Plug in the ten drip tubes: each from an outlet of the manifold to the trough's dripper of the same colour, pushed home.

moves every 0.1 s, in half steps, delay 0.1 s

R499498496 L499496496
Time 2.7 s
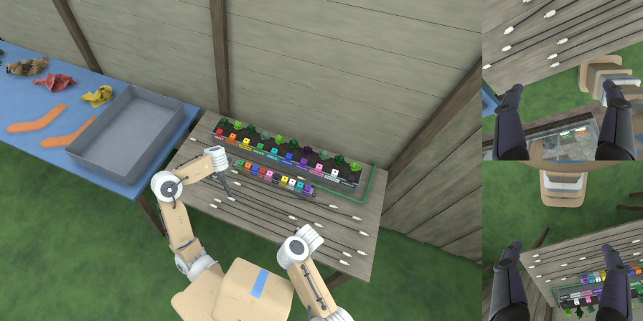C556 R547752316500600500428500569126t500426646i500574647e554693259 L473773405500600500572500430126t500575646i500426647e436700363

R499494496 L499492496e506490497
R499480496e497486505 L499478496e510470486
R499464494e495472507 L499462496e512450482
R499452494e489462506 L499450496e513442482
R499444496e478460503 L500442498e512446488
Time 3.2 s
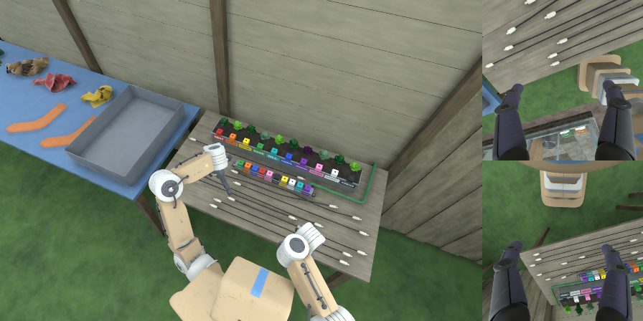C556 R547748316500600500428500569126t500426646i500574647e553689259 L473769405500600500572500430126t500575646i500426647e438694360

R502448498e482462503 L502446498e508454497
R502454498e491464505 L500454498e504460501
R501458496e495462505 L499456496e502460502
R501460496e497464505 L501458496e503462504
R499466496e505464507 L501464496e499464506
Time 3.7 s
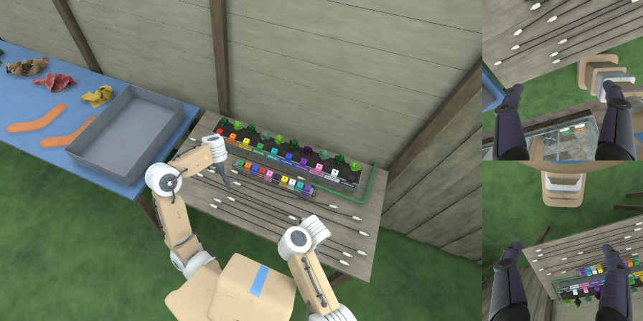C556 R547734316500600500428500569126t500426646i500574647e550678259 L473754405500600500572500430126t500575646i500426647e439680358

R499480496e514474510 L499478496e497476508
L500492498
hold
hold
hold
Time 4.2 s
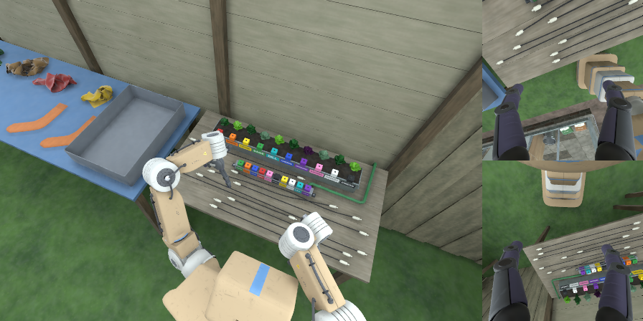C556 R547730316500600500428500569126t500426646i500574647e552672260 L473751405500600500572500430126t500575646i500426647e439675359

hold
hold
hold
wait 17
Re504494489
Re508488483
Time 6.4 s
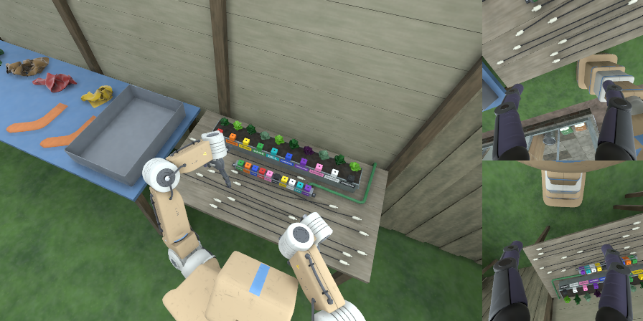C556 R547730316500600500428500569126t500426646i500574647e552672260 L473751405500600500572500430126t500575646i500426647e439675359

Re506490483
hold
hold
hold
B501500501
B506500504
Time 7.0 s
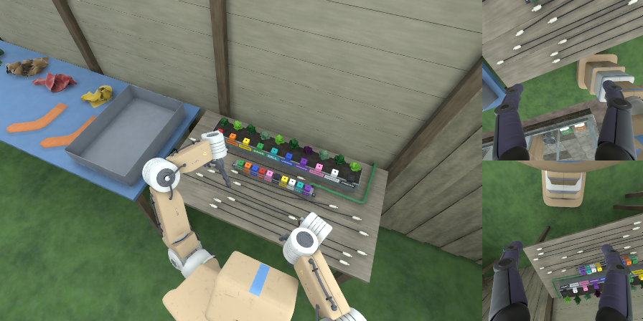C556 R547730316500600500428500569126t500426646i500574647e553670256 L473751405500600500572500430126t500575646i500426647e439675359

B513501510
B519502515
B526502520
B532502525
B536503528
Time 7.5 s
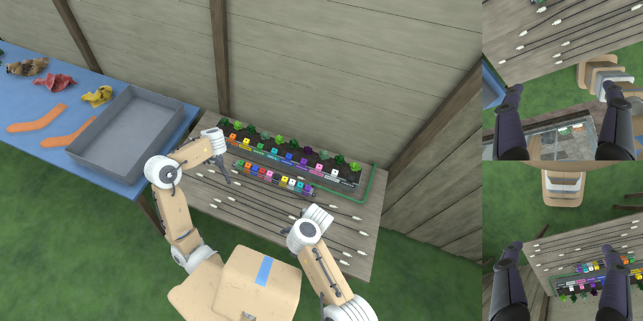C556 R550730324500600500425500566126t500426646i500574647e558670265 L472751410500600500575500434126t500575646i500426647e440675363

B540504531
L499496494 B544504534
B545504536
B545504535
B545504535
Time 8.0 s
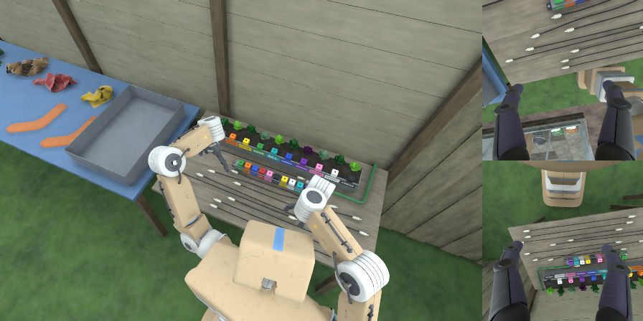C556 R556730348500600500417500556126t500426646i500574647e571670290 L468751423500600500582500443126t500575646i500426647e442675373

B543504534
B540503531
B537503528
B532503524
B526502520
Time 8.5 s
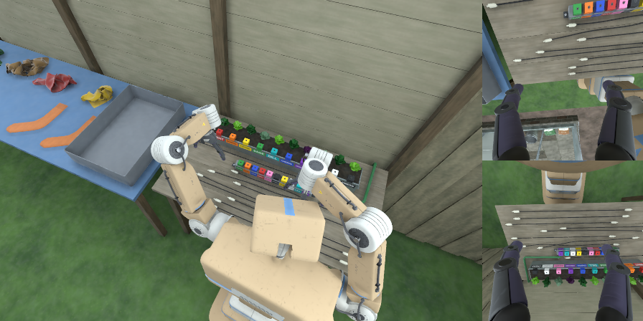C556 R559730372500600500411500546126t500426646i500574647e581670316 L463751436500600500589500453126t500575646i500426647e442675383

B519501516
B513501510
B506501505
hold
hold
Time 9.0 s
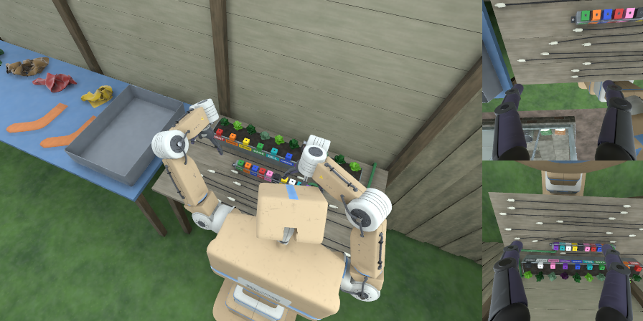C556 R559730383500600500409500541126t500426646i500574647e585669328 L460751442500600500591500458126t500575646i500426647e442675387

hold
hold
hold
hold
hold
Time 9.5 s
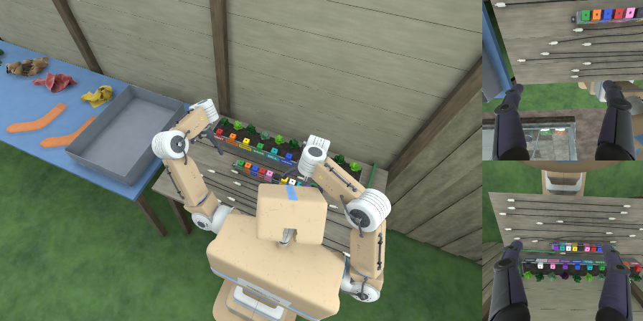C556 R559730382500600500409500541126t500426646i500574647e584670328 L460751442500600500591500458126t500575646i500426647e442675387

R501498496503502504500t500503500i500497500 L499496496504492499500t500497500i500504500
R503498495503504510500t500512500i500488500 L496496499508480497500t500488500i500512500
R508500497507504519500t500512500 L488496504517466491500t500488500i500512500
R508500497512506527500t500510499i500490499 L483498507526454486500t500490500i500511500
R508498497515508532500t500507500i500490500 L479498511532450481500t500493500i500511500
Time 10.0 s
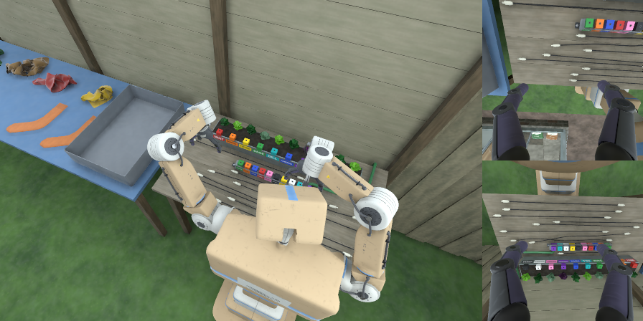C556 R559730382493600503410492543111t500436646i500563647e593669329 L458751442502600507596500471111t500564646i500437647e436677385

R508498497513508532500t500505500i500489500 L480496513531452479500t500495500i500511500
R510498499513506532500t500505500i500488500 L480498515529450476500t500495500i500511500
R512498498513506532500t500506500i500489499 L482498517526448472500t500494500i500511498
R514498500511508535500t500507500i500488494 L485500518521446467500t500493499i500511493
R516500500509510535500t500508500i500488488 L488498516515446465500t500492500i500512488e459548482
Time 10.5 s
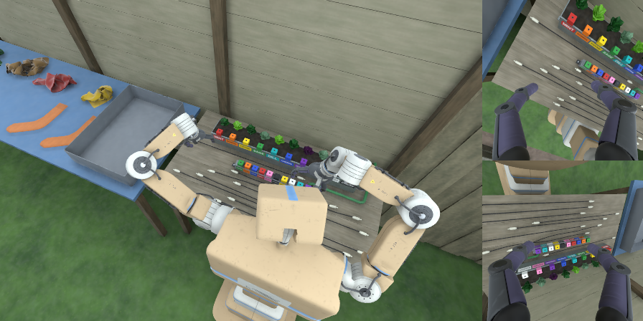C556 R560730383467593515419464546087t500445646i500549647e625678332 L454751447512593534598483512087t500555646i500451647e415690376

R521500503507512533500t500508499i500488486 L490498516511446462500t500492498i500512486e467542485
R527500504505512532500t500508495i500489490 L490498516506446459500t500492495i500511490
R535500507501516532500t500508492i500490495 L490498518503446455500t500492492i500511495
R544502512497520533500t500509489i500490498 L491498520503446453500t500491489i500510499
R555500516491522532500t500511488i500494499 L493498519499448452500t500489489i500505500
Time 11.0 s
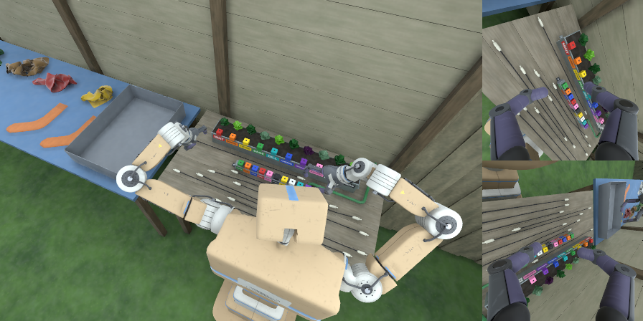C556 R566730385440576527443436552052t500459641i500528631e647694329 L450751454523581554562445556052t500541641i500472631e405705372

R563500519484522531500t500509492i500495500 L493498519497450450500t500490492i500505500
R570500520482524527500t500507496i500496500 L493498521494450448500t500493496
R572498522479524521500t500505499 L495498523492452447500t500495499
R574498523474526516500t500505500 L495500523488454443500t500495500
R572498524471524512500t500507500 L494498525486456445500t500496500
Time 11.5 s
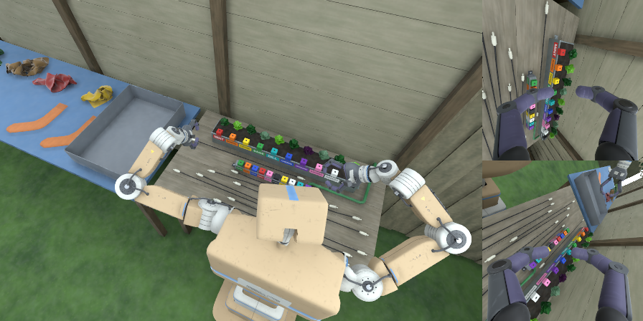C556 R581730391429563532471433568031t500472630i500520631e659706322 L449751460530571564507432573031t500528630i500480631e400716371

R574498523471524506500t500505499i500496498e492482499 L494498525484454444500t500494499i500505498
R572498524470524502500t500503500i500501500 L498498525482456444500t500496500i500501500
R570502522471524498500t500502499i500495498 L498496525479458442500t500497498i500507497
R563512519471524494500t500501501i500502501 L498496525475458443500t500500501i500498501
R553534514475520492500 L500496524474458445500t500500501
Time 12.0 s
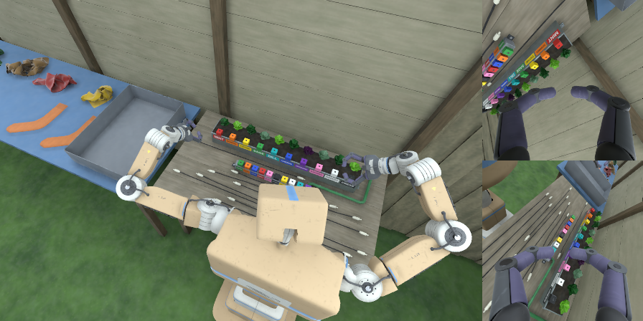C556 R602731399432567530495455589021t500480630i500518630e656702323 L447751469539562568439462570020t500520629i500483630e400721372

R544556512478516489500 L501498522472458446500
R536572509482514488500 L501500522468458446500
R529574508486512490500 L503506520466458448500
R525578504488510490500 L505522518464458451500
R521580503488510488500 L504538516463456453500
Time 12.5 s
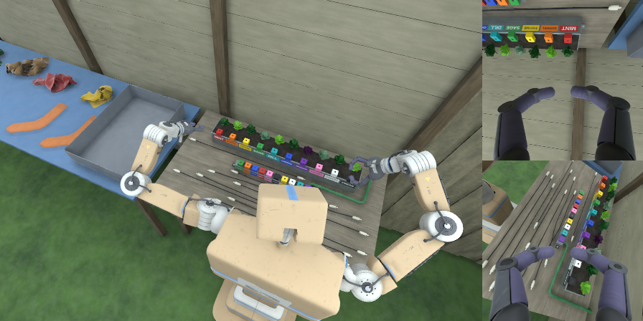C556 R613744402441576526506472596022t500480630i500519631e653702329 L447752475543560567412512546022t500520630i500481631e402725378

R517578504488510490500e500522516 L504556514462458459500
R517582504490508489500 L505572509462458461500
R514582502490508489500 L507584505461458467500
R514582500490508487500 L508592501461456471500
R512582500492506487500 L512598496463458479500
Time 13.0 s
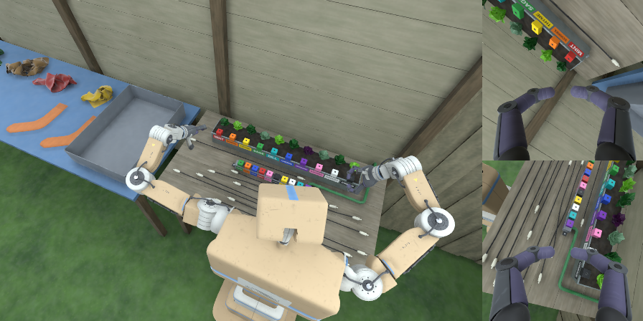C556 R619769404452585521513483598022t500480630i500519631e654710333 L449769480542567561419558493022t500520630i500481631e404729384

R510582501492506487500 L511600492463460483500
R508582501492506487500 L512600488464462489500
R508578501492504485500 L514596484465464495500
R506580497491504481500e480522531 L517588475462464502500
R502576498491504479500 L517574467461466508500
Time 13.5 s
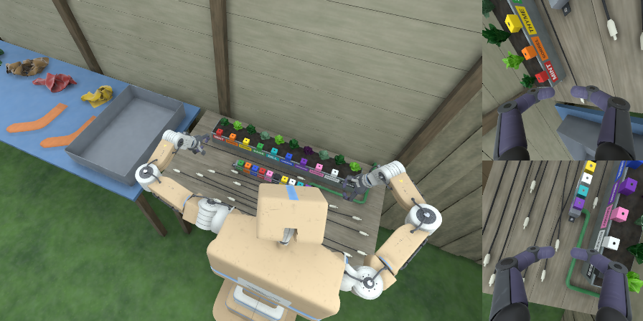C556 R622790405462591516516489598022t500480630i500519631e652719340 L451795479533579551437559449022t500520630i500481631e409737393

R500572498490504475500 L518560461459468512500e553528557
R497568496488504473500 L522552456458470514500e564520563
R497566496488502471500 L522544456458472516500e572512566
R497562496488502471500 L522544454458474518500e576498562
R495554495491502477500 L517536461464478517500e570486550
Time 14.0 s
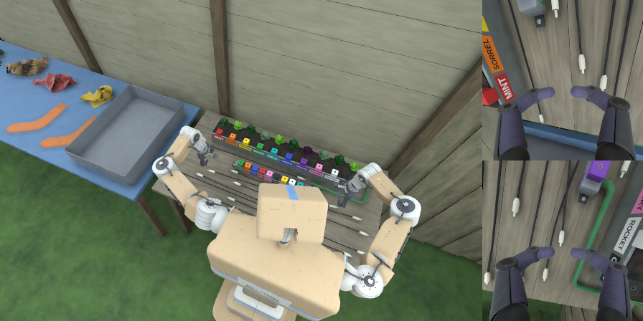C556 R622813405486599506517497598022t500480630i500519631e642724350 L456816468512597522456525413022t500520630i500481631e422744407

R497542496493500483500 L512526470474482514500e561484542
R499530496496500488500 L509520476483488509500e542490526
R499518496499500494500 L504512485490494503500e529500518
R499506494 L503504492e518500512
R499500496 L501500496e511496508
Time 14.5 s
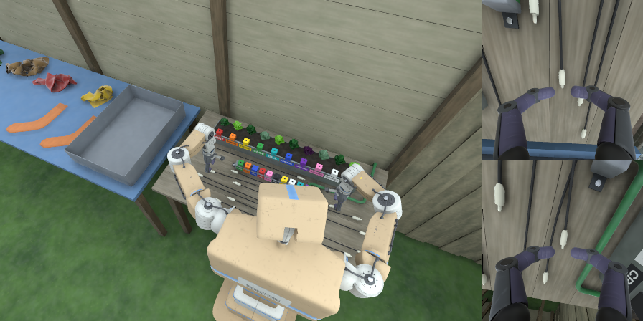C556 R622824405500600500518500598022t500480630i500519631e633730357 L458824461500600501468501405022t500520630i500481631e434741415

hold
hold
hold
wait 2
R501496494 L501496494
R501496492 L501494492
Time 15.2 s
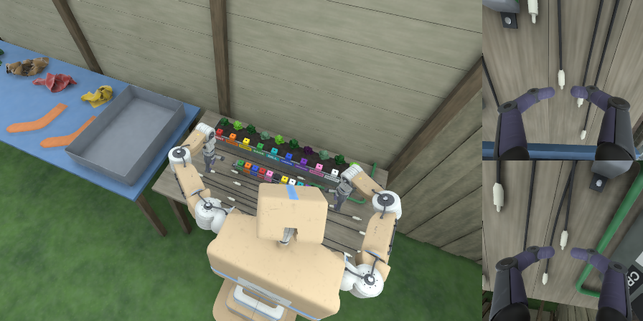C556 R622824405500600500517500598022t500480630i500519631e633730357 L458824461500600500468500405022t500520630i500481631e435740416

R501496494
R501496496 L501494496
hold
hold
R502516498500502500500 L498516500500500502500
R504536499 L496538503e520510509
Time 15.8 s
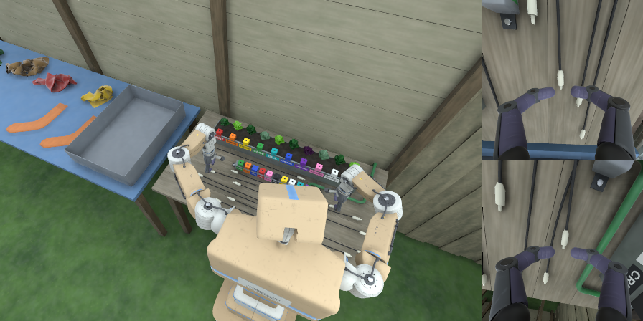C556 R622824405500600500517500598022t500480630i500519631e634730357 L458824460500600500468500405022t500520630i500481631e434740415

R502544500500502500500 L498546502e522508511
R502540500 L500540502e522510511
R502532498502502500500 L500534498e517514506
R502526500 L499528496
R503514504500502500500 L499520496
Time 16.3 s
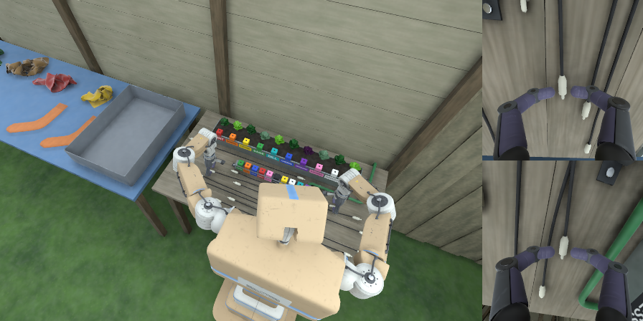C556 R622835405500600500519500598022t500480630i500519631e631737358 L458835461499600500468500405022t500520630i500481631e438743417

R503504510500502500500 L501516496500502500500
R504496514500502500500 L501508496
R506498511500502500500
R503502504502502500500
R499506496
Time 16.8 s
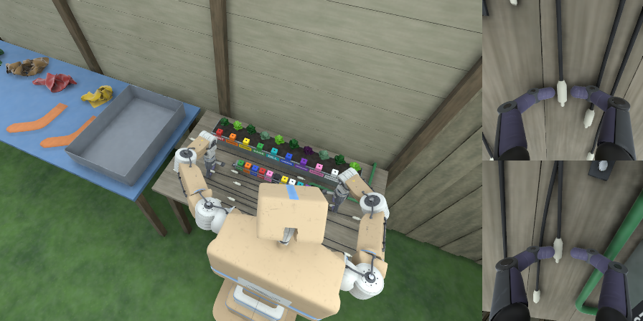C556 R624837409500600499521501598022t500480630i500519631e626740360 L458839461500600500468500405022t500520630i500481630e439745417

R499508494 Li500499501
R499508494
hold
Lt500501501
hold
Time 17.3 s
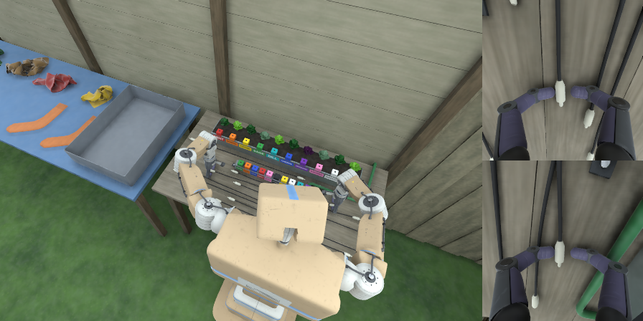C556 R623839409500600500522500598022t500480630i500519631e626742360 L458839461500600500468500405022t500520630i500481630e439745417

hold
R501496496t500499500 L501496496
R501492496 L501494496
hold
Li500499501
hold
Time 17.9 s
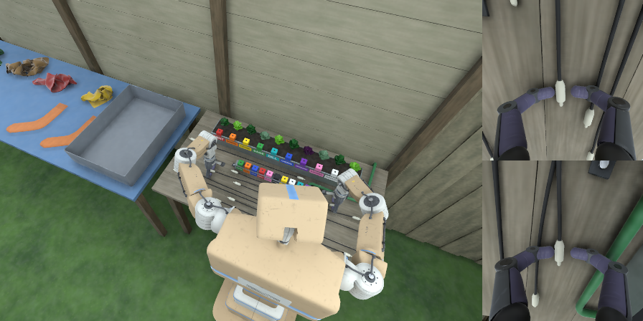C556 R623838409500600500522500598023t500479630i500519631e626741360 L458839461500600500468500405023t500520631i500480631e439745417

hold
Rt500505500i500495500 Lt500495500i500505500
hold
Rt500505500i500495500 Lt500495499i500506499
Rt500503500i500495500 Lt500497500i500506500
Rt500503500i500495500 Lt500497500i500505500
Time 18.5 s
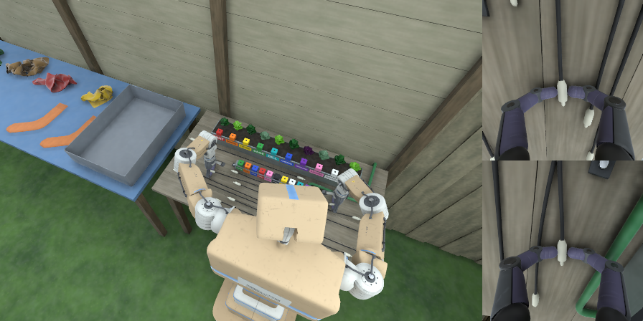C556 R623838409500600500522500598014t500484630i500515631e627741360 L458839461500600500468500405014t500516630i500485631e439745417

Rt500503500i500495500 Lt500502500i500501500
Rt500502497i500494496 Lt500494495i500512492
Rt500511492i500482487 Lt500486489i500523482
Rt500518486i500473477 Lt500480485i500529476
Rt500519486i500472477 L502494498i500527479
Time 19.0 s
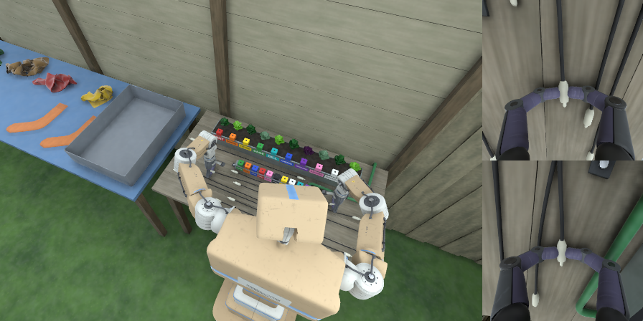C556 R623838409500600500522500598007t500487629i500511629e627741360 L458839461500600500468500405007t500514628i500490628e439745417

Rt500520486i500470476 Lt500480487i500528480
hold
R499494496 L499492496i500528479
R499486496t500519486 L499486496
R499474496 L503474495
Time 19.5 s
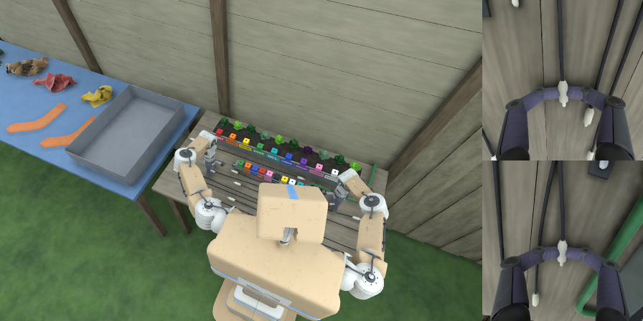C556 R623838409500600500522500598006t500488629i500511630e627741360 L458838461500600500468500405006t500513629i500490629e439745417

R495462497 L507460495
R489452496 L511450492
R486448498 L515448490e501470504
R488458498 L513458492e505472503
R493480497 L507478495
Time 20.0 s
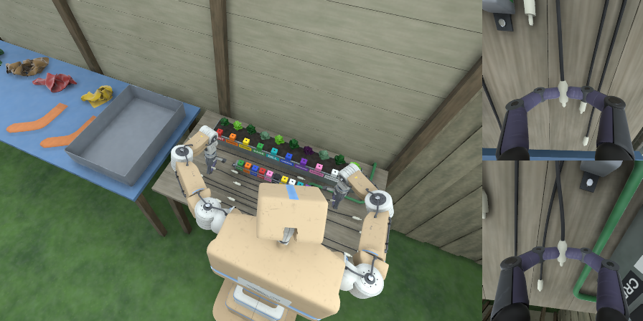C556 R621828409500600501522499598006t500488629i500511630e629734359 L460828461500600500467500405006t500513629i500490629e436739417

R499494496
hold
L499496496
hold
hold
R499486496501500504500 L501488496499500496500
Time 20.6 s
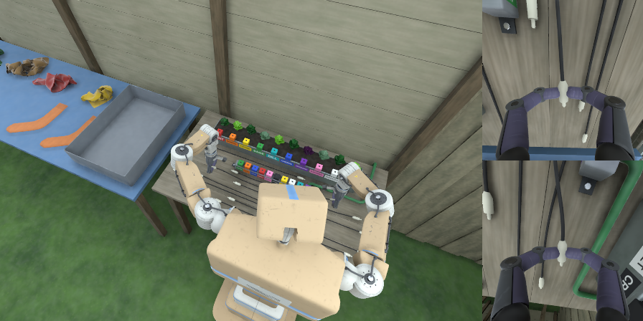C556 R621826409500600500522500598006t500488629i500511630e628733360 L460826460500600500468500405006t500513629i500490629e436737417

R501472496501500508500 L502478498497498490500
R503442495505500518500 L504456499493494477500e494478499
R503414493506500529500 L508436501489490463500e492468497
R501400494507500535500 L523426505489486455500e495474497
R499398496508500537500 L538426509489482455500e507486505
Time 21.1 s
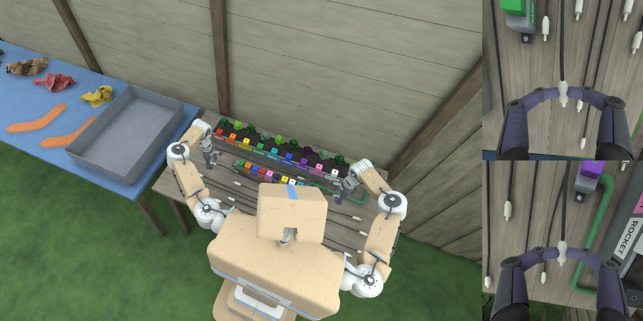C556 R621812409484599504522500598006t500488629i500511630e636727355 L462816461520598494473500404006t500513629i500490629e434733416

R493404505508502541500 L548430513489480455500
R486414512508506541500 L557436514492480457500
R481420519510512541500 L563438515494480456500
R477428524512518541500t500519487i500470474 L567442514496478456500
R474442530514522540500e527518480 L571446514498478456500
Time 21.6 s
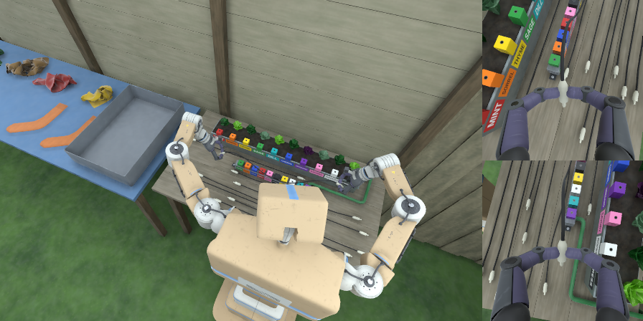C556 R616788414451586515528500596006t500488629i500511630e644720348 L478798466559581495491500400006t500513629i500490629e433731416

R471454535514526538500e531532479 L575450513500478456500
R469470537515528536500e531552475 L577454515502476459500
R467482539517530536500e532566471 L577456517504474459500
R469492539521530533500 L579458517506474459500
R467498539523532531500 L586464518508472458500
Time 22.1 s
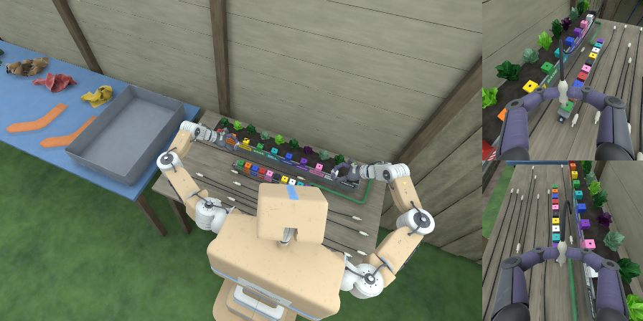C556 R608778425432562540551500586006t500488629i500511630e653730340 L499785472584553511513500401006t500513629i500490629e425740410

R465502539522534529500 L587470517510470460500e491548483
R463502538524536527500 L589476517513470462500
R461504534526536524500 L591486515513468466500
R458508532526536523500 L593494515513466468500
R455524527528536522500 L599498514514462472500
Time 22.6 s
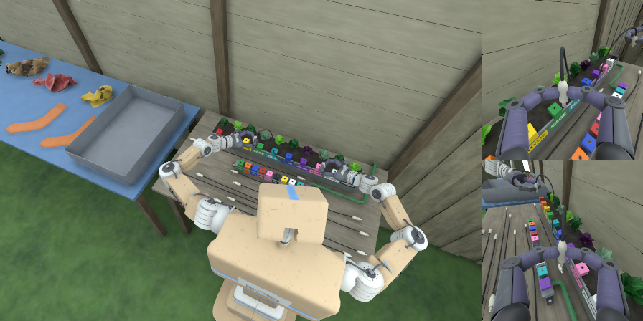C556 R598778437438534571575499566006t500488629i500511630e656752332 L523779478590521538539501408006t500513629i500490629e424753406

R452538519527534518500 L599500512515460476500
R448558504527534516500 L594504504512456484500
R441576486524534513500e430608476 L585510498507452493500
R447588469518528510500 L559530491502450498500
R452598461513520506500 L535560489500450498500e597574472
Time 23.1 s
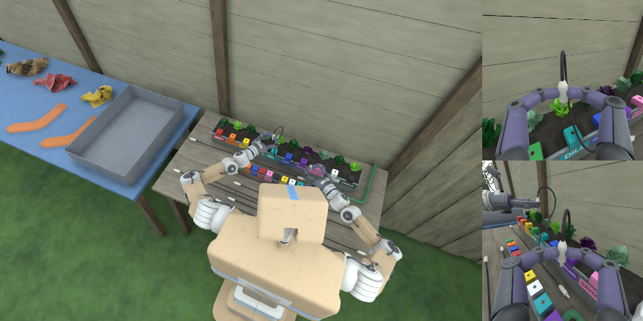C556 R585792440460508591591500541006t500488629i500511630e644778327 L546780482571503570570501429006t500513629i500490629e443774406

R464592465508512503500 L512576488500462500500
R480578473 L505578491500478502500
R489554483 L501560494
R495532493 L501538496
R498516498 L499518496
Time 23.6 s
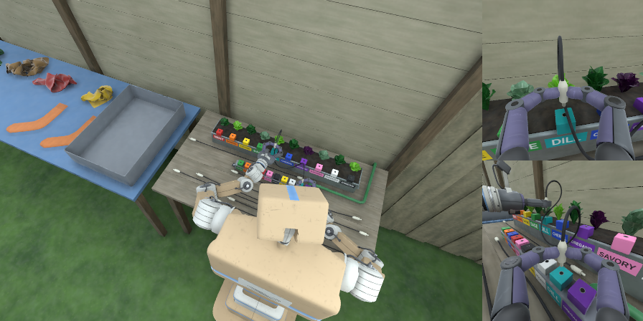C556 R580812433466503594594500534006t500488629i500511630e630792320 L548798481554503584584501446006t500513629i500490629e459788399

hold
R500498498 L500500498
hold
hold
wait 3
R498496500 L500496498
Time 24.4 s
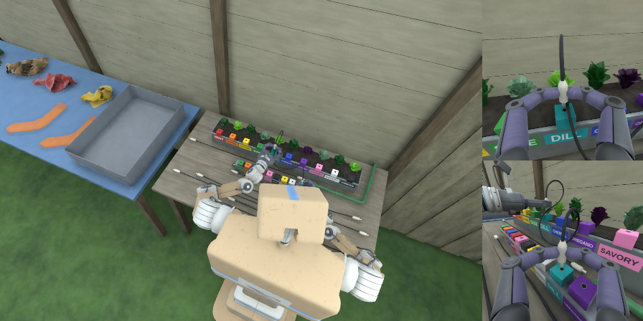C556 R580814433466503594594500534006t500488629i500511630e629793320 L548800481553504584584501446006t500513629i500490629e460789398

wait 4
Ri500470473
hold
L498502500
L498506502
L498508500
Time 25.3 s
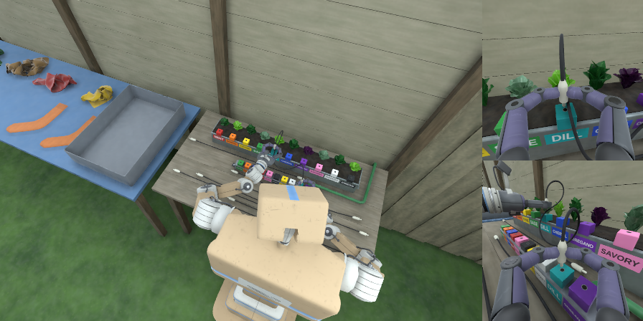C556 R579814433466503594594500534006t500488629i500511630e629793321 L548800481553504584584501446006t500513629i500490629e460789398

L500508498
L510504488
L525500476
L535498466e527508494
L537498462e529508494
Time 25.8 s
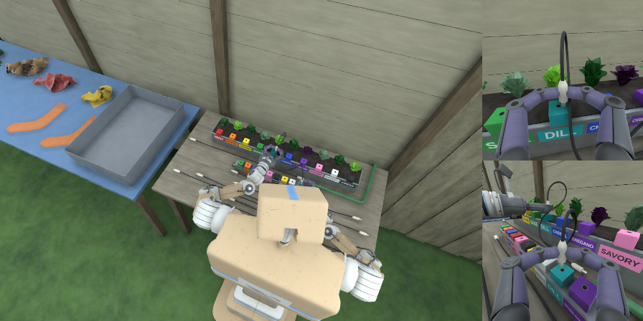C556 R579814433466503594594500534006t500488629i500511630e629793321 L551802479553504584584501446006t500512629i500490629e462790397

L516492484e514502500
L487488510
L468486527
L464488532
L475492520
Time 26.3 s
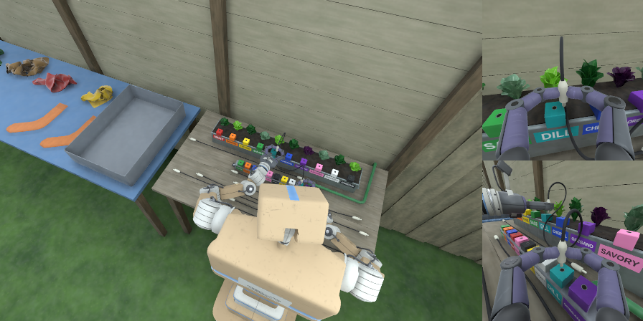C556 R579814433466503594594500534006t500488629i500511630e629793321 L551801478553504584585501447006t500513629i500490629e463790397

L491496505
hold
hold
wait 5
R502504500 L500502498
R502510502 L500506498
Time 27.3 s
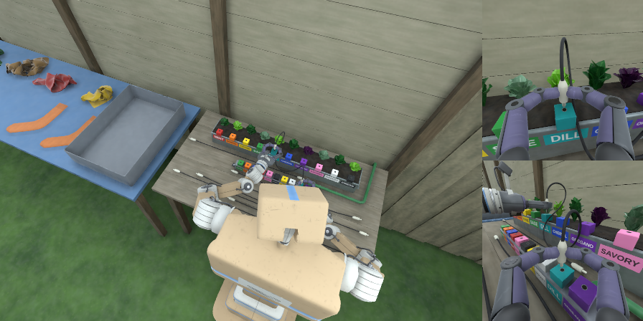C556 R579814433466503594594500534006t500488629i500511630e629793321 L548800481553504584584501446006t500513629i500490629e461789398

R502512500 L500510498
R500510498t500518488i500470472 L499510496
R501512496 L499510496
R501512496 L499514496
R501514496 L499518496
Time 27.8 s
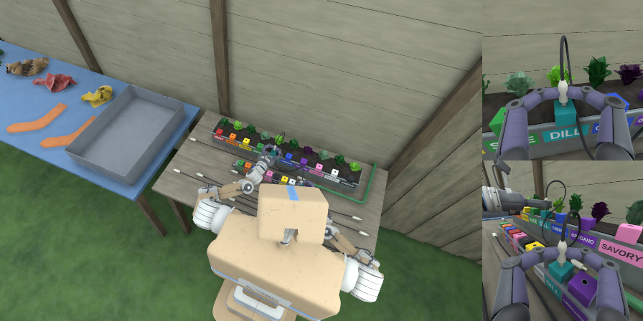C556 R580817434466503594594500534006t500488629i500510630e627794321 L548803481554503584584501446006t500513629i500490629e462790397

R501520496 L500520498
R501522494 L499524496
R501522492498500498500 L497528494
R501526492 L497532496i500529477
R501528492 L497530496
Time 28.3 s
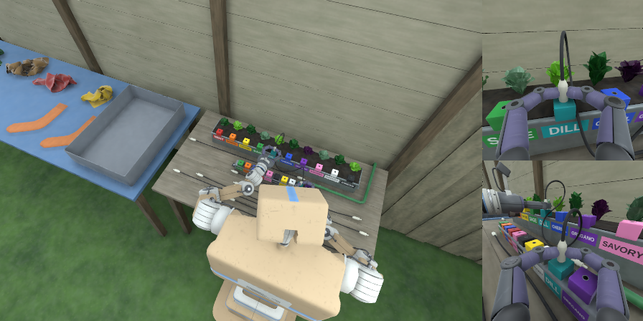C556 R580819434466502594594500534006t500488629i500510630e625794322 L548805481554503584584501446006t500513629i500490629e463791396

hold
R501518494t500520485i500470474 L500526498496500503500
R501510494e510496501 L500516498e501498504
R501502496 L500508500
R501500496 L500506500
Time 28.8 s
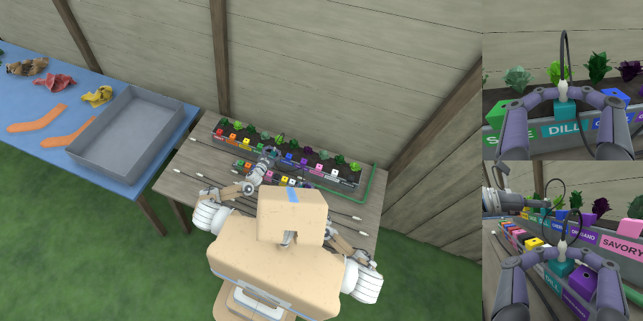C556 R580820434466502594594500534006t500488630i500511631e625794322 L548805481553503585585500447006t500513629i500490629e463790397

hold
hold
R499498494t500511493i500482489 L500504498t500490494i500517490
R499494494t500500499i500499500 L500500500t500499500i500501500
Rt500498500i500502500 Lt500502500i500499500
R499496494t500496500i500504500 L500500498t500504500i500497500
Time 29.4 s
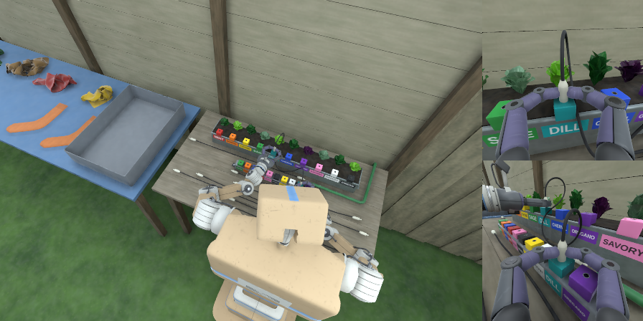C556 R580820434466503594594500534007t500487630i500511631e626794322 L548805481554504584584500446008t500514629i500489629e462790397

R502496490t500492500i500508499 L495500491t500507500i500493500
R508494475t500494500i500508499 L486492476t500507501i500492501
R521482438t500497500i500505500 L463472439t500503501i500494501
R533466406500498500500 L442454409502502500500t500500501i500498501e414496476
R538446416500488500500 L441434432502516500500
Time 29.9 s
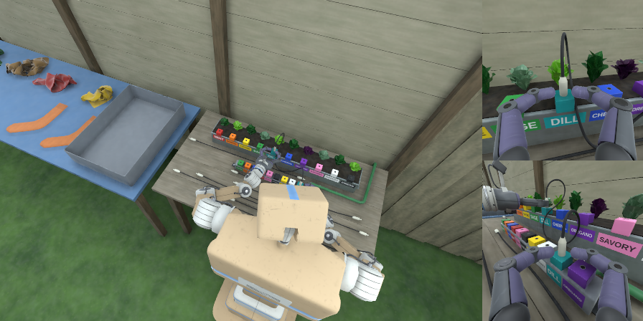C556 R582819427466504594594500534023t500480630i500520631e631794315 L544804475554504584584500446024t500522630i500481630e455791394

R544436441496478499500i500499500 L449426469502534500500t500499500
R559444459491472495500 L447440494502544498500
R575456461489468494500 L437462497500548500500
R586466455487468492500e577402474 L430476494500552500500
R588476453484470490500 L430488492498552500500
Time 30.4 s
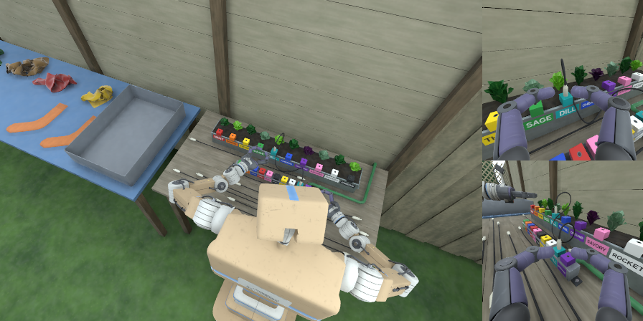C556 R596805410449511586586500551023t500480630i500519631e654777302 L529789465576503565565501424023t500520630i500481630e426772397

R590484454484470488500 L430494494497552505500
R589490457484470486500 L434496492495550509500
R590492454484470484500 L440494489494548515500
R590494452483472482500 L448494488493546523500
R588496453483474482500 L455492484494542529500
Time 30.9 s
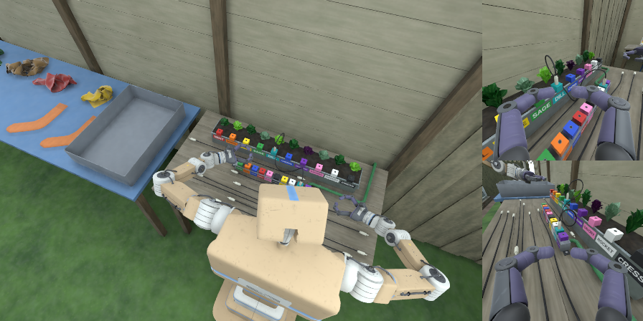C556 R619802398431529566569499572023t500480630i500519631e666757297 L512788461596511525525501403023t500520630i500481630e417756397

R588494453483474480500 L461490482497540533500
R584492453482474476500 L471490480498536539500
R580492454482474474500 L478490477500534540500
R576492454482476472500 L482488474504532544500
R571490457483478468500e493430562 L488488471507530546500
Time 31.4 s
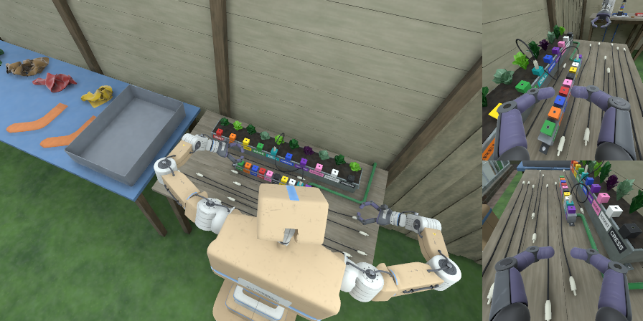C556 R639803386426549546553499585023t500480630i500519631e668743304 L504788457593537495494500400023t500520630i500481630e421744406

R557490461483482464500e493432546 L490490471509528547500
R543490465482486460500 L492490471511526549500
R520492471480490459500 L492494471513522549500e542442524
R503492479479494457500 L492502471515520548500e537444519
R494492485481498456500 L492516473517516548500e537450515
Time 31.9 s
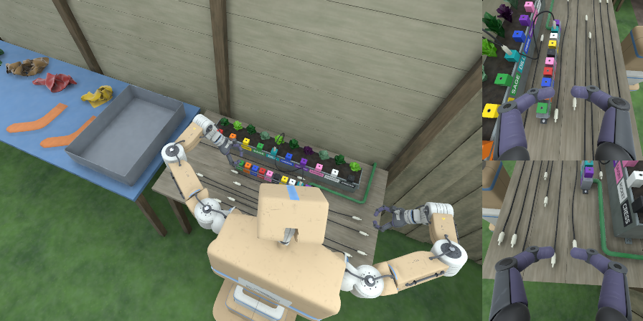C556 R655802374442578524538500593023t500480630i500519631e668728311 L500788449563575479468500405023t500520630i500481630e431729414

R490496485484500458500 L492536475519510548500e536462513
R488510486484500460500 L494556475519506546500e539474515
R488526488484500458500 L494572475519504546500
R488550490484500460500 L495586479520502541500
R488570490485500464500 L495596481518500538500
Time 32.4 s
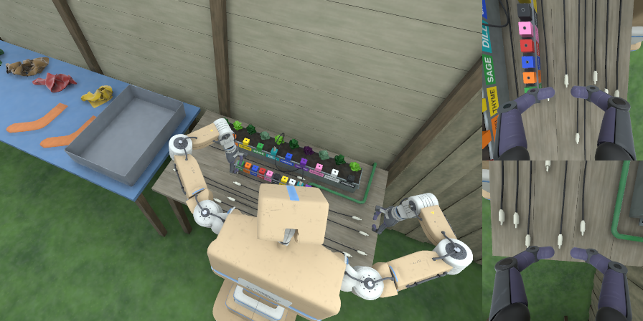C556 R654805370477597509537500593023t500480630i500519631e667723312 L497801443524597489459499409023t500520630i500481630e439721417

R493572491490500473500 L498588484514500528500
R495564493493500481500 L498576488509500521500
R495542495497500490500 L499550492506500511500
R497524496499500496500 L499526496e517510506
L498510498
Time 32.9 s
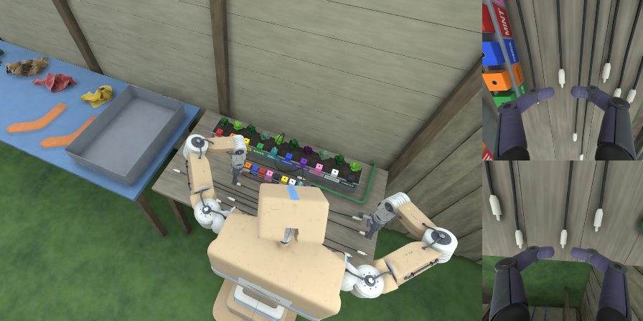C556 R653823369499600500537500593023t500480630i500519631e664729322 L496823440499600499459499409023t500520630i500481630e452729423

R499500496
hold
R498498498 L500498498
hold
hold
R502516498500502500500e496502511 L498516500
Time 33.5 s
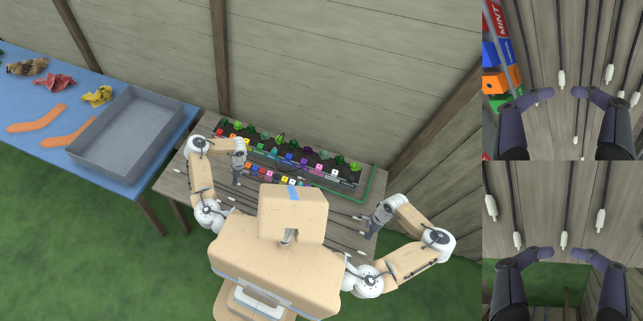C556 R653824369500600500537500593023t500480630i500519631e664730322 L496825440499600500459500409023t500520630i500481630e452729423

R504536497500504500500e494516513 L496534503
R504542499500506500500 L496544503
R502540500500506500500 L498542500
R500534498 L498534498
R499528496 L497526496
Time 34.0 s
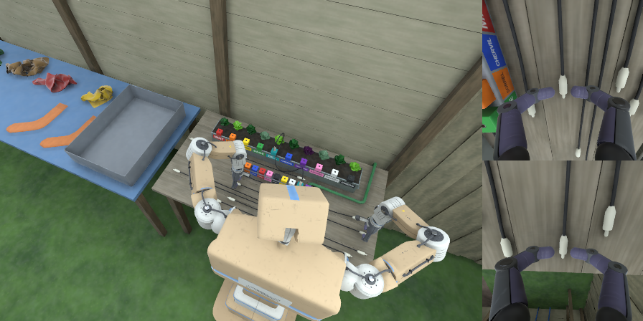C556 R654833369500600500541501591023t500480630i500519631e663734324 L495833441499600500459499409023t500520630i500481630e454734423

R498518498 L500518498
R498510498 L500512498
hold
R498500498
hold
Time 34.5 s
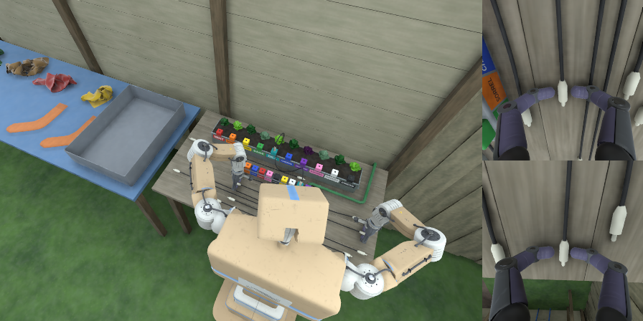C556 R654838369500600500541500591023t500480630i500519631e663737325 L495839441499600500459500409023t500520630i500481630e455738423

hold
Rt500505500i500495500 Lt500495500i500505500
hold
Ri500495500 Li500505500
Rt500503500i500495500 Lt500497500i500505500
Rt500503500i500495500 Lt500497500i500505500
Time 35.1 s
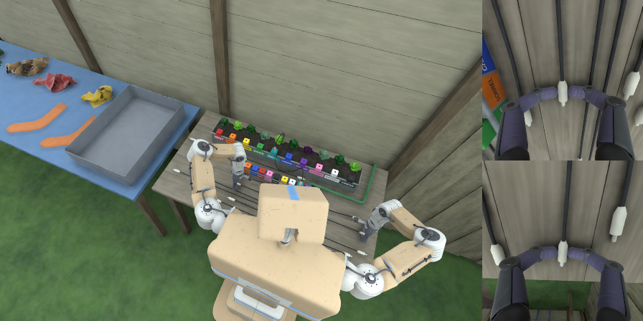C556 R654838369500600500541500591014t500484630i500515631e663737325 L495839441499600500459500409014t500516630i500485630e455737423

Rt500503500i500498500 Lt500497500i500502500
Rt500502498i500493496 Lt500494495i500511493
R500498498t500510492i500481487 Lt500487490i500522484
Rt500517487i500472477 Lt500481485i500530475
Rt500519486i500472476 Lt500482487i500528477
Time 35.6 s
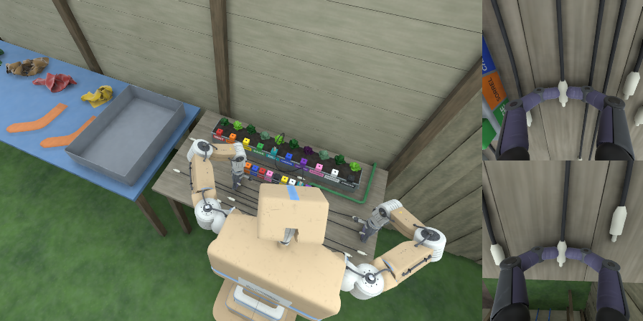C556 R654838369500600500541500591007t500487629i500510630e663737325 L495839441499600500459500409007t500512628i500489629e455737423

Rt500520486i500470476 Lt500481487i500530477
hold
R500496498
R500490498i500470475 L498490498i500530475
R498480498 L500482498
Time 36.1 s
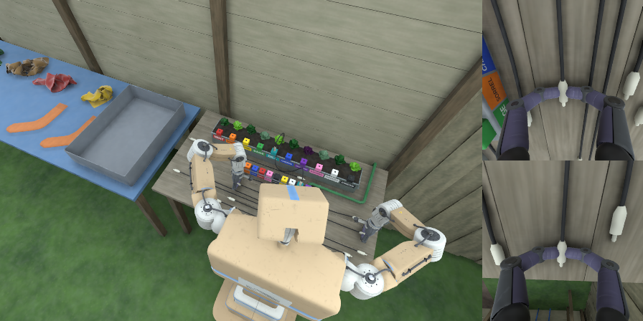C556 R654838369500600500541500591006t500487629i500510630e663737325 L495838441499600500459500409006t500512629i500490630e455737423

R494468499 L502468498
R492456501 L505456495
R488450504 L511450492
R486450504 L513450492
R490468501 L509468493e510478501
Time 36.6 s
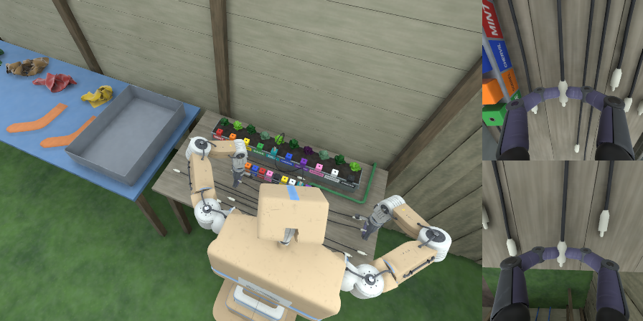C556 R652828369500600500541500591006t500487629i500510630e663733324 L497829440500600500459500409006t500512629i500490630e454733423

R494488499 L503488495
hold
hold
hold
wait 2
R500484498503500506500 L498486498497500494500
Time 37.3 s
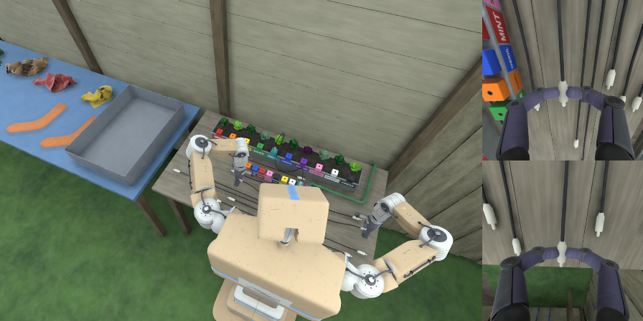C556 R651826370500600500541500591006t500487629i500510630e663731324 L498826439499600500459500409006t500512629i500490630e454730423

R500466500506500513500 L498470500494500489500
R498440502512500525500e512478460 L498448500491500479500
R495420505517500536500e516472445 L498428502487500470500
R487410518518500542500 L499420508485500466500
R478414531518500542500 L502422516483500466500
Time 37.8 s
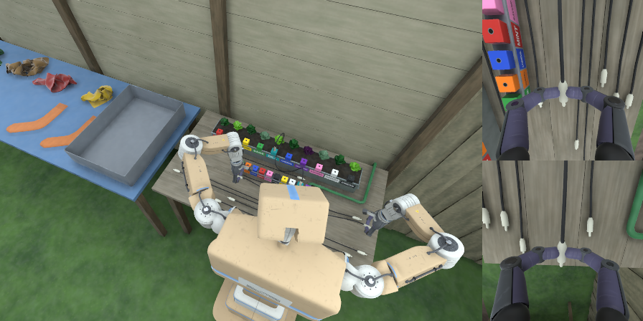C556 R650814371482598508541500591006t500487629i500510630e667726314 L498816440514599494459500409006t500512629i500490630e444726420

R472418543518500540500 L505426521483500464500
R469420547518500540500 L508424525483500464500
R465426550518500540500 L510428525485500466500
R462428554518502540500 L516428526485500464500
R456430557518506540500 L518430526485498464500
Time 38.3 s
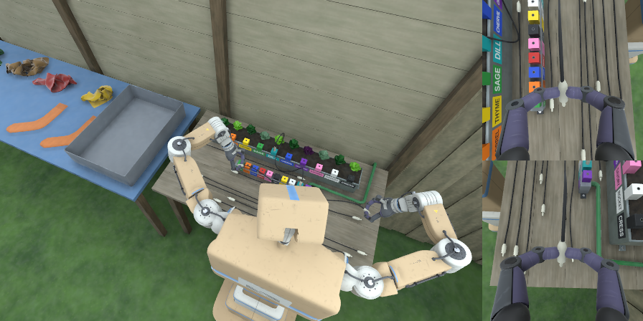C556 R642792383448582524541500591006t500487629i500510630e667724312 L501796446545587479459500409006t500512629i500490630e436724416

R454434559520508538500 L520434527485494464500
R454440559520512538500 L524438527485492464500
R451444564520514538500 L526440526485490464500
R449450566522516537500 L528446524487486464500e504516501
R447458566523520535500 L530450524489484463500e492528499
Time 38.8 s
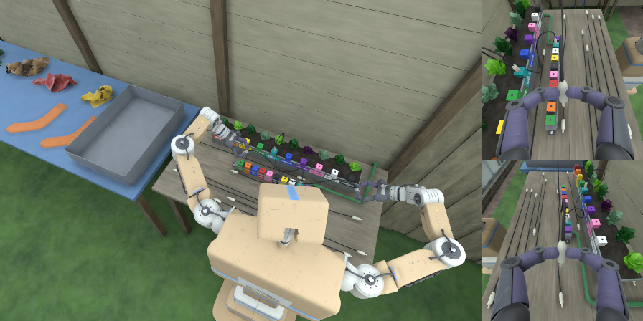C556 R629775400427555540549501587006t500487629i500510630e667731315 L508778454572563472464500407006t500512629i500490630e440724418

R443466567523522533500e494558501 L530456524489482465500e490538498
R440472570525526531500 L532460526491478465500
R438484572524530529500 L534468525493476465500
R438494572524532527500 L536478523495474466500
R434500572524536523500 L538486523495470466500
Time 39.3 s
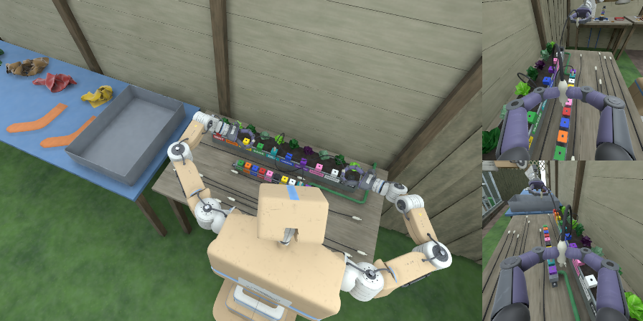C556 R614766420426522564565500576006t500487629i500510630e665746316 L517766461592535481480500402006t500512629i500490630e435735416

R435502568518540515500 L538494523498468470500
R436508558511544508500e459560538 L541498520500466474500
R438520548507548505500e453558539 L545500516502462475500
R452552519504548501500 L544500512503458481500
R466582491502544500500 L545498505502458488500
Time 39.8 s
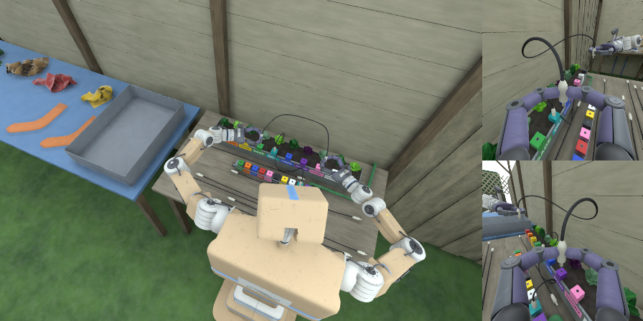C556 R598767439452504588588500548006t500488629i500510630e655763325 L528764469599510509509500400006t500512629i500490630e430754410

R477604469500536500500 L546498495503456493500
R480616460498528500500e442582474 L543500488502456498500e504530489
R480618459500518500500e445568472 L538504482500456500500t500481488i500530474
R482616460500510500500e448558473 L536508481500458500500
R488598471e457542480 L530510481502464500500
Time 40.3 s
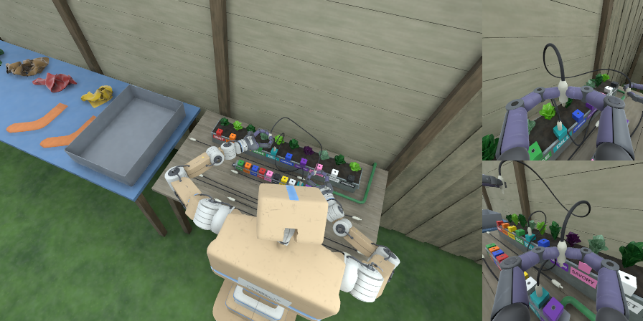C556 R592795433479504598598500521006t500487629i500510630e641785320 L539765470588504547547500412006t500512629i500490630e429763405

R491580481500502500500e464530489 L524510482502472500500
R497550490e475518498 L513512490500482500500
R499530496e486510502 L505514493
R500512498e492504503 L503508495
R500502498e496500503
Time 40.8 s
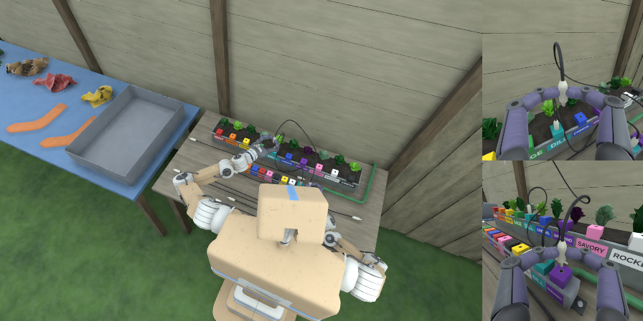C556 R590814429481503598598500519006t500487629i500510630e633792317 L543769467576504565565500424006t500512629i500489630e436772404

hold
hold
hold
hold
R502502500
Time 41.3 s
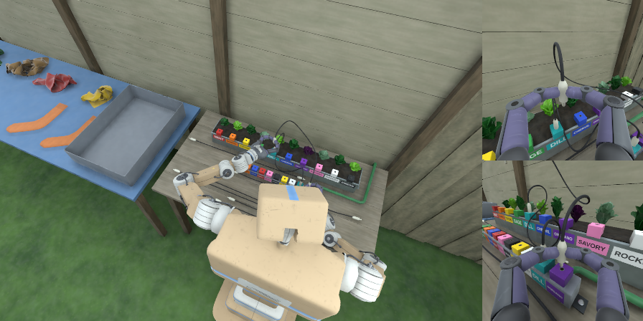C556 R590814429481504598598500519006t500488629i500510630e633792317 L543769467576504565565500424006t500512629i500489630e436773404

R502508502
R502510500
R500510498
R499512496
R501512496
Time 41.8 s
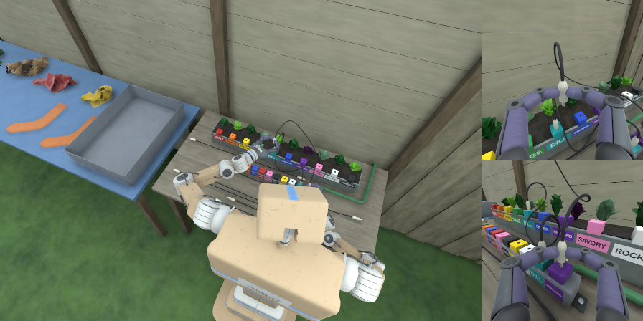C556 R590817430481503598598500519006t500488629i500510630e631793317 L543769467576504565565500424006t500512629i500489630e436773404

R501514496
R501518494
R501522492
R501522492
R501526492 Li500530472
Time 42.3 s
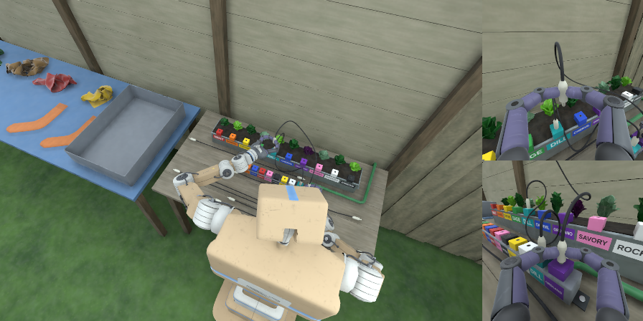C556 R590819430481502598598500519006t500488629i500510630e629794317 L543769467576504565565500424006t500512629i500489630e436773404

R503530492
hold
R501518492
R501510494
R501502494
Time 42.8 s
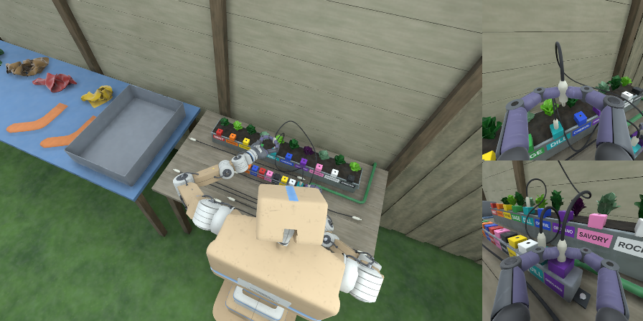C556 R590820429481502598598500519006t500488629i500510630e629794317 L543769467576504565565500424006t500512629i500489630e436773404

R501500494
R501500494 L499496496
hold
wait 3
R499498494t500517488i500473479
R499496494t500508496i500487493
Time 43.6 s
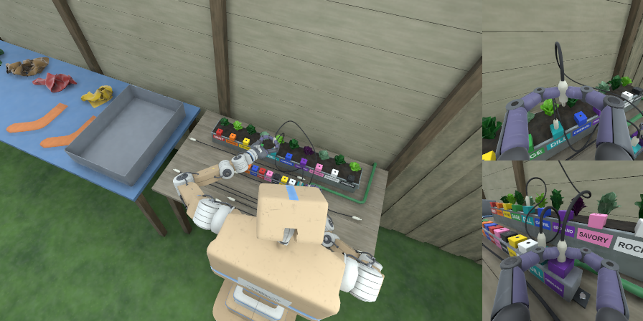C556 R590820429481503598598500519006t500488629i500510630e629794317 L543769467576504565565500424006t500512629i500489630e436773404

R499494494t500499500i500500501
R499496492t500497500i500502500 L503496495
R500496488t500495499i500504499 L514496496
R504494475t500492500i500508499 L531496493500504500500
R511480440t500495500i500508499e537490462 L563498491500508500500
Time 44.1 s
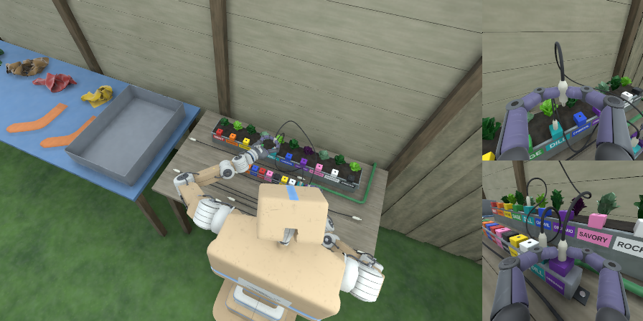C556 R590820429481504598598500519011t500485630i500513632e630794316 L544769467576504565565500424006t500512629i500489630e437773404

R519460408t500498501i500505500e557482437 L593498486500510500500
R524432416e562474438 L607498484500510500500
R524412444502502500500e553468460 L605496485500510500500
R528400470502504500500e549462477 L603500487500512500500
R536398483502506500500e544460485 L597510488500512500500
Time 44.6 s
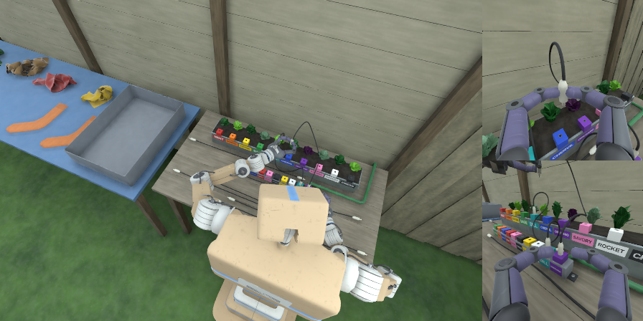C556 R594810412482504598598500518024t500480630i500520631e643789303 L565769465581504559559500419006t500512629i500489630e456777409

R546402485502508500500e544456485 L581540488500510500500
R558410481502510500500 L561568489500506500500
R571432477502512500500 L535590491500504500500
R581454474502514500500 L515598494
R573476477500512500500 L502584498
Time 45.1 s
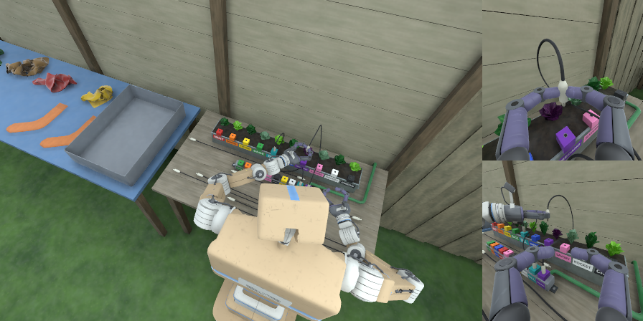C556 R607785407489504599599500511024t500480630i500520631e655777296 L587780462586504552552500414006t500512629i500489630e474781406

R560492481500510500500 L498566498e518512485
R541496488502508500500 L498544498e513506494
R525498492502506500500 L496524499e509504495
L496510499500500502500
hold
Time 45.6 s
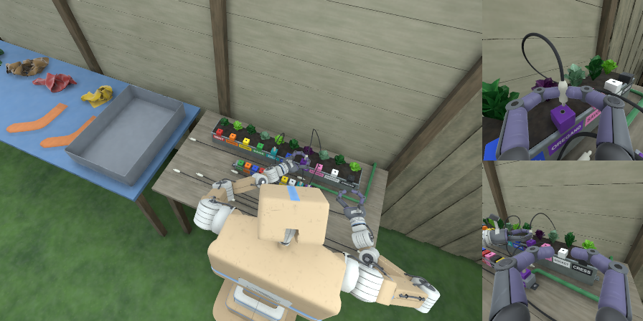C556 R625781402499503600600500501024t500480630i500520631e660769289 L588800462586504551551500414006t500512629i500489630e478786402

R498498498
hold
hold
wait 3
R494498499 L496498501
hold
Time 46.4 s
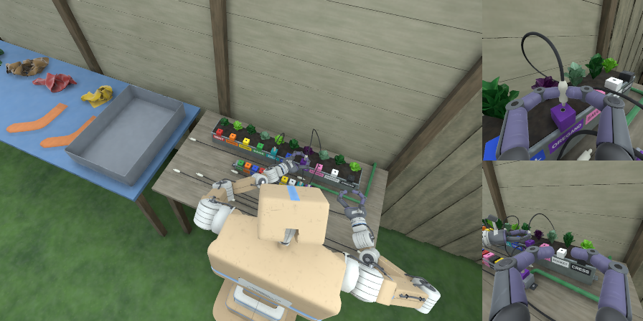C556 R625781402499503600600500501024t500480630i500520631e660769289 L588800462586504551551501414006t500512629i500489630e478785402

hold
L496496499
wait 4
L496502499
L496506499
L496510499
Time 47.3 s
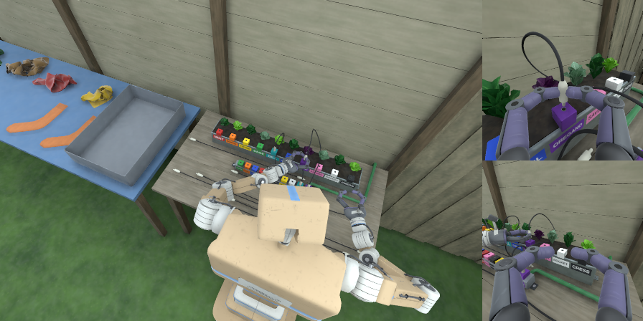C556 R625781402499503600600500501024t500480630i500520631e660769289 L588800462586504551551501414006t500512629i500489630e478786402

L495510497
L497510496
L498512498
L496516499
L495518497
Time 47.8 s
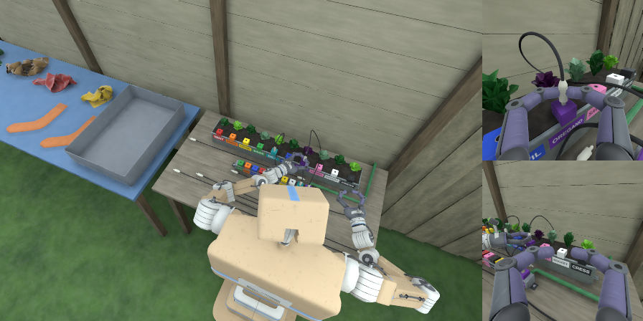C556 R625781401499503600600500501024t500480630i500520631e660769289 L588803462586504551551501414006t500512629i500489630e479786401

L493522497
L493528497t500482488i500530471
L493532497t500480485i500531474
L493530497
hold
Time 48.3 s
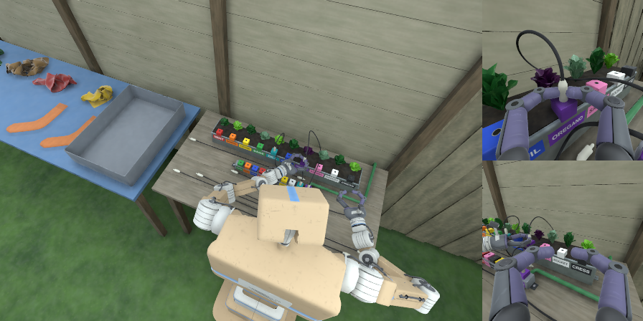C556 R625781401499503600600500501024t500480630i500520631e660769289 L588805462586502551551501414006t500512629i500489630e480787400

L493526497
L495516497
L496508499
L496506499
hold
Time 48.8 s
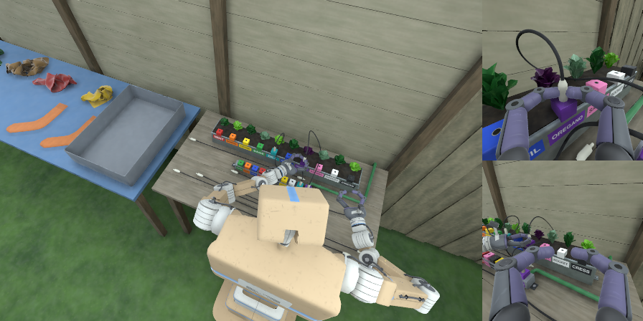C556 R625781402499503600600500501024t500480630i500520631e660769289 L588805462586504551551500414006t500512629i500489630e480787400

L496506499500500500500
hold
Li500531475
L498504500t500486490i500523483
L498502500t500498498i500506495
Lt500507501i500493500
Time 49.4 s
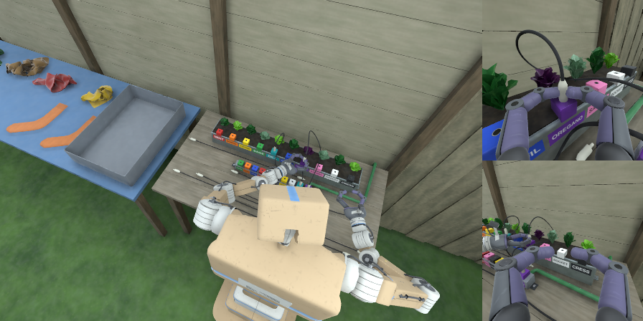C556 R625781401499503600600500501024t500480630i500520631e660769289 L587805462586503551551500414006t500512629i500489630e479787400

R498496500 L498502500t500508502i500490501
R498496500500494500500 L493500495t500507502i500490502
R498496498498484500500 L482494488t500505501i500495501
R499496496494470499500 L452486473t500503500i500499500
R502494498490456498500 L427474458e409508497
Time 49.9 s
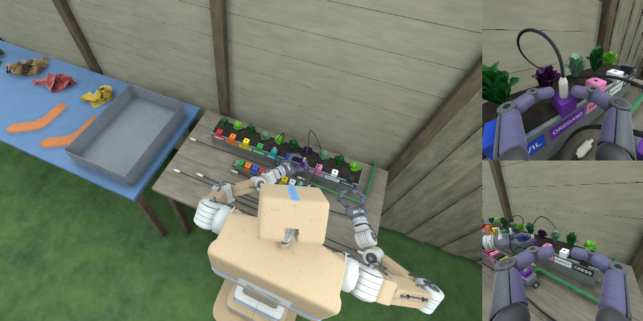C556 R625781402491504599600500509024t500480630i500520631e662766288 L585805461586504551551500414025t500522631i500480631e477788400

R506496497483452494500 L427458458e409496501
R511498494479452493500 L437444471498500498500t500500499
R515496494478452491500 L439438497494496503500t500498500
R516496496478452489500 L438446517491490507500
R516496496478454485500 L431464524491486509500t500498500
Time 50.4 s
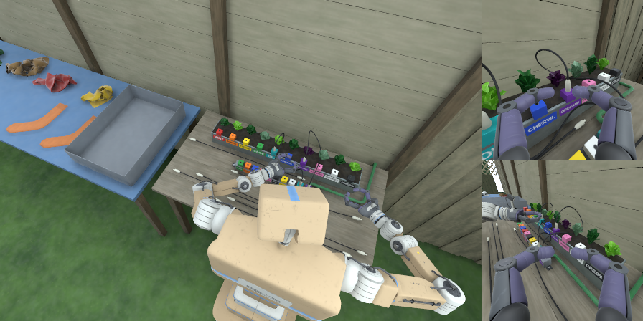C556 R627781401451521585586499550024t500480630i500520631e667750286 L567793455584508553554499416025t500522630i500480631e455786400

R516494496477454483500 L422482522490484512500
R515494494477454479500 L418490518490482514500e444470504
R515494492478456475500 L419494516490480514500e448468504
R517494491478456471500 L417494514490480514500e450466501
R517492491479458469500 L417496512488480514500e451464499
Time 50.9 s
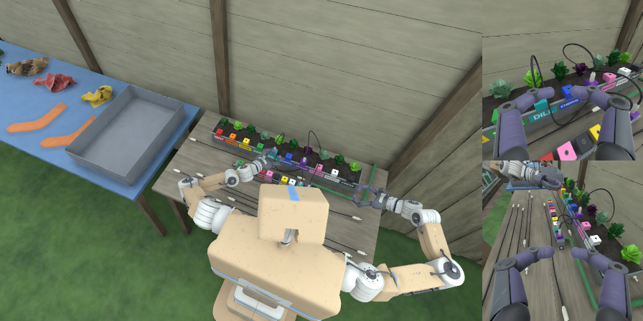C556 R631781398428546552559500581024t500480630i500520631e669743302 L546790460573523565567498426024t500520630i500480631e440778401

R517492489481464464500 L419502510488480512500e455464497
R520492487480468459500 L416508508488480512500
R522494487481478454500e458414571 L422518505488482512500
R524496484481486450500e464416544 L426530503489482510500
R524498482480492448500e466428531 L429540500489482510500
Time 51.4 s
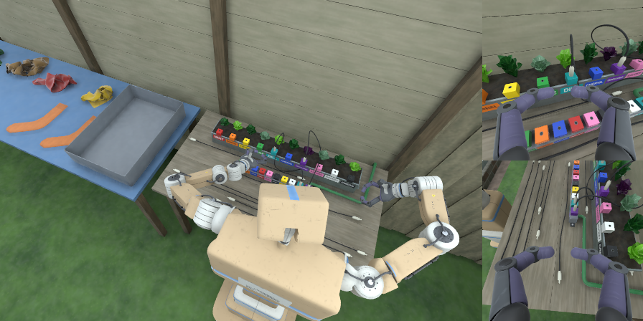C556 R638780395439576523535500594024t500480630i500520631e662722325 L524794463557538573579499439024t500520630i500480631e427768400

R526500482482496448500e467440525 L431548496489484510500
R526520482483498450500e471460524 L434556494491484507500
R524546482483500454500 L438558491491486507500
R520578485486500460500 L443560486491486507500
R516606487489500465500 L444562480493486505500
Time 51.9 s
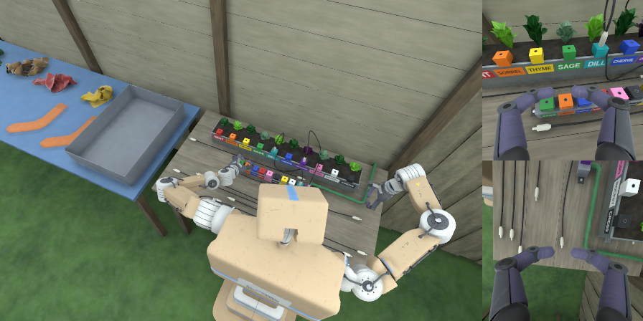C556 R646788391478597508533500594024t500480630i500520631e655709330 L506808462543549576587499451024t500520630i500480631e419765394

R513618490492500473500 L448558465495488505500
R509616493493500479500 L453550454497492505500
R505604493496500484500 L460540449498494502500
R501584496499500490500 L471526454
R501554496 L485516468
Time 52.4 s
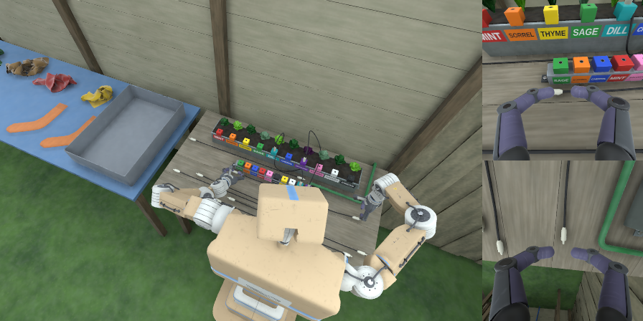C556 R649818389498600500533501594024t500480630i500520631e653723339 L493823452536553577591500458024t500520630i500480631e414767387

R499528496 L493508483500498502500
R500510498
R500502498 L499500496
hold
R500498498500500498500
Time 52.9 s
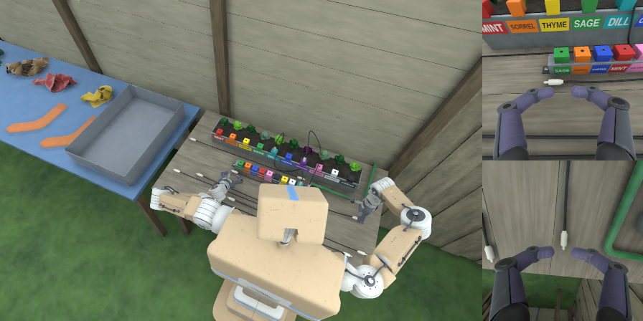C556 R649824389499600500533500594024t500480630i500520631e653728341 L491825449534554577591501459024t500520630i500480631e413768384

L502496498
R500496498500500500500
hold
hold
R501498496 L501496496
R503498495 L503496495
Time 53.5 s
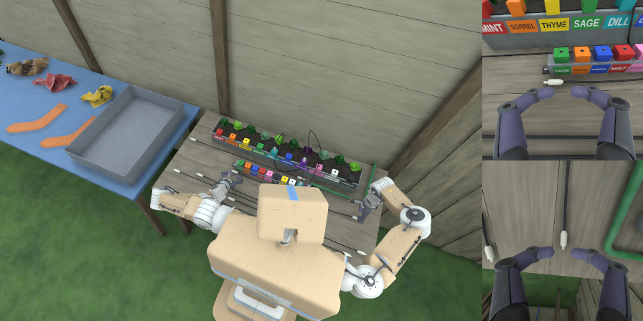C556 R649824389500600500533500594024t500480630i500520631e652728341 L491825449534553577591501459024t500520630i500480631e414768384

hold
hold
hold
L508506513
L519514530
L523516543e528518522
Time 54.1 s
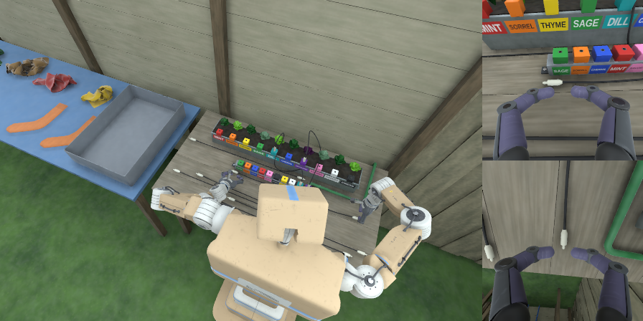C556 R650824389500600500533500594024t500480630i500520631e652728341 L492825449534554577591501459024t500520630i500480631e415769384

L523516549e530516526
L521518543
L515522530
L508524515
L502526502
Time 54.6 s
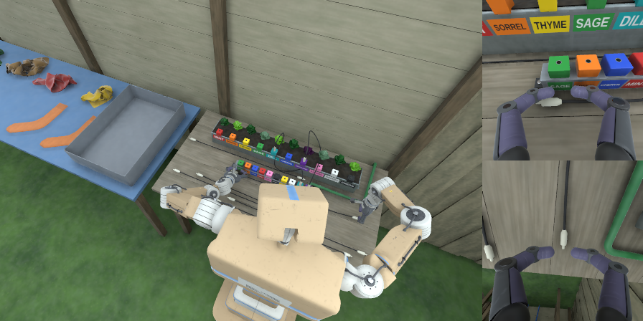C556 R650824389500600500533500594024t500480630i500520631e652728341 L498831462534553577591501459024t500520630i500480631e422775389

L499518494
L497512490
L491504479
L485502466
L481504456
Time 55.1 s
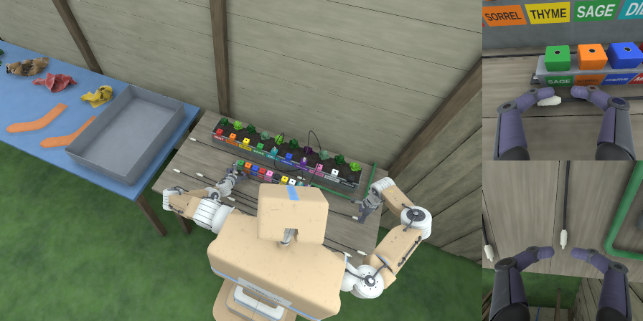C556 R650824389500600500533500594024t500480630i500520631e652728341 L498836461534553577591501459023t500520630i500480630e423777388

L479506453
L479510451
L478512449i500499502
L479508453
L482496460e488492490
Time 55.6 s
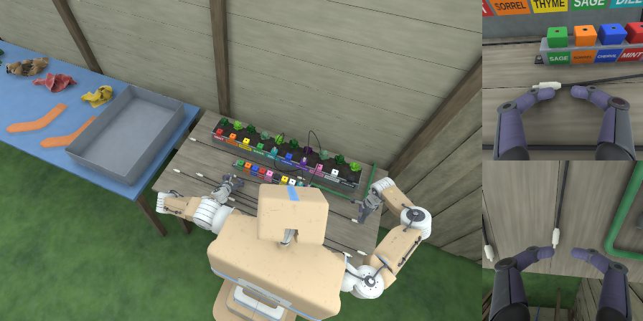C556 R650824388500600500533500594024t500480630i500520631e652728341 L492836449534554577591501459023t500520630i500481630e418775382

L490482475
L499466496
L502460502500502500500
L502456502498508500500
L500450502492524503500
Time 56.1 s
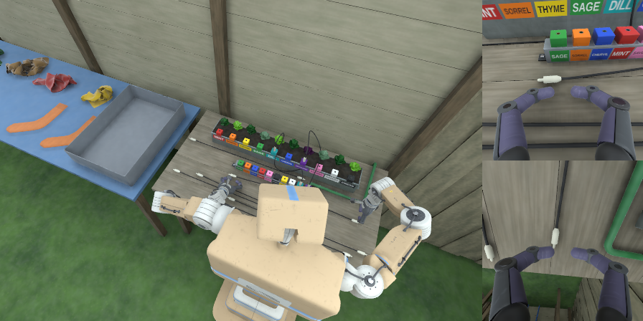C556 R650824389500600500533500594024t500480630i500520631e652728341 L490831445535554577591501458023t500520630i500480631e414771382

L498448502487542508500
L492460501482550513500
L490476499480552515500
L490486501481554519500
L490492501481552521500
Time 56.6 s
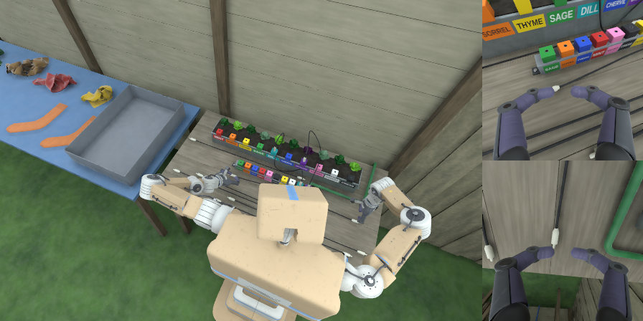C556 R649824389500600500533500594024t500480630i500520631e652728341 L490821445553565555571501429023t500520630i500480631e407747388

L492494503483552523500
L494494503485554524500
L496494503488554526500
L498494502492556527500
L500494500494554527500
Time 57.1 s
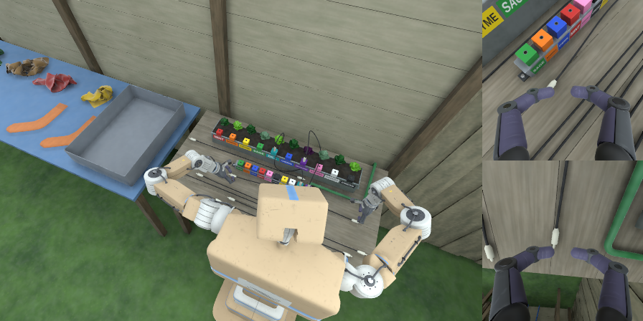C556 R649824389500600500533500594024t500480630i500520631e652728341 L488821446555582517528501404023t500520630i500480631e413749396

L502494500496554531500e575504570
L502494500499556535500e582482573
L502494500503556536500e581468567
L502498500510550537500e570462552
L500502498514542538500e567466545
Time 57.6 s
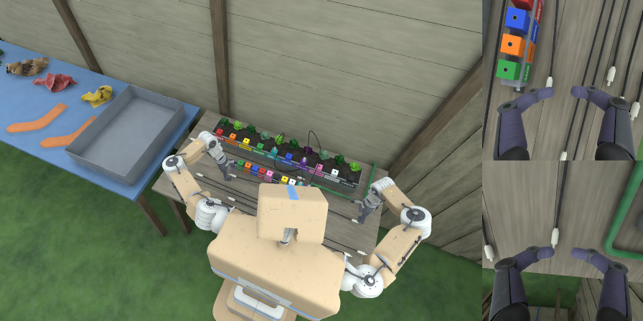C556 R650824389500600500533500594024t500480630i500520631e653728341 L487821446532595493478500402023t500520630i500480631e430747412

L500506498513528536500e560472534
L500510498513512530500
L500510498509504521500e537490517
L499508496506500513500e526488512
L500504498e517494508
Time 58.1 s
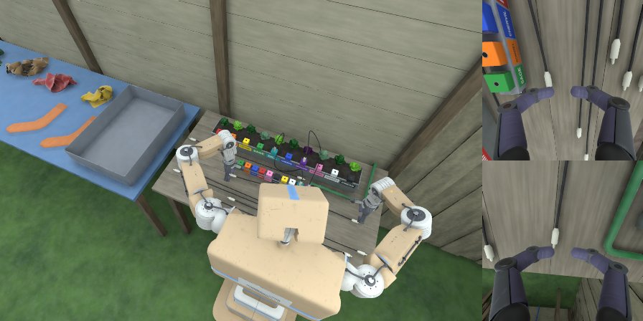C556 R650824389500600500533500594024t500480630i500520631e653728340 L486824446502600499457500410023t500520630i500480631e442741419

L502500498e511496504
hold
hold
hold
R500496498 L500492498501496494500
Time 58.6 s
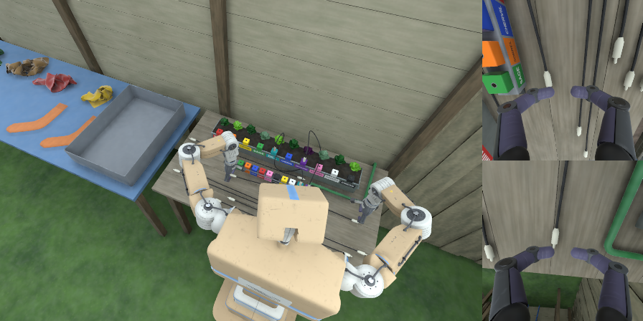C556 R650824389500600500533500594024t500480630i500520631e653728340 L486825446500600500458500409023t500520630i500480631e444740420

R499494496 L500486498502492488500e476490491
R499490496 L500478500504484473500e451488481
R499488496 L502472502506476461500e426496464
R497488496 L503470504508472456500
R498488498500502500500 L503468506509474454500
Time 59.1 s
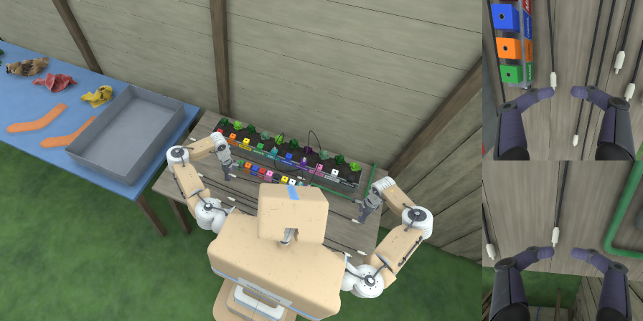C556 R650823388500600500533500594024t500480630i500520631e653727340 L487821447517598504469509405023t500520630i500480631e433738415

R500488498 L503460508509480454500
R501488496 L505454509509488452500
R501488496500502500500 L508454511509496452500
R499488496 L510456513509504452500
R499492494500504500500 L510470513509510454500
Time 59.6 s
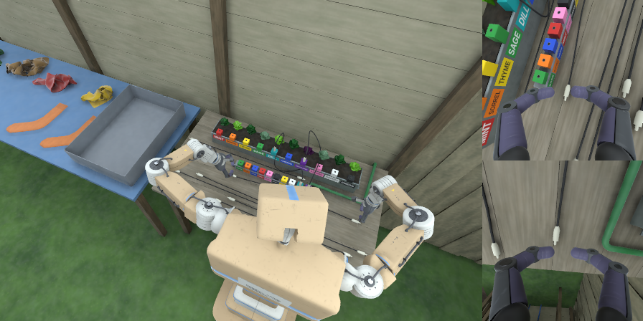C556 R649820388500600500535500594024t500480630i500520631e653726340 L490809450558580517492526404023t500520630i500480631e414738400

R499494492500504500500 L508484513507510452500
R499496490500506500500 L507494509501496453500
R497496490500506500500 L507500503494478456500
R496498488500506500500 L506500497488464461500
R498498488 L503500493487456466500
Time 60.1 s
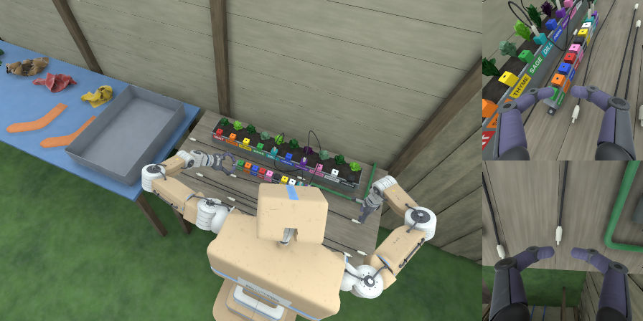C556 R649819387500600500539500592024t500480630i500520631e654725339 L492806454584550522510527404023t500520630i500480631e410740394

R499500490500504500500 L503500493490452471500
R499500490500506500500 L505498493492450473500
R499502490 L505496491492450475500
R499504492500504502500 L504498489493450479500
R499506494 L504502489493448483500
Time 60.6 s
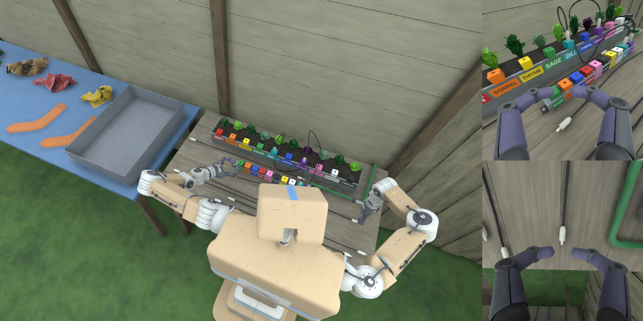C556 R648820385500600500543500590024t500480630i500520631e655726337 L493806453577533555555510417023t500520630i500480631e407743390

R499508494502502500500 L504508489494448485500
R499508496 L502520488494448489500
R499508496500502500500 L500532484491450495500
R499508496 L495548477486458504500e543572516
R499508496 L491560469481470511500e536556513
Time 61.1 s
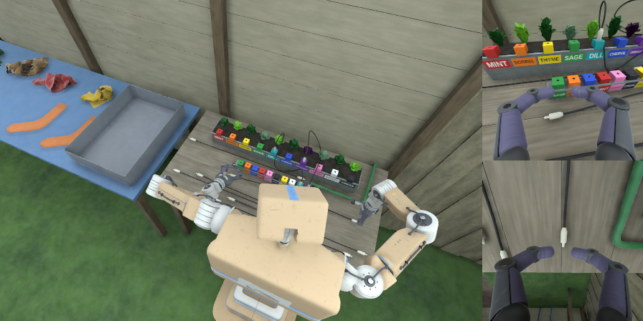C556 R648823384500600500544500590024t500480630i500520631e656727337 L492813450547534581587497451023t500520630i500480631e413756392

R500504498 L489550467478486515500
R500502498 L487536468478496515500
R500500498 L490520475486500512500
R499500496 L496512484491500507500
L497504492
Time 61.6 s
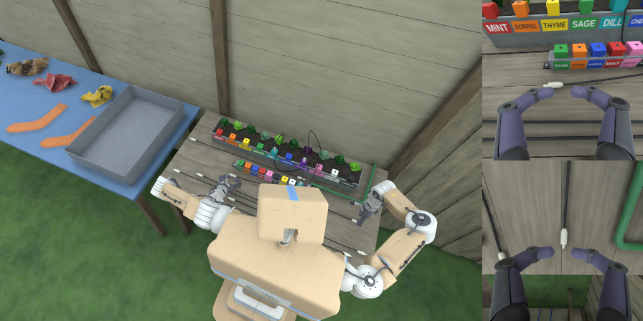C556 R648824384500600500545500590024t500480630i500520631e655728337 L489824443535552578591501459023t500520630i500480631e416762393

R500498498 L499500496
hold
hold
hold
L511504517
L522512537
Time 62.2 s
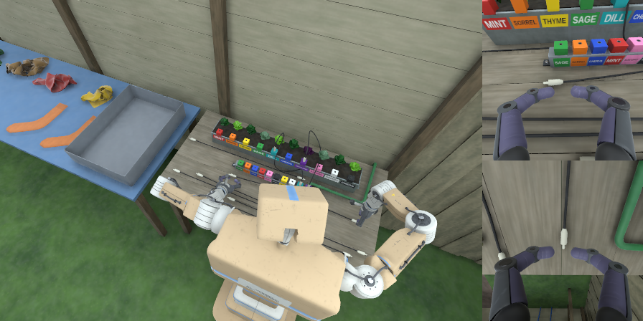C556 R648824384500600500545500590024t500480630i500520631e655729337 L489825443534553578591501459023t500520630i500480631e416762393

L528516552
L529516560
L524518553
R499498496 L518522538
L509524517
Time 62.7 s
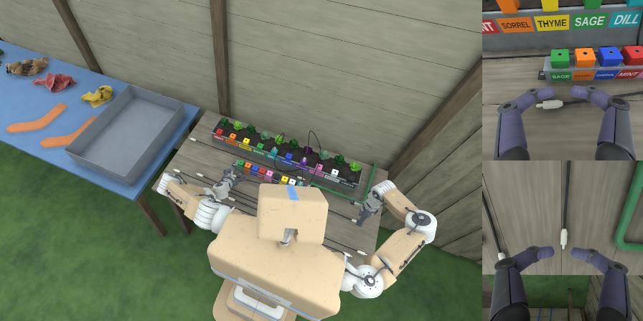C556 R648824384500600500544500590024t500480630i500520631e655729337 L495830457534553578591501459023t500520630i500480631e422764398

L503524504
L499518494
L499512490
L493504479e500498500
L487498470
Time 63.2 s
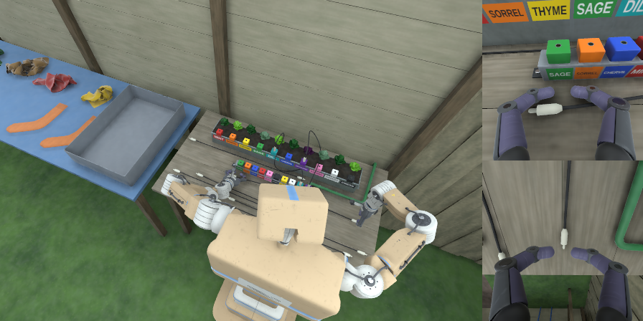C556 R648824384500600500545500590024t500480630i500520631e655729337 L496836459534553578591501459023t500520630i500480631e425767399

L485496464500500500500
L482498460
L482498460
L484496462
L493482479i500501499
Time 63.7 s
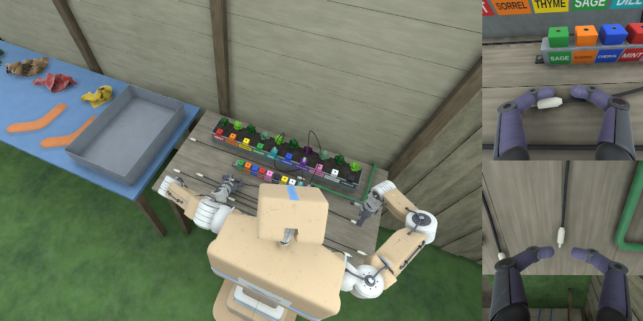C556 R648824384500600500545500590024t500480630i500520631e655729337 L492836450534553577591500459023t500520630i500480631e422767396

L499470494
L500468502500506500500
L500472502500514500500
L498470502500530500500
L498470500498546500500
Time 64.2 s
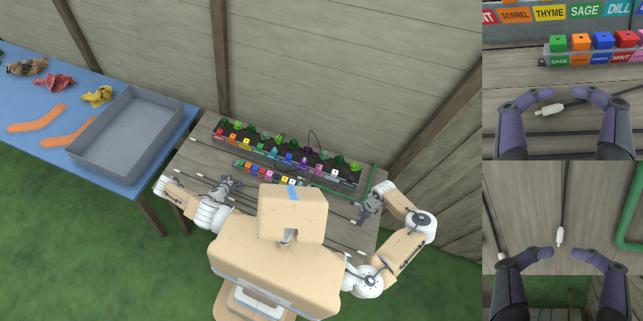C556 R648824384500600500545500590024t500480630i500520631e655729337 L491831448538553576589501455023t500520630i500481630e418762395

L494472499494554503500
L494476499493554505500
L494478501493554507500
L494480501493556509500
L494480501494556511500
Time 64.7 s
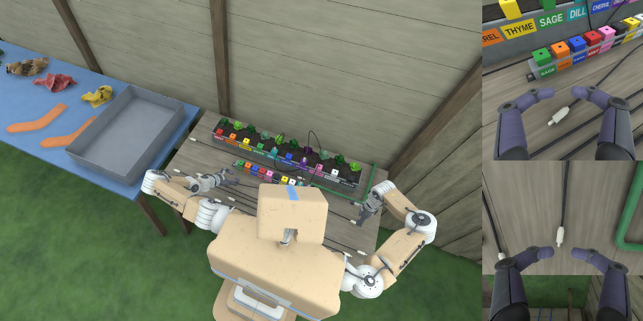C556 R648824384500600500545500590024t500480630i500520631e655729337 L491824448565557549560501420023t500520630i500481630e409746392

L494482503492556511500
L496486503494556513500
L498488502496554515500
L500490502496554515500
L500492502498554516500e562494566
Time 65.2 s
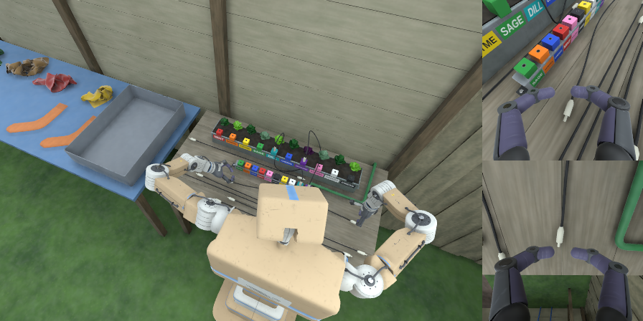C556 R648824384500600500544500590024t500480630i500520631e655729337 L490821447574567510513501401023t500520630i500481630e413744398

Re495496505 L500492500501552522500
L500492500506552525500
L500492498509540533500
L499494496512528541500
L497494492515516544500
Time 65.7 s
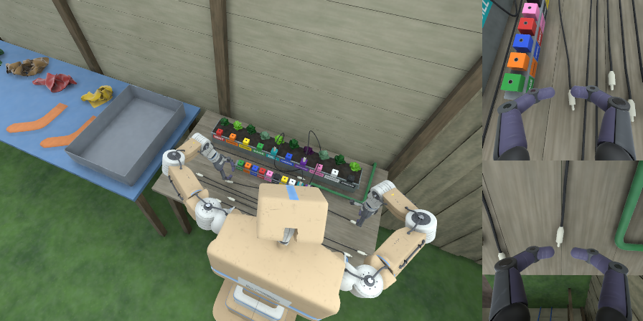C556 R648824384500600500545500590024t500480630i500520631e655728337 L489821447559579482471500404023t500520630i500481630e429739412

L495496493517506546500
L495500495519500548500
L497504494519500546500
L499506496516500538500
L499510496513500530500
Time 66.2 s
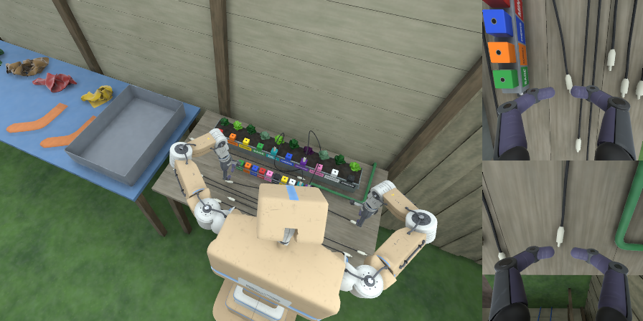C556 R648824384500600500545500590024t500480630i500520631e655728337 L486821447521597491462500407023t500520630i500481630e437734417

L499510496509500521500e541492518
L501508496506500513500e532490509
Le519494507
hold
L500498498
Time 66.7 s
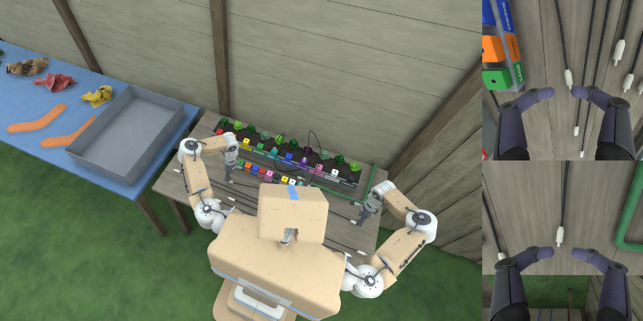C556 R648824384500600500544500590024t500480630i500520631e655728337 L486824447500600500462500407023t500520630i500481630e445732421

hold
L499498496
hold
R500500498500502500500 L499500496
R495516495500506500500 L495516491500496500500
R489534492500512500500 L490534485500490500500
R489542492500514500500 L490542485500488500500
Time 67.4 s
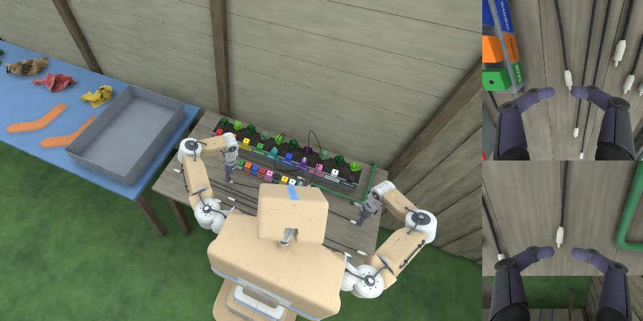C556 R647826384500600500546500589024t500480630i500520631e655729337 L486826446500600500463500407023t500520630i500481630e445733421

R493540495502512500500 L495540491500488500500
R497536494502508500500 L497534496500488500500e513518504
R499528496 L500524500500488500500e515510504
R500518498 L503510506
R500510498 L503504510502498500500
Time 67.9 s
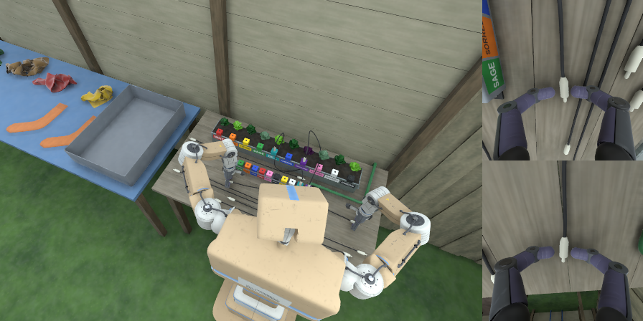C556 R646837383500600500554500584024t500480630i500520631e655736338 L484837445500600499474499403023t500520630i500481630e446738421

R500504498 L501504504
L499504496
L499504494
hold
hold
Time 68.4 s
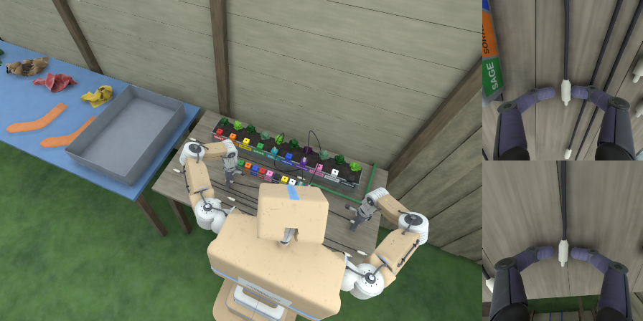C556 R646838383500600500554500584024t500480630i500520631e654737339 L485838446500600500475500403023t500520630i500481630e447739421

hold
Rt500507500i500495500 Lt500495500i500504500
hold
Ri500495500 Li500504500
Rt500503500i500495500 Lt500497500i500504500
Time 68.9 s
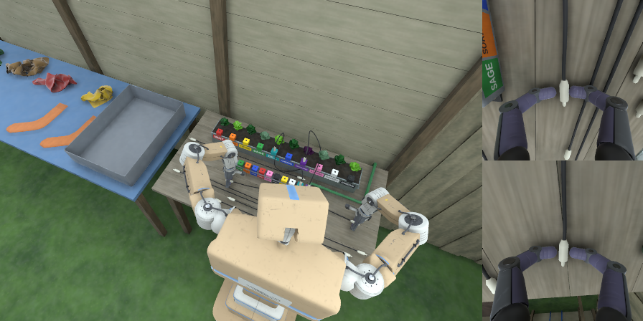C556 R646838383500600500554500584015t500485630i500517631e654737339 L485839446500600500475500403016t500516630i500484630e447739421

Ri500495500 Lt500497500i500504500
Rt500498499i500499499 Lt500497500i500504500
Rt500506495i500488492 Lt500498498i500505497
Rt500515489i500477483 Lt500490493i500517489
Rt500520485i500472477 Lt500483487i500527479
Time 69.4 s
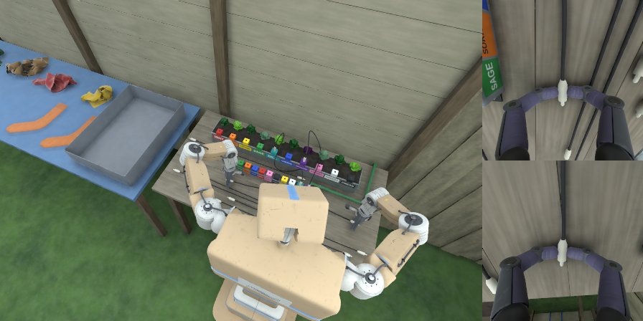C556 R646838383500600500554500584011t500486630i500513631e654737339 L485839446500600500475500403010t500514630i500487631e447739421

Rt500518487 Lt500481486i500528478
Rt500519487i500471478 Lt500480486i500529478
Lt500481487
R499494496 L500492498
R499486496i500471477 L500486498i500529477
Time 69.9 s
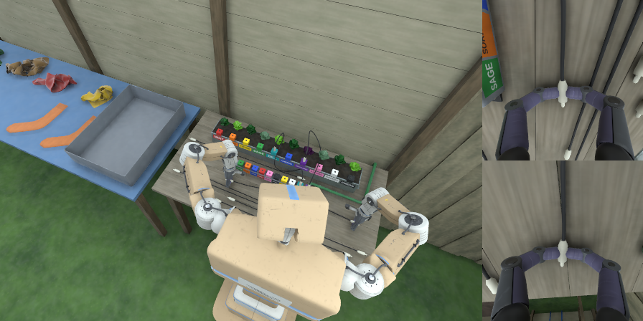C556 R646838383500600500554500584006t500489628i500512629e654737339 L485839446500600500475500403006t500512628i500489629e447739421

R498474498 L502474498
R494462501 L505460495
R490452503 L509452495
R487448506 L515448494
R488458504 L513458494
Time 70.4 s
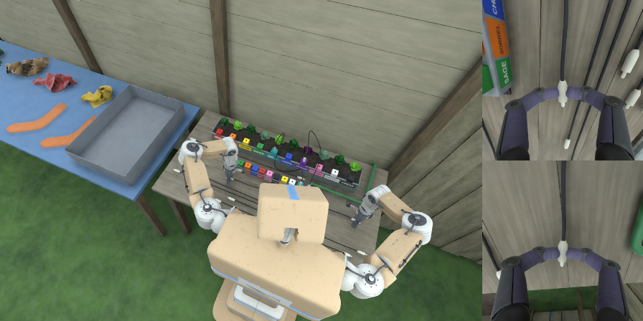C556 R645831384500600501554500584006t500489629i500511630e655733338 L486831445500600500475500403006t500512628i500489629e445736421

R494478501 L506478497
L502492498
hold
hold
hold
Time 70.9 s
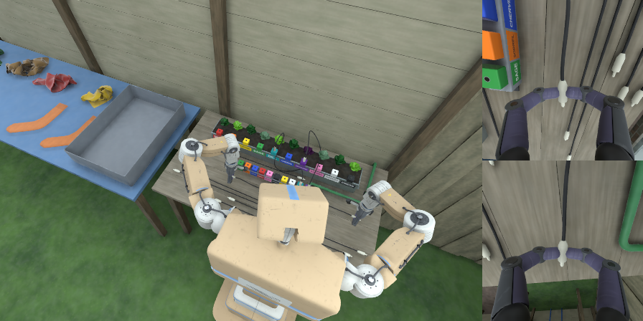C556 R643826385500600500554500584006t500489629i500512630e655730338 L487826445500600500475500403006t500512628i500489629e446733421

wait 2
R500486498503500506500 L500484498497500494500
R502470498508500511500e517484477 L500466498496500486500
R504444497513500522500e531474453 L498440500494500473500
R504424499519500532500e537476436 L497420505490500461500
R509414507523500535500e529478437 L500410512490500457500
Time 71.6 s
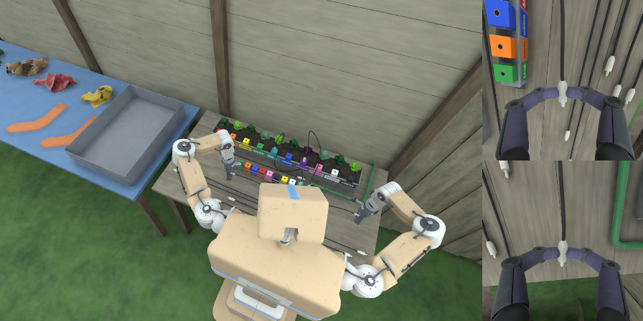C556 R644817385488599508554500584006t500489629i500511630e659727332 L488817445514599496475500403006t500512628i500489629e439731418

R513416516524500537500 L505410519487500455500e463482479
R516418524524500537500 L514412524487500455500e480480487
R514424528524500537500i500470476 L522418527487500455500
R513424532524500537500 L528420526487498455500
R510426537524502537500 L538424523489496455500
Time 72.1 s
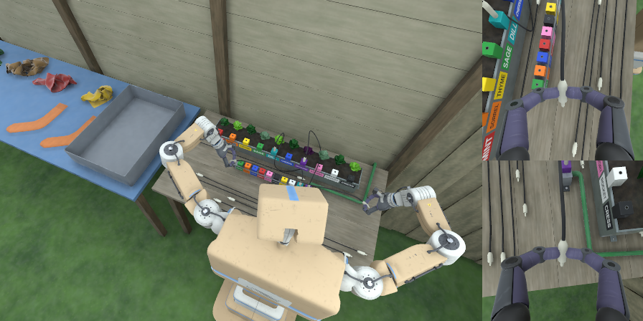C556 R646795392456585528554500584006t500489629i500511630e665723318 L492794451553584486475500403006t500512628i500489629e429726412

R506432540524506537500 L545430520489494455500
R502434542523510535500 L551432519489492455500
R500440544525512533500 L559438516492490457500
R497442547525516535500 L565444515494486456500
R495450547525520533500 L570454512494484456500
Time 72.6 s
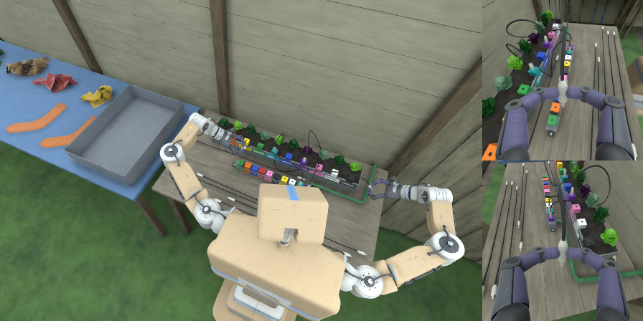C556 R647778403437562547559500581006t500489629i500511630e666726317 L505776457580557484481500402006t500512628i500489629e429730413

R493454552529522530500 L578460511496482456500
R491464552528526528500 L584470510498478458500
R488472554528528526500 L592482507498474460500
R484482557528532524500 L599492502500472462500t500482488i500529476e518566499
R480492558527536520500 L607498496501470467500
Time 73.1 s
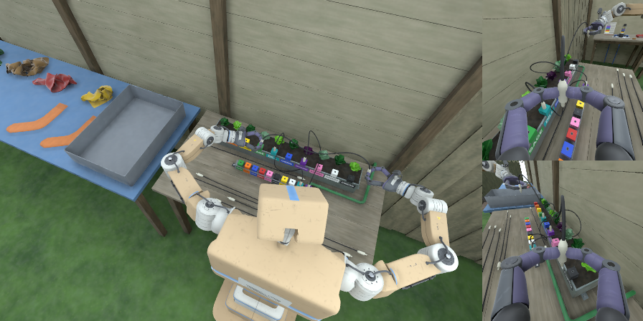C556 R645766420438527574576500565006t500489629i500511630e667740313 L530767461598520500500500400006t500512628i500489629e428745411

R476498554527538516500 L610500490502466475500
R471500553524540513500e484558502 L612504481502464484500
R467500551517544508500 L611516471501464490500
R461502548511548504500 L603536460501464496500
R455512539507548503500 L585560449502468500500e573574491
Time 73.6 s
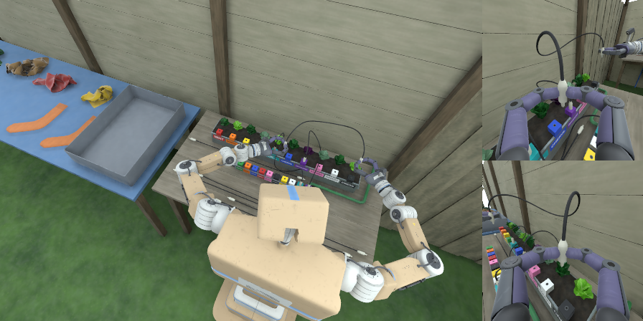C556 R639766436467505594594500533006t500489629i500511630e664756312 L559769458595504529529500404006t500512629i500489629e439761412

R450526528502548502500 L568580439500472500500e569580476
R447550522500546500500 L549598434500476500500e565586460
R450570516500542500500 L531604437500482500500
R455592511500536500500 L516612443500488500500
R467602507500526500500e420570534 L501612453500492500500
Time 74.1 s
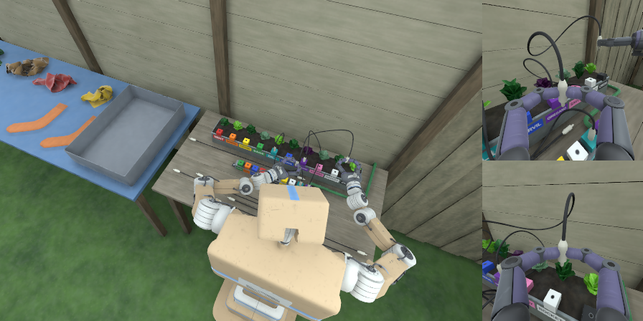C556 R629778443507503600600501493006t500489629i500511630e652772321 L574793444587504549549500413006t500512629i500489629e456782405

R478594503500514498500e438548521 L495598466
R490572499500506498500e459530510 L495576481
R496552499e475518506 L497552490
R498530498 L497530496
L500512498
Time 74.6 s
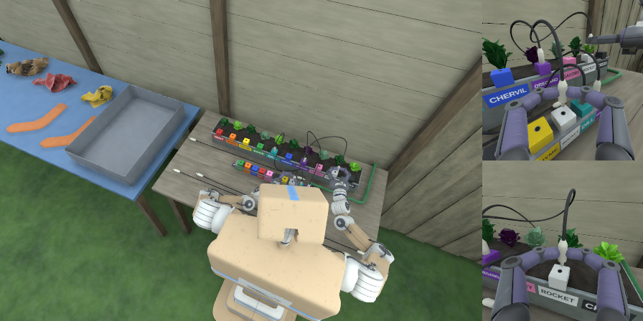C556 R626799444516503599599500484006t500489629i500511630e638784325 L573814438586504551551500414006t500512629i500489629e461792394

R498502498t500518488i500470475 L500502498
R498498498
hold
hold
hold
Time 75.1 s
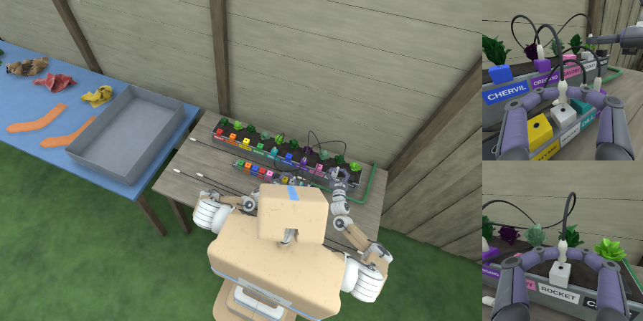C556 R626800444516503599599500484006t500488629i500511630e637785325 L573816438586504551551500414006t500512629i500489629e461793393

hold
L498498498
hold
hold
L498496498
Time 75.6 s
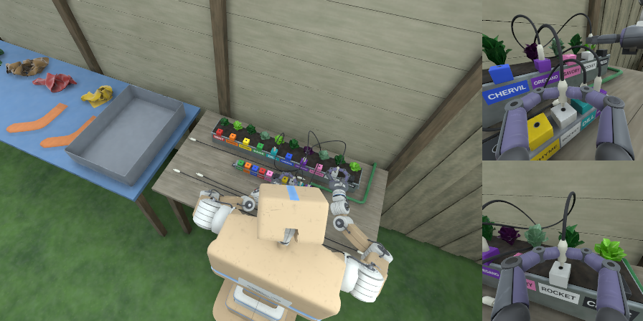C556 R626800444516503599599500484006t500488629i500511630e637785325 L573816438586504551551500414006t500512629i500489629e461793393

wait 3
Li500529475
hold
hold
R498502502 L500502498
R497506505 L500506498
R499510504 L500508498
R498510500 L500510498
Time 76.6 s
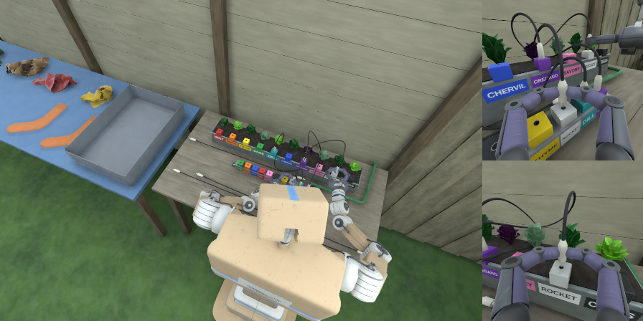C556 R626801445516503599599500484006t500488629i500511630e636785326 L573817438586504551551500414006t500512629i500489629e461793393

R497512496 L498512498
R497512496 L495516497
R499514496 L496520499
R499520496 L496522499
R497524494 L496524499
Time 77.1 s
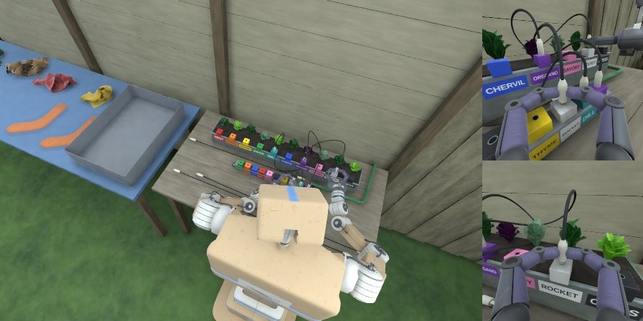C556 R626804445516502599599500484006t500488629i500511630e635786326 L572819438586503551551500414006t500512628i500489629e462794392

R497524494i500471473 L496528499
R497530494 L495532497t500481486i500529477
R497534494t500519485i500471475 L495536497
hold
R497520496 L498524498
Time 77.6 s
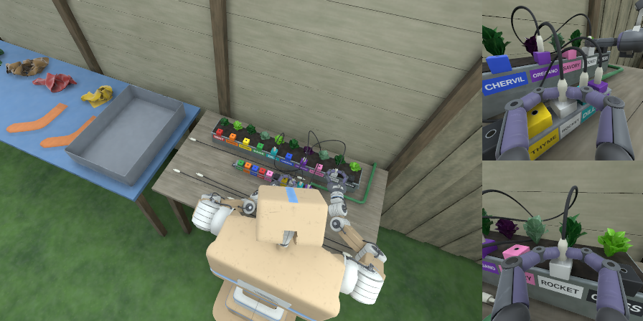C556 R625806445516502599599500484006t500488629i500511630e633787327 L572820438586502551551500414006t500512628i500489629e464795391

R499510496 L498516500
R499502496 L500508500e499496506
R497500496 L500506500
hold
R497500496
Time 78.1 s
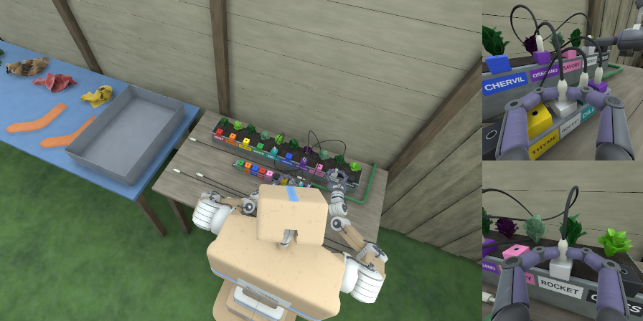C556 R625806445516503599599500484006t500489629i500511630e634787326 L572820438586503551551500414006t500512628i500489629e463794392

hold
Rt500515489i500476482 Lt500485491i500524484
R499498494t500505497i500490495 L500504500t500495497i500510496
R499496494t500499500i500501500 L500502502t500501500i500500501
R499496494t500497500i500503500 Lt500503500i500498500
R499496494t500495500i500505500 L500500500t500504500i500496500
R498496488t500492500i500507499 L491498495t500506501i500493500
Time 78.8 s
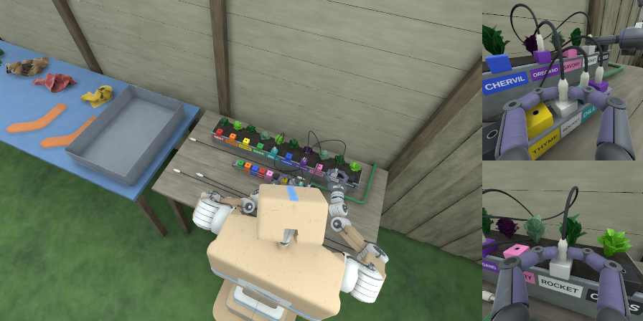C556 R625806444516504599599500484011t500486630i500514631e634787326 L572821438586504551551500414011t500515629i500487630e462794392

R496494474t500495500i500506500e512498488 L476494485t500506502i500493501
R489484439i500503500e529498461 L440482462t500503501i500496501
R482472406e539500436 L407464443
R481458400498500500500 L409436443498500502500t500499500
R485448415496500501500 L435416459497500505500
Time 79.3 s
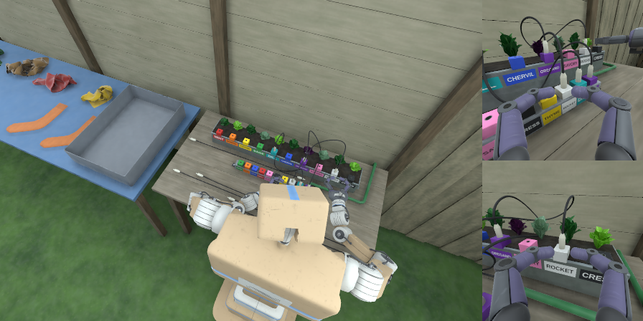C556 R623802429516504599599500484023t500480630i500519630e640787317 L557816430586505551551500414023t500521630i500481630e449792390

R494442446494500501500 L465414479497500507500
R498440474492500501500 L487422492499500506500e473466524
R499454492494500501500 L497444496499500504500
R500470498 L499466496
R500484498500500500500 L498482498
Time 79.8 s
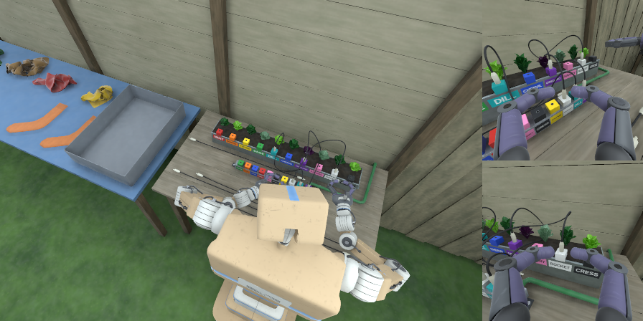C556 R622789420516510598599500484023t500480630i500519630e648783309 L551798426585511551552500414023t500520630i500481630e436783394

hold
L500498498
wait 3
R498498498
hold
hold
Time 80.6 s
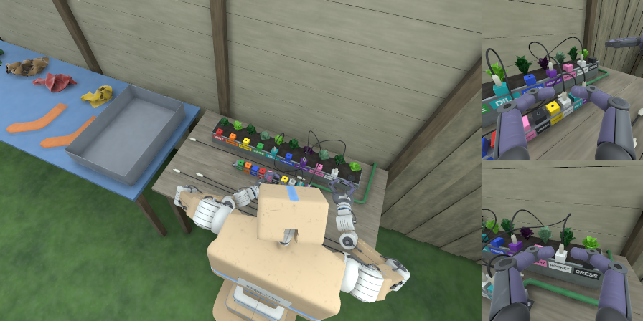C556 R622788420516510598599500484023t500480630i500519630e648783309 L551796426585511551551500414023t500520630i500481630e436782394

hold
B497502500
B488508500
B475516501
B464523501
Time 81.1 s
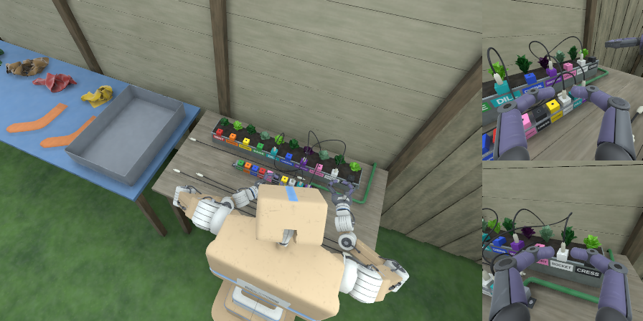C556 R620788419516511598599500484023t500480630i500519630e646783308 L549797425585511551551500414023t500520630i500481630e433783393

B456528501
B454529501
B454529501
B462525501
B472518501
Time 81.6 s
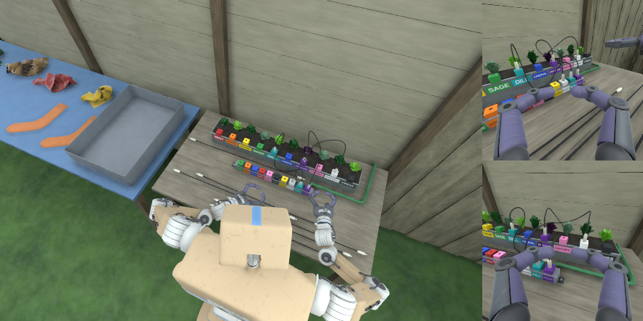C556 R594788402515510598599500484023t500480630i500519630e623783293 L523796408585510551552500414023t500520630i500481630e411783378

B483510501
hold
hold
hold
hold
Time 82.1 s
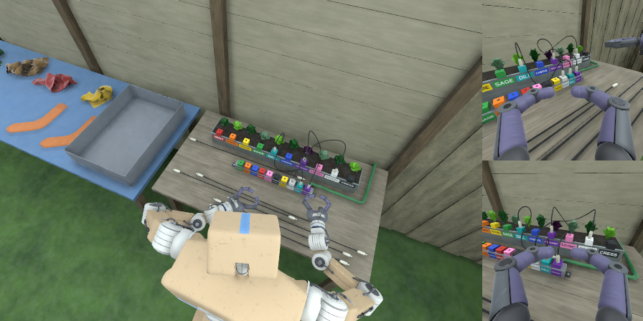C556 R589788399515510598599500485023t500480630i500519630e616783288 L518797405585511552552500415023t500520630i500481630e403783372

hold
hold
hold
hold
R500496498500494500500 L500496498500506500500
R499496496500484500500 L498496498500514500500
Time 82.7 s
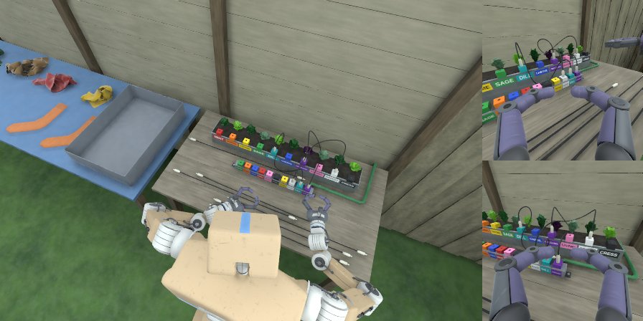C556 R588788399515510598599500485023t500480630i500519630e616783288 L517796405585511552552500415023t500520630i500481630e403782372

R501496492502470500500 L496496499500526500500
R502496486502458500500 L492498497500536500500
R507498479500450500500 L484498498500542500500
R510500474498450500500 L476498500500542500500
R514500470498450500500 L470498500500542500500
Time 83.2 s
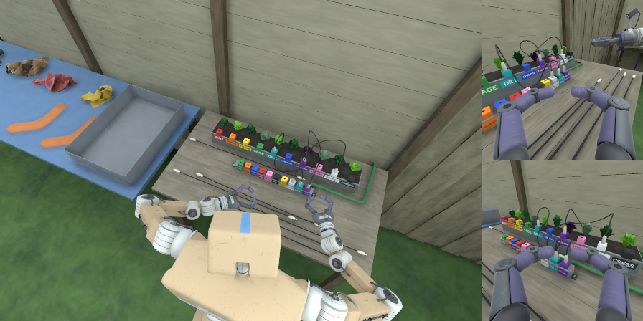C556 R588788397486509599599499514023t500480630i500519630e627770280 L516796404595510529529501404023t500520630i500481630e396771378

R517498465498448500500 L466498503500544500500
R521496463500450500500 L464496503500542500500
R522496460500450500500 L460496504500542502500
R524496458498450498500 L456496502501540508500
R526496454497450496500 L452494503502540514500
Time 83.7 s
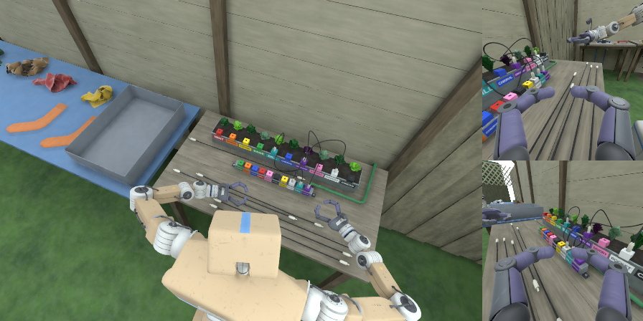C556 R592788388445510583583500555023t500480630i500519630e633759275 L507796404599511491491501400023t500520630i500481630e393762382

R527496450493452493500 L452494503505534521500
R530494445490454487500 L452492503508530529500
R530492445487460480500 L454492501513522532500
R530490443484464472500 L454492501515516534500
R529490439481472464500 L455494499516510538500
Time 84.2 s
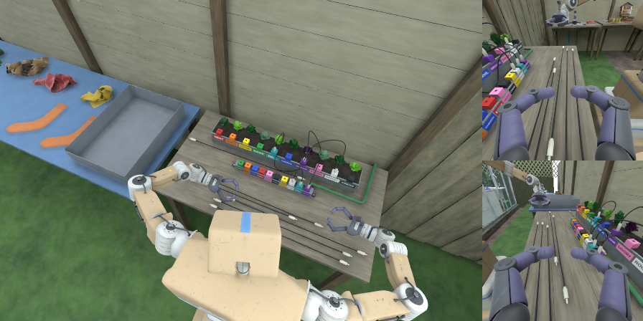C556 R600788373418522552554500584023t500480630i500519630e635748282 L494796405588532465463500407023t500520630i500481630e394749388

R531490439480482460500e505412509 L457494498518506538500e497448508
R529490439479490457500 L459494498518504540500
R528492441479494455500 L462494500518502540500
R526494444479496455500 L465494499518502540500
R525496448479498455500 L467496499518502538500
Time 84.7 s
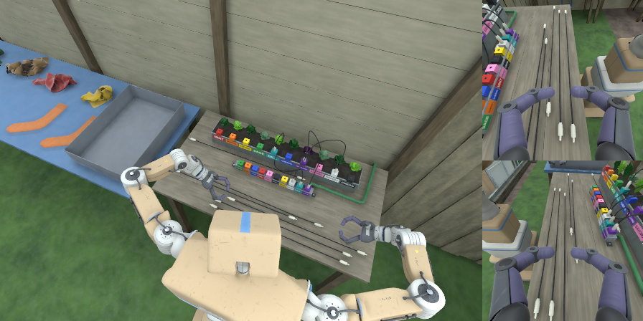C556 R608788357426558534541500591023t500480630i500519630e637728280 L482796405569565469459500409023t500520630i500481630e393737389

R523500450479498453500 L467500499518500540500
R521506450479498453500 L469508498518500540500
R522522454479498455500 L471520498518500538500
R520540459479498457500e496478511 L471530498518500538500
R517558461479498457500e497488519 L473542498516502538500e546484526
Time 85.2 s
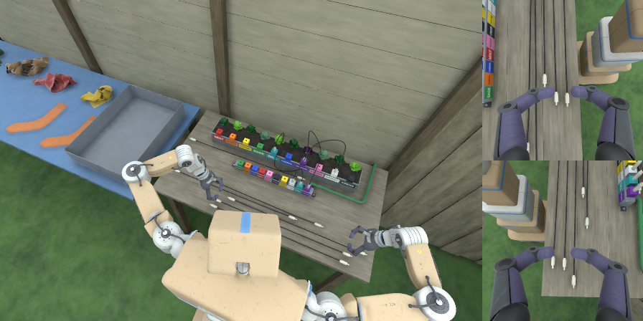C556 R616791344456588520541500591023t500480630i500519630e636720276 L473799405541589482459500409023t500520630i500481630e397730392

R515572463482500458500e498500527 L475552498518502538500e550480527
R513586466482500460500 L478562499517500536500e555484528
R512590472485500464500 L479568497515500532500e561496527
R507584481488500473500e497528549 L483566496512500527500
R502570488493500481500e498544539 L490558498509500519500
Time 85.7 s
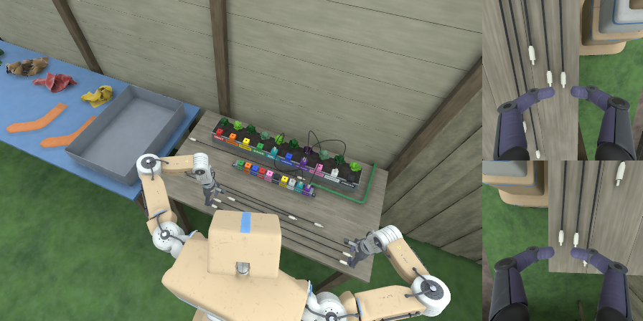C556 R621812335491600504541500591023t500480630i500519630e636720284 L465815406509599495458500409023t500520630i500481630e410727398

R499548492 L495538497506500511500
R497524496499500496500 L500520498
R497510496 L499510496
hold
L498498498
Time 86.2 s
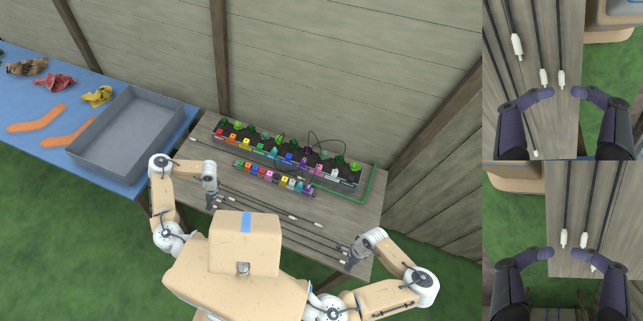C556 R622824333500600500541500591023t500480630i500519630e636727289 L464825406500600500458500409023t500520630i500481630e417732401

hold
R500498500
hold
hold
R498516500 L498516500500498500500
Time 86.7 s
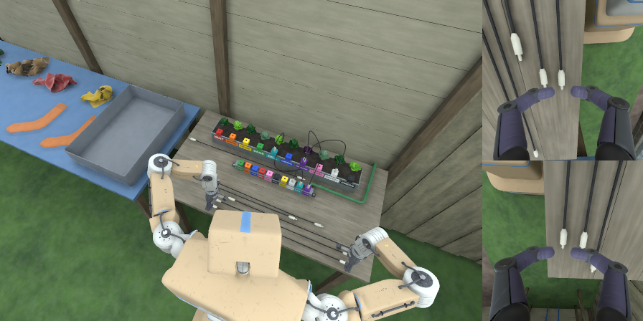C556 R622824333500600500541500591023t500480630i500519630e636727289 L464825406500600500458500409023t500520630i500481630e417732401

R498534502500502500500 L496536503
R500542502e498536514 L496544503500498500500
R500540500500504500500 L498540500
R497532496 L498532498502498500500
R497524494502502500500 L497524494502496500500
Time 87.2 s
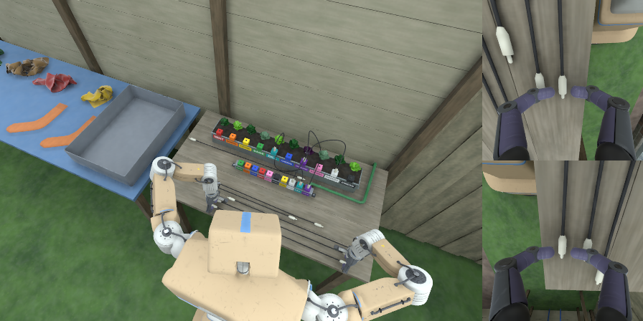C556 R622834334500600499543501590023t500480630i500519630e635733291 L464835407499600500460499409023t500520630i500481630e418737401

R495512491 L492514485e500504500
R492504487 L489504477
R495502493 L491506483
R500506500 L497510496
hold
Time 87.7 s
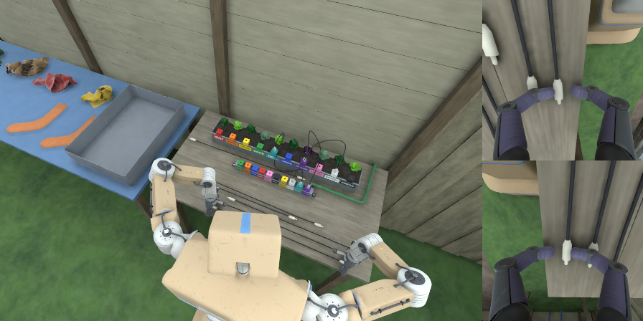C556 R621837332500600500543500590022t500480630i500519630e635736291 L462837404500600501461501408022t500520630i500481630e417739400

hold
Li500498502
R500500500i500502502 L498504498
R500496498 L498498498i500498503
R497492494i500503502 L495496495i500498503
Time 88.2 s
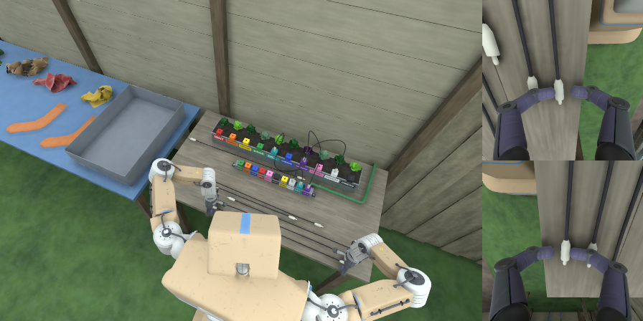C556 R621838332500600501543499590021t500480630i500518630e635736291 L462838404500600502461502408022t500520630i500482629e417739400

R494494487 L492496485
R492496485i500501500 L491500481
R492500489i500500499 L494502489
R497504496i500499499 L498504498i500501499
R500504500 L500504500
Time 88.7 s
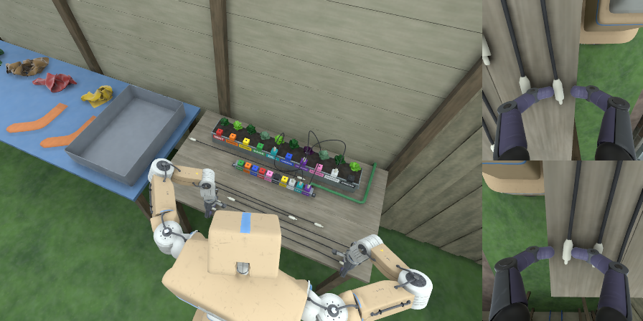C556 R620837330500600500543500590024t500480630i500520631e636736289 L461838402500600500461500408024t500520630i500479632e416740400

R500502500 L500502500
hold
hold
hold
hold
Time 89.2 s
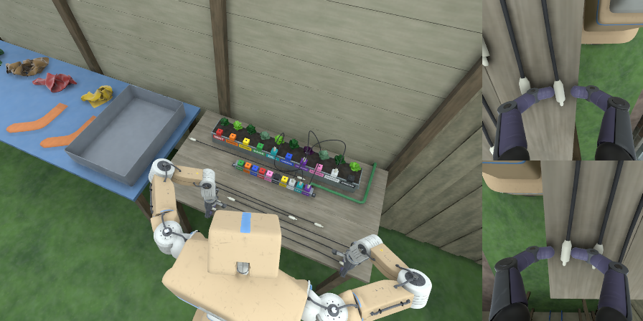C556 R620838331500600500543500590023t500480630i500520630e636736289 L462839402500600500461500408023t500520630i500480631e417740400

Rt500501500i500499500 Lt500499500i500502499
Rt500505500i500495500 Lt500495500i500506499
hold
Ri500495500 Lt500496500i500505500
Rt500502500i500495500 Lt500497500i500505500
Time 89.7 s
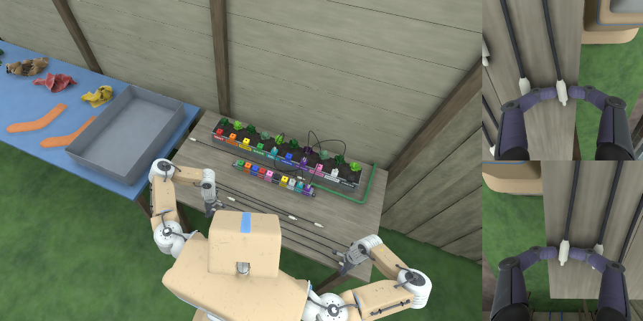C556 R620838331500600500543500590016t500484630i500516630e636736289 L462839402500600500461500408015t500516630i500484630e417740400

Rt500502500i500495500 Lt500497500i500505500
Rt500503500i500495500 Lt500498498i500506497
Rt500499500i500499500 Lt500490492i500518488
Rt500507495i500487491 Lt500483486i500527477
Rt500515489i500476481 Lt500481486i500528477
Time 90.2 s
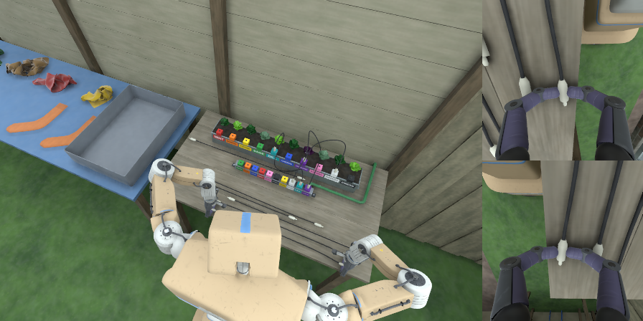C556 R620838331500600500543500590010t500486630i500512631e636736289 L462839402500600500461500408008t500514629i500489630e417740400

Rt500520485i500471475 Lt500480487i500529478
Rt500519487i500472477 Lt500481488
Rt500520487i500471477 Li500529477
R498492498 L498494498
R498486498i500470475 L498486498
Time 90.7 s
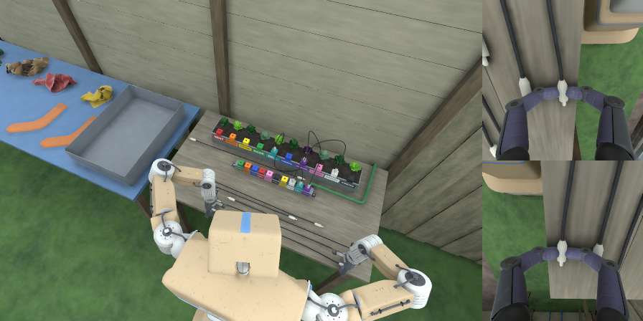C556 R620838331500600500543500590006t500488629i500511630e636736289 L462839402500600500461500408006t500512628i500489630e417740400

R496474501 L502474498
R494460503 L506460497
R490450503 L509452495
R485446506 L511448492
R486462504 L509460493
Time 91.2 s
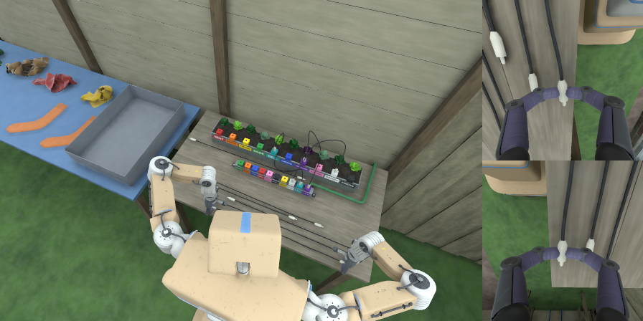C556 R619831331500600500543500590006t500488629i500511630e636733288 L463831402500600500461500408006t500512628i500489630e416736400

R494482501
L502494498
L500498498
hold
hold
hold
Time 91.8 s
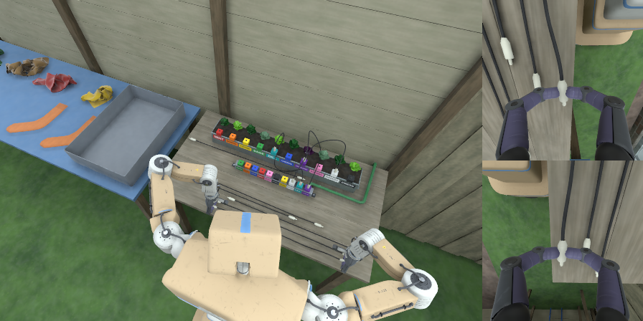C556 R618826332500600500543500590006t500488629i500511630e636731288 L464826401500600500461500408006t500512628i500489630e417733401

R496498499
L500500498
hold
R498496498 Li500530475
hold
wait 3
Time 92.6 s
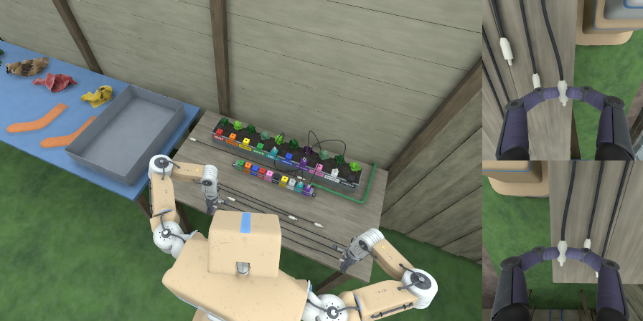C556 R617826332500600500543500590006t500488629i500511630e636731288 L464826401500600500461500408006t500512628i500489630e417734401

B501502503
B506510511
B514521523
B521533536
B526542546
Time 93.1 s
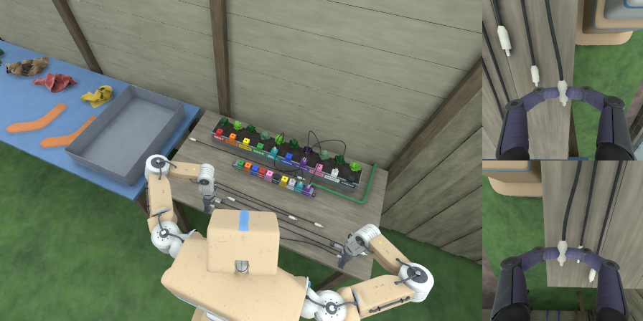C556 R614826339499600501540500592006t500488629i500511630e633731298 L458826403499600501464500407006t500512628i500489630e411734402

B529549553
L497496496 B531552556
B531553558
B529549554
B526544548
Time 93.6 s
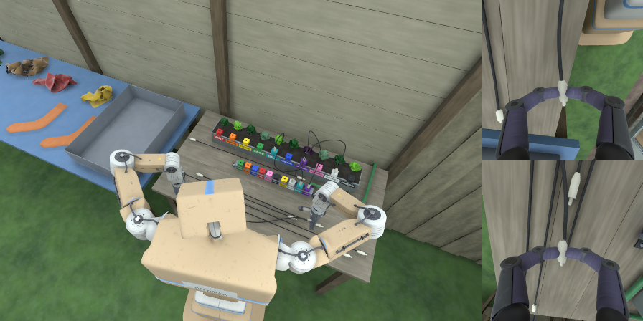C556 R584826386500600500521500598006t500488629i500511630e612731347 L419827418500600500483500401006t500512628i500489630e373733407

B521535539
B515524527
B508511513
hold
hold
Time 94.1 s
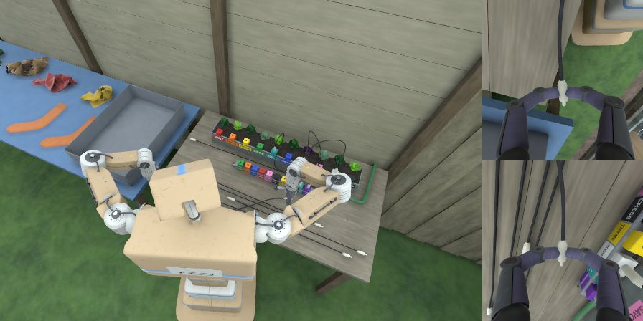C556 R560825411500600500509500600006t500488629i500511630e594731376 L393827422500600500495500400006t500512628i500489630e349733406

hold
hold
hold
hold
hold
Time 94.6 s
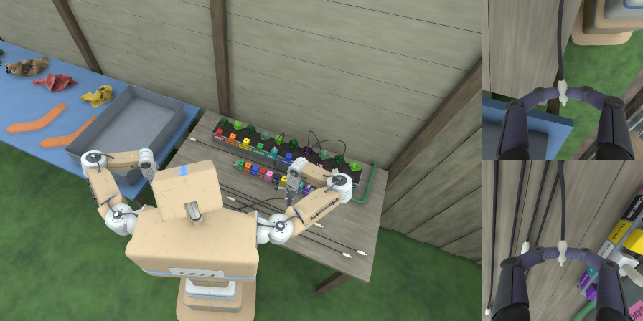C556 R561826411500600500509500600006t500488629i500511630e594731377 L393826422500600500495500400006t500512628i500489630e349733406

hold
hold
hold
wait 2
R500484498501500506500 L498486498499500494500
R500468500502500514500 L498472498500500488500
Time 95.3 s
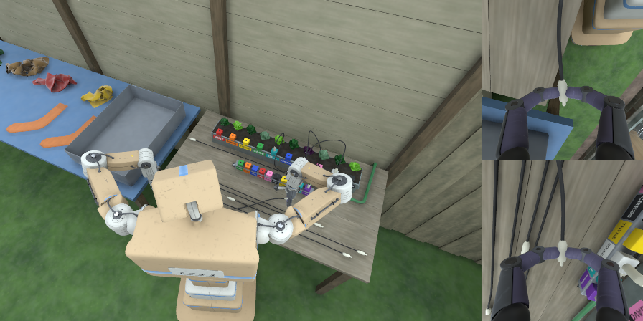C556 R561826411499600500509500600006t500488629i500511630e594731377 L394826422500600500495500400006t500512628i500489630e349733406

R498442502502500526500 L498448500501500478500
R497422508504500538500 L498430502497500468500
R491414524504500542500 L502424512497500464500
R483416539504500544500 L506424525498500462500
R475422550502500542500 L511428535498500462500
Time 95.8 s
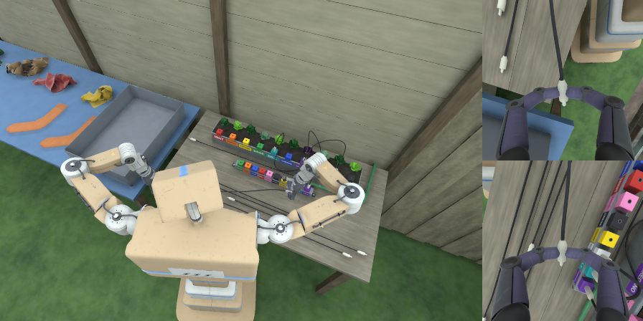C556 R559808415470595503509500600006t500488629i500511630e600728365 L395810424525597499495500400006t500512628i500489630e337729395

R472424557504500542500 L514430538499500464500
R471426561504500540500 L516432542499500464500
R469430563504502540500 L519434544499500464500
R465436564504506540500e478492540 L523436545499500464500t500482489i500530474e507490509
R464438568506508540500 L525438547499498464500
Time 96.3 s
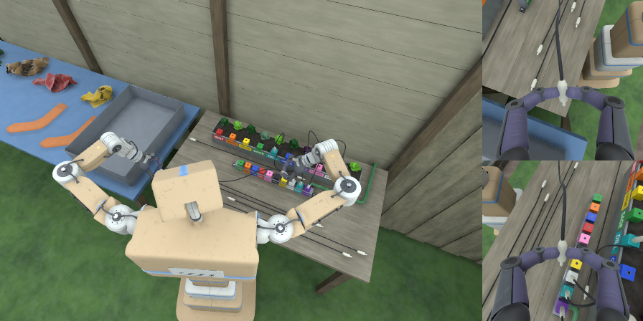C556 R552790430440579506510500600006t500488629i500511630e597725370 L399794435553585498495500400006t500512628i500489630e333728389

R464442568508512537500 L525442549499494466500
R460446571508516537500 L526444551499492466500
R460452571508518537500 L528446550501490465500
R458454575510520537500 L530448552501488464500
R457460575511522535500 L532454552501486465500
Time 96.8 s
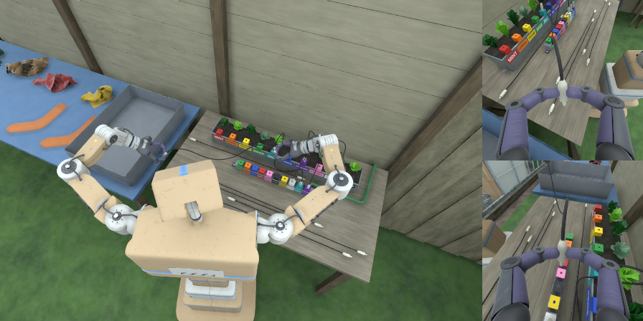C556 R540773452416550519522500597006t500488629i500511630e592728379 L408776450579561501502500400006t500512629i500489630e336728393

R455466575511526535500 L534458554503482465500
R454476573513530530500 L534464554503480467500
R452482574514532528500 L536468555505480467500
R450490574514534528500 L538474555507478469500
R452498574514536524500e473564510 L538482553508474471500
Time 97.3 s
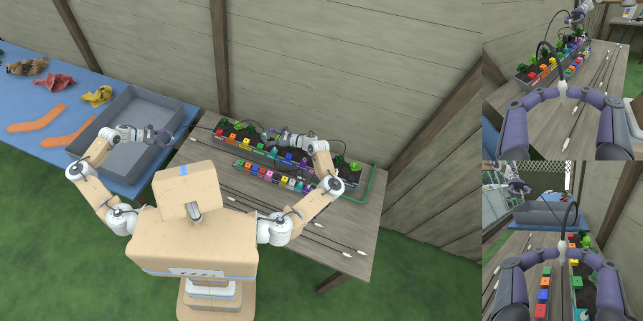C556 R527766474413522544545500589006t500488629i500511630e589743382 L418766466593534516517500402006t500512629i500489630e338737396

R452500572513542520500e470562513 L540490555508472471500
R449498566513544516500e464558515 L540496553508470475500
R448498560512546510500 L542500550511466476500
R449502554507548507500 L544500548509464480500e525548508
R455510539505550503500 L541500543508462487500
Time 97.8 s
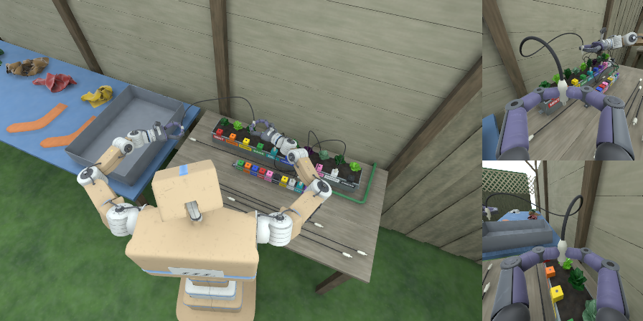C556 R514766493433505574574500567006t500488629i500511630e581758386 L428764482590510542543500410006t500512629i500489630e343750397

R463524524502552500500 L541500534507460491500
R477546507500550500500 L535500519503458495500
R488566498500548500500 L529500506502456500500
R493588493500540500500e431564496 L526502496500456500500
R495604495500532500500e428556494 L521506491500458500500
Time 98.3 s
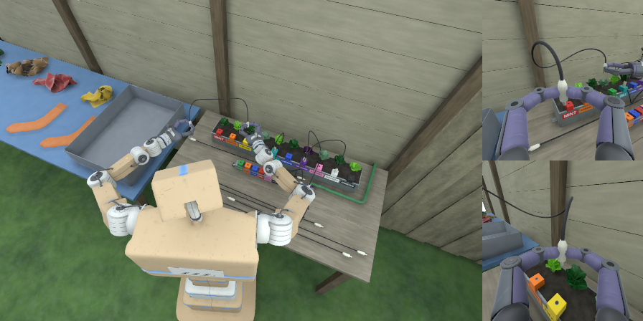C556 R508778499470503595595500530006t500488629i500511630e567773388 L437764490569503573573500431006t500512629i500489630e348760398

R497596496500520500500e439544495 L519510489500464500500
R499576494e457530494 L515512490500472500500
R499550494e473516496 L509512493500484500500
R499530496 L505512493
R500512498 L501508496502498500500
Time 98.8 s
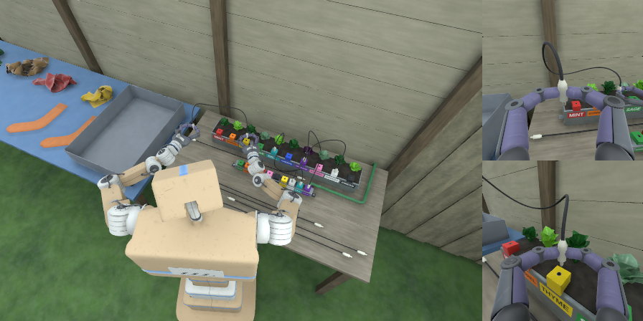C556 R508798499481503598598500519006t500488629i500511630e555783386 L440768489549504587587499451006t500512629i500489630e355768399

L500502498
hold
R502498498
hold
hold
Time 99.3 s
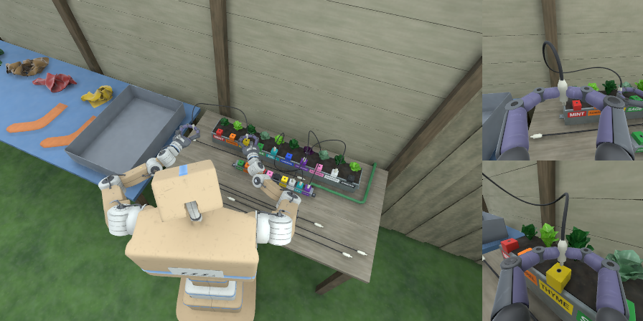C556 R508800499482504598598500518006t500488629i500511630e553784386 L440769489548503587587500452006t500512629i500489630e356770399

hold
hold
hold
R502494498 L502496498
Ri500470473
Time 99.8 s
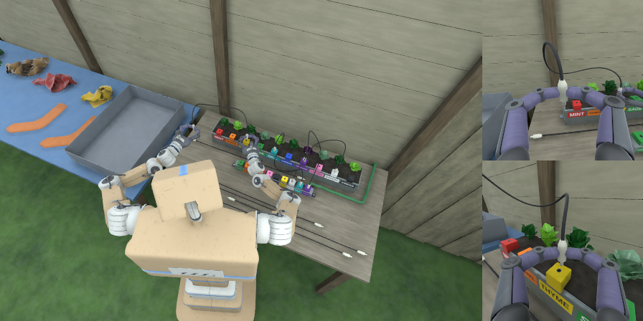C556 R508800499482504598598500518006t500488629i500511630e553784386 L440769489548503587587500452006t500512629i500489630e356770399

hold
hold
hold
R497504494
R493512493
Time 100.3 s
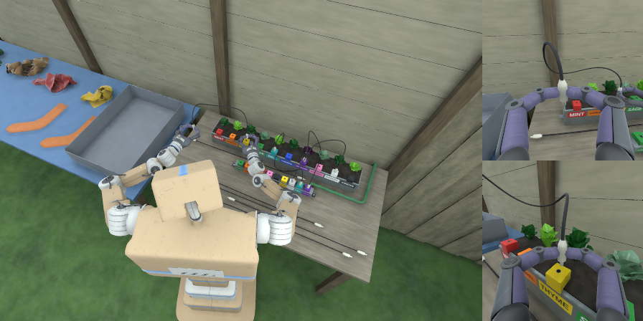C556 R508800499482504598598500518006t500488629i500511630e554784386 L440769489548503587587500451006t500512629i500489630e356770399

R495512495
R499510496
R501510496
R499512496
R501514496
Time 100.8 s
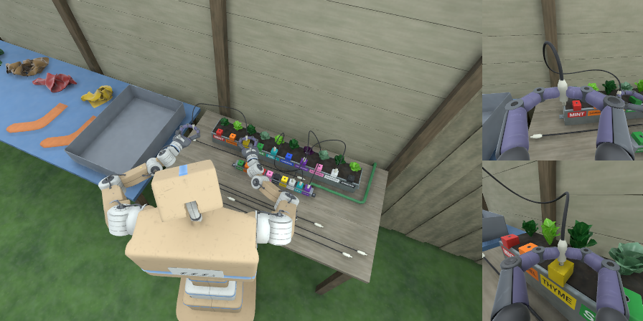C556 R508803498482503598598500518006t500488629i500511630e552785385 L440768489549503587587500451006t500512629i500489630e356769399

R501518496
R501520494
R501524494
R501528494
R501528494
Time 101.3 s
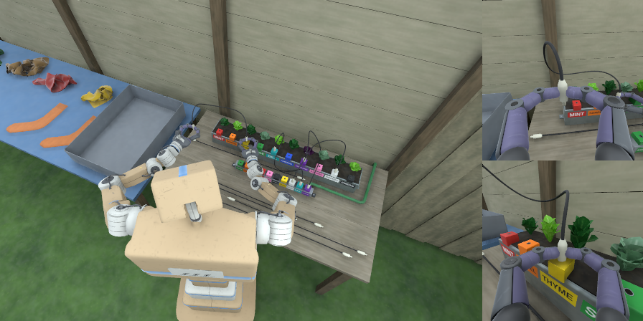C556 R507806498482502598598500518006t500488629i500511630e549786385 L440769489548503587587500451006t500512629i500489630e356769399

Rt500519486i500470475 L502496498
R501522494
R501512496
R501504496
R501502496
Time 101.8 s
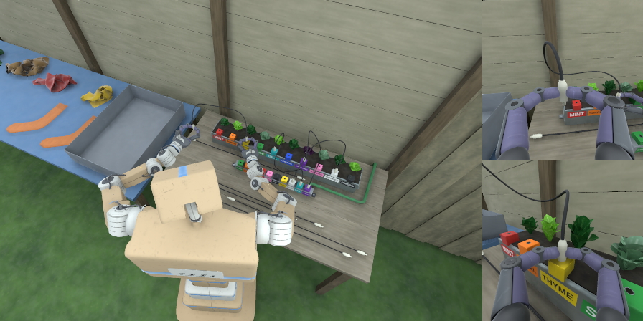C556 R507806498482503598598500518006t500488629i500511630e549786385 L440769489549503587587500451006t500512629i500489630e356770399

hold
hold
R501496496t500510493i500482489
R502492498t500500499i500499500 Li500530473
R502492498t500498500i500502500
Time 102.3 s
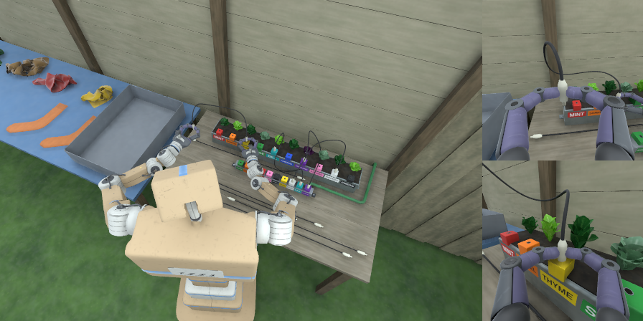C556 R508806498482504598598500518006t500487629i500511630e550786384 L440768489549503587587500451006t500512629i500489630e356769399

Rt500496500i500504500
R503494492t500493501i500508500
R506492475t500492501i500509500e519498493
R513486437t500497501i500505500e550504470
R519474406e571508449
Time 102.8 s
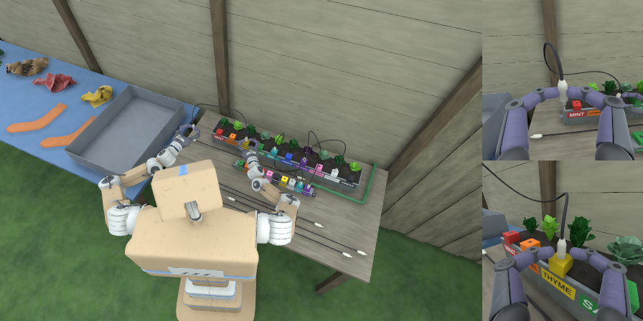C556 R508805496482504598598500518021t500480630i500518630e553786383 L440768489549503587587500451006t500512629i500489630e356769399

R520458400498500500500e573500449
R516446415496500499500
R508442446494500499500
R504442475494500499500
R501454490496500499500
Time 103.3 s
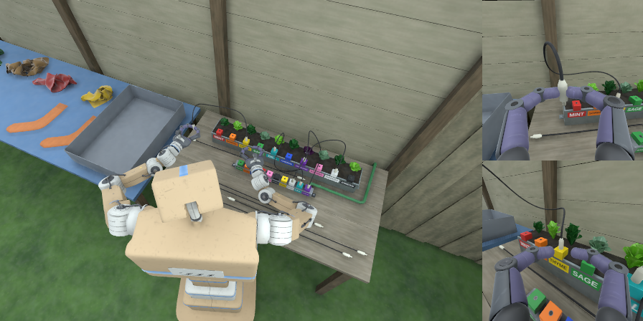C556 R512794474482507598598500518023t500480630i500520630e570785372 L440768489548503587587500451006t500512629i500489630e356770399

R501468496498500498500
R500484498
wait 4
R500498498
hold
R500498498
hold
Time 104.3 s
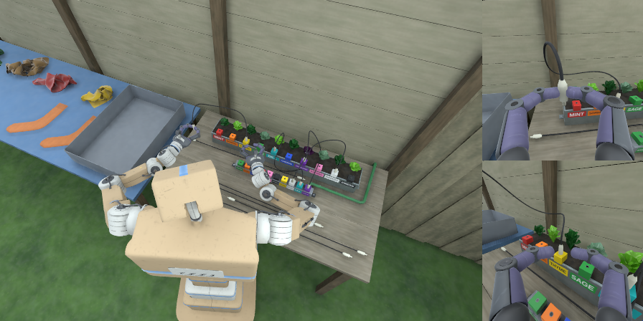C556 R513788474482510598598500518023t500480630i500520630e573783373 L440768489548503587587500451006t500512629i500489630e356770399

hold
B499497498
B497489490
B493478479
L509496495500500502500 B489467469
R507498495 B486457460
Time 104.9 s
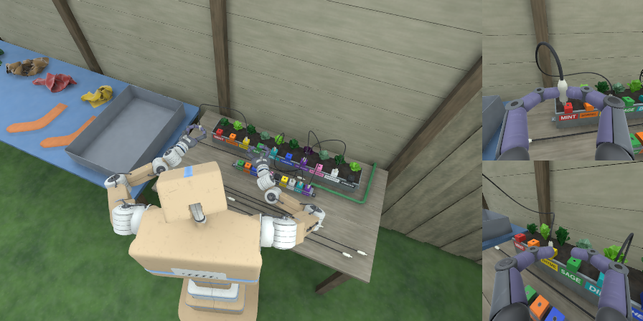C556 R524788469486510599599500514023t500480630i500520630e578783367 L452769487552503585585499448006t500512629i500489630e363770400

B484450453
B482445448
B481444447
B481446448
B483450453
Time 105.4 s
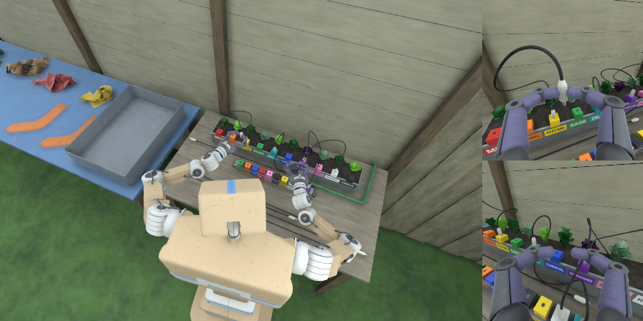C556 R575788443504510599600500496023t500480630i500520630e608783335 L507769474567503574574500433006t500512629i500489630e401769405

B485457460
B489467469
B493477478
B497488489
hold
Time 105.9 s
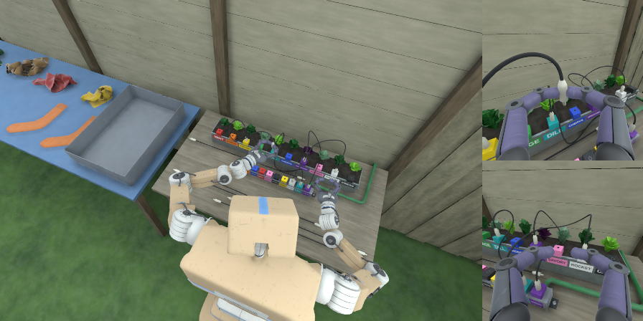C556 R605788420516510598599500484023t500480630i500520630e626783307 L541768459575503566566500425006t500512629i500489630e430769403

hold
hold
hold
hold
hold
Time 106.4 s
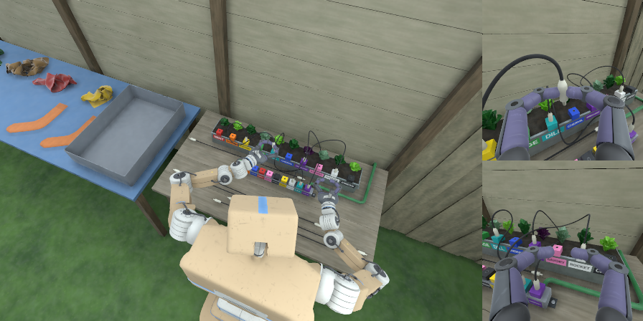C556 R605788420516510598599500484023t500480630i500520630e627783305 L541769459575503566566500425006t500512629i500489630e432769403

hold
hold
hold
L512496486500504500500
L528496474500508500500
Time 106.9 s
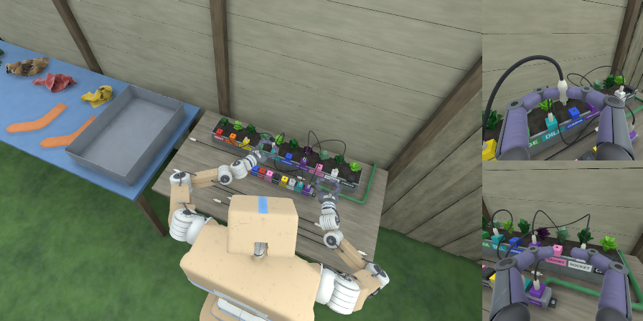C556 R605788421516510598599500484023t500480630i500520630e627783305 L542769459576503565566500424006t500512629i500489630e432769403

L555496451502514502500
L576504436502520502500e549508505
L572532439502520502500e548518497
L555566451502516500500e542532484
L534596469500510500500e534542473
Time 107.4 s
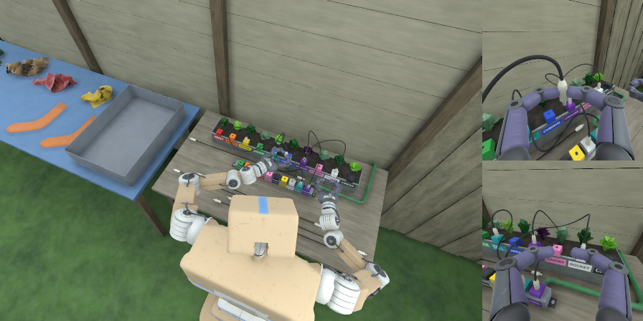C556 R605788421516510598599500484023t500480630i500520630e627783305 L558773446584503554554502416006t500512629i500489630e441772403

L516612484e528546468
L503620492e527546464
L499620496e531544461
L498598498e532534467
L497578496
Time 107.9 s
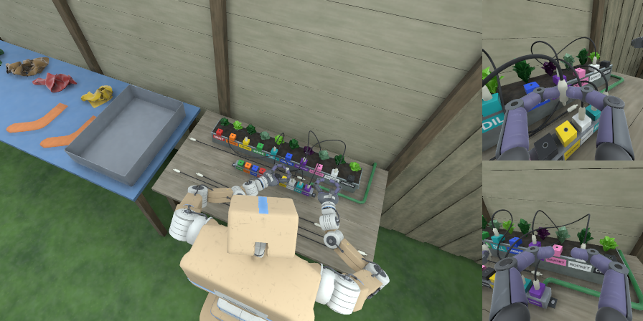C556 R605788420516510598599500484023t500480630i500520630e627783305 L562804443586503551551502414006t500512629i500489630e449784395

L498550498
L498528498
L498510498
L498502498
hold
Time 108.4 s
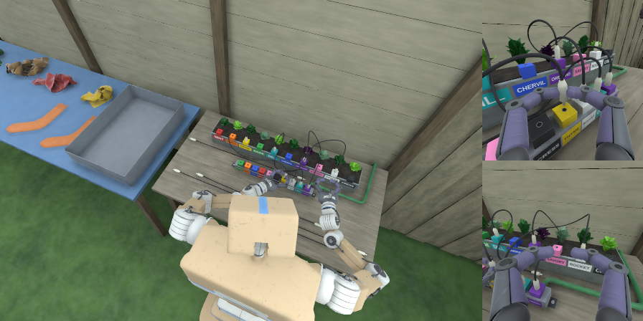C556 R605788420516510598599500484023t500480630i500520630e627783305 L562815443586503551551502414006t500512629i500489630e453789390

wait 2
L496504501
L496512501
L498514498
L498512498
L497510496
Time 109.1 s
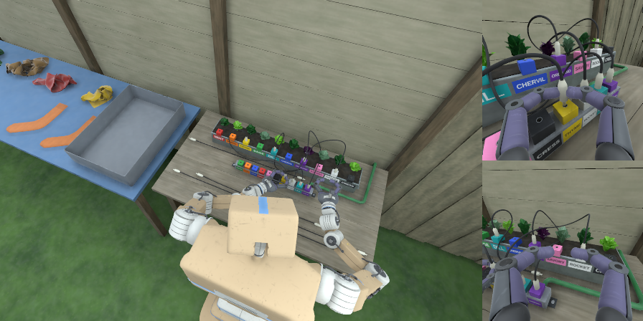C556 R605788420516510598599500484023t500480630i500520630e627783305 L561817443586504551551502414006t500512629i500489630e454790388

L497512496
L497516496
L497518496
L495520497
L495524497
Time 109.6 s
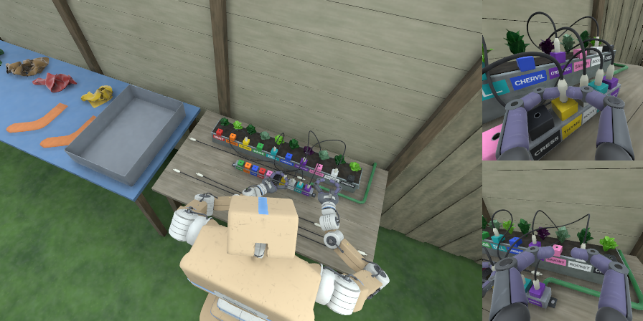C556 R605788420516510598599500484023t500480630i500520630e627783305 L562819443586502551551502414006t500512629i500489630e456790387

L493530497
L493526497t500481486i500529476
L493526497
L493524497
L495514497
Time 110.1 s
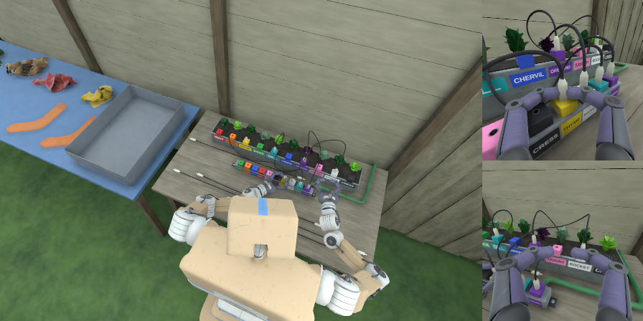C556 R605788420516510598599500484023t500480630i500520630e627783306 L562821443586502551551502414006t500512629i500489629e458791386

L496506499
L496504499
hold
hold
L496500499t500485490i500524483
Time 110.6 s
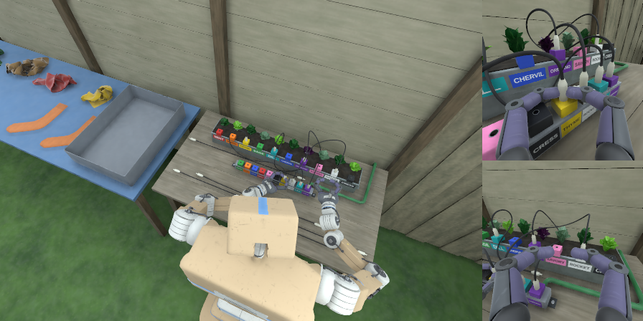C556 R605788421516510598599500484023t500480630i500520630e627783306 L562820443586503551551502414006t500512629i500489629e456791387

L498496498t500495497i500509495
Lt500501500i500499500
L498496498t500503500i500497500
L491496493t500504500i500496500
L476494485t500507500i500492500e475496506
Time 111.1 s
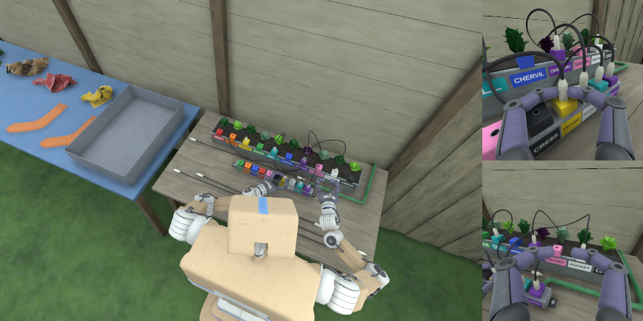C556 R605788421516510598599500484023t500480630i500520630e627783305 L561820443586504551551502414010t500514629i500488630e456791387

L438480463t500505500
L405462445t500502501i500496501
L407436445498502502500
L431416460497502505500e406460520
L462412477495500505500e441456525
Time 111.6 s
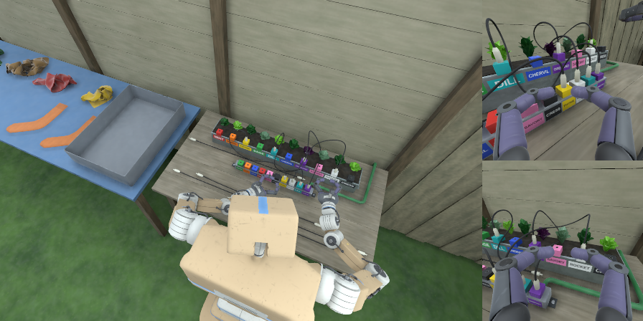C556 R604788420516510598599500484023t500480630i500520630e627783305 L545813433586505551551501414023t500520630i500480631e434788388

L488424490494500503500e471464524
L497442496498500502500
L500464498500502502500
L500480498
L500492498500500500500
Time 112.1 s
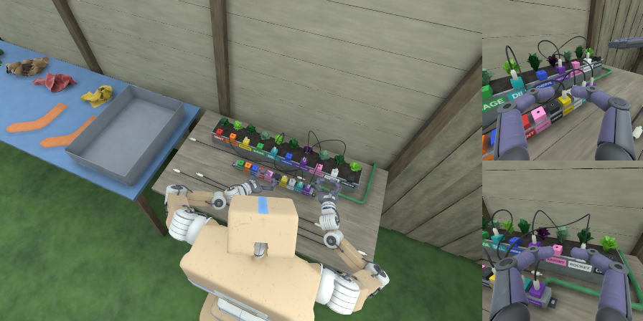C556 R605788421516510598599500484023t500480630i500520630e627783305 L540796430585510551551500414023t500520630i500480631e424780393

hold
hold
hold
hold
B499501499
B496503496
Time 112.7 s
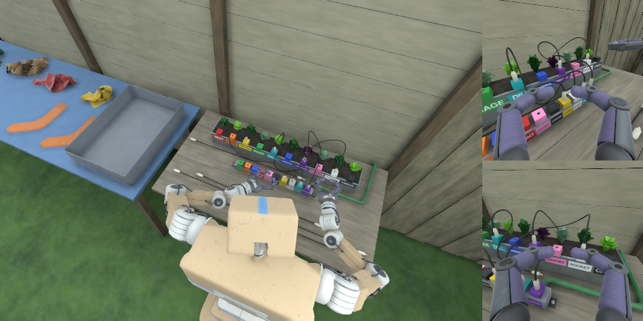C556 R605788421516510598599500484023t500480630i500520630e627783305 L540796430585510551551500414023t500520630i500480631e424780393

B494505495
L495496497
hold
hold
hold
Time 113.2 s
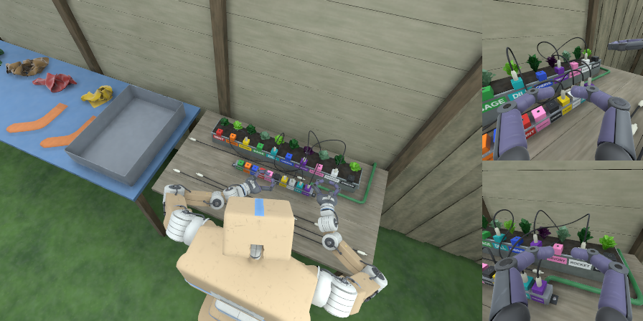C556 R603788419517510598598500483023t500480630i500520630e625783303 L539796429586510550550500414023t500520630i500480631e423780393

hold
hold
hold
hold
R500496498500494500500 L497498492500506500500
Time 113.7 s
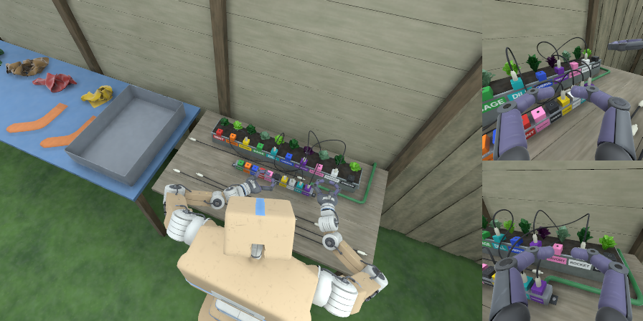C556 R604788419517510598598500483023t500480630i500520630e625783303 L539796429586510550550500414023t500520630i500480631e423780393

R500496498500484500500 L490496487500514500500
R501496494502468500500 L467496485500526500500
R502496488502456500500 L443498486500536500500
R499498482500448500500 L424498491500540500500
R499498480498446500500 L411498501500538500500
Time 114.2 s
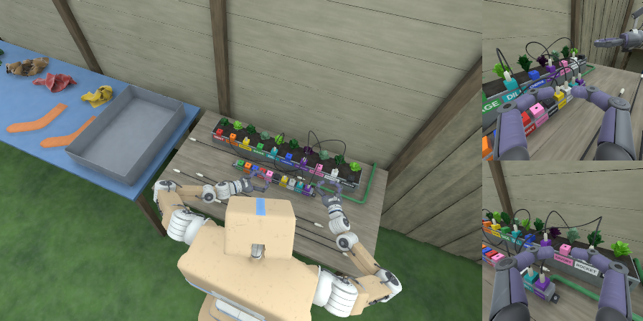C556 R603787417492509599600499508023t500480630i500520630e632776298 L531796425594510531532500405023t500520630i500480631e414772394

R501500478498446500500 L404498510498538502500
R501500478498446500500 L405496514499536506500
R500498476498446500500 L406496518500534512500
R502496473500448500500 L410496521499532520500
R500496470497448496500 L414494523500528526500
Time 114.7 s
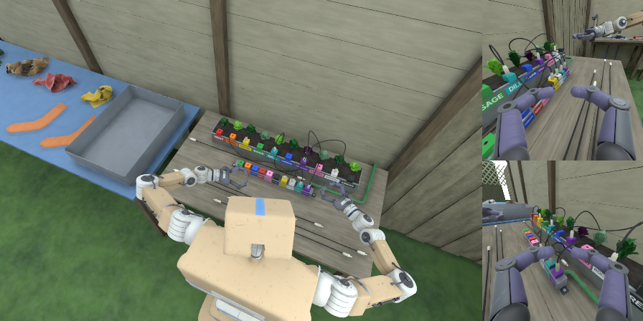C556 R602788412447510584584500554023t500480630i500520630e639765296 L506796428598517500500501400023t500520630i500480631e399757392

R499496468493448493500 L419494524502526530500
R497494466488450488500 L423492526505526534500
R495492466485456480500 L427492527505524536500e525446535
R495490464479462471500 L431492528507522535500e536442539
R496492462479472465500 L435492528510520537500
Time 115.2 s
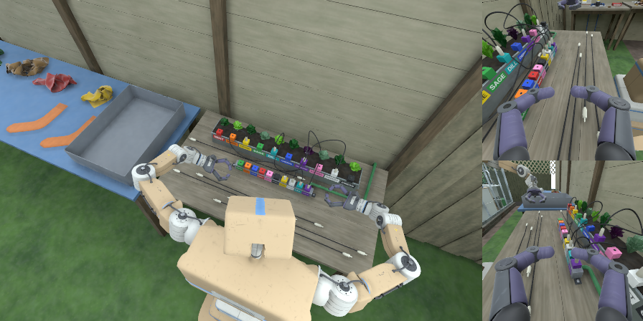C556 R601788403419524553554500584023t500480630i500520630e641753308 L485796435587544480478500403023t500520630i500480631e399743396

R496490460475482457500e505410521 L437492527512518539500
R492492463475490455500e502416512 L441492525512516539500
R492494463477494453500 L443492525514516540500
R493494465477498453500 L443492527516514542500
R493496467477500453500 L443498525516512542500
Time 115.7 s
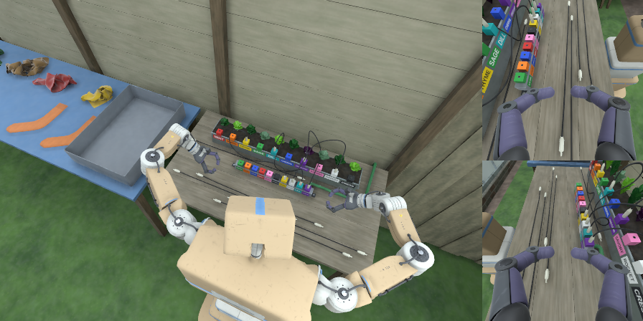C556 R600787393428560535544500590023t500480630i500520630e642732311 L469796442567570475465500406023t500520630i500480631e410729405

R491500469477498453500 L445506522518510540500
R492516473477498455500 L449518522518508540500
R492536473477500453500 L449530522518506542500
R492558475477500455500e460478560 L450544519518504540500
R493574477479500457500e455494567 L456552519518502538500
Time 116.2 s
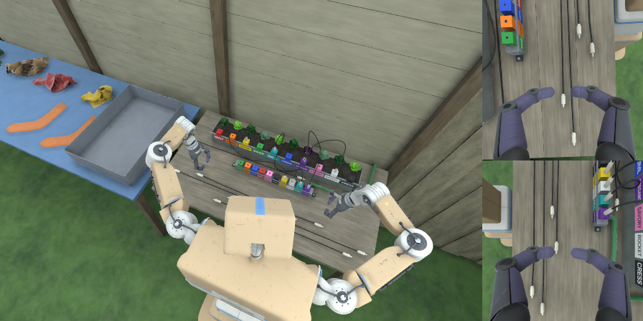C556 R599794385466592517544500590023t500480630i500520630e637720318 L452802450532594485457500410023t500520630i500480631e418721407

R493590479480500459500e447512577 L458564516517502536500
R493598483483500464500 L464568513517500534500
R496590486486500472500 L475566508514500528500
R497574490491500481500 L486554504511500519500
R499550494497500490500 L494536499507500509500
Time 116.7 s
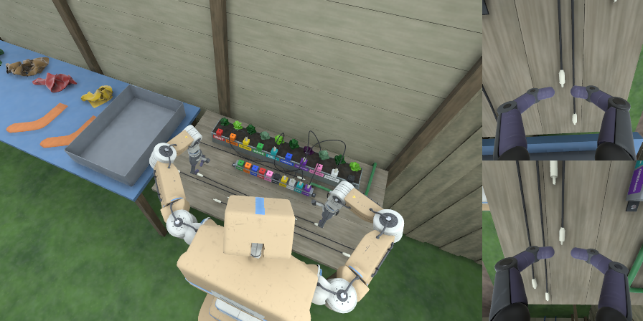C556 R598819380497600501544501590023t500480630i500520630e625724336 L442820454503600498456499410023t500520630i500480631e420726409

R499528494 L499520496503500506500e509524507
R499512496e493508509 L501508496e509520505
Le507514505
hold
R501498496
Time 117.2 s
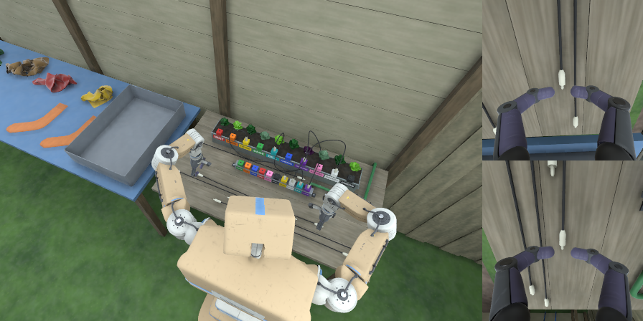C556 R598825380500600500544500590023t500480630i500520630e622728339 L441825454500600500456500410023t500520630i500480631e421730410

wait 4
R501498496
L501496496
R501498496
L501496496
hold
hold
R502516498 L500516498
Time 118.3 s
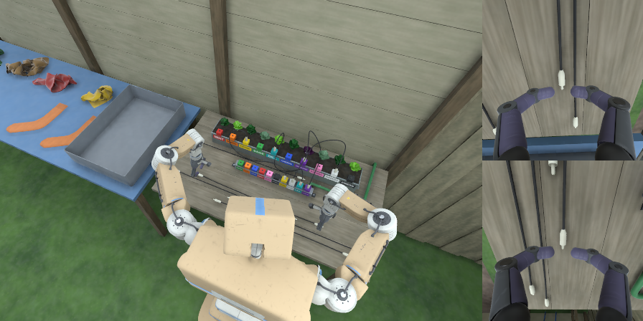C556 R599825380500600500544500590023t500480630i500520630e623729339 L442825454500600500456500410023t500520630i500480631e421731410

R502536498500498498500 L498534502502502500500
R500544498 L498542502502504500500
R500540498 L500540500
R501534496 L502532498500502500500
R499526496 L502522500500504500500
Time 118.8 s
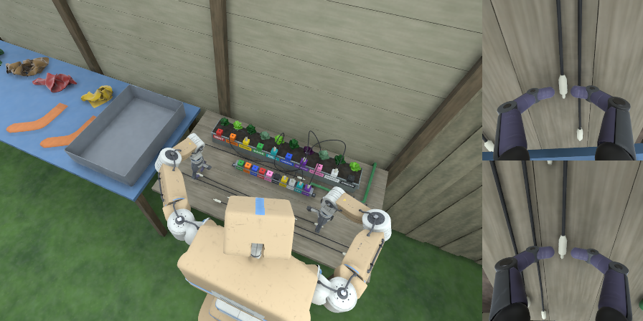C556 R599834380501600500543500590023t500480630i500520630e621735340 L441835455500600500455500411023t500520630i500480631e423736411

R500520498 L507512509
R502512498 L511502517
L507502509
L502506498
R499498496
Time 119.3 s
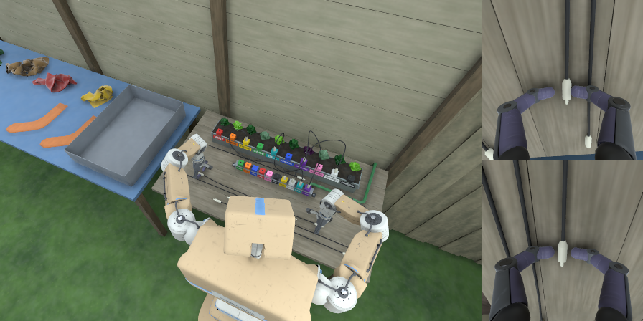C556 R599839380500600500543500590023t500480630i500520630e620738341 L443838458500600500453500412023t500520630i500480631e429740412

hold
R500498498
hold
hold
Rt500506500i500495500 Lt500493500i500505500
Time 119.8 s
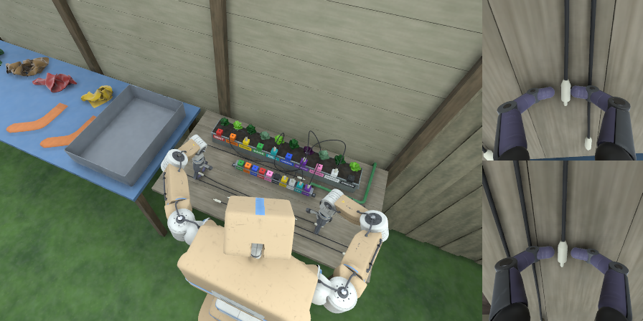C556 R599839380500600500543500590023t500480630i500520630e620738341 L443839458500600500453500412023t500520630i500480631e429740412

hold
Ri500495500 Li500505500
Rt500503500i500495500 Lt500497500i500505500
Ri500495500 Lt500501500i500505500
Rt500503500i500500501 Lt500495496i500511494
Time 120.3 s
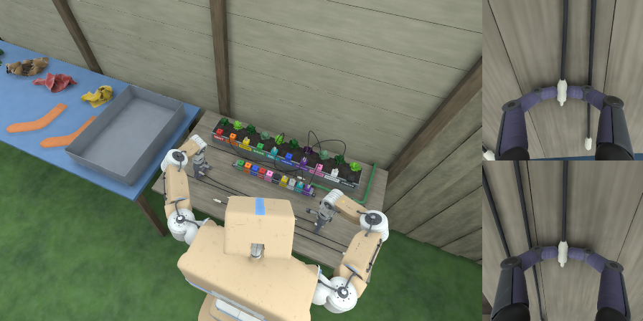C556 R599839380500600500543500590011t500486630i500514631e620738341 L443839458500600500453500412011t500513631i500486631e429740412

Rt500505496i500490494 Lt500487490i500522484
Rt500513490i500478484 Lt500480484i500528475
Rt500518485i500470474 Lt500481486i500527478
Ri500471477 Lt500480487i500528479
Rt500518487
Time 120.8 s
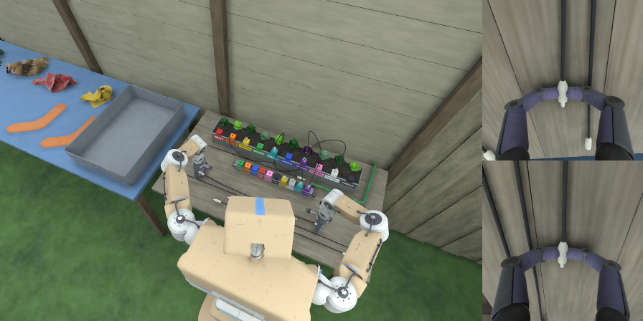C556 R599839380500600500543500590006t500489628i500512629e620738341 L443839458500600500453500412006t500512628i500489628e429740412

Rt500518488i500470478
R501494496e496490501 L499492496i500529478
R501488496 L499486496
R500476498 L501476496
R496464499 L505464493
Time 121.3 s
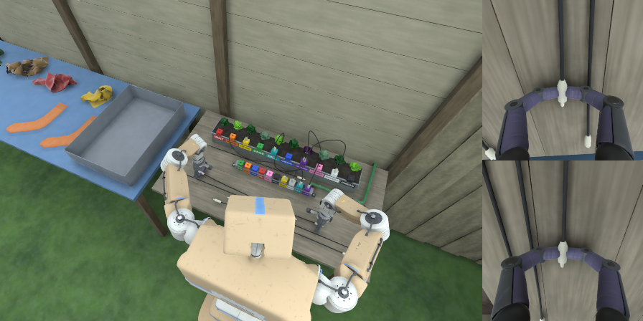C556 R599838380500600500543500590006t500489628i500511629e620736341 L443837458500600500453500412006t500511629i500488629e429739412

R490454501 L511452490
R486448504 L512446488
R486456504 L512454488
R494476499 L507474493
Ri500470476
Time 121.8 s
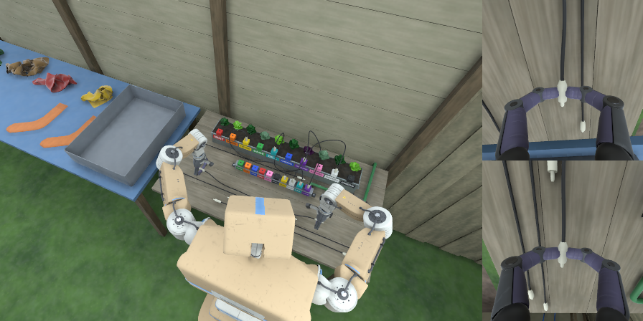C556 R596826381500600500543500590006t500489628i500511629e620730341 L445826457500600500453500412006t500511629i500488629e425732411

R502498498
hold
R500492498501500504500 L501492496500500498500
R501480496503500508500 L499478496497500492500
R504460497509500517500 L501456496491496483500
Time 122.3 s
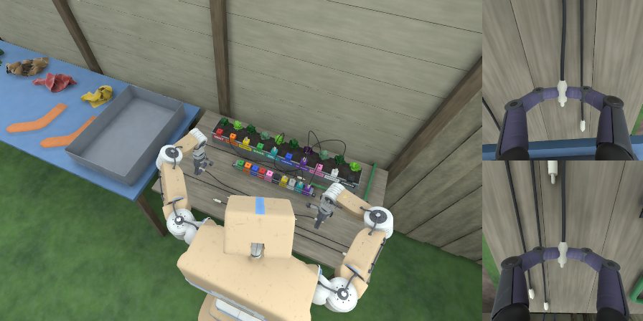C556 R596826381499600500543500590006t500489628i500511629e620730341 L445826457501600500453500412006t500511629i500488629e425732411

R506436501514500528500 L505430493485492470500
R511418508517500536500 L517414489482490462500
R517416518518500540500e546476439 L530414483482488460500
R521418529520500540500 L543416477482484460500e495476497
R524422537518500538500 L550422472482484462500e478474491
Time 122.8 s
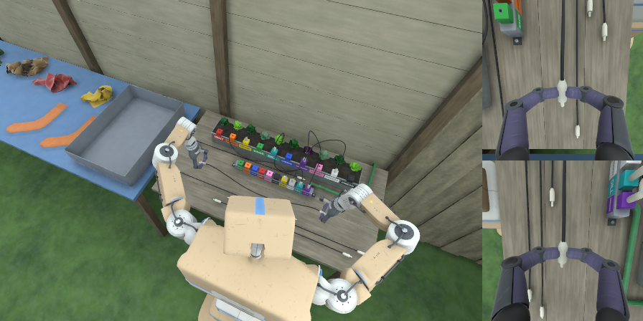C556 R598807385471595514543500590006t500489628i500511629e633724326 L450806455532594488461501408006t500511629i500488629e422727410

R528422542518500540500 L558424467484484460500e469488484
R531426544520502540500 L562430467486482460500
R533428548520504538500 L569432472488482459500
R537434547520508538500 L573436477488482461500
R538438549520512538500 L579440484490482461500
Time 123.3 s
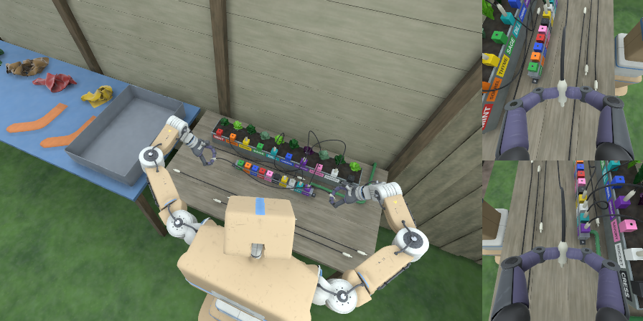C556 R605786398441575530545500589006t500489628i500511629e637723320 L468787448565575485477500403006t500511629i500488629e411725405

R540442551521516535500 L585444489494480460500
R540446551521520533500 L590448493496478460500
R540450551521522533500 L594452496496478460500
R542458550523526531500 L597456500496478462500
R542466548524528529500 L600464505499476464500e504540499
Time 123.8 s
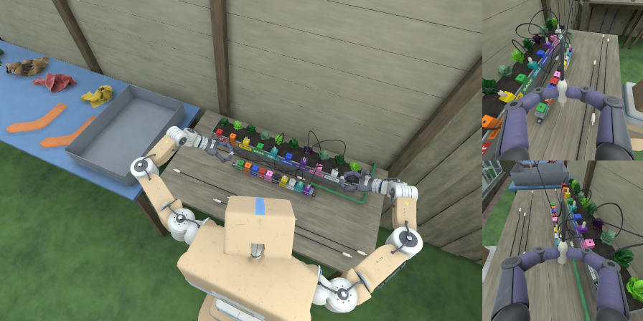C556 R615772412428548550557500582006t500489628i500511629e636729323 L490774447586551494493500400006t500511629i500488629e402735399

R544474548524532527500 L606470507501476464500e518540510
R543484546524534523500 L608478508503476463500e531546516
R541492546523538519500t500518489i500470475 L611486510503474465500
R541498544523540517500 L613494514506472469500
R540498541522542513500 L615498515506470473500
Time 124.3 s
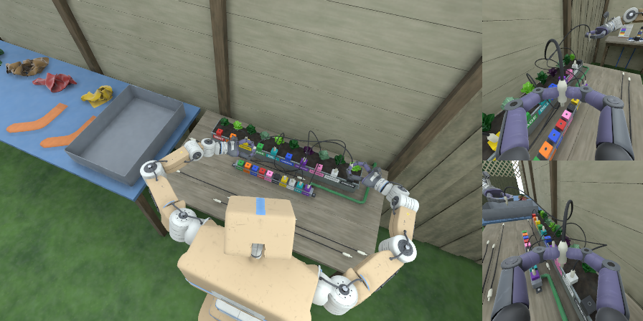C556 R628766428442517579580500559006t500489629i500511629e637743321 L521766451597519515516500401006t500511629i500488629e407746402

R540500537518544510500 L616502517505470477500
R537498531513546504500 L614504520504468483500
R530498524508548501500e496542476 L612510520502464490500
R524504513504550501500 L591530513501462496500
R518516501502550502500 L556566496502462498500e584562481
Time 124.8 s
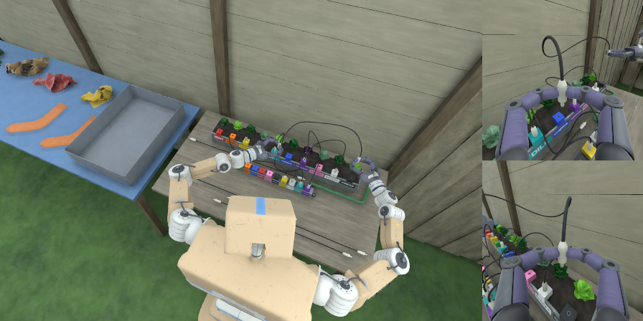C556 R638767437474505596596500526006t500488629i500511629e636758315 L549766457592504539539500408006t500511629i500488629e432762407

R513532494502548500500 L523596480500464500500e560572465
R511550490502546498500 L497612466500472500500e538576454
R509570491500544500500 L484620460500480500500e525574448
R505590491500538500500 L480620459500488500500e519566449
R503594493500526500500 L483608464e519552453
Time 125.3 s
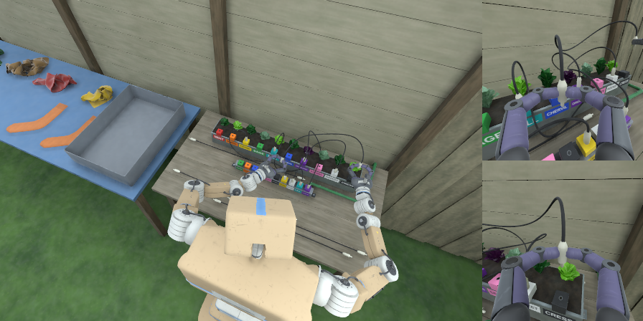C556 R645781436520504598598501480006t500488629i500511629e631771310 L554795451578504563563500422006t500511629i500488629e445779398

R500586498 L488592475e522538460
R496562499 L494566487e524526472
R494540499 L497542492500498500500e520516483
R496518499 L497520496
R498506498500502498500 L498506498
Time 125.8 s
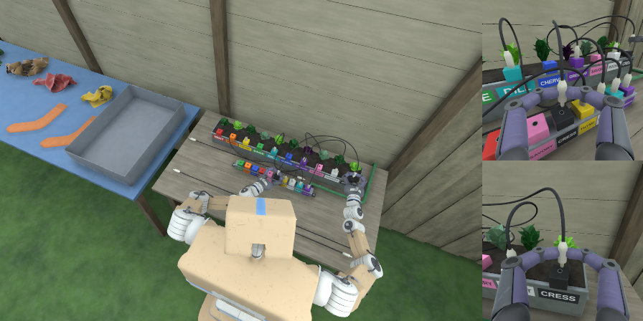C556 R646799436527504596596500472006t500488629i500511629e622780314 L552814447577503564564500423006t500511629i500488629e449789389

L498500500
hold
hold
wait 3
R496494499 L496496499
R494494499
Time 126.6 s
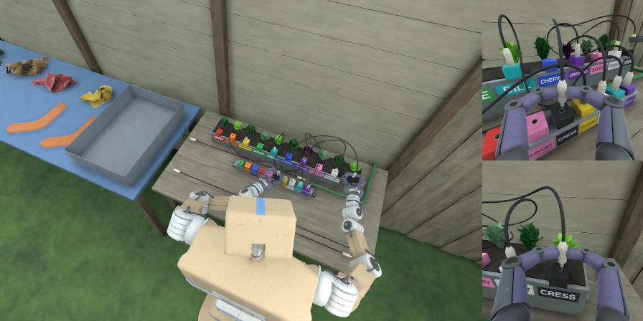C556 R646800436528504596596500472006t500488629i500511629e621781314 L552815447577504564564500423006t500511629i500488629e450789389

R496494499 L496498501
hold
hold
R496500503 L497502496
R495506505 L495510497
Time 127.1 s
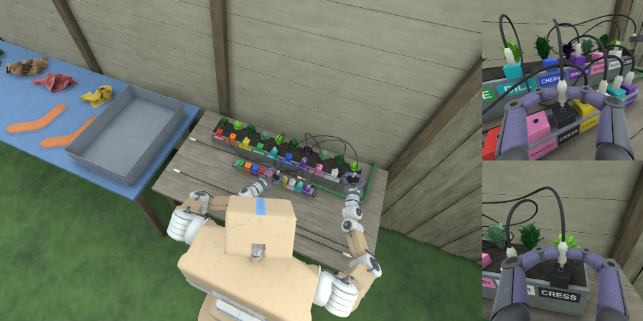C556 R646800436528504596596500472006t500488629i500511629e621781314 L552815448577504564564500423006t500511629i500488629e449789389

R496508503 L496512499
R498510498 L498512498
R497510496 L497510496
R497510496 L495512497
R497514496 L496516499
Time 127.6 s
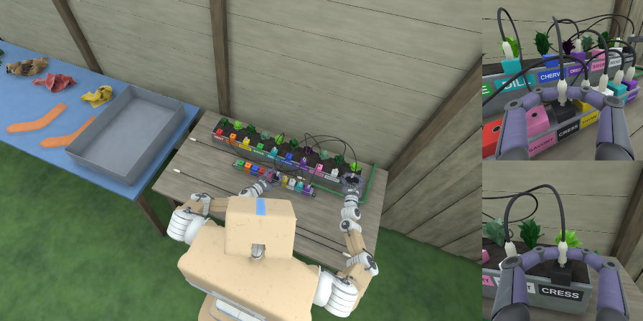C556 R645802437528504596596500472006t500488629i500511629e619782316 L552818447577503564564500423006t500511629i500488629e451790387

R497518496500500500500 L494522499
R495522497 L493522497
R495522495 L493526497
R495528495 L493530497i500530476
R495532497t500518488i500470473 L493534497
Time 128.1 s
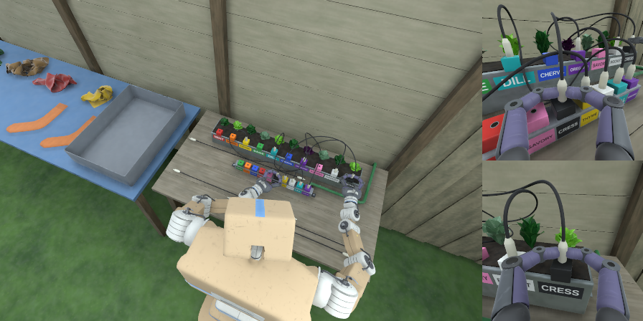C556 R645804436528502596596500472006t500489629i500511630e617783317 L552819447577502564564500423006t500511629i500488629e453791386

Rt500519486i500470476
R497520496 L493522497
R495510497 L495514497
R496500499 L496506499
L496504499
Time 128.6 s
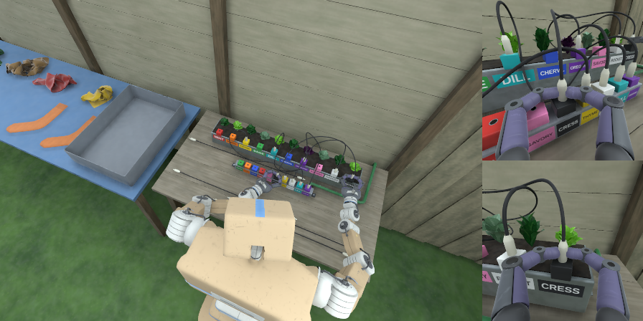C556 R645805436529503596596500471006t500489629i500512630e616783318 L552820447577503564564500423006t500511629i500488629e453791386

R497500496
hold
hold
R497498496t500510494i500482490 L498502498t500490494i500517490
R497496496t500500499i500499500 L498498498t500500499i500501500
R498494498t500498500i500501500 Lt500502500i500499500
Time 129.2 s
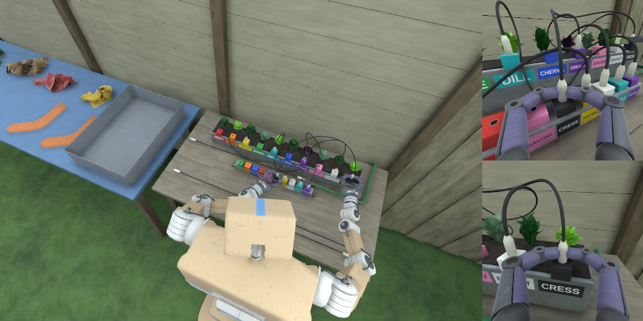C556 R645805436528503596596500472006t500489629i500512630e617783317 L552820447577503564564500423006t500511629i500488629e452791386

R497494496t500496500i500503500 Lt500504500i500497500
R494496489t500493501i500507500 L493498493t500507501i500494500
R490492473t500493500i500507499 L481494483t500507501i500493500
R480474432t500496500i500505499e538502430 L451480459t500504500e440496505
R471454397500498500500t500499500i500501500e557492395 L424464440500502500500t500501500i500498500e406490508
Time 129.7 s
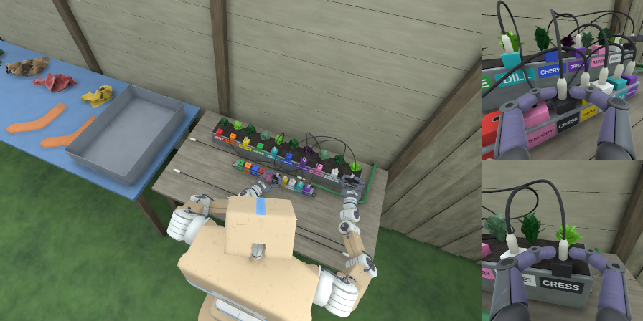C556 R644805434528504596596500472021t500481630i500518631e619784313 L550820446577504564564500423020t500519630i500482630e449792386

R480436406502482500500e566466399 L428448450500514500500e400470519
R496426432502466500500e569438419 L441438472500526500500e404444536
R508440444500456500500e563426434 L449444495497534505500
R515458437500450500500e550426440 L443456508494540511500
R515476427500448500500 L435466510494542515500
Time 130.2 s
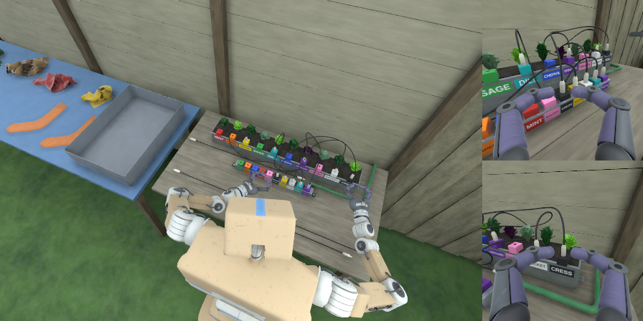C556 R641790413509503600600500491023t500480630i500519630e636773288 L534808436585507552552500414024t500520630i500480630e423781393

R515486421500446500500 L427472511494542517500
R511496422496446501500 L425482511493542519500
R509496424492448497500 L425486511493542523500
R505496426487452494500 L425490509496540525500
R502494429480456491500 L425494509498538525500
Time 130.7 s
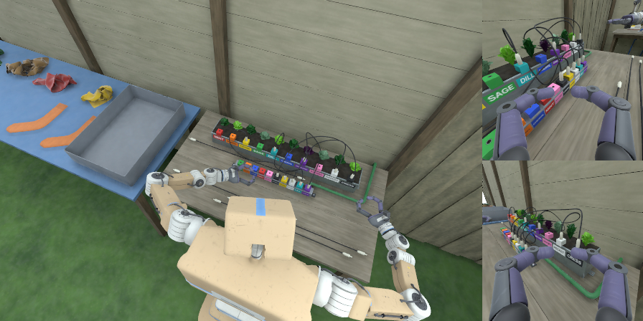C556 R643788393463507592593499538023t500480630i500519630e643759279 L516803438596524516517501401023t500520630i500480630e407758397

R496492432476458485500 L424494507498538525500
R493492436471460480500 L424492505500536526500
R488492443470464476500 L428494503502534530500
R484490444472466472500 L427494501505534532500
R480490446471468470500 L430490494507532531500
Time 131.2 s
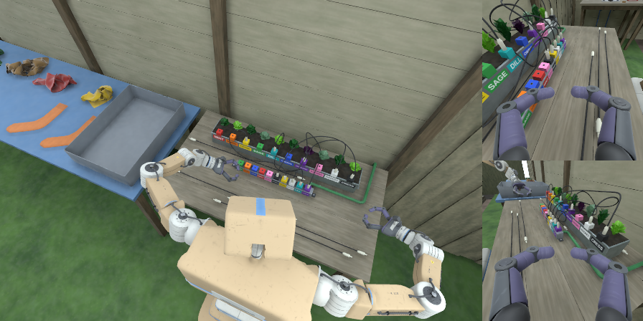C556 R641788376436533569573499568023t500480630i500519630e647743283 L496803438587546486484501401023t500520630i500480630e406745401

R478488449469470466500 L434490490509530535500
R475488451470472462500 L441490482512526539500
R475490453472474460500 L448490475514520540500e515440504
R475494453472476458500 L458492464516514542500e501448496
R475500455473480455500e495458507 L472494458518506542500e493460491
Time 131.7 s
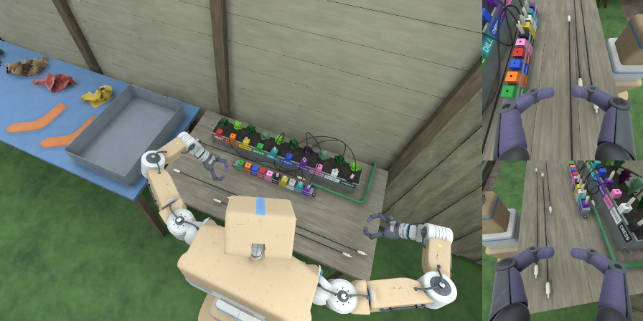C556 R636787363436564543555499583023t500480630i500519630e647728287 L480803435566570473462500407023t500520630i500480630e409730404

R473516455473484455500e496470503 L479494455519502544500
R476534459475488457500e499484504 L483496454518502542500
R478554463477492457500e500498512 L485508454518502542500
R478570463479496457500e499502520 L485524454518500542500
R479588465482498458500 L484548458518500540500
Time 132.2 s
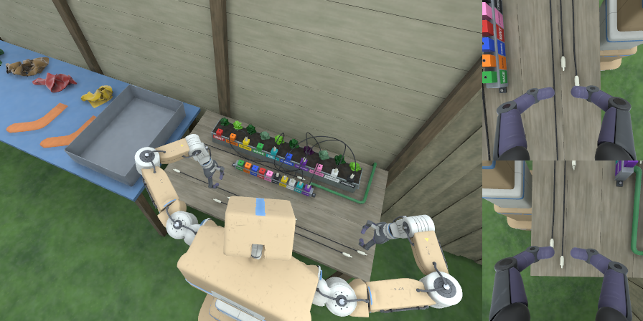C556 R630796350467593515542500591023t500480630i500519630e647722286 L472804423530594486458500409023t500520630i500480630e408722403

R481594470484500462500 L486568462515500534500
R487590480487500470500 L490572471512500527500
R492574489491500479500 L493562481509500519500
R495552493494500489500 L496546488
R497528494 L499526494503500504500
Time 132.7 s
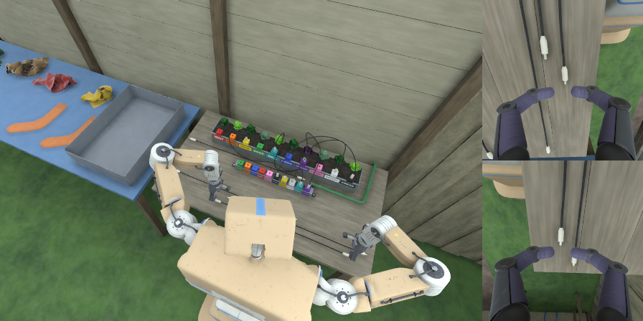C556 R627820343498600501541500591023t500480630i500519630e646727298 L468821415502600499458500409023t500520630i500480630e421725409

R497512496 L497510496
hold
hold
R498498500500500498500 L500498500
hold
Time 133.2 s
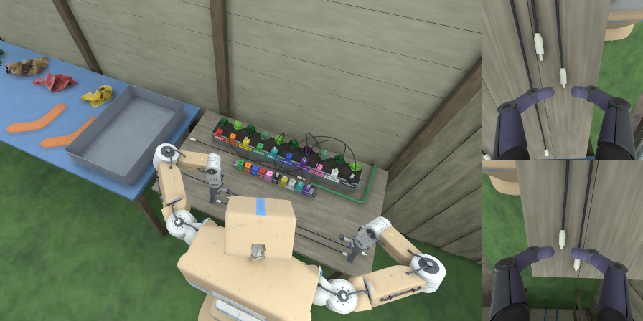C556 R627824343499600500541500591023t500480630i500519630e646730299 L468824415500600500458500409023t500520630i500480630e422727410

hold
R499496496
hold
R500506498 L497506496
R497524496500502500500 L497524496500498500500e513508504
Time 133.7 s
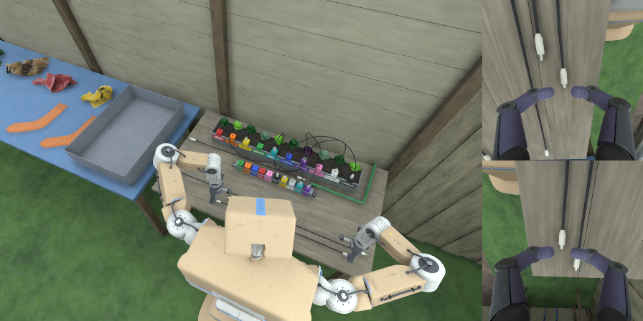C556 R627824343500600500541500591023t500480630i500519630e646729300 L468824415500600500458500409023t500520630i500480630e423728410

R497538496 L497540496500496500500e511522506
R497542496502502500500e497514508 L500542498500494500500e507538503
R497538496e498516512 L498540498e504540501
R498532498 L498532498e504528501
R498524498 L498524498
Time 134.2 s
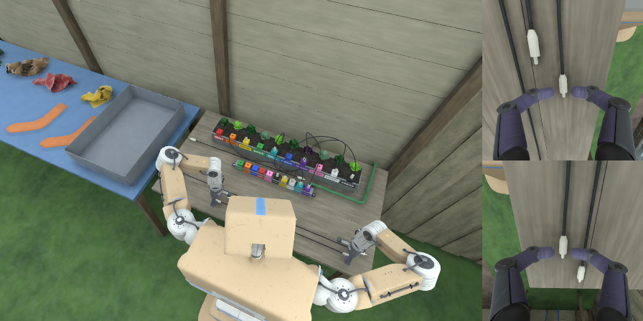C556 R627834342500600500542500591023t500480630i500519630e645733302 L468834414500600500461500408023t500520630i500480630e424734411

R500514498 L500514498
R500508498500500500500 L500508498500498500500
L500502498
hold
hold
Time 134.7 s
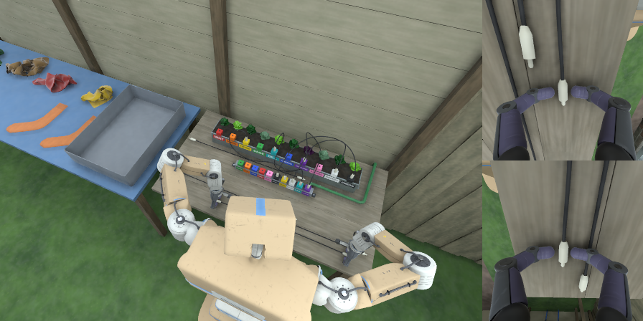C556 R627838342500600500543500590023t500480630i500519630e645736303 L468838414500600500462500408023t500520630i500480630e425737411

hold
hold
hold
R500498498
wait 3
Rt500506500i500495500 Lt500494500i500504500
hold
Ri500495500 Li500504500
Rt500503500i500495500 Lt500497500i500504500
Ri500495500 Li500504500
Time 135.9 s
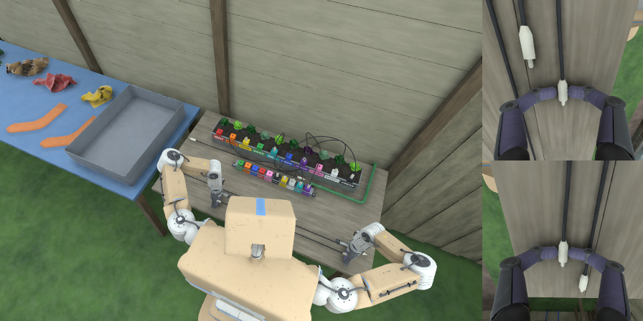C556 R627838342500600500543500590013t500485630i500515630e645736303 L468838414500600500462500408014t500515630i500484630e425737411

Rt500498500i500499500 Lt500498500i500504500
Rt500505496i500489493 Lt500499499i500503499
Rt500514490i500478484 Lt500491494i500515491
Rt500520485i500472476 Lt500484488i500525481
Ri500473478 Lt500481486i500528477
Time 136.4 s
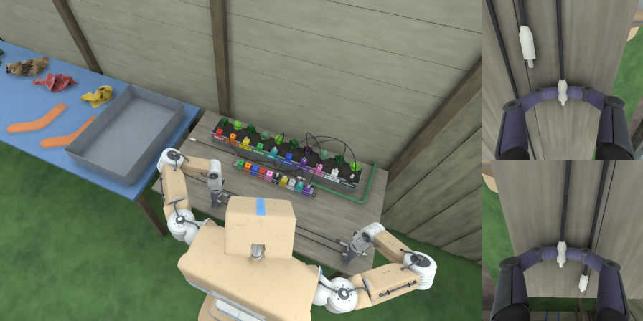C556 R627838342500600500543500590008t500486629i500511629e645736303 L468838414500600500462500408010t500513630i500487630e425737411

Rt500520487i500471477 Lt500482487
Rt500519487 Lt500481487i500529477
R500494500 L498494498
R500488498 L498488498
R498476498 L500476498
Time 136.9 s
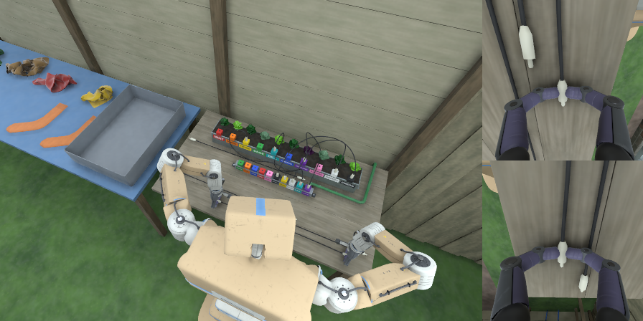C556 R627838342500600500543500590006t500488629i500511630e645736303 L468838414500600500462500408006t500511628i500488629e425737411

R494462501 L503462495
R488452504 L509452495
R484448504 L513448492
R486458504 L511458492
R494478501 L505478495
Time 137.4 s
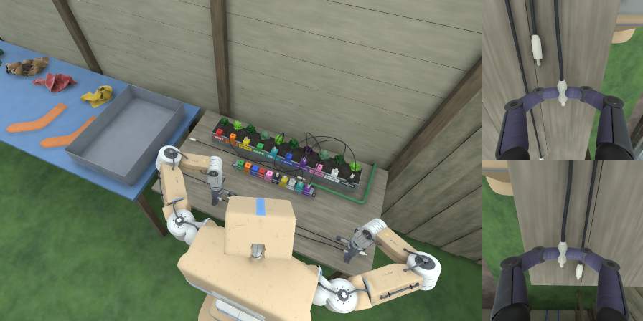C556 R625829343500600500543500590006t500488628i500511630e645731302 L470828414500600500462500408006t500511629i500488630e424732411

R498492498
hold
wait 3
L500498498
L502500498
hold
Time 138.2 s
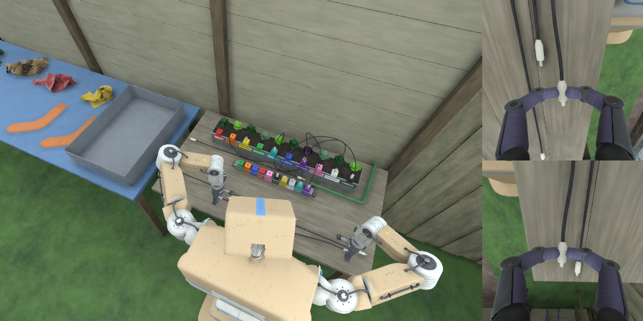C556 R624826344500600500543500590006t500488628i500511630e645730302 L471826413500600500462500408006t500511629i500488630e425730411

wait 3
Li500530475
R498494498500500502500 L498494498500500498500
R498482498503500508500 L498482498499500492500
R500464500508500515500 L498464500494500485500
R501438506514500526500 L499438504488500473500
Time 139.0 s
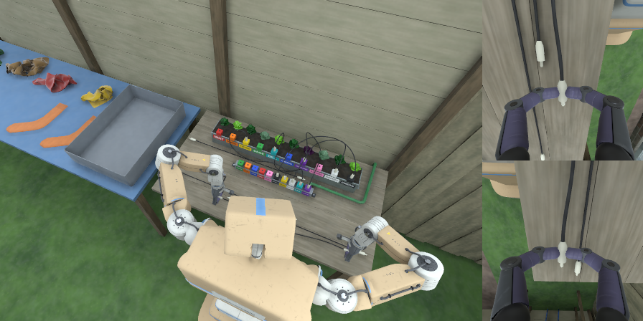C556 R624825344498600501543500590006t500488628i500511630e646730300 L471825413502600499462500408006t500511629i500488630e423730411

R500418516517500536500e503482441 L500420512485500464500
R499414533518500538500e501478464 L504416526484500460500
R498418553518500538500 L512418539484500460500
R496422567518500538500 L519418548484500460500
R494428572518500538500 L523422549482500460500e493486495
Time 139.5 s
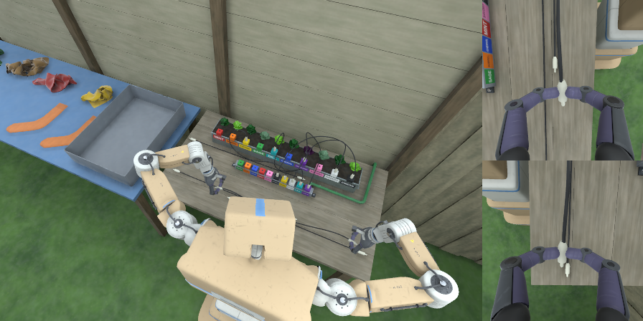C556 R623805351468593516543500590006t500488628i500511630e647725288 L473805418533593487462500408006t500511629i500488630e405726401

R495430576517502536500t500518487i500470475 L530426550482500460500e509488507
R493432578517502536500 L536430551484498462500
R490438580517504536500 L540434553486494462500
R491440586517508534500 L544436554486490462500
R491444586517512532500 L548440552486488462500
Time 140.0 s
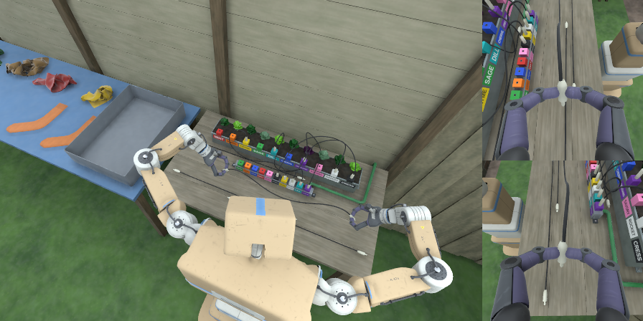C556 R621786373439574530544500590006t500488628i500511630e645724298 L483785433564573475464500407006t500511629i500488630e407725402

R489446589519516532500 L552444553488486461500
R489452589521518531500 L554452553490482461500
R487456593523522531500 L558456552490478461500
R485464593522524529500 L562464549490476463500
R485470591520526525500 L566474549495474464500
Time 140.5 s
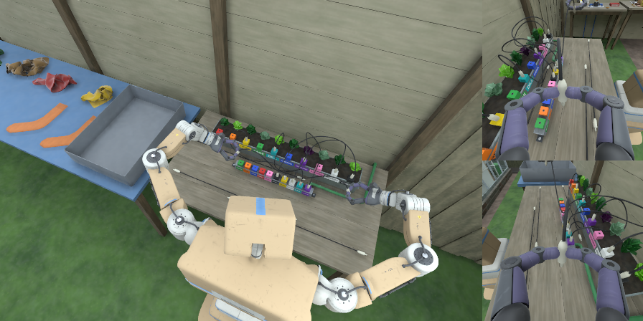C556 R618773396427550547554500584006t500488628i500511630e643730310 L496772447586546478475500403006t500511629i500488630e413732406

R486474595522528525500 L570484550497470464500
R484482595524530523500 L572492548499468466500
R481492594523534521500 L575496543500466470500
R481496594521538517500e474564526 L579498539500462474500e532562495
R481498590520540513500e468558529 L579500529503458481500e530552496
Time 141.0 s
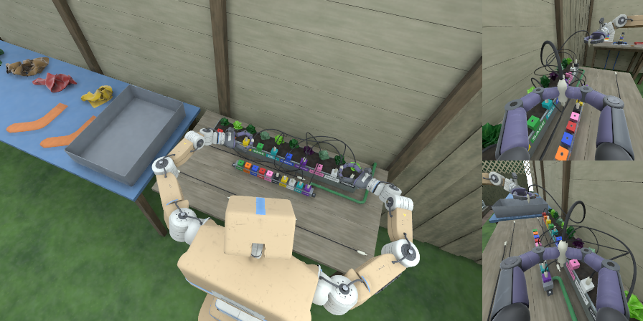C556 R614766426435520573575500566006t500488628i500511630e638746318 L518766463599514502502500400006t500511629i500488630e419749407

R478498586518542510500e460556532 L577504517502454488500
R475500580513546506500e459550534 L575518501501452494500
R474502569508550503500 L566538484502452498500
R471510549506552501500 L553564464502456500500
R476524528504552501500 L535584452500462500500
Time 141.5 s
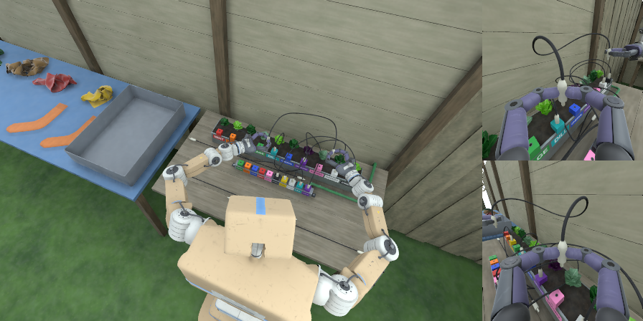C556 R610766448462505592593500538006t500488628i500511630e629759326 L536769468593504537537500407006t500511629i500488630e427763406

R481544511502550500500 L522596446500470500500e541578460
R486566500500548500500 L514606443500476500500t500482488i500530474e540574454
R492592497500542500500 L503610449500484500500e533566451
R495602497500532500500 L494604460500492500500e528554455
R495592497 L494592473e525540464
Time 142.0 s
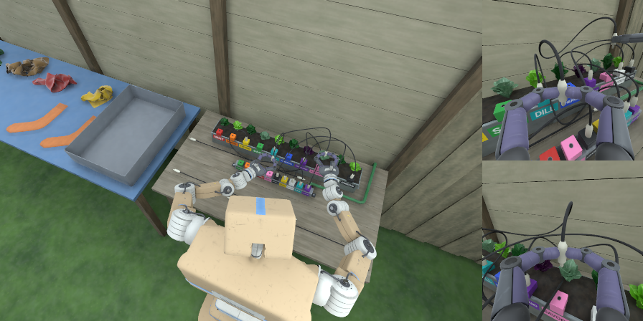C556 R606782454508503600600500492006t500488628i500511630e615775329 L543797456578504563563500422006t500511629i500488630e436783394

R497570494500506500500 L496568484e525528476
R499546496 L499544492500498500500e520516485
R499526496 L499522496
R497508496 L500506498
hold
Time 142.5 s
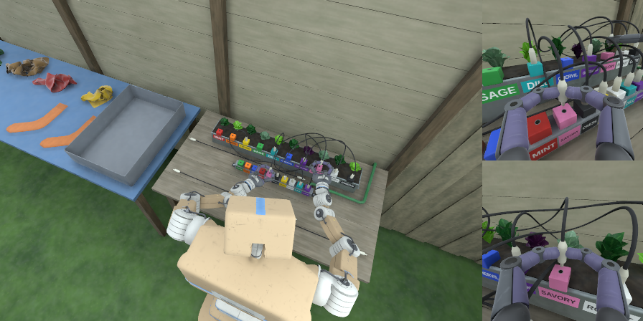C556 R606799454516503599599500484006t500488628i500511630e604781331 L542814452577504564564500423006t500511629i500489630e440790388

R500496498 L500498498
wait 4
R499496496
hold
L500494498
R499496496
hold
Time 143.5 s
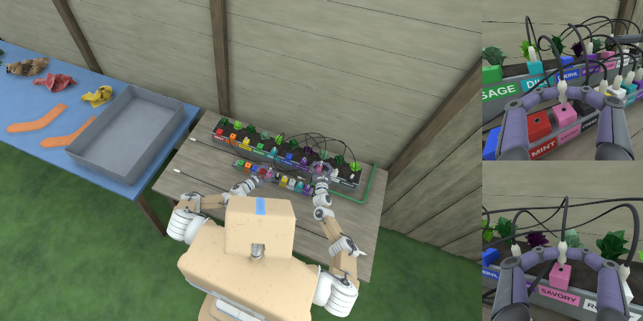C556 R606800454516504599599500484006t500488628i500511630e604781331 L542815452577504564564500423006t500511629i500489630e440790388

hold
Rt500518488i500470474
hold
R500498498 L499502496
R500502498 L499508494
R498506498 L497512494
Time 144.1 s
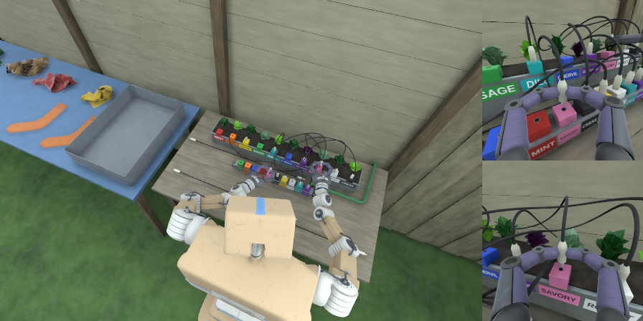C556 R606800454516504599599500484006t500488629i500511630e604781331 L542815452577504564564500423006t500511629i500489630e440790388

R498510498t500520486i500469475 L497512496
R499510496 L500510498
R501510494 L500512498
R499512494 L499516496
R499516494 L497518496
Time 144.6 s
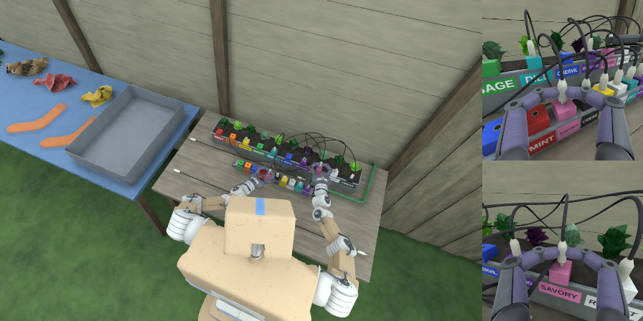C556 R606803454516503599599500484006t500488629i500511630e602782332 L541818452577503564564500423006t500511629i500489630e442791386

R499520494t500521485i500469474 L497520496
R499522494 L497526496
R499526494 L495528495
R499532492 L495532495t500481486i500529476
R501532492 L497528496
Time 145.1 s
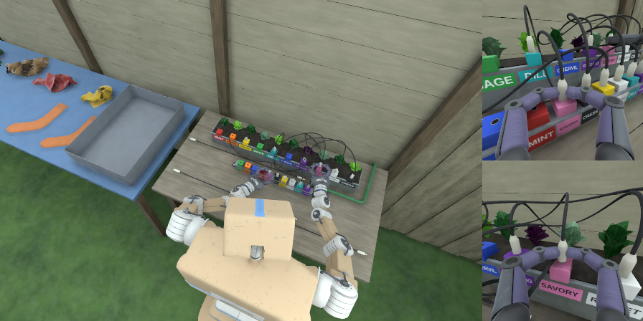C556 R606804454516502599599501484006t500488629i500511631e599782333 L541820452577502564564500423006t500511629i500489630e444792385

R501526494t500521484i500468472
R501516494 L497520496
R501504496 L497512496
R501500496 L497506496
R501500496
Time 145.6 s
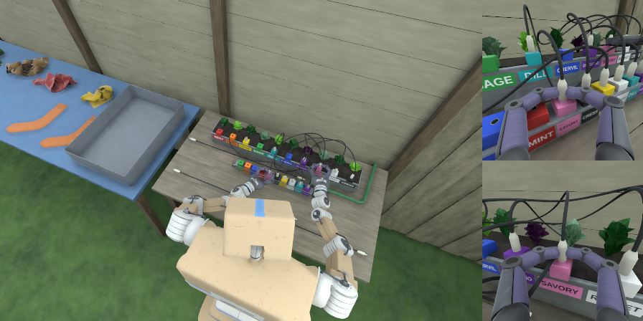C556 R606805454516503599599500484006t500488630i500511631e599782333 L541820452577503564564500423006t500511629i500489630e444792385

hold
R501500496
hold
R501498496t500519486i500470476 L500504498t500490494i500517490
R499496496t500509493i500483488 L500498498t500501500i500501500
Rt500496499i500501497 Lt500502500i500498500
R499496496t500492501i500508500 L502498500t500504500i500496500
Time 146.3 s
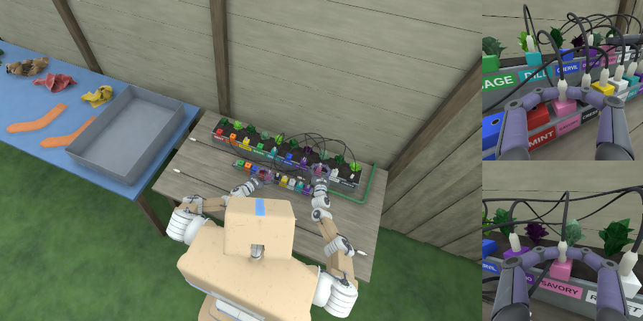C556 R606805454516504599599500484006t500488630i500511631e600782332 L541820452577503564564500423007t500512629i500489630e443792385

R499496490t500492501i500510500 L497498496t500507501i500493500
R497496480t500493501i500509501e515502490 L490496489t500507501i500493500
R492486457t500495500i500503500e537508466 L472490474t500504501i500495501
R486470421e563516434 L447478453t500501500i500498501e433492498
R483458401502496500500t500499500e571512419 L433466443502502500500
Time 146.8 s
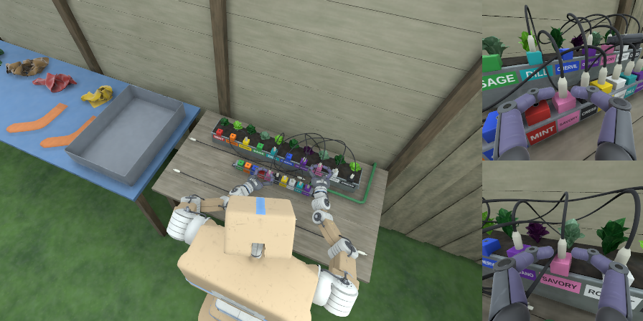C556 R605804449516504599599500484026t500478630i500521631e605784328 L539820450577504564564500423023t500521630i500481630e439792385

R488440417502482500500i500499500e580484427 L443450456500514500500
R499426439502466500500t500502500e592454438 L456438474498526502500
R512438446502456500500t500503500e592440438 L466446491497534507500
R525460436502452500500e583436431 L467456499496540511500
R533478424500450500500 L466466501494542513500
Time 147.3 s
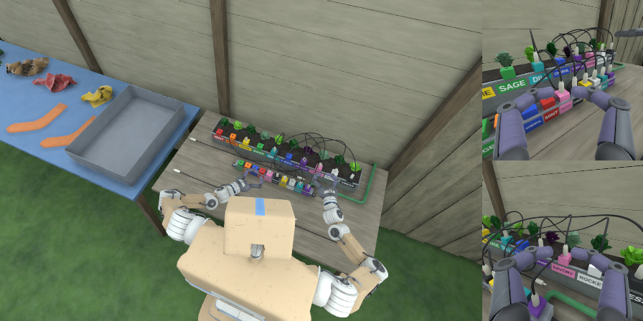C556 R604790429496503600600500504024t500478630i500520630e628777308 L525808440585507551551500414024t500520630i500480631e416780389

R538488418500450500500 L462472502492542517500
R540496415496452499500 L460482502493542521500
R544496415489452496500 L458486500493542523500
R544494417482456490500 L458490500495540523500
R543494421478458485500 L458492500498538525500
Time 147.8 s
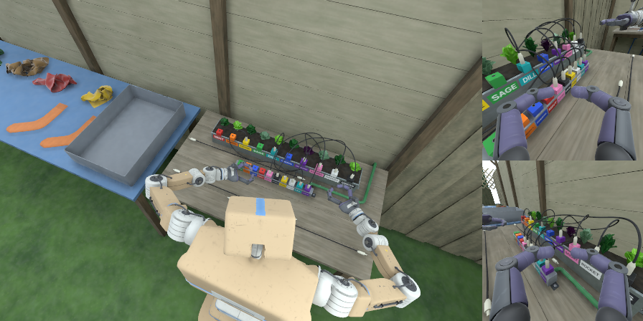C556 R612788408454508589589500546023t500480630i500519630e641762291 L515803439596524516516501401024t500520630i500480631e406761396

R542494425475462481500 L457494498500538526500
R543490425472464478500 L457494496500538528500
R540490427472468474500 L460492492502536530500
R536490430471470470500 L462492489507534531500
R534490432471472468500 L462492487509532533500
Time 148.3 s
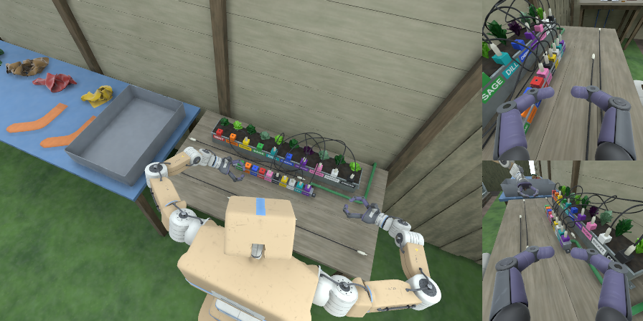C556 R623788387433536565569499572023t500480630i500519630e646745288 L504803437587547485483500402024t500520630i500480631e410749403

R533488435473474466500 L463492485510528537500
R531488435472476462500 L467492479512524539500
R531490437472478460500e491426536 L474492474516518540500
R529494437473480457500 L479492467518512542500e516450512
R529502439475484455500 L482494462518506542500e517454506
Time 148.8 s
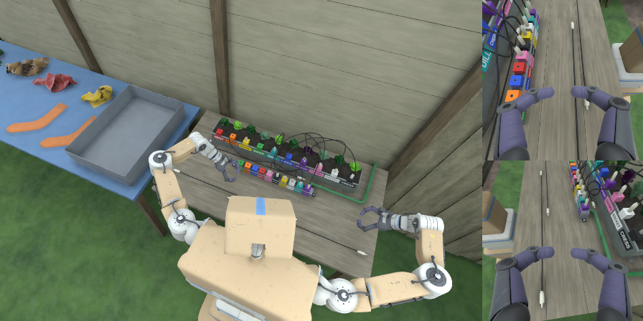C556 R632788369439570537552500586023t500480630i500519630e647727294 L494803432562574474460500408024t500520630i500480631e416735408

R527520439475486455500 L486494462518502542500
R526538444475490455500e494474503 L489498463518500542500
R524558446477494457500 L489512463518500542500
R521570452480498459500 L489528463518500540500
R518584455480500460500 L489548467518500538500
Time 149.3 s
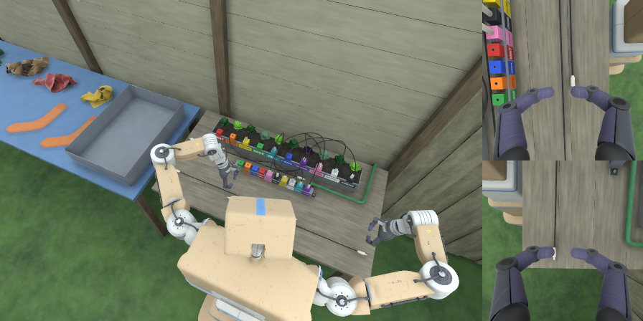C556 R640795355466593516543500590023t500480630i500519630e646720292 L490803424532594486459500409024t500520630i500480631e422726410

R515590463483500464500 L490568471515500534500e572512520
R508584475488500471500 L493572477510502527500e567522516
R504570483493500479500 L496562484507502517500e552526511
R499546492496500488500 L497542492505500509500
R497526496 L495524497
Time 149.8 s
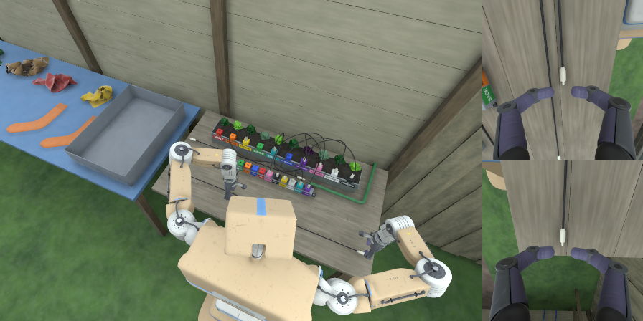C556 R645820345498600501542500591023t500480630i500519630e646726296 L487821417501600499458499409024t500520630i500480631e438730414

R498510498 L495510497
hold
R498498498
hold
hold
hold
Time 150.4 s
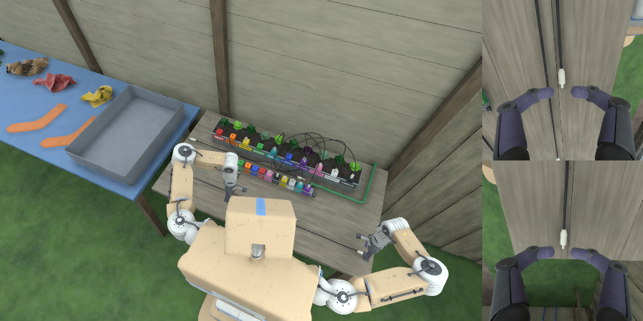C556 R646825344500600500542500591023t500480630i500519630e646728297 L487824417500600500458500409024t500520630i500480631e439732414

hold
hold
R496496501 L498500500
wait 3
R498516500 L498516498
R498536500 L498536500500498500500
R496542501 L498544502
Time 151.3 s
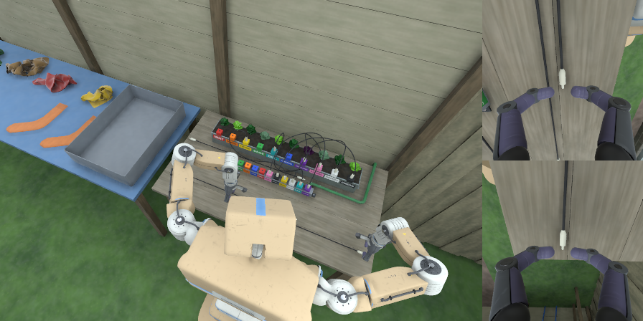C556 R645826345500600500542500591023t500480630i500519630e646729298 L487826417500600500458500409024t500520630i500480631e439733414

R498540500 L498540500
R498534498500498498500 L497534496502498500500
R498524498 L497524494
R498516498 L494514489500498498500
R498510498 L492504485
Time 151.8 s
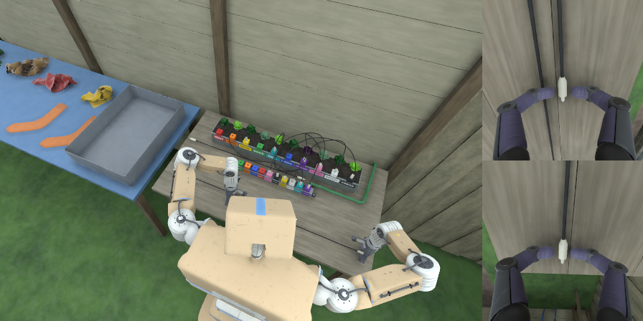C556 R645836345500600499541500591023t500480630i500519630e645734302 L487836417499600500460500409024t500520630i500480631e441740414

R498504498 L493504491
L498506498
L498504500
L498500500
hold
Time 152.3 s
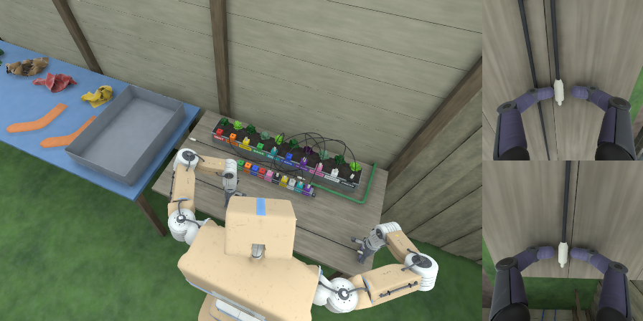C556 R645839345500600500541500591023t500480630i500519630e645735302 L486838416500600500460500408024t500520630i500480631e440741414

hold
Rt500504500i500495500 L500498498t500494500i500505500
hold
Ri500495500 Li500505500
Rt500503500i500495500 Lt500497501i500505500
Rt500503500i500495500 Li500505500
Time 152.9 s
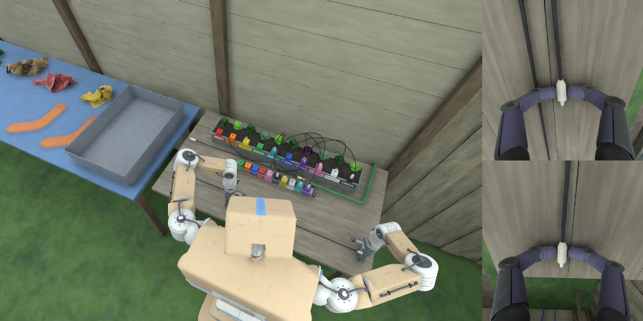C556 R645839345500600500541500591015t500483630i500515630e645735302 L486838416500600500460500408014t500515630i500484631e440741414

Rt500503500i500495500 Lt500497500i500502500
Rt500502498i500494497 Lt500494495i500512493
Rt500511493i500482488 Lt500486489i500523483
Rt500518486i500473477 Lt500481484i500530474
Rt500519486i500472476 Lt500482486i500528477
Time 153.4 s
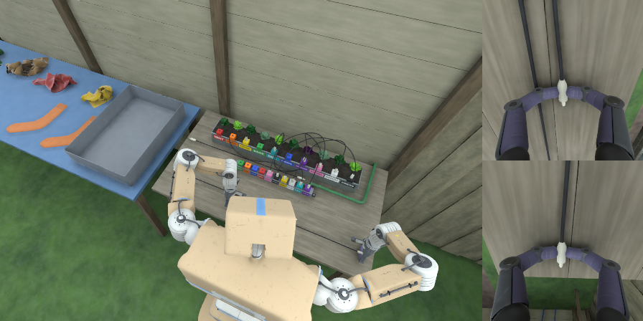C556 R645839345500600500541500591008t500486630i500511630e645735302 L486838416500600500460500408007t500512629i500488630e440741414

Rt500520486i500471476 Lt500481487i500530477
hold
Rt500519487 L498496498
R498490498 L498490498
R498480498 L498482498
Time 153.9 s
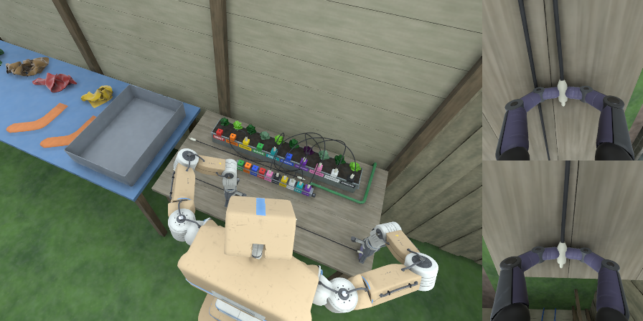C556 R645839345500600500541500591006t500488628i500510629e645735302 L486838416500600500460500408006t500511629i500489630e440741414

R494466501 L502468498
R490456501 L505456495
R486448504 L511450494
R484450504 L511452492e512466502
R488468504 L507468495
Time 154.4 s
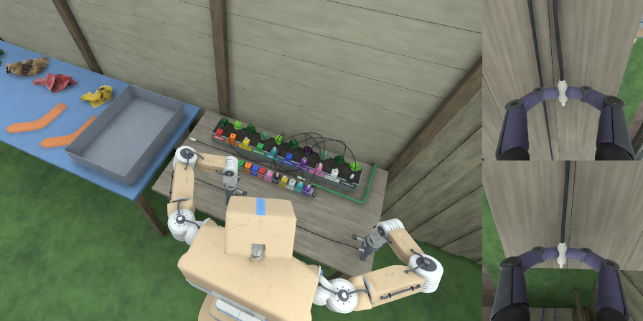C556 R644830346500600500541500591006t500488628i500510629e646731300 L488830415500600500460500408006t500511629i500489630e440736414

hold
hold
L498498498
R498494498500500502500 L498496498
R498484498503500506500 L498482498499500496500
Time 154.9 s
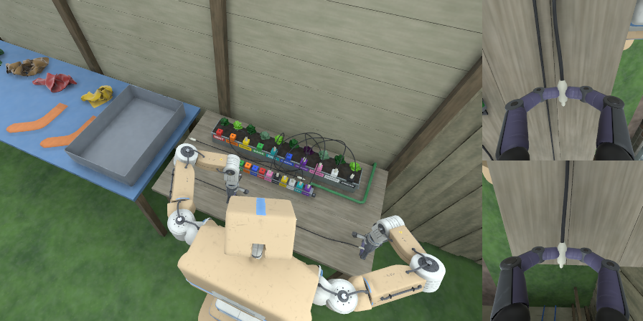C556 R643826346500600500542500591006t500488628i500510629e646729300 L489826415500600500460500408006t500511629i500489630e441733414

R498470498506500511500 L498462500497500492500
R498446500511500521500 L499430508492500485500
R497424507515500532500 L503402518488500475500
R492416517515500536500e499478482 L509394531488500471500
R487416532515500536500e500478498 L517398546488500471500
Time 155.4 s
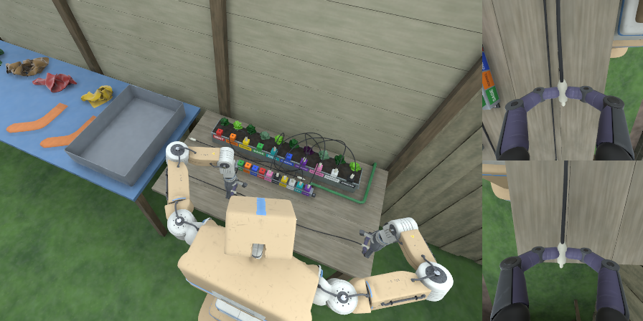C556 R642816347484599507541500591006t500488628i500510629e647727292 L490812416511599495460500408006t500511629i500489630e431727413

R482420543515500536500e496482517 L525402557488500471500
R481426549515500536500e494486531 L529408560488498471500
R479430552517500534500e493488535 L533416560488496471500
R474430556517502536500e492492542 L536418563487492470500
R472434559515504536500e493494546 L538426563489486469500
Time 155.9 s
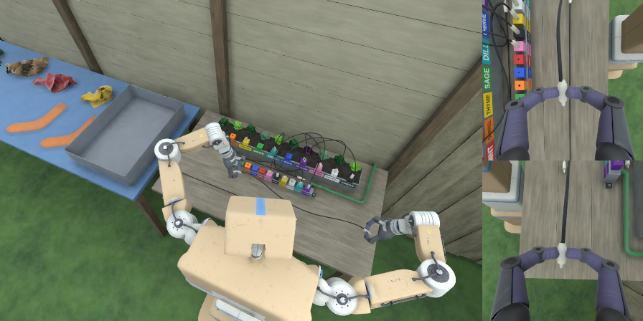C556 R638796358456588520542500591006t500488628i500510629e646722295 L497789430535593485461500408006t500511629i500489630e427719410

R471436561515504534500 L542432565491480469500
R469438565517508534500 L544440566491476467500
R467442565519510532500 L546450564491474465500
R465446566519514532500 L546464562493472465500
R466452568519516532500t500519488i500470475 L545478558497470464500
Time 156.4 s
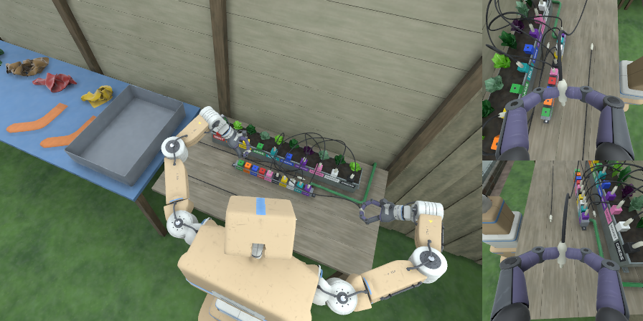C556 R630779375433566535546500589006t500488628i500510629e644722304 L509770448562577485476500403006t500511629i500489630e434718412

R464458570519518532500 L544490554499468464500
R462462570521520529500 L542498550501466465500
R462468572522522527500 L543502544503462465500i500530475e471574496
R462474572522524525500 L540502537505462465500e471574494
R458482575522528523500 L536502527507462465500e472576488
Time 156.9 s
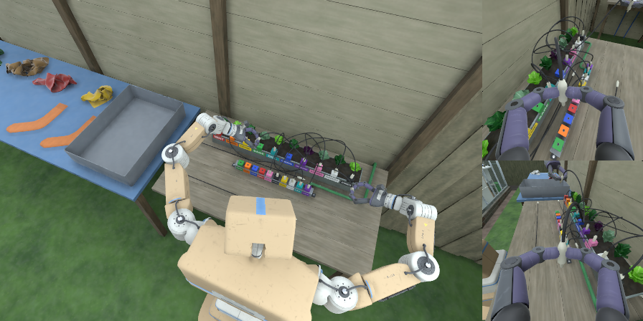C556 R620766397425535556560500580006t500488629i500511630e644736305 L524766465586550507508500400006t500511629i500489630e430733413

R458490573521532521500 L533506519507460467500
R456496573521534519500 L529522506509460466500
R458498571520536515500 L523538493514462470500
R454500570518540512500e474564514 L517562477514462472500
R455498563513542508500 L509578464513464476500
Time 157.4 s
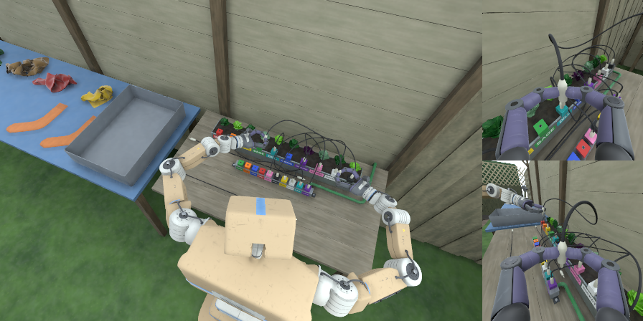C556 R609764419440511579579500561006t500488629i500511630e641756305 L533771470589522540541501409006t500511629i500489630e424754408

R455498551509546505500 L501596455511468480500
R461498536504546501500 L495604452510476484500e523592450
R470502519500546500500i500469473 L491610453507484491500e525576452
R479508507500548500500 L490612457503490495500e527566453
R488510498500540500500 L492592471e527548464
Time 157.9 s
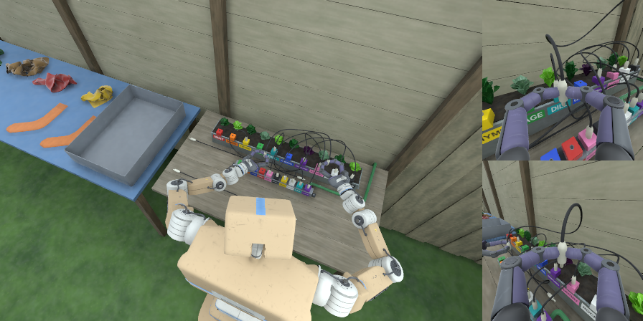C556 R600764432475503597597500525006t500488629i500511630e633769309 L533796461578505562562500422006t500511629i500489630e427778396

R492512497500532500500 L493576481e526536474
R495514497500520500500 L497548492e522522485
R497514496 L499528496e519514493
R497508496 L502510498e512506498
L499502496e508502501
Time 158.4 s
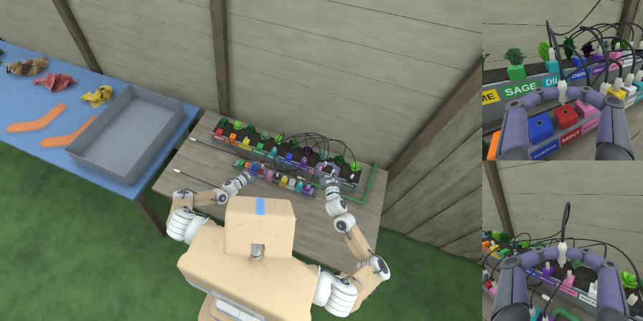C556 R599768432499504600600500501006t500488629i500511630e626777311 L531814457577504564564500423006t500511629i500489630e432787389

R500498498 L498498498
hold
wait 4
L500496498
hold
hold
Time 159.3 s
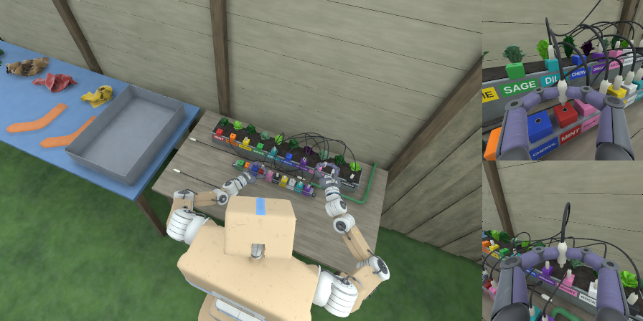C556 R599769432499504600600500501006t500488629i500511630e626777311 L531815457577504564564500423006t500511629i500489630e433787389

hold
L501502496
L501510494
L499512494
L499510496
L500510498
L499512496
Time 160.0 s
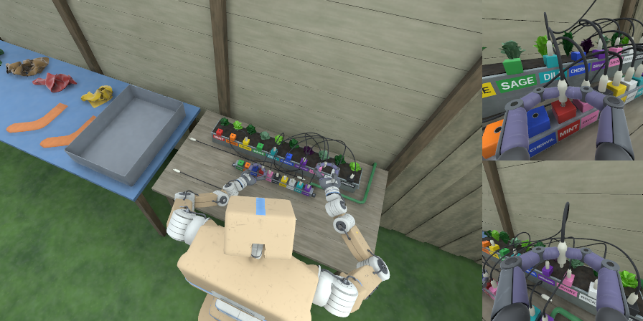C556 R599769432499504600600500501006t500488629i500511630e626777311 L532818456577504564564500423006t500511629i500489630e434788388

L497516496
L497520494
L497522494
L497526494
L497530492498500502500
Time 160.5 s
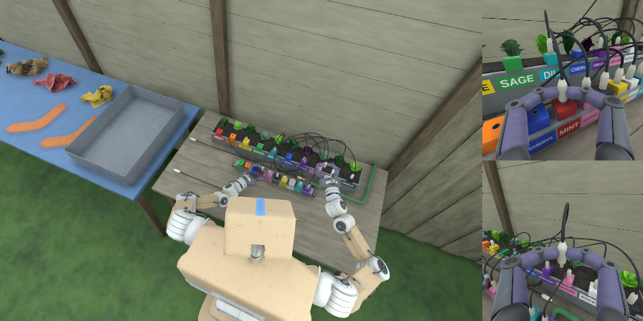C556 R599769432499504600600500501006t500488629i500511630e626777311 L532819457577502564564500423006t500511629i500489630e436789387

L495534493
hold
L497522494
L497514496
L499506496
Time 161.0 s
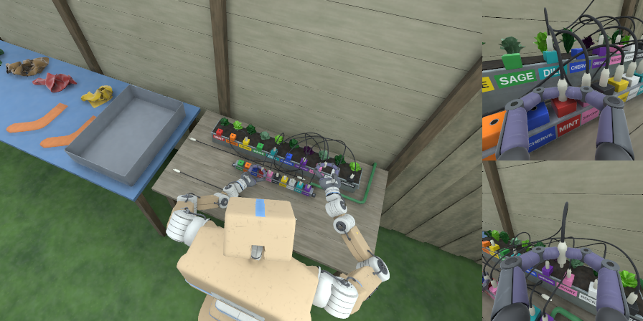C556 R599769431499504600600500501006t500488629i500511630e626777311 L531820456577502564564500423006t500511629i500489630e437790387

L499504496
hold
R499496496
hold
hold
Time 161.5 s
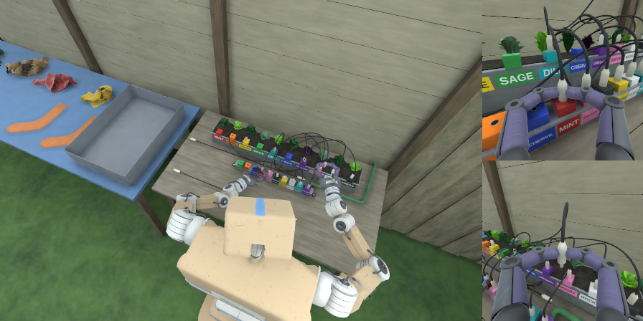C556 R599769432499504600600500501006t500488629i500511630e626777311 L531820456577503564564500423006t500511628i500489630e436790387

hold
L500500498t500487492i500522486
Rt500518488i500469472 L500496498t500497498i500506497
Lt500502500i500499500
L500498498t500503500i500497500
L493498493t500506500i500494500
L479494483t500507501i500493500
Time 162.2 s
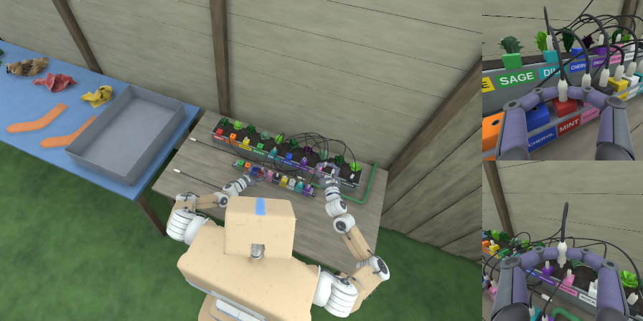C556 R599769432499504600600500501006t500488629i500510630e626777311 L531820456577504564564500423010t500514629i500487630e435789387

L445480454t500505501e434488494
L415464430t500502501e397474487
L419438433498500502500i500499500
L440416448497500505500
L467414470497502505500
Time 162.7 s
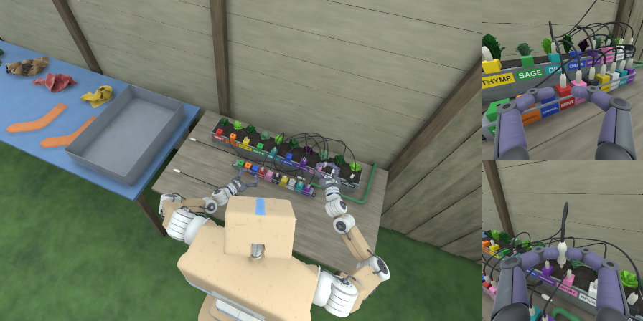C556 R599769432499504600600500501006t500488629i500510630e626777311 L516813444576505564564500423024t500521630i500480630e416784385

L488424488497502505500
L497440496
L500462498500500502500
hold
hold
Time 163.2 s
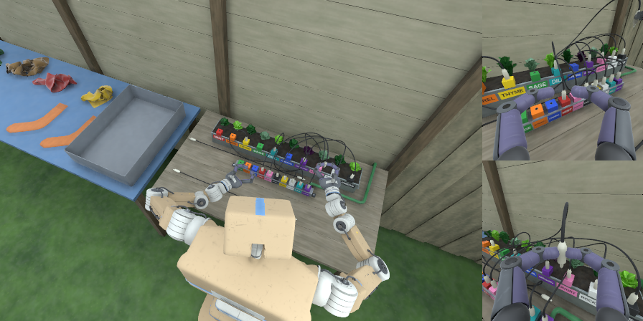C556 R599769432499504600600500501006t500488629i500510630e626777311 L512797441576510564564500423024t500521630i500480630e405774386

hold
hold
hold
L502498498
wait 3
B501502501
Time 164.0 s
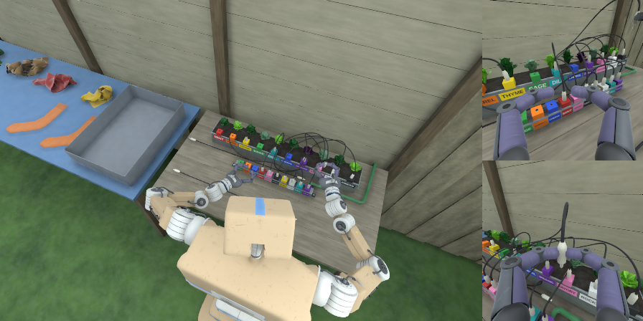C556 R599769432499504600600500501006t500488629i500510630e626777311 L512796441576510564564500423024t500521630i500480630e405774386

B502509505
B504519510
R494496501 B507529516
B510538521
B511547526
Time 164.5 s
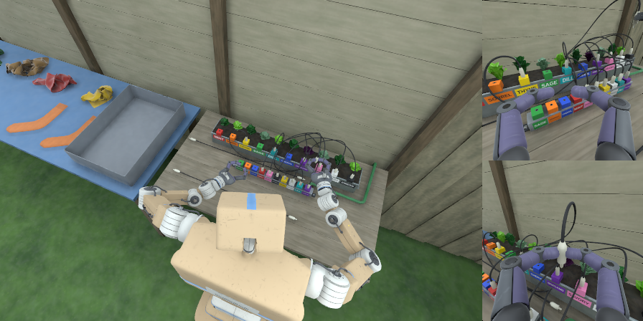C556 R587769441495504600600500505006t500488629i500510630e620777319 L500796446574510567567501426024t500521630i500480630e397774388

L498498498 B512553529
B513558532
B515562535
B515565536
B515567537
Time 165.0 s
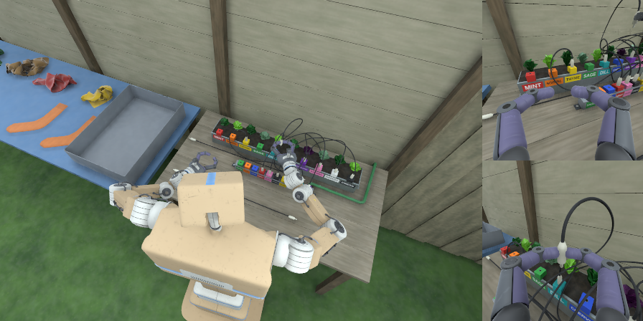C556 R545769468483504599599500517006t500488629i500510630e594777349 L458796463566510575575500434024t500521630i500480630e364774393

B515567537
B514563535
B513559532
L503496495500500500500 B512553529
Rt500518489i500469471 B511547526
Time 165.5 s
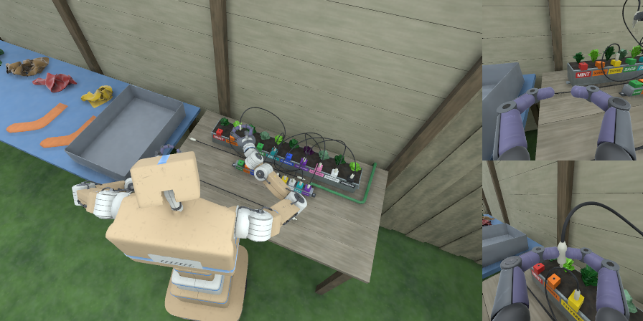C556 R494769491471504596596500529006t500488629i500510630e558777381 L409796475555510583583500444024t500521630i500480630e325774393

B510540522
B508530517
B505521511
B502511506
hold
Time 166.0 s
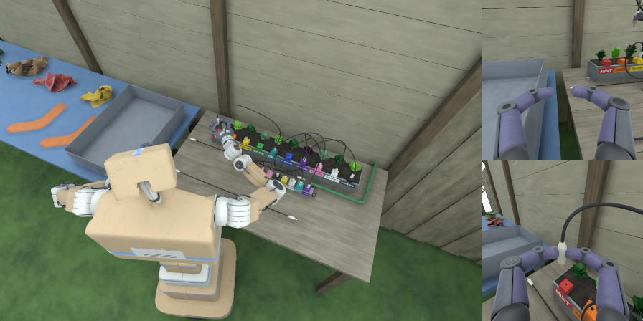C556 R468769501465504593593500535006t500487629i500510630e537777396 L384796479550510586586500450024t500521630i500480630e303774391

hold
hold
hold
hold
hold
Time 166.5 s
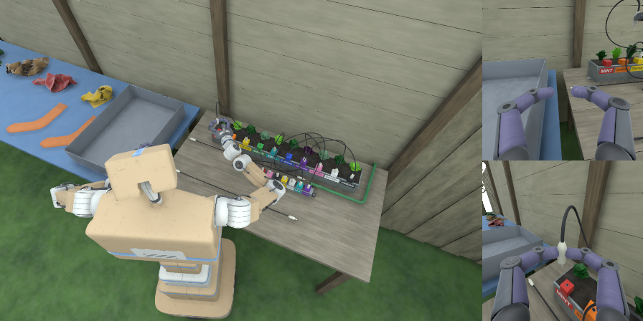C556 R468769501464504593593500536006t500487629i500510630e535777397 L384796479550510586587500450024t500521630i500480630e302774391

hold
hold
hold
R501498510500504500500
R502498528500510500500
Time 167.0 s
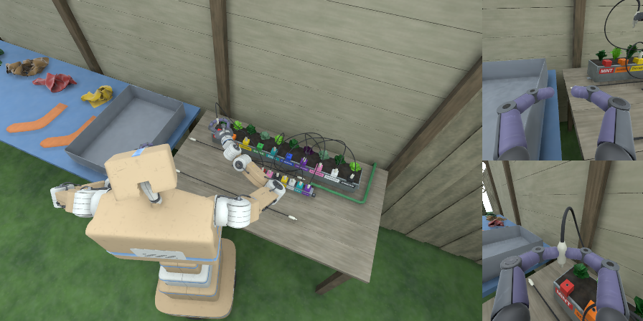C556 R468769501465504593594500535006t500487629i500510630e535777397 L384796479550510586587500450024t500521630i500480630e302774391

R500498555500518500500
R501506573502524500500
R501540559502520500500e438510529
R503576532500512500500e451518509
R504594512500506500500e459526496
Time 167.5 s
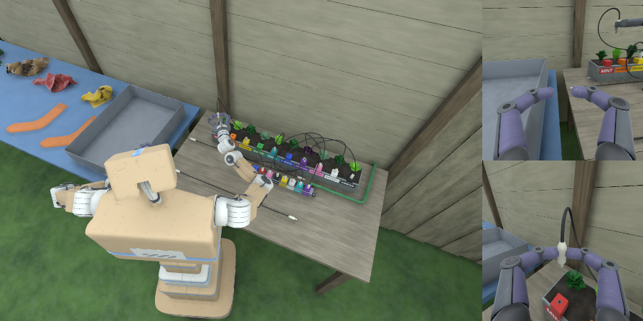C556 R469775516479503598598500521006t500487629i500510630e523779404 L384796479550510586587500450024t500521630i500480630e302774391

R502596502e462526491
R502582500e467522493
R502564498e471516496
R499544496
R501522496
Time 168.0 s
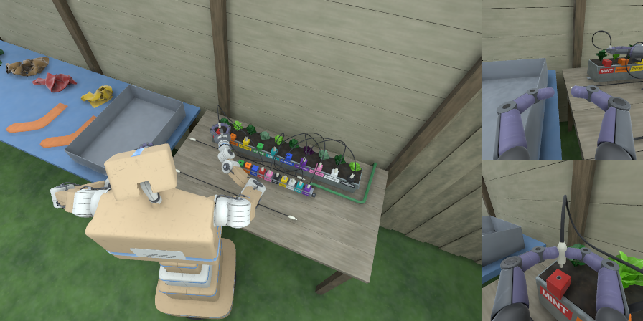C556 R469797517481503598598500519006t500487629i500510630e514785402 L384796479550510586587500450024t500521630i500480630e302774391

R502508498
hold
R502498498
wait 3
R499502496
R497506492
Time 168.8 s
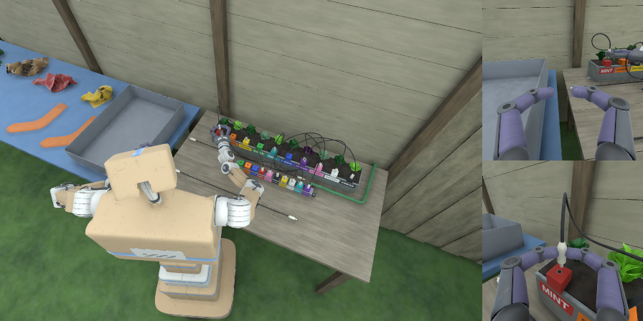C556 R469800517481503598598500519006t500487629i500510630e512786402 L384796479550510586587500450024t500521630i500480630e302774391

R497510492
R499510496
R502510498
R503512495
R503516495
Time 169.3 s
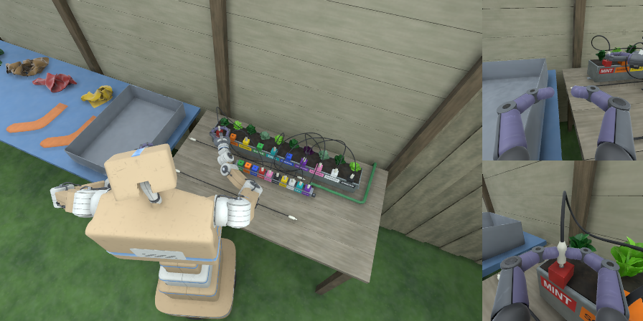C556 R468803516481503598598500519006t500487629i500510630e511787401 L384796479550510586587500450024t500521630i500480630e302774391

R503520495
R501522496
R503526493
R503530493t500520485i500470475
R503534493
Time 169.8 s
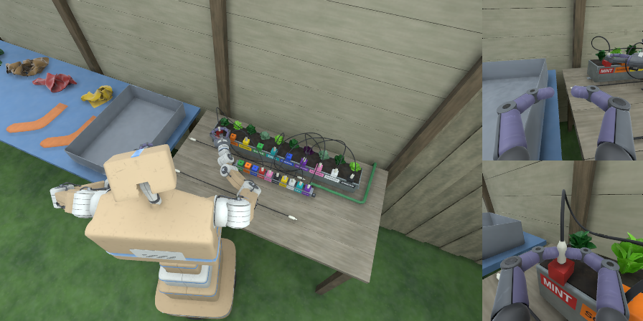C556 R468804516481502598598501519006t500487629i500510630e509787401 L384796478550510586587500450024t500521630i500480630e302774391

hold
R503524495
R501514496
R502504498
R502502498
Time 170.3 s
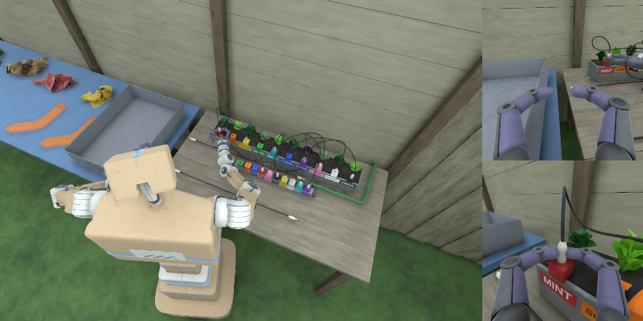C556 R468805516481503598598500519006t500488629i500511630e509788401 L384796479550510586587500450024t500521630i500480630e302774391

hold
hold
R502500498
R502496498t500514490i500477483
Rt500502498i500494495
Rt500493501i500507500
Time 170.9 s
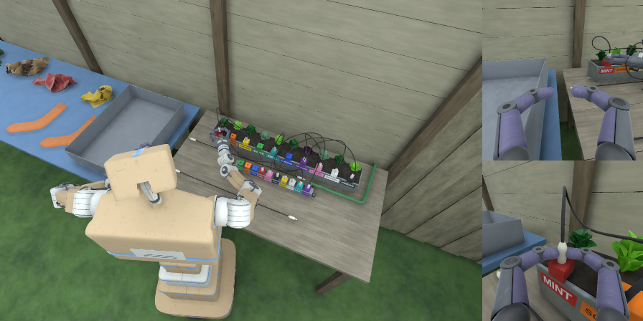C556 R468805516481503598598500519006t500488629i500511630e510788401 L384796479550510586587500450024t500521630i500480630e302774391

R502496490t500492502i500510501
R504494475t500493502i500510502
R513486439t500497500i500506501e550512466
R520472406t500500499i500501500e573514447
R522458400498500500500e575506444
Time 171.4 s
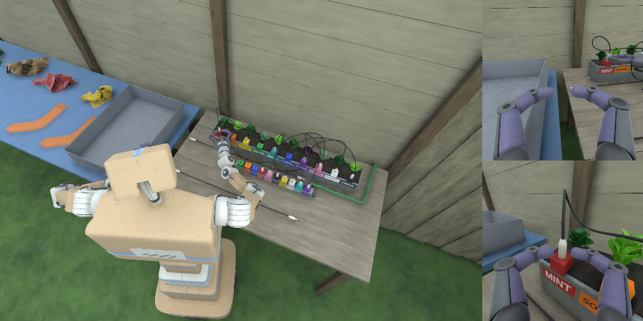C556 R469804510481504598598500519025t500479631i500520631e515789397 L384796479550510586587500450024t500521630i500480630e302774391

R516448415496500499500i500499500e561496459
R510440444494500499500e546488481
R506440473494500499500e528484500
R503452492496500499500e515484508
R501470496498500498500e507490509
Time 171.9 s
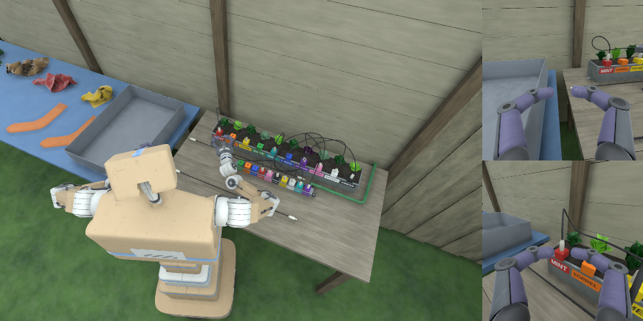C556 R473792492481508598598500519023t500480630i500520631e531788388 L384796478550510586587500450024t500521630i500480630e302774391

R502484498
R502492498500500500500
hold
hold
hold
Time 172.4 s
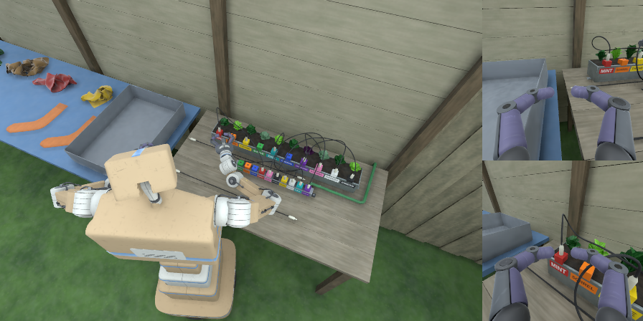C556 R473787491481510598598500519023t500480630i500520631e532787389 L384796479550510586587500450024t500521630i500480630e302774391

hold
hold
R500500500
hold
hold
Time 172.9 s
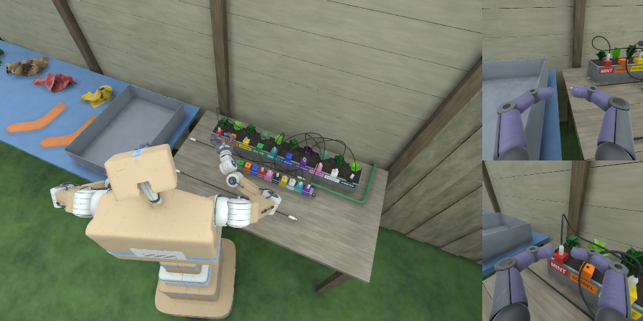C556 R473788492481510598598500519023t500480630i500520631e532787389 L384796479550510586587500450024t500521630i500480630e302774391

R501496496
hold
hold
B500497496
B498488484
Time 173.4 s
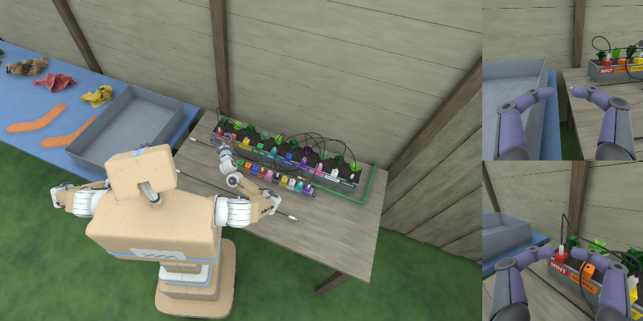C556 R473787491481510598598500519023t500480630i500520631e532787389 L384796479550510586587500450024t500521630i500480630e302774391

B495476467
B492465452
B490456441
B489451434
B489451433
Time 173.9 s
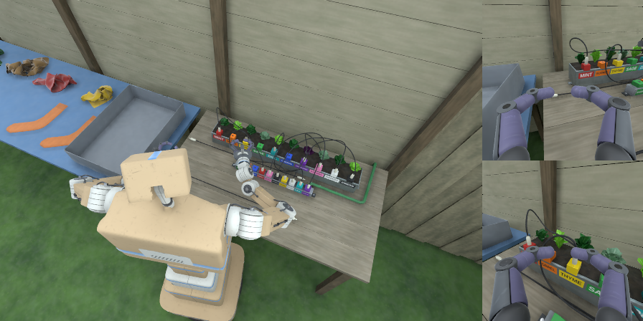C556 R506788479495510599600500505023t500480630i500520631e550787369 L415796479561510578579500439024t500521630i500480630e323774403

B490455438
B491460445
B493470460
B497483478
R492496503
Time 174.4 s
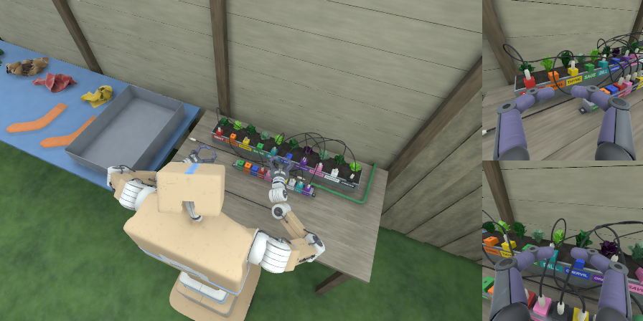C556 R551788453515510598599500485023t500480630i500520631e572787335 L462796471575510565565500424024t500521630i500480630e357774416

hold
hold
hold
hold
hold
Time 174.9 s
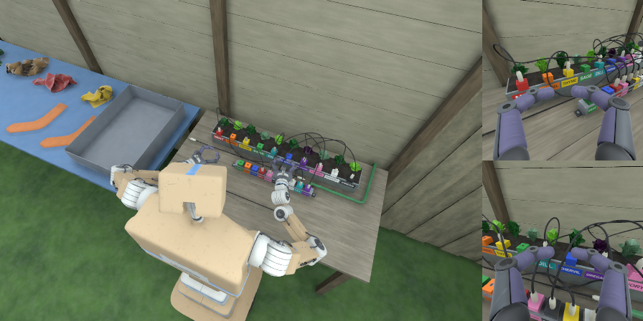C556 R555787450517510598598500483023t500480630i500520631e573787333 L467796470577510563563500422024t500521630i500480630e360774417

hold
R500496498500494500500 L497496494500506500500
R503496495500484500500 L494496487500514500500
R512496486502470500500 L486496476500528500500
R523498476502458500500 L479498469500538500500
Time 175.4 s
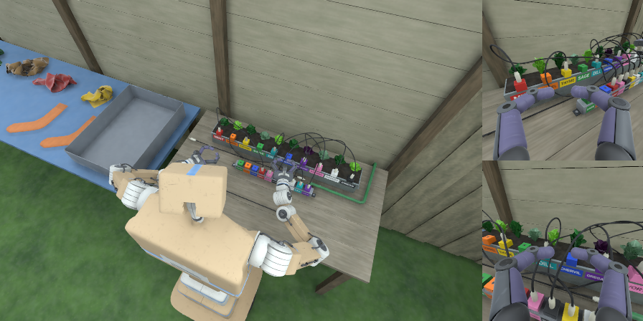C556 R555787450512510599599500488023t500480630i500520631e576785331 L466796468580510559560500420024t500521630i500480630e358772417

R530498467500452500500 L473498468500544500500
R535500461498448500500 L467498466500546500500
R534500457498450500500 L461498471500546500500
R536498454498450500500 L458496474500546500500
R536498454498450500500 L458496476500544500500
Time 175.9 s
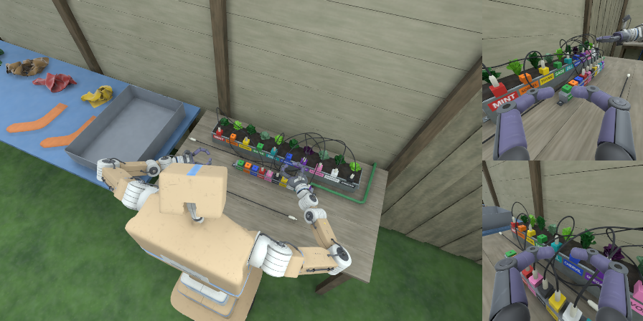C556 R562787442471510595596499529023t500480630i500520631e591770320 L459796459596510524525500403024t500521630i500480630e349760416

R536498454500450500500 L454498476500544500500
R535498450500450500500 L450498479500544502500
R535496446498450498500 L449496481501546506500
R531494447493452493500 L447494484504542514500
R526494446490454487500 L445492486505540521500
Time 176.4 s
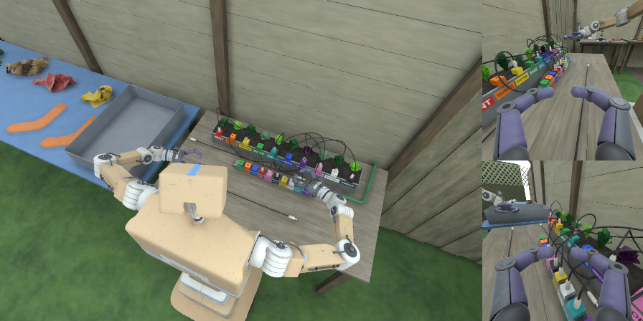C556 R569788430436511576576500565023t500480630i500520631e595760323 L448797453599512489489500401024t500521630i500480630e349754419

R522490444485458480500 L446492492508534527500
R518490443482462472500 L449490497513528532500
R508488444481472466500 L452490503516520538500
R498490448480480460500 L456492506518514540500
R489492451479486457500 L461492508520508541500
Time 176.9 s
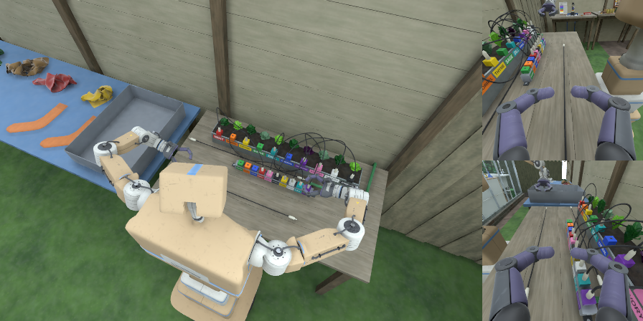C556 R575787414417534544546500589023t500480630i500520631e597739335 L432796451584538462459500409024t500521630i500480630e352742426

R484494458479494455500e504428475 L465492511520504541500
R478494461479498455500e498434474 L468492513520502541500
R478494463479498455500 L470494513520502541500
R481500464479498455500 L470498513520502541500e516466510
R481506466477500455500 L471504512520502541500e516466512
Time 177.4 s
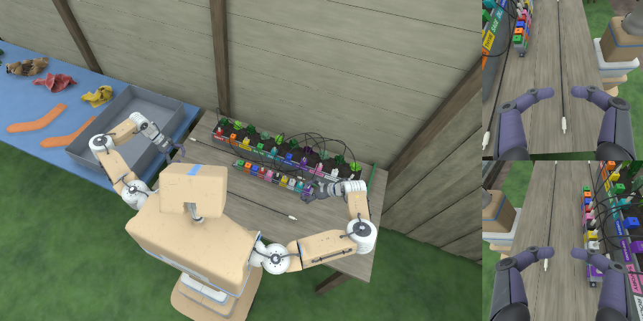C556 R572787402436571529541500591023t500480630i500520631e598721327 L422796455562572470456500410024t500521630i500480630e353732427

R481522468479500457500 L473514510520500541500
R482540472479498457500 L475526508520500541500
R482560474479498457500 L477540507520500540500e525484517
R484576474482500458500 L477554509520500540500
R487588478485500464500 L479564509520500538500
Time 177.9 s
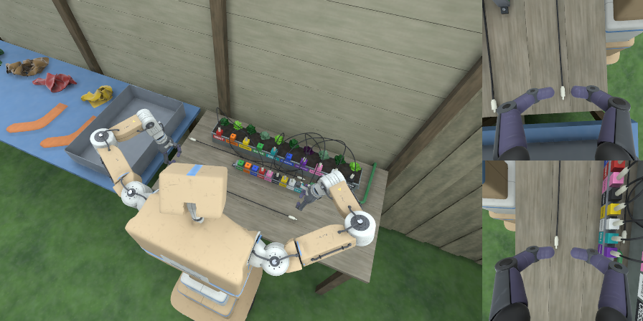C556 R568797394472595512541500591023t500480630i500520631e595715333 L414803458530594485456500410024t500521630i500480630e357726429

R487594480485500466500 L482572505517500536500
R490586485488500473500 L488568502514500528500
R495572491493500483500 L492558499511500521500
R497548494497500490500 L498538498506500511500
R499526496e496528515 L499522496
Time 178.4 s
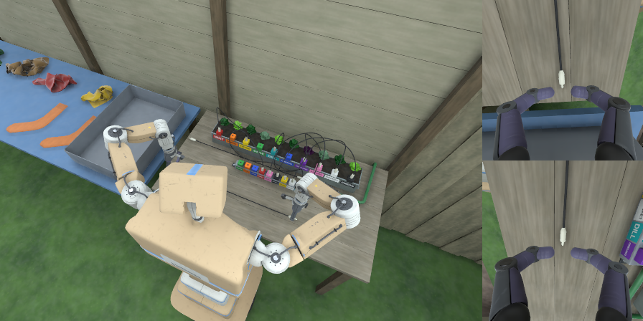C556 R566821390498600501541500591023t500480630i500520631e590722349 L409821461502600499456500410024t500521630i500480630e366729436

R499510496e502526502 L499510496502500502500
R500502498e502516500
Re502506500
hold
hold
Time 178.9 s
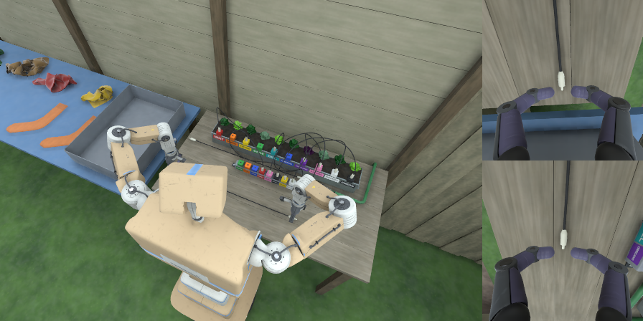C556 R566825390500600500541500591023t500480630i500520631e590727350 L408825461500600500456500410024t500521630i500480630e368731436

hold
hold
hold
R500516500 L496516501
R500536502 L493534505500498500500
R500544502500502500500 L493542505500496500500
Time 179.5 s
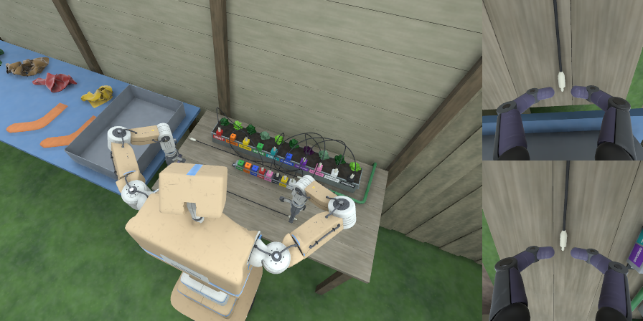C556 R566827390500600500541500591023t500480630i500520631e590728351 L408827461500600500456500410024t500521630i500480630e368732437

R500542500 L496540503500496500500
R500534498 L498534498e513516506
R499526496 L499526496e511512504
R499518496e496522503 L499518496e509510505
R500510498e500520498 L500510498e506504501
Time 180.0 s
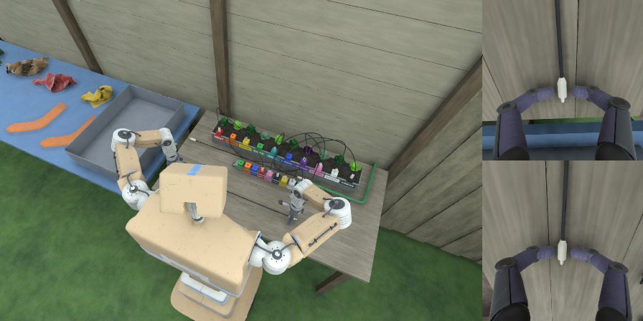C556 R566837391500600500542500591023t500480630i500520631e588735353 L407837462500600500458500409024t500521630i500480630e370737438

R500504498 L500504498
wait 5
L502496498
hold
hold
L500496498
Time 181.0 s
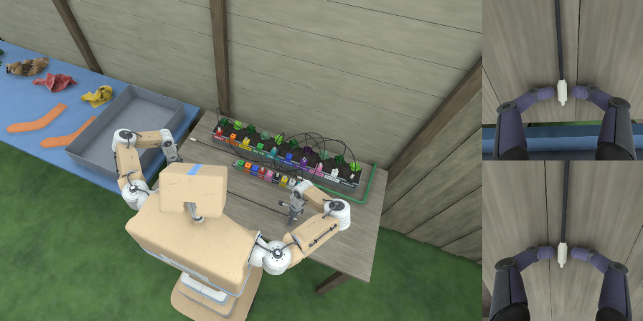C556 R566839391500600500542500591023t500480630i500520631e589738353 L407839462500600500458500409024t500521630i500480630e371737438

hold
Rt500504500i500495500 Lt500495500i500505500
hold
Rt500504500i500495500 Lt500495500
Rt500503500i500495500 Lt500497500i500505500
Ri500495500 Lt500497500i500505500
Rt500503500i500495500 Lt500497500i500505500
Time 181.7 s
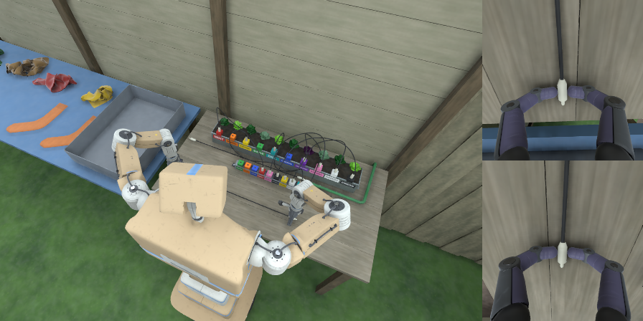C556 R566839391500600500542500591013t500485630i500514631e589738353 L407838462500600500458500409013t500515630i500485630e371737438

Rt500502498i500494497 Lt500498498i500505497
Rt500510493i500483488 Lt500490492i500517488
Rt500517487i500473478 Lt500483486i500527478
Rt500519486i500472476 Lt500481486i500528477
Rt500520487i500471477 Lt500481487i500529477
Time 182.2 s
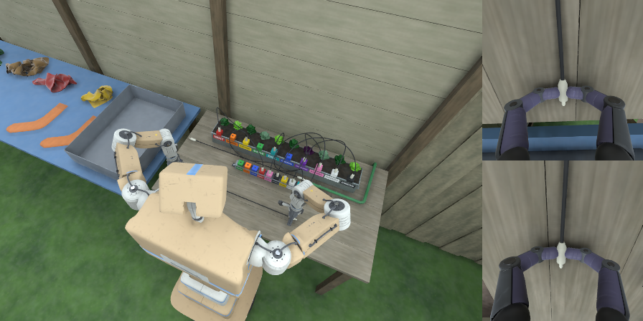C556 R566839391500600500542500591007t500487628i500510629e589738353 L407838462500600500458500409007t500512628i500489629e370737438

hold
hold
R502490498i500470476 L500490498
R500482498 L501480496
R496468499 L503466495
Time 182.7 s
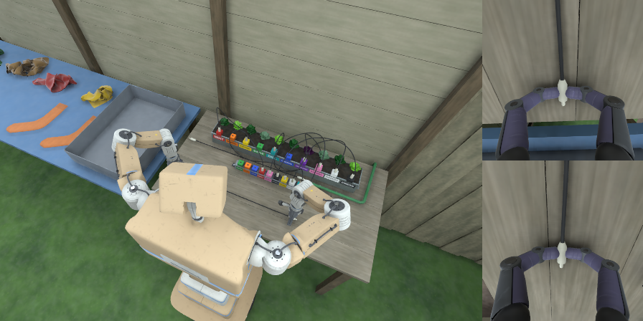C556 R566838391500600500542500591006t500488628i500510630e589737352 L407838462500600500458500409006t500512628i500489629e370737438

R492456501 L507454495
R488450504 L511448492
R486450504 L513450492
R490468501 L509468495
R496488499 L505486495
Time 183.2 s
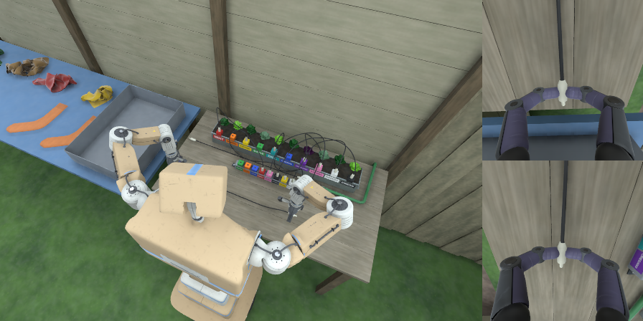C556 R564827392500600500542500591006t500488629i500510630e589731352 L409827461500600500458500409006t500512628i500489629e369732437

hold
L500498498
hold
hold
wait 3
R500484498503500506500 L500484498499500494500
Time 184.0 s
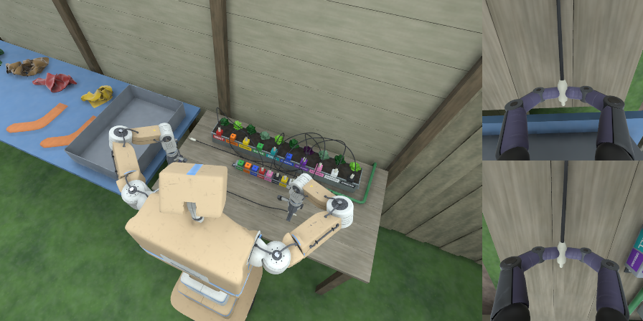C556 R563826392500600500542500591006t500488629i500510630e589731352 L410826461500600500458500409006t500512628i500489629e369731437

R502468498506500513500 L502466498494500487500
R504444501512500525500 L506440499488500475500
R505424507517500534500 L512420502485500464500
R507414519518500538500e523476438 L529412504482500460500t500482487i500530475
R507416533518500540500e514480458 L548416507482500460500e501480496
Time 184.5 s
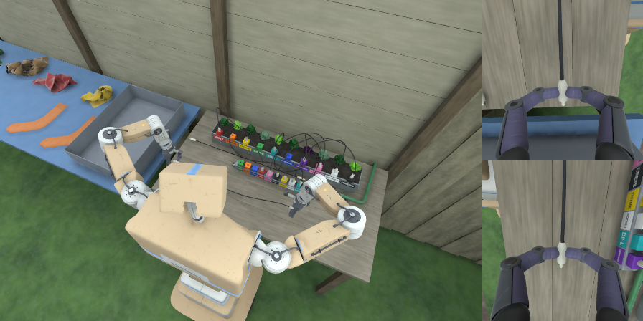C556 R563813394480597510542500591006t500488629i500510630e595727341 L412812461521597491458500409006t500512628i500489629e361729433

R509420545518500540500 L562422511482500462500
R512422553518500540500 L570424512482500462500
R510426557518500540500 L576428511482500462500
R507428560518502538500 L580432510483498464500
R508430566520506538500 L584434510483496464500
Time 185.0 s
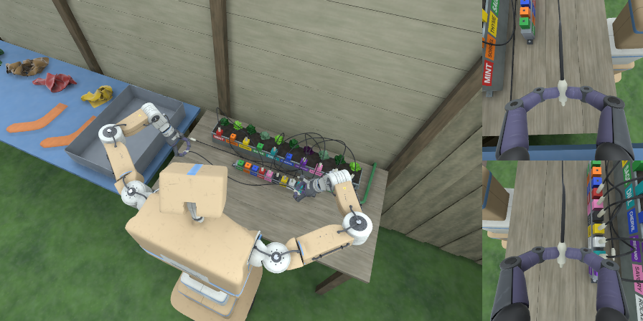C556 R565792408447581524542500591006t500488629i500510630e597724334 L431792464553582476459500409006t500512628i500489629e364725434

R508436566519510536500 L586440509485494464500
R506440568519516536500 L590442509487492464500
R506444568519518536500 L590446509487492464500
R506450570521522533500 L593452511487490464500
R504458570523524531500 L595458510489488465500
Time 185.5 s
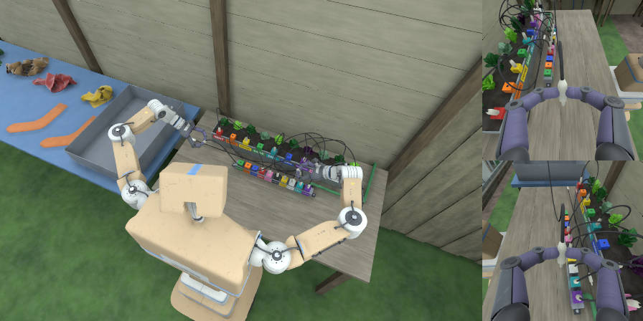C556 R567775428428554544553500585006t500488629i500510630e595728341 L456776468577557470464500407006t500512628i500489629e371729438

R504464570522528529500 L600462509489484465500e524546509
R503470572524530527500 L602466509491482465500e527554508
R503478572524534525500 L606472507491480465500e536562509
R502486568524536523500 L604482509493478469500
R500494569523540519500e488568498 L610492508495476468500
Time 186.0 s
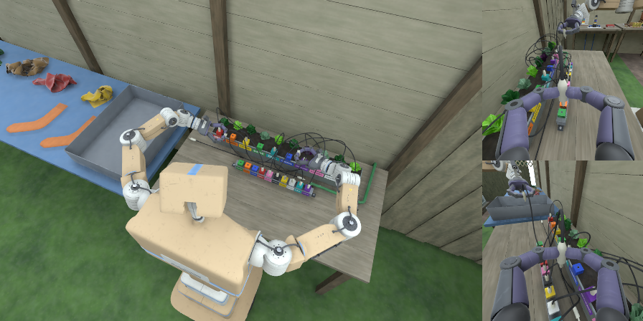C556 R568767448434525571573500568006t500488629i500510630e594742342 L485767471593528478477500403006t500512628i500489629e379741441

R499498565522542515500e484562502 L610498506496474470500
R495498561520544511500 L612502504496472474500
R494498557517548508500 L611502502499468478500
R491500550511550504500 L606508494500464486500
R488502540506550501500 L595520488501458494500
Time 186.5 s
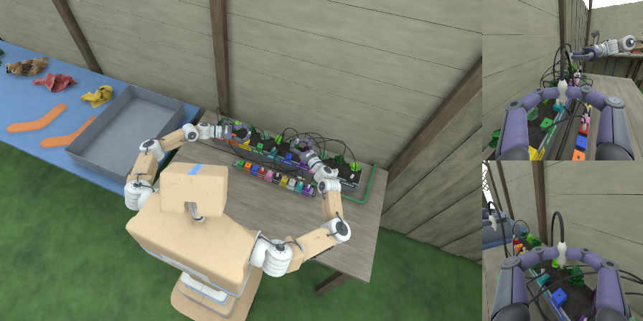C556 R569766466465505593594500535006t500488629i500510630e590758343 L515766474600505501501500400006t500512628i500489630e395758440

R485510524502550500500 L561554477502458498500
R484524513500550500500 L526586468500460500500e522576458
R484542504502550500500 L496606462500468500500t500482488i500530474e507576452
R486562500500548500500 L486614458500478500500e502574447
R490584498500542500500e429556529 L482614458502486500500e504566445
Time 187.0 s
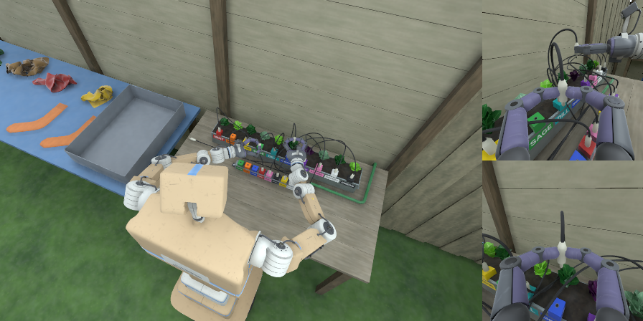C556 R568774472508503600600500492006t500488629i500510630e580771347 L525786467595504532532500405006t500512629i500489630e404776431

R492600497500534500500e423552529 L482616460500492500500e508556446
R493590497500520500500e436540522 L486594474500496500500e514540458
R493576497e453528513 L493578481e520528469
R495552497t500521485i500469474 L497552490
R495528497 L497526496
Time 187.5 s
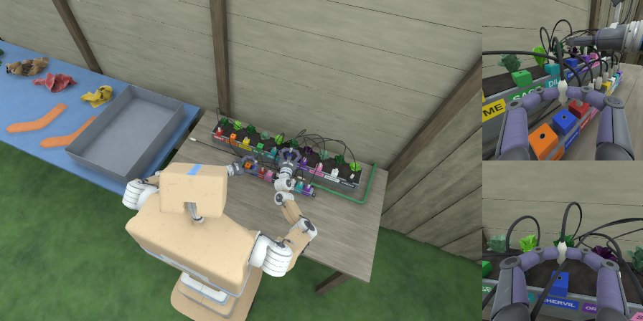C556 R568797472528504596596500472006t500488629i500510630e565783351 L522812460593504537537500407006t500512629i500489630e406789419

R498512498 L500510498
hold
hold
R497496496
hold
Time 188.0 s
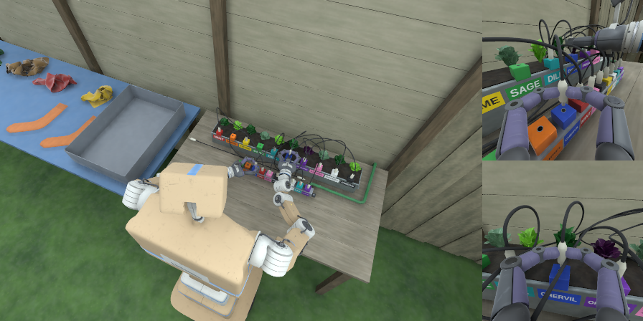C556 R568800472528504596596500472006t500488629i500511630e563784352 L522815461593504537537500407006t500512629i500489630e408790417

L498498498
hold
hold
L498496498
R497496496
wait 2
R499496496
hold
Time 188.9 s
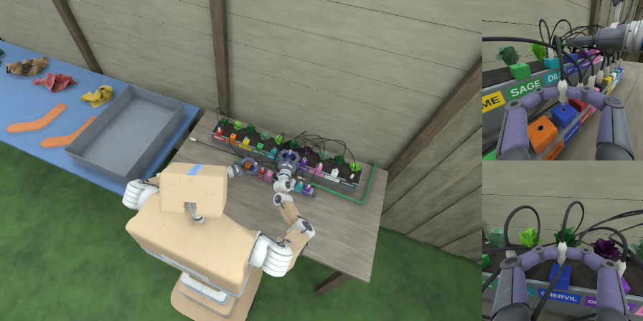C556 R567800472528504596596500472006t500488629i500511630e563784352 L522815461593504537537500407006t500512629i500489630e407790417

R493500497
R486504498
R485508496
R491508495
R502506486
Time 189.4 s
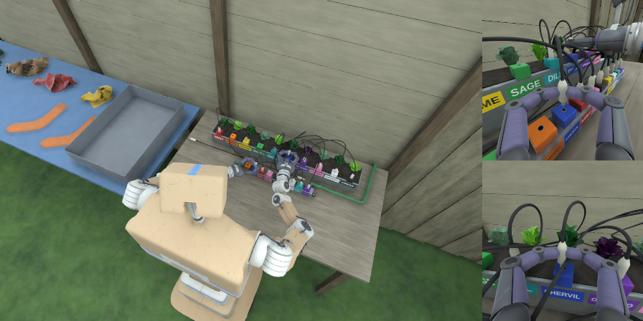C556 R566801471528504596596500472006t500488629i500511630e562785352 L522815461593504537537500407006t500512629i500489630e407790417

R513500468
R523500452
R527500450e537500460
R522502458
R512510474
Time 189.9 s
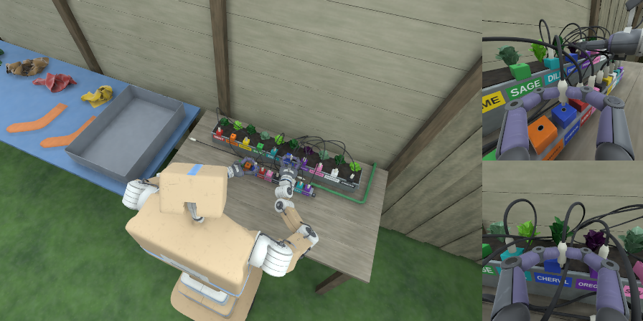C556 R570802463528504596596500472006t500488629i500511630e567786344 L522815460593504537537500407006t500512629i500489630e407790417

R502506490 Lt500482489i500530473
R498488500
R492478513
R486480528
R481486537
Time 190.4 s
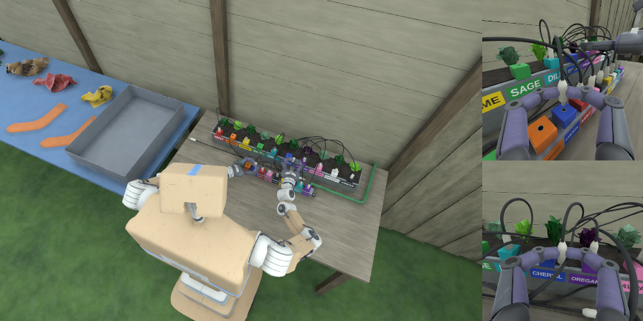C556 R571802462528504596596500472006t500488629i500511630e569786343 L522815461593504537537500407006t500512629i500489630e407790417

R480490539
R482492529
R490494512
R498496500
hold
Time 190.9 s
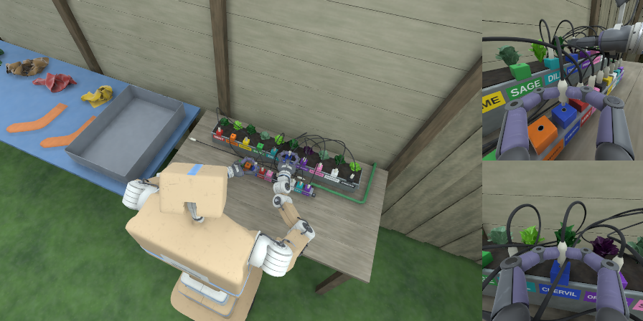C556 R567800470528504596596500472006t500488629i500511630e563785350 L522815461593504537537500407006t500512629i500489630e407790417

hold
hold
hold
R496498503
R493500507
R493502505
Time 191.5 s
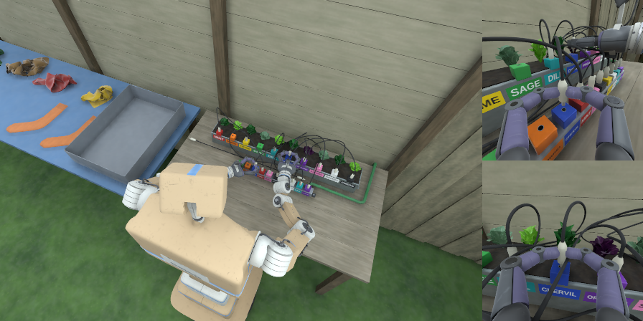C556 R567800470528504596596500472006t500488629i500511630e563785351 L522815461593504537537500407006t500512629i500489630e407790417

R499504496
R512502472
R525498450e539500462
R531498439e544498453
R530500441e537498452
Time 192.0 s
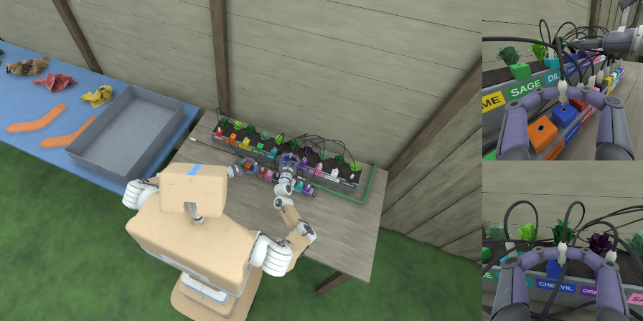C556 R569802466528504596596500472006t500488629i500511630e566786347 L522815461593504537537500407006t500512629i500489630e407790417

R520506459
R509510480
R501496496
R493482509
R482480529
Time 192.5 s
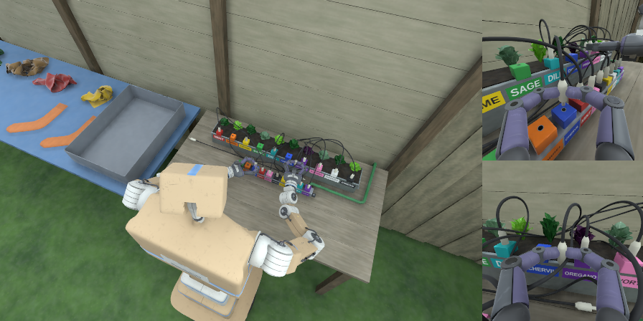C556 R574803458528504596596500472006t500488629i500511630e571786339 L522815461593504537537500407006t500512629i500489630e407790417

R474484546
R469488553 Li500530471
R469490551
R480494529
hold
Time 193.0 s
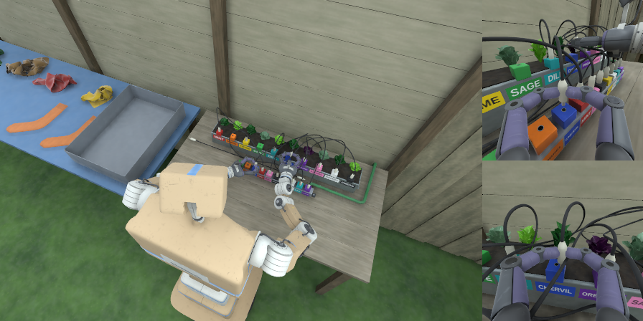C556 R569800468528504596596500472006t500488629i500511630e564785349 L522815461593504537537500407006t500512629i500489630e408790417

R498496498
R500496498
hold
hold
hold
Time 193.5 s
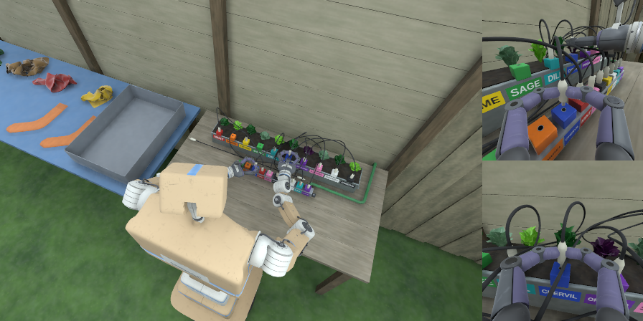C556 R567800471528504596596500472006t500488629i500511630e563785351 L522815461593504537537500407006t500512629i500489630e407790417

hold
hold
R500500500 L495504497
R500506500 L495510497
R500508500 L495510497
R500510498 L498510498
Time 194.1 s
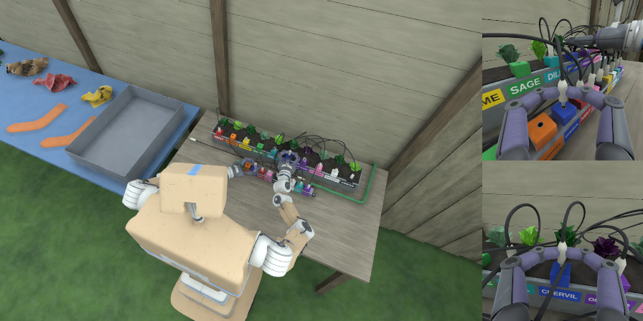C556 R567801471528504596596500472006t500488629i500511630e562785351 L522816460593504537537500407006t500512629i500489630e408791416

R500510498 L500512498
R497512496 L498514498
R497518496 L495518497
R499522496 L495520497
R499522494e493502505 L495522497
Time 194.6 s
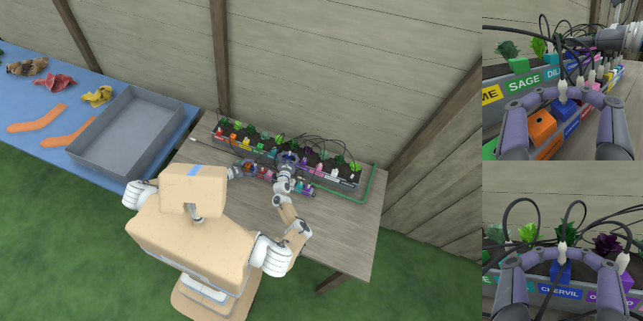C556 R567803471528503596596501472006t500488629i500511631e560786352 L521819460593503537537500407006t500512629i500489630e409791415

R499526492 L493526497
R499532492 L493530497t500481486i500529476
R497534492 L493534497
hold
R499526492 L493522497
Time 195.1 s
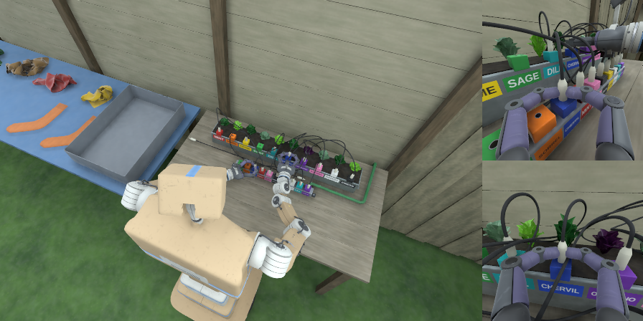C556 R567805471528504596596501472006t500488629i500511631e559786353 L521820460593502537537500407006t500512629i500489630e411792414

R499516494 L496514499
R499506496 L496506499
R499504496 L496504499
hold
hold
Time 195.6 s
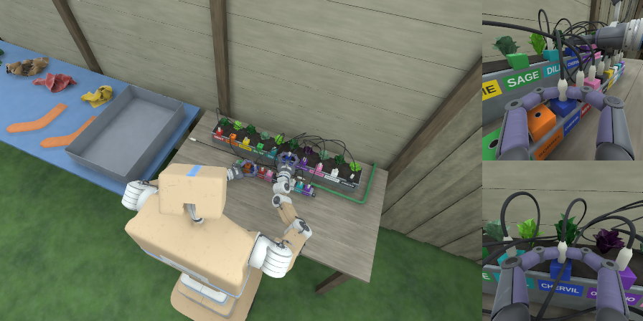C556 R567805471528505596596501472006t500488629i500511631e560786352 L521820460593503537537500407006t500512629i500489630e410792414

R499500496 L498500498t500485490i500524483
R497498496t500515490i500476482 L498498498t500495497i500509495
R497496496t500502497i500493494 L498498498t500501500i500499500
Rt500493500i500507499 L497498496t500503500i500497500
R496498488t500492501i500509500 L489498494t500505500i500495500
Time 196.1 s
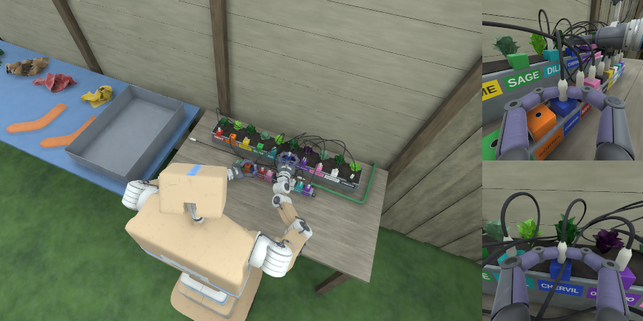C556 R567805471528505596596501472007t500487629i500511630e561786352 L521820460593504537537500407009t500513629i500488630e409792415

R490496475t500492502i500510501 L474496488t500508501i500492500
R479486438t500497501i500505501e528510457 L435482473t500505500i500494500e424498507
R472474405e543512433 L399464458t500502500e384490509
R469458399500500498500e541506433 L401436460500500502500i500499500e381474514
R473446415498500500500i500499500e537498446 L425414469499500504500e402460521
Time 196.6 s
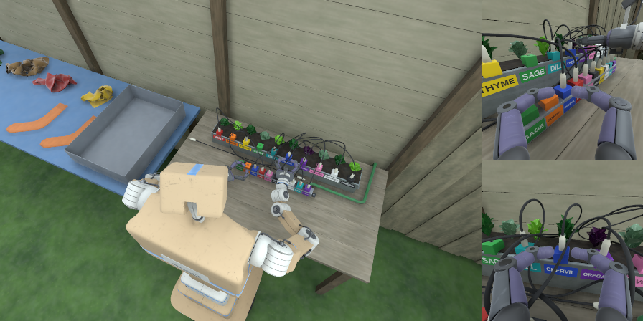C556 R563801457528505596596500472024t500479630i500520630e567788343 L505816454593505537537500407023t500520630i500480630e393791415

R484442446494500501500e530490471 L461412483497500507500
R494444475494500501500e523484493 L487424494499502506500
R499452490496500503500 L498444498499502504500
R499468494496500501500 L498464498
R499482496 L499480496500500500500
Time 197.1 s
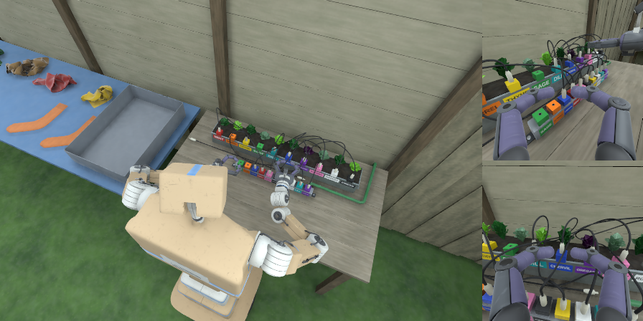C556 R560788447528510596596500472023t500479630i500519630e574785335 L498797451592510537537500407023t500520630i500480630e378782421

hold
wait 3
L498498498
R498500498
hold
R500498498
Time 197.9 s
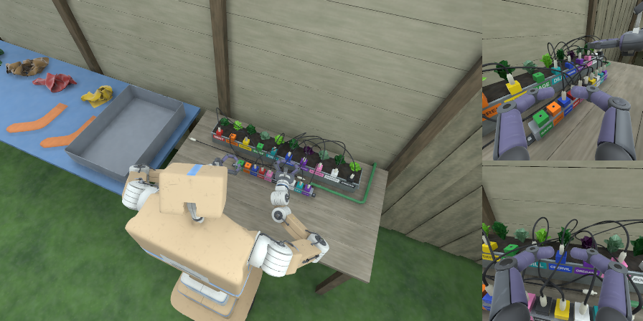C556 R560787447528511596596500472023t500479630i500519630e575784335 L498796451592510537537500407023t500520630i500480630e377781422

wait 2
B500500499
B501505490
B503513475
B506521458
B508528445
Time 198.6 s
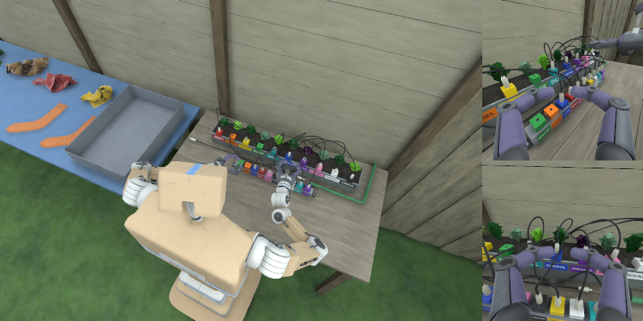C556 R563787444532511594595500467023t500479630i500519630e573784333 L501796451594510532532500405023t500520630i500480630e378781426

B509532437
B510533435
B510532437
B508528445
B506522458
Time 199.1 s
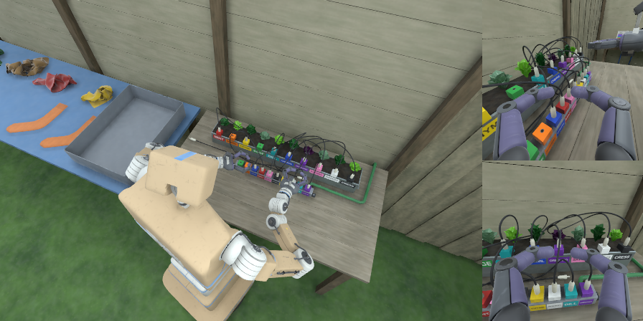C556 R572787431553511584584499446023t500479630i500519630e557784320 L514796452599510510510500400023t500520630i500480630e389781455

B504514474
hold
hold
hold
hold
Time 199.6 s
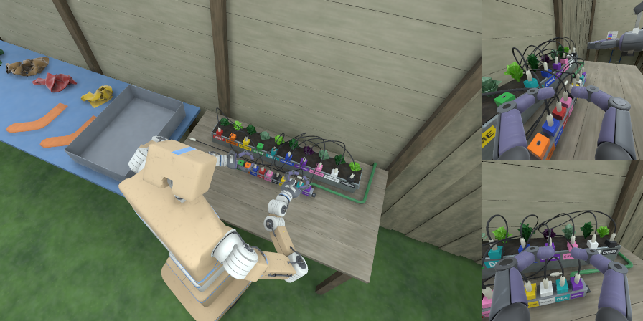C556 R575787426559511580581500441023t500479630i500519630e550784316 L517796451599510503503500400023t500520630i500480630e394781465

hold
L504498512500506500500
L504496528500514500500
L486496559500524500500
L462498586500532500500
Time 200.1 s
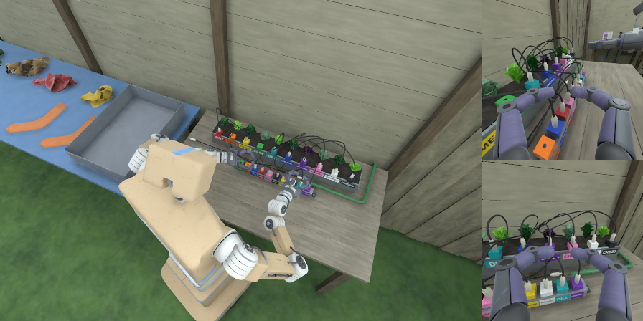C556 R574787427559511580581500441023t500479630i500519630e550784316 L518796455599510496496500400023t500520630i500480630e394779467

L438498598500534500500
L424496598500530502500
L416494589501526508500
L413494582504522514500e479440523
L412494574507518521500
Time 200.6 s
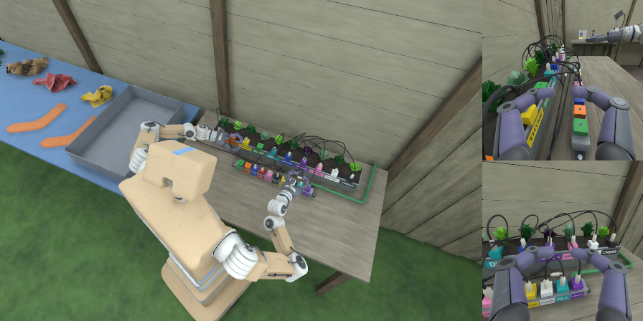C556 R574787427559511580581499441023t500479630i500519630e550784316 L499796480594514470470500405023t500520630i500480630e385765474

L409494570512514529500
L408492562515510536500
L413492551516508538500
L411492543516506540500
L414494537519504544500
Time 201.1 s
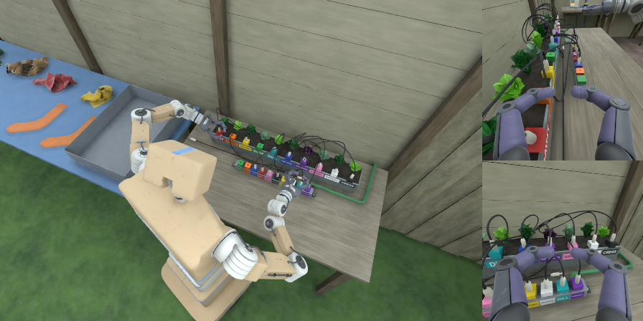C556 R574787427559511580581499441023t500479630i500519630e550784316 L477796497585540464461500408023t500520630i500480630e379747479

L418494534521502545500
L418494534521502545500
L423496529521502545500
L427500529521502545500
L429510529521502547500e533456505
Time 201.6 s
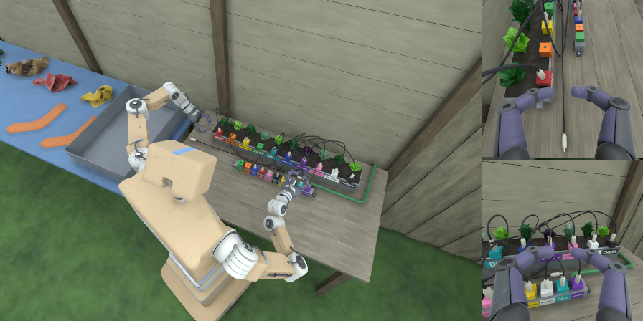C556 R574787427559511580581499441023t500479630i500519630e550784316 L452796508559576475461500408023t500520630i500480630e378732480

L431524526521502547500
L433538526521502547500
L437552525521502545500
L443566525521502545500
L450574519518502542500
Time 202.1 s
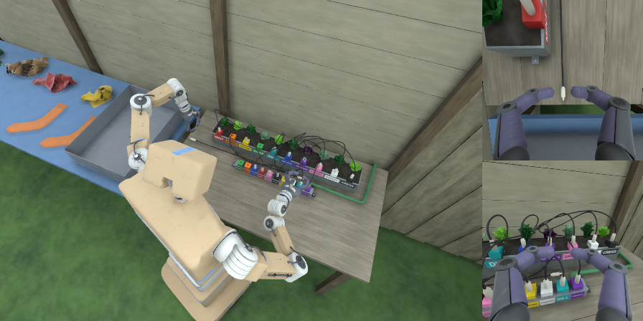C556 R574787427559511580581499441023t500479630i500519630e550784316 L433806517524597490461500408023t500520630i500480630e384726481

L464572513515502534500
L477562507512502525500
L488546502508500515500
L496528499
L499512496502500502500
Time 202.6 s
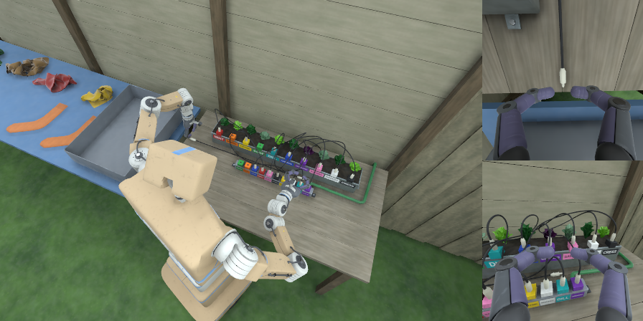C556 R574787427559511580581499441023t500479630i500519630e550784316 L425823520501600499460499408023t500520630i500480630e393732482

hold
hold
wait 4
L501496496
hold
hold
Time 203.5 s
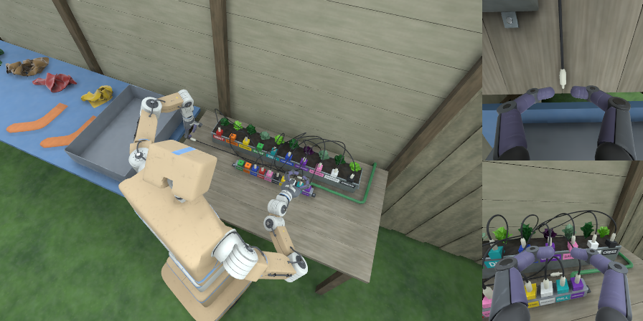C556 R574787427559511580581499441023t500479630i500519630e550784316 L425825520500600500460500408023t500520630i500480630e393733482

hold
L497514496
L497532496
L497542496
L500540498
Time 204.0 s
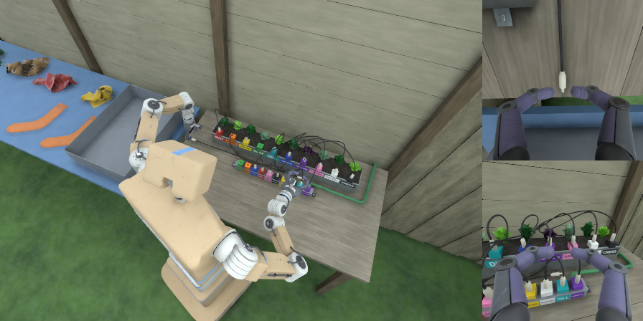C556 R574787427559511580581499441023t500479630i500519630e550784316 L425830520500600500460500408023t500520630i500480630e394735483

L499532496502502500500
L499526496e514512500
L499516496
L499510496
hold
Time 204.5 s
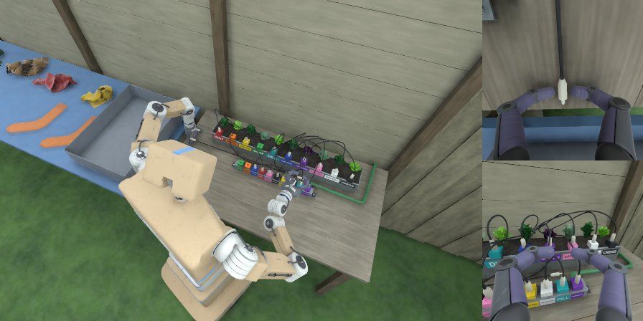C556 R574787427559511580581499441023t500479630i500519630e550784316 L425838520500600500459500409023t500520630i500480630e396739482

hold
hold
Lt500495500i500505500
L500496498
Li500505500
Lt500497500i500505500
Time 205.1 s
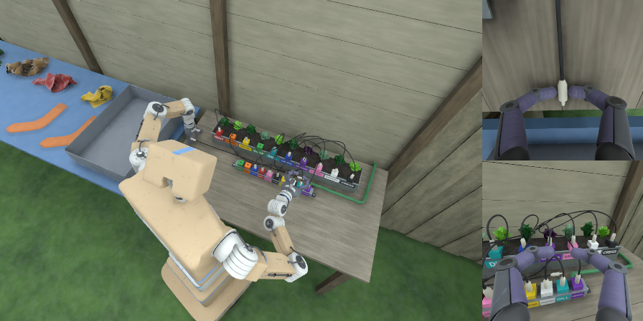C556 R574787427559511580581499441023t500479630i500519630e550784316 L425838520500600500459500409015t500516630i500484630e396740482

Li500505500
Lt500497500i500505500
Lt500498498i500506497
Lt500490493i500518488
Lt500483487i500527478
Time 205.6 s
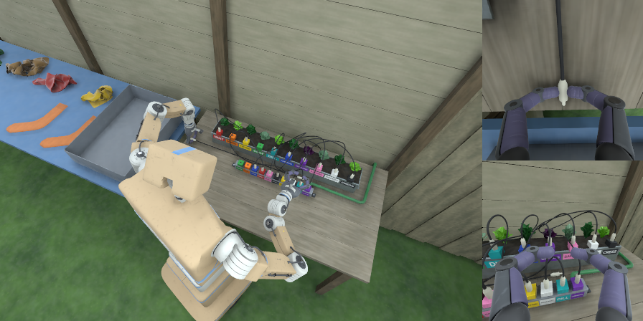C556 R574787427559511580581499441023t500479630i500519630e550784316 L425838520500600500459500409009t500514629i500488630e396740482

Lt500481486i500528476
Lt500480486i500529476
hold
L499494496
L499488496
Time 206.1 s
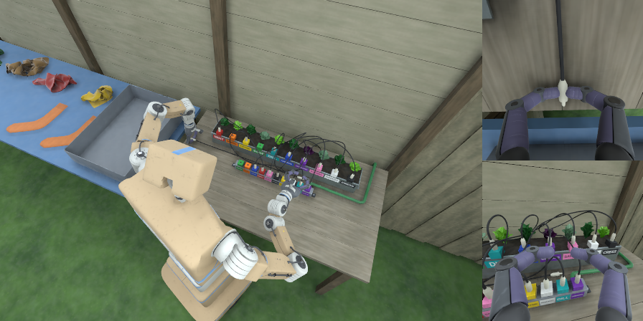C556 R574787427559511580581499441023t500479630i500519630e550784316 L425838520500600500459500409006t500512628i500489630e396740482

L501480496
L503468495
L507456493
L511446492
L513448490
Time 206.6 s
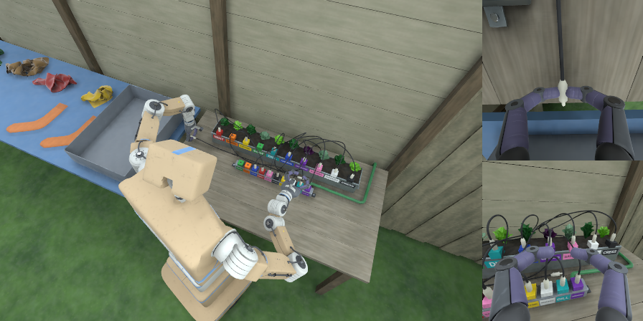C556 R574787427559511580581499441023t500479630i500519630e550784316 L426831519500600500459501409006t500512629i500489630e395737483

L509468493
L503486495
hold
hold
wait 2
R499496496500494500500 L499484496502508498500
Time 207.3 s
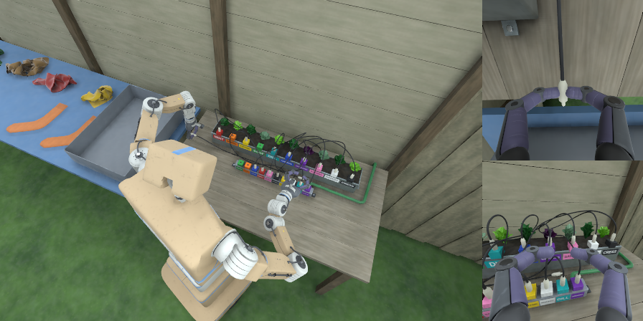C556 R574787427559511580581499441023t500479630i500519630e550784316 L428826519500600500459500409006t500512629i500489630e394733483

R501496494500488500500 L499464494507520493500
R500496486502476500500 L497434494514536484500
R498498476502464500500 L495406495521552475500
R500498470500460500500 L493392495524556472500
R501498465498458500500 L495390497524554472500
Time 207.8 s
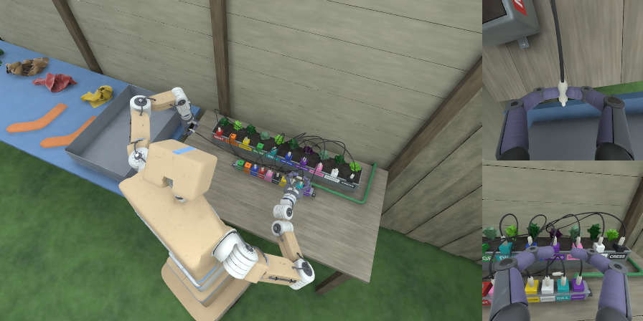C556 R574787425545510589589499455023t500479630i500519630e556778307 L428813519513599508438515423006t500512629i500489630e379728480

R503498465498458500500 L498388498524550470500
R505500463500458502500 L497386496524544468500
R504498461500458502500 L495380497525538464500
R506498461498458500500 L495378497523532462500
R506498461496460501500 L495376497520522461500
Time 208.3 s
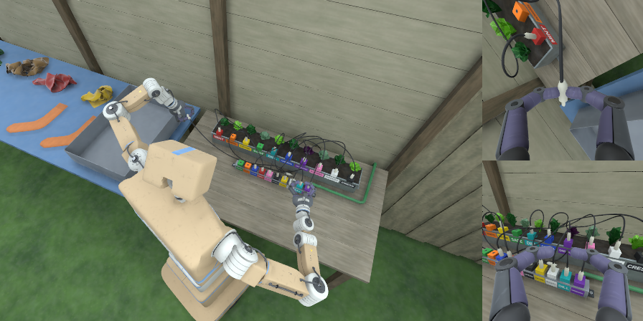C556 R574787416509510599600500491023t500479630i500519630e561765292 L428782519547586519422550463006t500512629i500489630e357728469

R506498461494460499500 L498374498520512459500
R506496459492460497500 L497372496518504457500
R506496459488462498500e507482507 L499370494514500456500e479522481
R506496461483464496500e521456521 L505366491512500456500
R505496463479464493500e525442531 L512362488512500458500
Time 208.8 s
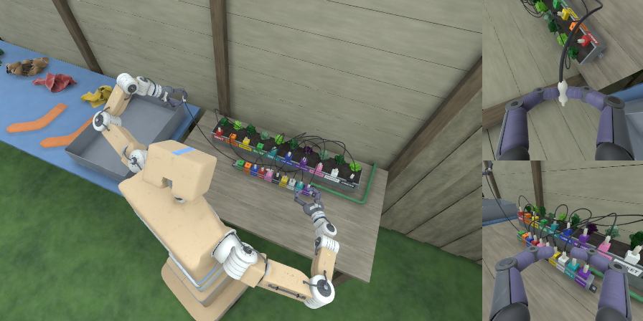C556 R574787407477516596597499524023t500479630i500519630e564757290 L428752518574562526441579481006t500512629i500489630e347733462

R507492463476466489500 L516358487510502460500
R503494465476468487500 L520356485509504462500
R503494465476468485500 L523354480509508464500
R501494465475470483500 L527354478507508469500
R501494467475470481500 L533352477508510471500
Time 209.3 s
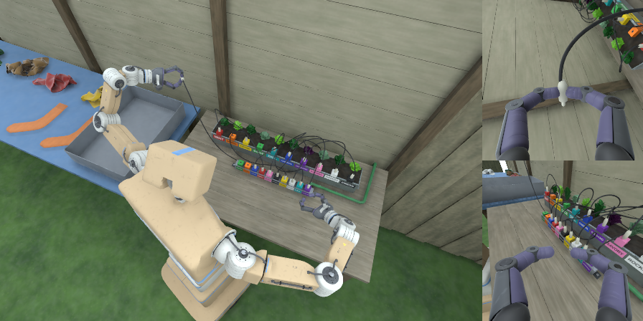C556 R575787396450539577584500554023t500479630i500519630e570743299 L433709515593525528476597492006t500512629i500489630e348730463

R501494467474472477500 L537352474508512473500
R501494467474474476500 L540358468506512475500
R501496467474474474500 L546360459506514475500e534442509
R499496468474476472500 L555372445508518475500
R499496468474478472500 L561382432512520474500
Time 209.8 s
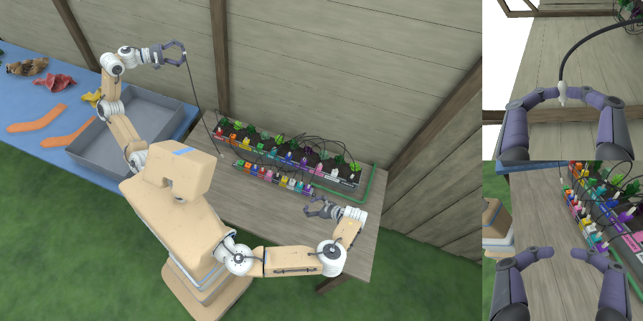C556 R576787387444561556570500571023t500479630i500519630e571726312 L442674509598503519497600498006t500512629i500489630e357715467

R499498468475480469500 L569398421514522474500
R499498468477482467500 L574412412514524474500
R497498468477484467500 L578424401517526475500
R497498468477488469500 L580434397519528475500e551484517
R498498470477492467500 L583444393519528475500e557482516
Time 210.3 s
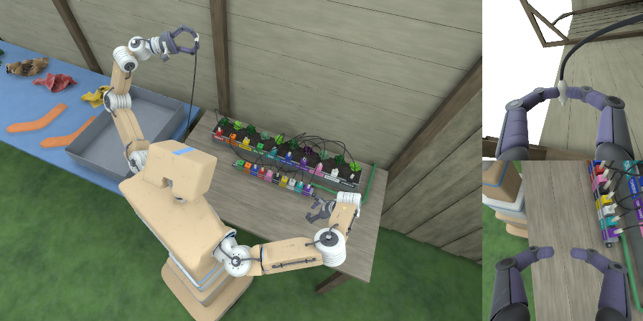C556 R577787378459587528556499583023t500479630i500519630e568713316 L463643486597478495522597509006t500512629i500489630e368706470

R498498470477496467500 L583454391517528477500
R498498472479498465500 L584462386519528479500
R498500474479498467500 L584468386519528479500t500481487i500530474
R499500478482500472500 L571476405515522482500
R498500484487500478500 L556484425512518486500
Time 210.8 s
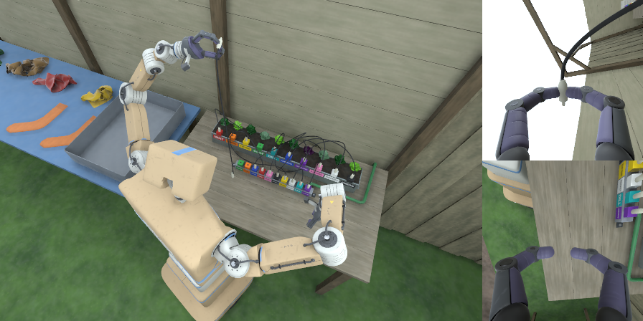C556 R578788370488599508552500585023t500479630i500519630e565706315 L485631455586463465544588517006t500512629i500489630e387700473

R497498490492500485500 L537490446509512491500e548488497
R495498495495500491500 L521492465505508493500
R495498497 L506496483
hold
hold
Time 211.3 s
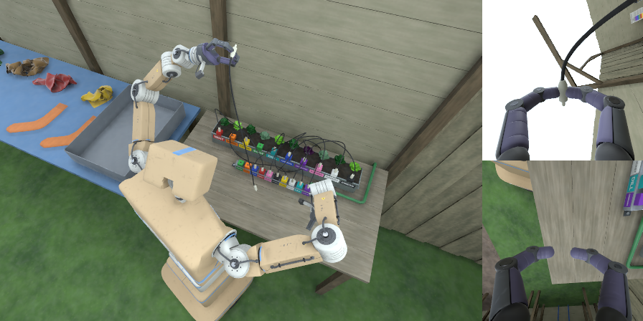C556 R578788367500600500552499585023t500479630i500519630e564704316 L495628442579460454553583518006t500512629i500489630e398697473

hold
hold
hold
hold
L496498499
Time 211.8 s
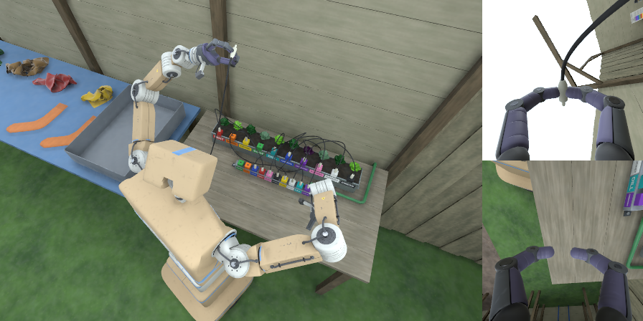C556 R578788367500600500552500585023t500479630i500519630e564704316 L495628442579459454553583518006t500512629i500489630e398698473

hold
hold
L498498498
hold
hold
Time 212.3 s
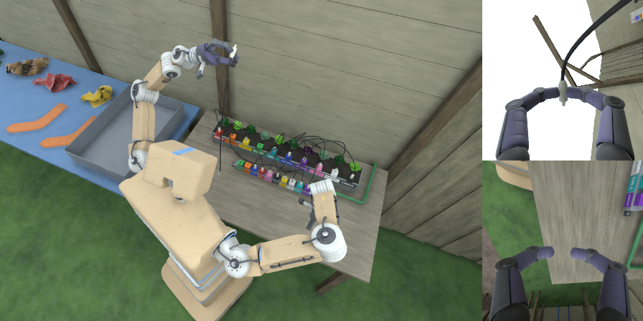C556 R578788367500600500552500585023t500479630i500519630e564704316 L494628443579459454553583518006t500512629i500489630e398698473

hold
hold
hold
hold
hold
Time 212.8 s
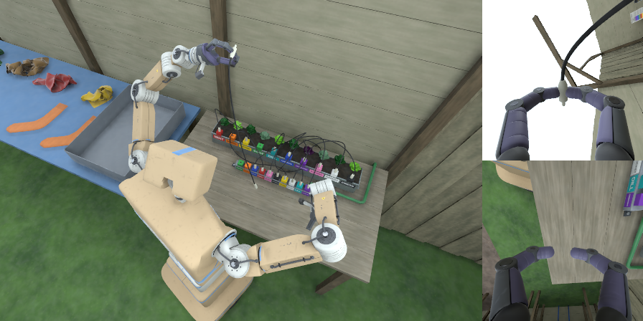C556 R578788367500600500552500585023t500479630i500519630e564704316 L494628443579459454553583518006t500512629i500489630e398698473

hold
hold
hold
hold
hold
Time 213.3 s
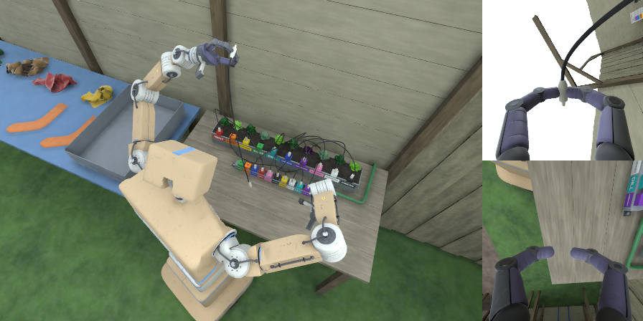C556 R578788367500600500552500585023t500479630i500519630e564704316 L494628443579459454553583518006t500512629i500489630e398698473

hold
hold
hold
hold
hold
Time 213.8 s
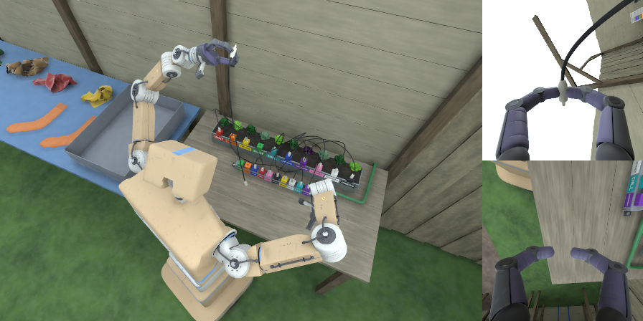C556 R578788367500600500552500585023t500479630i500519630e564704316 L494628443579459454553583518006t500512629i500489630e398698473

hold
hold
hold
hold
hold
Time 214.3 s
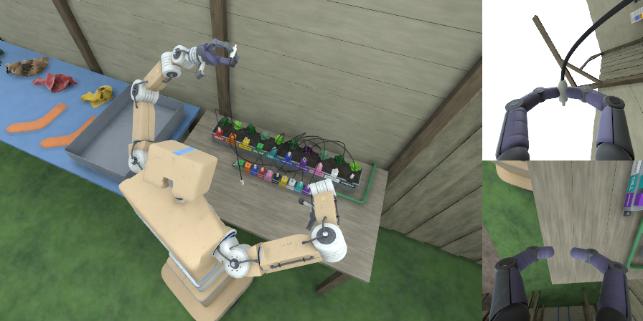C556 R578788367500600500552500585023t500479630i500519630e564704316 L494628443579459454553583518006t500512629i500489630e398698473

hold
hold
hold
hold
hold
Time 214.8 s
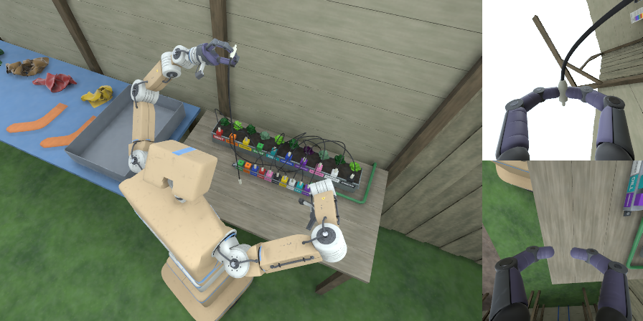C556 R578788367500600500552500585023t500479630i500519630e564704316 L494628443579459454553583518006t500512629i500489630e398698473

hold
hold
hold
hold
hold
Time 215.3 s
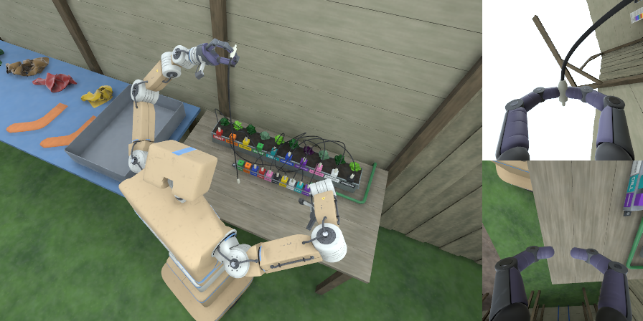C556 R578788367500600500552500585023t500479630i500519630e564704316 L494628443579459454553583518006t500512629i500489630e398698473

hold
hold
hold
hold
hold
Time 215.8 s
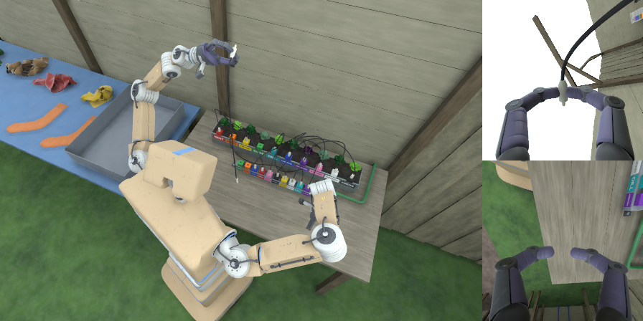C556 R578788367500600500552500585023t500479630i500519630e564704316 L494628443579459454553583518006t500512629i500489630e398698473

hold
R498498498 L514504488500498502500
R498502498 L537512474499498506500
R500508498 L574522455496496513500
R500510498e499500510 L606534436493492519500e565470474
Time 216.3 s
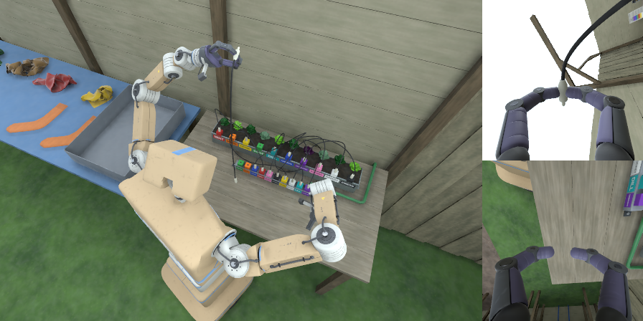C556 R578788367500600500552500585023t500479630i500519630e565704316 L497630441580460455551584518006t500512629i500489630e400697473

R500512498 L620540426493490521500e578464464
R498512498500500500500 L620544426493488519500e585468457
R498512498 L616544426493490519500e589474448
R498512498 L613546427493490519500e592478440
R498510498 L611548427491488520500e593484432
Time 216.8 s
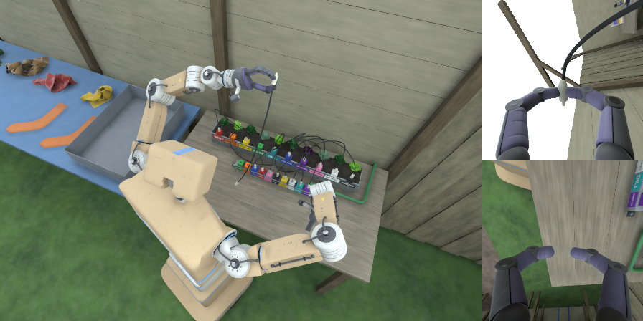C556 R578792367500600500552500585023t500479630i500519630e565705317 L527640425589472463535592516006t500512629i500489630e421689463

R496510499 L611554427489488520500e594492421
R496512499 L607560428488490518500e593506418
R496512499 L595570433486492514500e584522427
R496510501 L554596458479500509500e557548486
R496510503 L504616489476510504500e522572553
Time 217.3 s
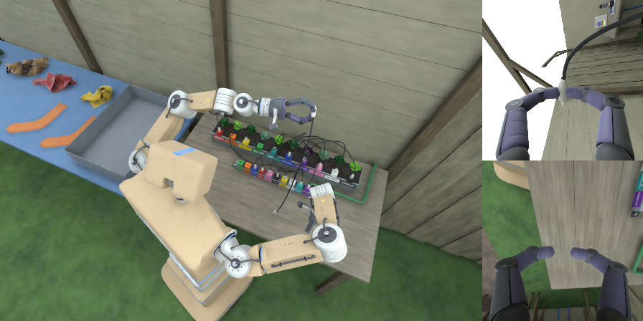C556 R578796367500600500552500585023t500479630i500519630e566707318 L561658403595487473516598508006t500512629i500489630e445688443

R495510505 L467620521478524503500e493586590
R496510503 L447608540483538507500e476590595
R497512496 L442600545487546508500e468590584
R497510496 L446590544491548507500
R497512496 L442592547491550509500
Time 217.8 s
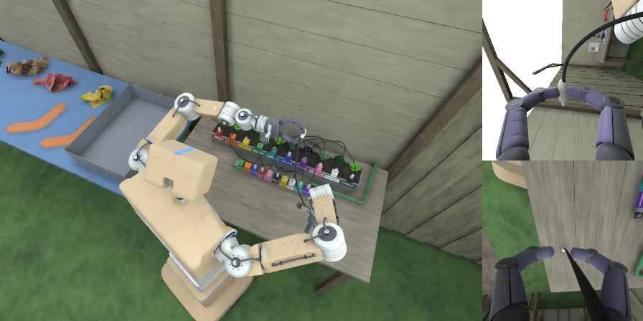C556 R578800367500600500552500585023t500479630i500519630e566709318 L554688408588486454509599487006t500512629i500489630e442709463

R498510500 L437590554490548512500
R496510501 L426590563483536511500
R496510499 L415594571477524511500
R496508499 L407590570471510512500e417578541
R496506499 L401590571466500515500
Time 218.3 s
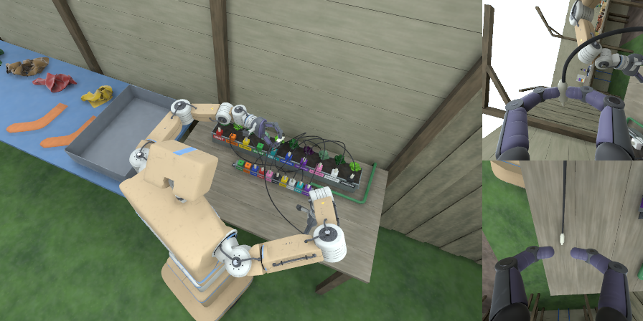C556 R578804367500600500552500585023t500479630i500519630e567711319 L537714422568485428492596473006t500512629i500489630e430731476

R496502501e505518505 L401584569462492516500
R498500500 L405576569462486516500
L409572566460480516500
L410572564458476516500
L416564559460474516500e394530483
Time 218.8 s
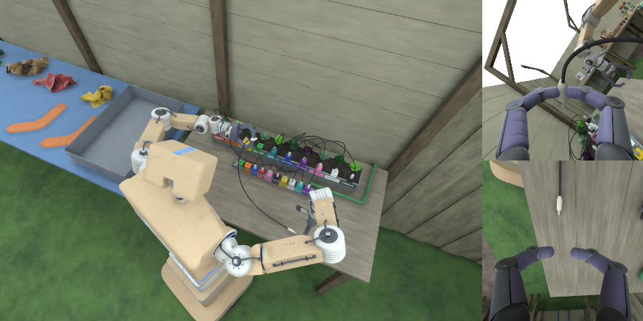C556 R578806367500600500552500585023t500479630i500519630e568714318 L512736441578473444484579440006t500512629i500489630e399750481

R498498498 L421562556460472518500e404514480
L425560554460470518500
L425556552460468518500
L426552549460468518500
L425552552460466518500
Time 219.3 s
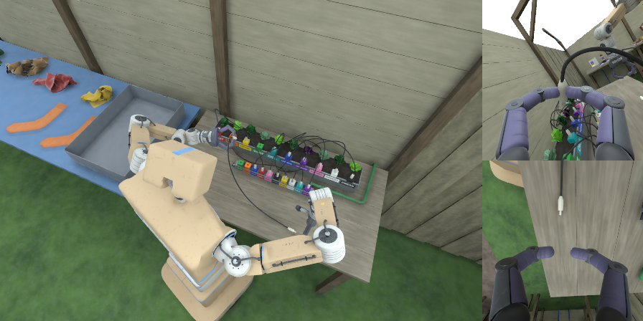C556 R578806367500600500552500585023t500479630i500519630e568714318 L493752456592472474492552415006t500512629i500489630e372754475

L425548552462466518500
L421550552462466518500
L419548552464466517500
L419546552466466517500
L430538547472472514500
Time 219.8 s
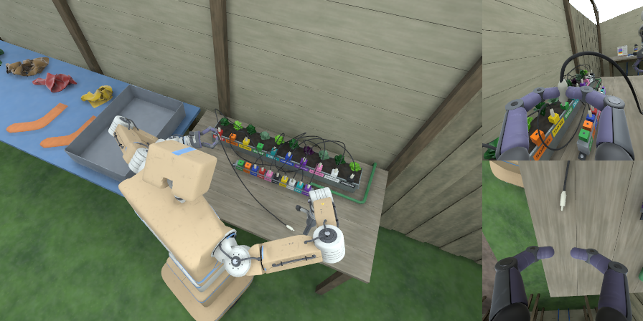C556 R578806367500600500552500585023t500479630i500519630e568714319 L470768473598489516518516403006t500512629i500489630e355747467

L447528536479480511500
L463516524485486508500t500482488i500530473
L478508513491490505500
L488504504
hold
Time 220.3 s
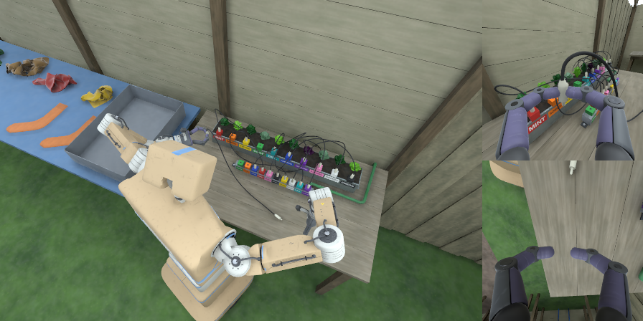C556 R578806367500600500552500585023t500479630i500519630e568714319 L457776483594503534534500406006t500512629i500489630e349739463

L500498498
hold
hold
hold
hold
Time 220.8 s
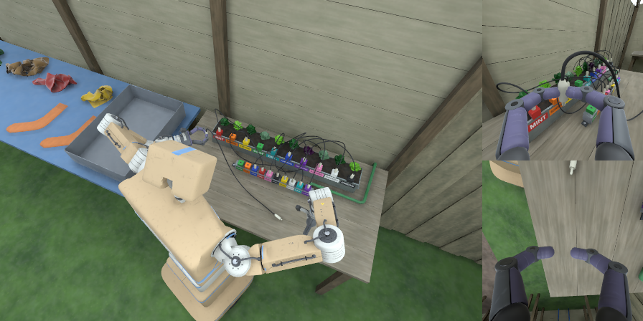C556 R578806367500600500552500585023t500479630i500519630e568714319 L457776483594503535535500406006t500512629i500489630e349739463

hold
L501496496
hold
hold
L500496498
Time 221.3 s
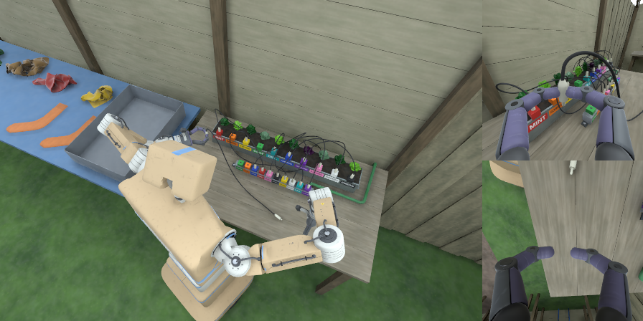C556 R578806367500600500552500585023t500479630i500519630e568714319 L457776483594503535535500406006t500512629i500489630e349739463

hold
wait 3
R490498503500506500500
R478498513500510500500
R453498535500510500500
R427500555500510500500
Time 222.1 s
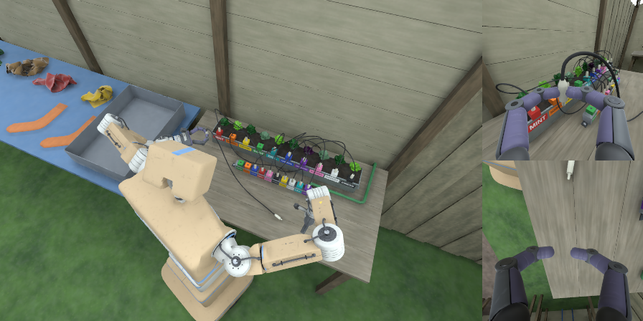C556 R575806370500600500556500583023t500479630i500519630e568714320 L457776483594503535535500406006t500512629i500489630e349739463

R414508563500508500500
R414520561500506500500
R421542556502504500500e481522574
R434560548502504500500
R449562536
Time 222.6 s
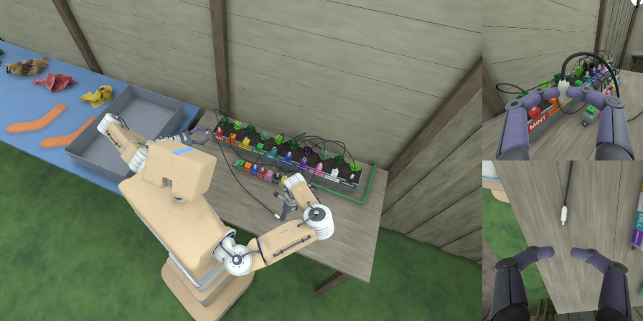C556 R553813386501600499561500579023t500479630i500519630e564717338 L457776483594503535535500406006t500512629i500489630e349739463

R467552523
R483538511
R492524501
R498510498
hold
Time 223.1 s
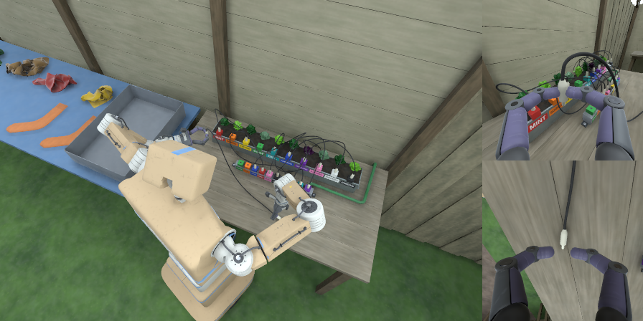C556 R547824391501600500562500578023t500479630i500519630e561726347 L457776483594503535535500406006t500512629i500489630e349739463

hold
hold
hold
R501498496
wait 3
R502516498500504500500
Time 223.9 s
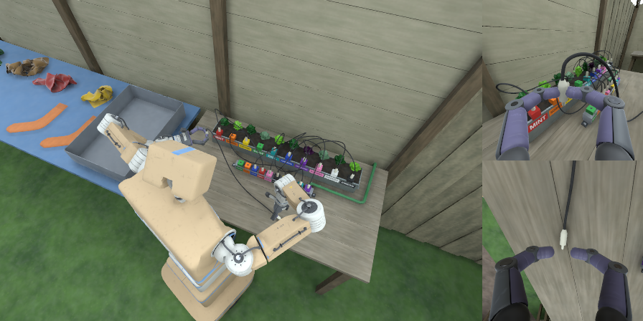C556 R547825391501600500562500579023t500479630i500519630e561726347 L457776483594503535535500406006t500512629i500489630e349739463

R504536499500506500500
R502542500500506500500
R500540500502506500500
R500534498
R499528496
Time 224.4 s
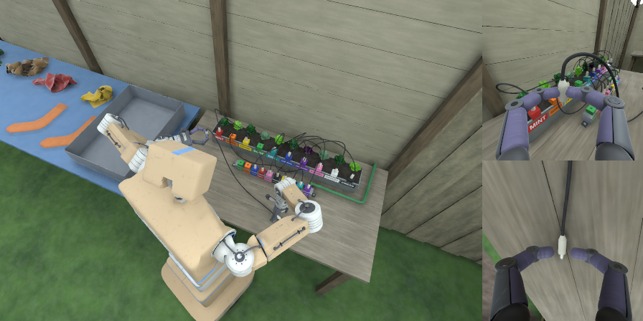C556 R548834392501600500566500575023t500479630i500519630e560733349 L457776483594503535535500406006t500512629i500489630e349739463

R500520498
R502512498500500500500e498520502
Re500518500
hold
hold
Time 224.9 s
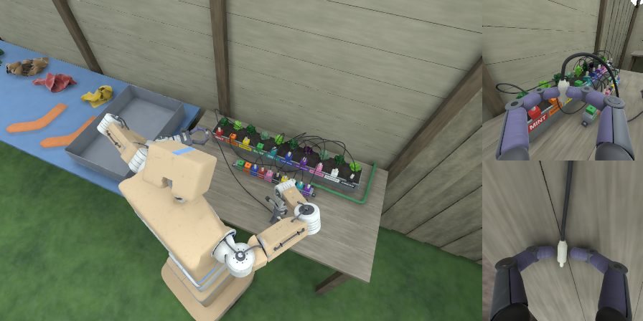C556 R548838392500600500566500575023t500479630i500519630e560738349 L457776483594503535535500406006t500512629i500489630e349739463

hold
Rt500505500i500495500
hold
Rt500504500i500495500
Rt500503500i500495500
Rt500503500i500495500
Rt500503500i500495500
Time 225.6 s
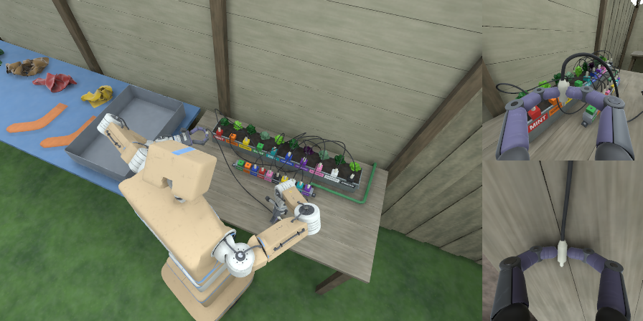C556 R548838392501600500566500575012t500485630i500514631e560738349 L457776483594503535535500406006t500512629i500489630e349739463

Rt500503497i500493496
Rt500511491i500481486
Rt500518485i500472476
Rt500519486i500472477
Rt500519487i500471477
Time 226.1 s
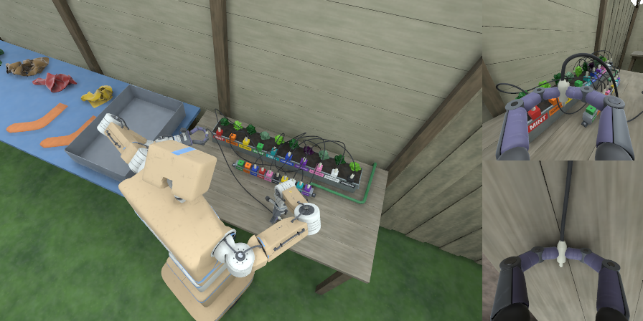C556 R548838392501600500566500575007t500487629i500510629e560738349 L457776483594503535535500406006t500512629i500489630e349739463

hold
R500496498t500519487
R500490498i500470476
R500480498
R496468499
R492456503
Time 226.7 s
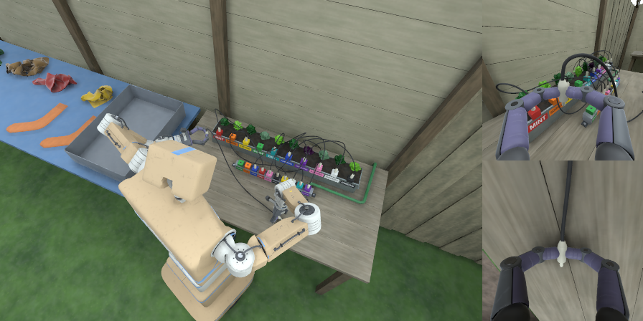C556 R548837392501600500566500575006t500488629i500510630e561737349 L457776483594503535535500406006t500512629i500489630e349739463

R489450506
R489452508
R492470503
hold
hold
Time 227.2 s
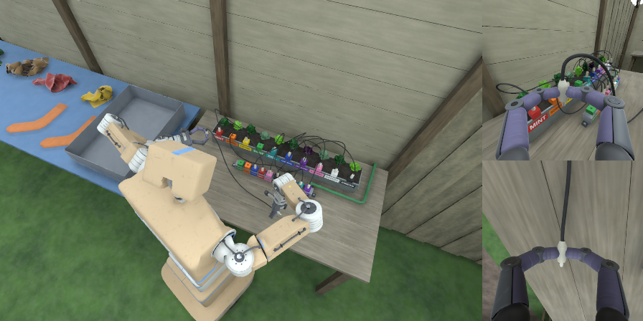C556 R545826394501600500566500575006t500488629i500510630e560731349 L457776483594503535535500406006t500512629i500489630e349739463

R500498498
hold
hold
R500498498t500519487i500470474
hold
R500498498
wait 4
B499498503
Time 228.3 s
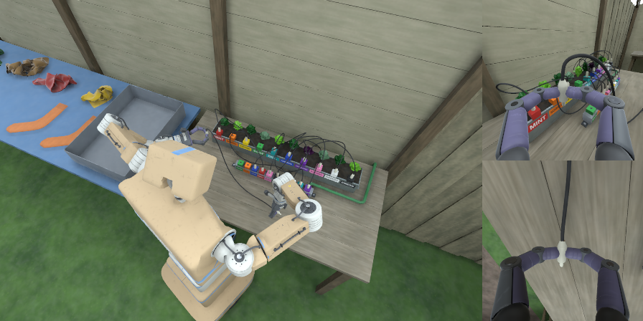C556 R545826394501600500566500575006t500488629i500510630e560731349 L457776483594503535535500406006t500512629i500489630e349739463

B495489514
B490477527
B487471534
B489477528
B495490513
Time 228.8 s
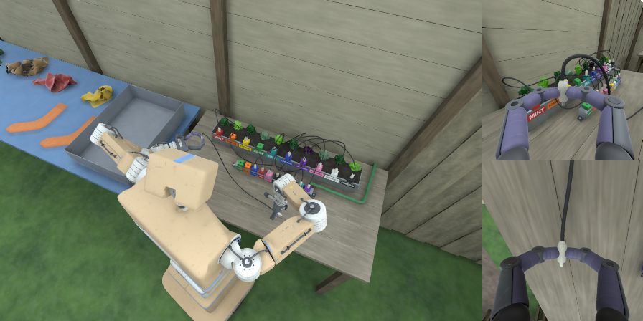C556 R546826391500600500560500580006t500488629i500510630e564731348 L451775473591503542542500409006t500512629i500489630e345739448

hold
hold
hold
hold
hold
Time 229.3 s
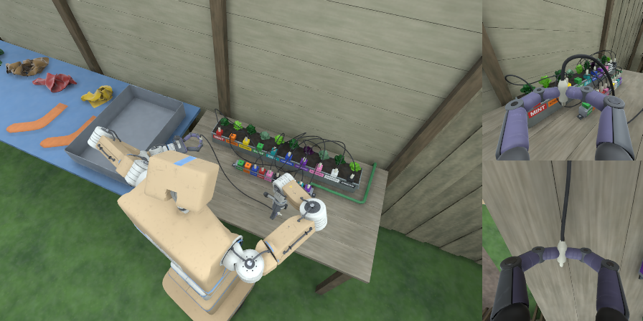C556 R546826393501600499559500581006t500488629i500510630e565731349 L450776473590503543543500410006t500512629i500489630e344740443

hold
hold
hold
hold
hold
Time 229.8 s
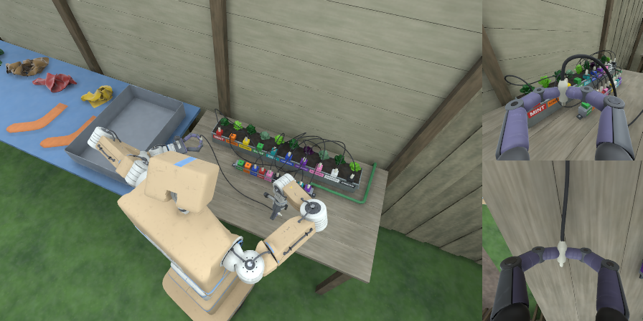C556 R546826392501600500559500581006t500488629i500510630e565731349 L450776473590503543543500410006t500512629i500489630e344739443

hold
hold
hold
hold
hold
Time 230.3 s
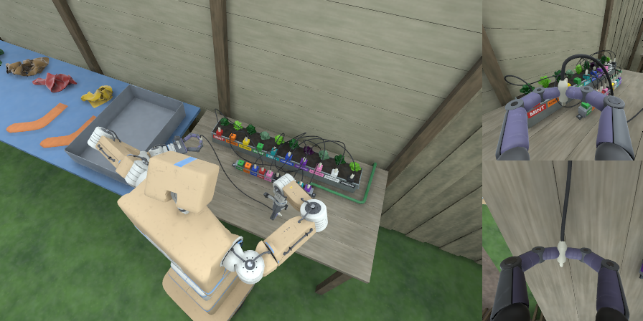C556 R546826392501600500559500581006t500488629i500510630e565731349 L450776473590503543543500410006t500512629i500489630e344739443

hold
hold
hold
Rt500518488i500470473
hold
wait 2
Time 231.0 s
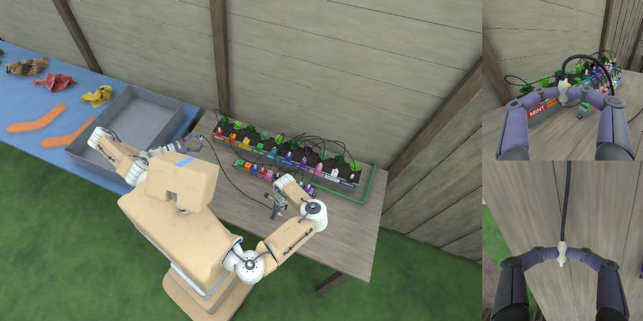C556 R546826392501600500559500581006t500488629i500510630e565731349 L450776473590503543543500410006t500512629i500489630e344739443

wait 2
R501484496505500505500 L504496497500504500500
R502466498510500511500 L508496499500512500500
R504440499515500522500 L514496500502522500500
R506418501521500533500 L516498502502530500500
R512406510528500538500 L517498504502536500500
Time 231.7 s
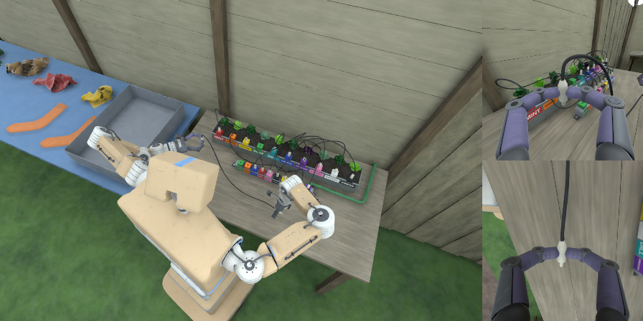C556 R546817392489599508559500581006t500488629i500510630e569728342 L452776473595503532532501405006t500512629i500489630e344738443

R515408520528500538500 L517496504502538500500t500482489i500530472
R519412530526500537500e518486447 L519496503500538500500
R521416533526500537500 L525498504500536500500
R521420535528500536500 L537498503502534500500
R524422539528504536500 L552496498502530500500
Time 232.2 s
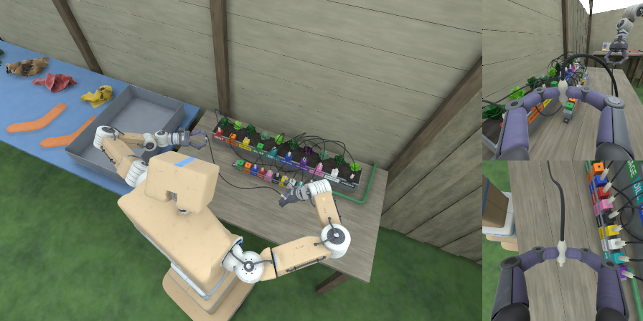C556 R550793401457584532559500581006t500488629i500510630e576724324 L458776474600502498498501400006t500512629i500489630e347741446

R524426541528508536500 L570494492502520500500
R525430543528512536500 L583496488500510502500
R523436543529516534500 L587496487500500502500
R523442545531518534500 L587496485502492502500
R523450547531522532500 L586496483502486500500
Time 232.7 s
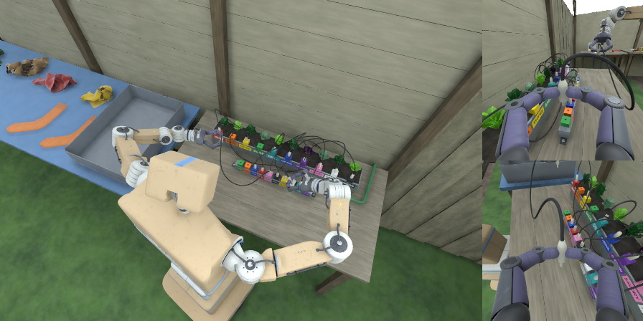C556 R556773414438555556567500574006t500488629i500510630e578729320 L479776472599502486486502401006t500512629i500489630e360751455

R523458547531526530500 L584498481500480500500
R523468547530530526500 L578498482500474502500e555530514
R523478547532534524500 L574502481500470502500e560532511
R521490547531538520500t500518489i500470472 L566518482500468500500
R517498546529540516500e488566488 L557538486498468500500
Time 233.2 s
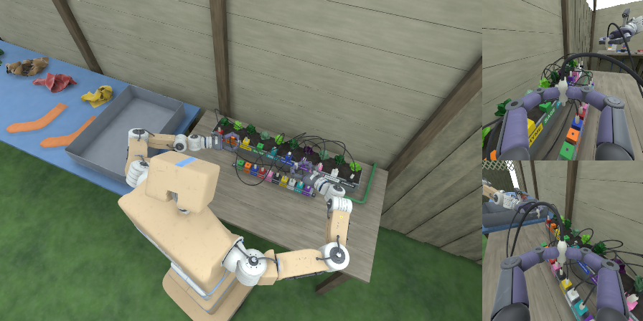C556 R563764428447521582584500555006t500488629i500510630e578744316 L501777468600503507506503400006t500512629i500489630e375760459

R515500544524544511500 L545556487498468500500
R512500543519548507500 L534568487500468500500
R507500533511550504500 L523576489500470500500
R501500522504552501500 L513582492498472500500e548568455
R495502509502552500500 L503582493498474500500e543562451
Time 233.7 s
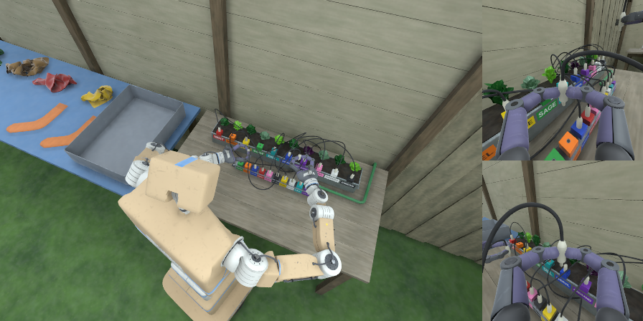C556 R569764439484504599599500516006t500487629i500510630e575758313 L512794466595503533532502405006t500512629i500489630e390778452

R492506501502550500500 L497580494498474500500e538558446
R492510499500544500500 L495568493498478500500e535548448
R492512499500534500500 L495554495498482500500e528536457
R492514499500520500500 L497536496500488500500
R494514499500510500500 L498520498500494500500
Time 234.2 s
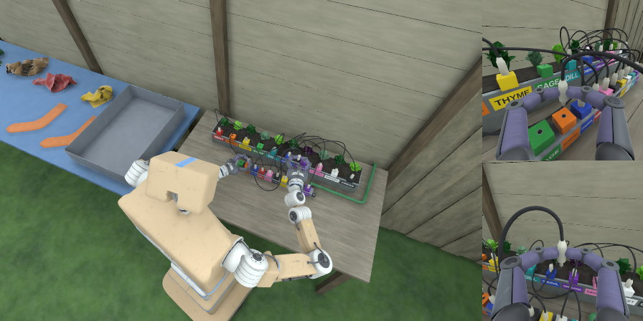C556 R569767440522503597597500478006t500487629i500510630e570768316 L512813465587503550550500413006t500512629i500489630e399791439

R496510499 L498508498
hold
hold
hold
hold
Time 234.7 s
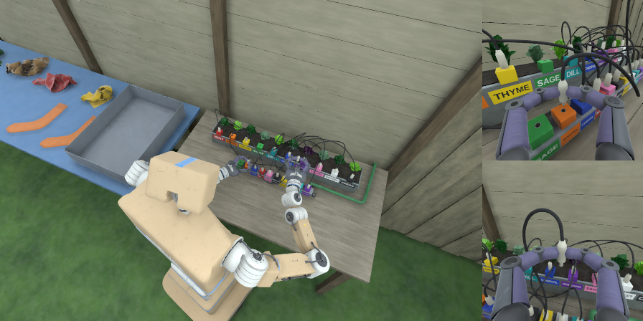C556 R569769440525503597597500475006t500487629i500510630e568771317 L512815465586503551551500414006t500512629i500489630e401793437

L498498500
L496498501
R496496499
hold
hold
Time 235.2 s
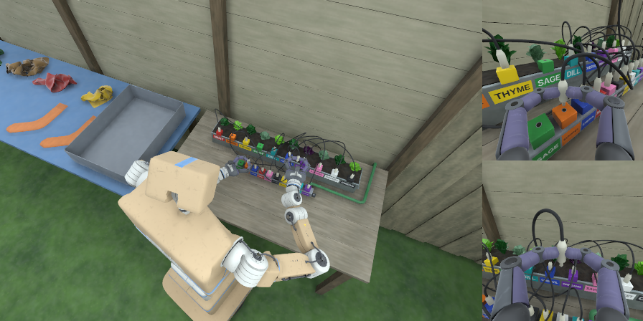C556 R569769440525503597597500475006t500487629i500510630e568771317 L512815465586503551551500414006t500512629i500489630e401793437

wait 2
L498502498
L495510497
L495512497
L498510498
L498510498
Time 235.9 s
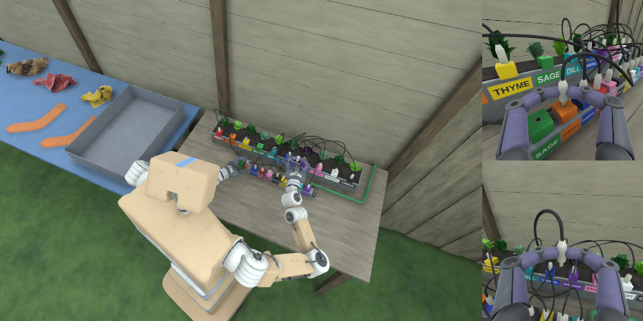C556 R569769440525503597597500475006t500487629i500510630e568771317 L511817465586503551551500414006t500512629i500489630e401794436

Ri500470471 L498512498
L496516499
L495518497
R498498500 L495520497
L495524497
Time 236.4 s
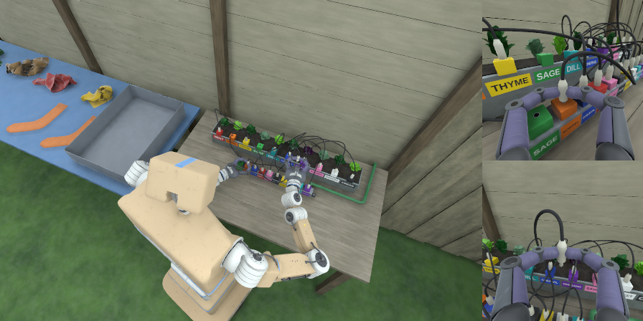C556 R569768440525503597597500475006t500487629i500510630e568771317 L511819465586502551551500414006t500512629i500489630e402795435

L493528497t500481485i500530475
L493524497
hold
L493522497
L496514499
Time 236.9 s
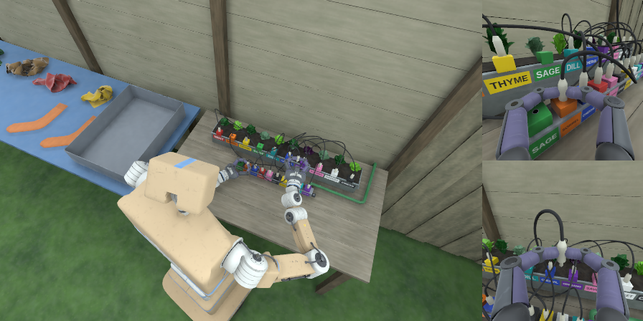C556 R569769440525503597597500475006t500487629i500510630e568771317 L511820465586502551551500414006t500512629i500489630e402795434

L496504499
hold
L496504499
hold
hold
L498500498t500485490i500524483
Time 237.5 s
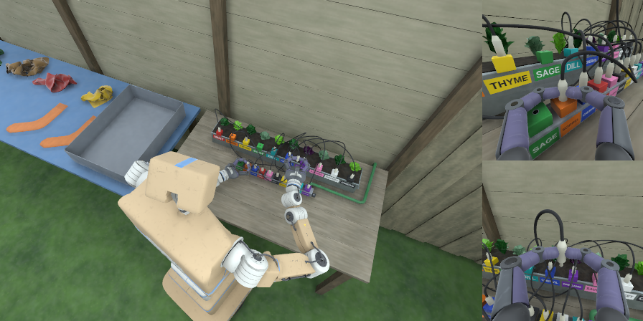C556 R569769440525503597597500475006t500487629i500510630e568771317 L511820465586503551551500414006t500512629i500489630e402795434

L498496498t500495497i500510495
Lt500501500i500499500
Lt500503500i500497500
L491498495t500505500i500495500
L476494485t500508501i500492500e485496506
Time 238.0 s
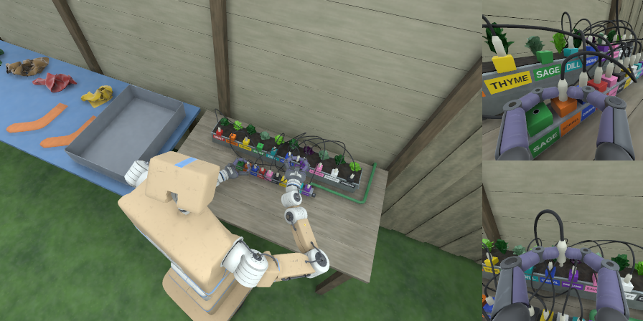C556 R569769440525503597597500475006t500487629i500510630e568771317 L511820465586504551551500414011t500515629i500487630e401795434

L438480463t500505500e449494508
L407464445500500500500t500502500i500497500e418490504
L407438445498500502500e417482510
L429416460497500505500
L462416477497500507500
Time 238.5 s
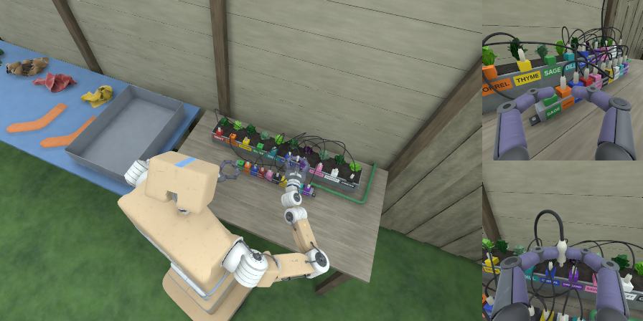C556 R568768440525503597597500475006t500487629i500510630e568771317 L493811454586506551551500414023t500520629i500481630e386793436

L487422492499500504500
L497440496500500502500t500500501
L500464498500500502500
L498482498
hold
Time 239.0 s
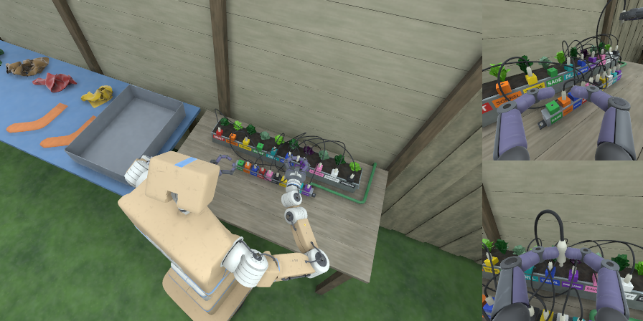C556 R569769440525503597597500475006t500487629i500510630e568771317 L490796452585511551551501414023t500520630i500481630e381789439

hold
Rt500518490i500470470
hold
hold
B499502503
B498507513
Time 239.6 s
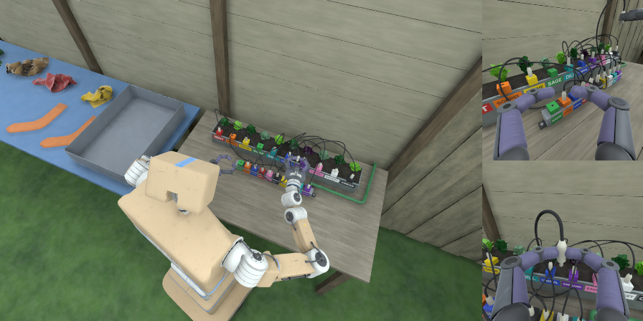C556 R569769440525503597597500475006t500487629i500510630e568771317 L490796452585511551551501414023t500520630i500481630e381789439

B495514528
B492522542
B489528552
B487533563
B486536569
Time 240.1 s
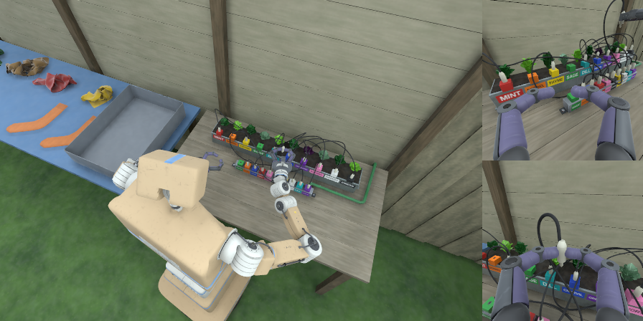C556 R547769457513503599599500487006t500487629i500510630e561771335 L468796459579511561561501421023t500520630i500481630e360789434

B484538573
B484538573
B486536568
B487534564
B489529555
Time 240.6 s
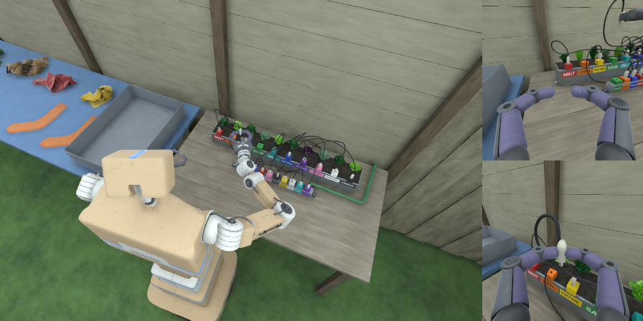C556 R494768483487503599599500513006t500487629i500510630e540771369 L416796465560511579579500439023t500520630i500481630e320789413

B491522543
L506496497500500500500 B494515530
B497508515
hold
hold
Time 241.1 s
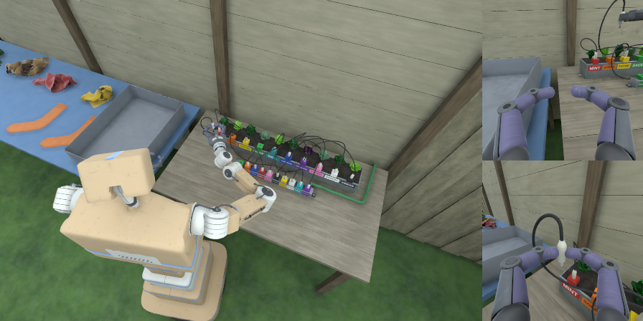C556 R463768492473503596596500527006t500487630i500510630e524771385 L389796463549510587587500451023t500520630i500481630e301789397

hold
hold
hold
hold
hold
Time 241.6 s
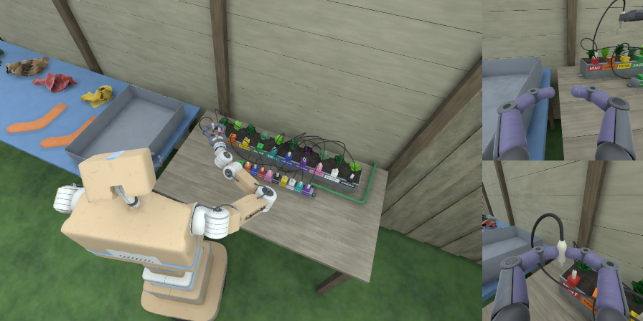C556 R463769492473503596596500527006t500487630i500510630e524771385 L389796463549511587587500451023t500520630i500481630e301789397

R511498504500506500500
R524496513500512500500
R546496526500522500500
R564496537500534500500
R573498544500538500500
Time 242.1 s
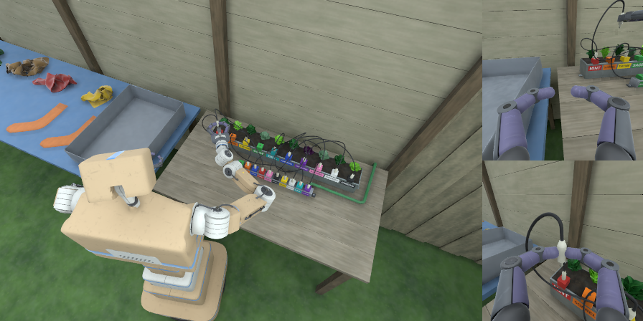C556 R471769497485503599599500515006t500487630i500510630e523772386 L389796463549511587587500451023t500520630i500481630e301789397

R573504544500538500500e466504529
R562534535500532500500e463510524
R546566526500526500500e458522516
R528592514500516500500e454534507
R515604506502508500500e454538501
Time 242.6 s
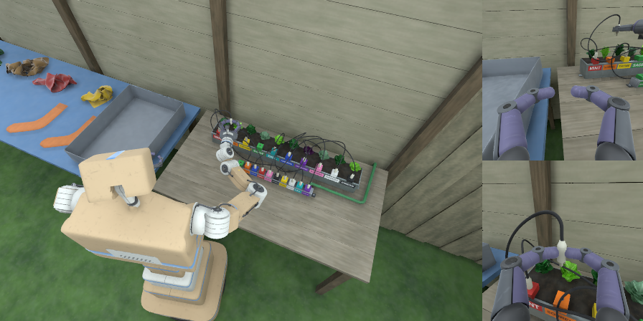C556 R488779507514504599599500486006t500487630i500510630e514775391 L389796463549511587587500451023t500520630i500481630e301789397

R504590499e460530500
R500570498500502500500
R501546496t500521484i500470474
R501526496
R502510498
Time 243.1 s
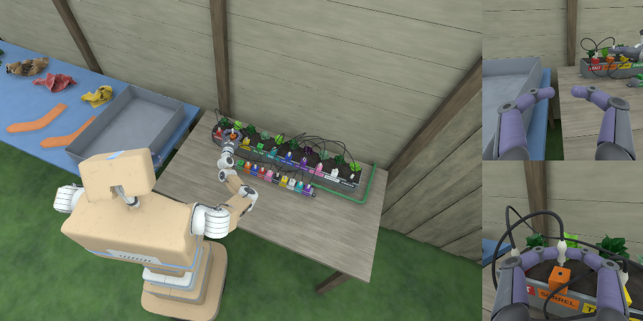C556 R489799507516503599599500484006t500488629i500510630e505782391 L389796463549511587587500451023t500520630i500481630e301789397

R500502498
hold
hold
hold
hold
R499502496
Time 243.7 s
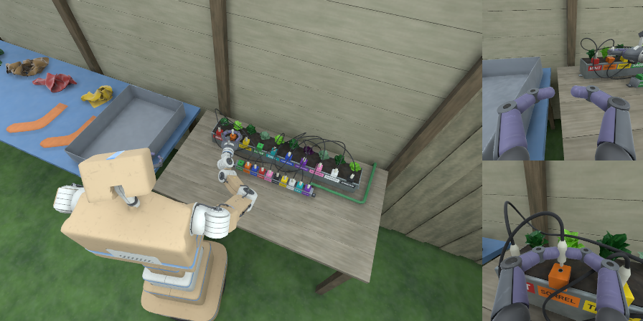C556 R489800507516504599599500484006t500488629i500511630e504783391 L389796463549511587587500451023t500520630i500481630e301789397

R499508494
R497512494
R499510496
R499510496
R499512496
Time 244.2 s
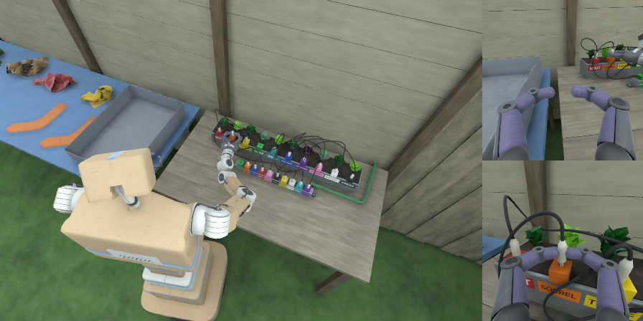C556 R489803507516503599599500484006t500488629i500511630e503784390 L389796463549511587587500451023t500520630i500481630e301789397

R499516496
R501520494
R501520494
R501526492
R501530492
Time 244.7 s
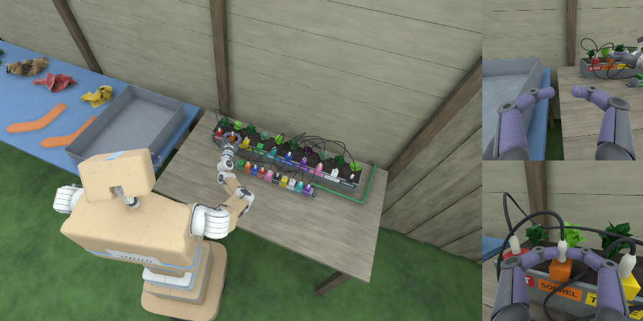C556 R489804507516502599599500484006t500488629i500511630e501785391 L389796463549510587587500451023t500520630i500481630e301789397

R499534492
hold
R501522492
R501512494
R501504494
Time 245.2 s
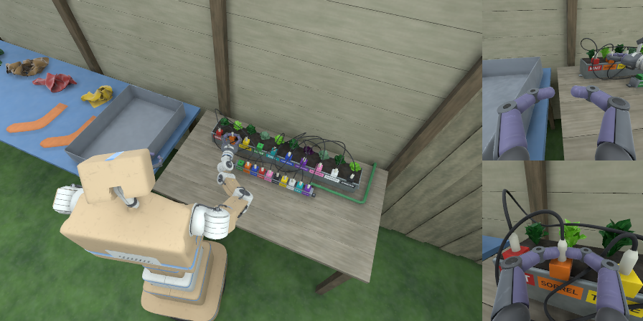C556 R488805507516502599599500484006t500488629i500511630e500785391 L389796463549511587587500451023t500520630i500481630e301789398

R501502494
hold
hold
R501498496t500519487i500471477
R500496498t500509494i500484489
Rt500497499i500502498
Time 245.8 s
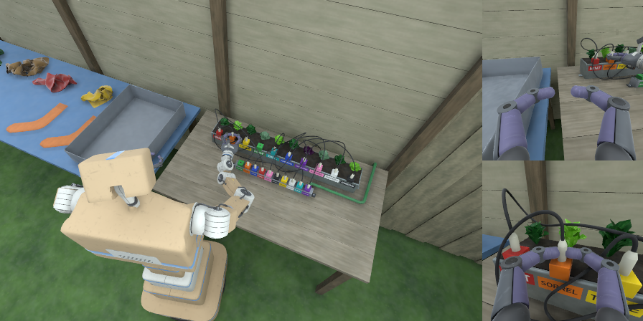C556 R488805507516503599599500484006t500488629i500511631e501785390 L389796463549511587587500451023t500520630i500481630e301789397

Rt500492501i500509500 L500496498
R499496490t500492501i500510500 L496492501502504500500
R496492472t500494501i500509501e519500489 L493488505504512497500
R490474435t500498500i500507500e546502467 L486482512507524495500
R486454403i500505501e563504450 L479478521509534495500
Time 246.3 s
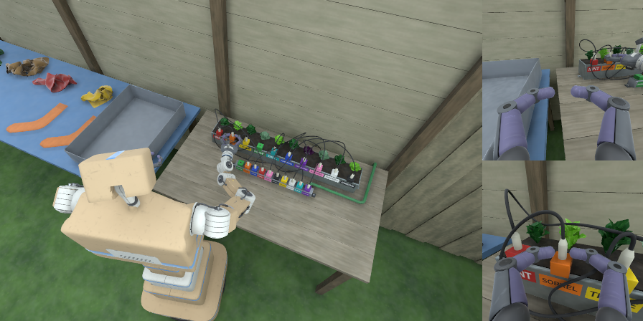C556 R488805504516504599599500484023t500480630i500519630e503785389 L388795464552509585585500448023t500520630i500481630e298786398

R480430406500492500500t500501500i500501500e568492454 L474474528509538495500
R477412429500484500500i500497500e568474466 L472472532509540495500
R471408440500474500500e571458471 L474460540509538495500
R463414443498468500500e575448471 L477448548508532497500
R461426441498464500500e572440469 L482436553504524499500
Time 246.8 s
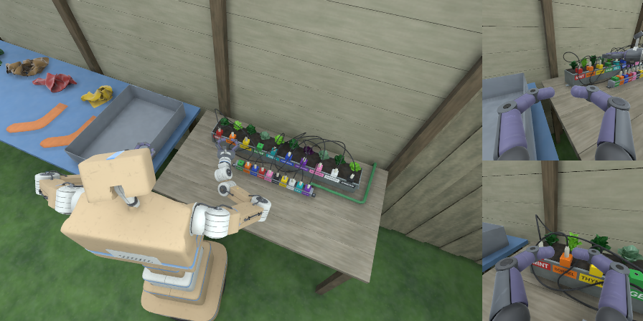C556 R483789485508505600600500492025t500480630i500521630e522781378 L383789470575500566566502425023t500520630i500481630e283765403

R458434437498460500500 L482428559502516502500
R456448434498458500500 L490436566499504506500
R454458432496456499500 L494450570495492509500
R452474432496454499500 L501472548491478509500
R451486430496452499500 L505486523487468510500
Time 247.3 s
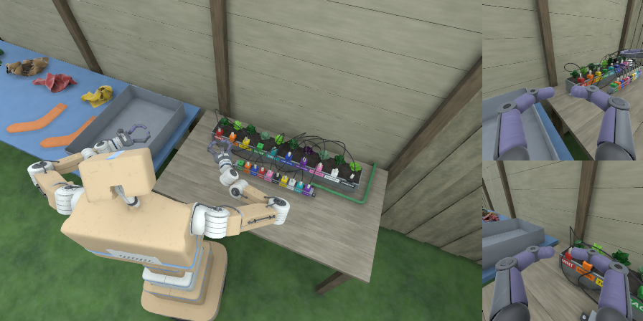C556 R469772467471508595596500529023t500480630i500520630e538765368 L379772489583501556556504417023t500520630i500481630e283755409

R451494430495454497500 L506494483487464508500
R454496432495456497500 L503494451489464508500
R459498441496462499500 L495498438493472505500
R467500454498468498500 L489500441494484503500
R478498471498478498500 L488500459496492501500
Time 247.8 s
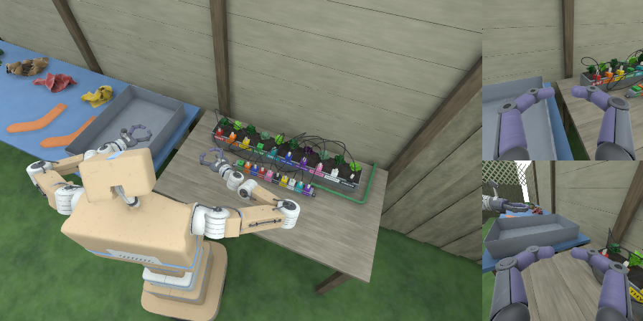C556 R456771449437513577577500563023t500480630i500520630e545755361 L379770484563512577577501436023t500520630i500481630e282755408

R487496484498486498500 L492498475
R493496491
L499498494
hold
hold
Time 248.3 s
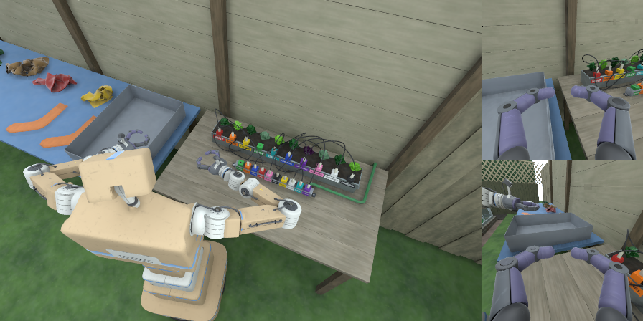C556 R453771445429514569570500572023t500480630i500520630e546753360 L377771479560514579579500439023t500520630i500481630e280755405

hold
B500499504
B499497511
B498494520
R501498496 B498492528
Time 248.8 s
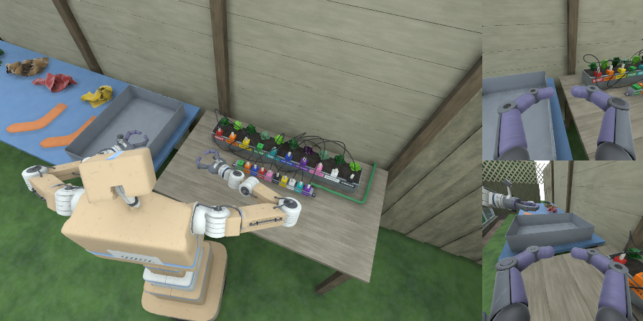C556 R452771445428514568569500573023t500480630i500520630e546753362 L375771478559514579580500440023t500520630i500481630e280755403

L502496498 B498489536
B497487542
B497485549
B497484555
L502498498500498500500 B496482561
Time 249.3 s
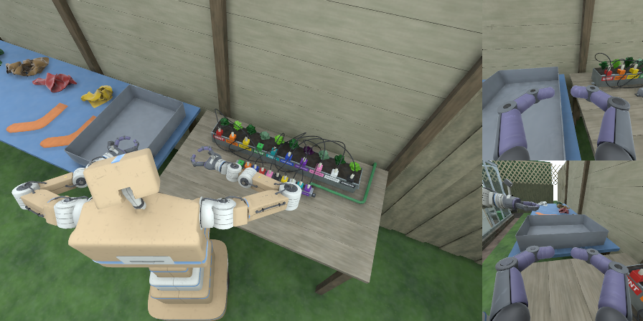C556 R443771449418514555556500583023t500480630i500520630e549753379 L362771469546514588589500454023t500520630i500481630e279755382

B495480567
B495478573
B496477576
B496476580
B496476580
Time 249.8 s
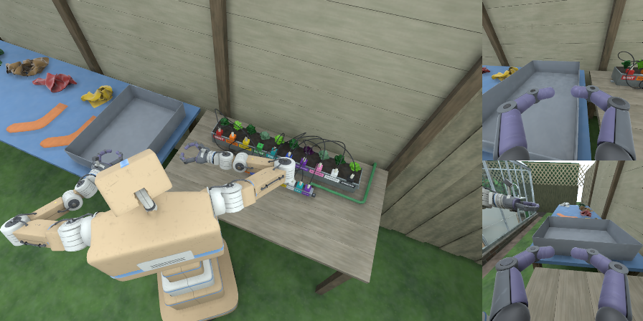C556 R426771451406514532532500595023t500480630i500520630e547753411 L343771449520514597598500480023t500520630i500481630e286755346

B495475584
B495475583
B495474584
B495475582
B496476581
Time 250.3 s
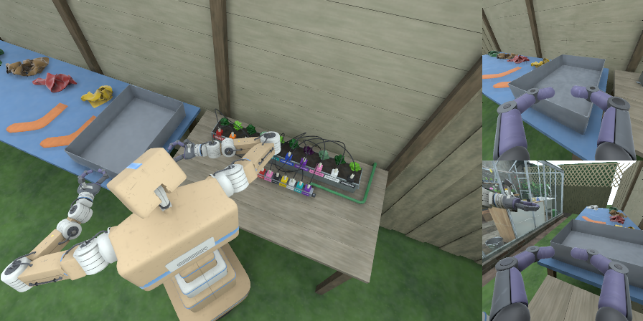C556 R407771449401514501501500600023t500480630i500520630e535753448 L329771421489514598599500511023t500520630i500481630e306755305

B496476578
L500498498 B496477575
B496479570
B496481565
B496482560
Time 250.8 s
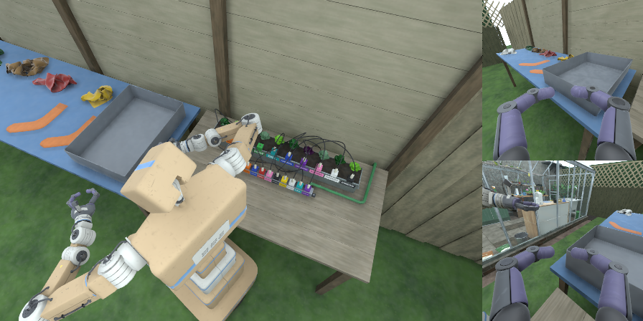C556 R391771442405514473473500596023t500480630i500520630e513753477 L324771393462514591592500538023t500520630i500481630e335755275

B496484554
B497486547
B497488541
B498490533
B498492526
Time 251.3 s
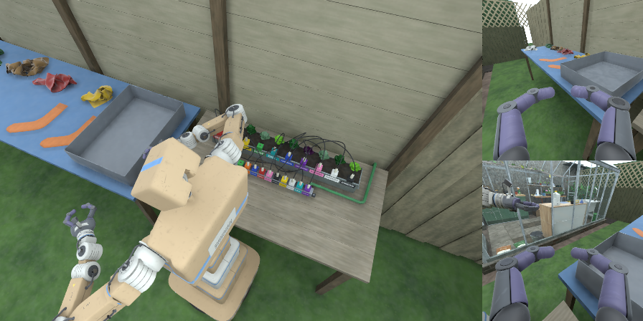C556 R383771435410514458457500590023t500480630i500520630e495753492 L325771376447514584585500553023t500520630i500481630e359755260

B499495518
B499497510
hold
hold
hold
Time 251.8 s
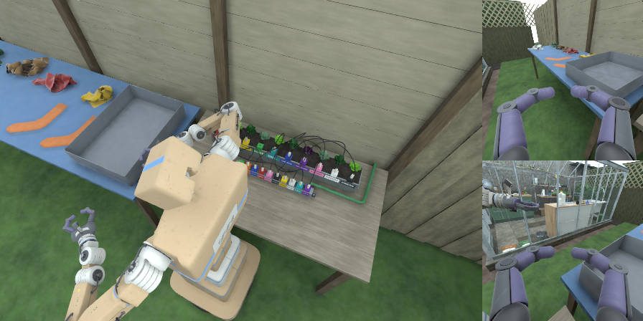C556 R381771433413514452452500588023t500480630i500520630e488753496 L326771370442514580581500558023t500520630i500481630e367755256

hold
R508498513509496505500
R517498532520492511500
R529496562535488521500
R541496587551482529500
R549496596557480530500
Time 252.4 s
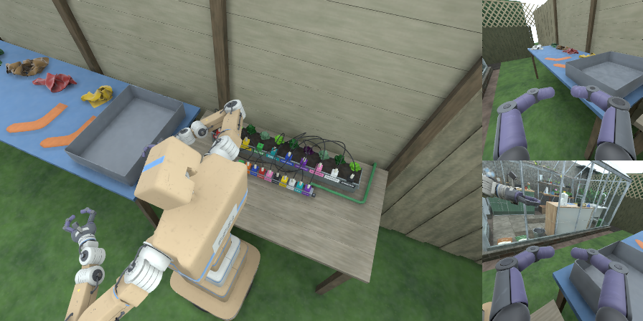C556 R384771440414514450448483584023t500480630i500520630e495748497 L326771370442514580581500558023t500520630i500481630e367755256

R551498600561480529500
R555498599563480527500
R556496595562482523500
R560494592563484517500
R563494588562488511500
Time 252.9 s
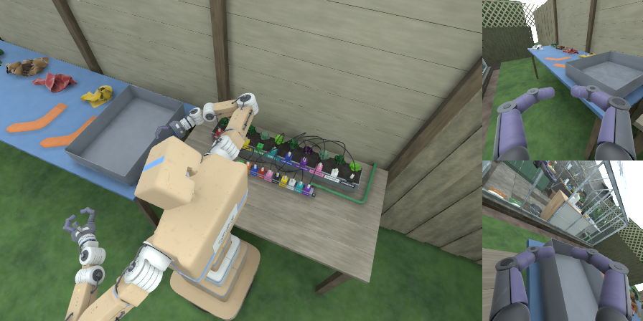C556 R398771467419523445447430548023t500480630i500520630e510736494 L326771370442514580581500558023t500520630i500481630e367755256

R567494581562492507500
R570496577561496503500
R573496572560496497500
R574494566560494493500e537472474
R574494560559490489500e529472478
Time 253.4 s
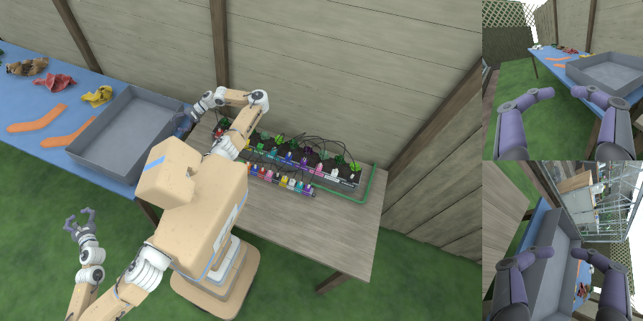C556 R416771490421547459450414498023t500480630i500520630e522725488 L326771370442514580581500558023t500520630i500481630e367755256

R573494556558488485500e519464479
R570496550558486481500e511458480
R570496548557484477500e507456481
R567496543555482476500e503450479
R566496539555480474500e502448475
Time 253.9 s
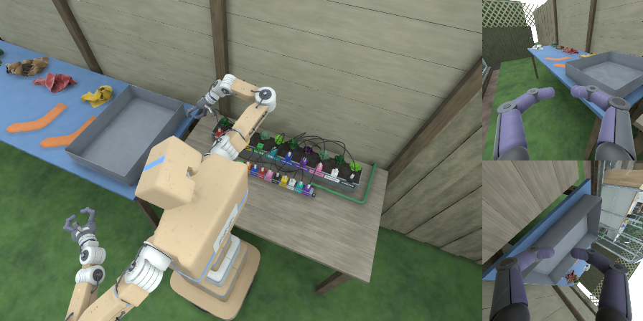C556 R436771506433572483443436449023t500480630i500520630e528715481 L326771370442514580581500558023t500520630i500481630e367756256

R565496533552480472500
R563496531552480470500
R567496532552476468500
R571500530548474467500
R579502529545472463500
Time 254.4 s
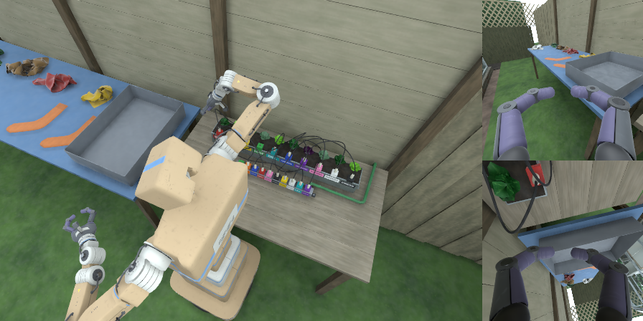C556 R454771517455588513446484417023t500480630i500520630e530702473 L326771370442514580581500558023t500520630i500481630e367756256

R581504528541470462500
R589510527536466456500
R590512523528464455500
R590514519519462453500
R591518515513462450500
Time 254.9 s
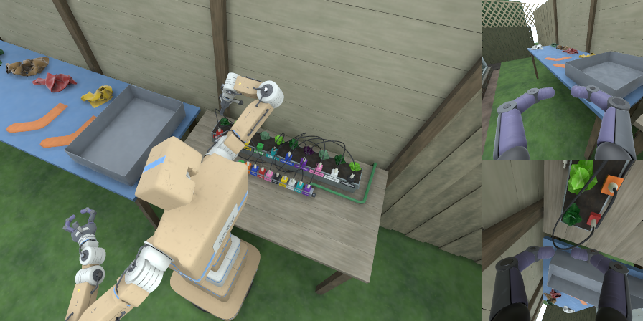C556 R478773526481592536478531408023t500480630i500520630e530693465 L326771370442514580581500558023t500520630i500481630e367756256

R591522511504460447500
R590524507498460446500
R588532505492454449500
R581538504489448455500
R571548504481440466500
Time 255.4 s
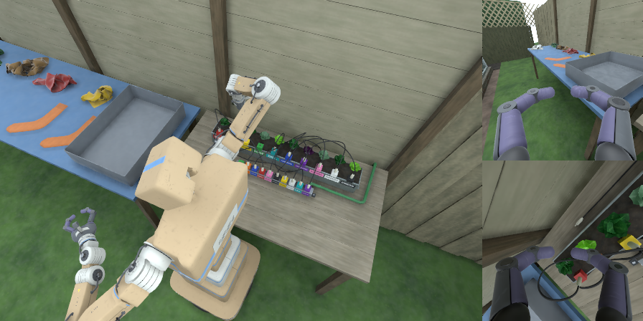C556 R502781529511593536530532410023t500480630i500520630e525689466 L326771370442514580581500558023t500520630i500481630e367756256

R557554504472436478500
R535556503469440493500
R516558502464444505500
R506572501463448510500
R502586502467454511500
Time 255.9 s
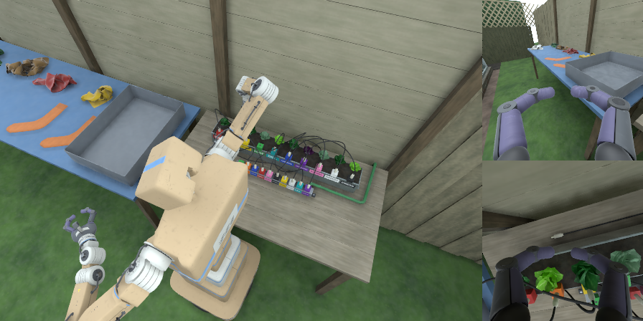C556 R515796530508598518578505437023t500480630i500520630e524695473 L326771370442514580581500558023t500520630i500481630e367756256

R500590502477468507500
R502576500486482504500
R501552496
R499530496500498500500
R500512498
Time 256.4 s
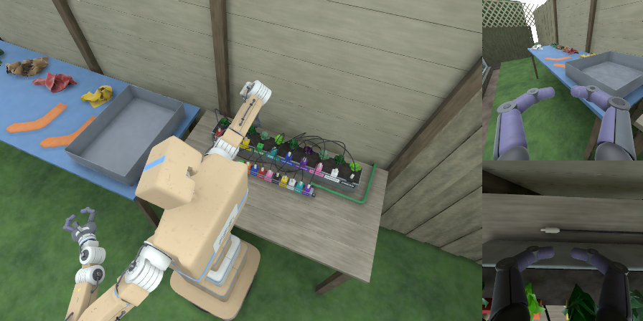C556 R515817530500600499591500459023t500480630i500520630e519711485 L326771370442514580581500558023t500520630i500481630e367756256

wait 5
R500496498
hold
hold
hold
R492526489487500508500
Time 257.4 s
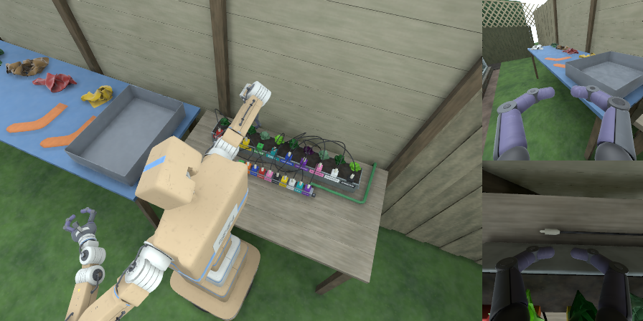C556 R515819530500600500591500459023t500480630i500520630e519712486 L326771370442514580581500558023t500520630i500481630e367756256

R487554480475500512500
R489564483479500509500
R497560490489500506500
R501546494
R504532497502500498500
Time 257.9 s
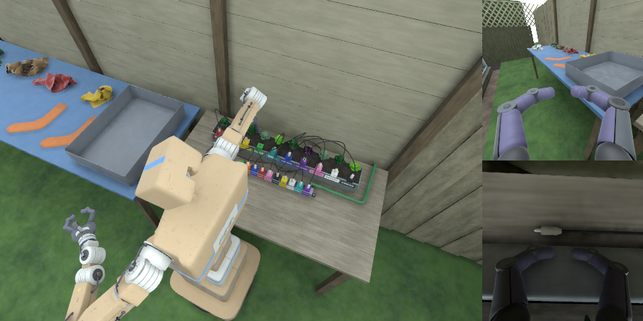C556 R512832527493599486591500459023t500480630i500520630e516726491 L326771370442514580581500558023t500520630i500481630e367756256

R507518509515500492500
R509508519525500488500
R511500523523500491500
R512498525514500496500
R514498526510500497500
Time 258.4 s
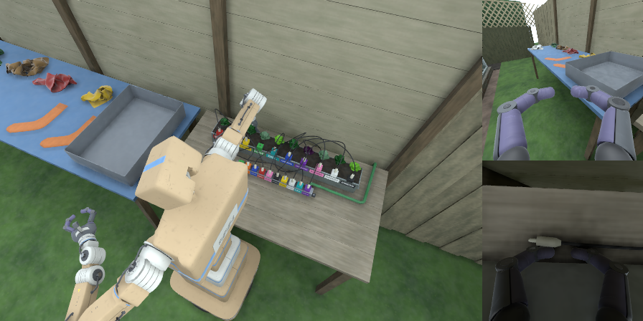C556 R514838531500600498591500459023t500480630i500520630e516727491 L326771370442514580581500558023t500520630i500481630e367756256

R514498526510500497500
R514496524512500496500
R511494523509500495500
R508484513506500497500
R502474502
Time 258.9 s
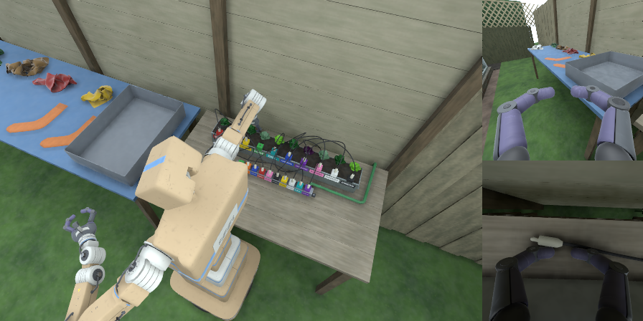C556 R518838539503600507591500459023t500480630i500520630e515729492 L326771370442514580581500558023t500520630i500481630e367756256

R502462500502500500500
R503460504502502500500
R503472504500510500500
R498486500498522502500
R496492503498546502500
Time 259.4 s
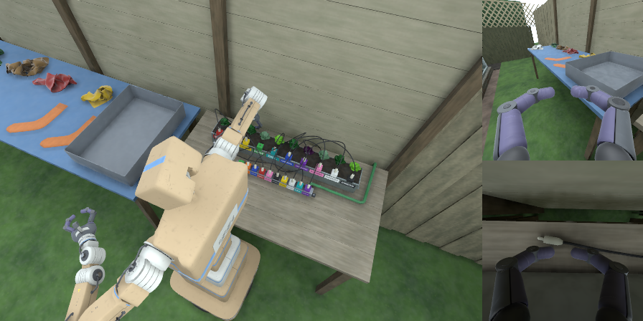C556 R518831540504600508590500456023t500480630i500520630e516724491 L326771370442514580581500558023t500520630i500481630e367756256

R495490505501566504500
R496490503499574504500
R496488503499576504500
R495490505499574504500
R495490505499574504500
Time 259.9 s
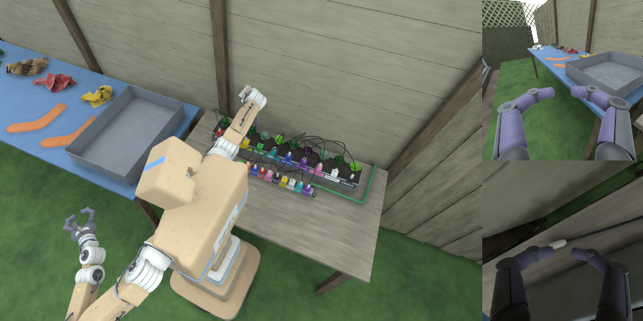C556 R517829542504600504551502414023t500480630i500520630e516727491 L326771370442514580581500558023t500520630i500481630e367756256

R496490503498574502500
R494490503498574502500
R494490503501572504500
R496490503501574504500
R496490501499562504500
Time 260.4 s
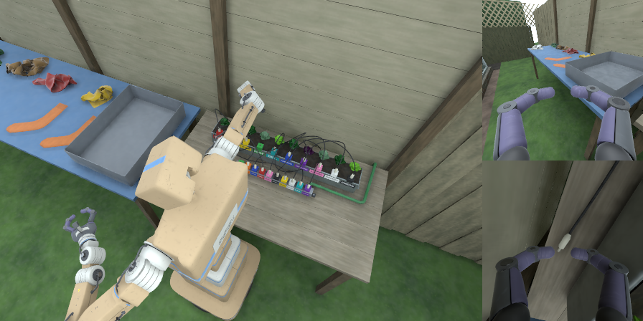C556 R515827544502600501484502401023t500480630i500520630e513732493 L326771370442514580581500558023t500520630i500481630e367756256

R496492501498550502500e481530507
R500494500500532502500e485524506
R499494496500518502500
R501496496500510500500
R501496496
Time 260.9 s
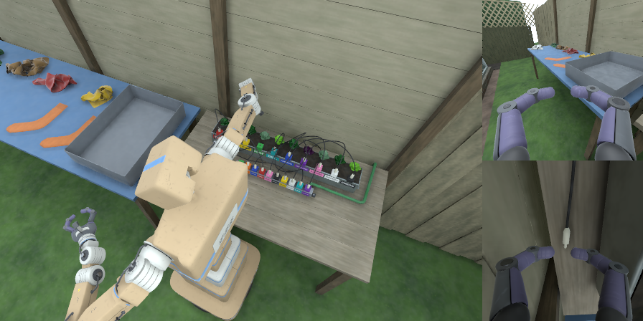C556 R514826545500600500446500416023t500480630i500520630e510738494 L326771370442514580581500558023t500520630i500481630e367755256

hold
hold
R503512493e510490497
R502528486e515482492
R501536480e514490496
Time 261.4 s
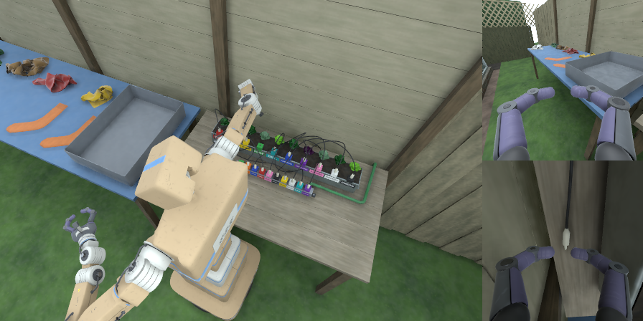C556 R514828544500600500444500417023t500480630i500520630e511737494 L326771370442514580581500558023t500520630i500481630e367755256

R500534486
R501532494
R502526498
R500518498
R502510498
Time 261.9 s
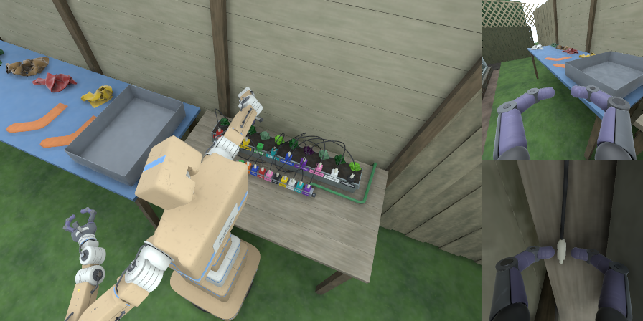C556 R514837542500600500444500417023t500480630i500520630e512739493 L326771370442514580581500558023t500520630i500481630e367755256

hold
hold
hold
Rt500504500i500495500
hold
Ri500495500
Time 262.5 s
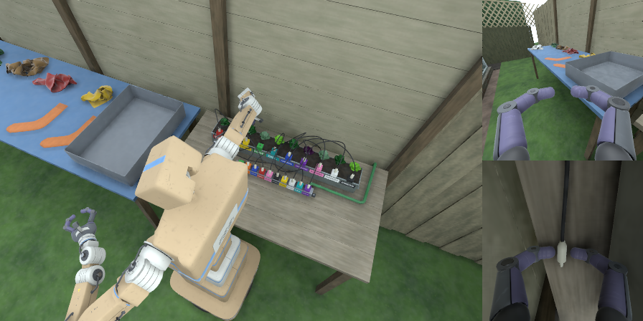C556 R514838542500600500444500417019t500482630i500518630e511740493 L326771370442514580581500558023t500520630i500481630e367755256

Rt500503500i500495500
Rt500503500i500495500
Rt500503500i500495500
Rt500502498i500495497
Rt500510493i500483489
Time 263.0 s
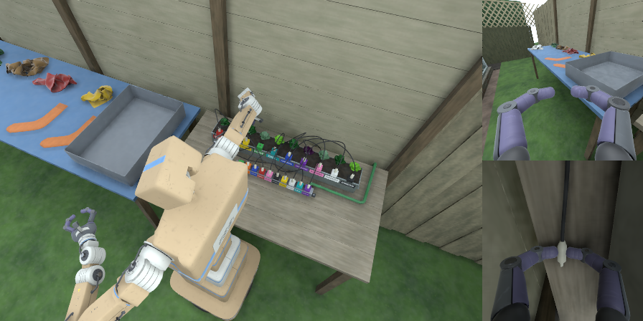C556 R514838542500600500444500417010t500486631i500512631e511740493 L326771370442514580581500558023t500520630i500481630e367755256

Rt500517487i500474479
Rt500519486i500472477
Rt500520486i500471476
hold
R499494496i500470476
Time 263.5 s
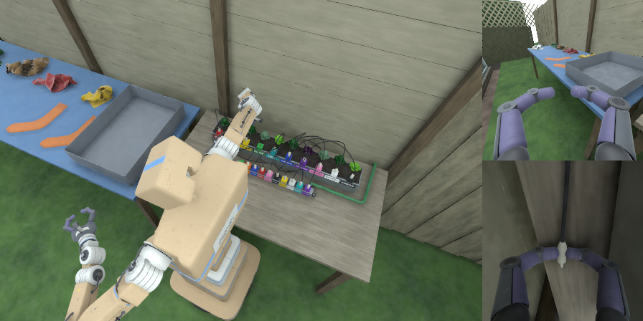C556 R514838542500600500444500417006t500488629i500511630e511740493 L326771370442514580581500558023t500520630i500481630e367755256

R499486496i500470475
R503474495
R507460493
R511450490
R512446488
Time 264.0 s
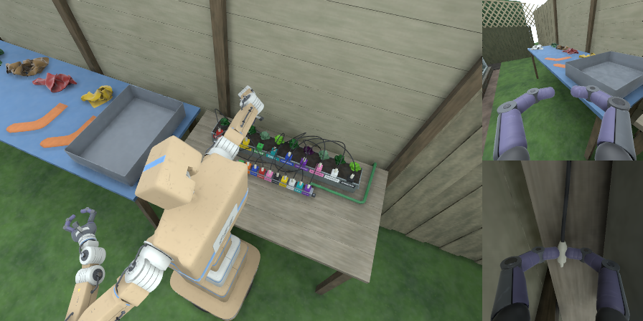C556 R515834542500600500444500417006t500488629i500511630e513735493 L326771370442514580581500558023t500520630i500481630e367755256

R512458488
R507478491
hold
hold
hold
hold
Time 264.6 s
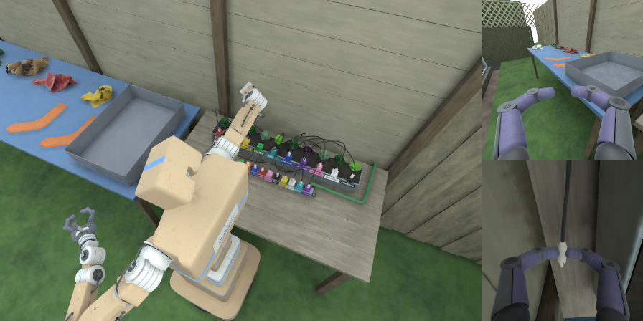C556 R517826541500600500444500417006t500488629i500511630e516727491 L326771370442514580581500558023t500520630i500481630e367756256

hold
R502474498
R502446498500502502500
R501402496501504506500
R501364496502504514500
R503348493505506523500
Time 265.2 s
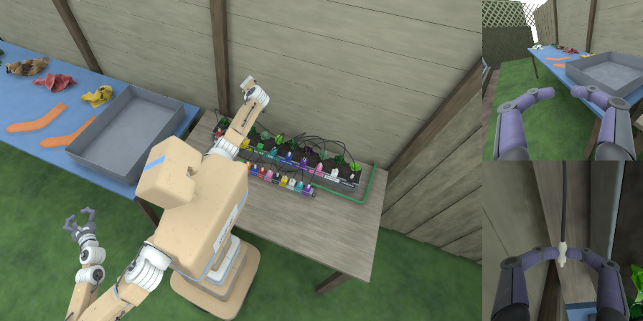C556 R517815541498600501443500418006t500488629i500511630e518720489 L326771370442514580581500558023t500520630i500481630e367755256

R503356492507510531500
R503366493508514541500t500519487i500470474
R503376493509514547500
R505392493510514551500
R505400491510516551500
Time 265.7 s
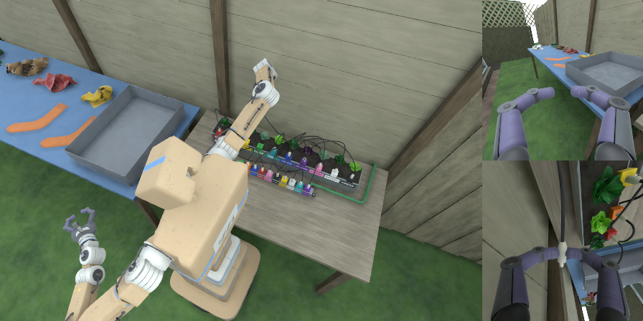C556 R517778540469594510437487423006t500488629i500511630e527704477 L326771370442514580581500558023t500520630i500481630e367756256

R503402492512516551500
R503398492513516549500
R501392490513514549500
R500390488513514547500
R498386486515514546500
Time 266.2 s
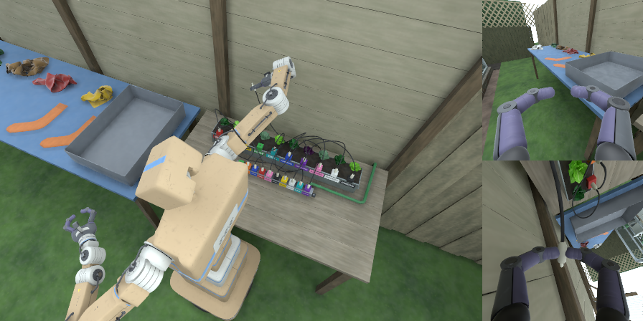C556 R516747539430566528438464430006t500488629i500511630e536703466 L326771370442514580581500558023t500520630i500481630e367755256

R498380486517514544500
R498378486518512542500
R498376484522512539500
R496374484526510539500
R498376486532508536500
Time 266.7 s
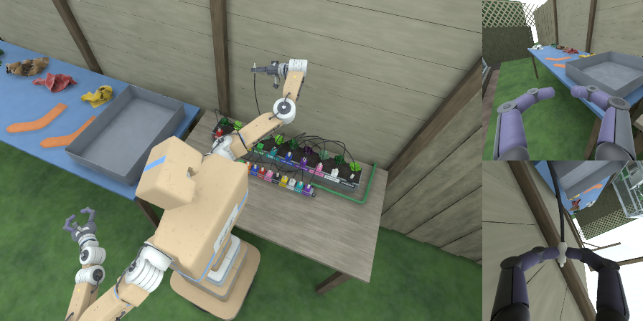C556 R515717537417533544445454431006t500488629i500511630e545708456 L326771370442514580581500558023t500520630i500481630e367756256

R499378490537508533500i500469473
R497380492541508530500
R497386494544508526500e509558509
R497390496548508523500e501554520
R497386494550506525500
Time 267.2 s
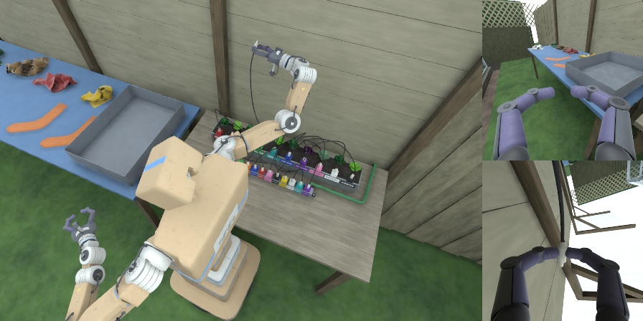C556 R515681535417487555451467419006t500488629i500511630e550721454 L326771370442514580581500558023t500520630i500481630e367755256

R497390494548504527500
R495386495543502532500
R493386493534496535500
R490384489525490543500
R490390487515486546500
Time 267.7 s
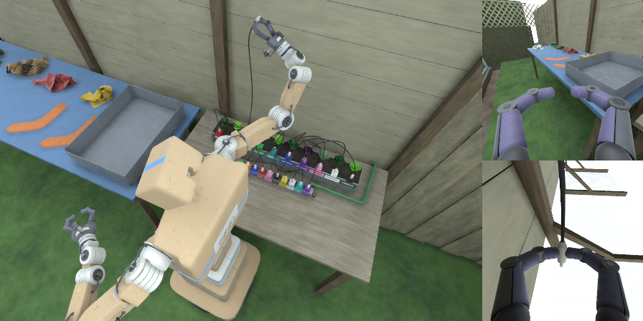C556 R514650533428446543457486411006t500488629i500511630e545728466 L326771370442514580581500558023t500520630i500481630e367755256

R487390484506480552500
R483396482498474555500
R474400476492464554500
R463406469491454548500
R446418462496446539500
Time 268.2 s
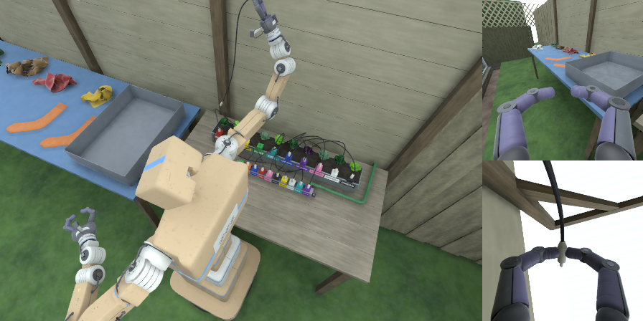C556 R510623528452417529491472405006t500488629i500511630e530729482 L326771370442514580581500558023t500520630i500481630e367756256

R433432459500440530500
R427450460505440519500
R427464460510442511500
R428476462511446506500
R428486466514452502500
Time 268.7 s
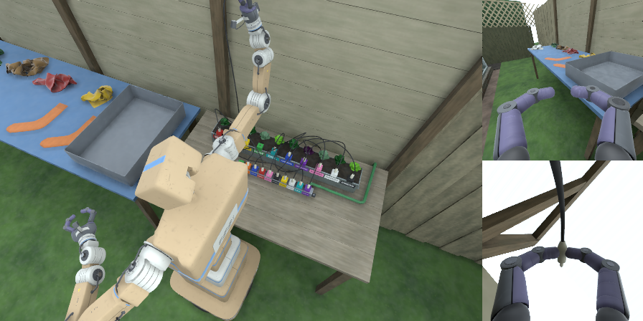C556 R494608516461408504546477414006t500488629i500511630e521725488 L326771370442514580581500558023t500520630i500481630e367755256

R431492468514454498500
R426498462515454494500
R420500453515452494500t500518488i500469472
R409504443514452488500
R395508431513450482500
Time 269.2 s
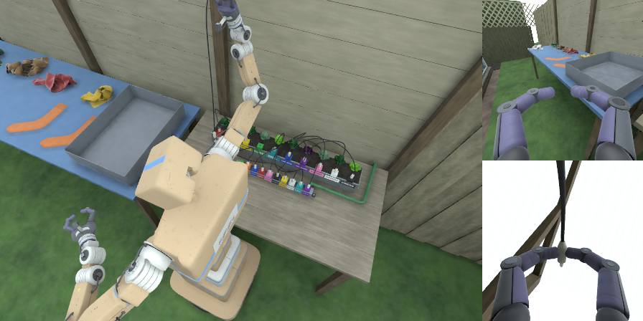C556 R475607506462411476578483440006t500488629i500511630e517715488 L326771370442514580581500558023t500520630i500481630e367755256

R389512419511452478500
R388514413508456475500
R392516409508462471500
R391518407505466467500
R391520405505470465500
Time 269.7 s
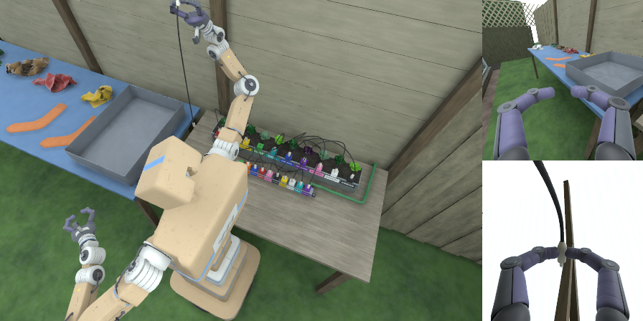C556 R445611484457423453590466473006t500487629i500510630e506705489 L326771370442514580581500558023t500520630i500481630e367755256

R395522406505474465500
R395522404505476463500
R395522402503480463500
R395524402502482461500
R397524402502482461500
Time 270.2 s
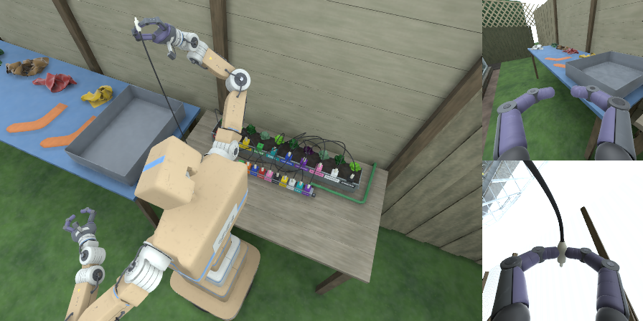C556 R415618458447441440578438491006t500487629i500510630e497694486 L326771370442514580581500558023t500520630i500481630e367755256

R397524402502484461500
R397526402502486461500e435448459
R408524410503488463500e435456459
R424518424504492469500e439476473
R448512447503494477500e452494487
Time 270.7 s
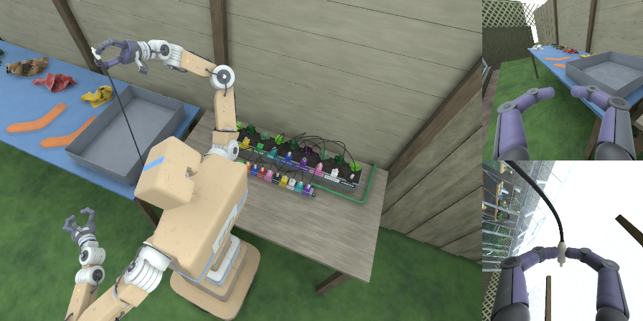C556 R387626433439463430553415499006t500487629i500510630e481682477 L326771370442514580581500558023t500520630i500481630e367755256

R469508468500496486500e465500495
R487502484499500494500e482502499
R499500494500500498500
hold
hold
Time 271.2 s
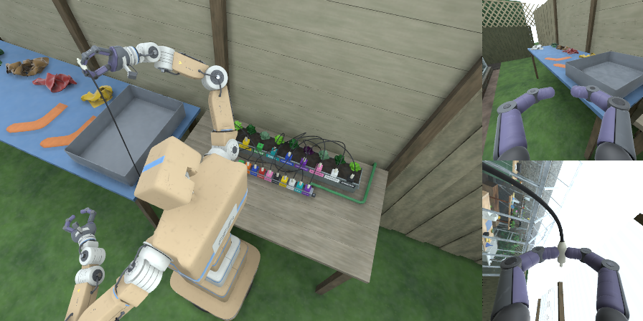C556 R380628426437469429544410500006t500487629i500510630e474681475 L326771370442514580581500558023t500520630i500481630e367755256

hold
hold
hold
R506498501
R508498501
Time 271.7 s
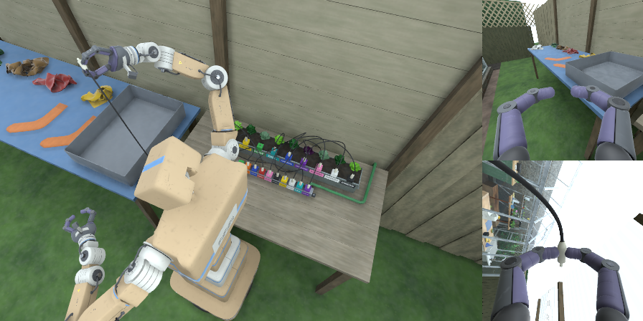C556 R381628426437469429545410500006t500487629i500510630e474681475 L326771370442514580581500558023t500520630i500481630e367755256

hold
Ri500470471
hold
hold
hold
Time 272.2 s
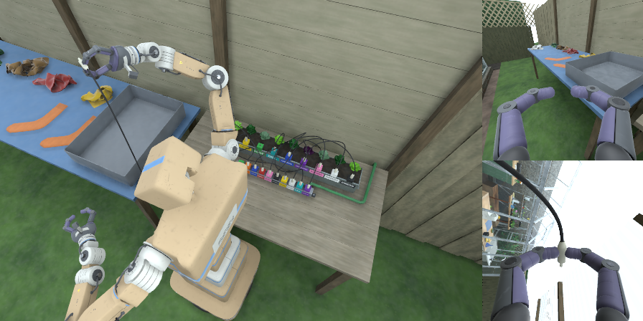C556 R381628427437469429545411500006t500487629i500510630e474681476 L326771370442514580581500558023t500520630i500481630e367755256

hold
B500500497
B499501492
B498501485
B497501477
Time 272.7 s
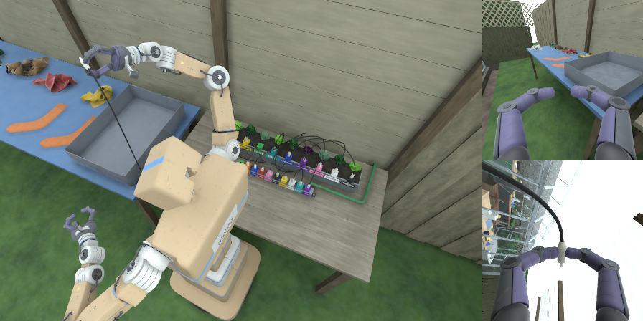C556 R382628428436469430545410499006t500487629i500510630e476681475 L326771372444514581582500557023t500520630i500481630e366755257

B497502470
B497503464
B496504458
B495504453
B494504447
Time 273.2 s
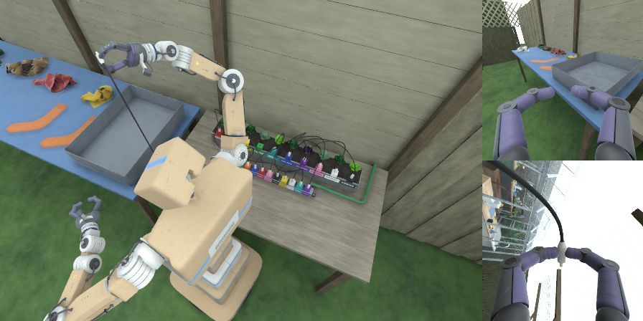C556 R393628435427469439544410493006t500487629i500510630e490681470 L330771387455514588589500546023t500520630i500481630e355755267

B494504441
B493505435
B493506433
B493506427
B493506425
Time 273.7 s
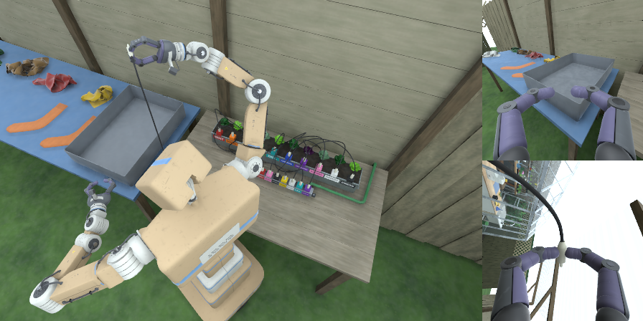C556 R412628443416469455542411484006t500487629i500510630e516681456 L340771410474514596597500526023t500520630i500481630e338755288

B492506420
B491506419
B491507419
B491507416
B492507415
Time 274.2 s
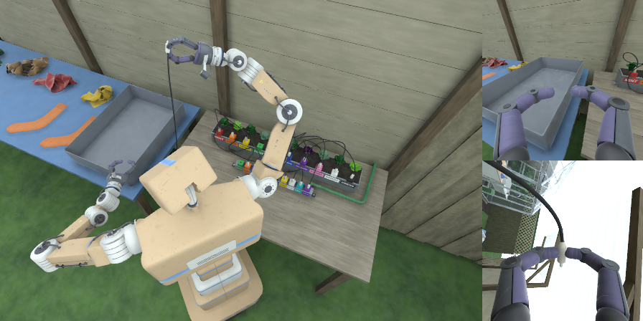C556 R443628448406469485534411471006t500487629i500510630e543681430 L364771439507514599600500493023t500520630i500481630e324755321

B492507415
B491507415
B491507416
B492507417
B492506422
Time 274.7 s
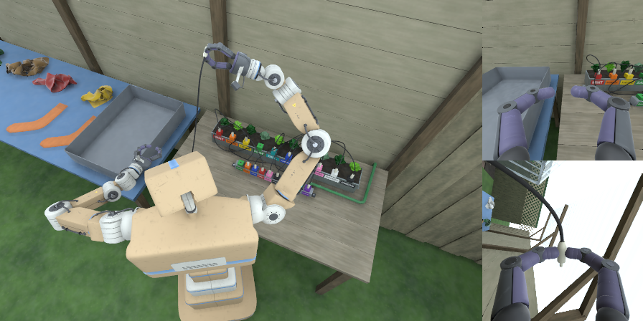C556 R473628442406469515524411462006t500487629i500510630e563681393 L396771459537514592593500462023t500520630i500481630e321755360

B492506423
B493506427
B493506431
B493505433
B493505438
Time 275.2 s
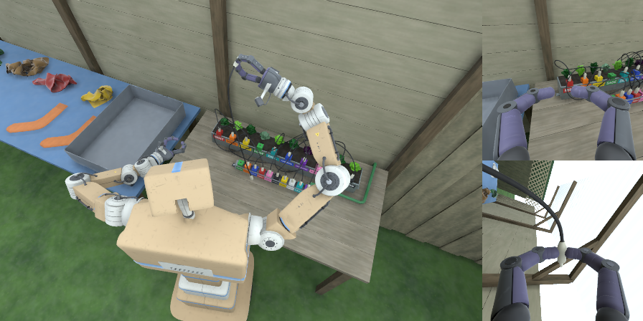C556 R497628431414469540512410457006t500487629i500510630e570681358 L427771468561514578579500438023t500520630i500481630e328755393

Rt500518489i500470470 B494504444
B495504450
B496504455
B496503462
B497502468
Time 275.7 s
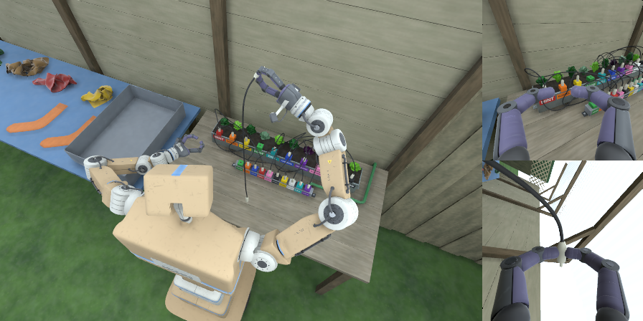C556 R511628418423469556504410456006t500487629i500510630e568681331 L450771468575514564565500424023t500520630i500481630e339756416

B497502475
B498502481
B499501488
hold
hold
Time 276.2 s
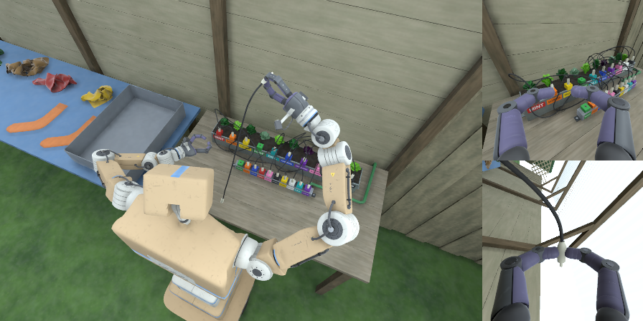C556 R516628413428469562500411455006t500487629i500510630e566681320 L459771467580514559559500419023t500520630i500481630e345755425

hold
hold
hold
hold
hold
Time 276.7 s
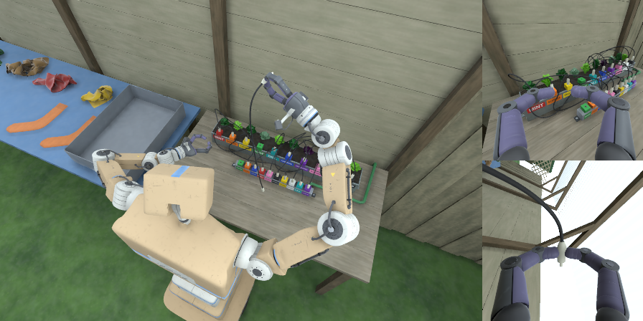C556 R516628413428469562500411455006t500487629i500510630e566681320 L459771467580514559559500419023t500520630i500481630e345755425

hold
hold
hold
hold
hold
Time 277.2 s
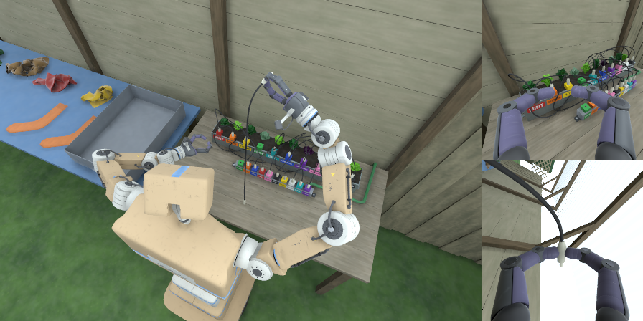C556 R516628413428469562500411455006t500487629i500510630e566681320 L459771467580514559559500419023t500520630i500481630e345755425

hold
hold
hold
hold
hold
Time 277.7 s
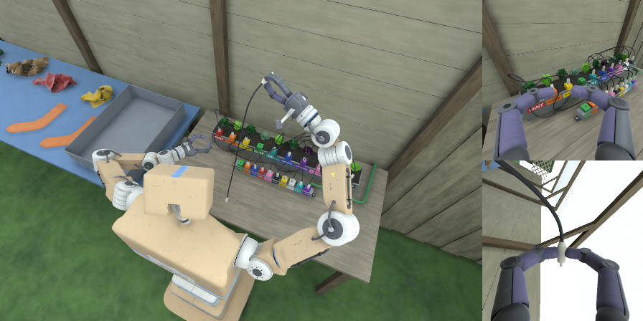C556 R516628413428469562500410455006t500487629i500510630e566681320 L459771467580514559559500419023t500520630i500481630e345755425

hold
hold
hold
hold
hold
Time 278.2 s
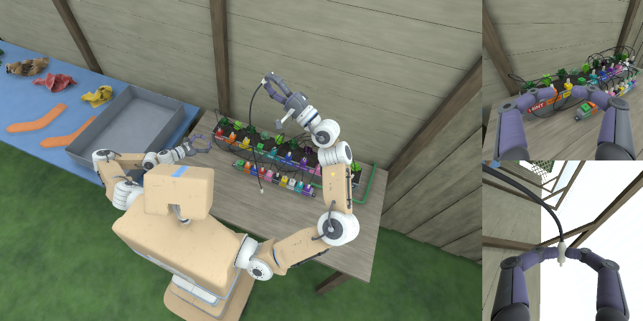C556 R516628413428469562500411455006t500487629i500510630e566681320 L459771467580514559559500419023t500520630i500481630e345755425

hold
hold
hold
hold
hold
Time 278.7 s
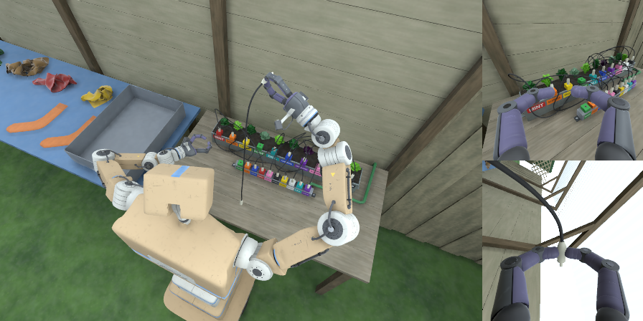C556 R516628413428469562500411455006t500487629i500510630e566681320 L459771467580514559559500419023t500520630i500481630e345755425

hold
hold
hold
hold
hold
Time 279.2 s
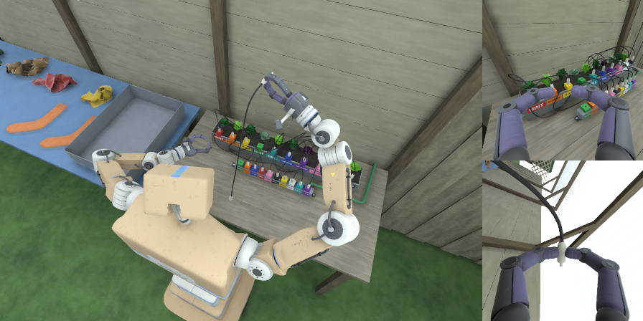C556 R516628413428469562500411455006t500487629i500510630e566681320 L459771467580514559559500419023t500520630i500481630e345755425

hold
hold
hold
hold
hold
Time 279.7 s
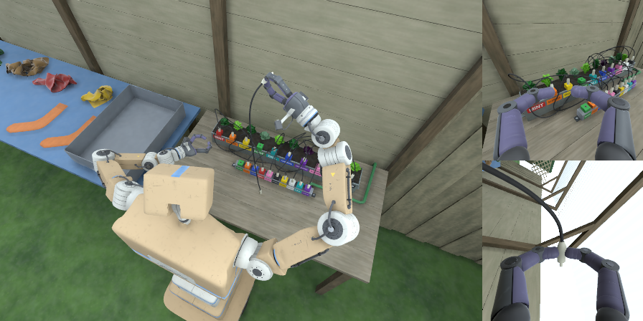C556 R516628413428469562500411455006t500487629i500510630e566681320 L459771467580514559559500419023t500520630i500481630e345755425

hold
hold
hold
hold
hold
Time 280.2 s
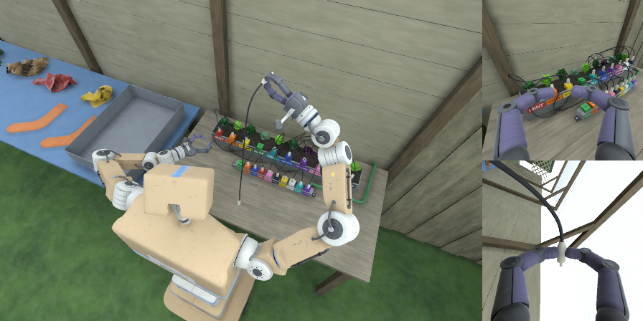C556 R516628413428469562500411455006t500487629i500510630e566681320 L459771467580514559559500419023t500520630i500481630e345755425

hold
R483504509497498505500 L500496498500506500500
R463514526490496514500 L500496498500516500500
R437530552480494527500e494504541 L496498501499530504500
R425546568471496539500e500516555 L492498499495542509500
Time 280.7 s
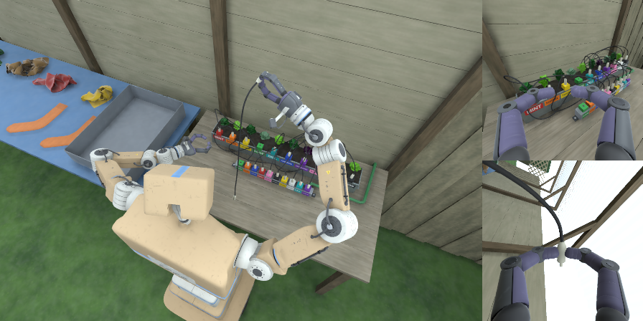C556 R511630417429467562508409460006t500487629i500510630e565681322 L459771467584514552552500415023t500520630i500481630e344754424

R471558549470508543500e517524522 L488498500494548513500
R534558513472520541500 L486496498494548517500
R592550476477526536500 L485492496497548519500
R623540454484528527500 L483492496497546521500
R636536450489530520500 L482494499497546523500
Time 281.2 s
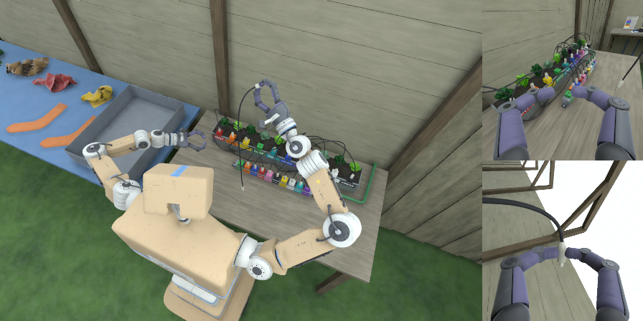C556 R516645424451462578537410479006t500487630i500510630e571686321 L455771467595528512513501401023t500520630i500481630e342745425

R637538454494528517500 L478494501500546524500
R630550463501520522500 L478494501502548524500
R625566473509508523500 L478496499504546526500
R622570476518492513500 L477496497508544527500
R617572471522480501500 L475494496512544529500
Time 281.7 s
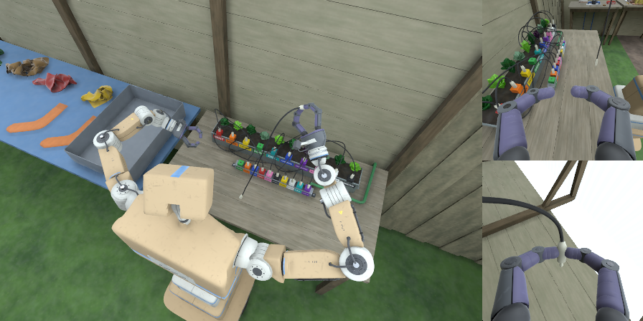C556 R552660414473454584550418472006t500487630i500510630e583704302 L449771466584548474471500404023t500520630i500481630e354736435

R595586474515472490500 L471492496517542532500
R566604480500466484500 L465492497519538536500
R523610495479468483500 L457492496524532537500e585406498
R489606506463474483500 L453494497528526538500e553422486
R465594509453482483500 L445496494530516540500e519432479
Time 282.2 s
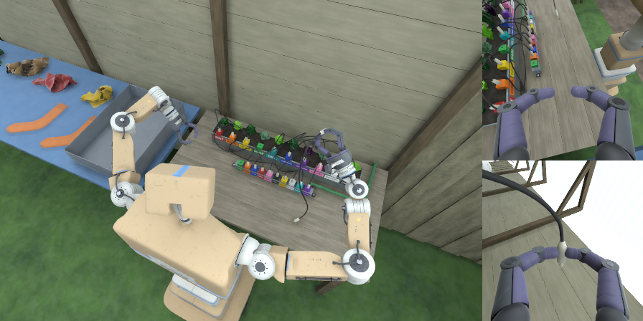C556 R570686410448459575549414487006t500487630i500510630e588720302 L439770466554574461441500419023t500520630i500481630e377713440

R459588510449488483500 L443500494530506540500e495446477
R456594506450492487500 L445504494530502540500
R458610502449496497500 L448516493532502540500
R470626490453504513500 L453546495530500536500
R477632479462512528500 L459578496525500533500
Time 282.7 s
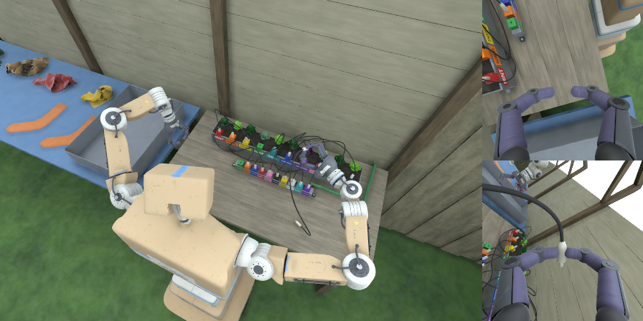C556 R560716412440498580543415531006t500487630i500510630e587718299 L424773466521596483437501422023t500520630i500481630e375700435

R470626476467520539500t500518489i500470469 L467598495520500527500
R460616478471524547500 L473606496517500522500
R439604483475526550500 L481596497512500514500
R429596486475530550500 L488576498507500509500
R454588476477534550500e506506525 L494552499505500503500
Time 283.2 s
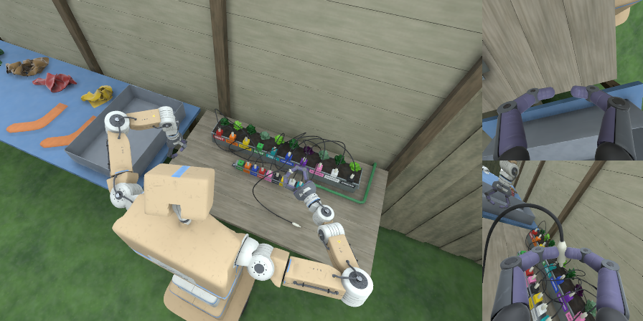C556 R551746408455501589575446538006t500487630i500510630e586730290 L417797465502600498438499422023t500520630i500481630e373709438

R496584460483538547500e504506524 L498530498
R540578446488540542500e503514506
R570572437491540538500e495528481 L499500496
R574554443494534529500e491526465
R564538454497526521500
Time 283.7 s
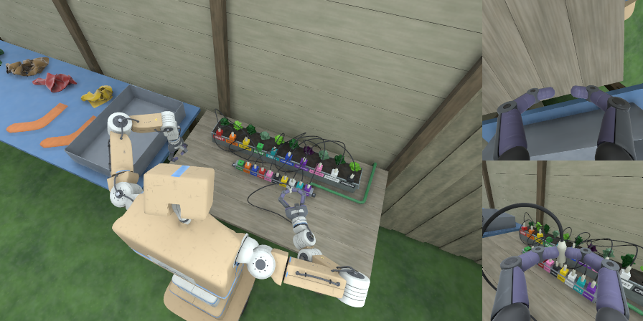C556 R556771396490503599599491510006t500487630i500510630e587735290 L416806465500600500438500422023t500520630i500481630e374713440

R546522469500516512500e492514473
R527510480501510508500e496504488
R513502490e499504492
Re497506490
R500496498 L498498498
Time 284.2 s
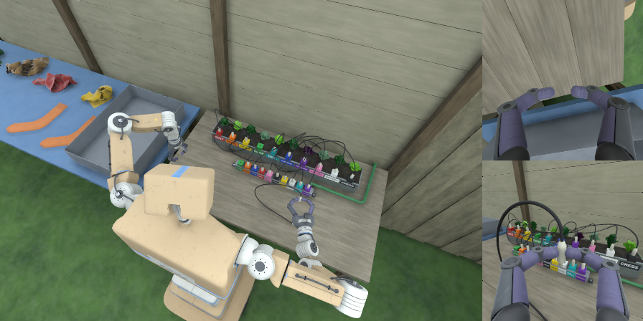C556 R566776390501503600600500499006t500487630i500510630e584738284 L416805465500600500438500422023t500520630i500481630e374713440

hold
hold
hold
hold
hold
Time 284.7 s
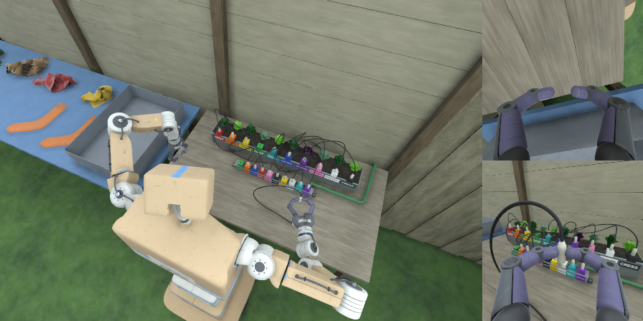C556 R566776390501503600600500499006t500487630i500510630e584739283 L416805465500600500438500422023t500520630i500481630e374713440

R496494499
hold
hold
hold
hold
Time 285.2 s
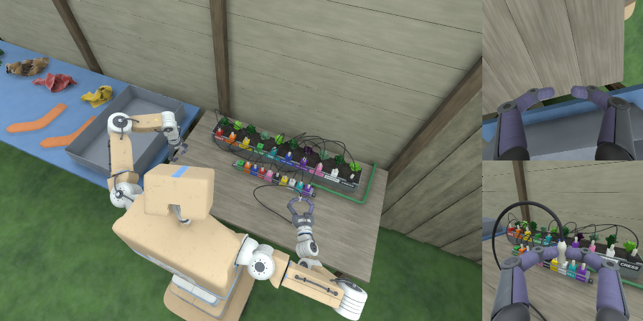C556 R566776390501503600600500499006t500487630i500510630e584739282 L416805465500600500438500422023t500520630i500481630e374713440

R498486498506496499500
R496474499514490498500
R492454501525478494500e494514487
R488438504537470490500e479546469
R486432504543468488500e471576466
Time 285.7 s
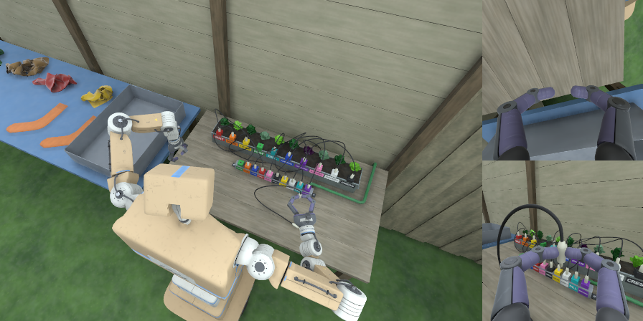C556 R564769391490490599599496510006t500487630i500510630e583740281 L416806465500600500438500422023t500520630i500481630e374713440

R484430504545466487500
R487432506545468487500
R485430508544468485500
R483430509544468483500
R483428509544470481500
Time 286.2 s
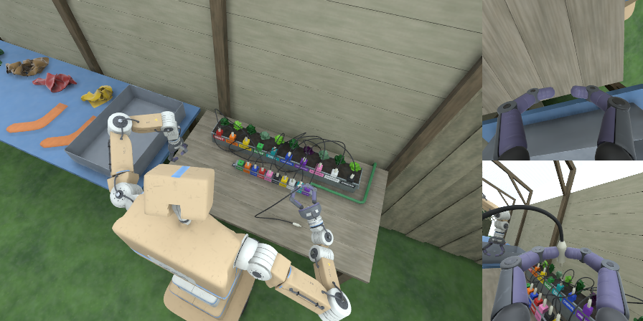C556 R560750393459455579591475533006t500487630i500510630e577761280 L416805465500600500438500422023t500520630i500481630e374714440

R481426511545470479500
R479422511547472479500
R477418511545474477500
R475412512547474475500
R473404512547476475500
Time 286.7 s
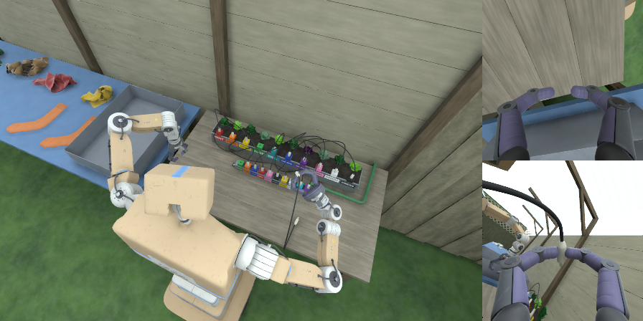C556 R555730395432439541573443537006t500487630i500510630e578773303 L416805465500600500438500422023t500520630i500481630e374713440

R472400514547482473500
R466388515548486471500
R462380516546490471500
R458368516546500471500
R454362517544508471500
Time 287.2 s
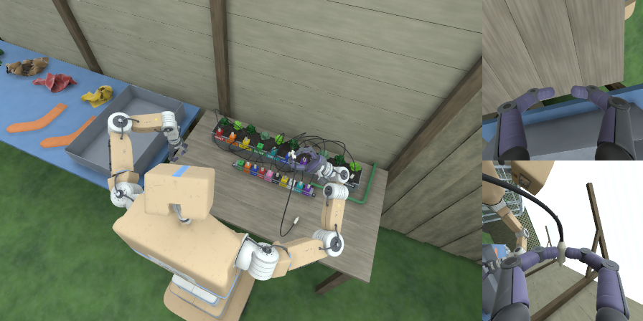C556 R546702399413450504550415515006t500487630i500510630e581759333 L416806466500600500438500422023t500520630i500481630e374713440

R450358516538518472500
R448360516535528477500
R445360514532538481500
R446362516526546486500
R449374514521550491500
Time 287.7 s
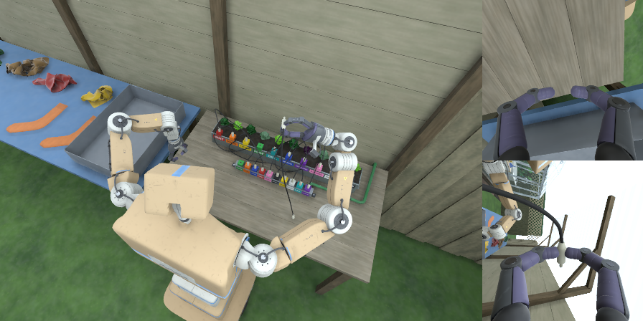C556 R532666405405470510527407476006t500487630i500510630e580726344 L416806466500600500438500422023t500520630i500481630e374713440

R449380514518554495500e494408456
R451390513514556500500
R455398511512554502500
R461416508509548505500
R469434507507540505500
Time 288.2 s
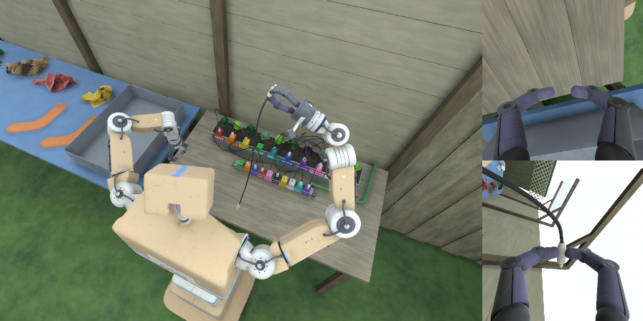C556 R519636410418469548506412454006t500487630i500510630e578702334 L416805465500600500438500422023t500520630i500481630e374713440

R481456505505528503500
R490474501503518504500
R496486499
hold
hold
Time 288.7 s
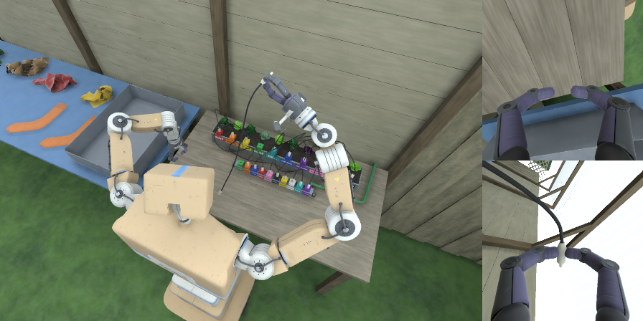C556 R515628412429466561500413451006t500487630i500510630e575695330 L416806466500600500438500422023t500520630i500481630e374713440

hold
hold
R499498496
R499500496
hold
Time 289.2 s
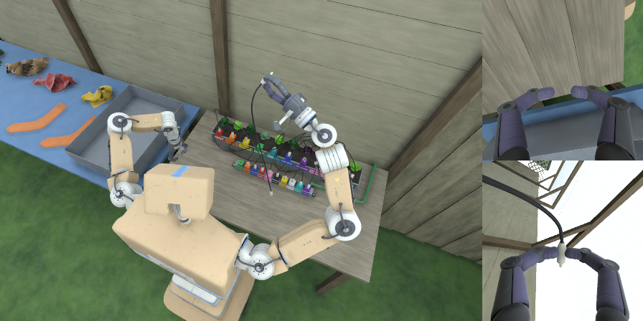C556 R515628412429465561500413451006t500487630i500510630e575695330 L416806466500600500438500422023t500520630i500481630e374713440

hold
hold
hold
hold
hold
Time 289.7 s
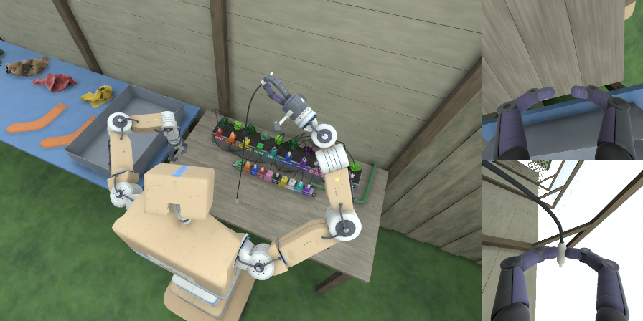C556 R515628412429465561500413451006t500487630i500510630e575695330 L416806466500600500438500422023t500520630i500481630e374713440

hold
hold
hold
hold
hold
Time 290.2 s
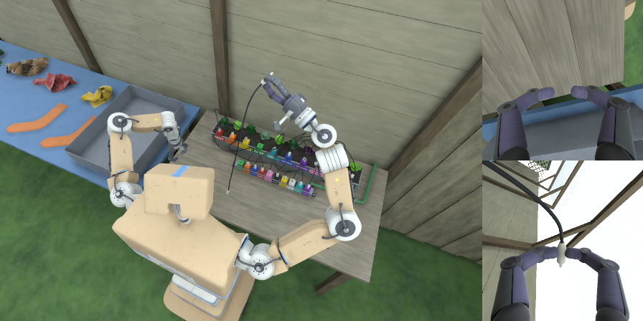C556 R515628412429465561500413451006t500487630i500510630e575695330 L416806466500600500438500422023t500520630i500481630e374713440

hold
hold
hold
hold
hold
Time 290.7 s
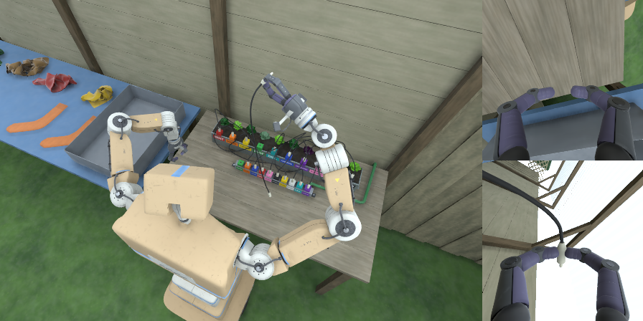C556 R515628412429465561500413451006t500487630i500510630e575695330 L416806466500600500438500422023t500520630i500481630e374713440

hold
hold
hold
hold
hold
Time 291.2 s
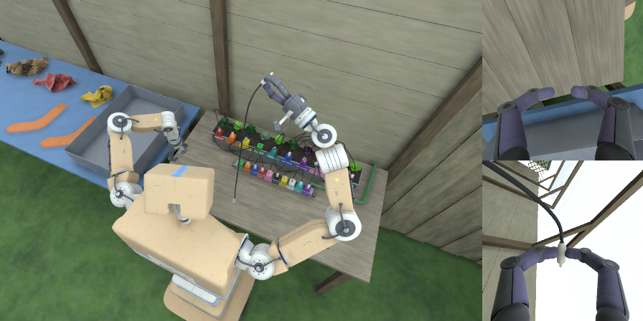C556 R515628412429465561500413451006t500487630i500510630e575695330 L416806466500600500438500422023t500520630i500481630e374713440

hold
hold
hold
hold
hold
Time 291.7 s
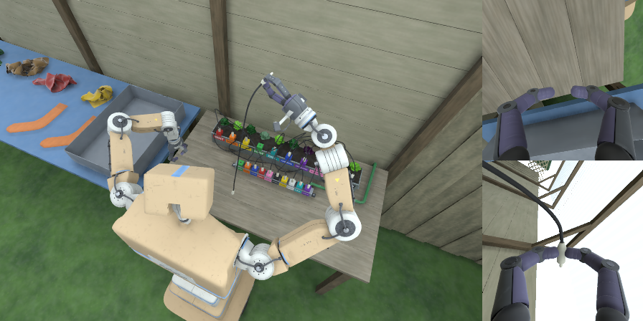C556 R515628412429465561500413451006t500487630i500510630e575695330 L416806466500600500438500422023t500520630i500481630e374713440

hold
hold
hold
hold
hold
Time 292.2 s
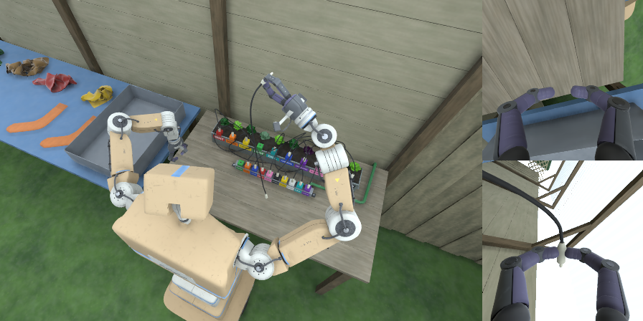C556 R515628412429465561500413451006t500487630i500510630e575695330 L416806466500600500438500422023t500520630i500481630e374713440

hold
hold
hold
hold
hold
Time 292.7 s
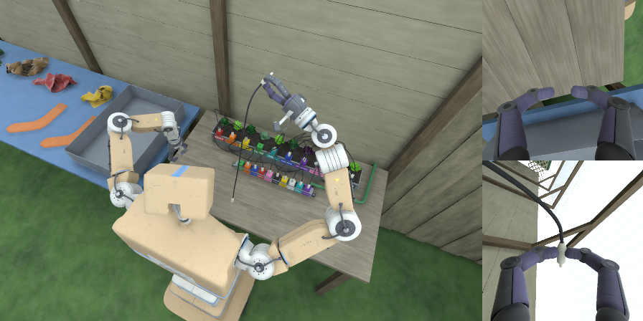C556 R515628412429465561500413451006t500487630i500510630e575695330 L416806466500600500438500422023t500520630i500481630e374713440

hold
hold
hold
hold
hold
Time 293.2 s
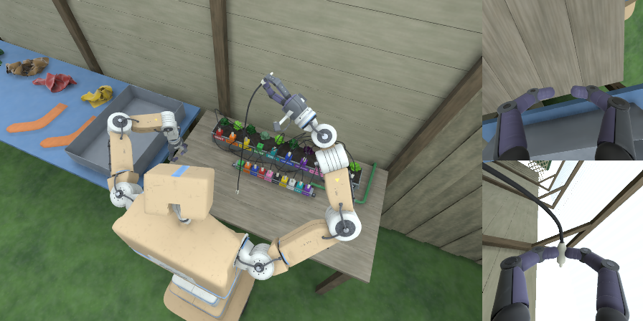C556 R515628412429465561500413451006t500487630i500510630e575695330 L416806466500600500438500422023t500520630i500481630e374713440

hold
hold
hold
hold
hold
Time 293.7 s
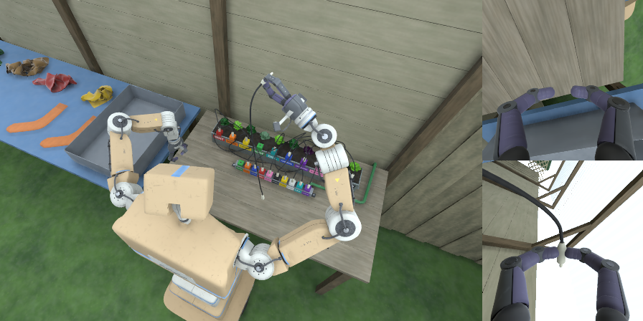C556 R515628412429465561500413451006t500487630i500510630e575695330 L416806466500600500438500422023t500520630i500481630e374713440

hold
hold
hold
hold
hold
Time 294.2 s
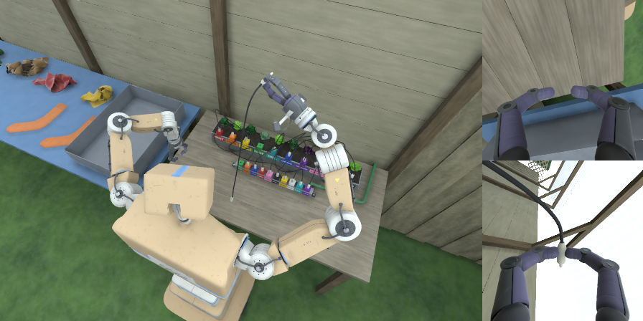C556 R515628412429465561500413451006t500487630i500510630e575695330 L416806466500600500438500422023t500520630i500481630e374713440

hold
hold
hold
hold
hold
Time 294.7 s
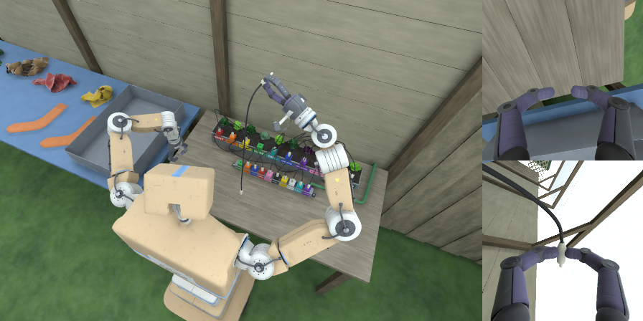C556 R515628412429465561500413451006t500487630i500510630e575695330 L416806466500600500438500422023t500520630i500481630e374713440

hold
hold
hold
hold
hold
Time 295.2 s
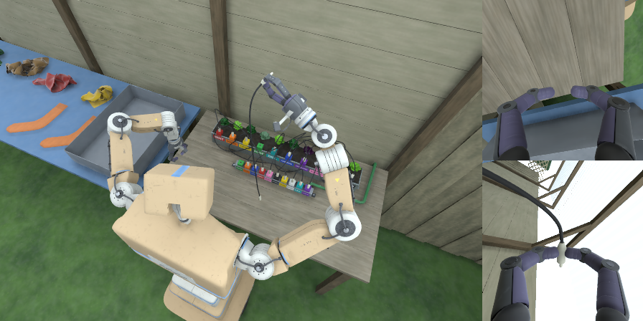C556 R515628412429465561500413451006t500487630i500510630e575695330 L416806466500600500438500422023t500520630i500481630e374713440

hold
hold
hold
hold
hold
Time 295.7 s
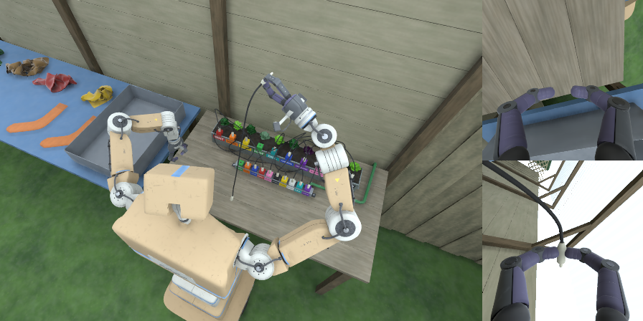C556 R515628412429465561500413451006t500487630i500510630e575695330 L416806466500600500438500422023t500520630i500481630e374713440

hold
hold
hold
hold
hold
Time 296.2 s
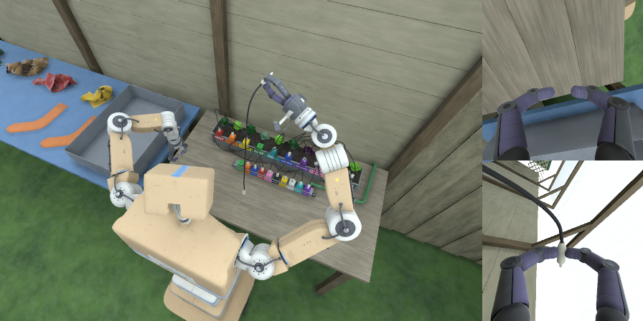C556 R515628412429465561500413451006t500487630i500510630e575695330 L416806466500600500438500422023t500520630i500481630e374713440

hold
hold
hold
hold
hold
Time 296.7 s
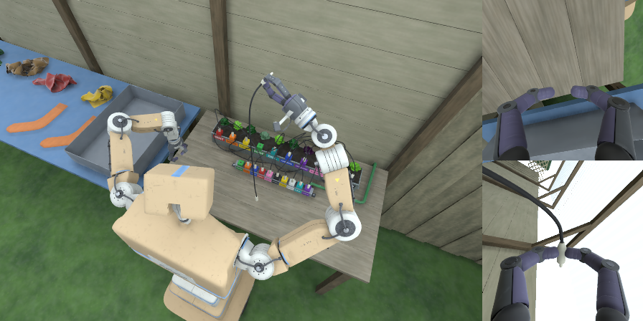C556 R515628412429465561500413451006t500487630i500510630e575695330 L416806466500600500438500422023t500520630i500481630e374713440

hold
hold
hold
hold
hold
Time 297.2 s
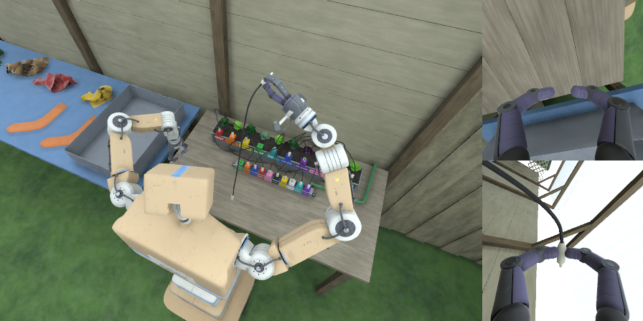C556 R515628412429465561500413451006t500487630i500510630e575695330 L416806466500600500438500422023t500520630i500481630e374713440

hold
hold
hold
hold
hold
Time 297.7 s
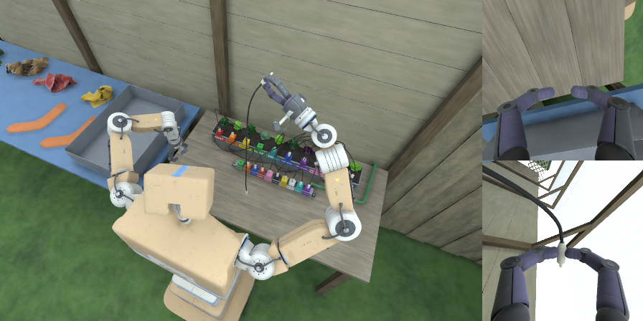C556 R515628412429465561500413451006t500487630i500510630e575695330 L416806466500600500438500422023t500520630i500481630e374713440

hold
hold
hold
hold
hold
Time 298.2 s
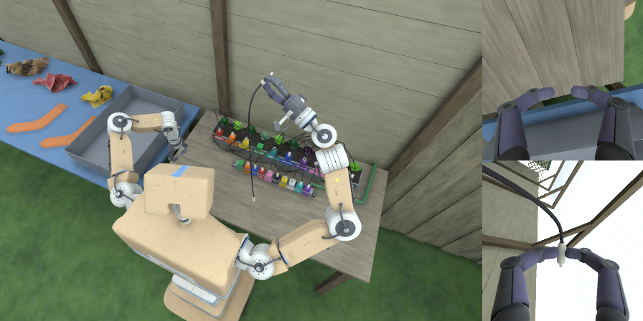C556 R515628412429465561500413451006t500487630i500510630e575695330 L416806466500600500438500422023t500520630i500481630e374713440

hold
hold
hold
hold
hold
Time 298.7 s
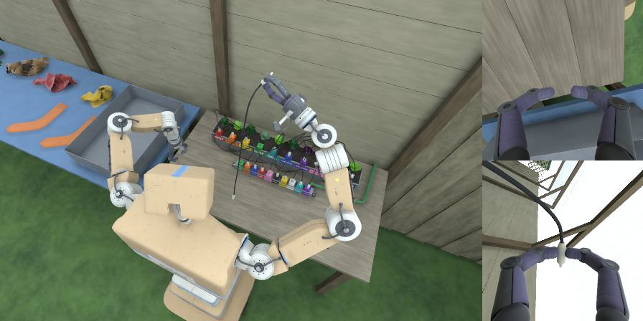C556 R515628412429465561500413451006t500487630i500510630e575695330 L416806466500600500438500422023t500520630i500481630e374713440

hold
hold
hold
hold
hold
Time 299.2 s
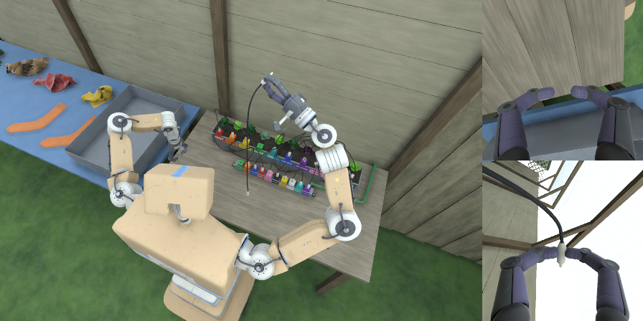C556 R515628412429465561500413451006t500487630i500510630e575695330 L416806466500600500438500422023t500520630i500481630e374713440

hold
hold
hold
hold
hold
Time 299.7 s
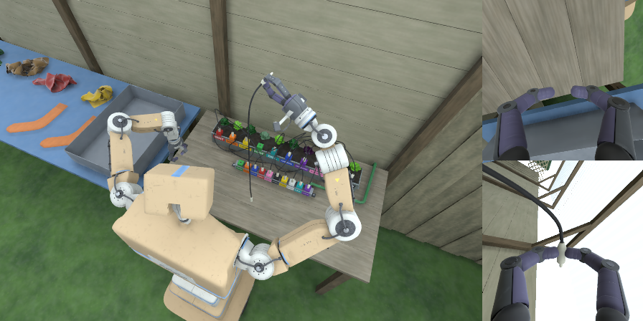C556 R515628412429465561500413451006t500487630i500510630e575695330 L416806466500600500438500422023t500520630i500481630e374713440

hold
hold
hold
hold
hold
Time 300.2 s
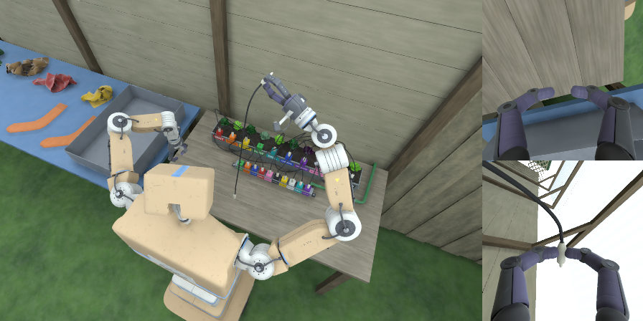C556 R515628412429465561500413451006t500487630i500510630e575695330 L416806466500600500438500422023t500520630i500481630e374713440

hold
hold
hold
hold
hold
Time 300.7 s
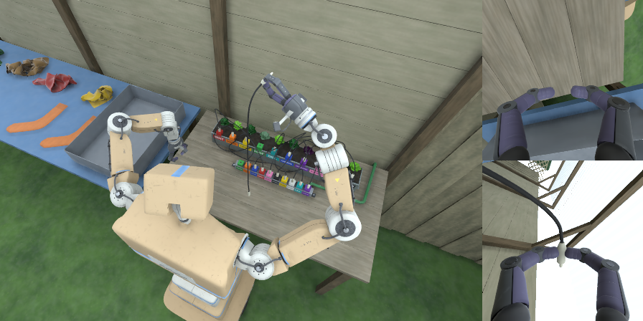C556 R515628412429465561500413451006t500487630i500510630e575695330 L416806466500600500438500422023t500520630i500481630e374713440

hold
hold
hold
R485504508496502501500
R464510528492504499500
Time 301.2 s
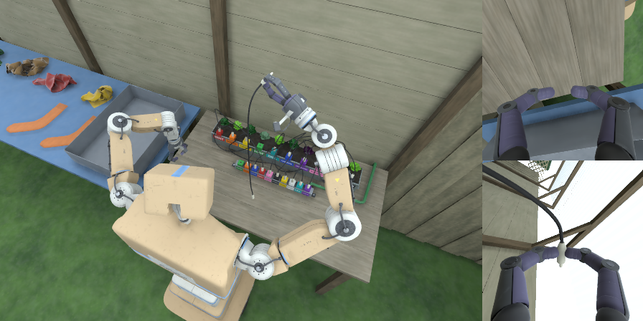C556 R515628412429465561500413451006t500487630i500510630e575695330 L416805466500600500438500422023t500520630i500481630e374713440

R431522555488508500500e468474533
R404534577482512501500e452466547
R392540587480512499500e440464557
R388544591480514499500e427464565
R392546589480514499500e417470567
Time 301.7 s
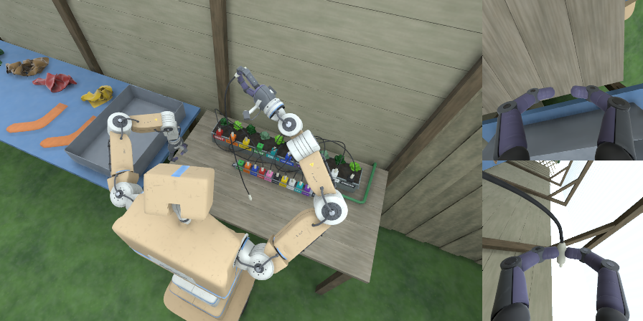C556 R496636429433474570497407463006t500487630i500510630e565688339 L416805466500600500438500422023t500520630i500481630e374713440

R393548586480514499500e405474567
R397548586480514499500
R395554586480516499500
R403562581484514502500
R414574573491510507500
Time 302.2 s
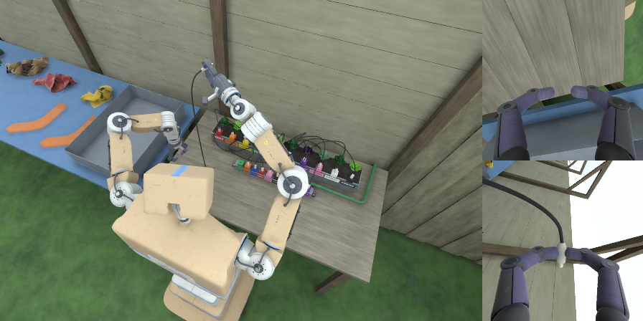C556 R465652456443491582491402483006t500487630i500510630e539682356 L416806466500600500438500422023t500520630i500481630e374713440

R456600543500500512500e488554552
R503618504507486517500e568576538
R545614475501470518500e605590525
R561606465492458515500e603592511
R563598462487452510500
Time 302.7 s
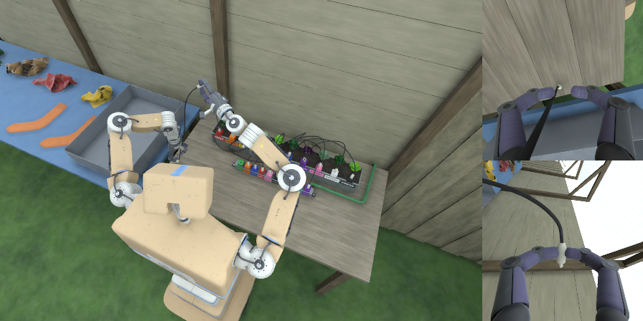C556 R461680462435486575505401486006t500487630i500510630e542697368 L416806466500600500437500422023t500520630i500481630e374713440

R557588463483452507500
R561588463481450507500
R567586460479452509500
R580594450478460513500
R590594440475472520500
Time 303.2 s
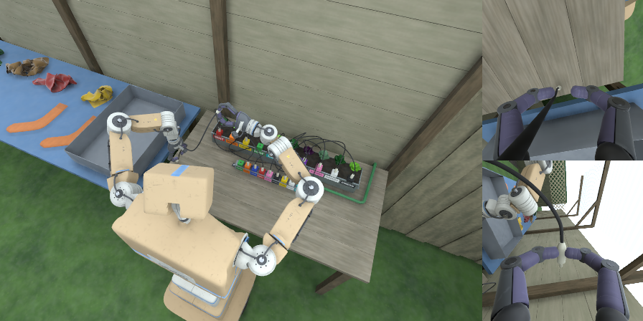C556 R477705452411489544516402508006t500487630i500510630e560718366 L416806466500600500438500422023t500520630i500481630e374713440

R595592433474486526500e568584443
R597588431472498528500e566578426
R596586427470508531500e563578408
R593578430470514533500e554570399
R589572430471520535500e541562395
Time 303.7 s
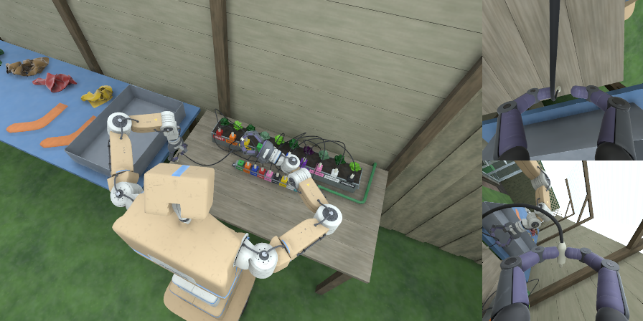C556 R502729435414478546539414532006t500487630i500510630e578740348 L416805466500600500438500422023t500520630i500481630e373713440

R585572433469524535500e532552390
R577564436470526533500e521538396
R572564439468528533500e513528399
R568560441468530533500e506518406
R566554444470532533500e502506417
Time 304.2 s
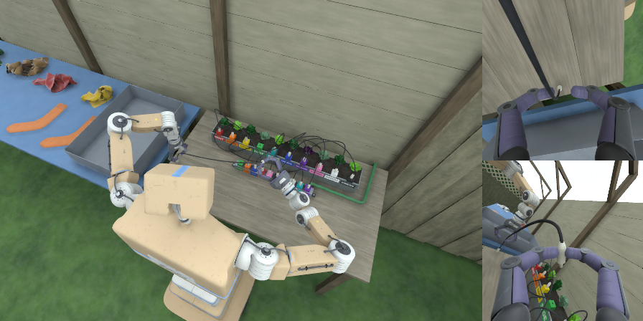C556 R524748419437471573572443539006t500487630i500510630e587751319 L416805465500600500438500422023t500520630i500481630e374713440

R566554444470534531500
R566550444470534529500
R570550443472534528500
R574550443472534528500
R576548442472534526500
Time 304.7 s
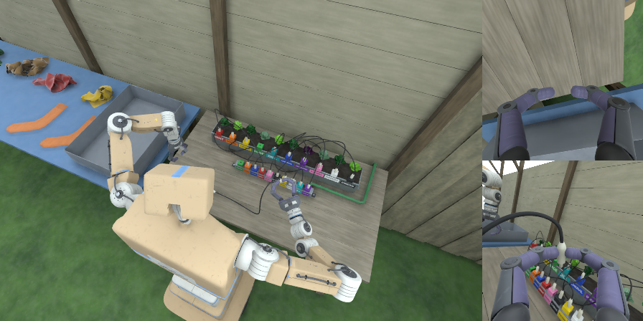C556 R545763404472483594594476524006t500487630i500510630e586750296 L416805465500600500438500422023t500520630i500481630e374713440

R575544444471532524500
R565538450477528522500
R553530460482522517500
R536518472487516510500
R520508485493510505500
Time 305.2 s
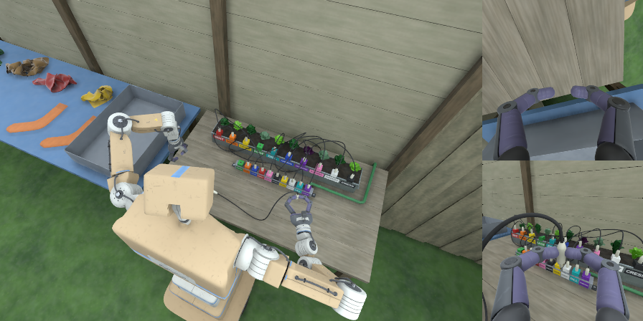C556 R563774392497500600600498503006t500487630i500510630e584741283 L416805465500600500438500422023t500520630i500481630e374713440

R509502493
R502500498
hold
hold
hold
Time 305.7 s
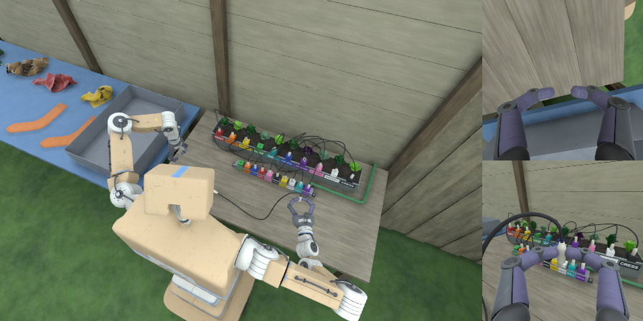C556 R566776390501503600600500499006t500487630i500510630e583740281 L416805465500600500438500422023t500520630i500481630e374713440

hold
hold
R496496501
hold
hold
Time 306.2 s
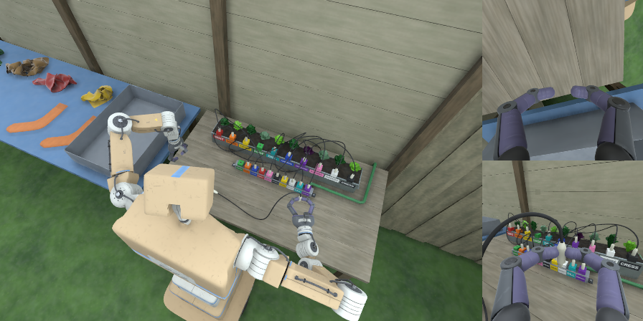C556 R566776391501503600600500499006t500487630i500510630e583740281 L416805465500600500438500422023t500520630i500481630e374713440

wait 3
L507498491500496500500
L521498481500490500500
L552498456500488500500
L581498433500492500500e560492507
L594498421500494500500e576488505
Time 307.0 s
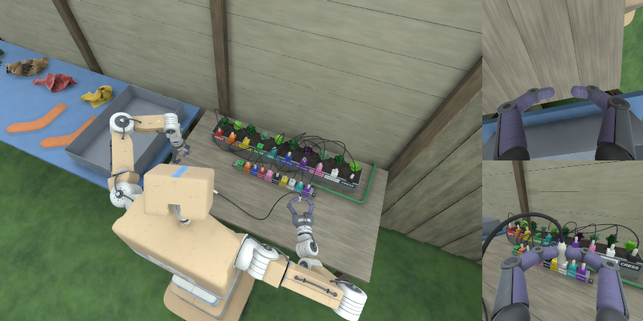C556 R566776391501503600600500499006t500487630i500510630e583740281 L422806461500600500442500418023t500520630i500481630e377714441

L595500419500494500500
L594512421500494500500
L590526424
L588544424500496498500
R496496499 L581556429500496498500e588570495
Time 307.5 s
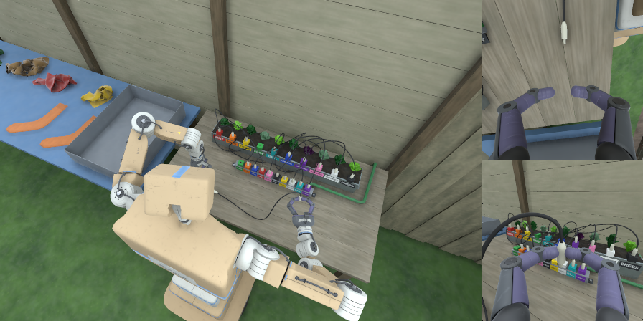C556 R566776391501503600600500499006t500487630i500510630e583740281 L448809440499600501446500416023t500520630i500481630e401714441

L561554447e563586499
L543550461500498498500e546580493
L525538476
L508524489500500498500
L500510498
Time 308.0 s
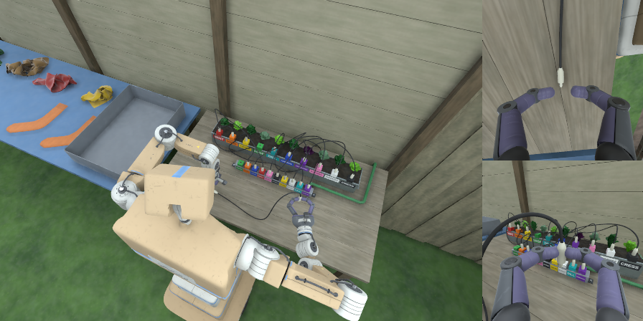C556 R566776391501504600600500499006t500487630i500510630e583740282 L464823427499600500448500414023t500520630i500481630e417732439

L498502500
hold
hold
hold
L494516503500502500500
L493536507
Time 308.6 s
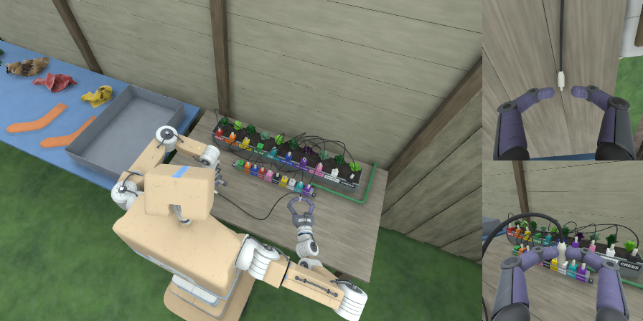C556 R566776390501503600600500499006t500487630i500510630e583740281 L464824427500600500448500415023t500520630i500481630e418733439

L495544505500502500500
L496542503
L496534501500502498500
L496526501
L496518499
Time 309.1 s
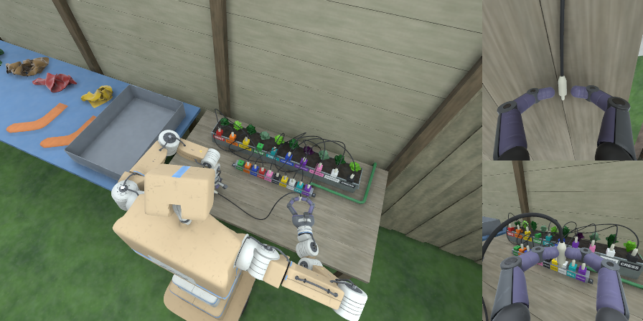C556 R566776391501503600600500499006t500487630i500510630e583740281 L464834428499600500447500415023t500520630i500481630e418740439

L498512498502500500500
hold
hold
hold
Lt500495500i500505501
hold
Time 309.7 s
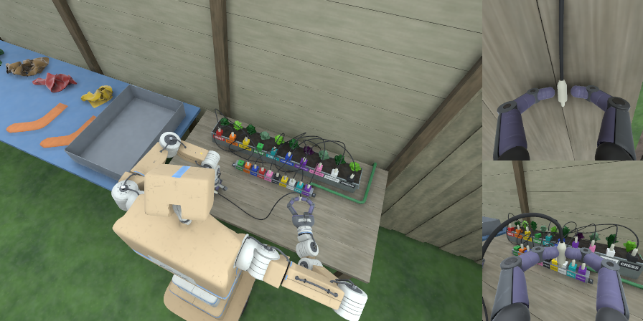C556 R566776390501503600600500499006t500487630i500510630e583740281 L464838428500600500446500416023t500520630i500481630e418743438

Lt500495500i500505500
Lt500497500i500506500
Lt500497500i500506500
Lt500501499i500501499
Lt500493495i500512492
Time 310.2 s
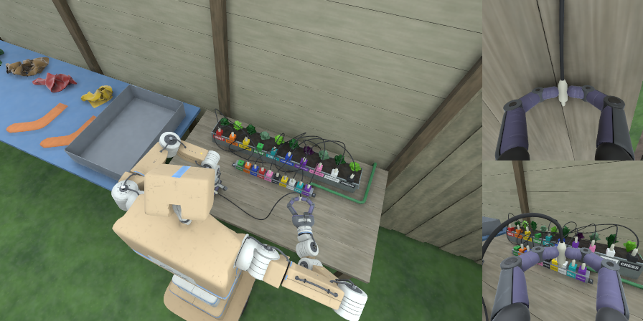C556 R566776390501503600600500499006t500487630i500510630e583740281 L464838428500600500446500416010t500514631i500487632e418743438

Lt500485489i500523482
Lt500480485i500529476
Lt500481486i500528477
Lt500480487i500529477
hold
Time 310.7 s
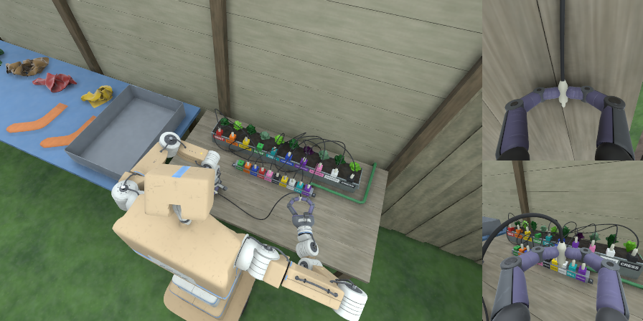C556 R566776390501503600600500499006t500487630i500510630e583740281 L464838428500600500446500416007t500513628i500489629e418743438

L498494498i500530476
L498486498
L500476498
L502462498
L505452493
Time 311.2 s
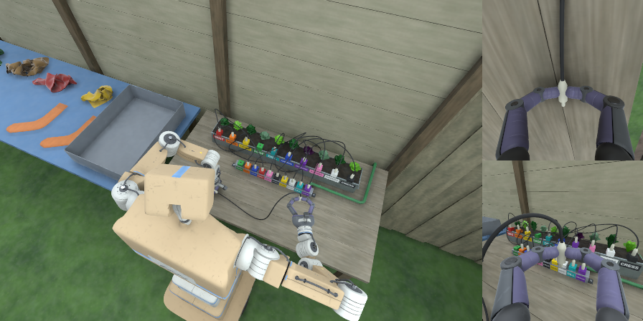C556 R566776390501503600600500499006t500487630i500510630e583740281 L464836428500600500446500416006t500512629i500489630e418741439

L511448490
L509460491
L503478495
hold
hold
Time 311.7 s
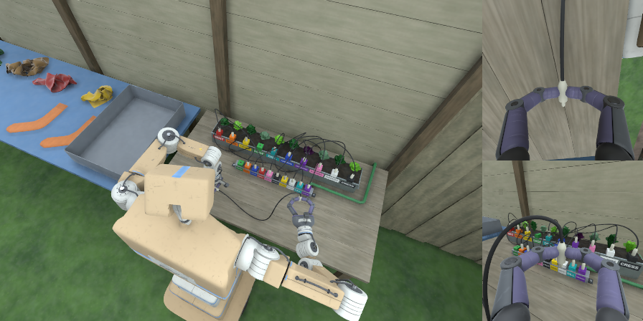C556 R566776390501503600600500499006t500487630i500510630e583740281 L466826427500600500446500416006t500512629i500489630e419735439

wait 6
Li500530474
L498494500
R499496504502498500500 L496482501495500495500e485486506
R500494514502494500500 L496466501492500487500
R502490528506488499500 L497440505484496474500
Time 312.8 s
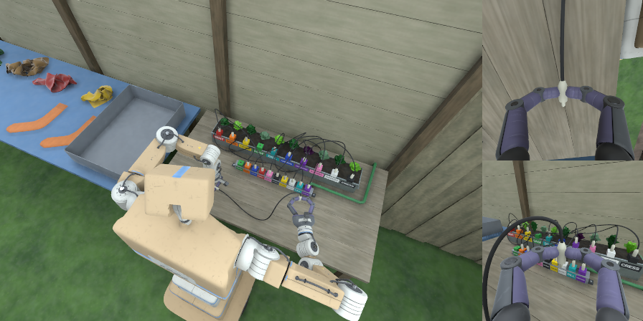C556 R566776391500503600600500500006t500487630i500510630e583740282 L466823427503600498446500416006t500512629i500489630e418734439

R508490537508484497500 L498418512479490465500
R510490541508482497500 L502412524476488461500
R508490541508482499500 L509412535478486459500
R508490541508482499500 L514416542480484459500
R510488541508482497500 L517420546480484460500e425500499
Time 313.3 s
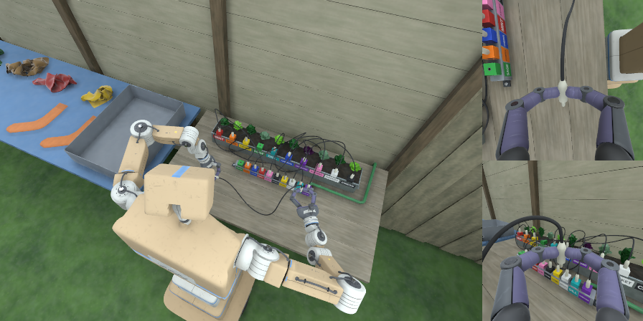C556 R568774402484495599599498516006t500487630i500510630e585743287 L469802433536591483456501410006t500512629i500489630e392730444

R509488545508484497500 L519424550482482460500e436506493
R505488548508486497500 L524426551484482458500e445514496
R501484550506488497500 L524430553484482458500
R500484553504492499500e506514552 L526434555486480458500
R496486553502494500500 L528440554490478457500
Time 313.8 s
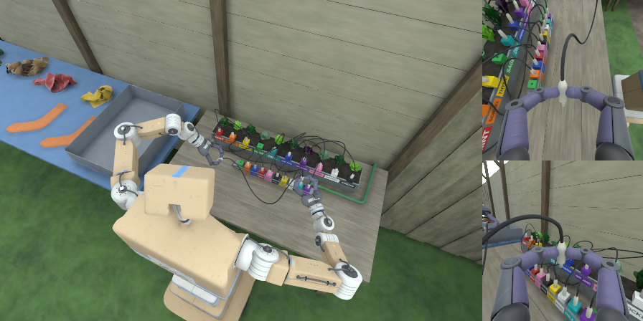C556 R570771415470490595595494529006t500487630i500510630e587749298 L476782447570568479471500404006t500512629i500489630e375732443

R493486552 L531446556492478457500
R493490552500498500500 L535452558494476456500
R492492554 L539458557494476458500
R490494554500502498500 L541468559496474458500
R490496554500504498500 L543478560498470458500
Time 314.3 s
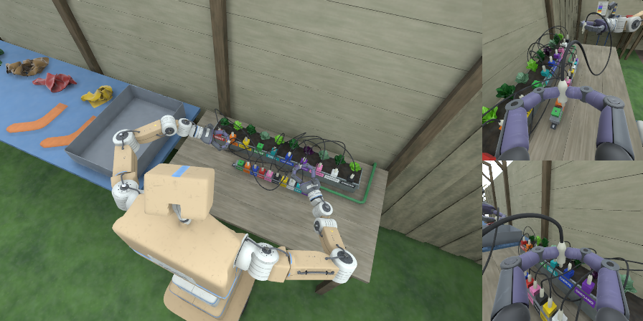C556 R568769431468489594595494532006t500487630i500510630e587753311 L487768463594534493492500400006t500512629i500489630e371742441

R489496552498506500500 L545492560502468461500e529560494
R485496551496508501500 L551500557503466465500
R483496551496510501500 L554506553504460473500
R483496549496510501500 L550516539504456485500
R481496547494512501500 L538552509503456493500
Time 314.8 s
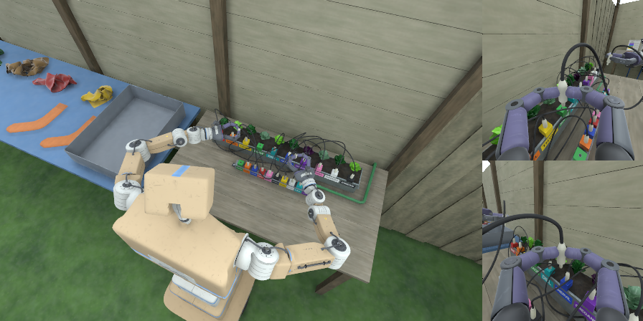C556 R565769445473491596596495526006t500487630i500510630e585756323 L500766481597506524524500403006t500512629i500489630e379758440

R478496544492516501500e488498544 L523588478502460498500e542576468
R475494538492518503500 L508606458500470498500e530578459
R476494528490520503500 L497616452500480498500e525578452
R477496509490520501500 L489620453500488500500e519572449
R479494495490520501500 L487616455500492500500e519562449
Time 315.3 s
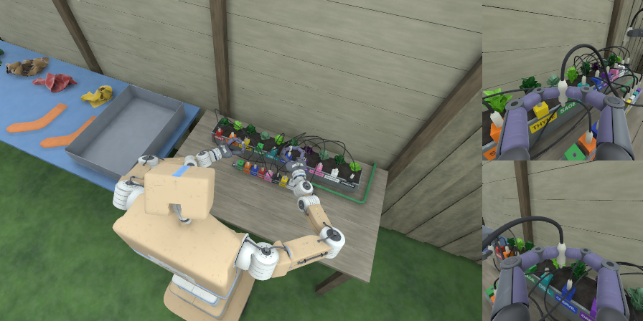C556 R560768456489497599599498511006t500487630i500510630e582756332 L504792475587504549549500413006t500512629i500489630e388776431

R484496484492518501500 L489598469e520546459
R487496480494514503500 L493574483
R491498483496508503500 L497548492
R492496489 L497528496
L498510498t500482488i500530473
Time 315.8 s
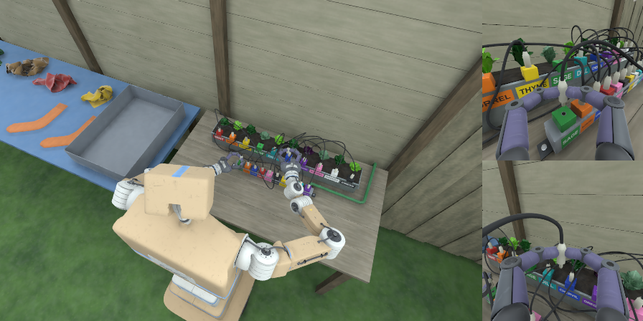C556 R558768452501503600600500499006t500487630i500510630e582756332 L502813470586503551551500414006t500512629i500489630e392788421

hold
R498498498
hold
hold
hold
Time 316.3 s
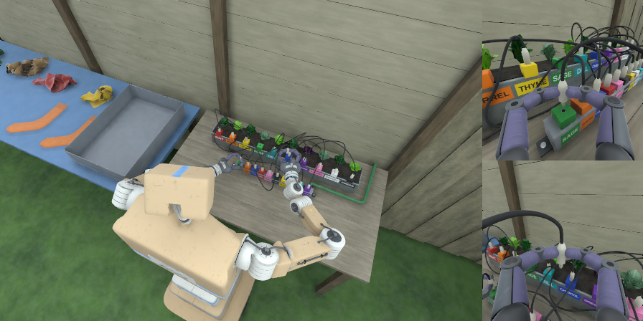C556 R557769452501503600600500499006t500487630i500510630e582756332 L502814470586504551551500414006t500512629i500489630e393788420

hold
L498504498
L496512499
L496514499
L498512498
L497512496
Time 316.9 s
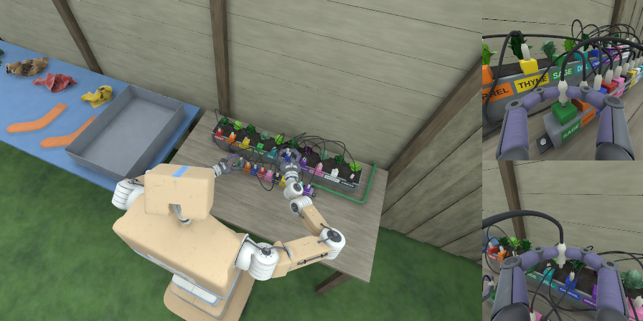C556 R557769452501503600600500499006t500487630i500510630e582756332 L502817470586504551551500414006t500512629i500489630e393789419

L495514497
L498518498
L498518498
L495522497
L495526497
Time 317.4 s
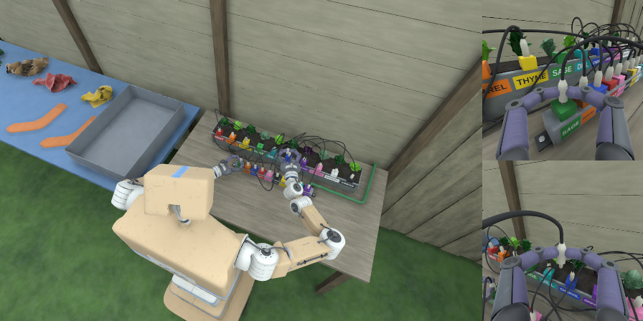C556 R557768452501503600600500499006t500487630i500510630e582756332 L502819470586503551551500414006t500512629i500489630e395790418

L495528497t500481486i500530475
L495528497
hold
L495524497
L495516497
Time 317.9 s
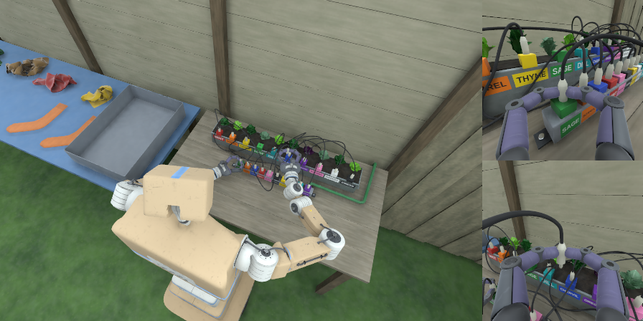C556 R557768452501503600600500499006t500487630i500510630e582757332 L501820470586501551551500414006t500512629i500489630e396791417

L498508498
L498506498
hold
hold
hold
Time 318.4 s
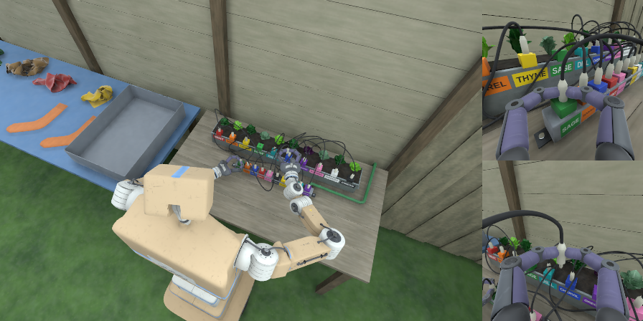C556 R557768452501503600600500499006t500487630i500510630e582757332 L501820470586503551551500414006t500512629i500489630e395791417

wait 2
L498502498t500490493i500518489
L499496496t500500499i500501500
Lt500502500i500498500
L499496496t500504500i500496500
L493496493t500507500i500492500
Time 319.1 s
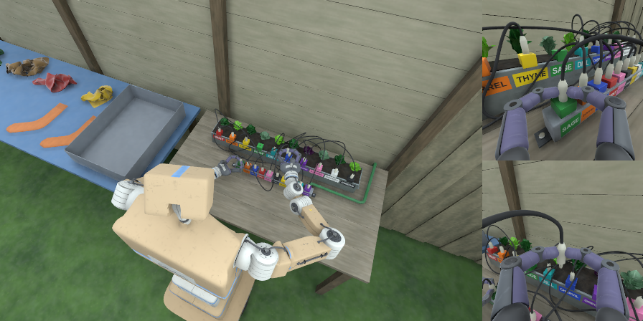C556 R557769452501503600600500499006t500487630i500510630e582757332 L501820470586504551551500414010t500514629i500487630e394791417

L478494485t500507501i500492500e479496505
L438482465t500503501i500495500e432492508
L405464443e391486504
L407440445500500502500e388472508
L431418460499502504500i500501500e409458515
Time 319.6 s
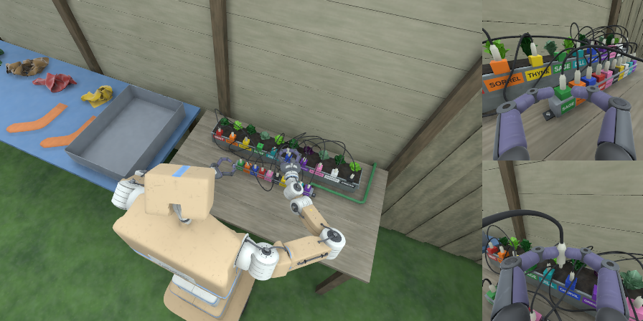C556 R557768452501503600600500499006t500487630i500510630e582756332 L487815461586505551552500414024t500520630i500480630e380789418

L462414477497502507500e440456521
L484422490497500507500e467460523
L495444497
L500464498
L500480498500502500500
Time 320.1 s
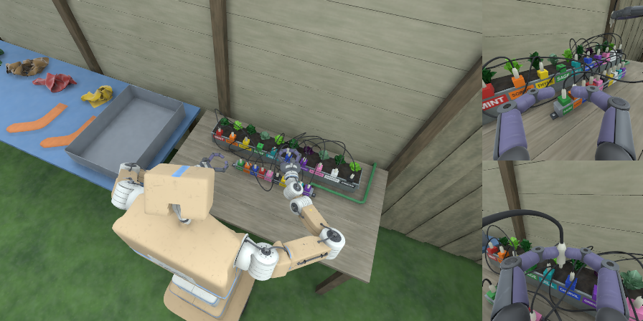C556 R557769452501503600600500499006t500487630i500510630e582756332 L480797457585510551551500414023t500520630i500481630e365779423

L498492498
L498496498500500500500
hold
B500501500
B499510501
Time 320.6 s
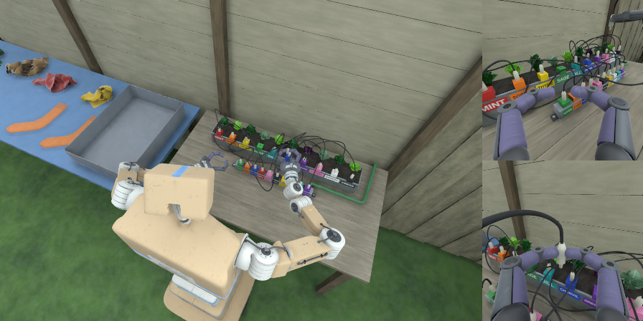C556 R557768452501503600600500499006t500487630i500510630e582756332 L480796457585510551551500414023t500520630i500481630e365778423

B498525504
L492498499 B498538507
B498543508
B498537507
B498524505
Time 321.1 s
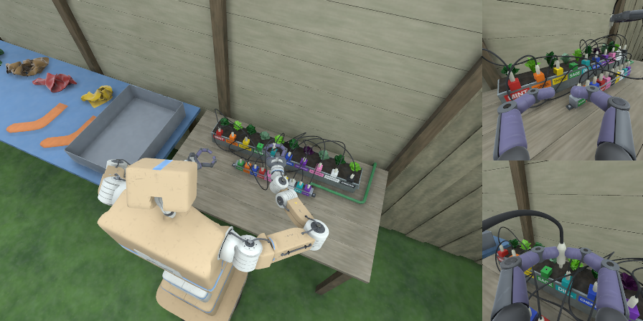C556 R538768461499503600600500501006t500487630i500510630e569756340 L461796464584510553553500415023t500520630i500481630e349778427

hold
hold
hold
hold
hold
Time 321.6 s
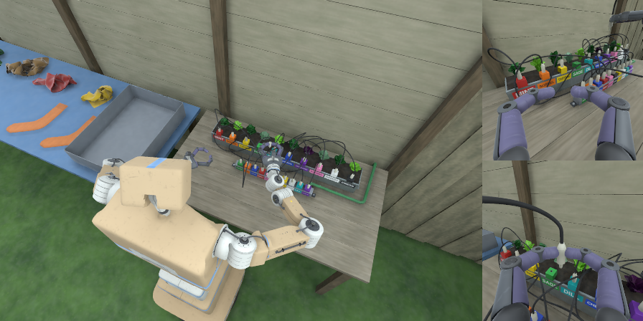C556 R536769462498503600600500502006t500487630i500510630e564756342 L459796465584511553553500415023t500520630i500481630e344779429

hold
hold
hold
hold
R494496515500504500500
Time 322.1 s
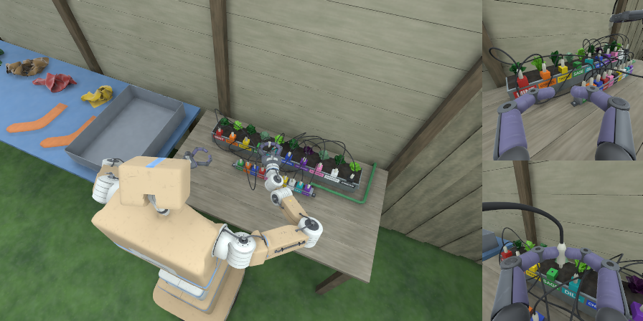C556 R535768462498503600600500502006t500487630i500510630e564756343 L458796465584510553553500415023t500520630i500481630e344779429

R487496536500508500500
R478496570500514500500
R472500597500518500500e431534597
R470524599500518500500e410552592
R474558583500518500500
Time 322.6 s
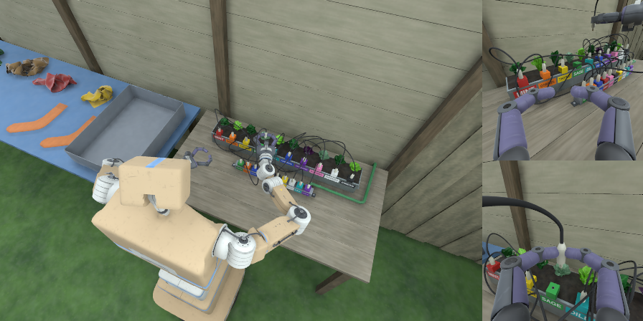C556 R531769480509503600600500491006t500487630i500510630e555761357 L458796465584511553553500415023t500520630i500481630e344779429

R483586551500512500500
R491602524500506500500
R497596507
R500580498500502500500
R499552496
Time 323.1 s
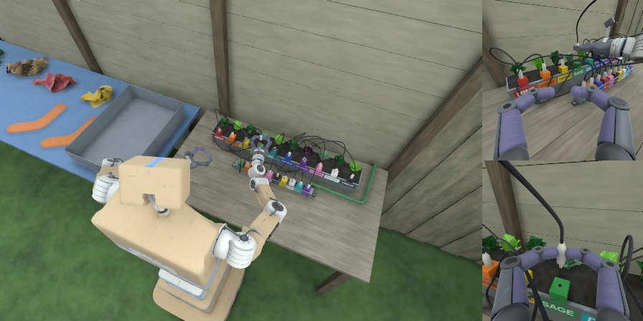C556 R528793490516503599599500484006t500487630i500510630e534774369 L458796465584510553553500415023t500520630i500481630e344778428

R499526496t500521484i500469474
R499512496
hold
hold
hold
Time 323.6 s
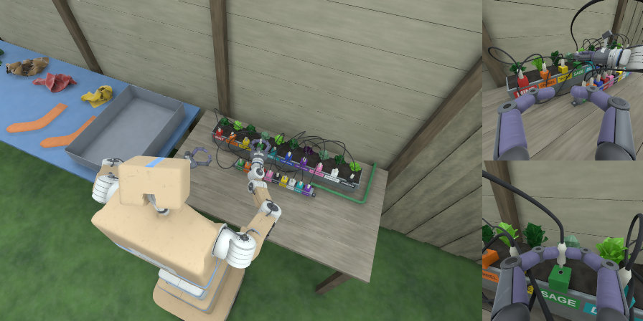C556 R528799490516504599599500484006t500487630i500510631e529777369 L458796465584510553553500415023t500520630i500481630e344778428

hold
R499504494
R499508492
R499510492
R499512494
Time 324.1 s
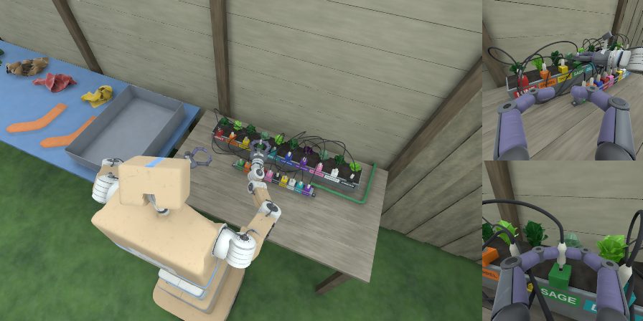C556 R528801490516504599599500484006t500488630i500510631e528778369 L458796465584510553553500415023t500520630i500481630e344778428

R499514496
R499516496
R499522496
R501524494
R501526494
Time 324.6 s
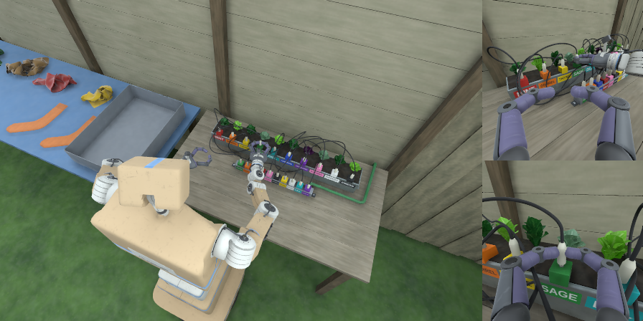C556 R528803490516503599599500484006t500488630i500510631e526779370 L458796465584510553553500415023t500520630i500481630e344778429

R501530492
R501534492
R501538490
R501538490
R501534492
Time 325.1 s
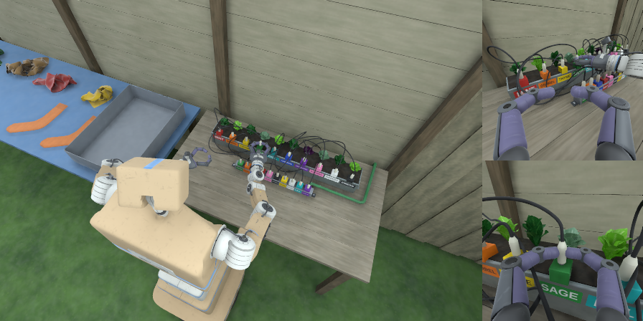C556 R528804490516503599599501484006t500488629i500510631e524779370 L457796465584510553553500415023t500520630i500481630e344778429

R501518496
R501508496
R501506496
hold
hold
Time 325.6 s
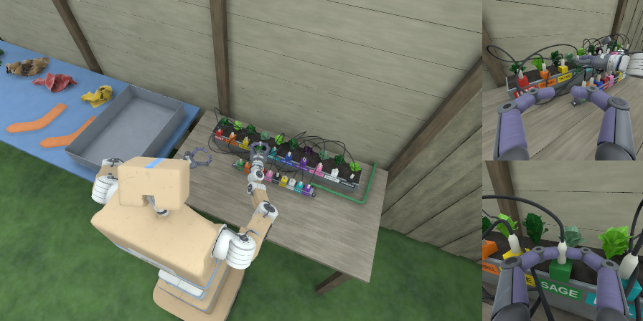C556 R528805489515504599599500485006t500488629i500510630e525779370 L458796465584510553553500415023t500520630i500481630e344778429

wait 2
R500500498t500514492i500478486
R500496498t500502499i500495498
R500494498t500498500i500501500
R499496496t500496500i500503500
R498496488t500493500i500509500
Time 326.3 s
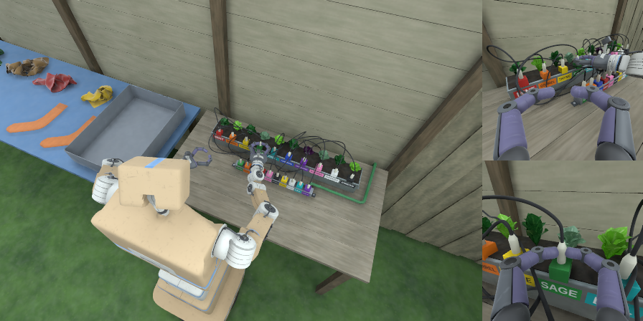C556 R528804489516505599599500484008t500486629i500511631e526779369 L458796465584510553553500415023t500520630i500481630e344778429

R496494472t500492500i500510500
R489478439t500496501i500507500
R484462407t500500501i500502500e573508435
R493440398502500500500e583492431
R509420410500498500500i500499500e581472435
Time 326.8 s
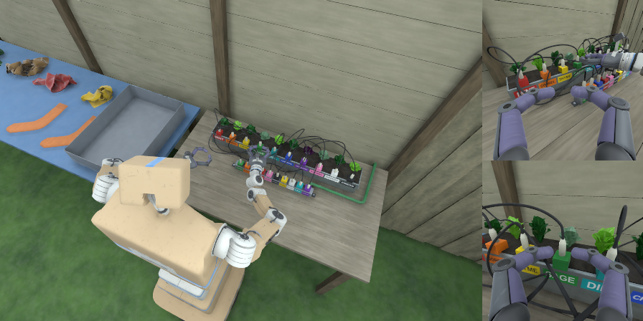C556 R526800478516504599599500484025t500479630i500521631e537781360 L458796465584510553553500415023t500520630i500481630e344779429

R524408414496496501500
R535414410494494501500
R542428401494492501500
R545444394494492501500
R548462388494492501500e558424388
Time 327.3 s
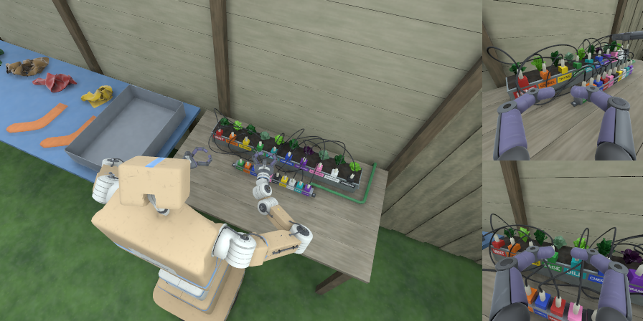C556 R532780453512509599599500488023t500480630i500520630e559770338 L458796465584510553553500415023t500520630i500481630e344778429

R549480382492492499500
R545490392492492499500
R537494410494494501500
R527498433496496501500
R516498459496496501500
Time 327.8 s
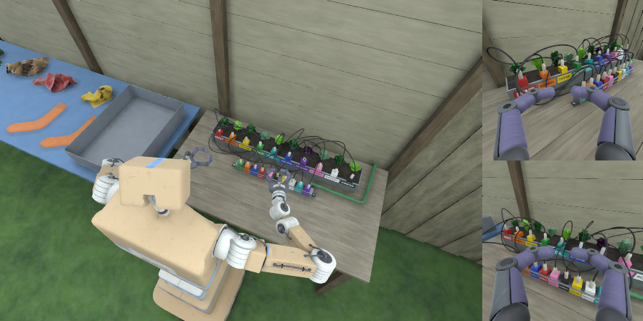C556 R544775428506515599600500494023t500480630i500520630e568750309 L458796465584510553553500415023t500520630i500481630e344778429

R507498479
hold
R497496496
hold
hold
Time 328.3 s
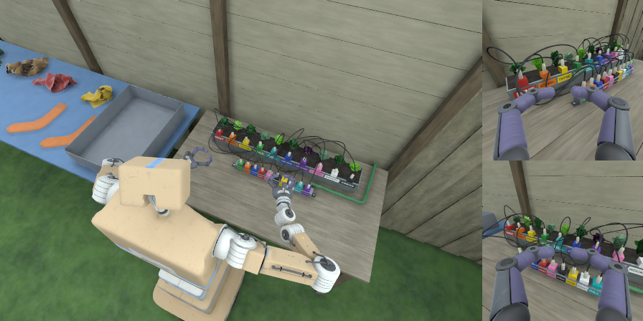C556 R547776420504517598600500496023t500480630i500520630e568746303 L458796465584510553553500415023t500520630i500481630e344778429

hold
hold
hold
hold
hold
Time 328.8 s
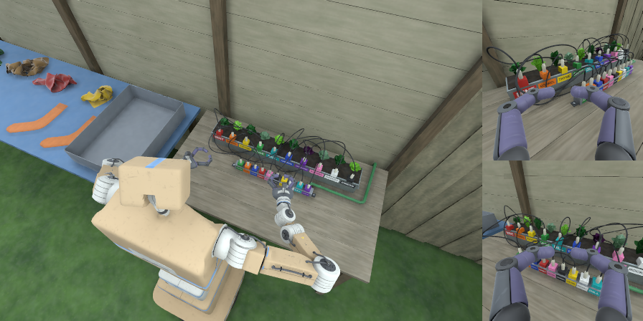C556 R547776420504517598600500496023t500480630i500520630e568746303 L458796465584510553553500415023t500520630i500481630e344778429

hold
hold
hold
hold
hold
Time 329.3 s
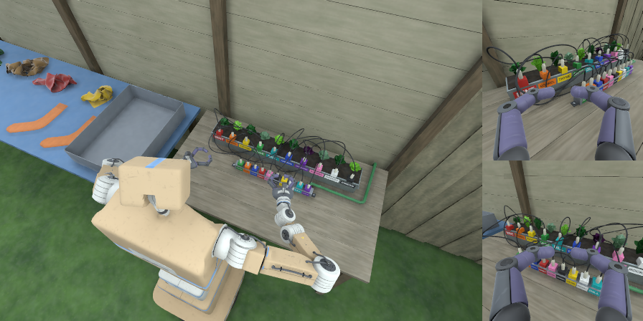C556 R547776420504517598600500496023t500480630i500520630e568746303 L458796465584510553553500415023t500520630i500481630e344778429

done
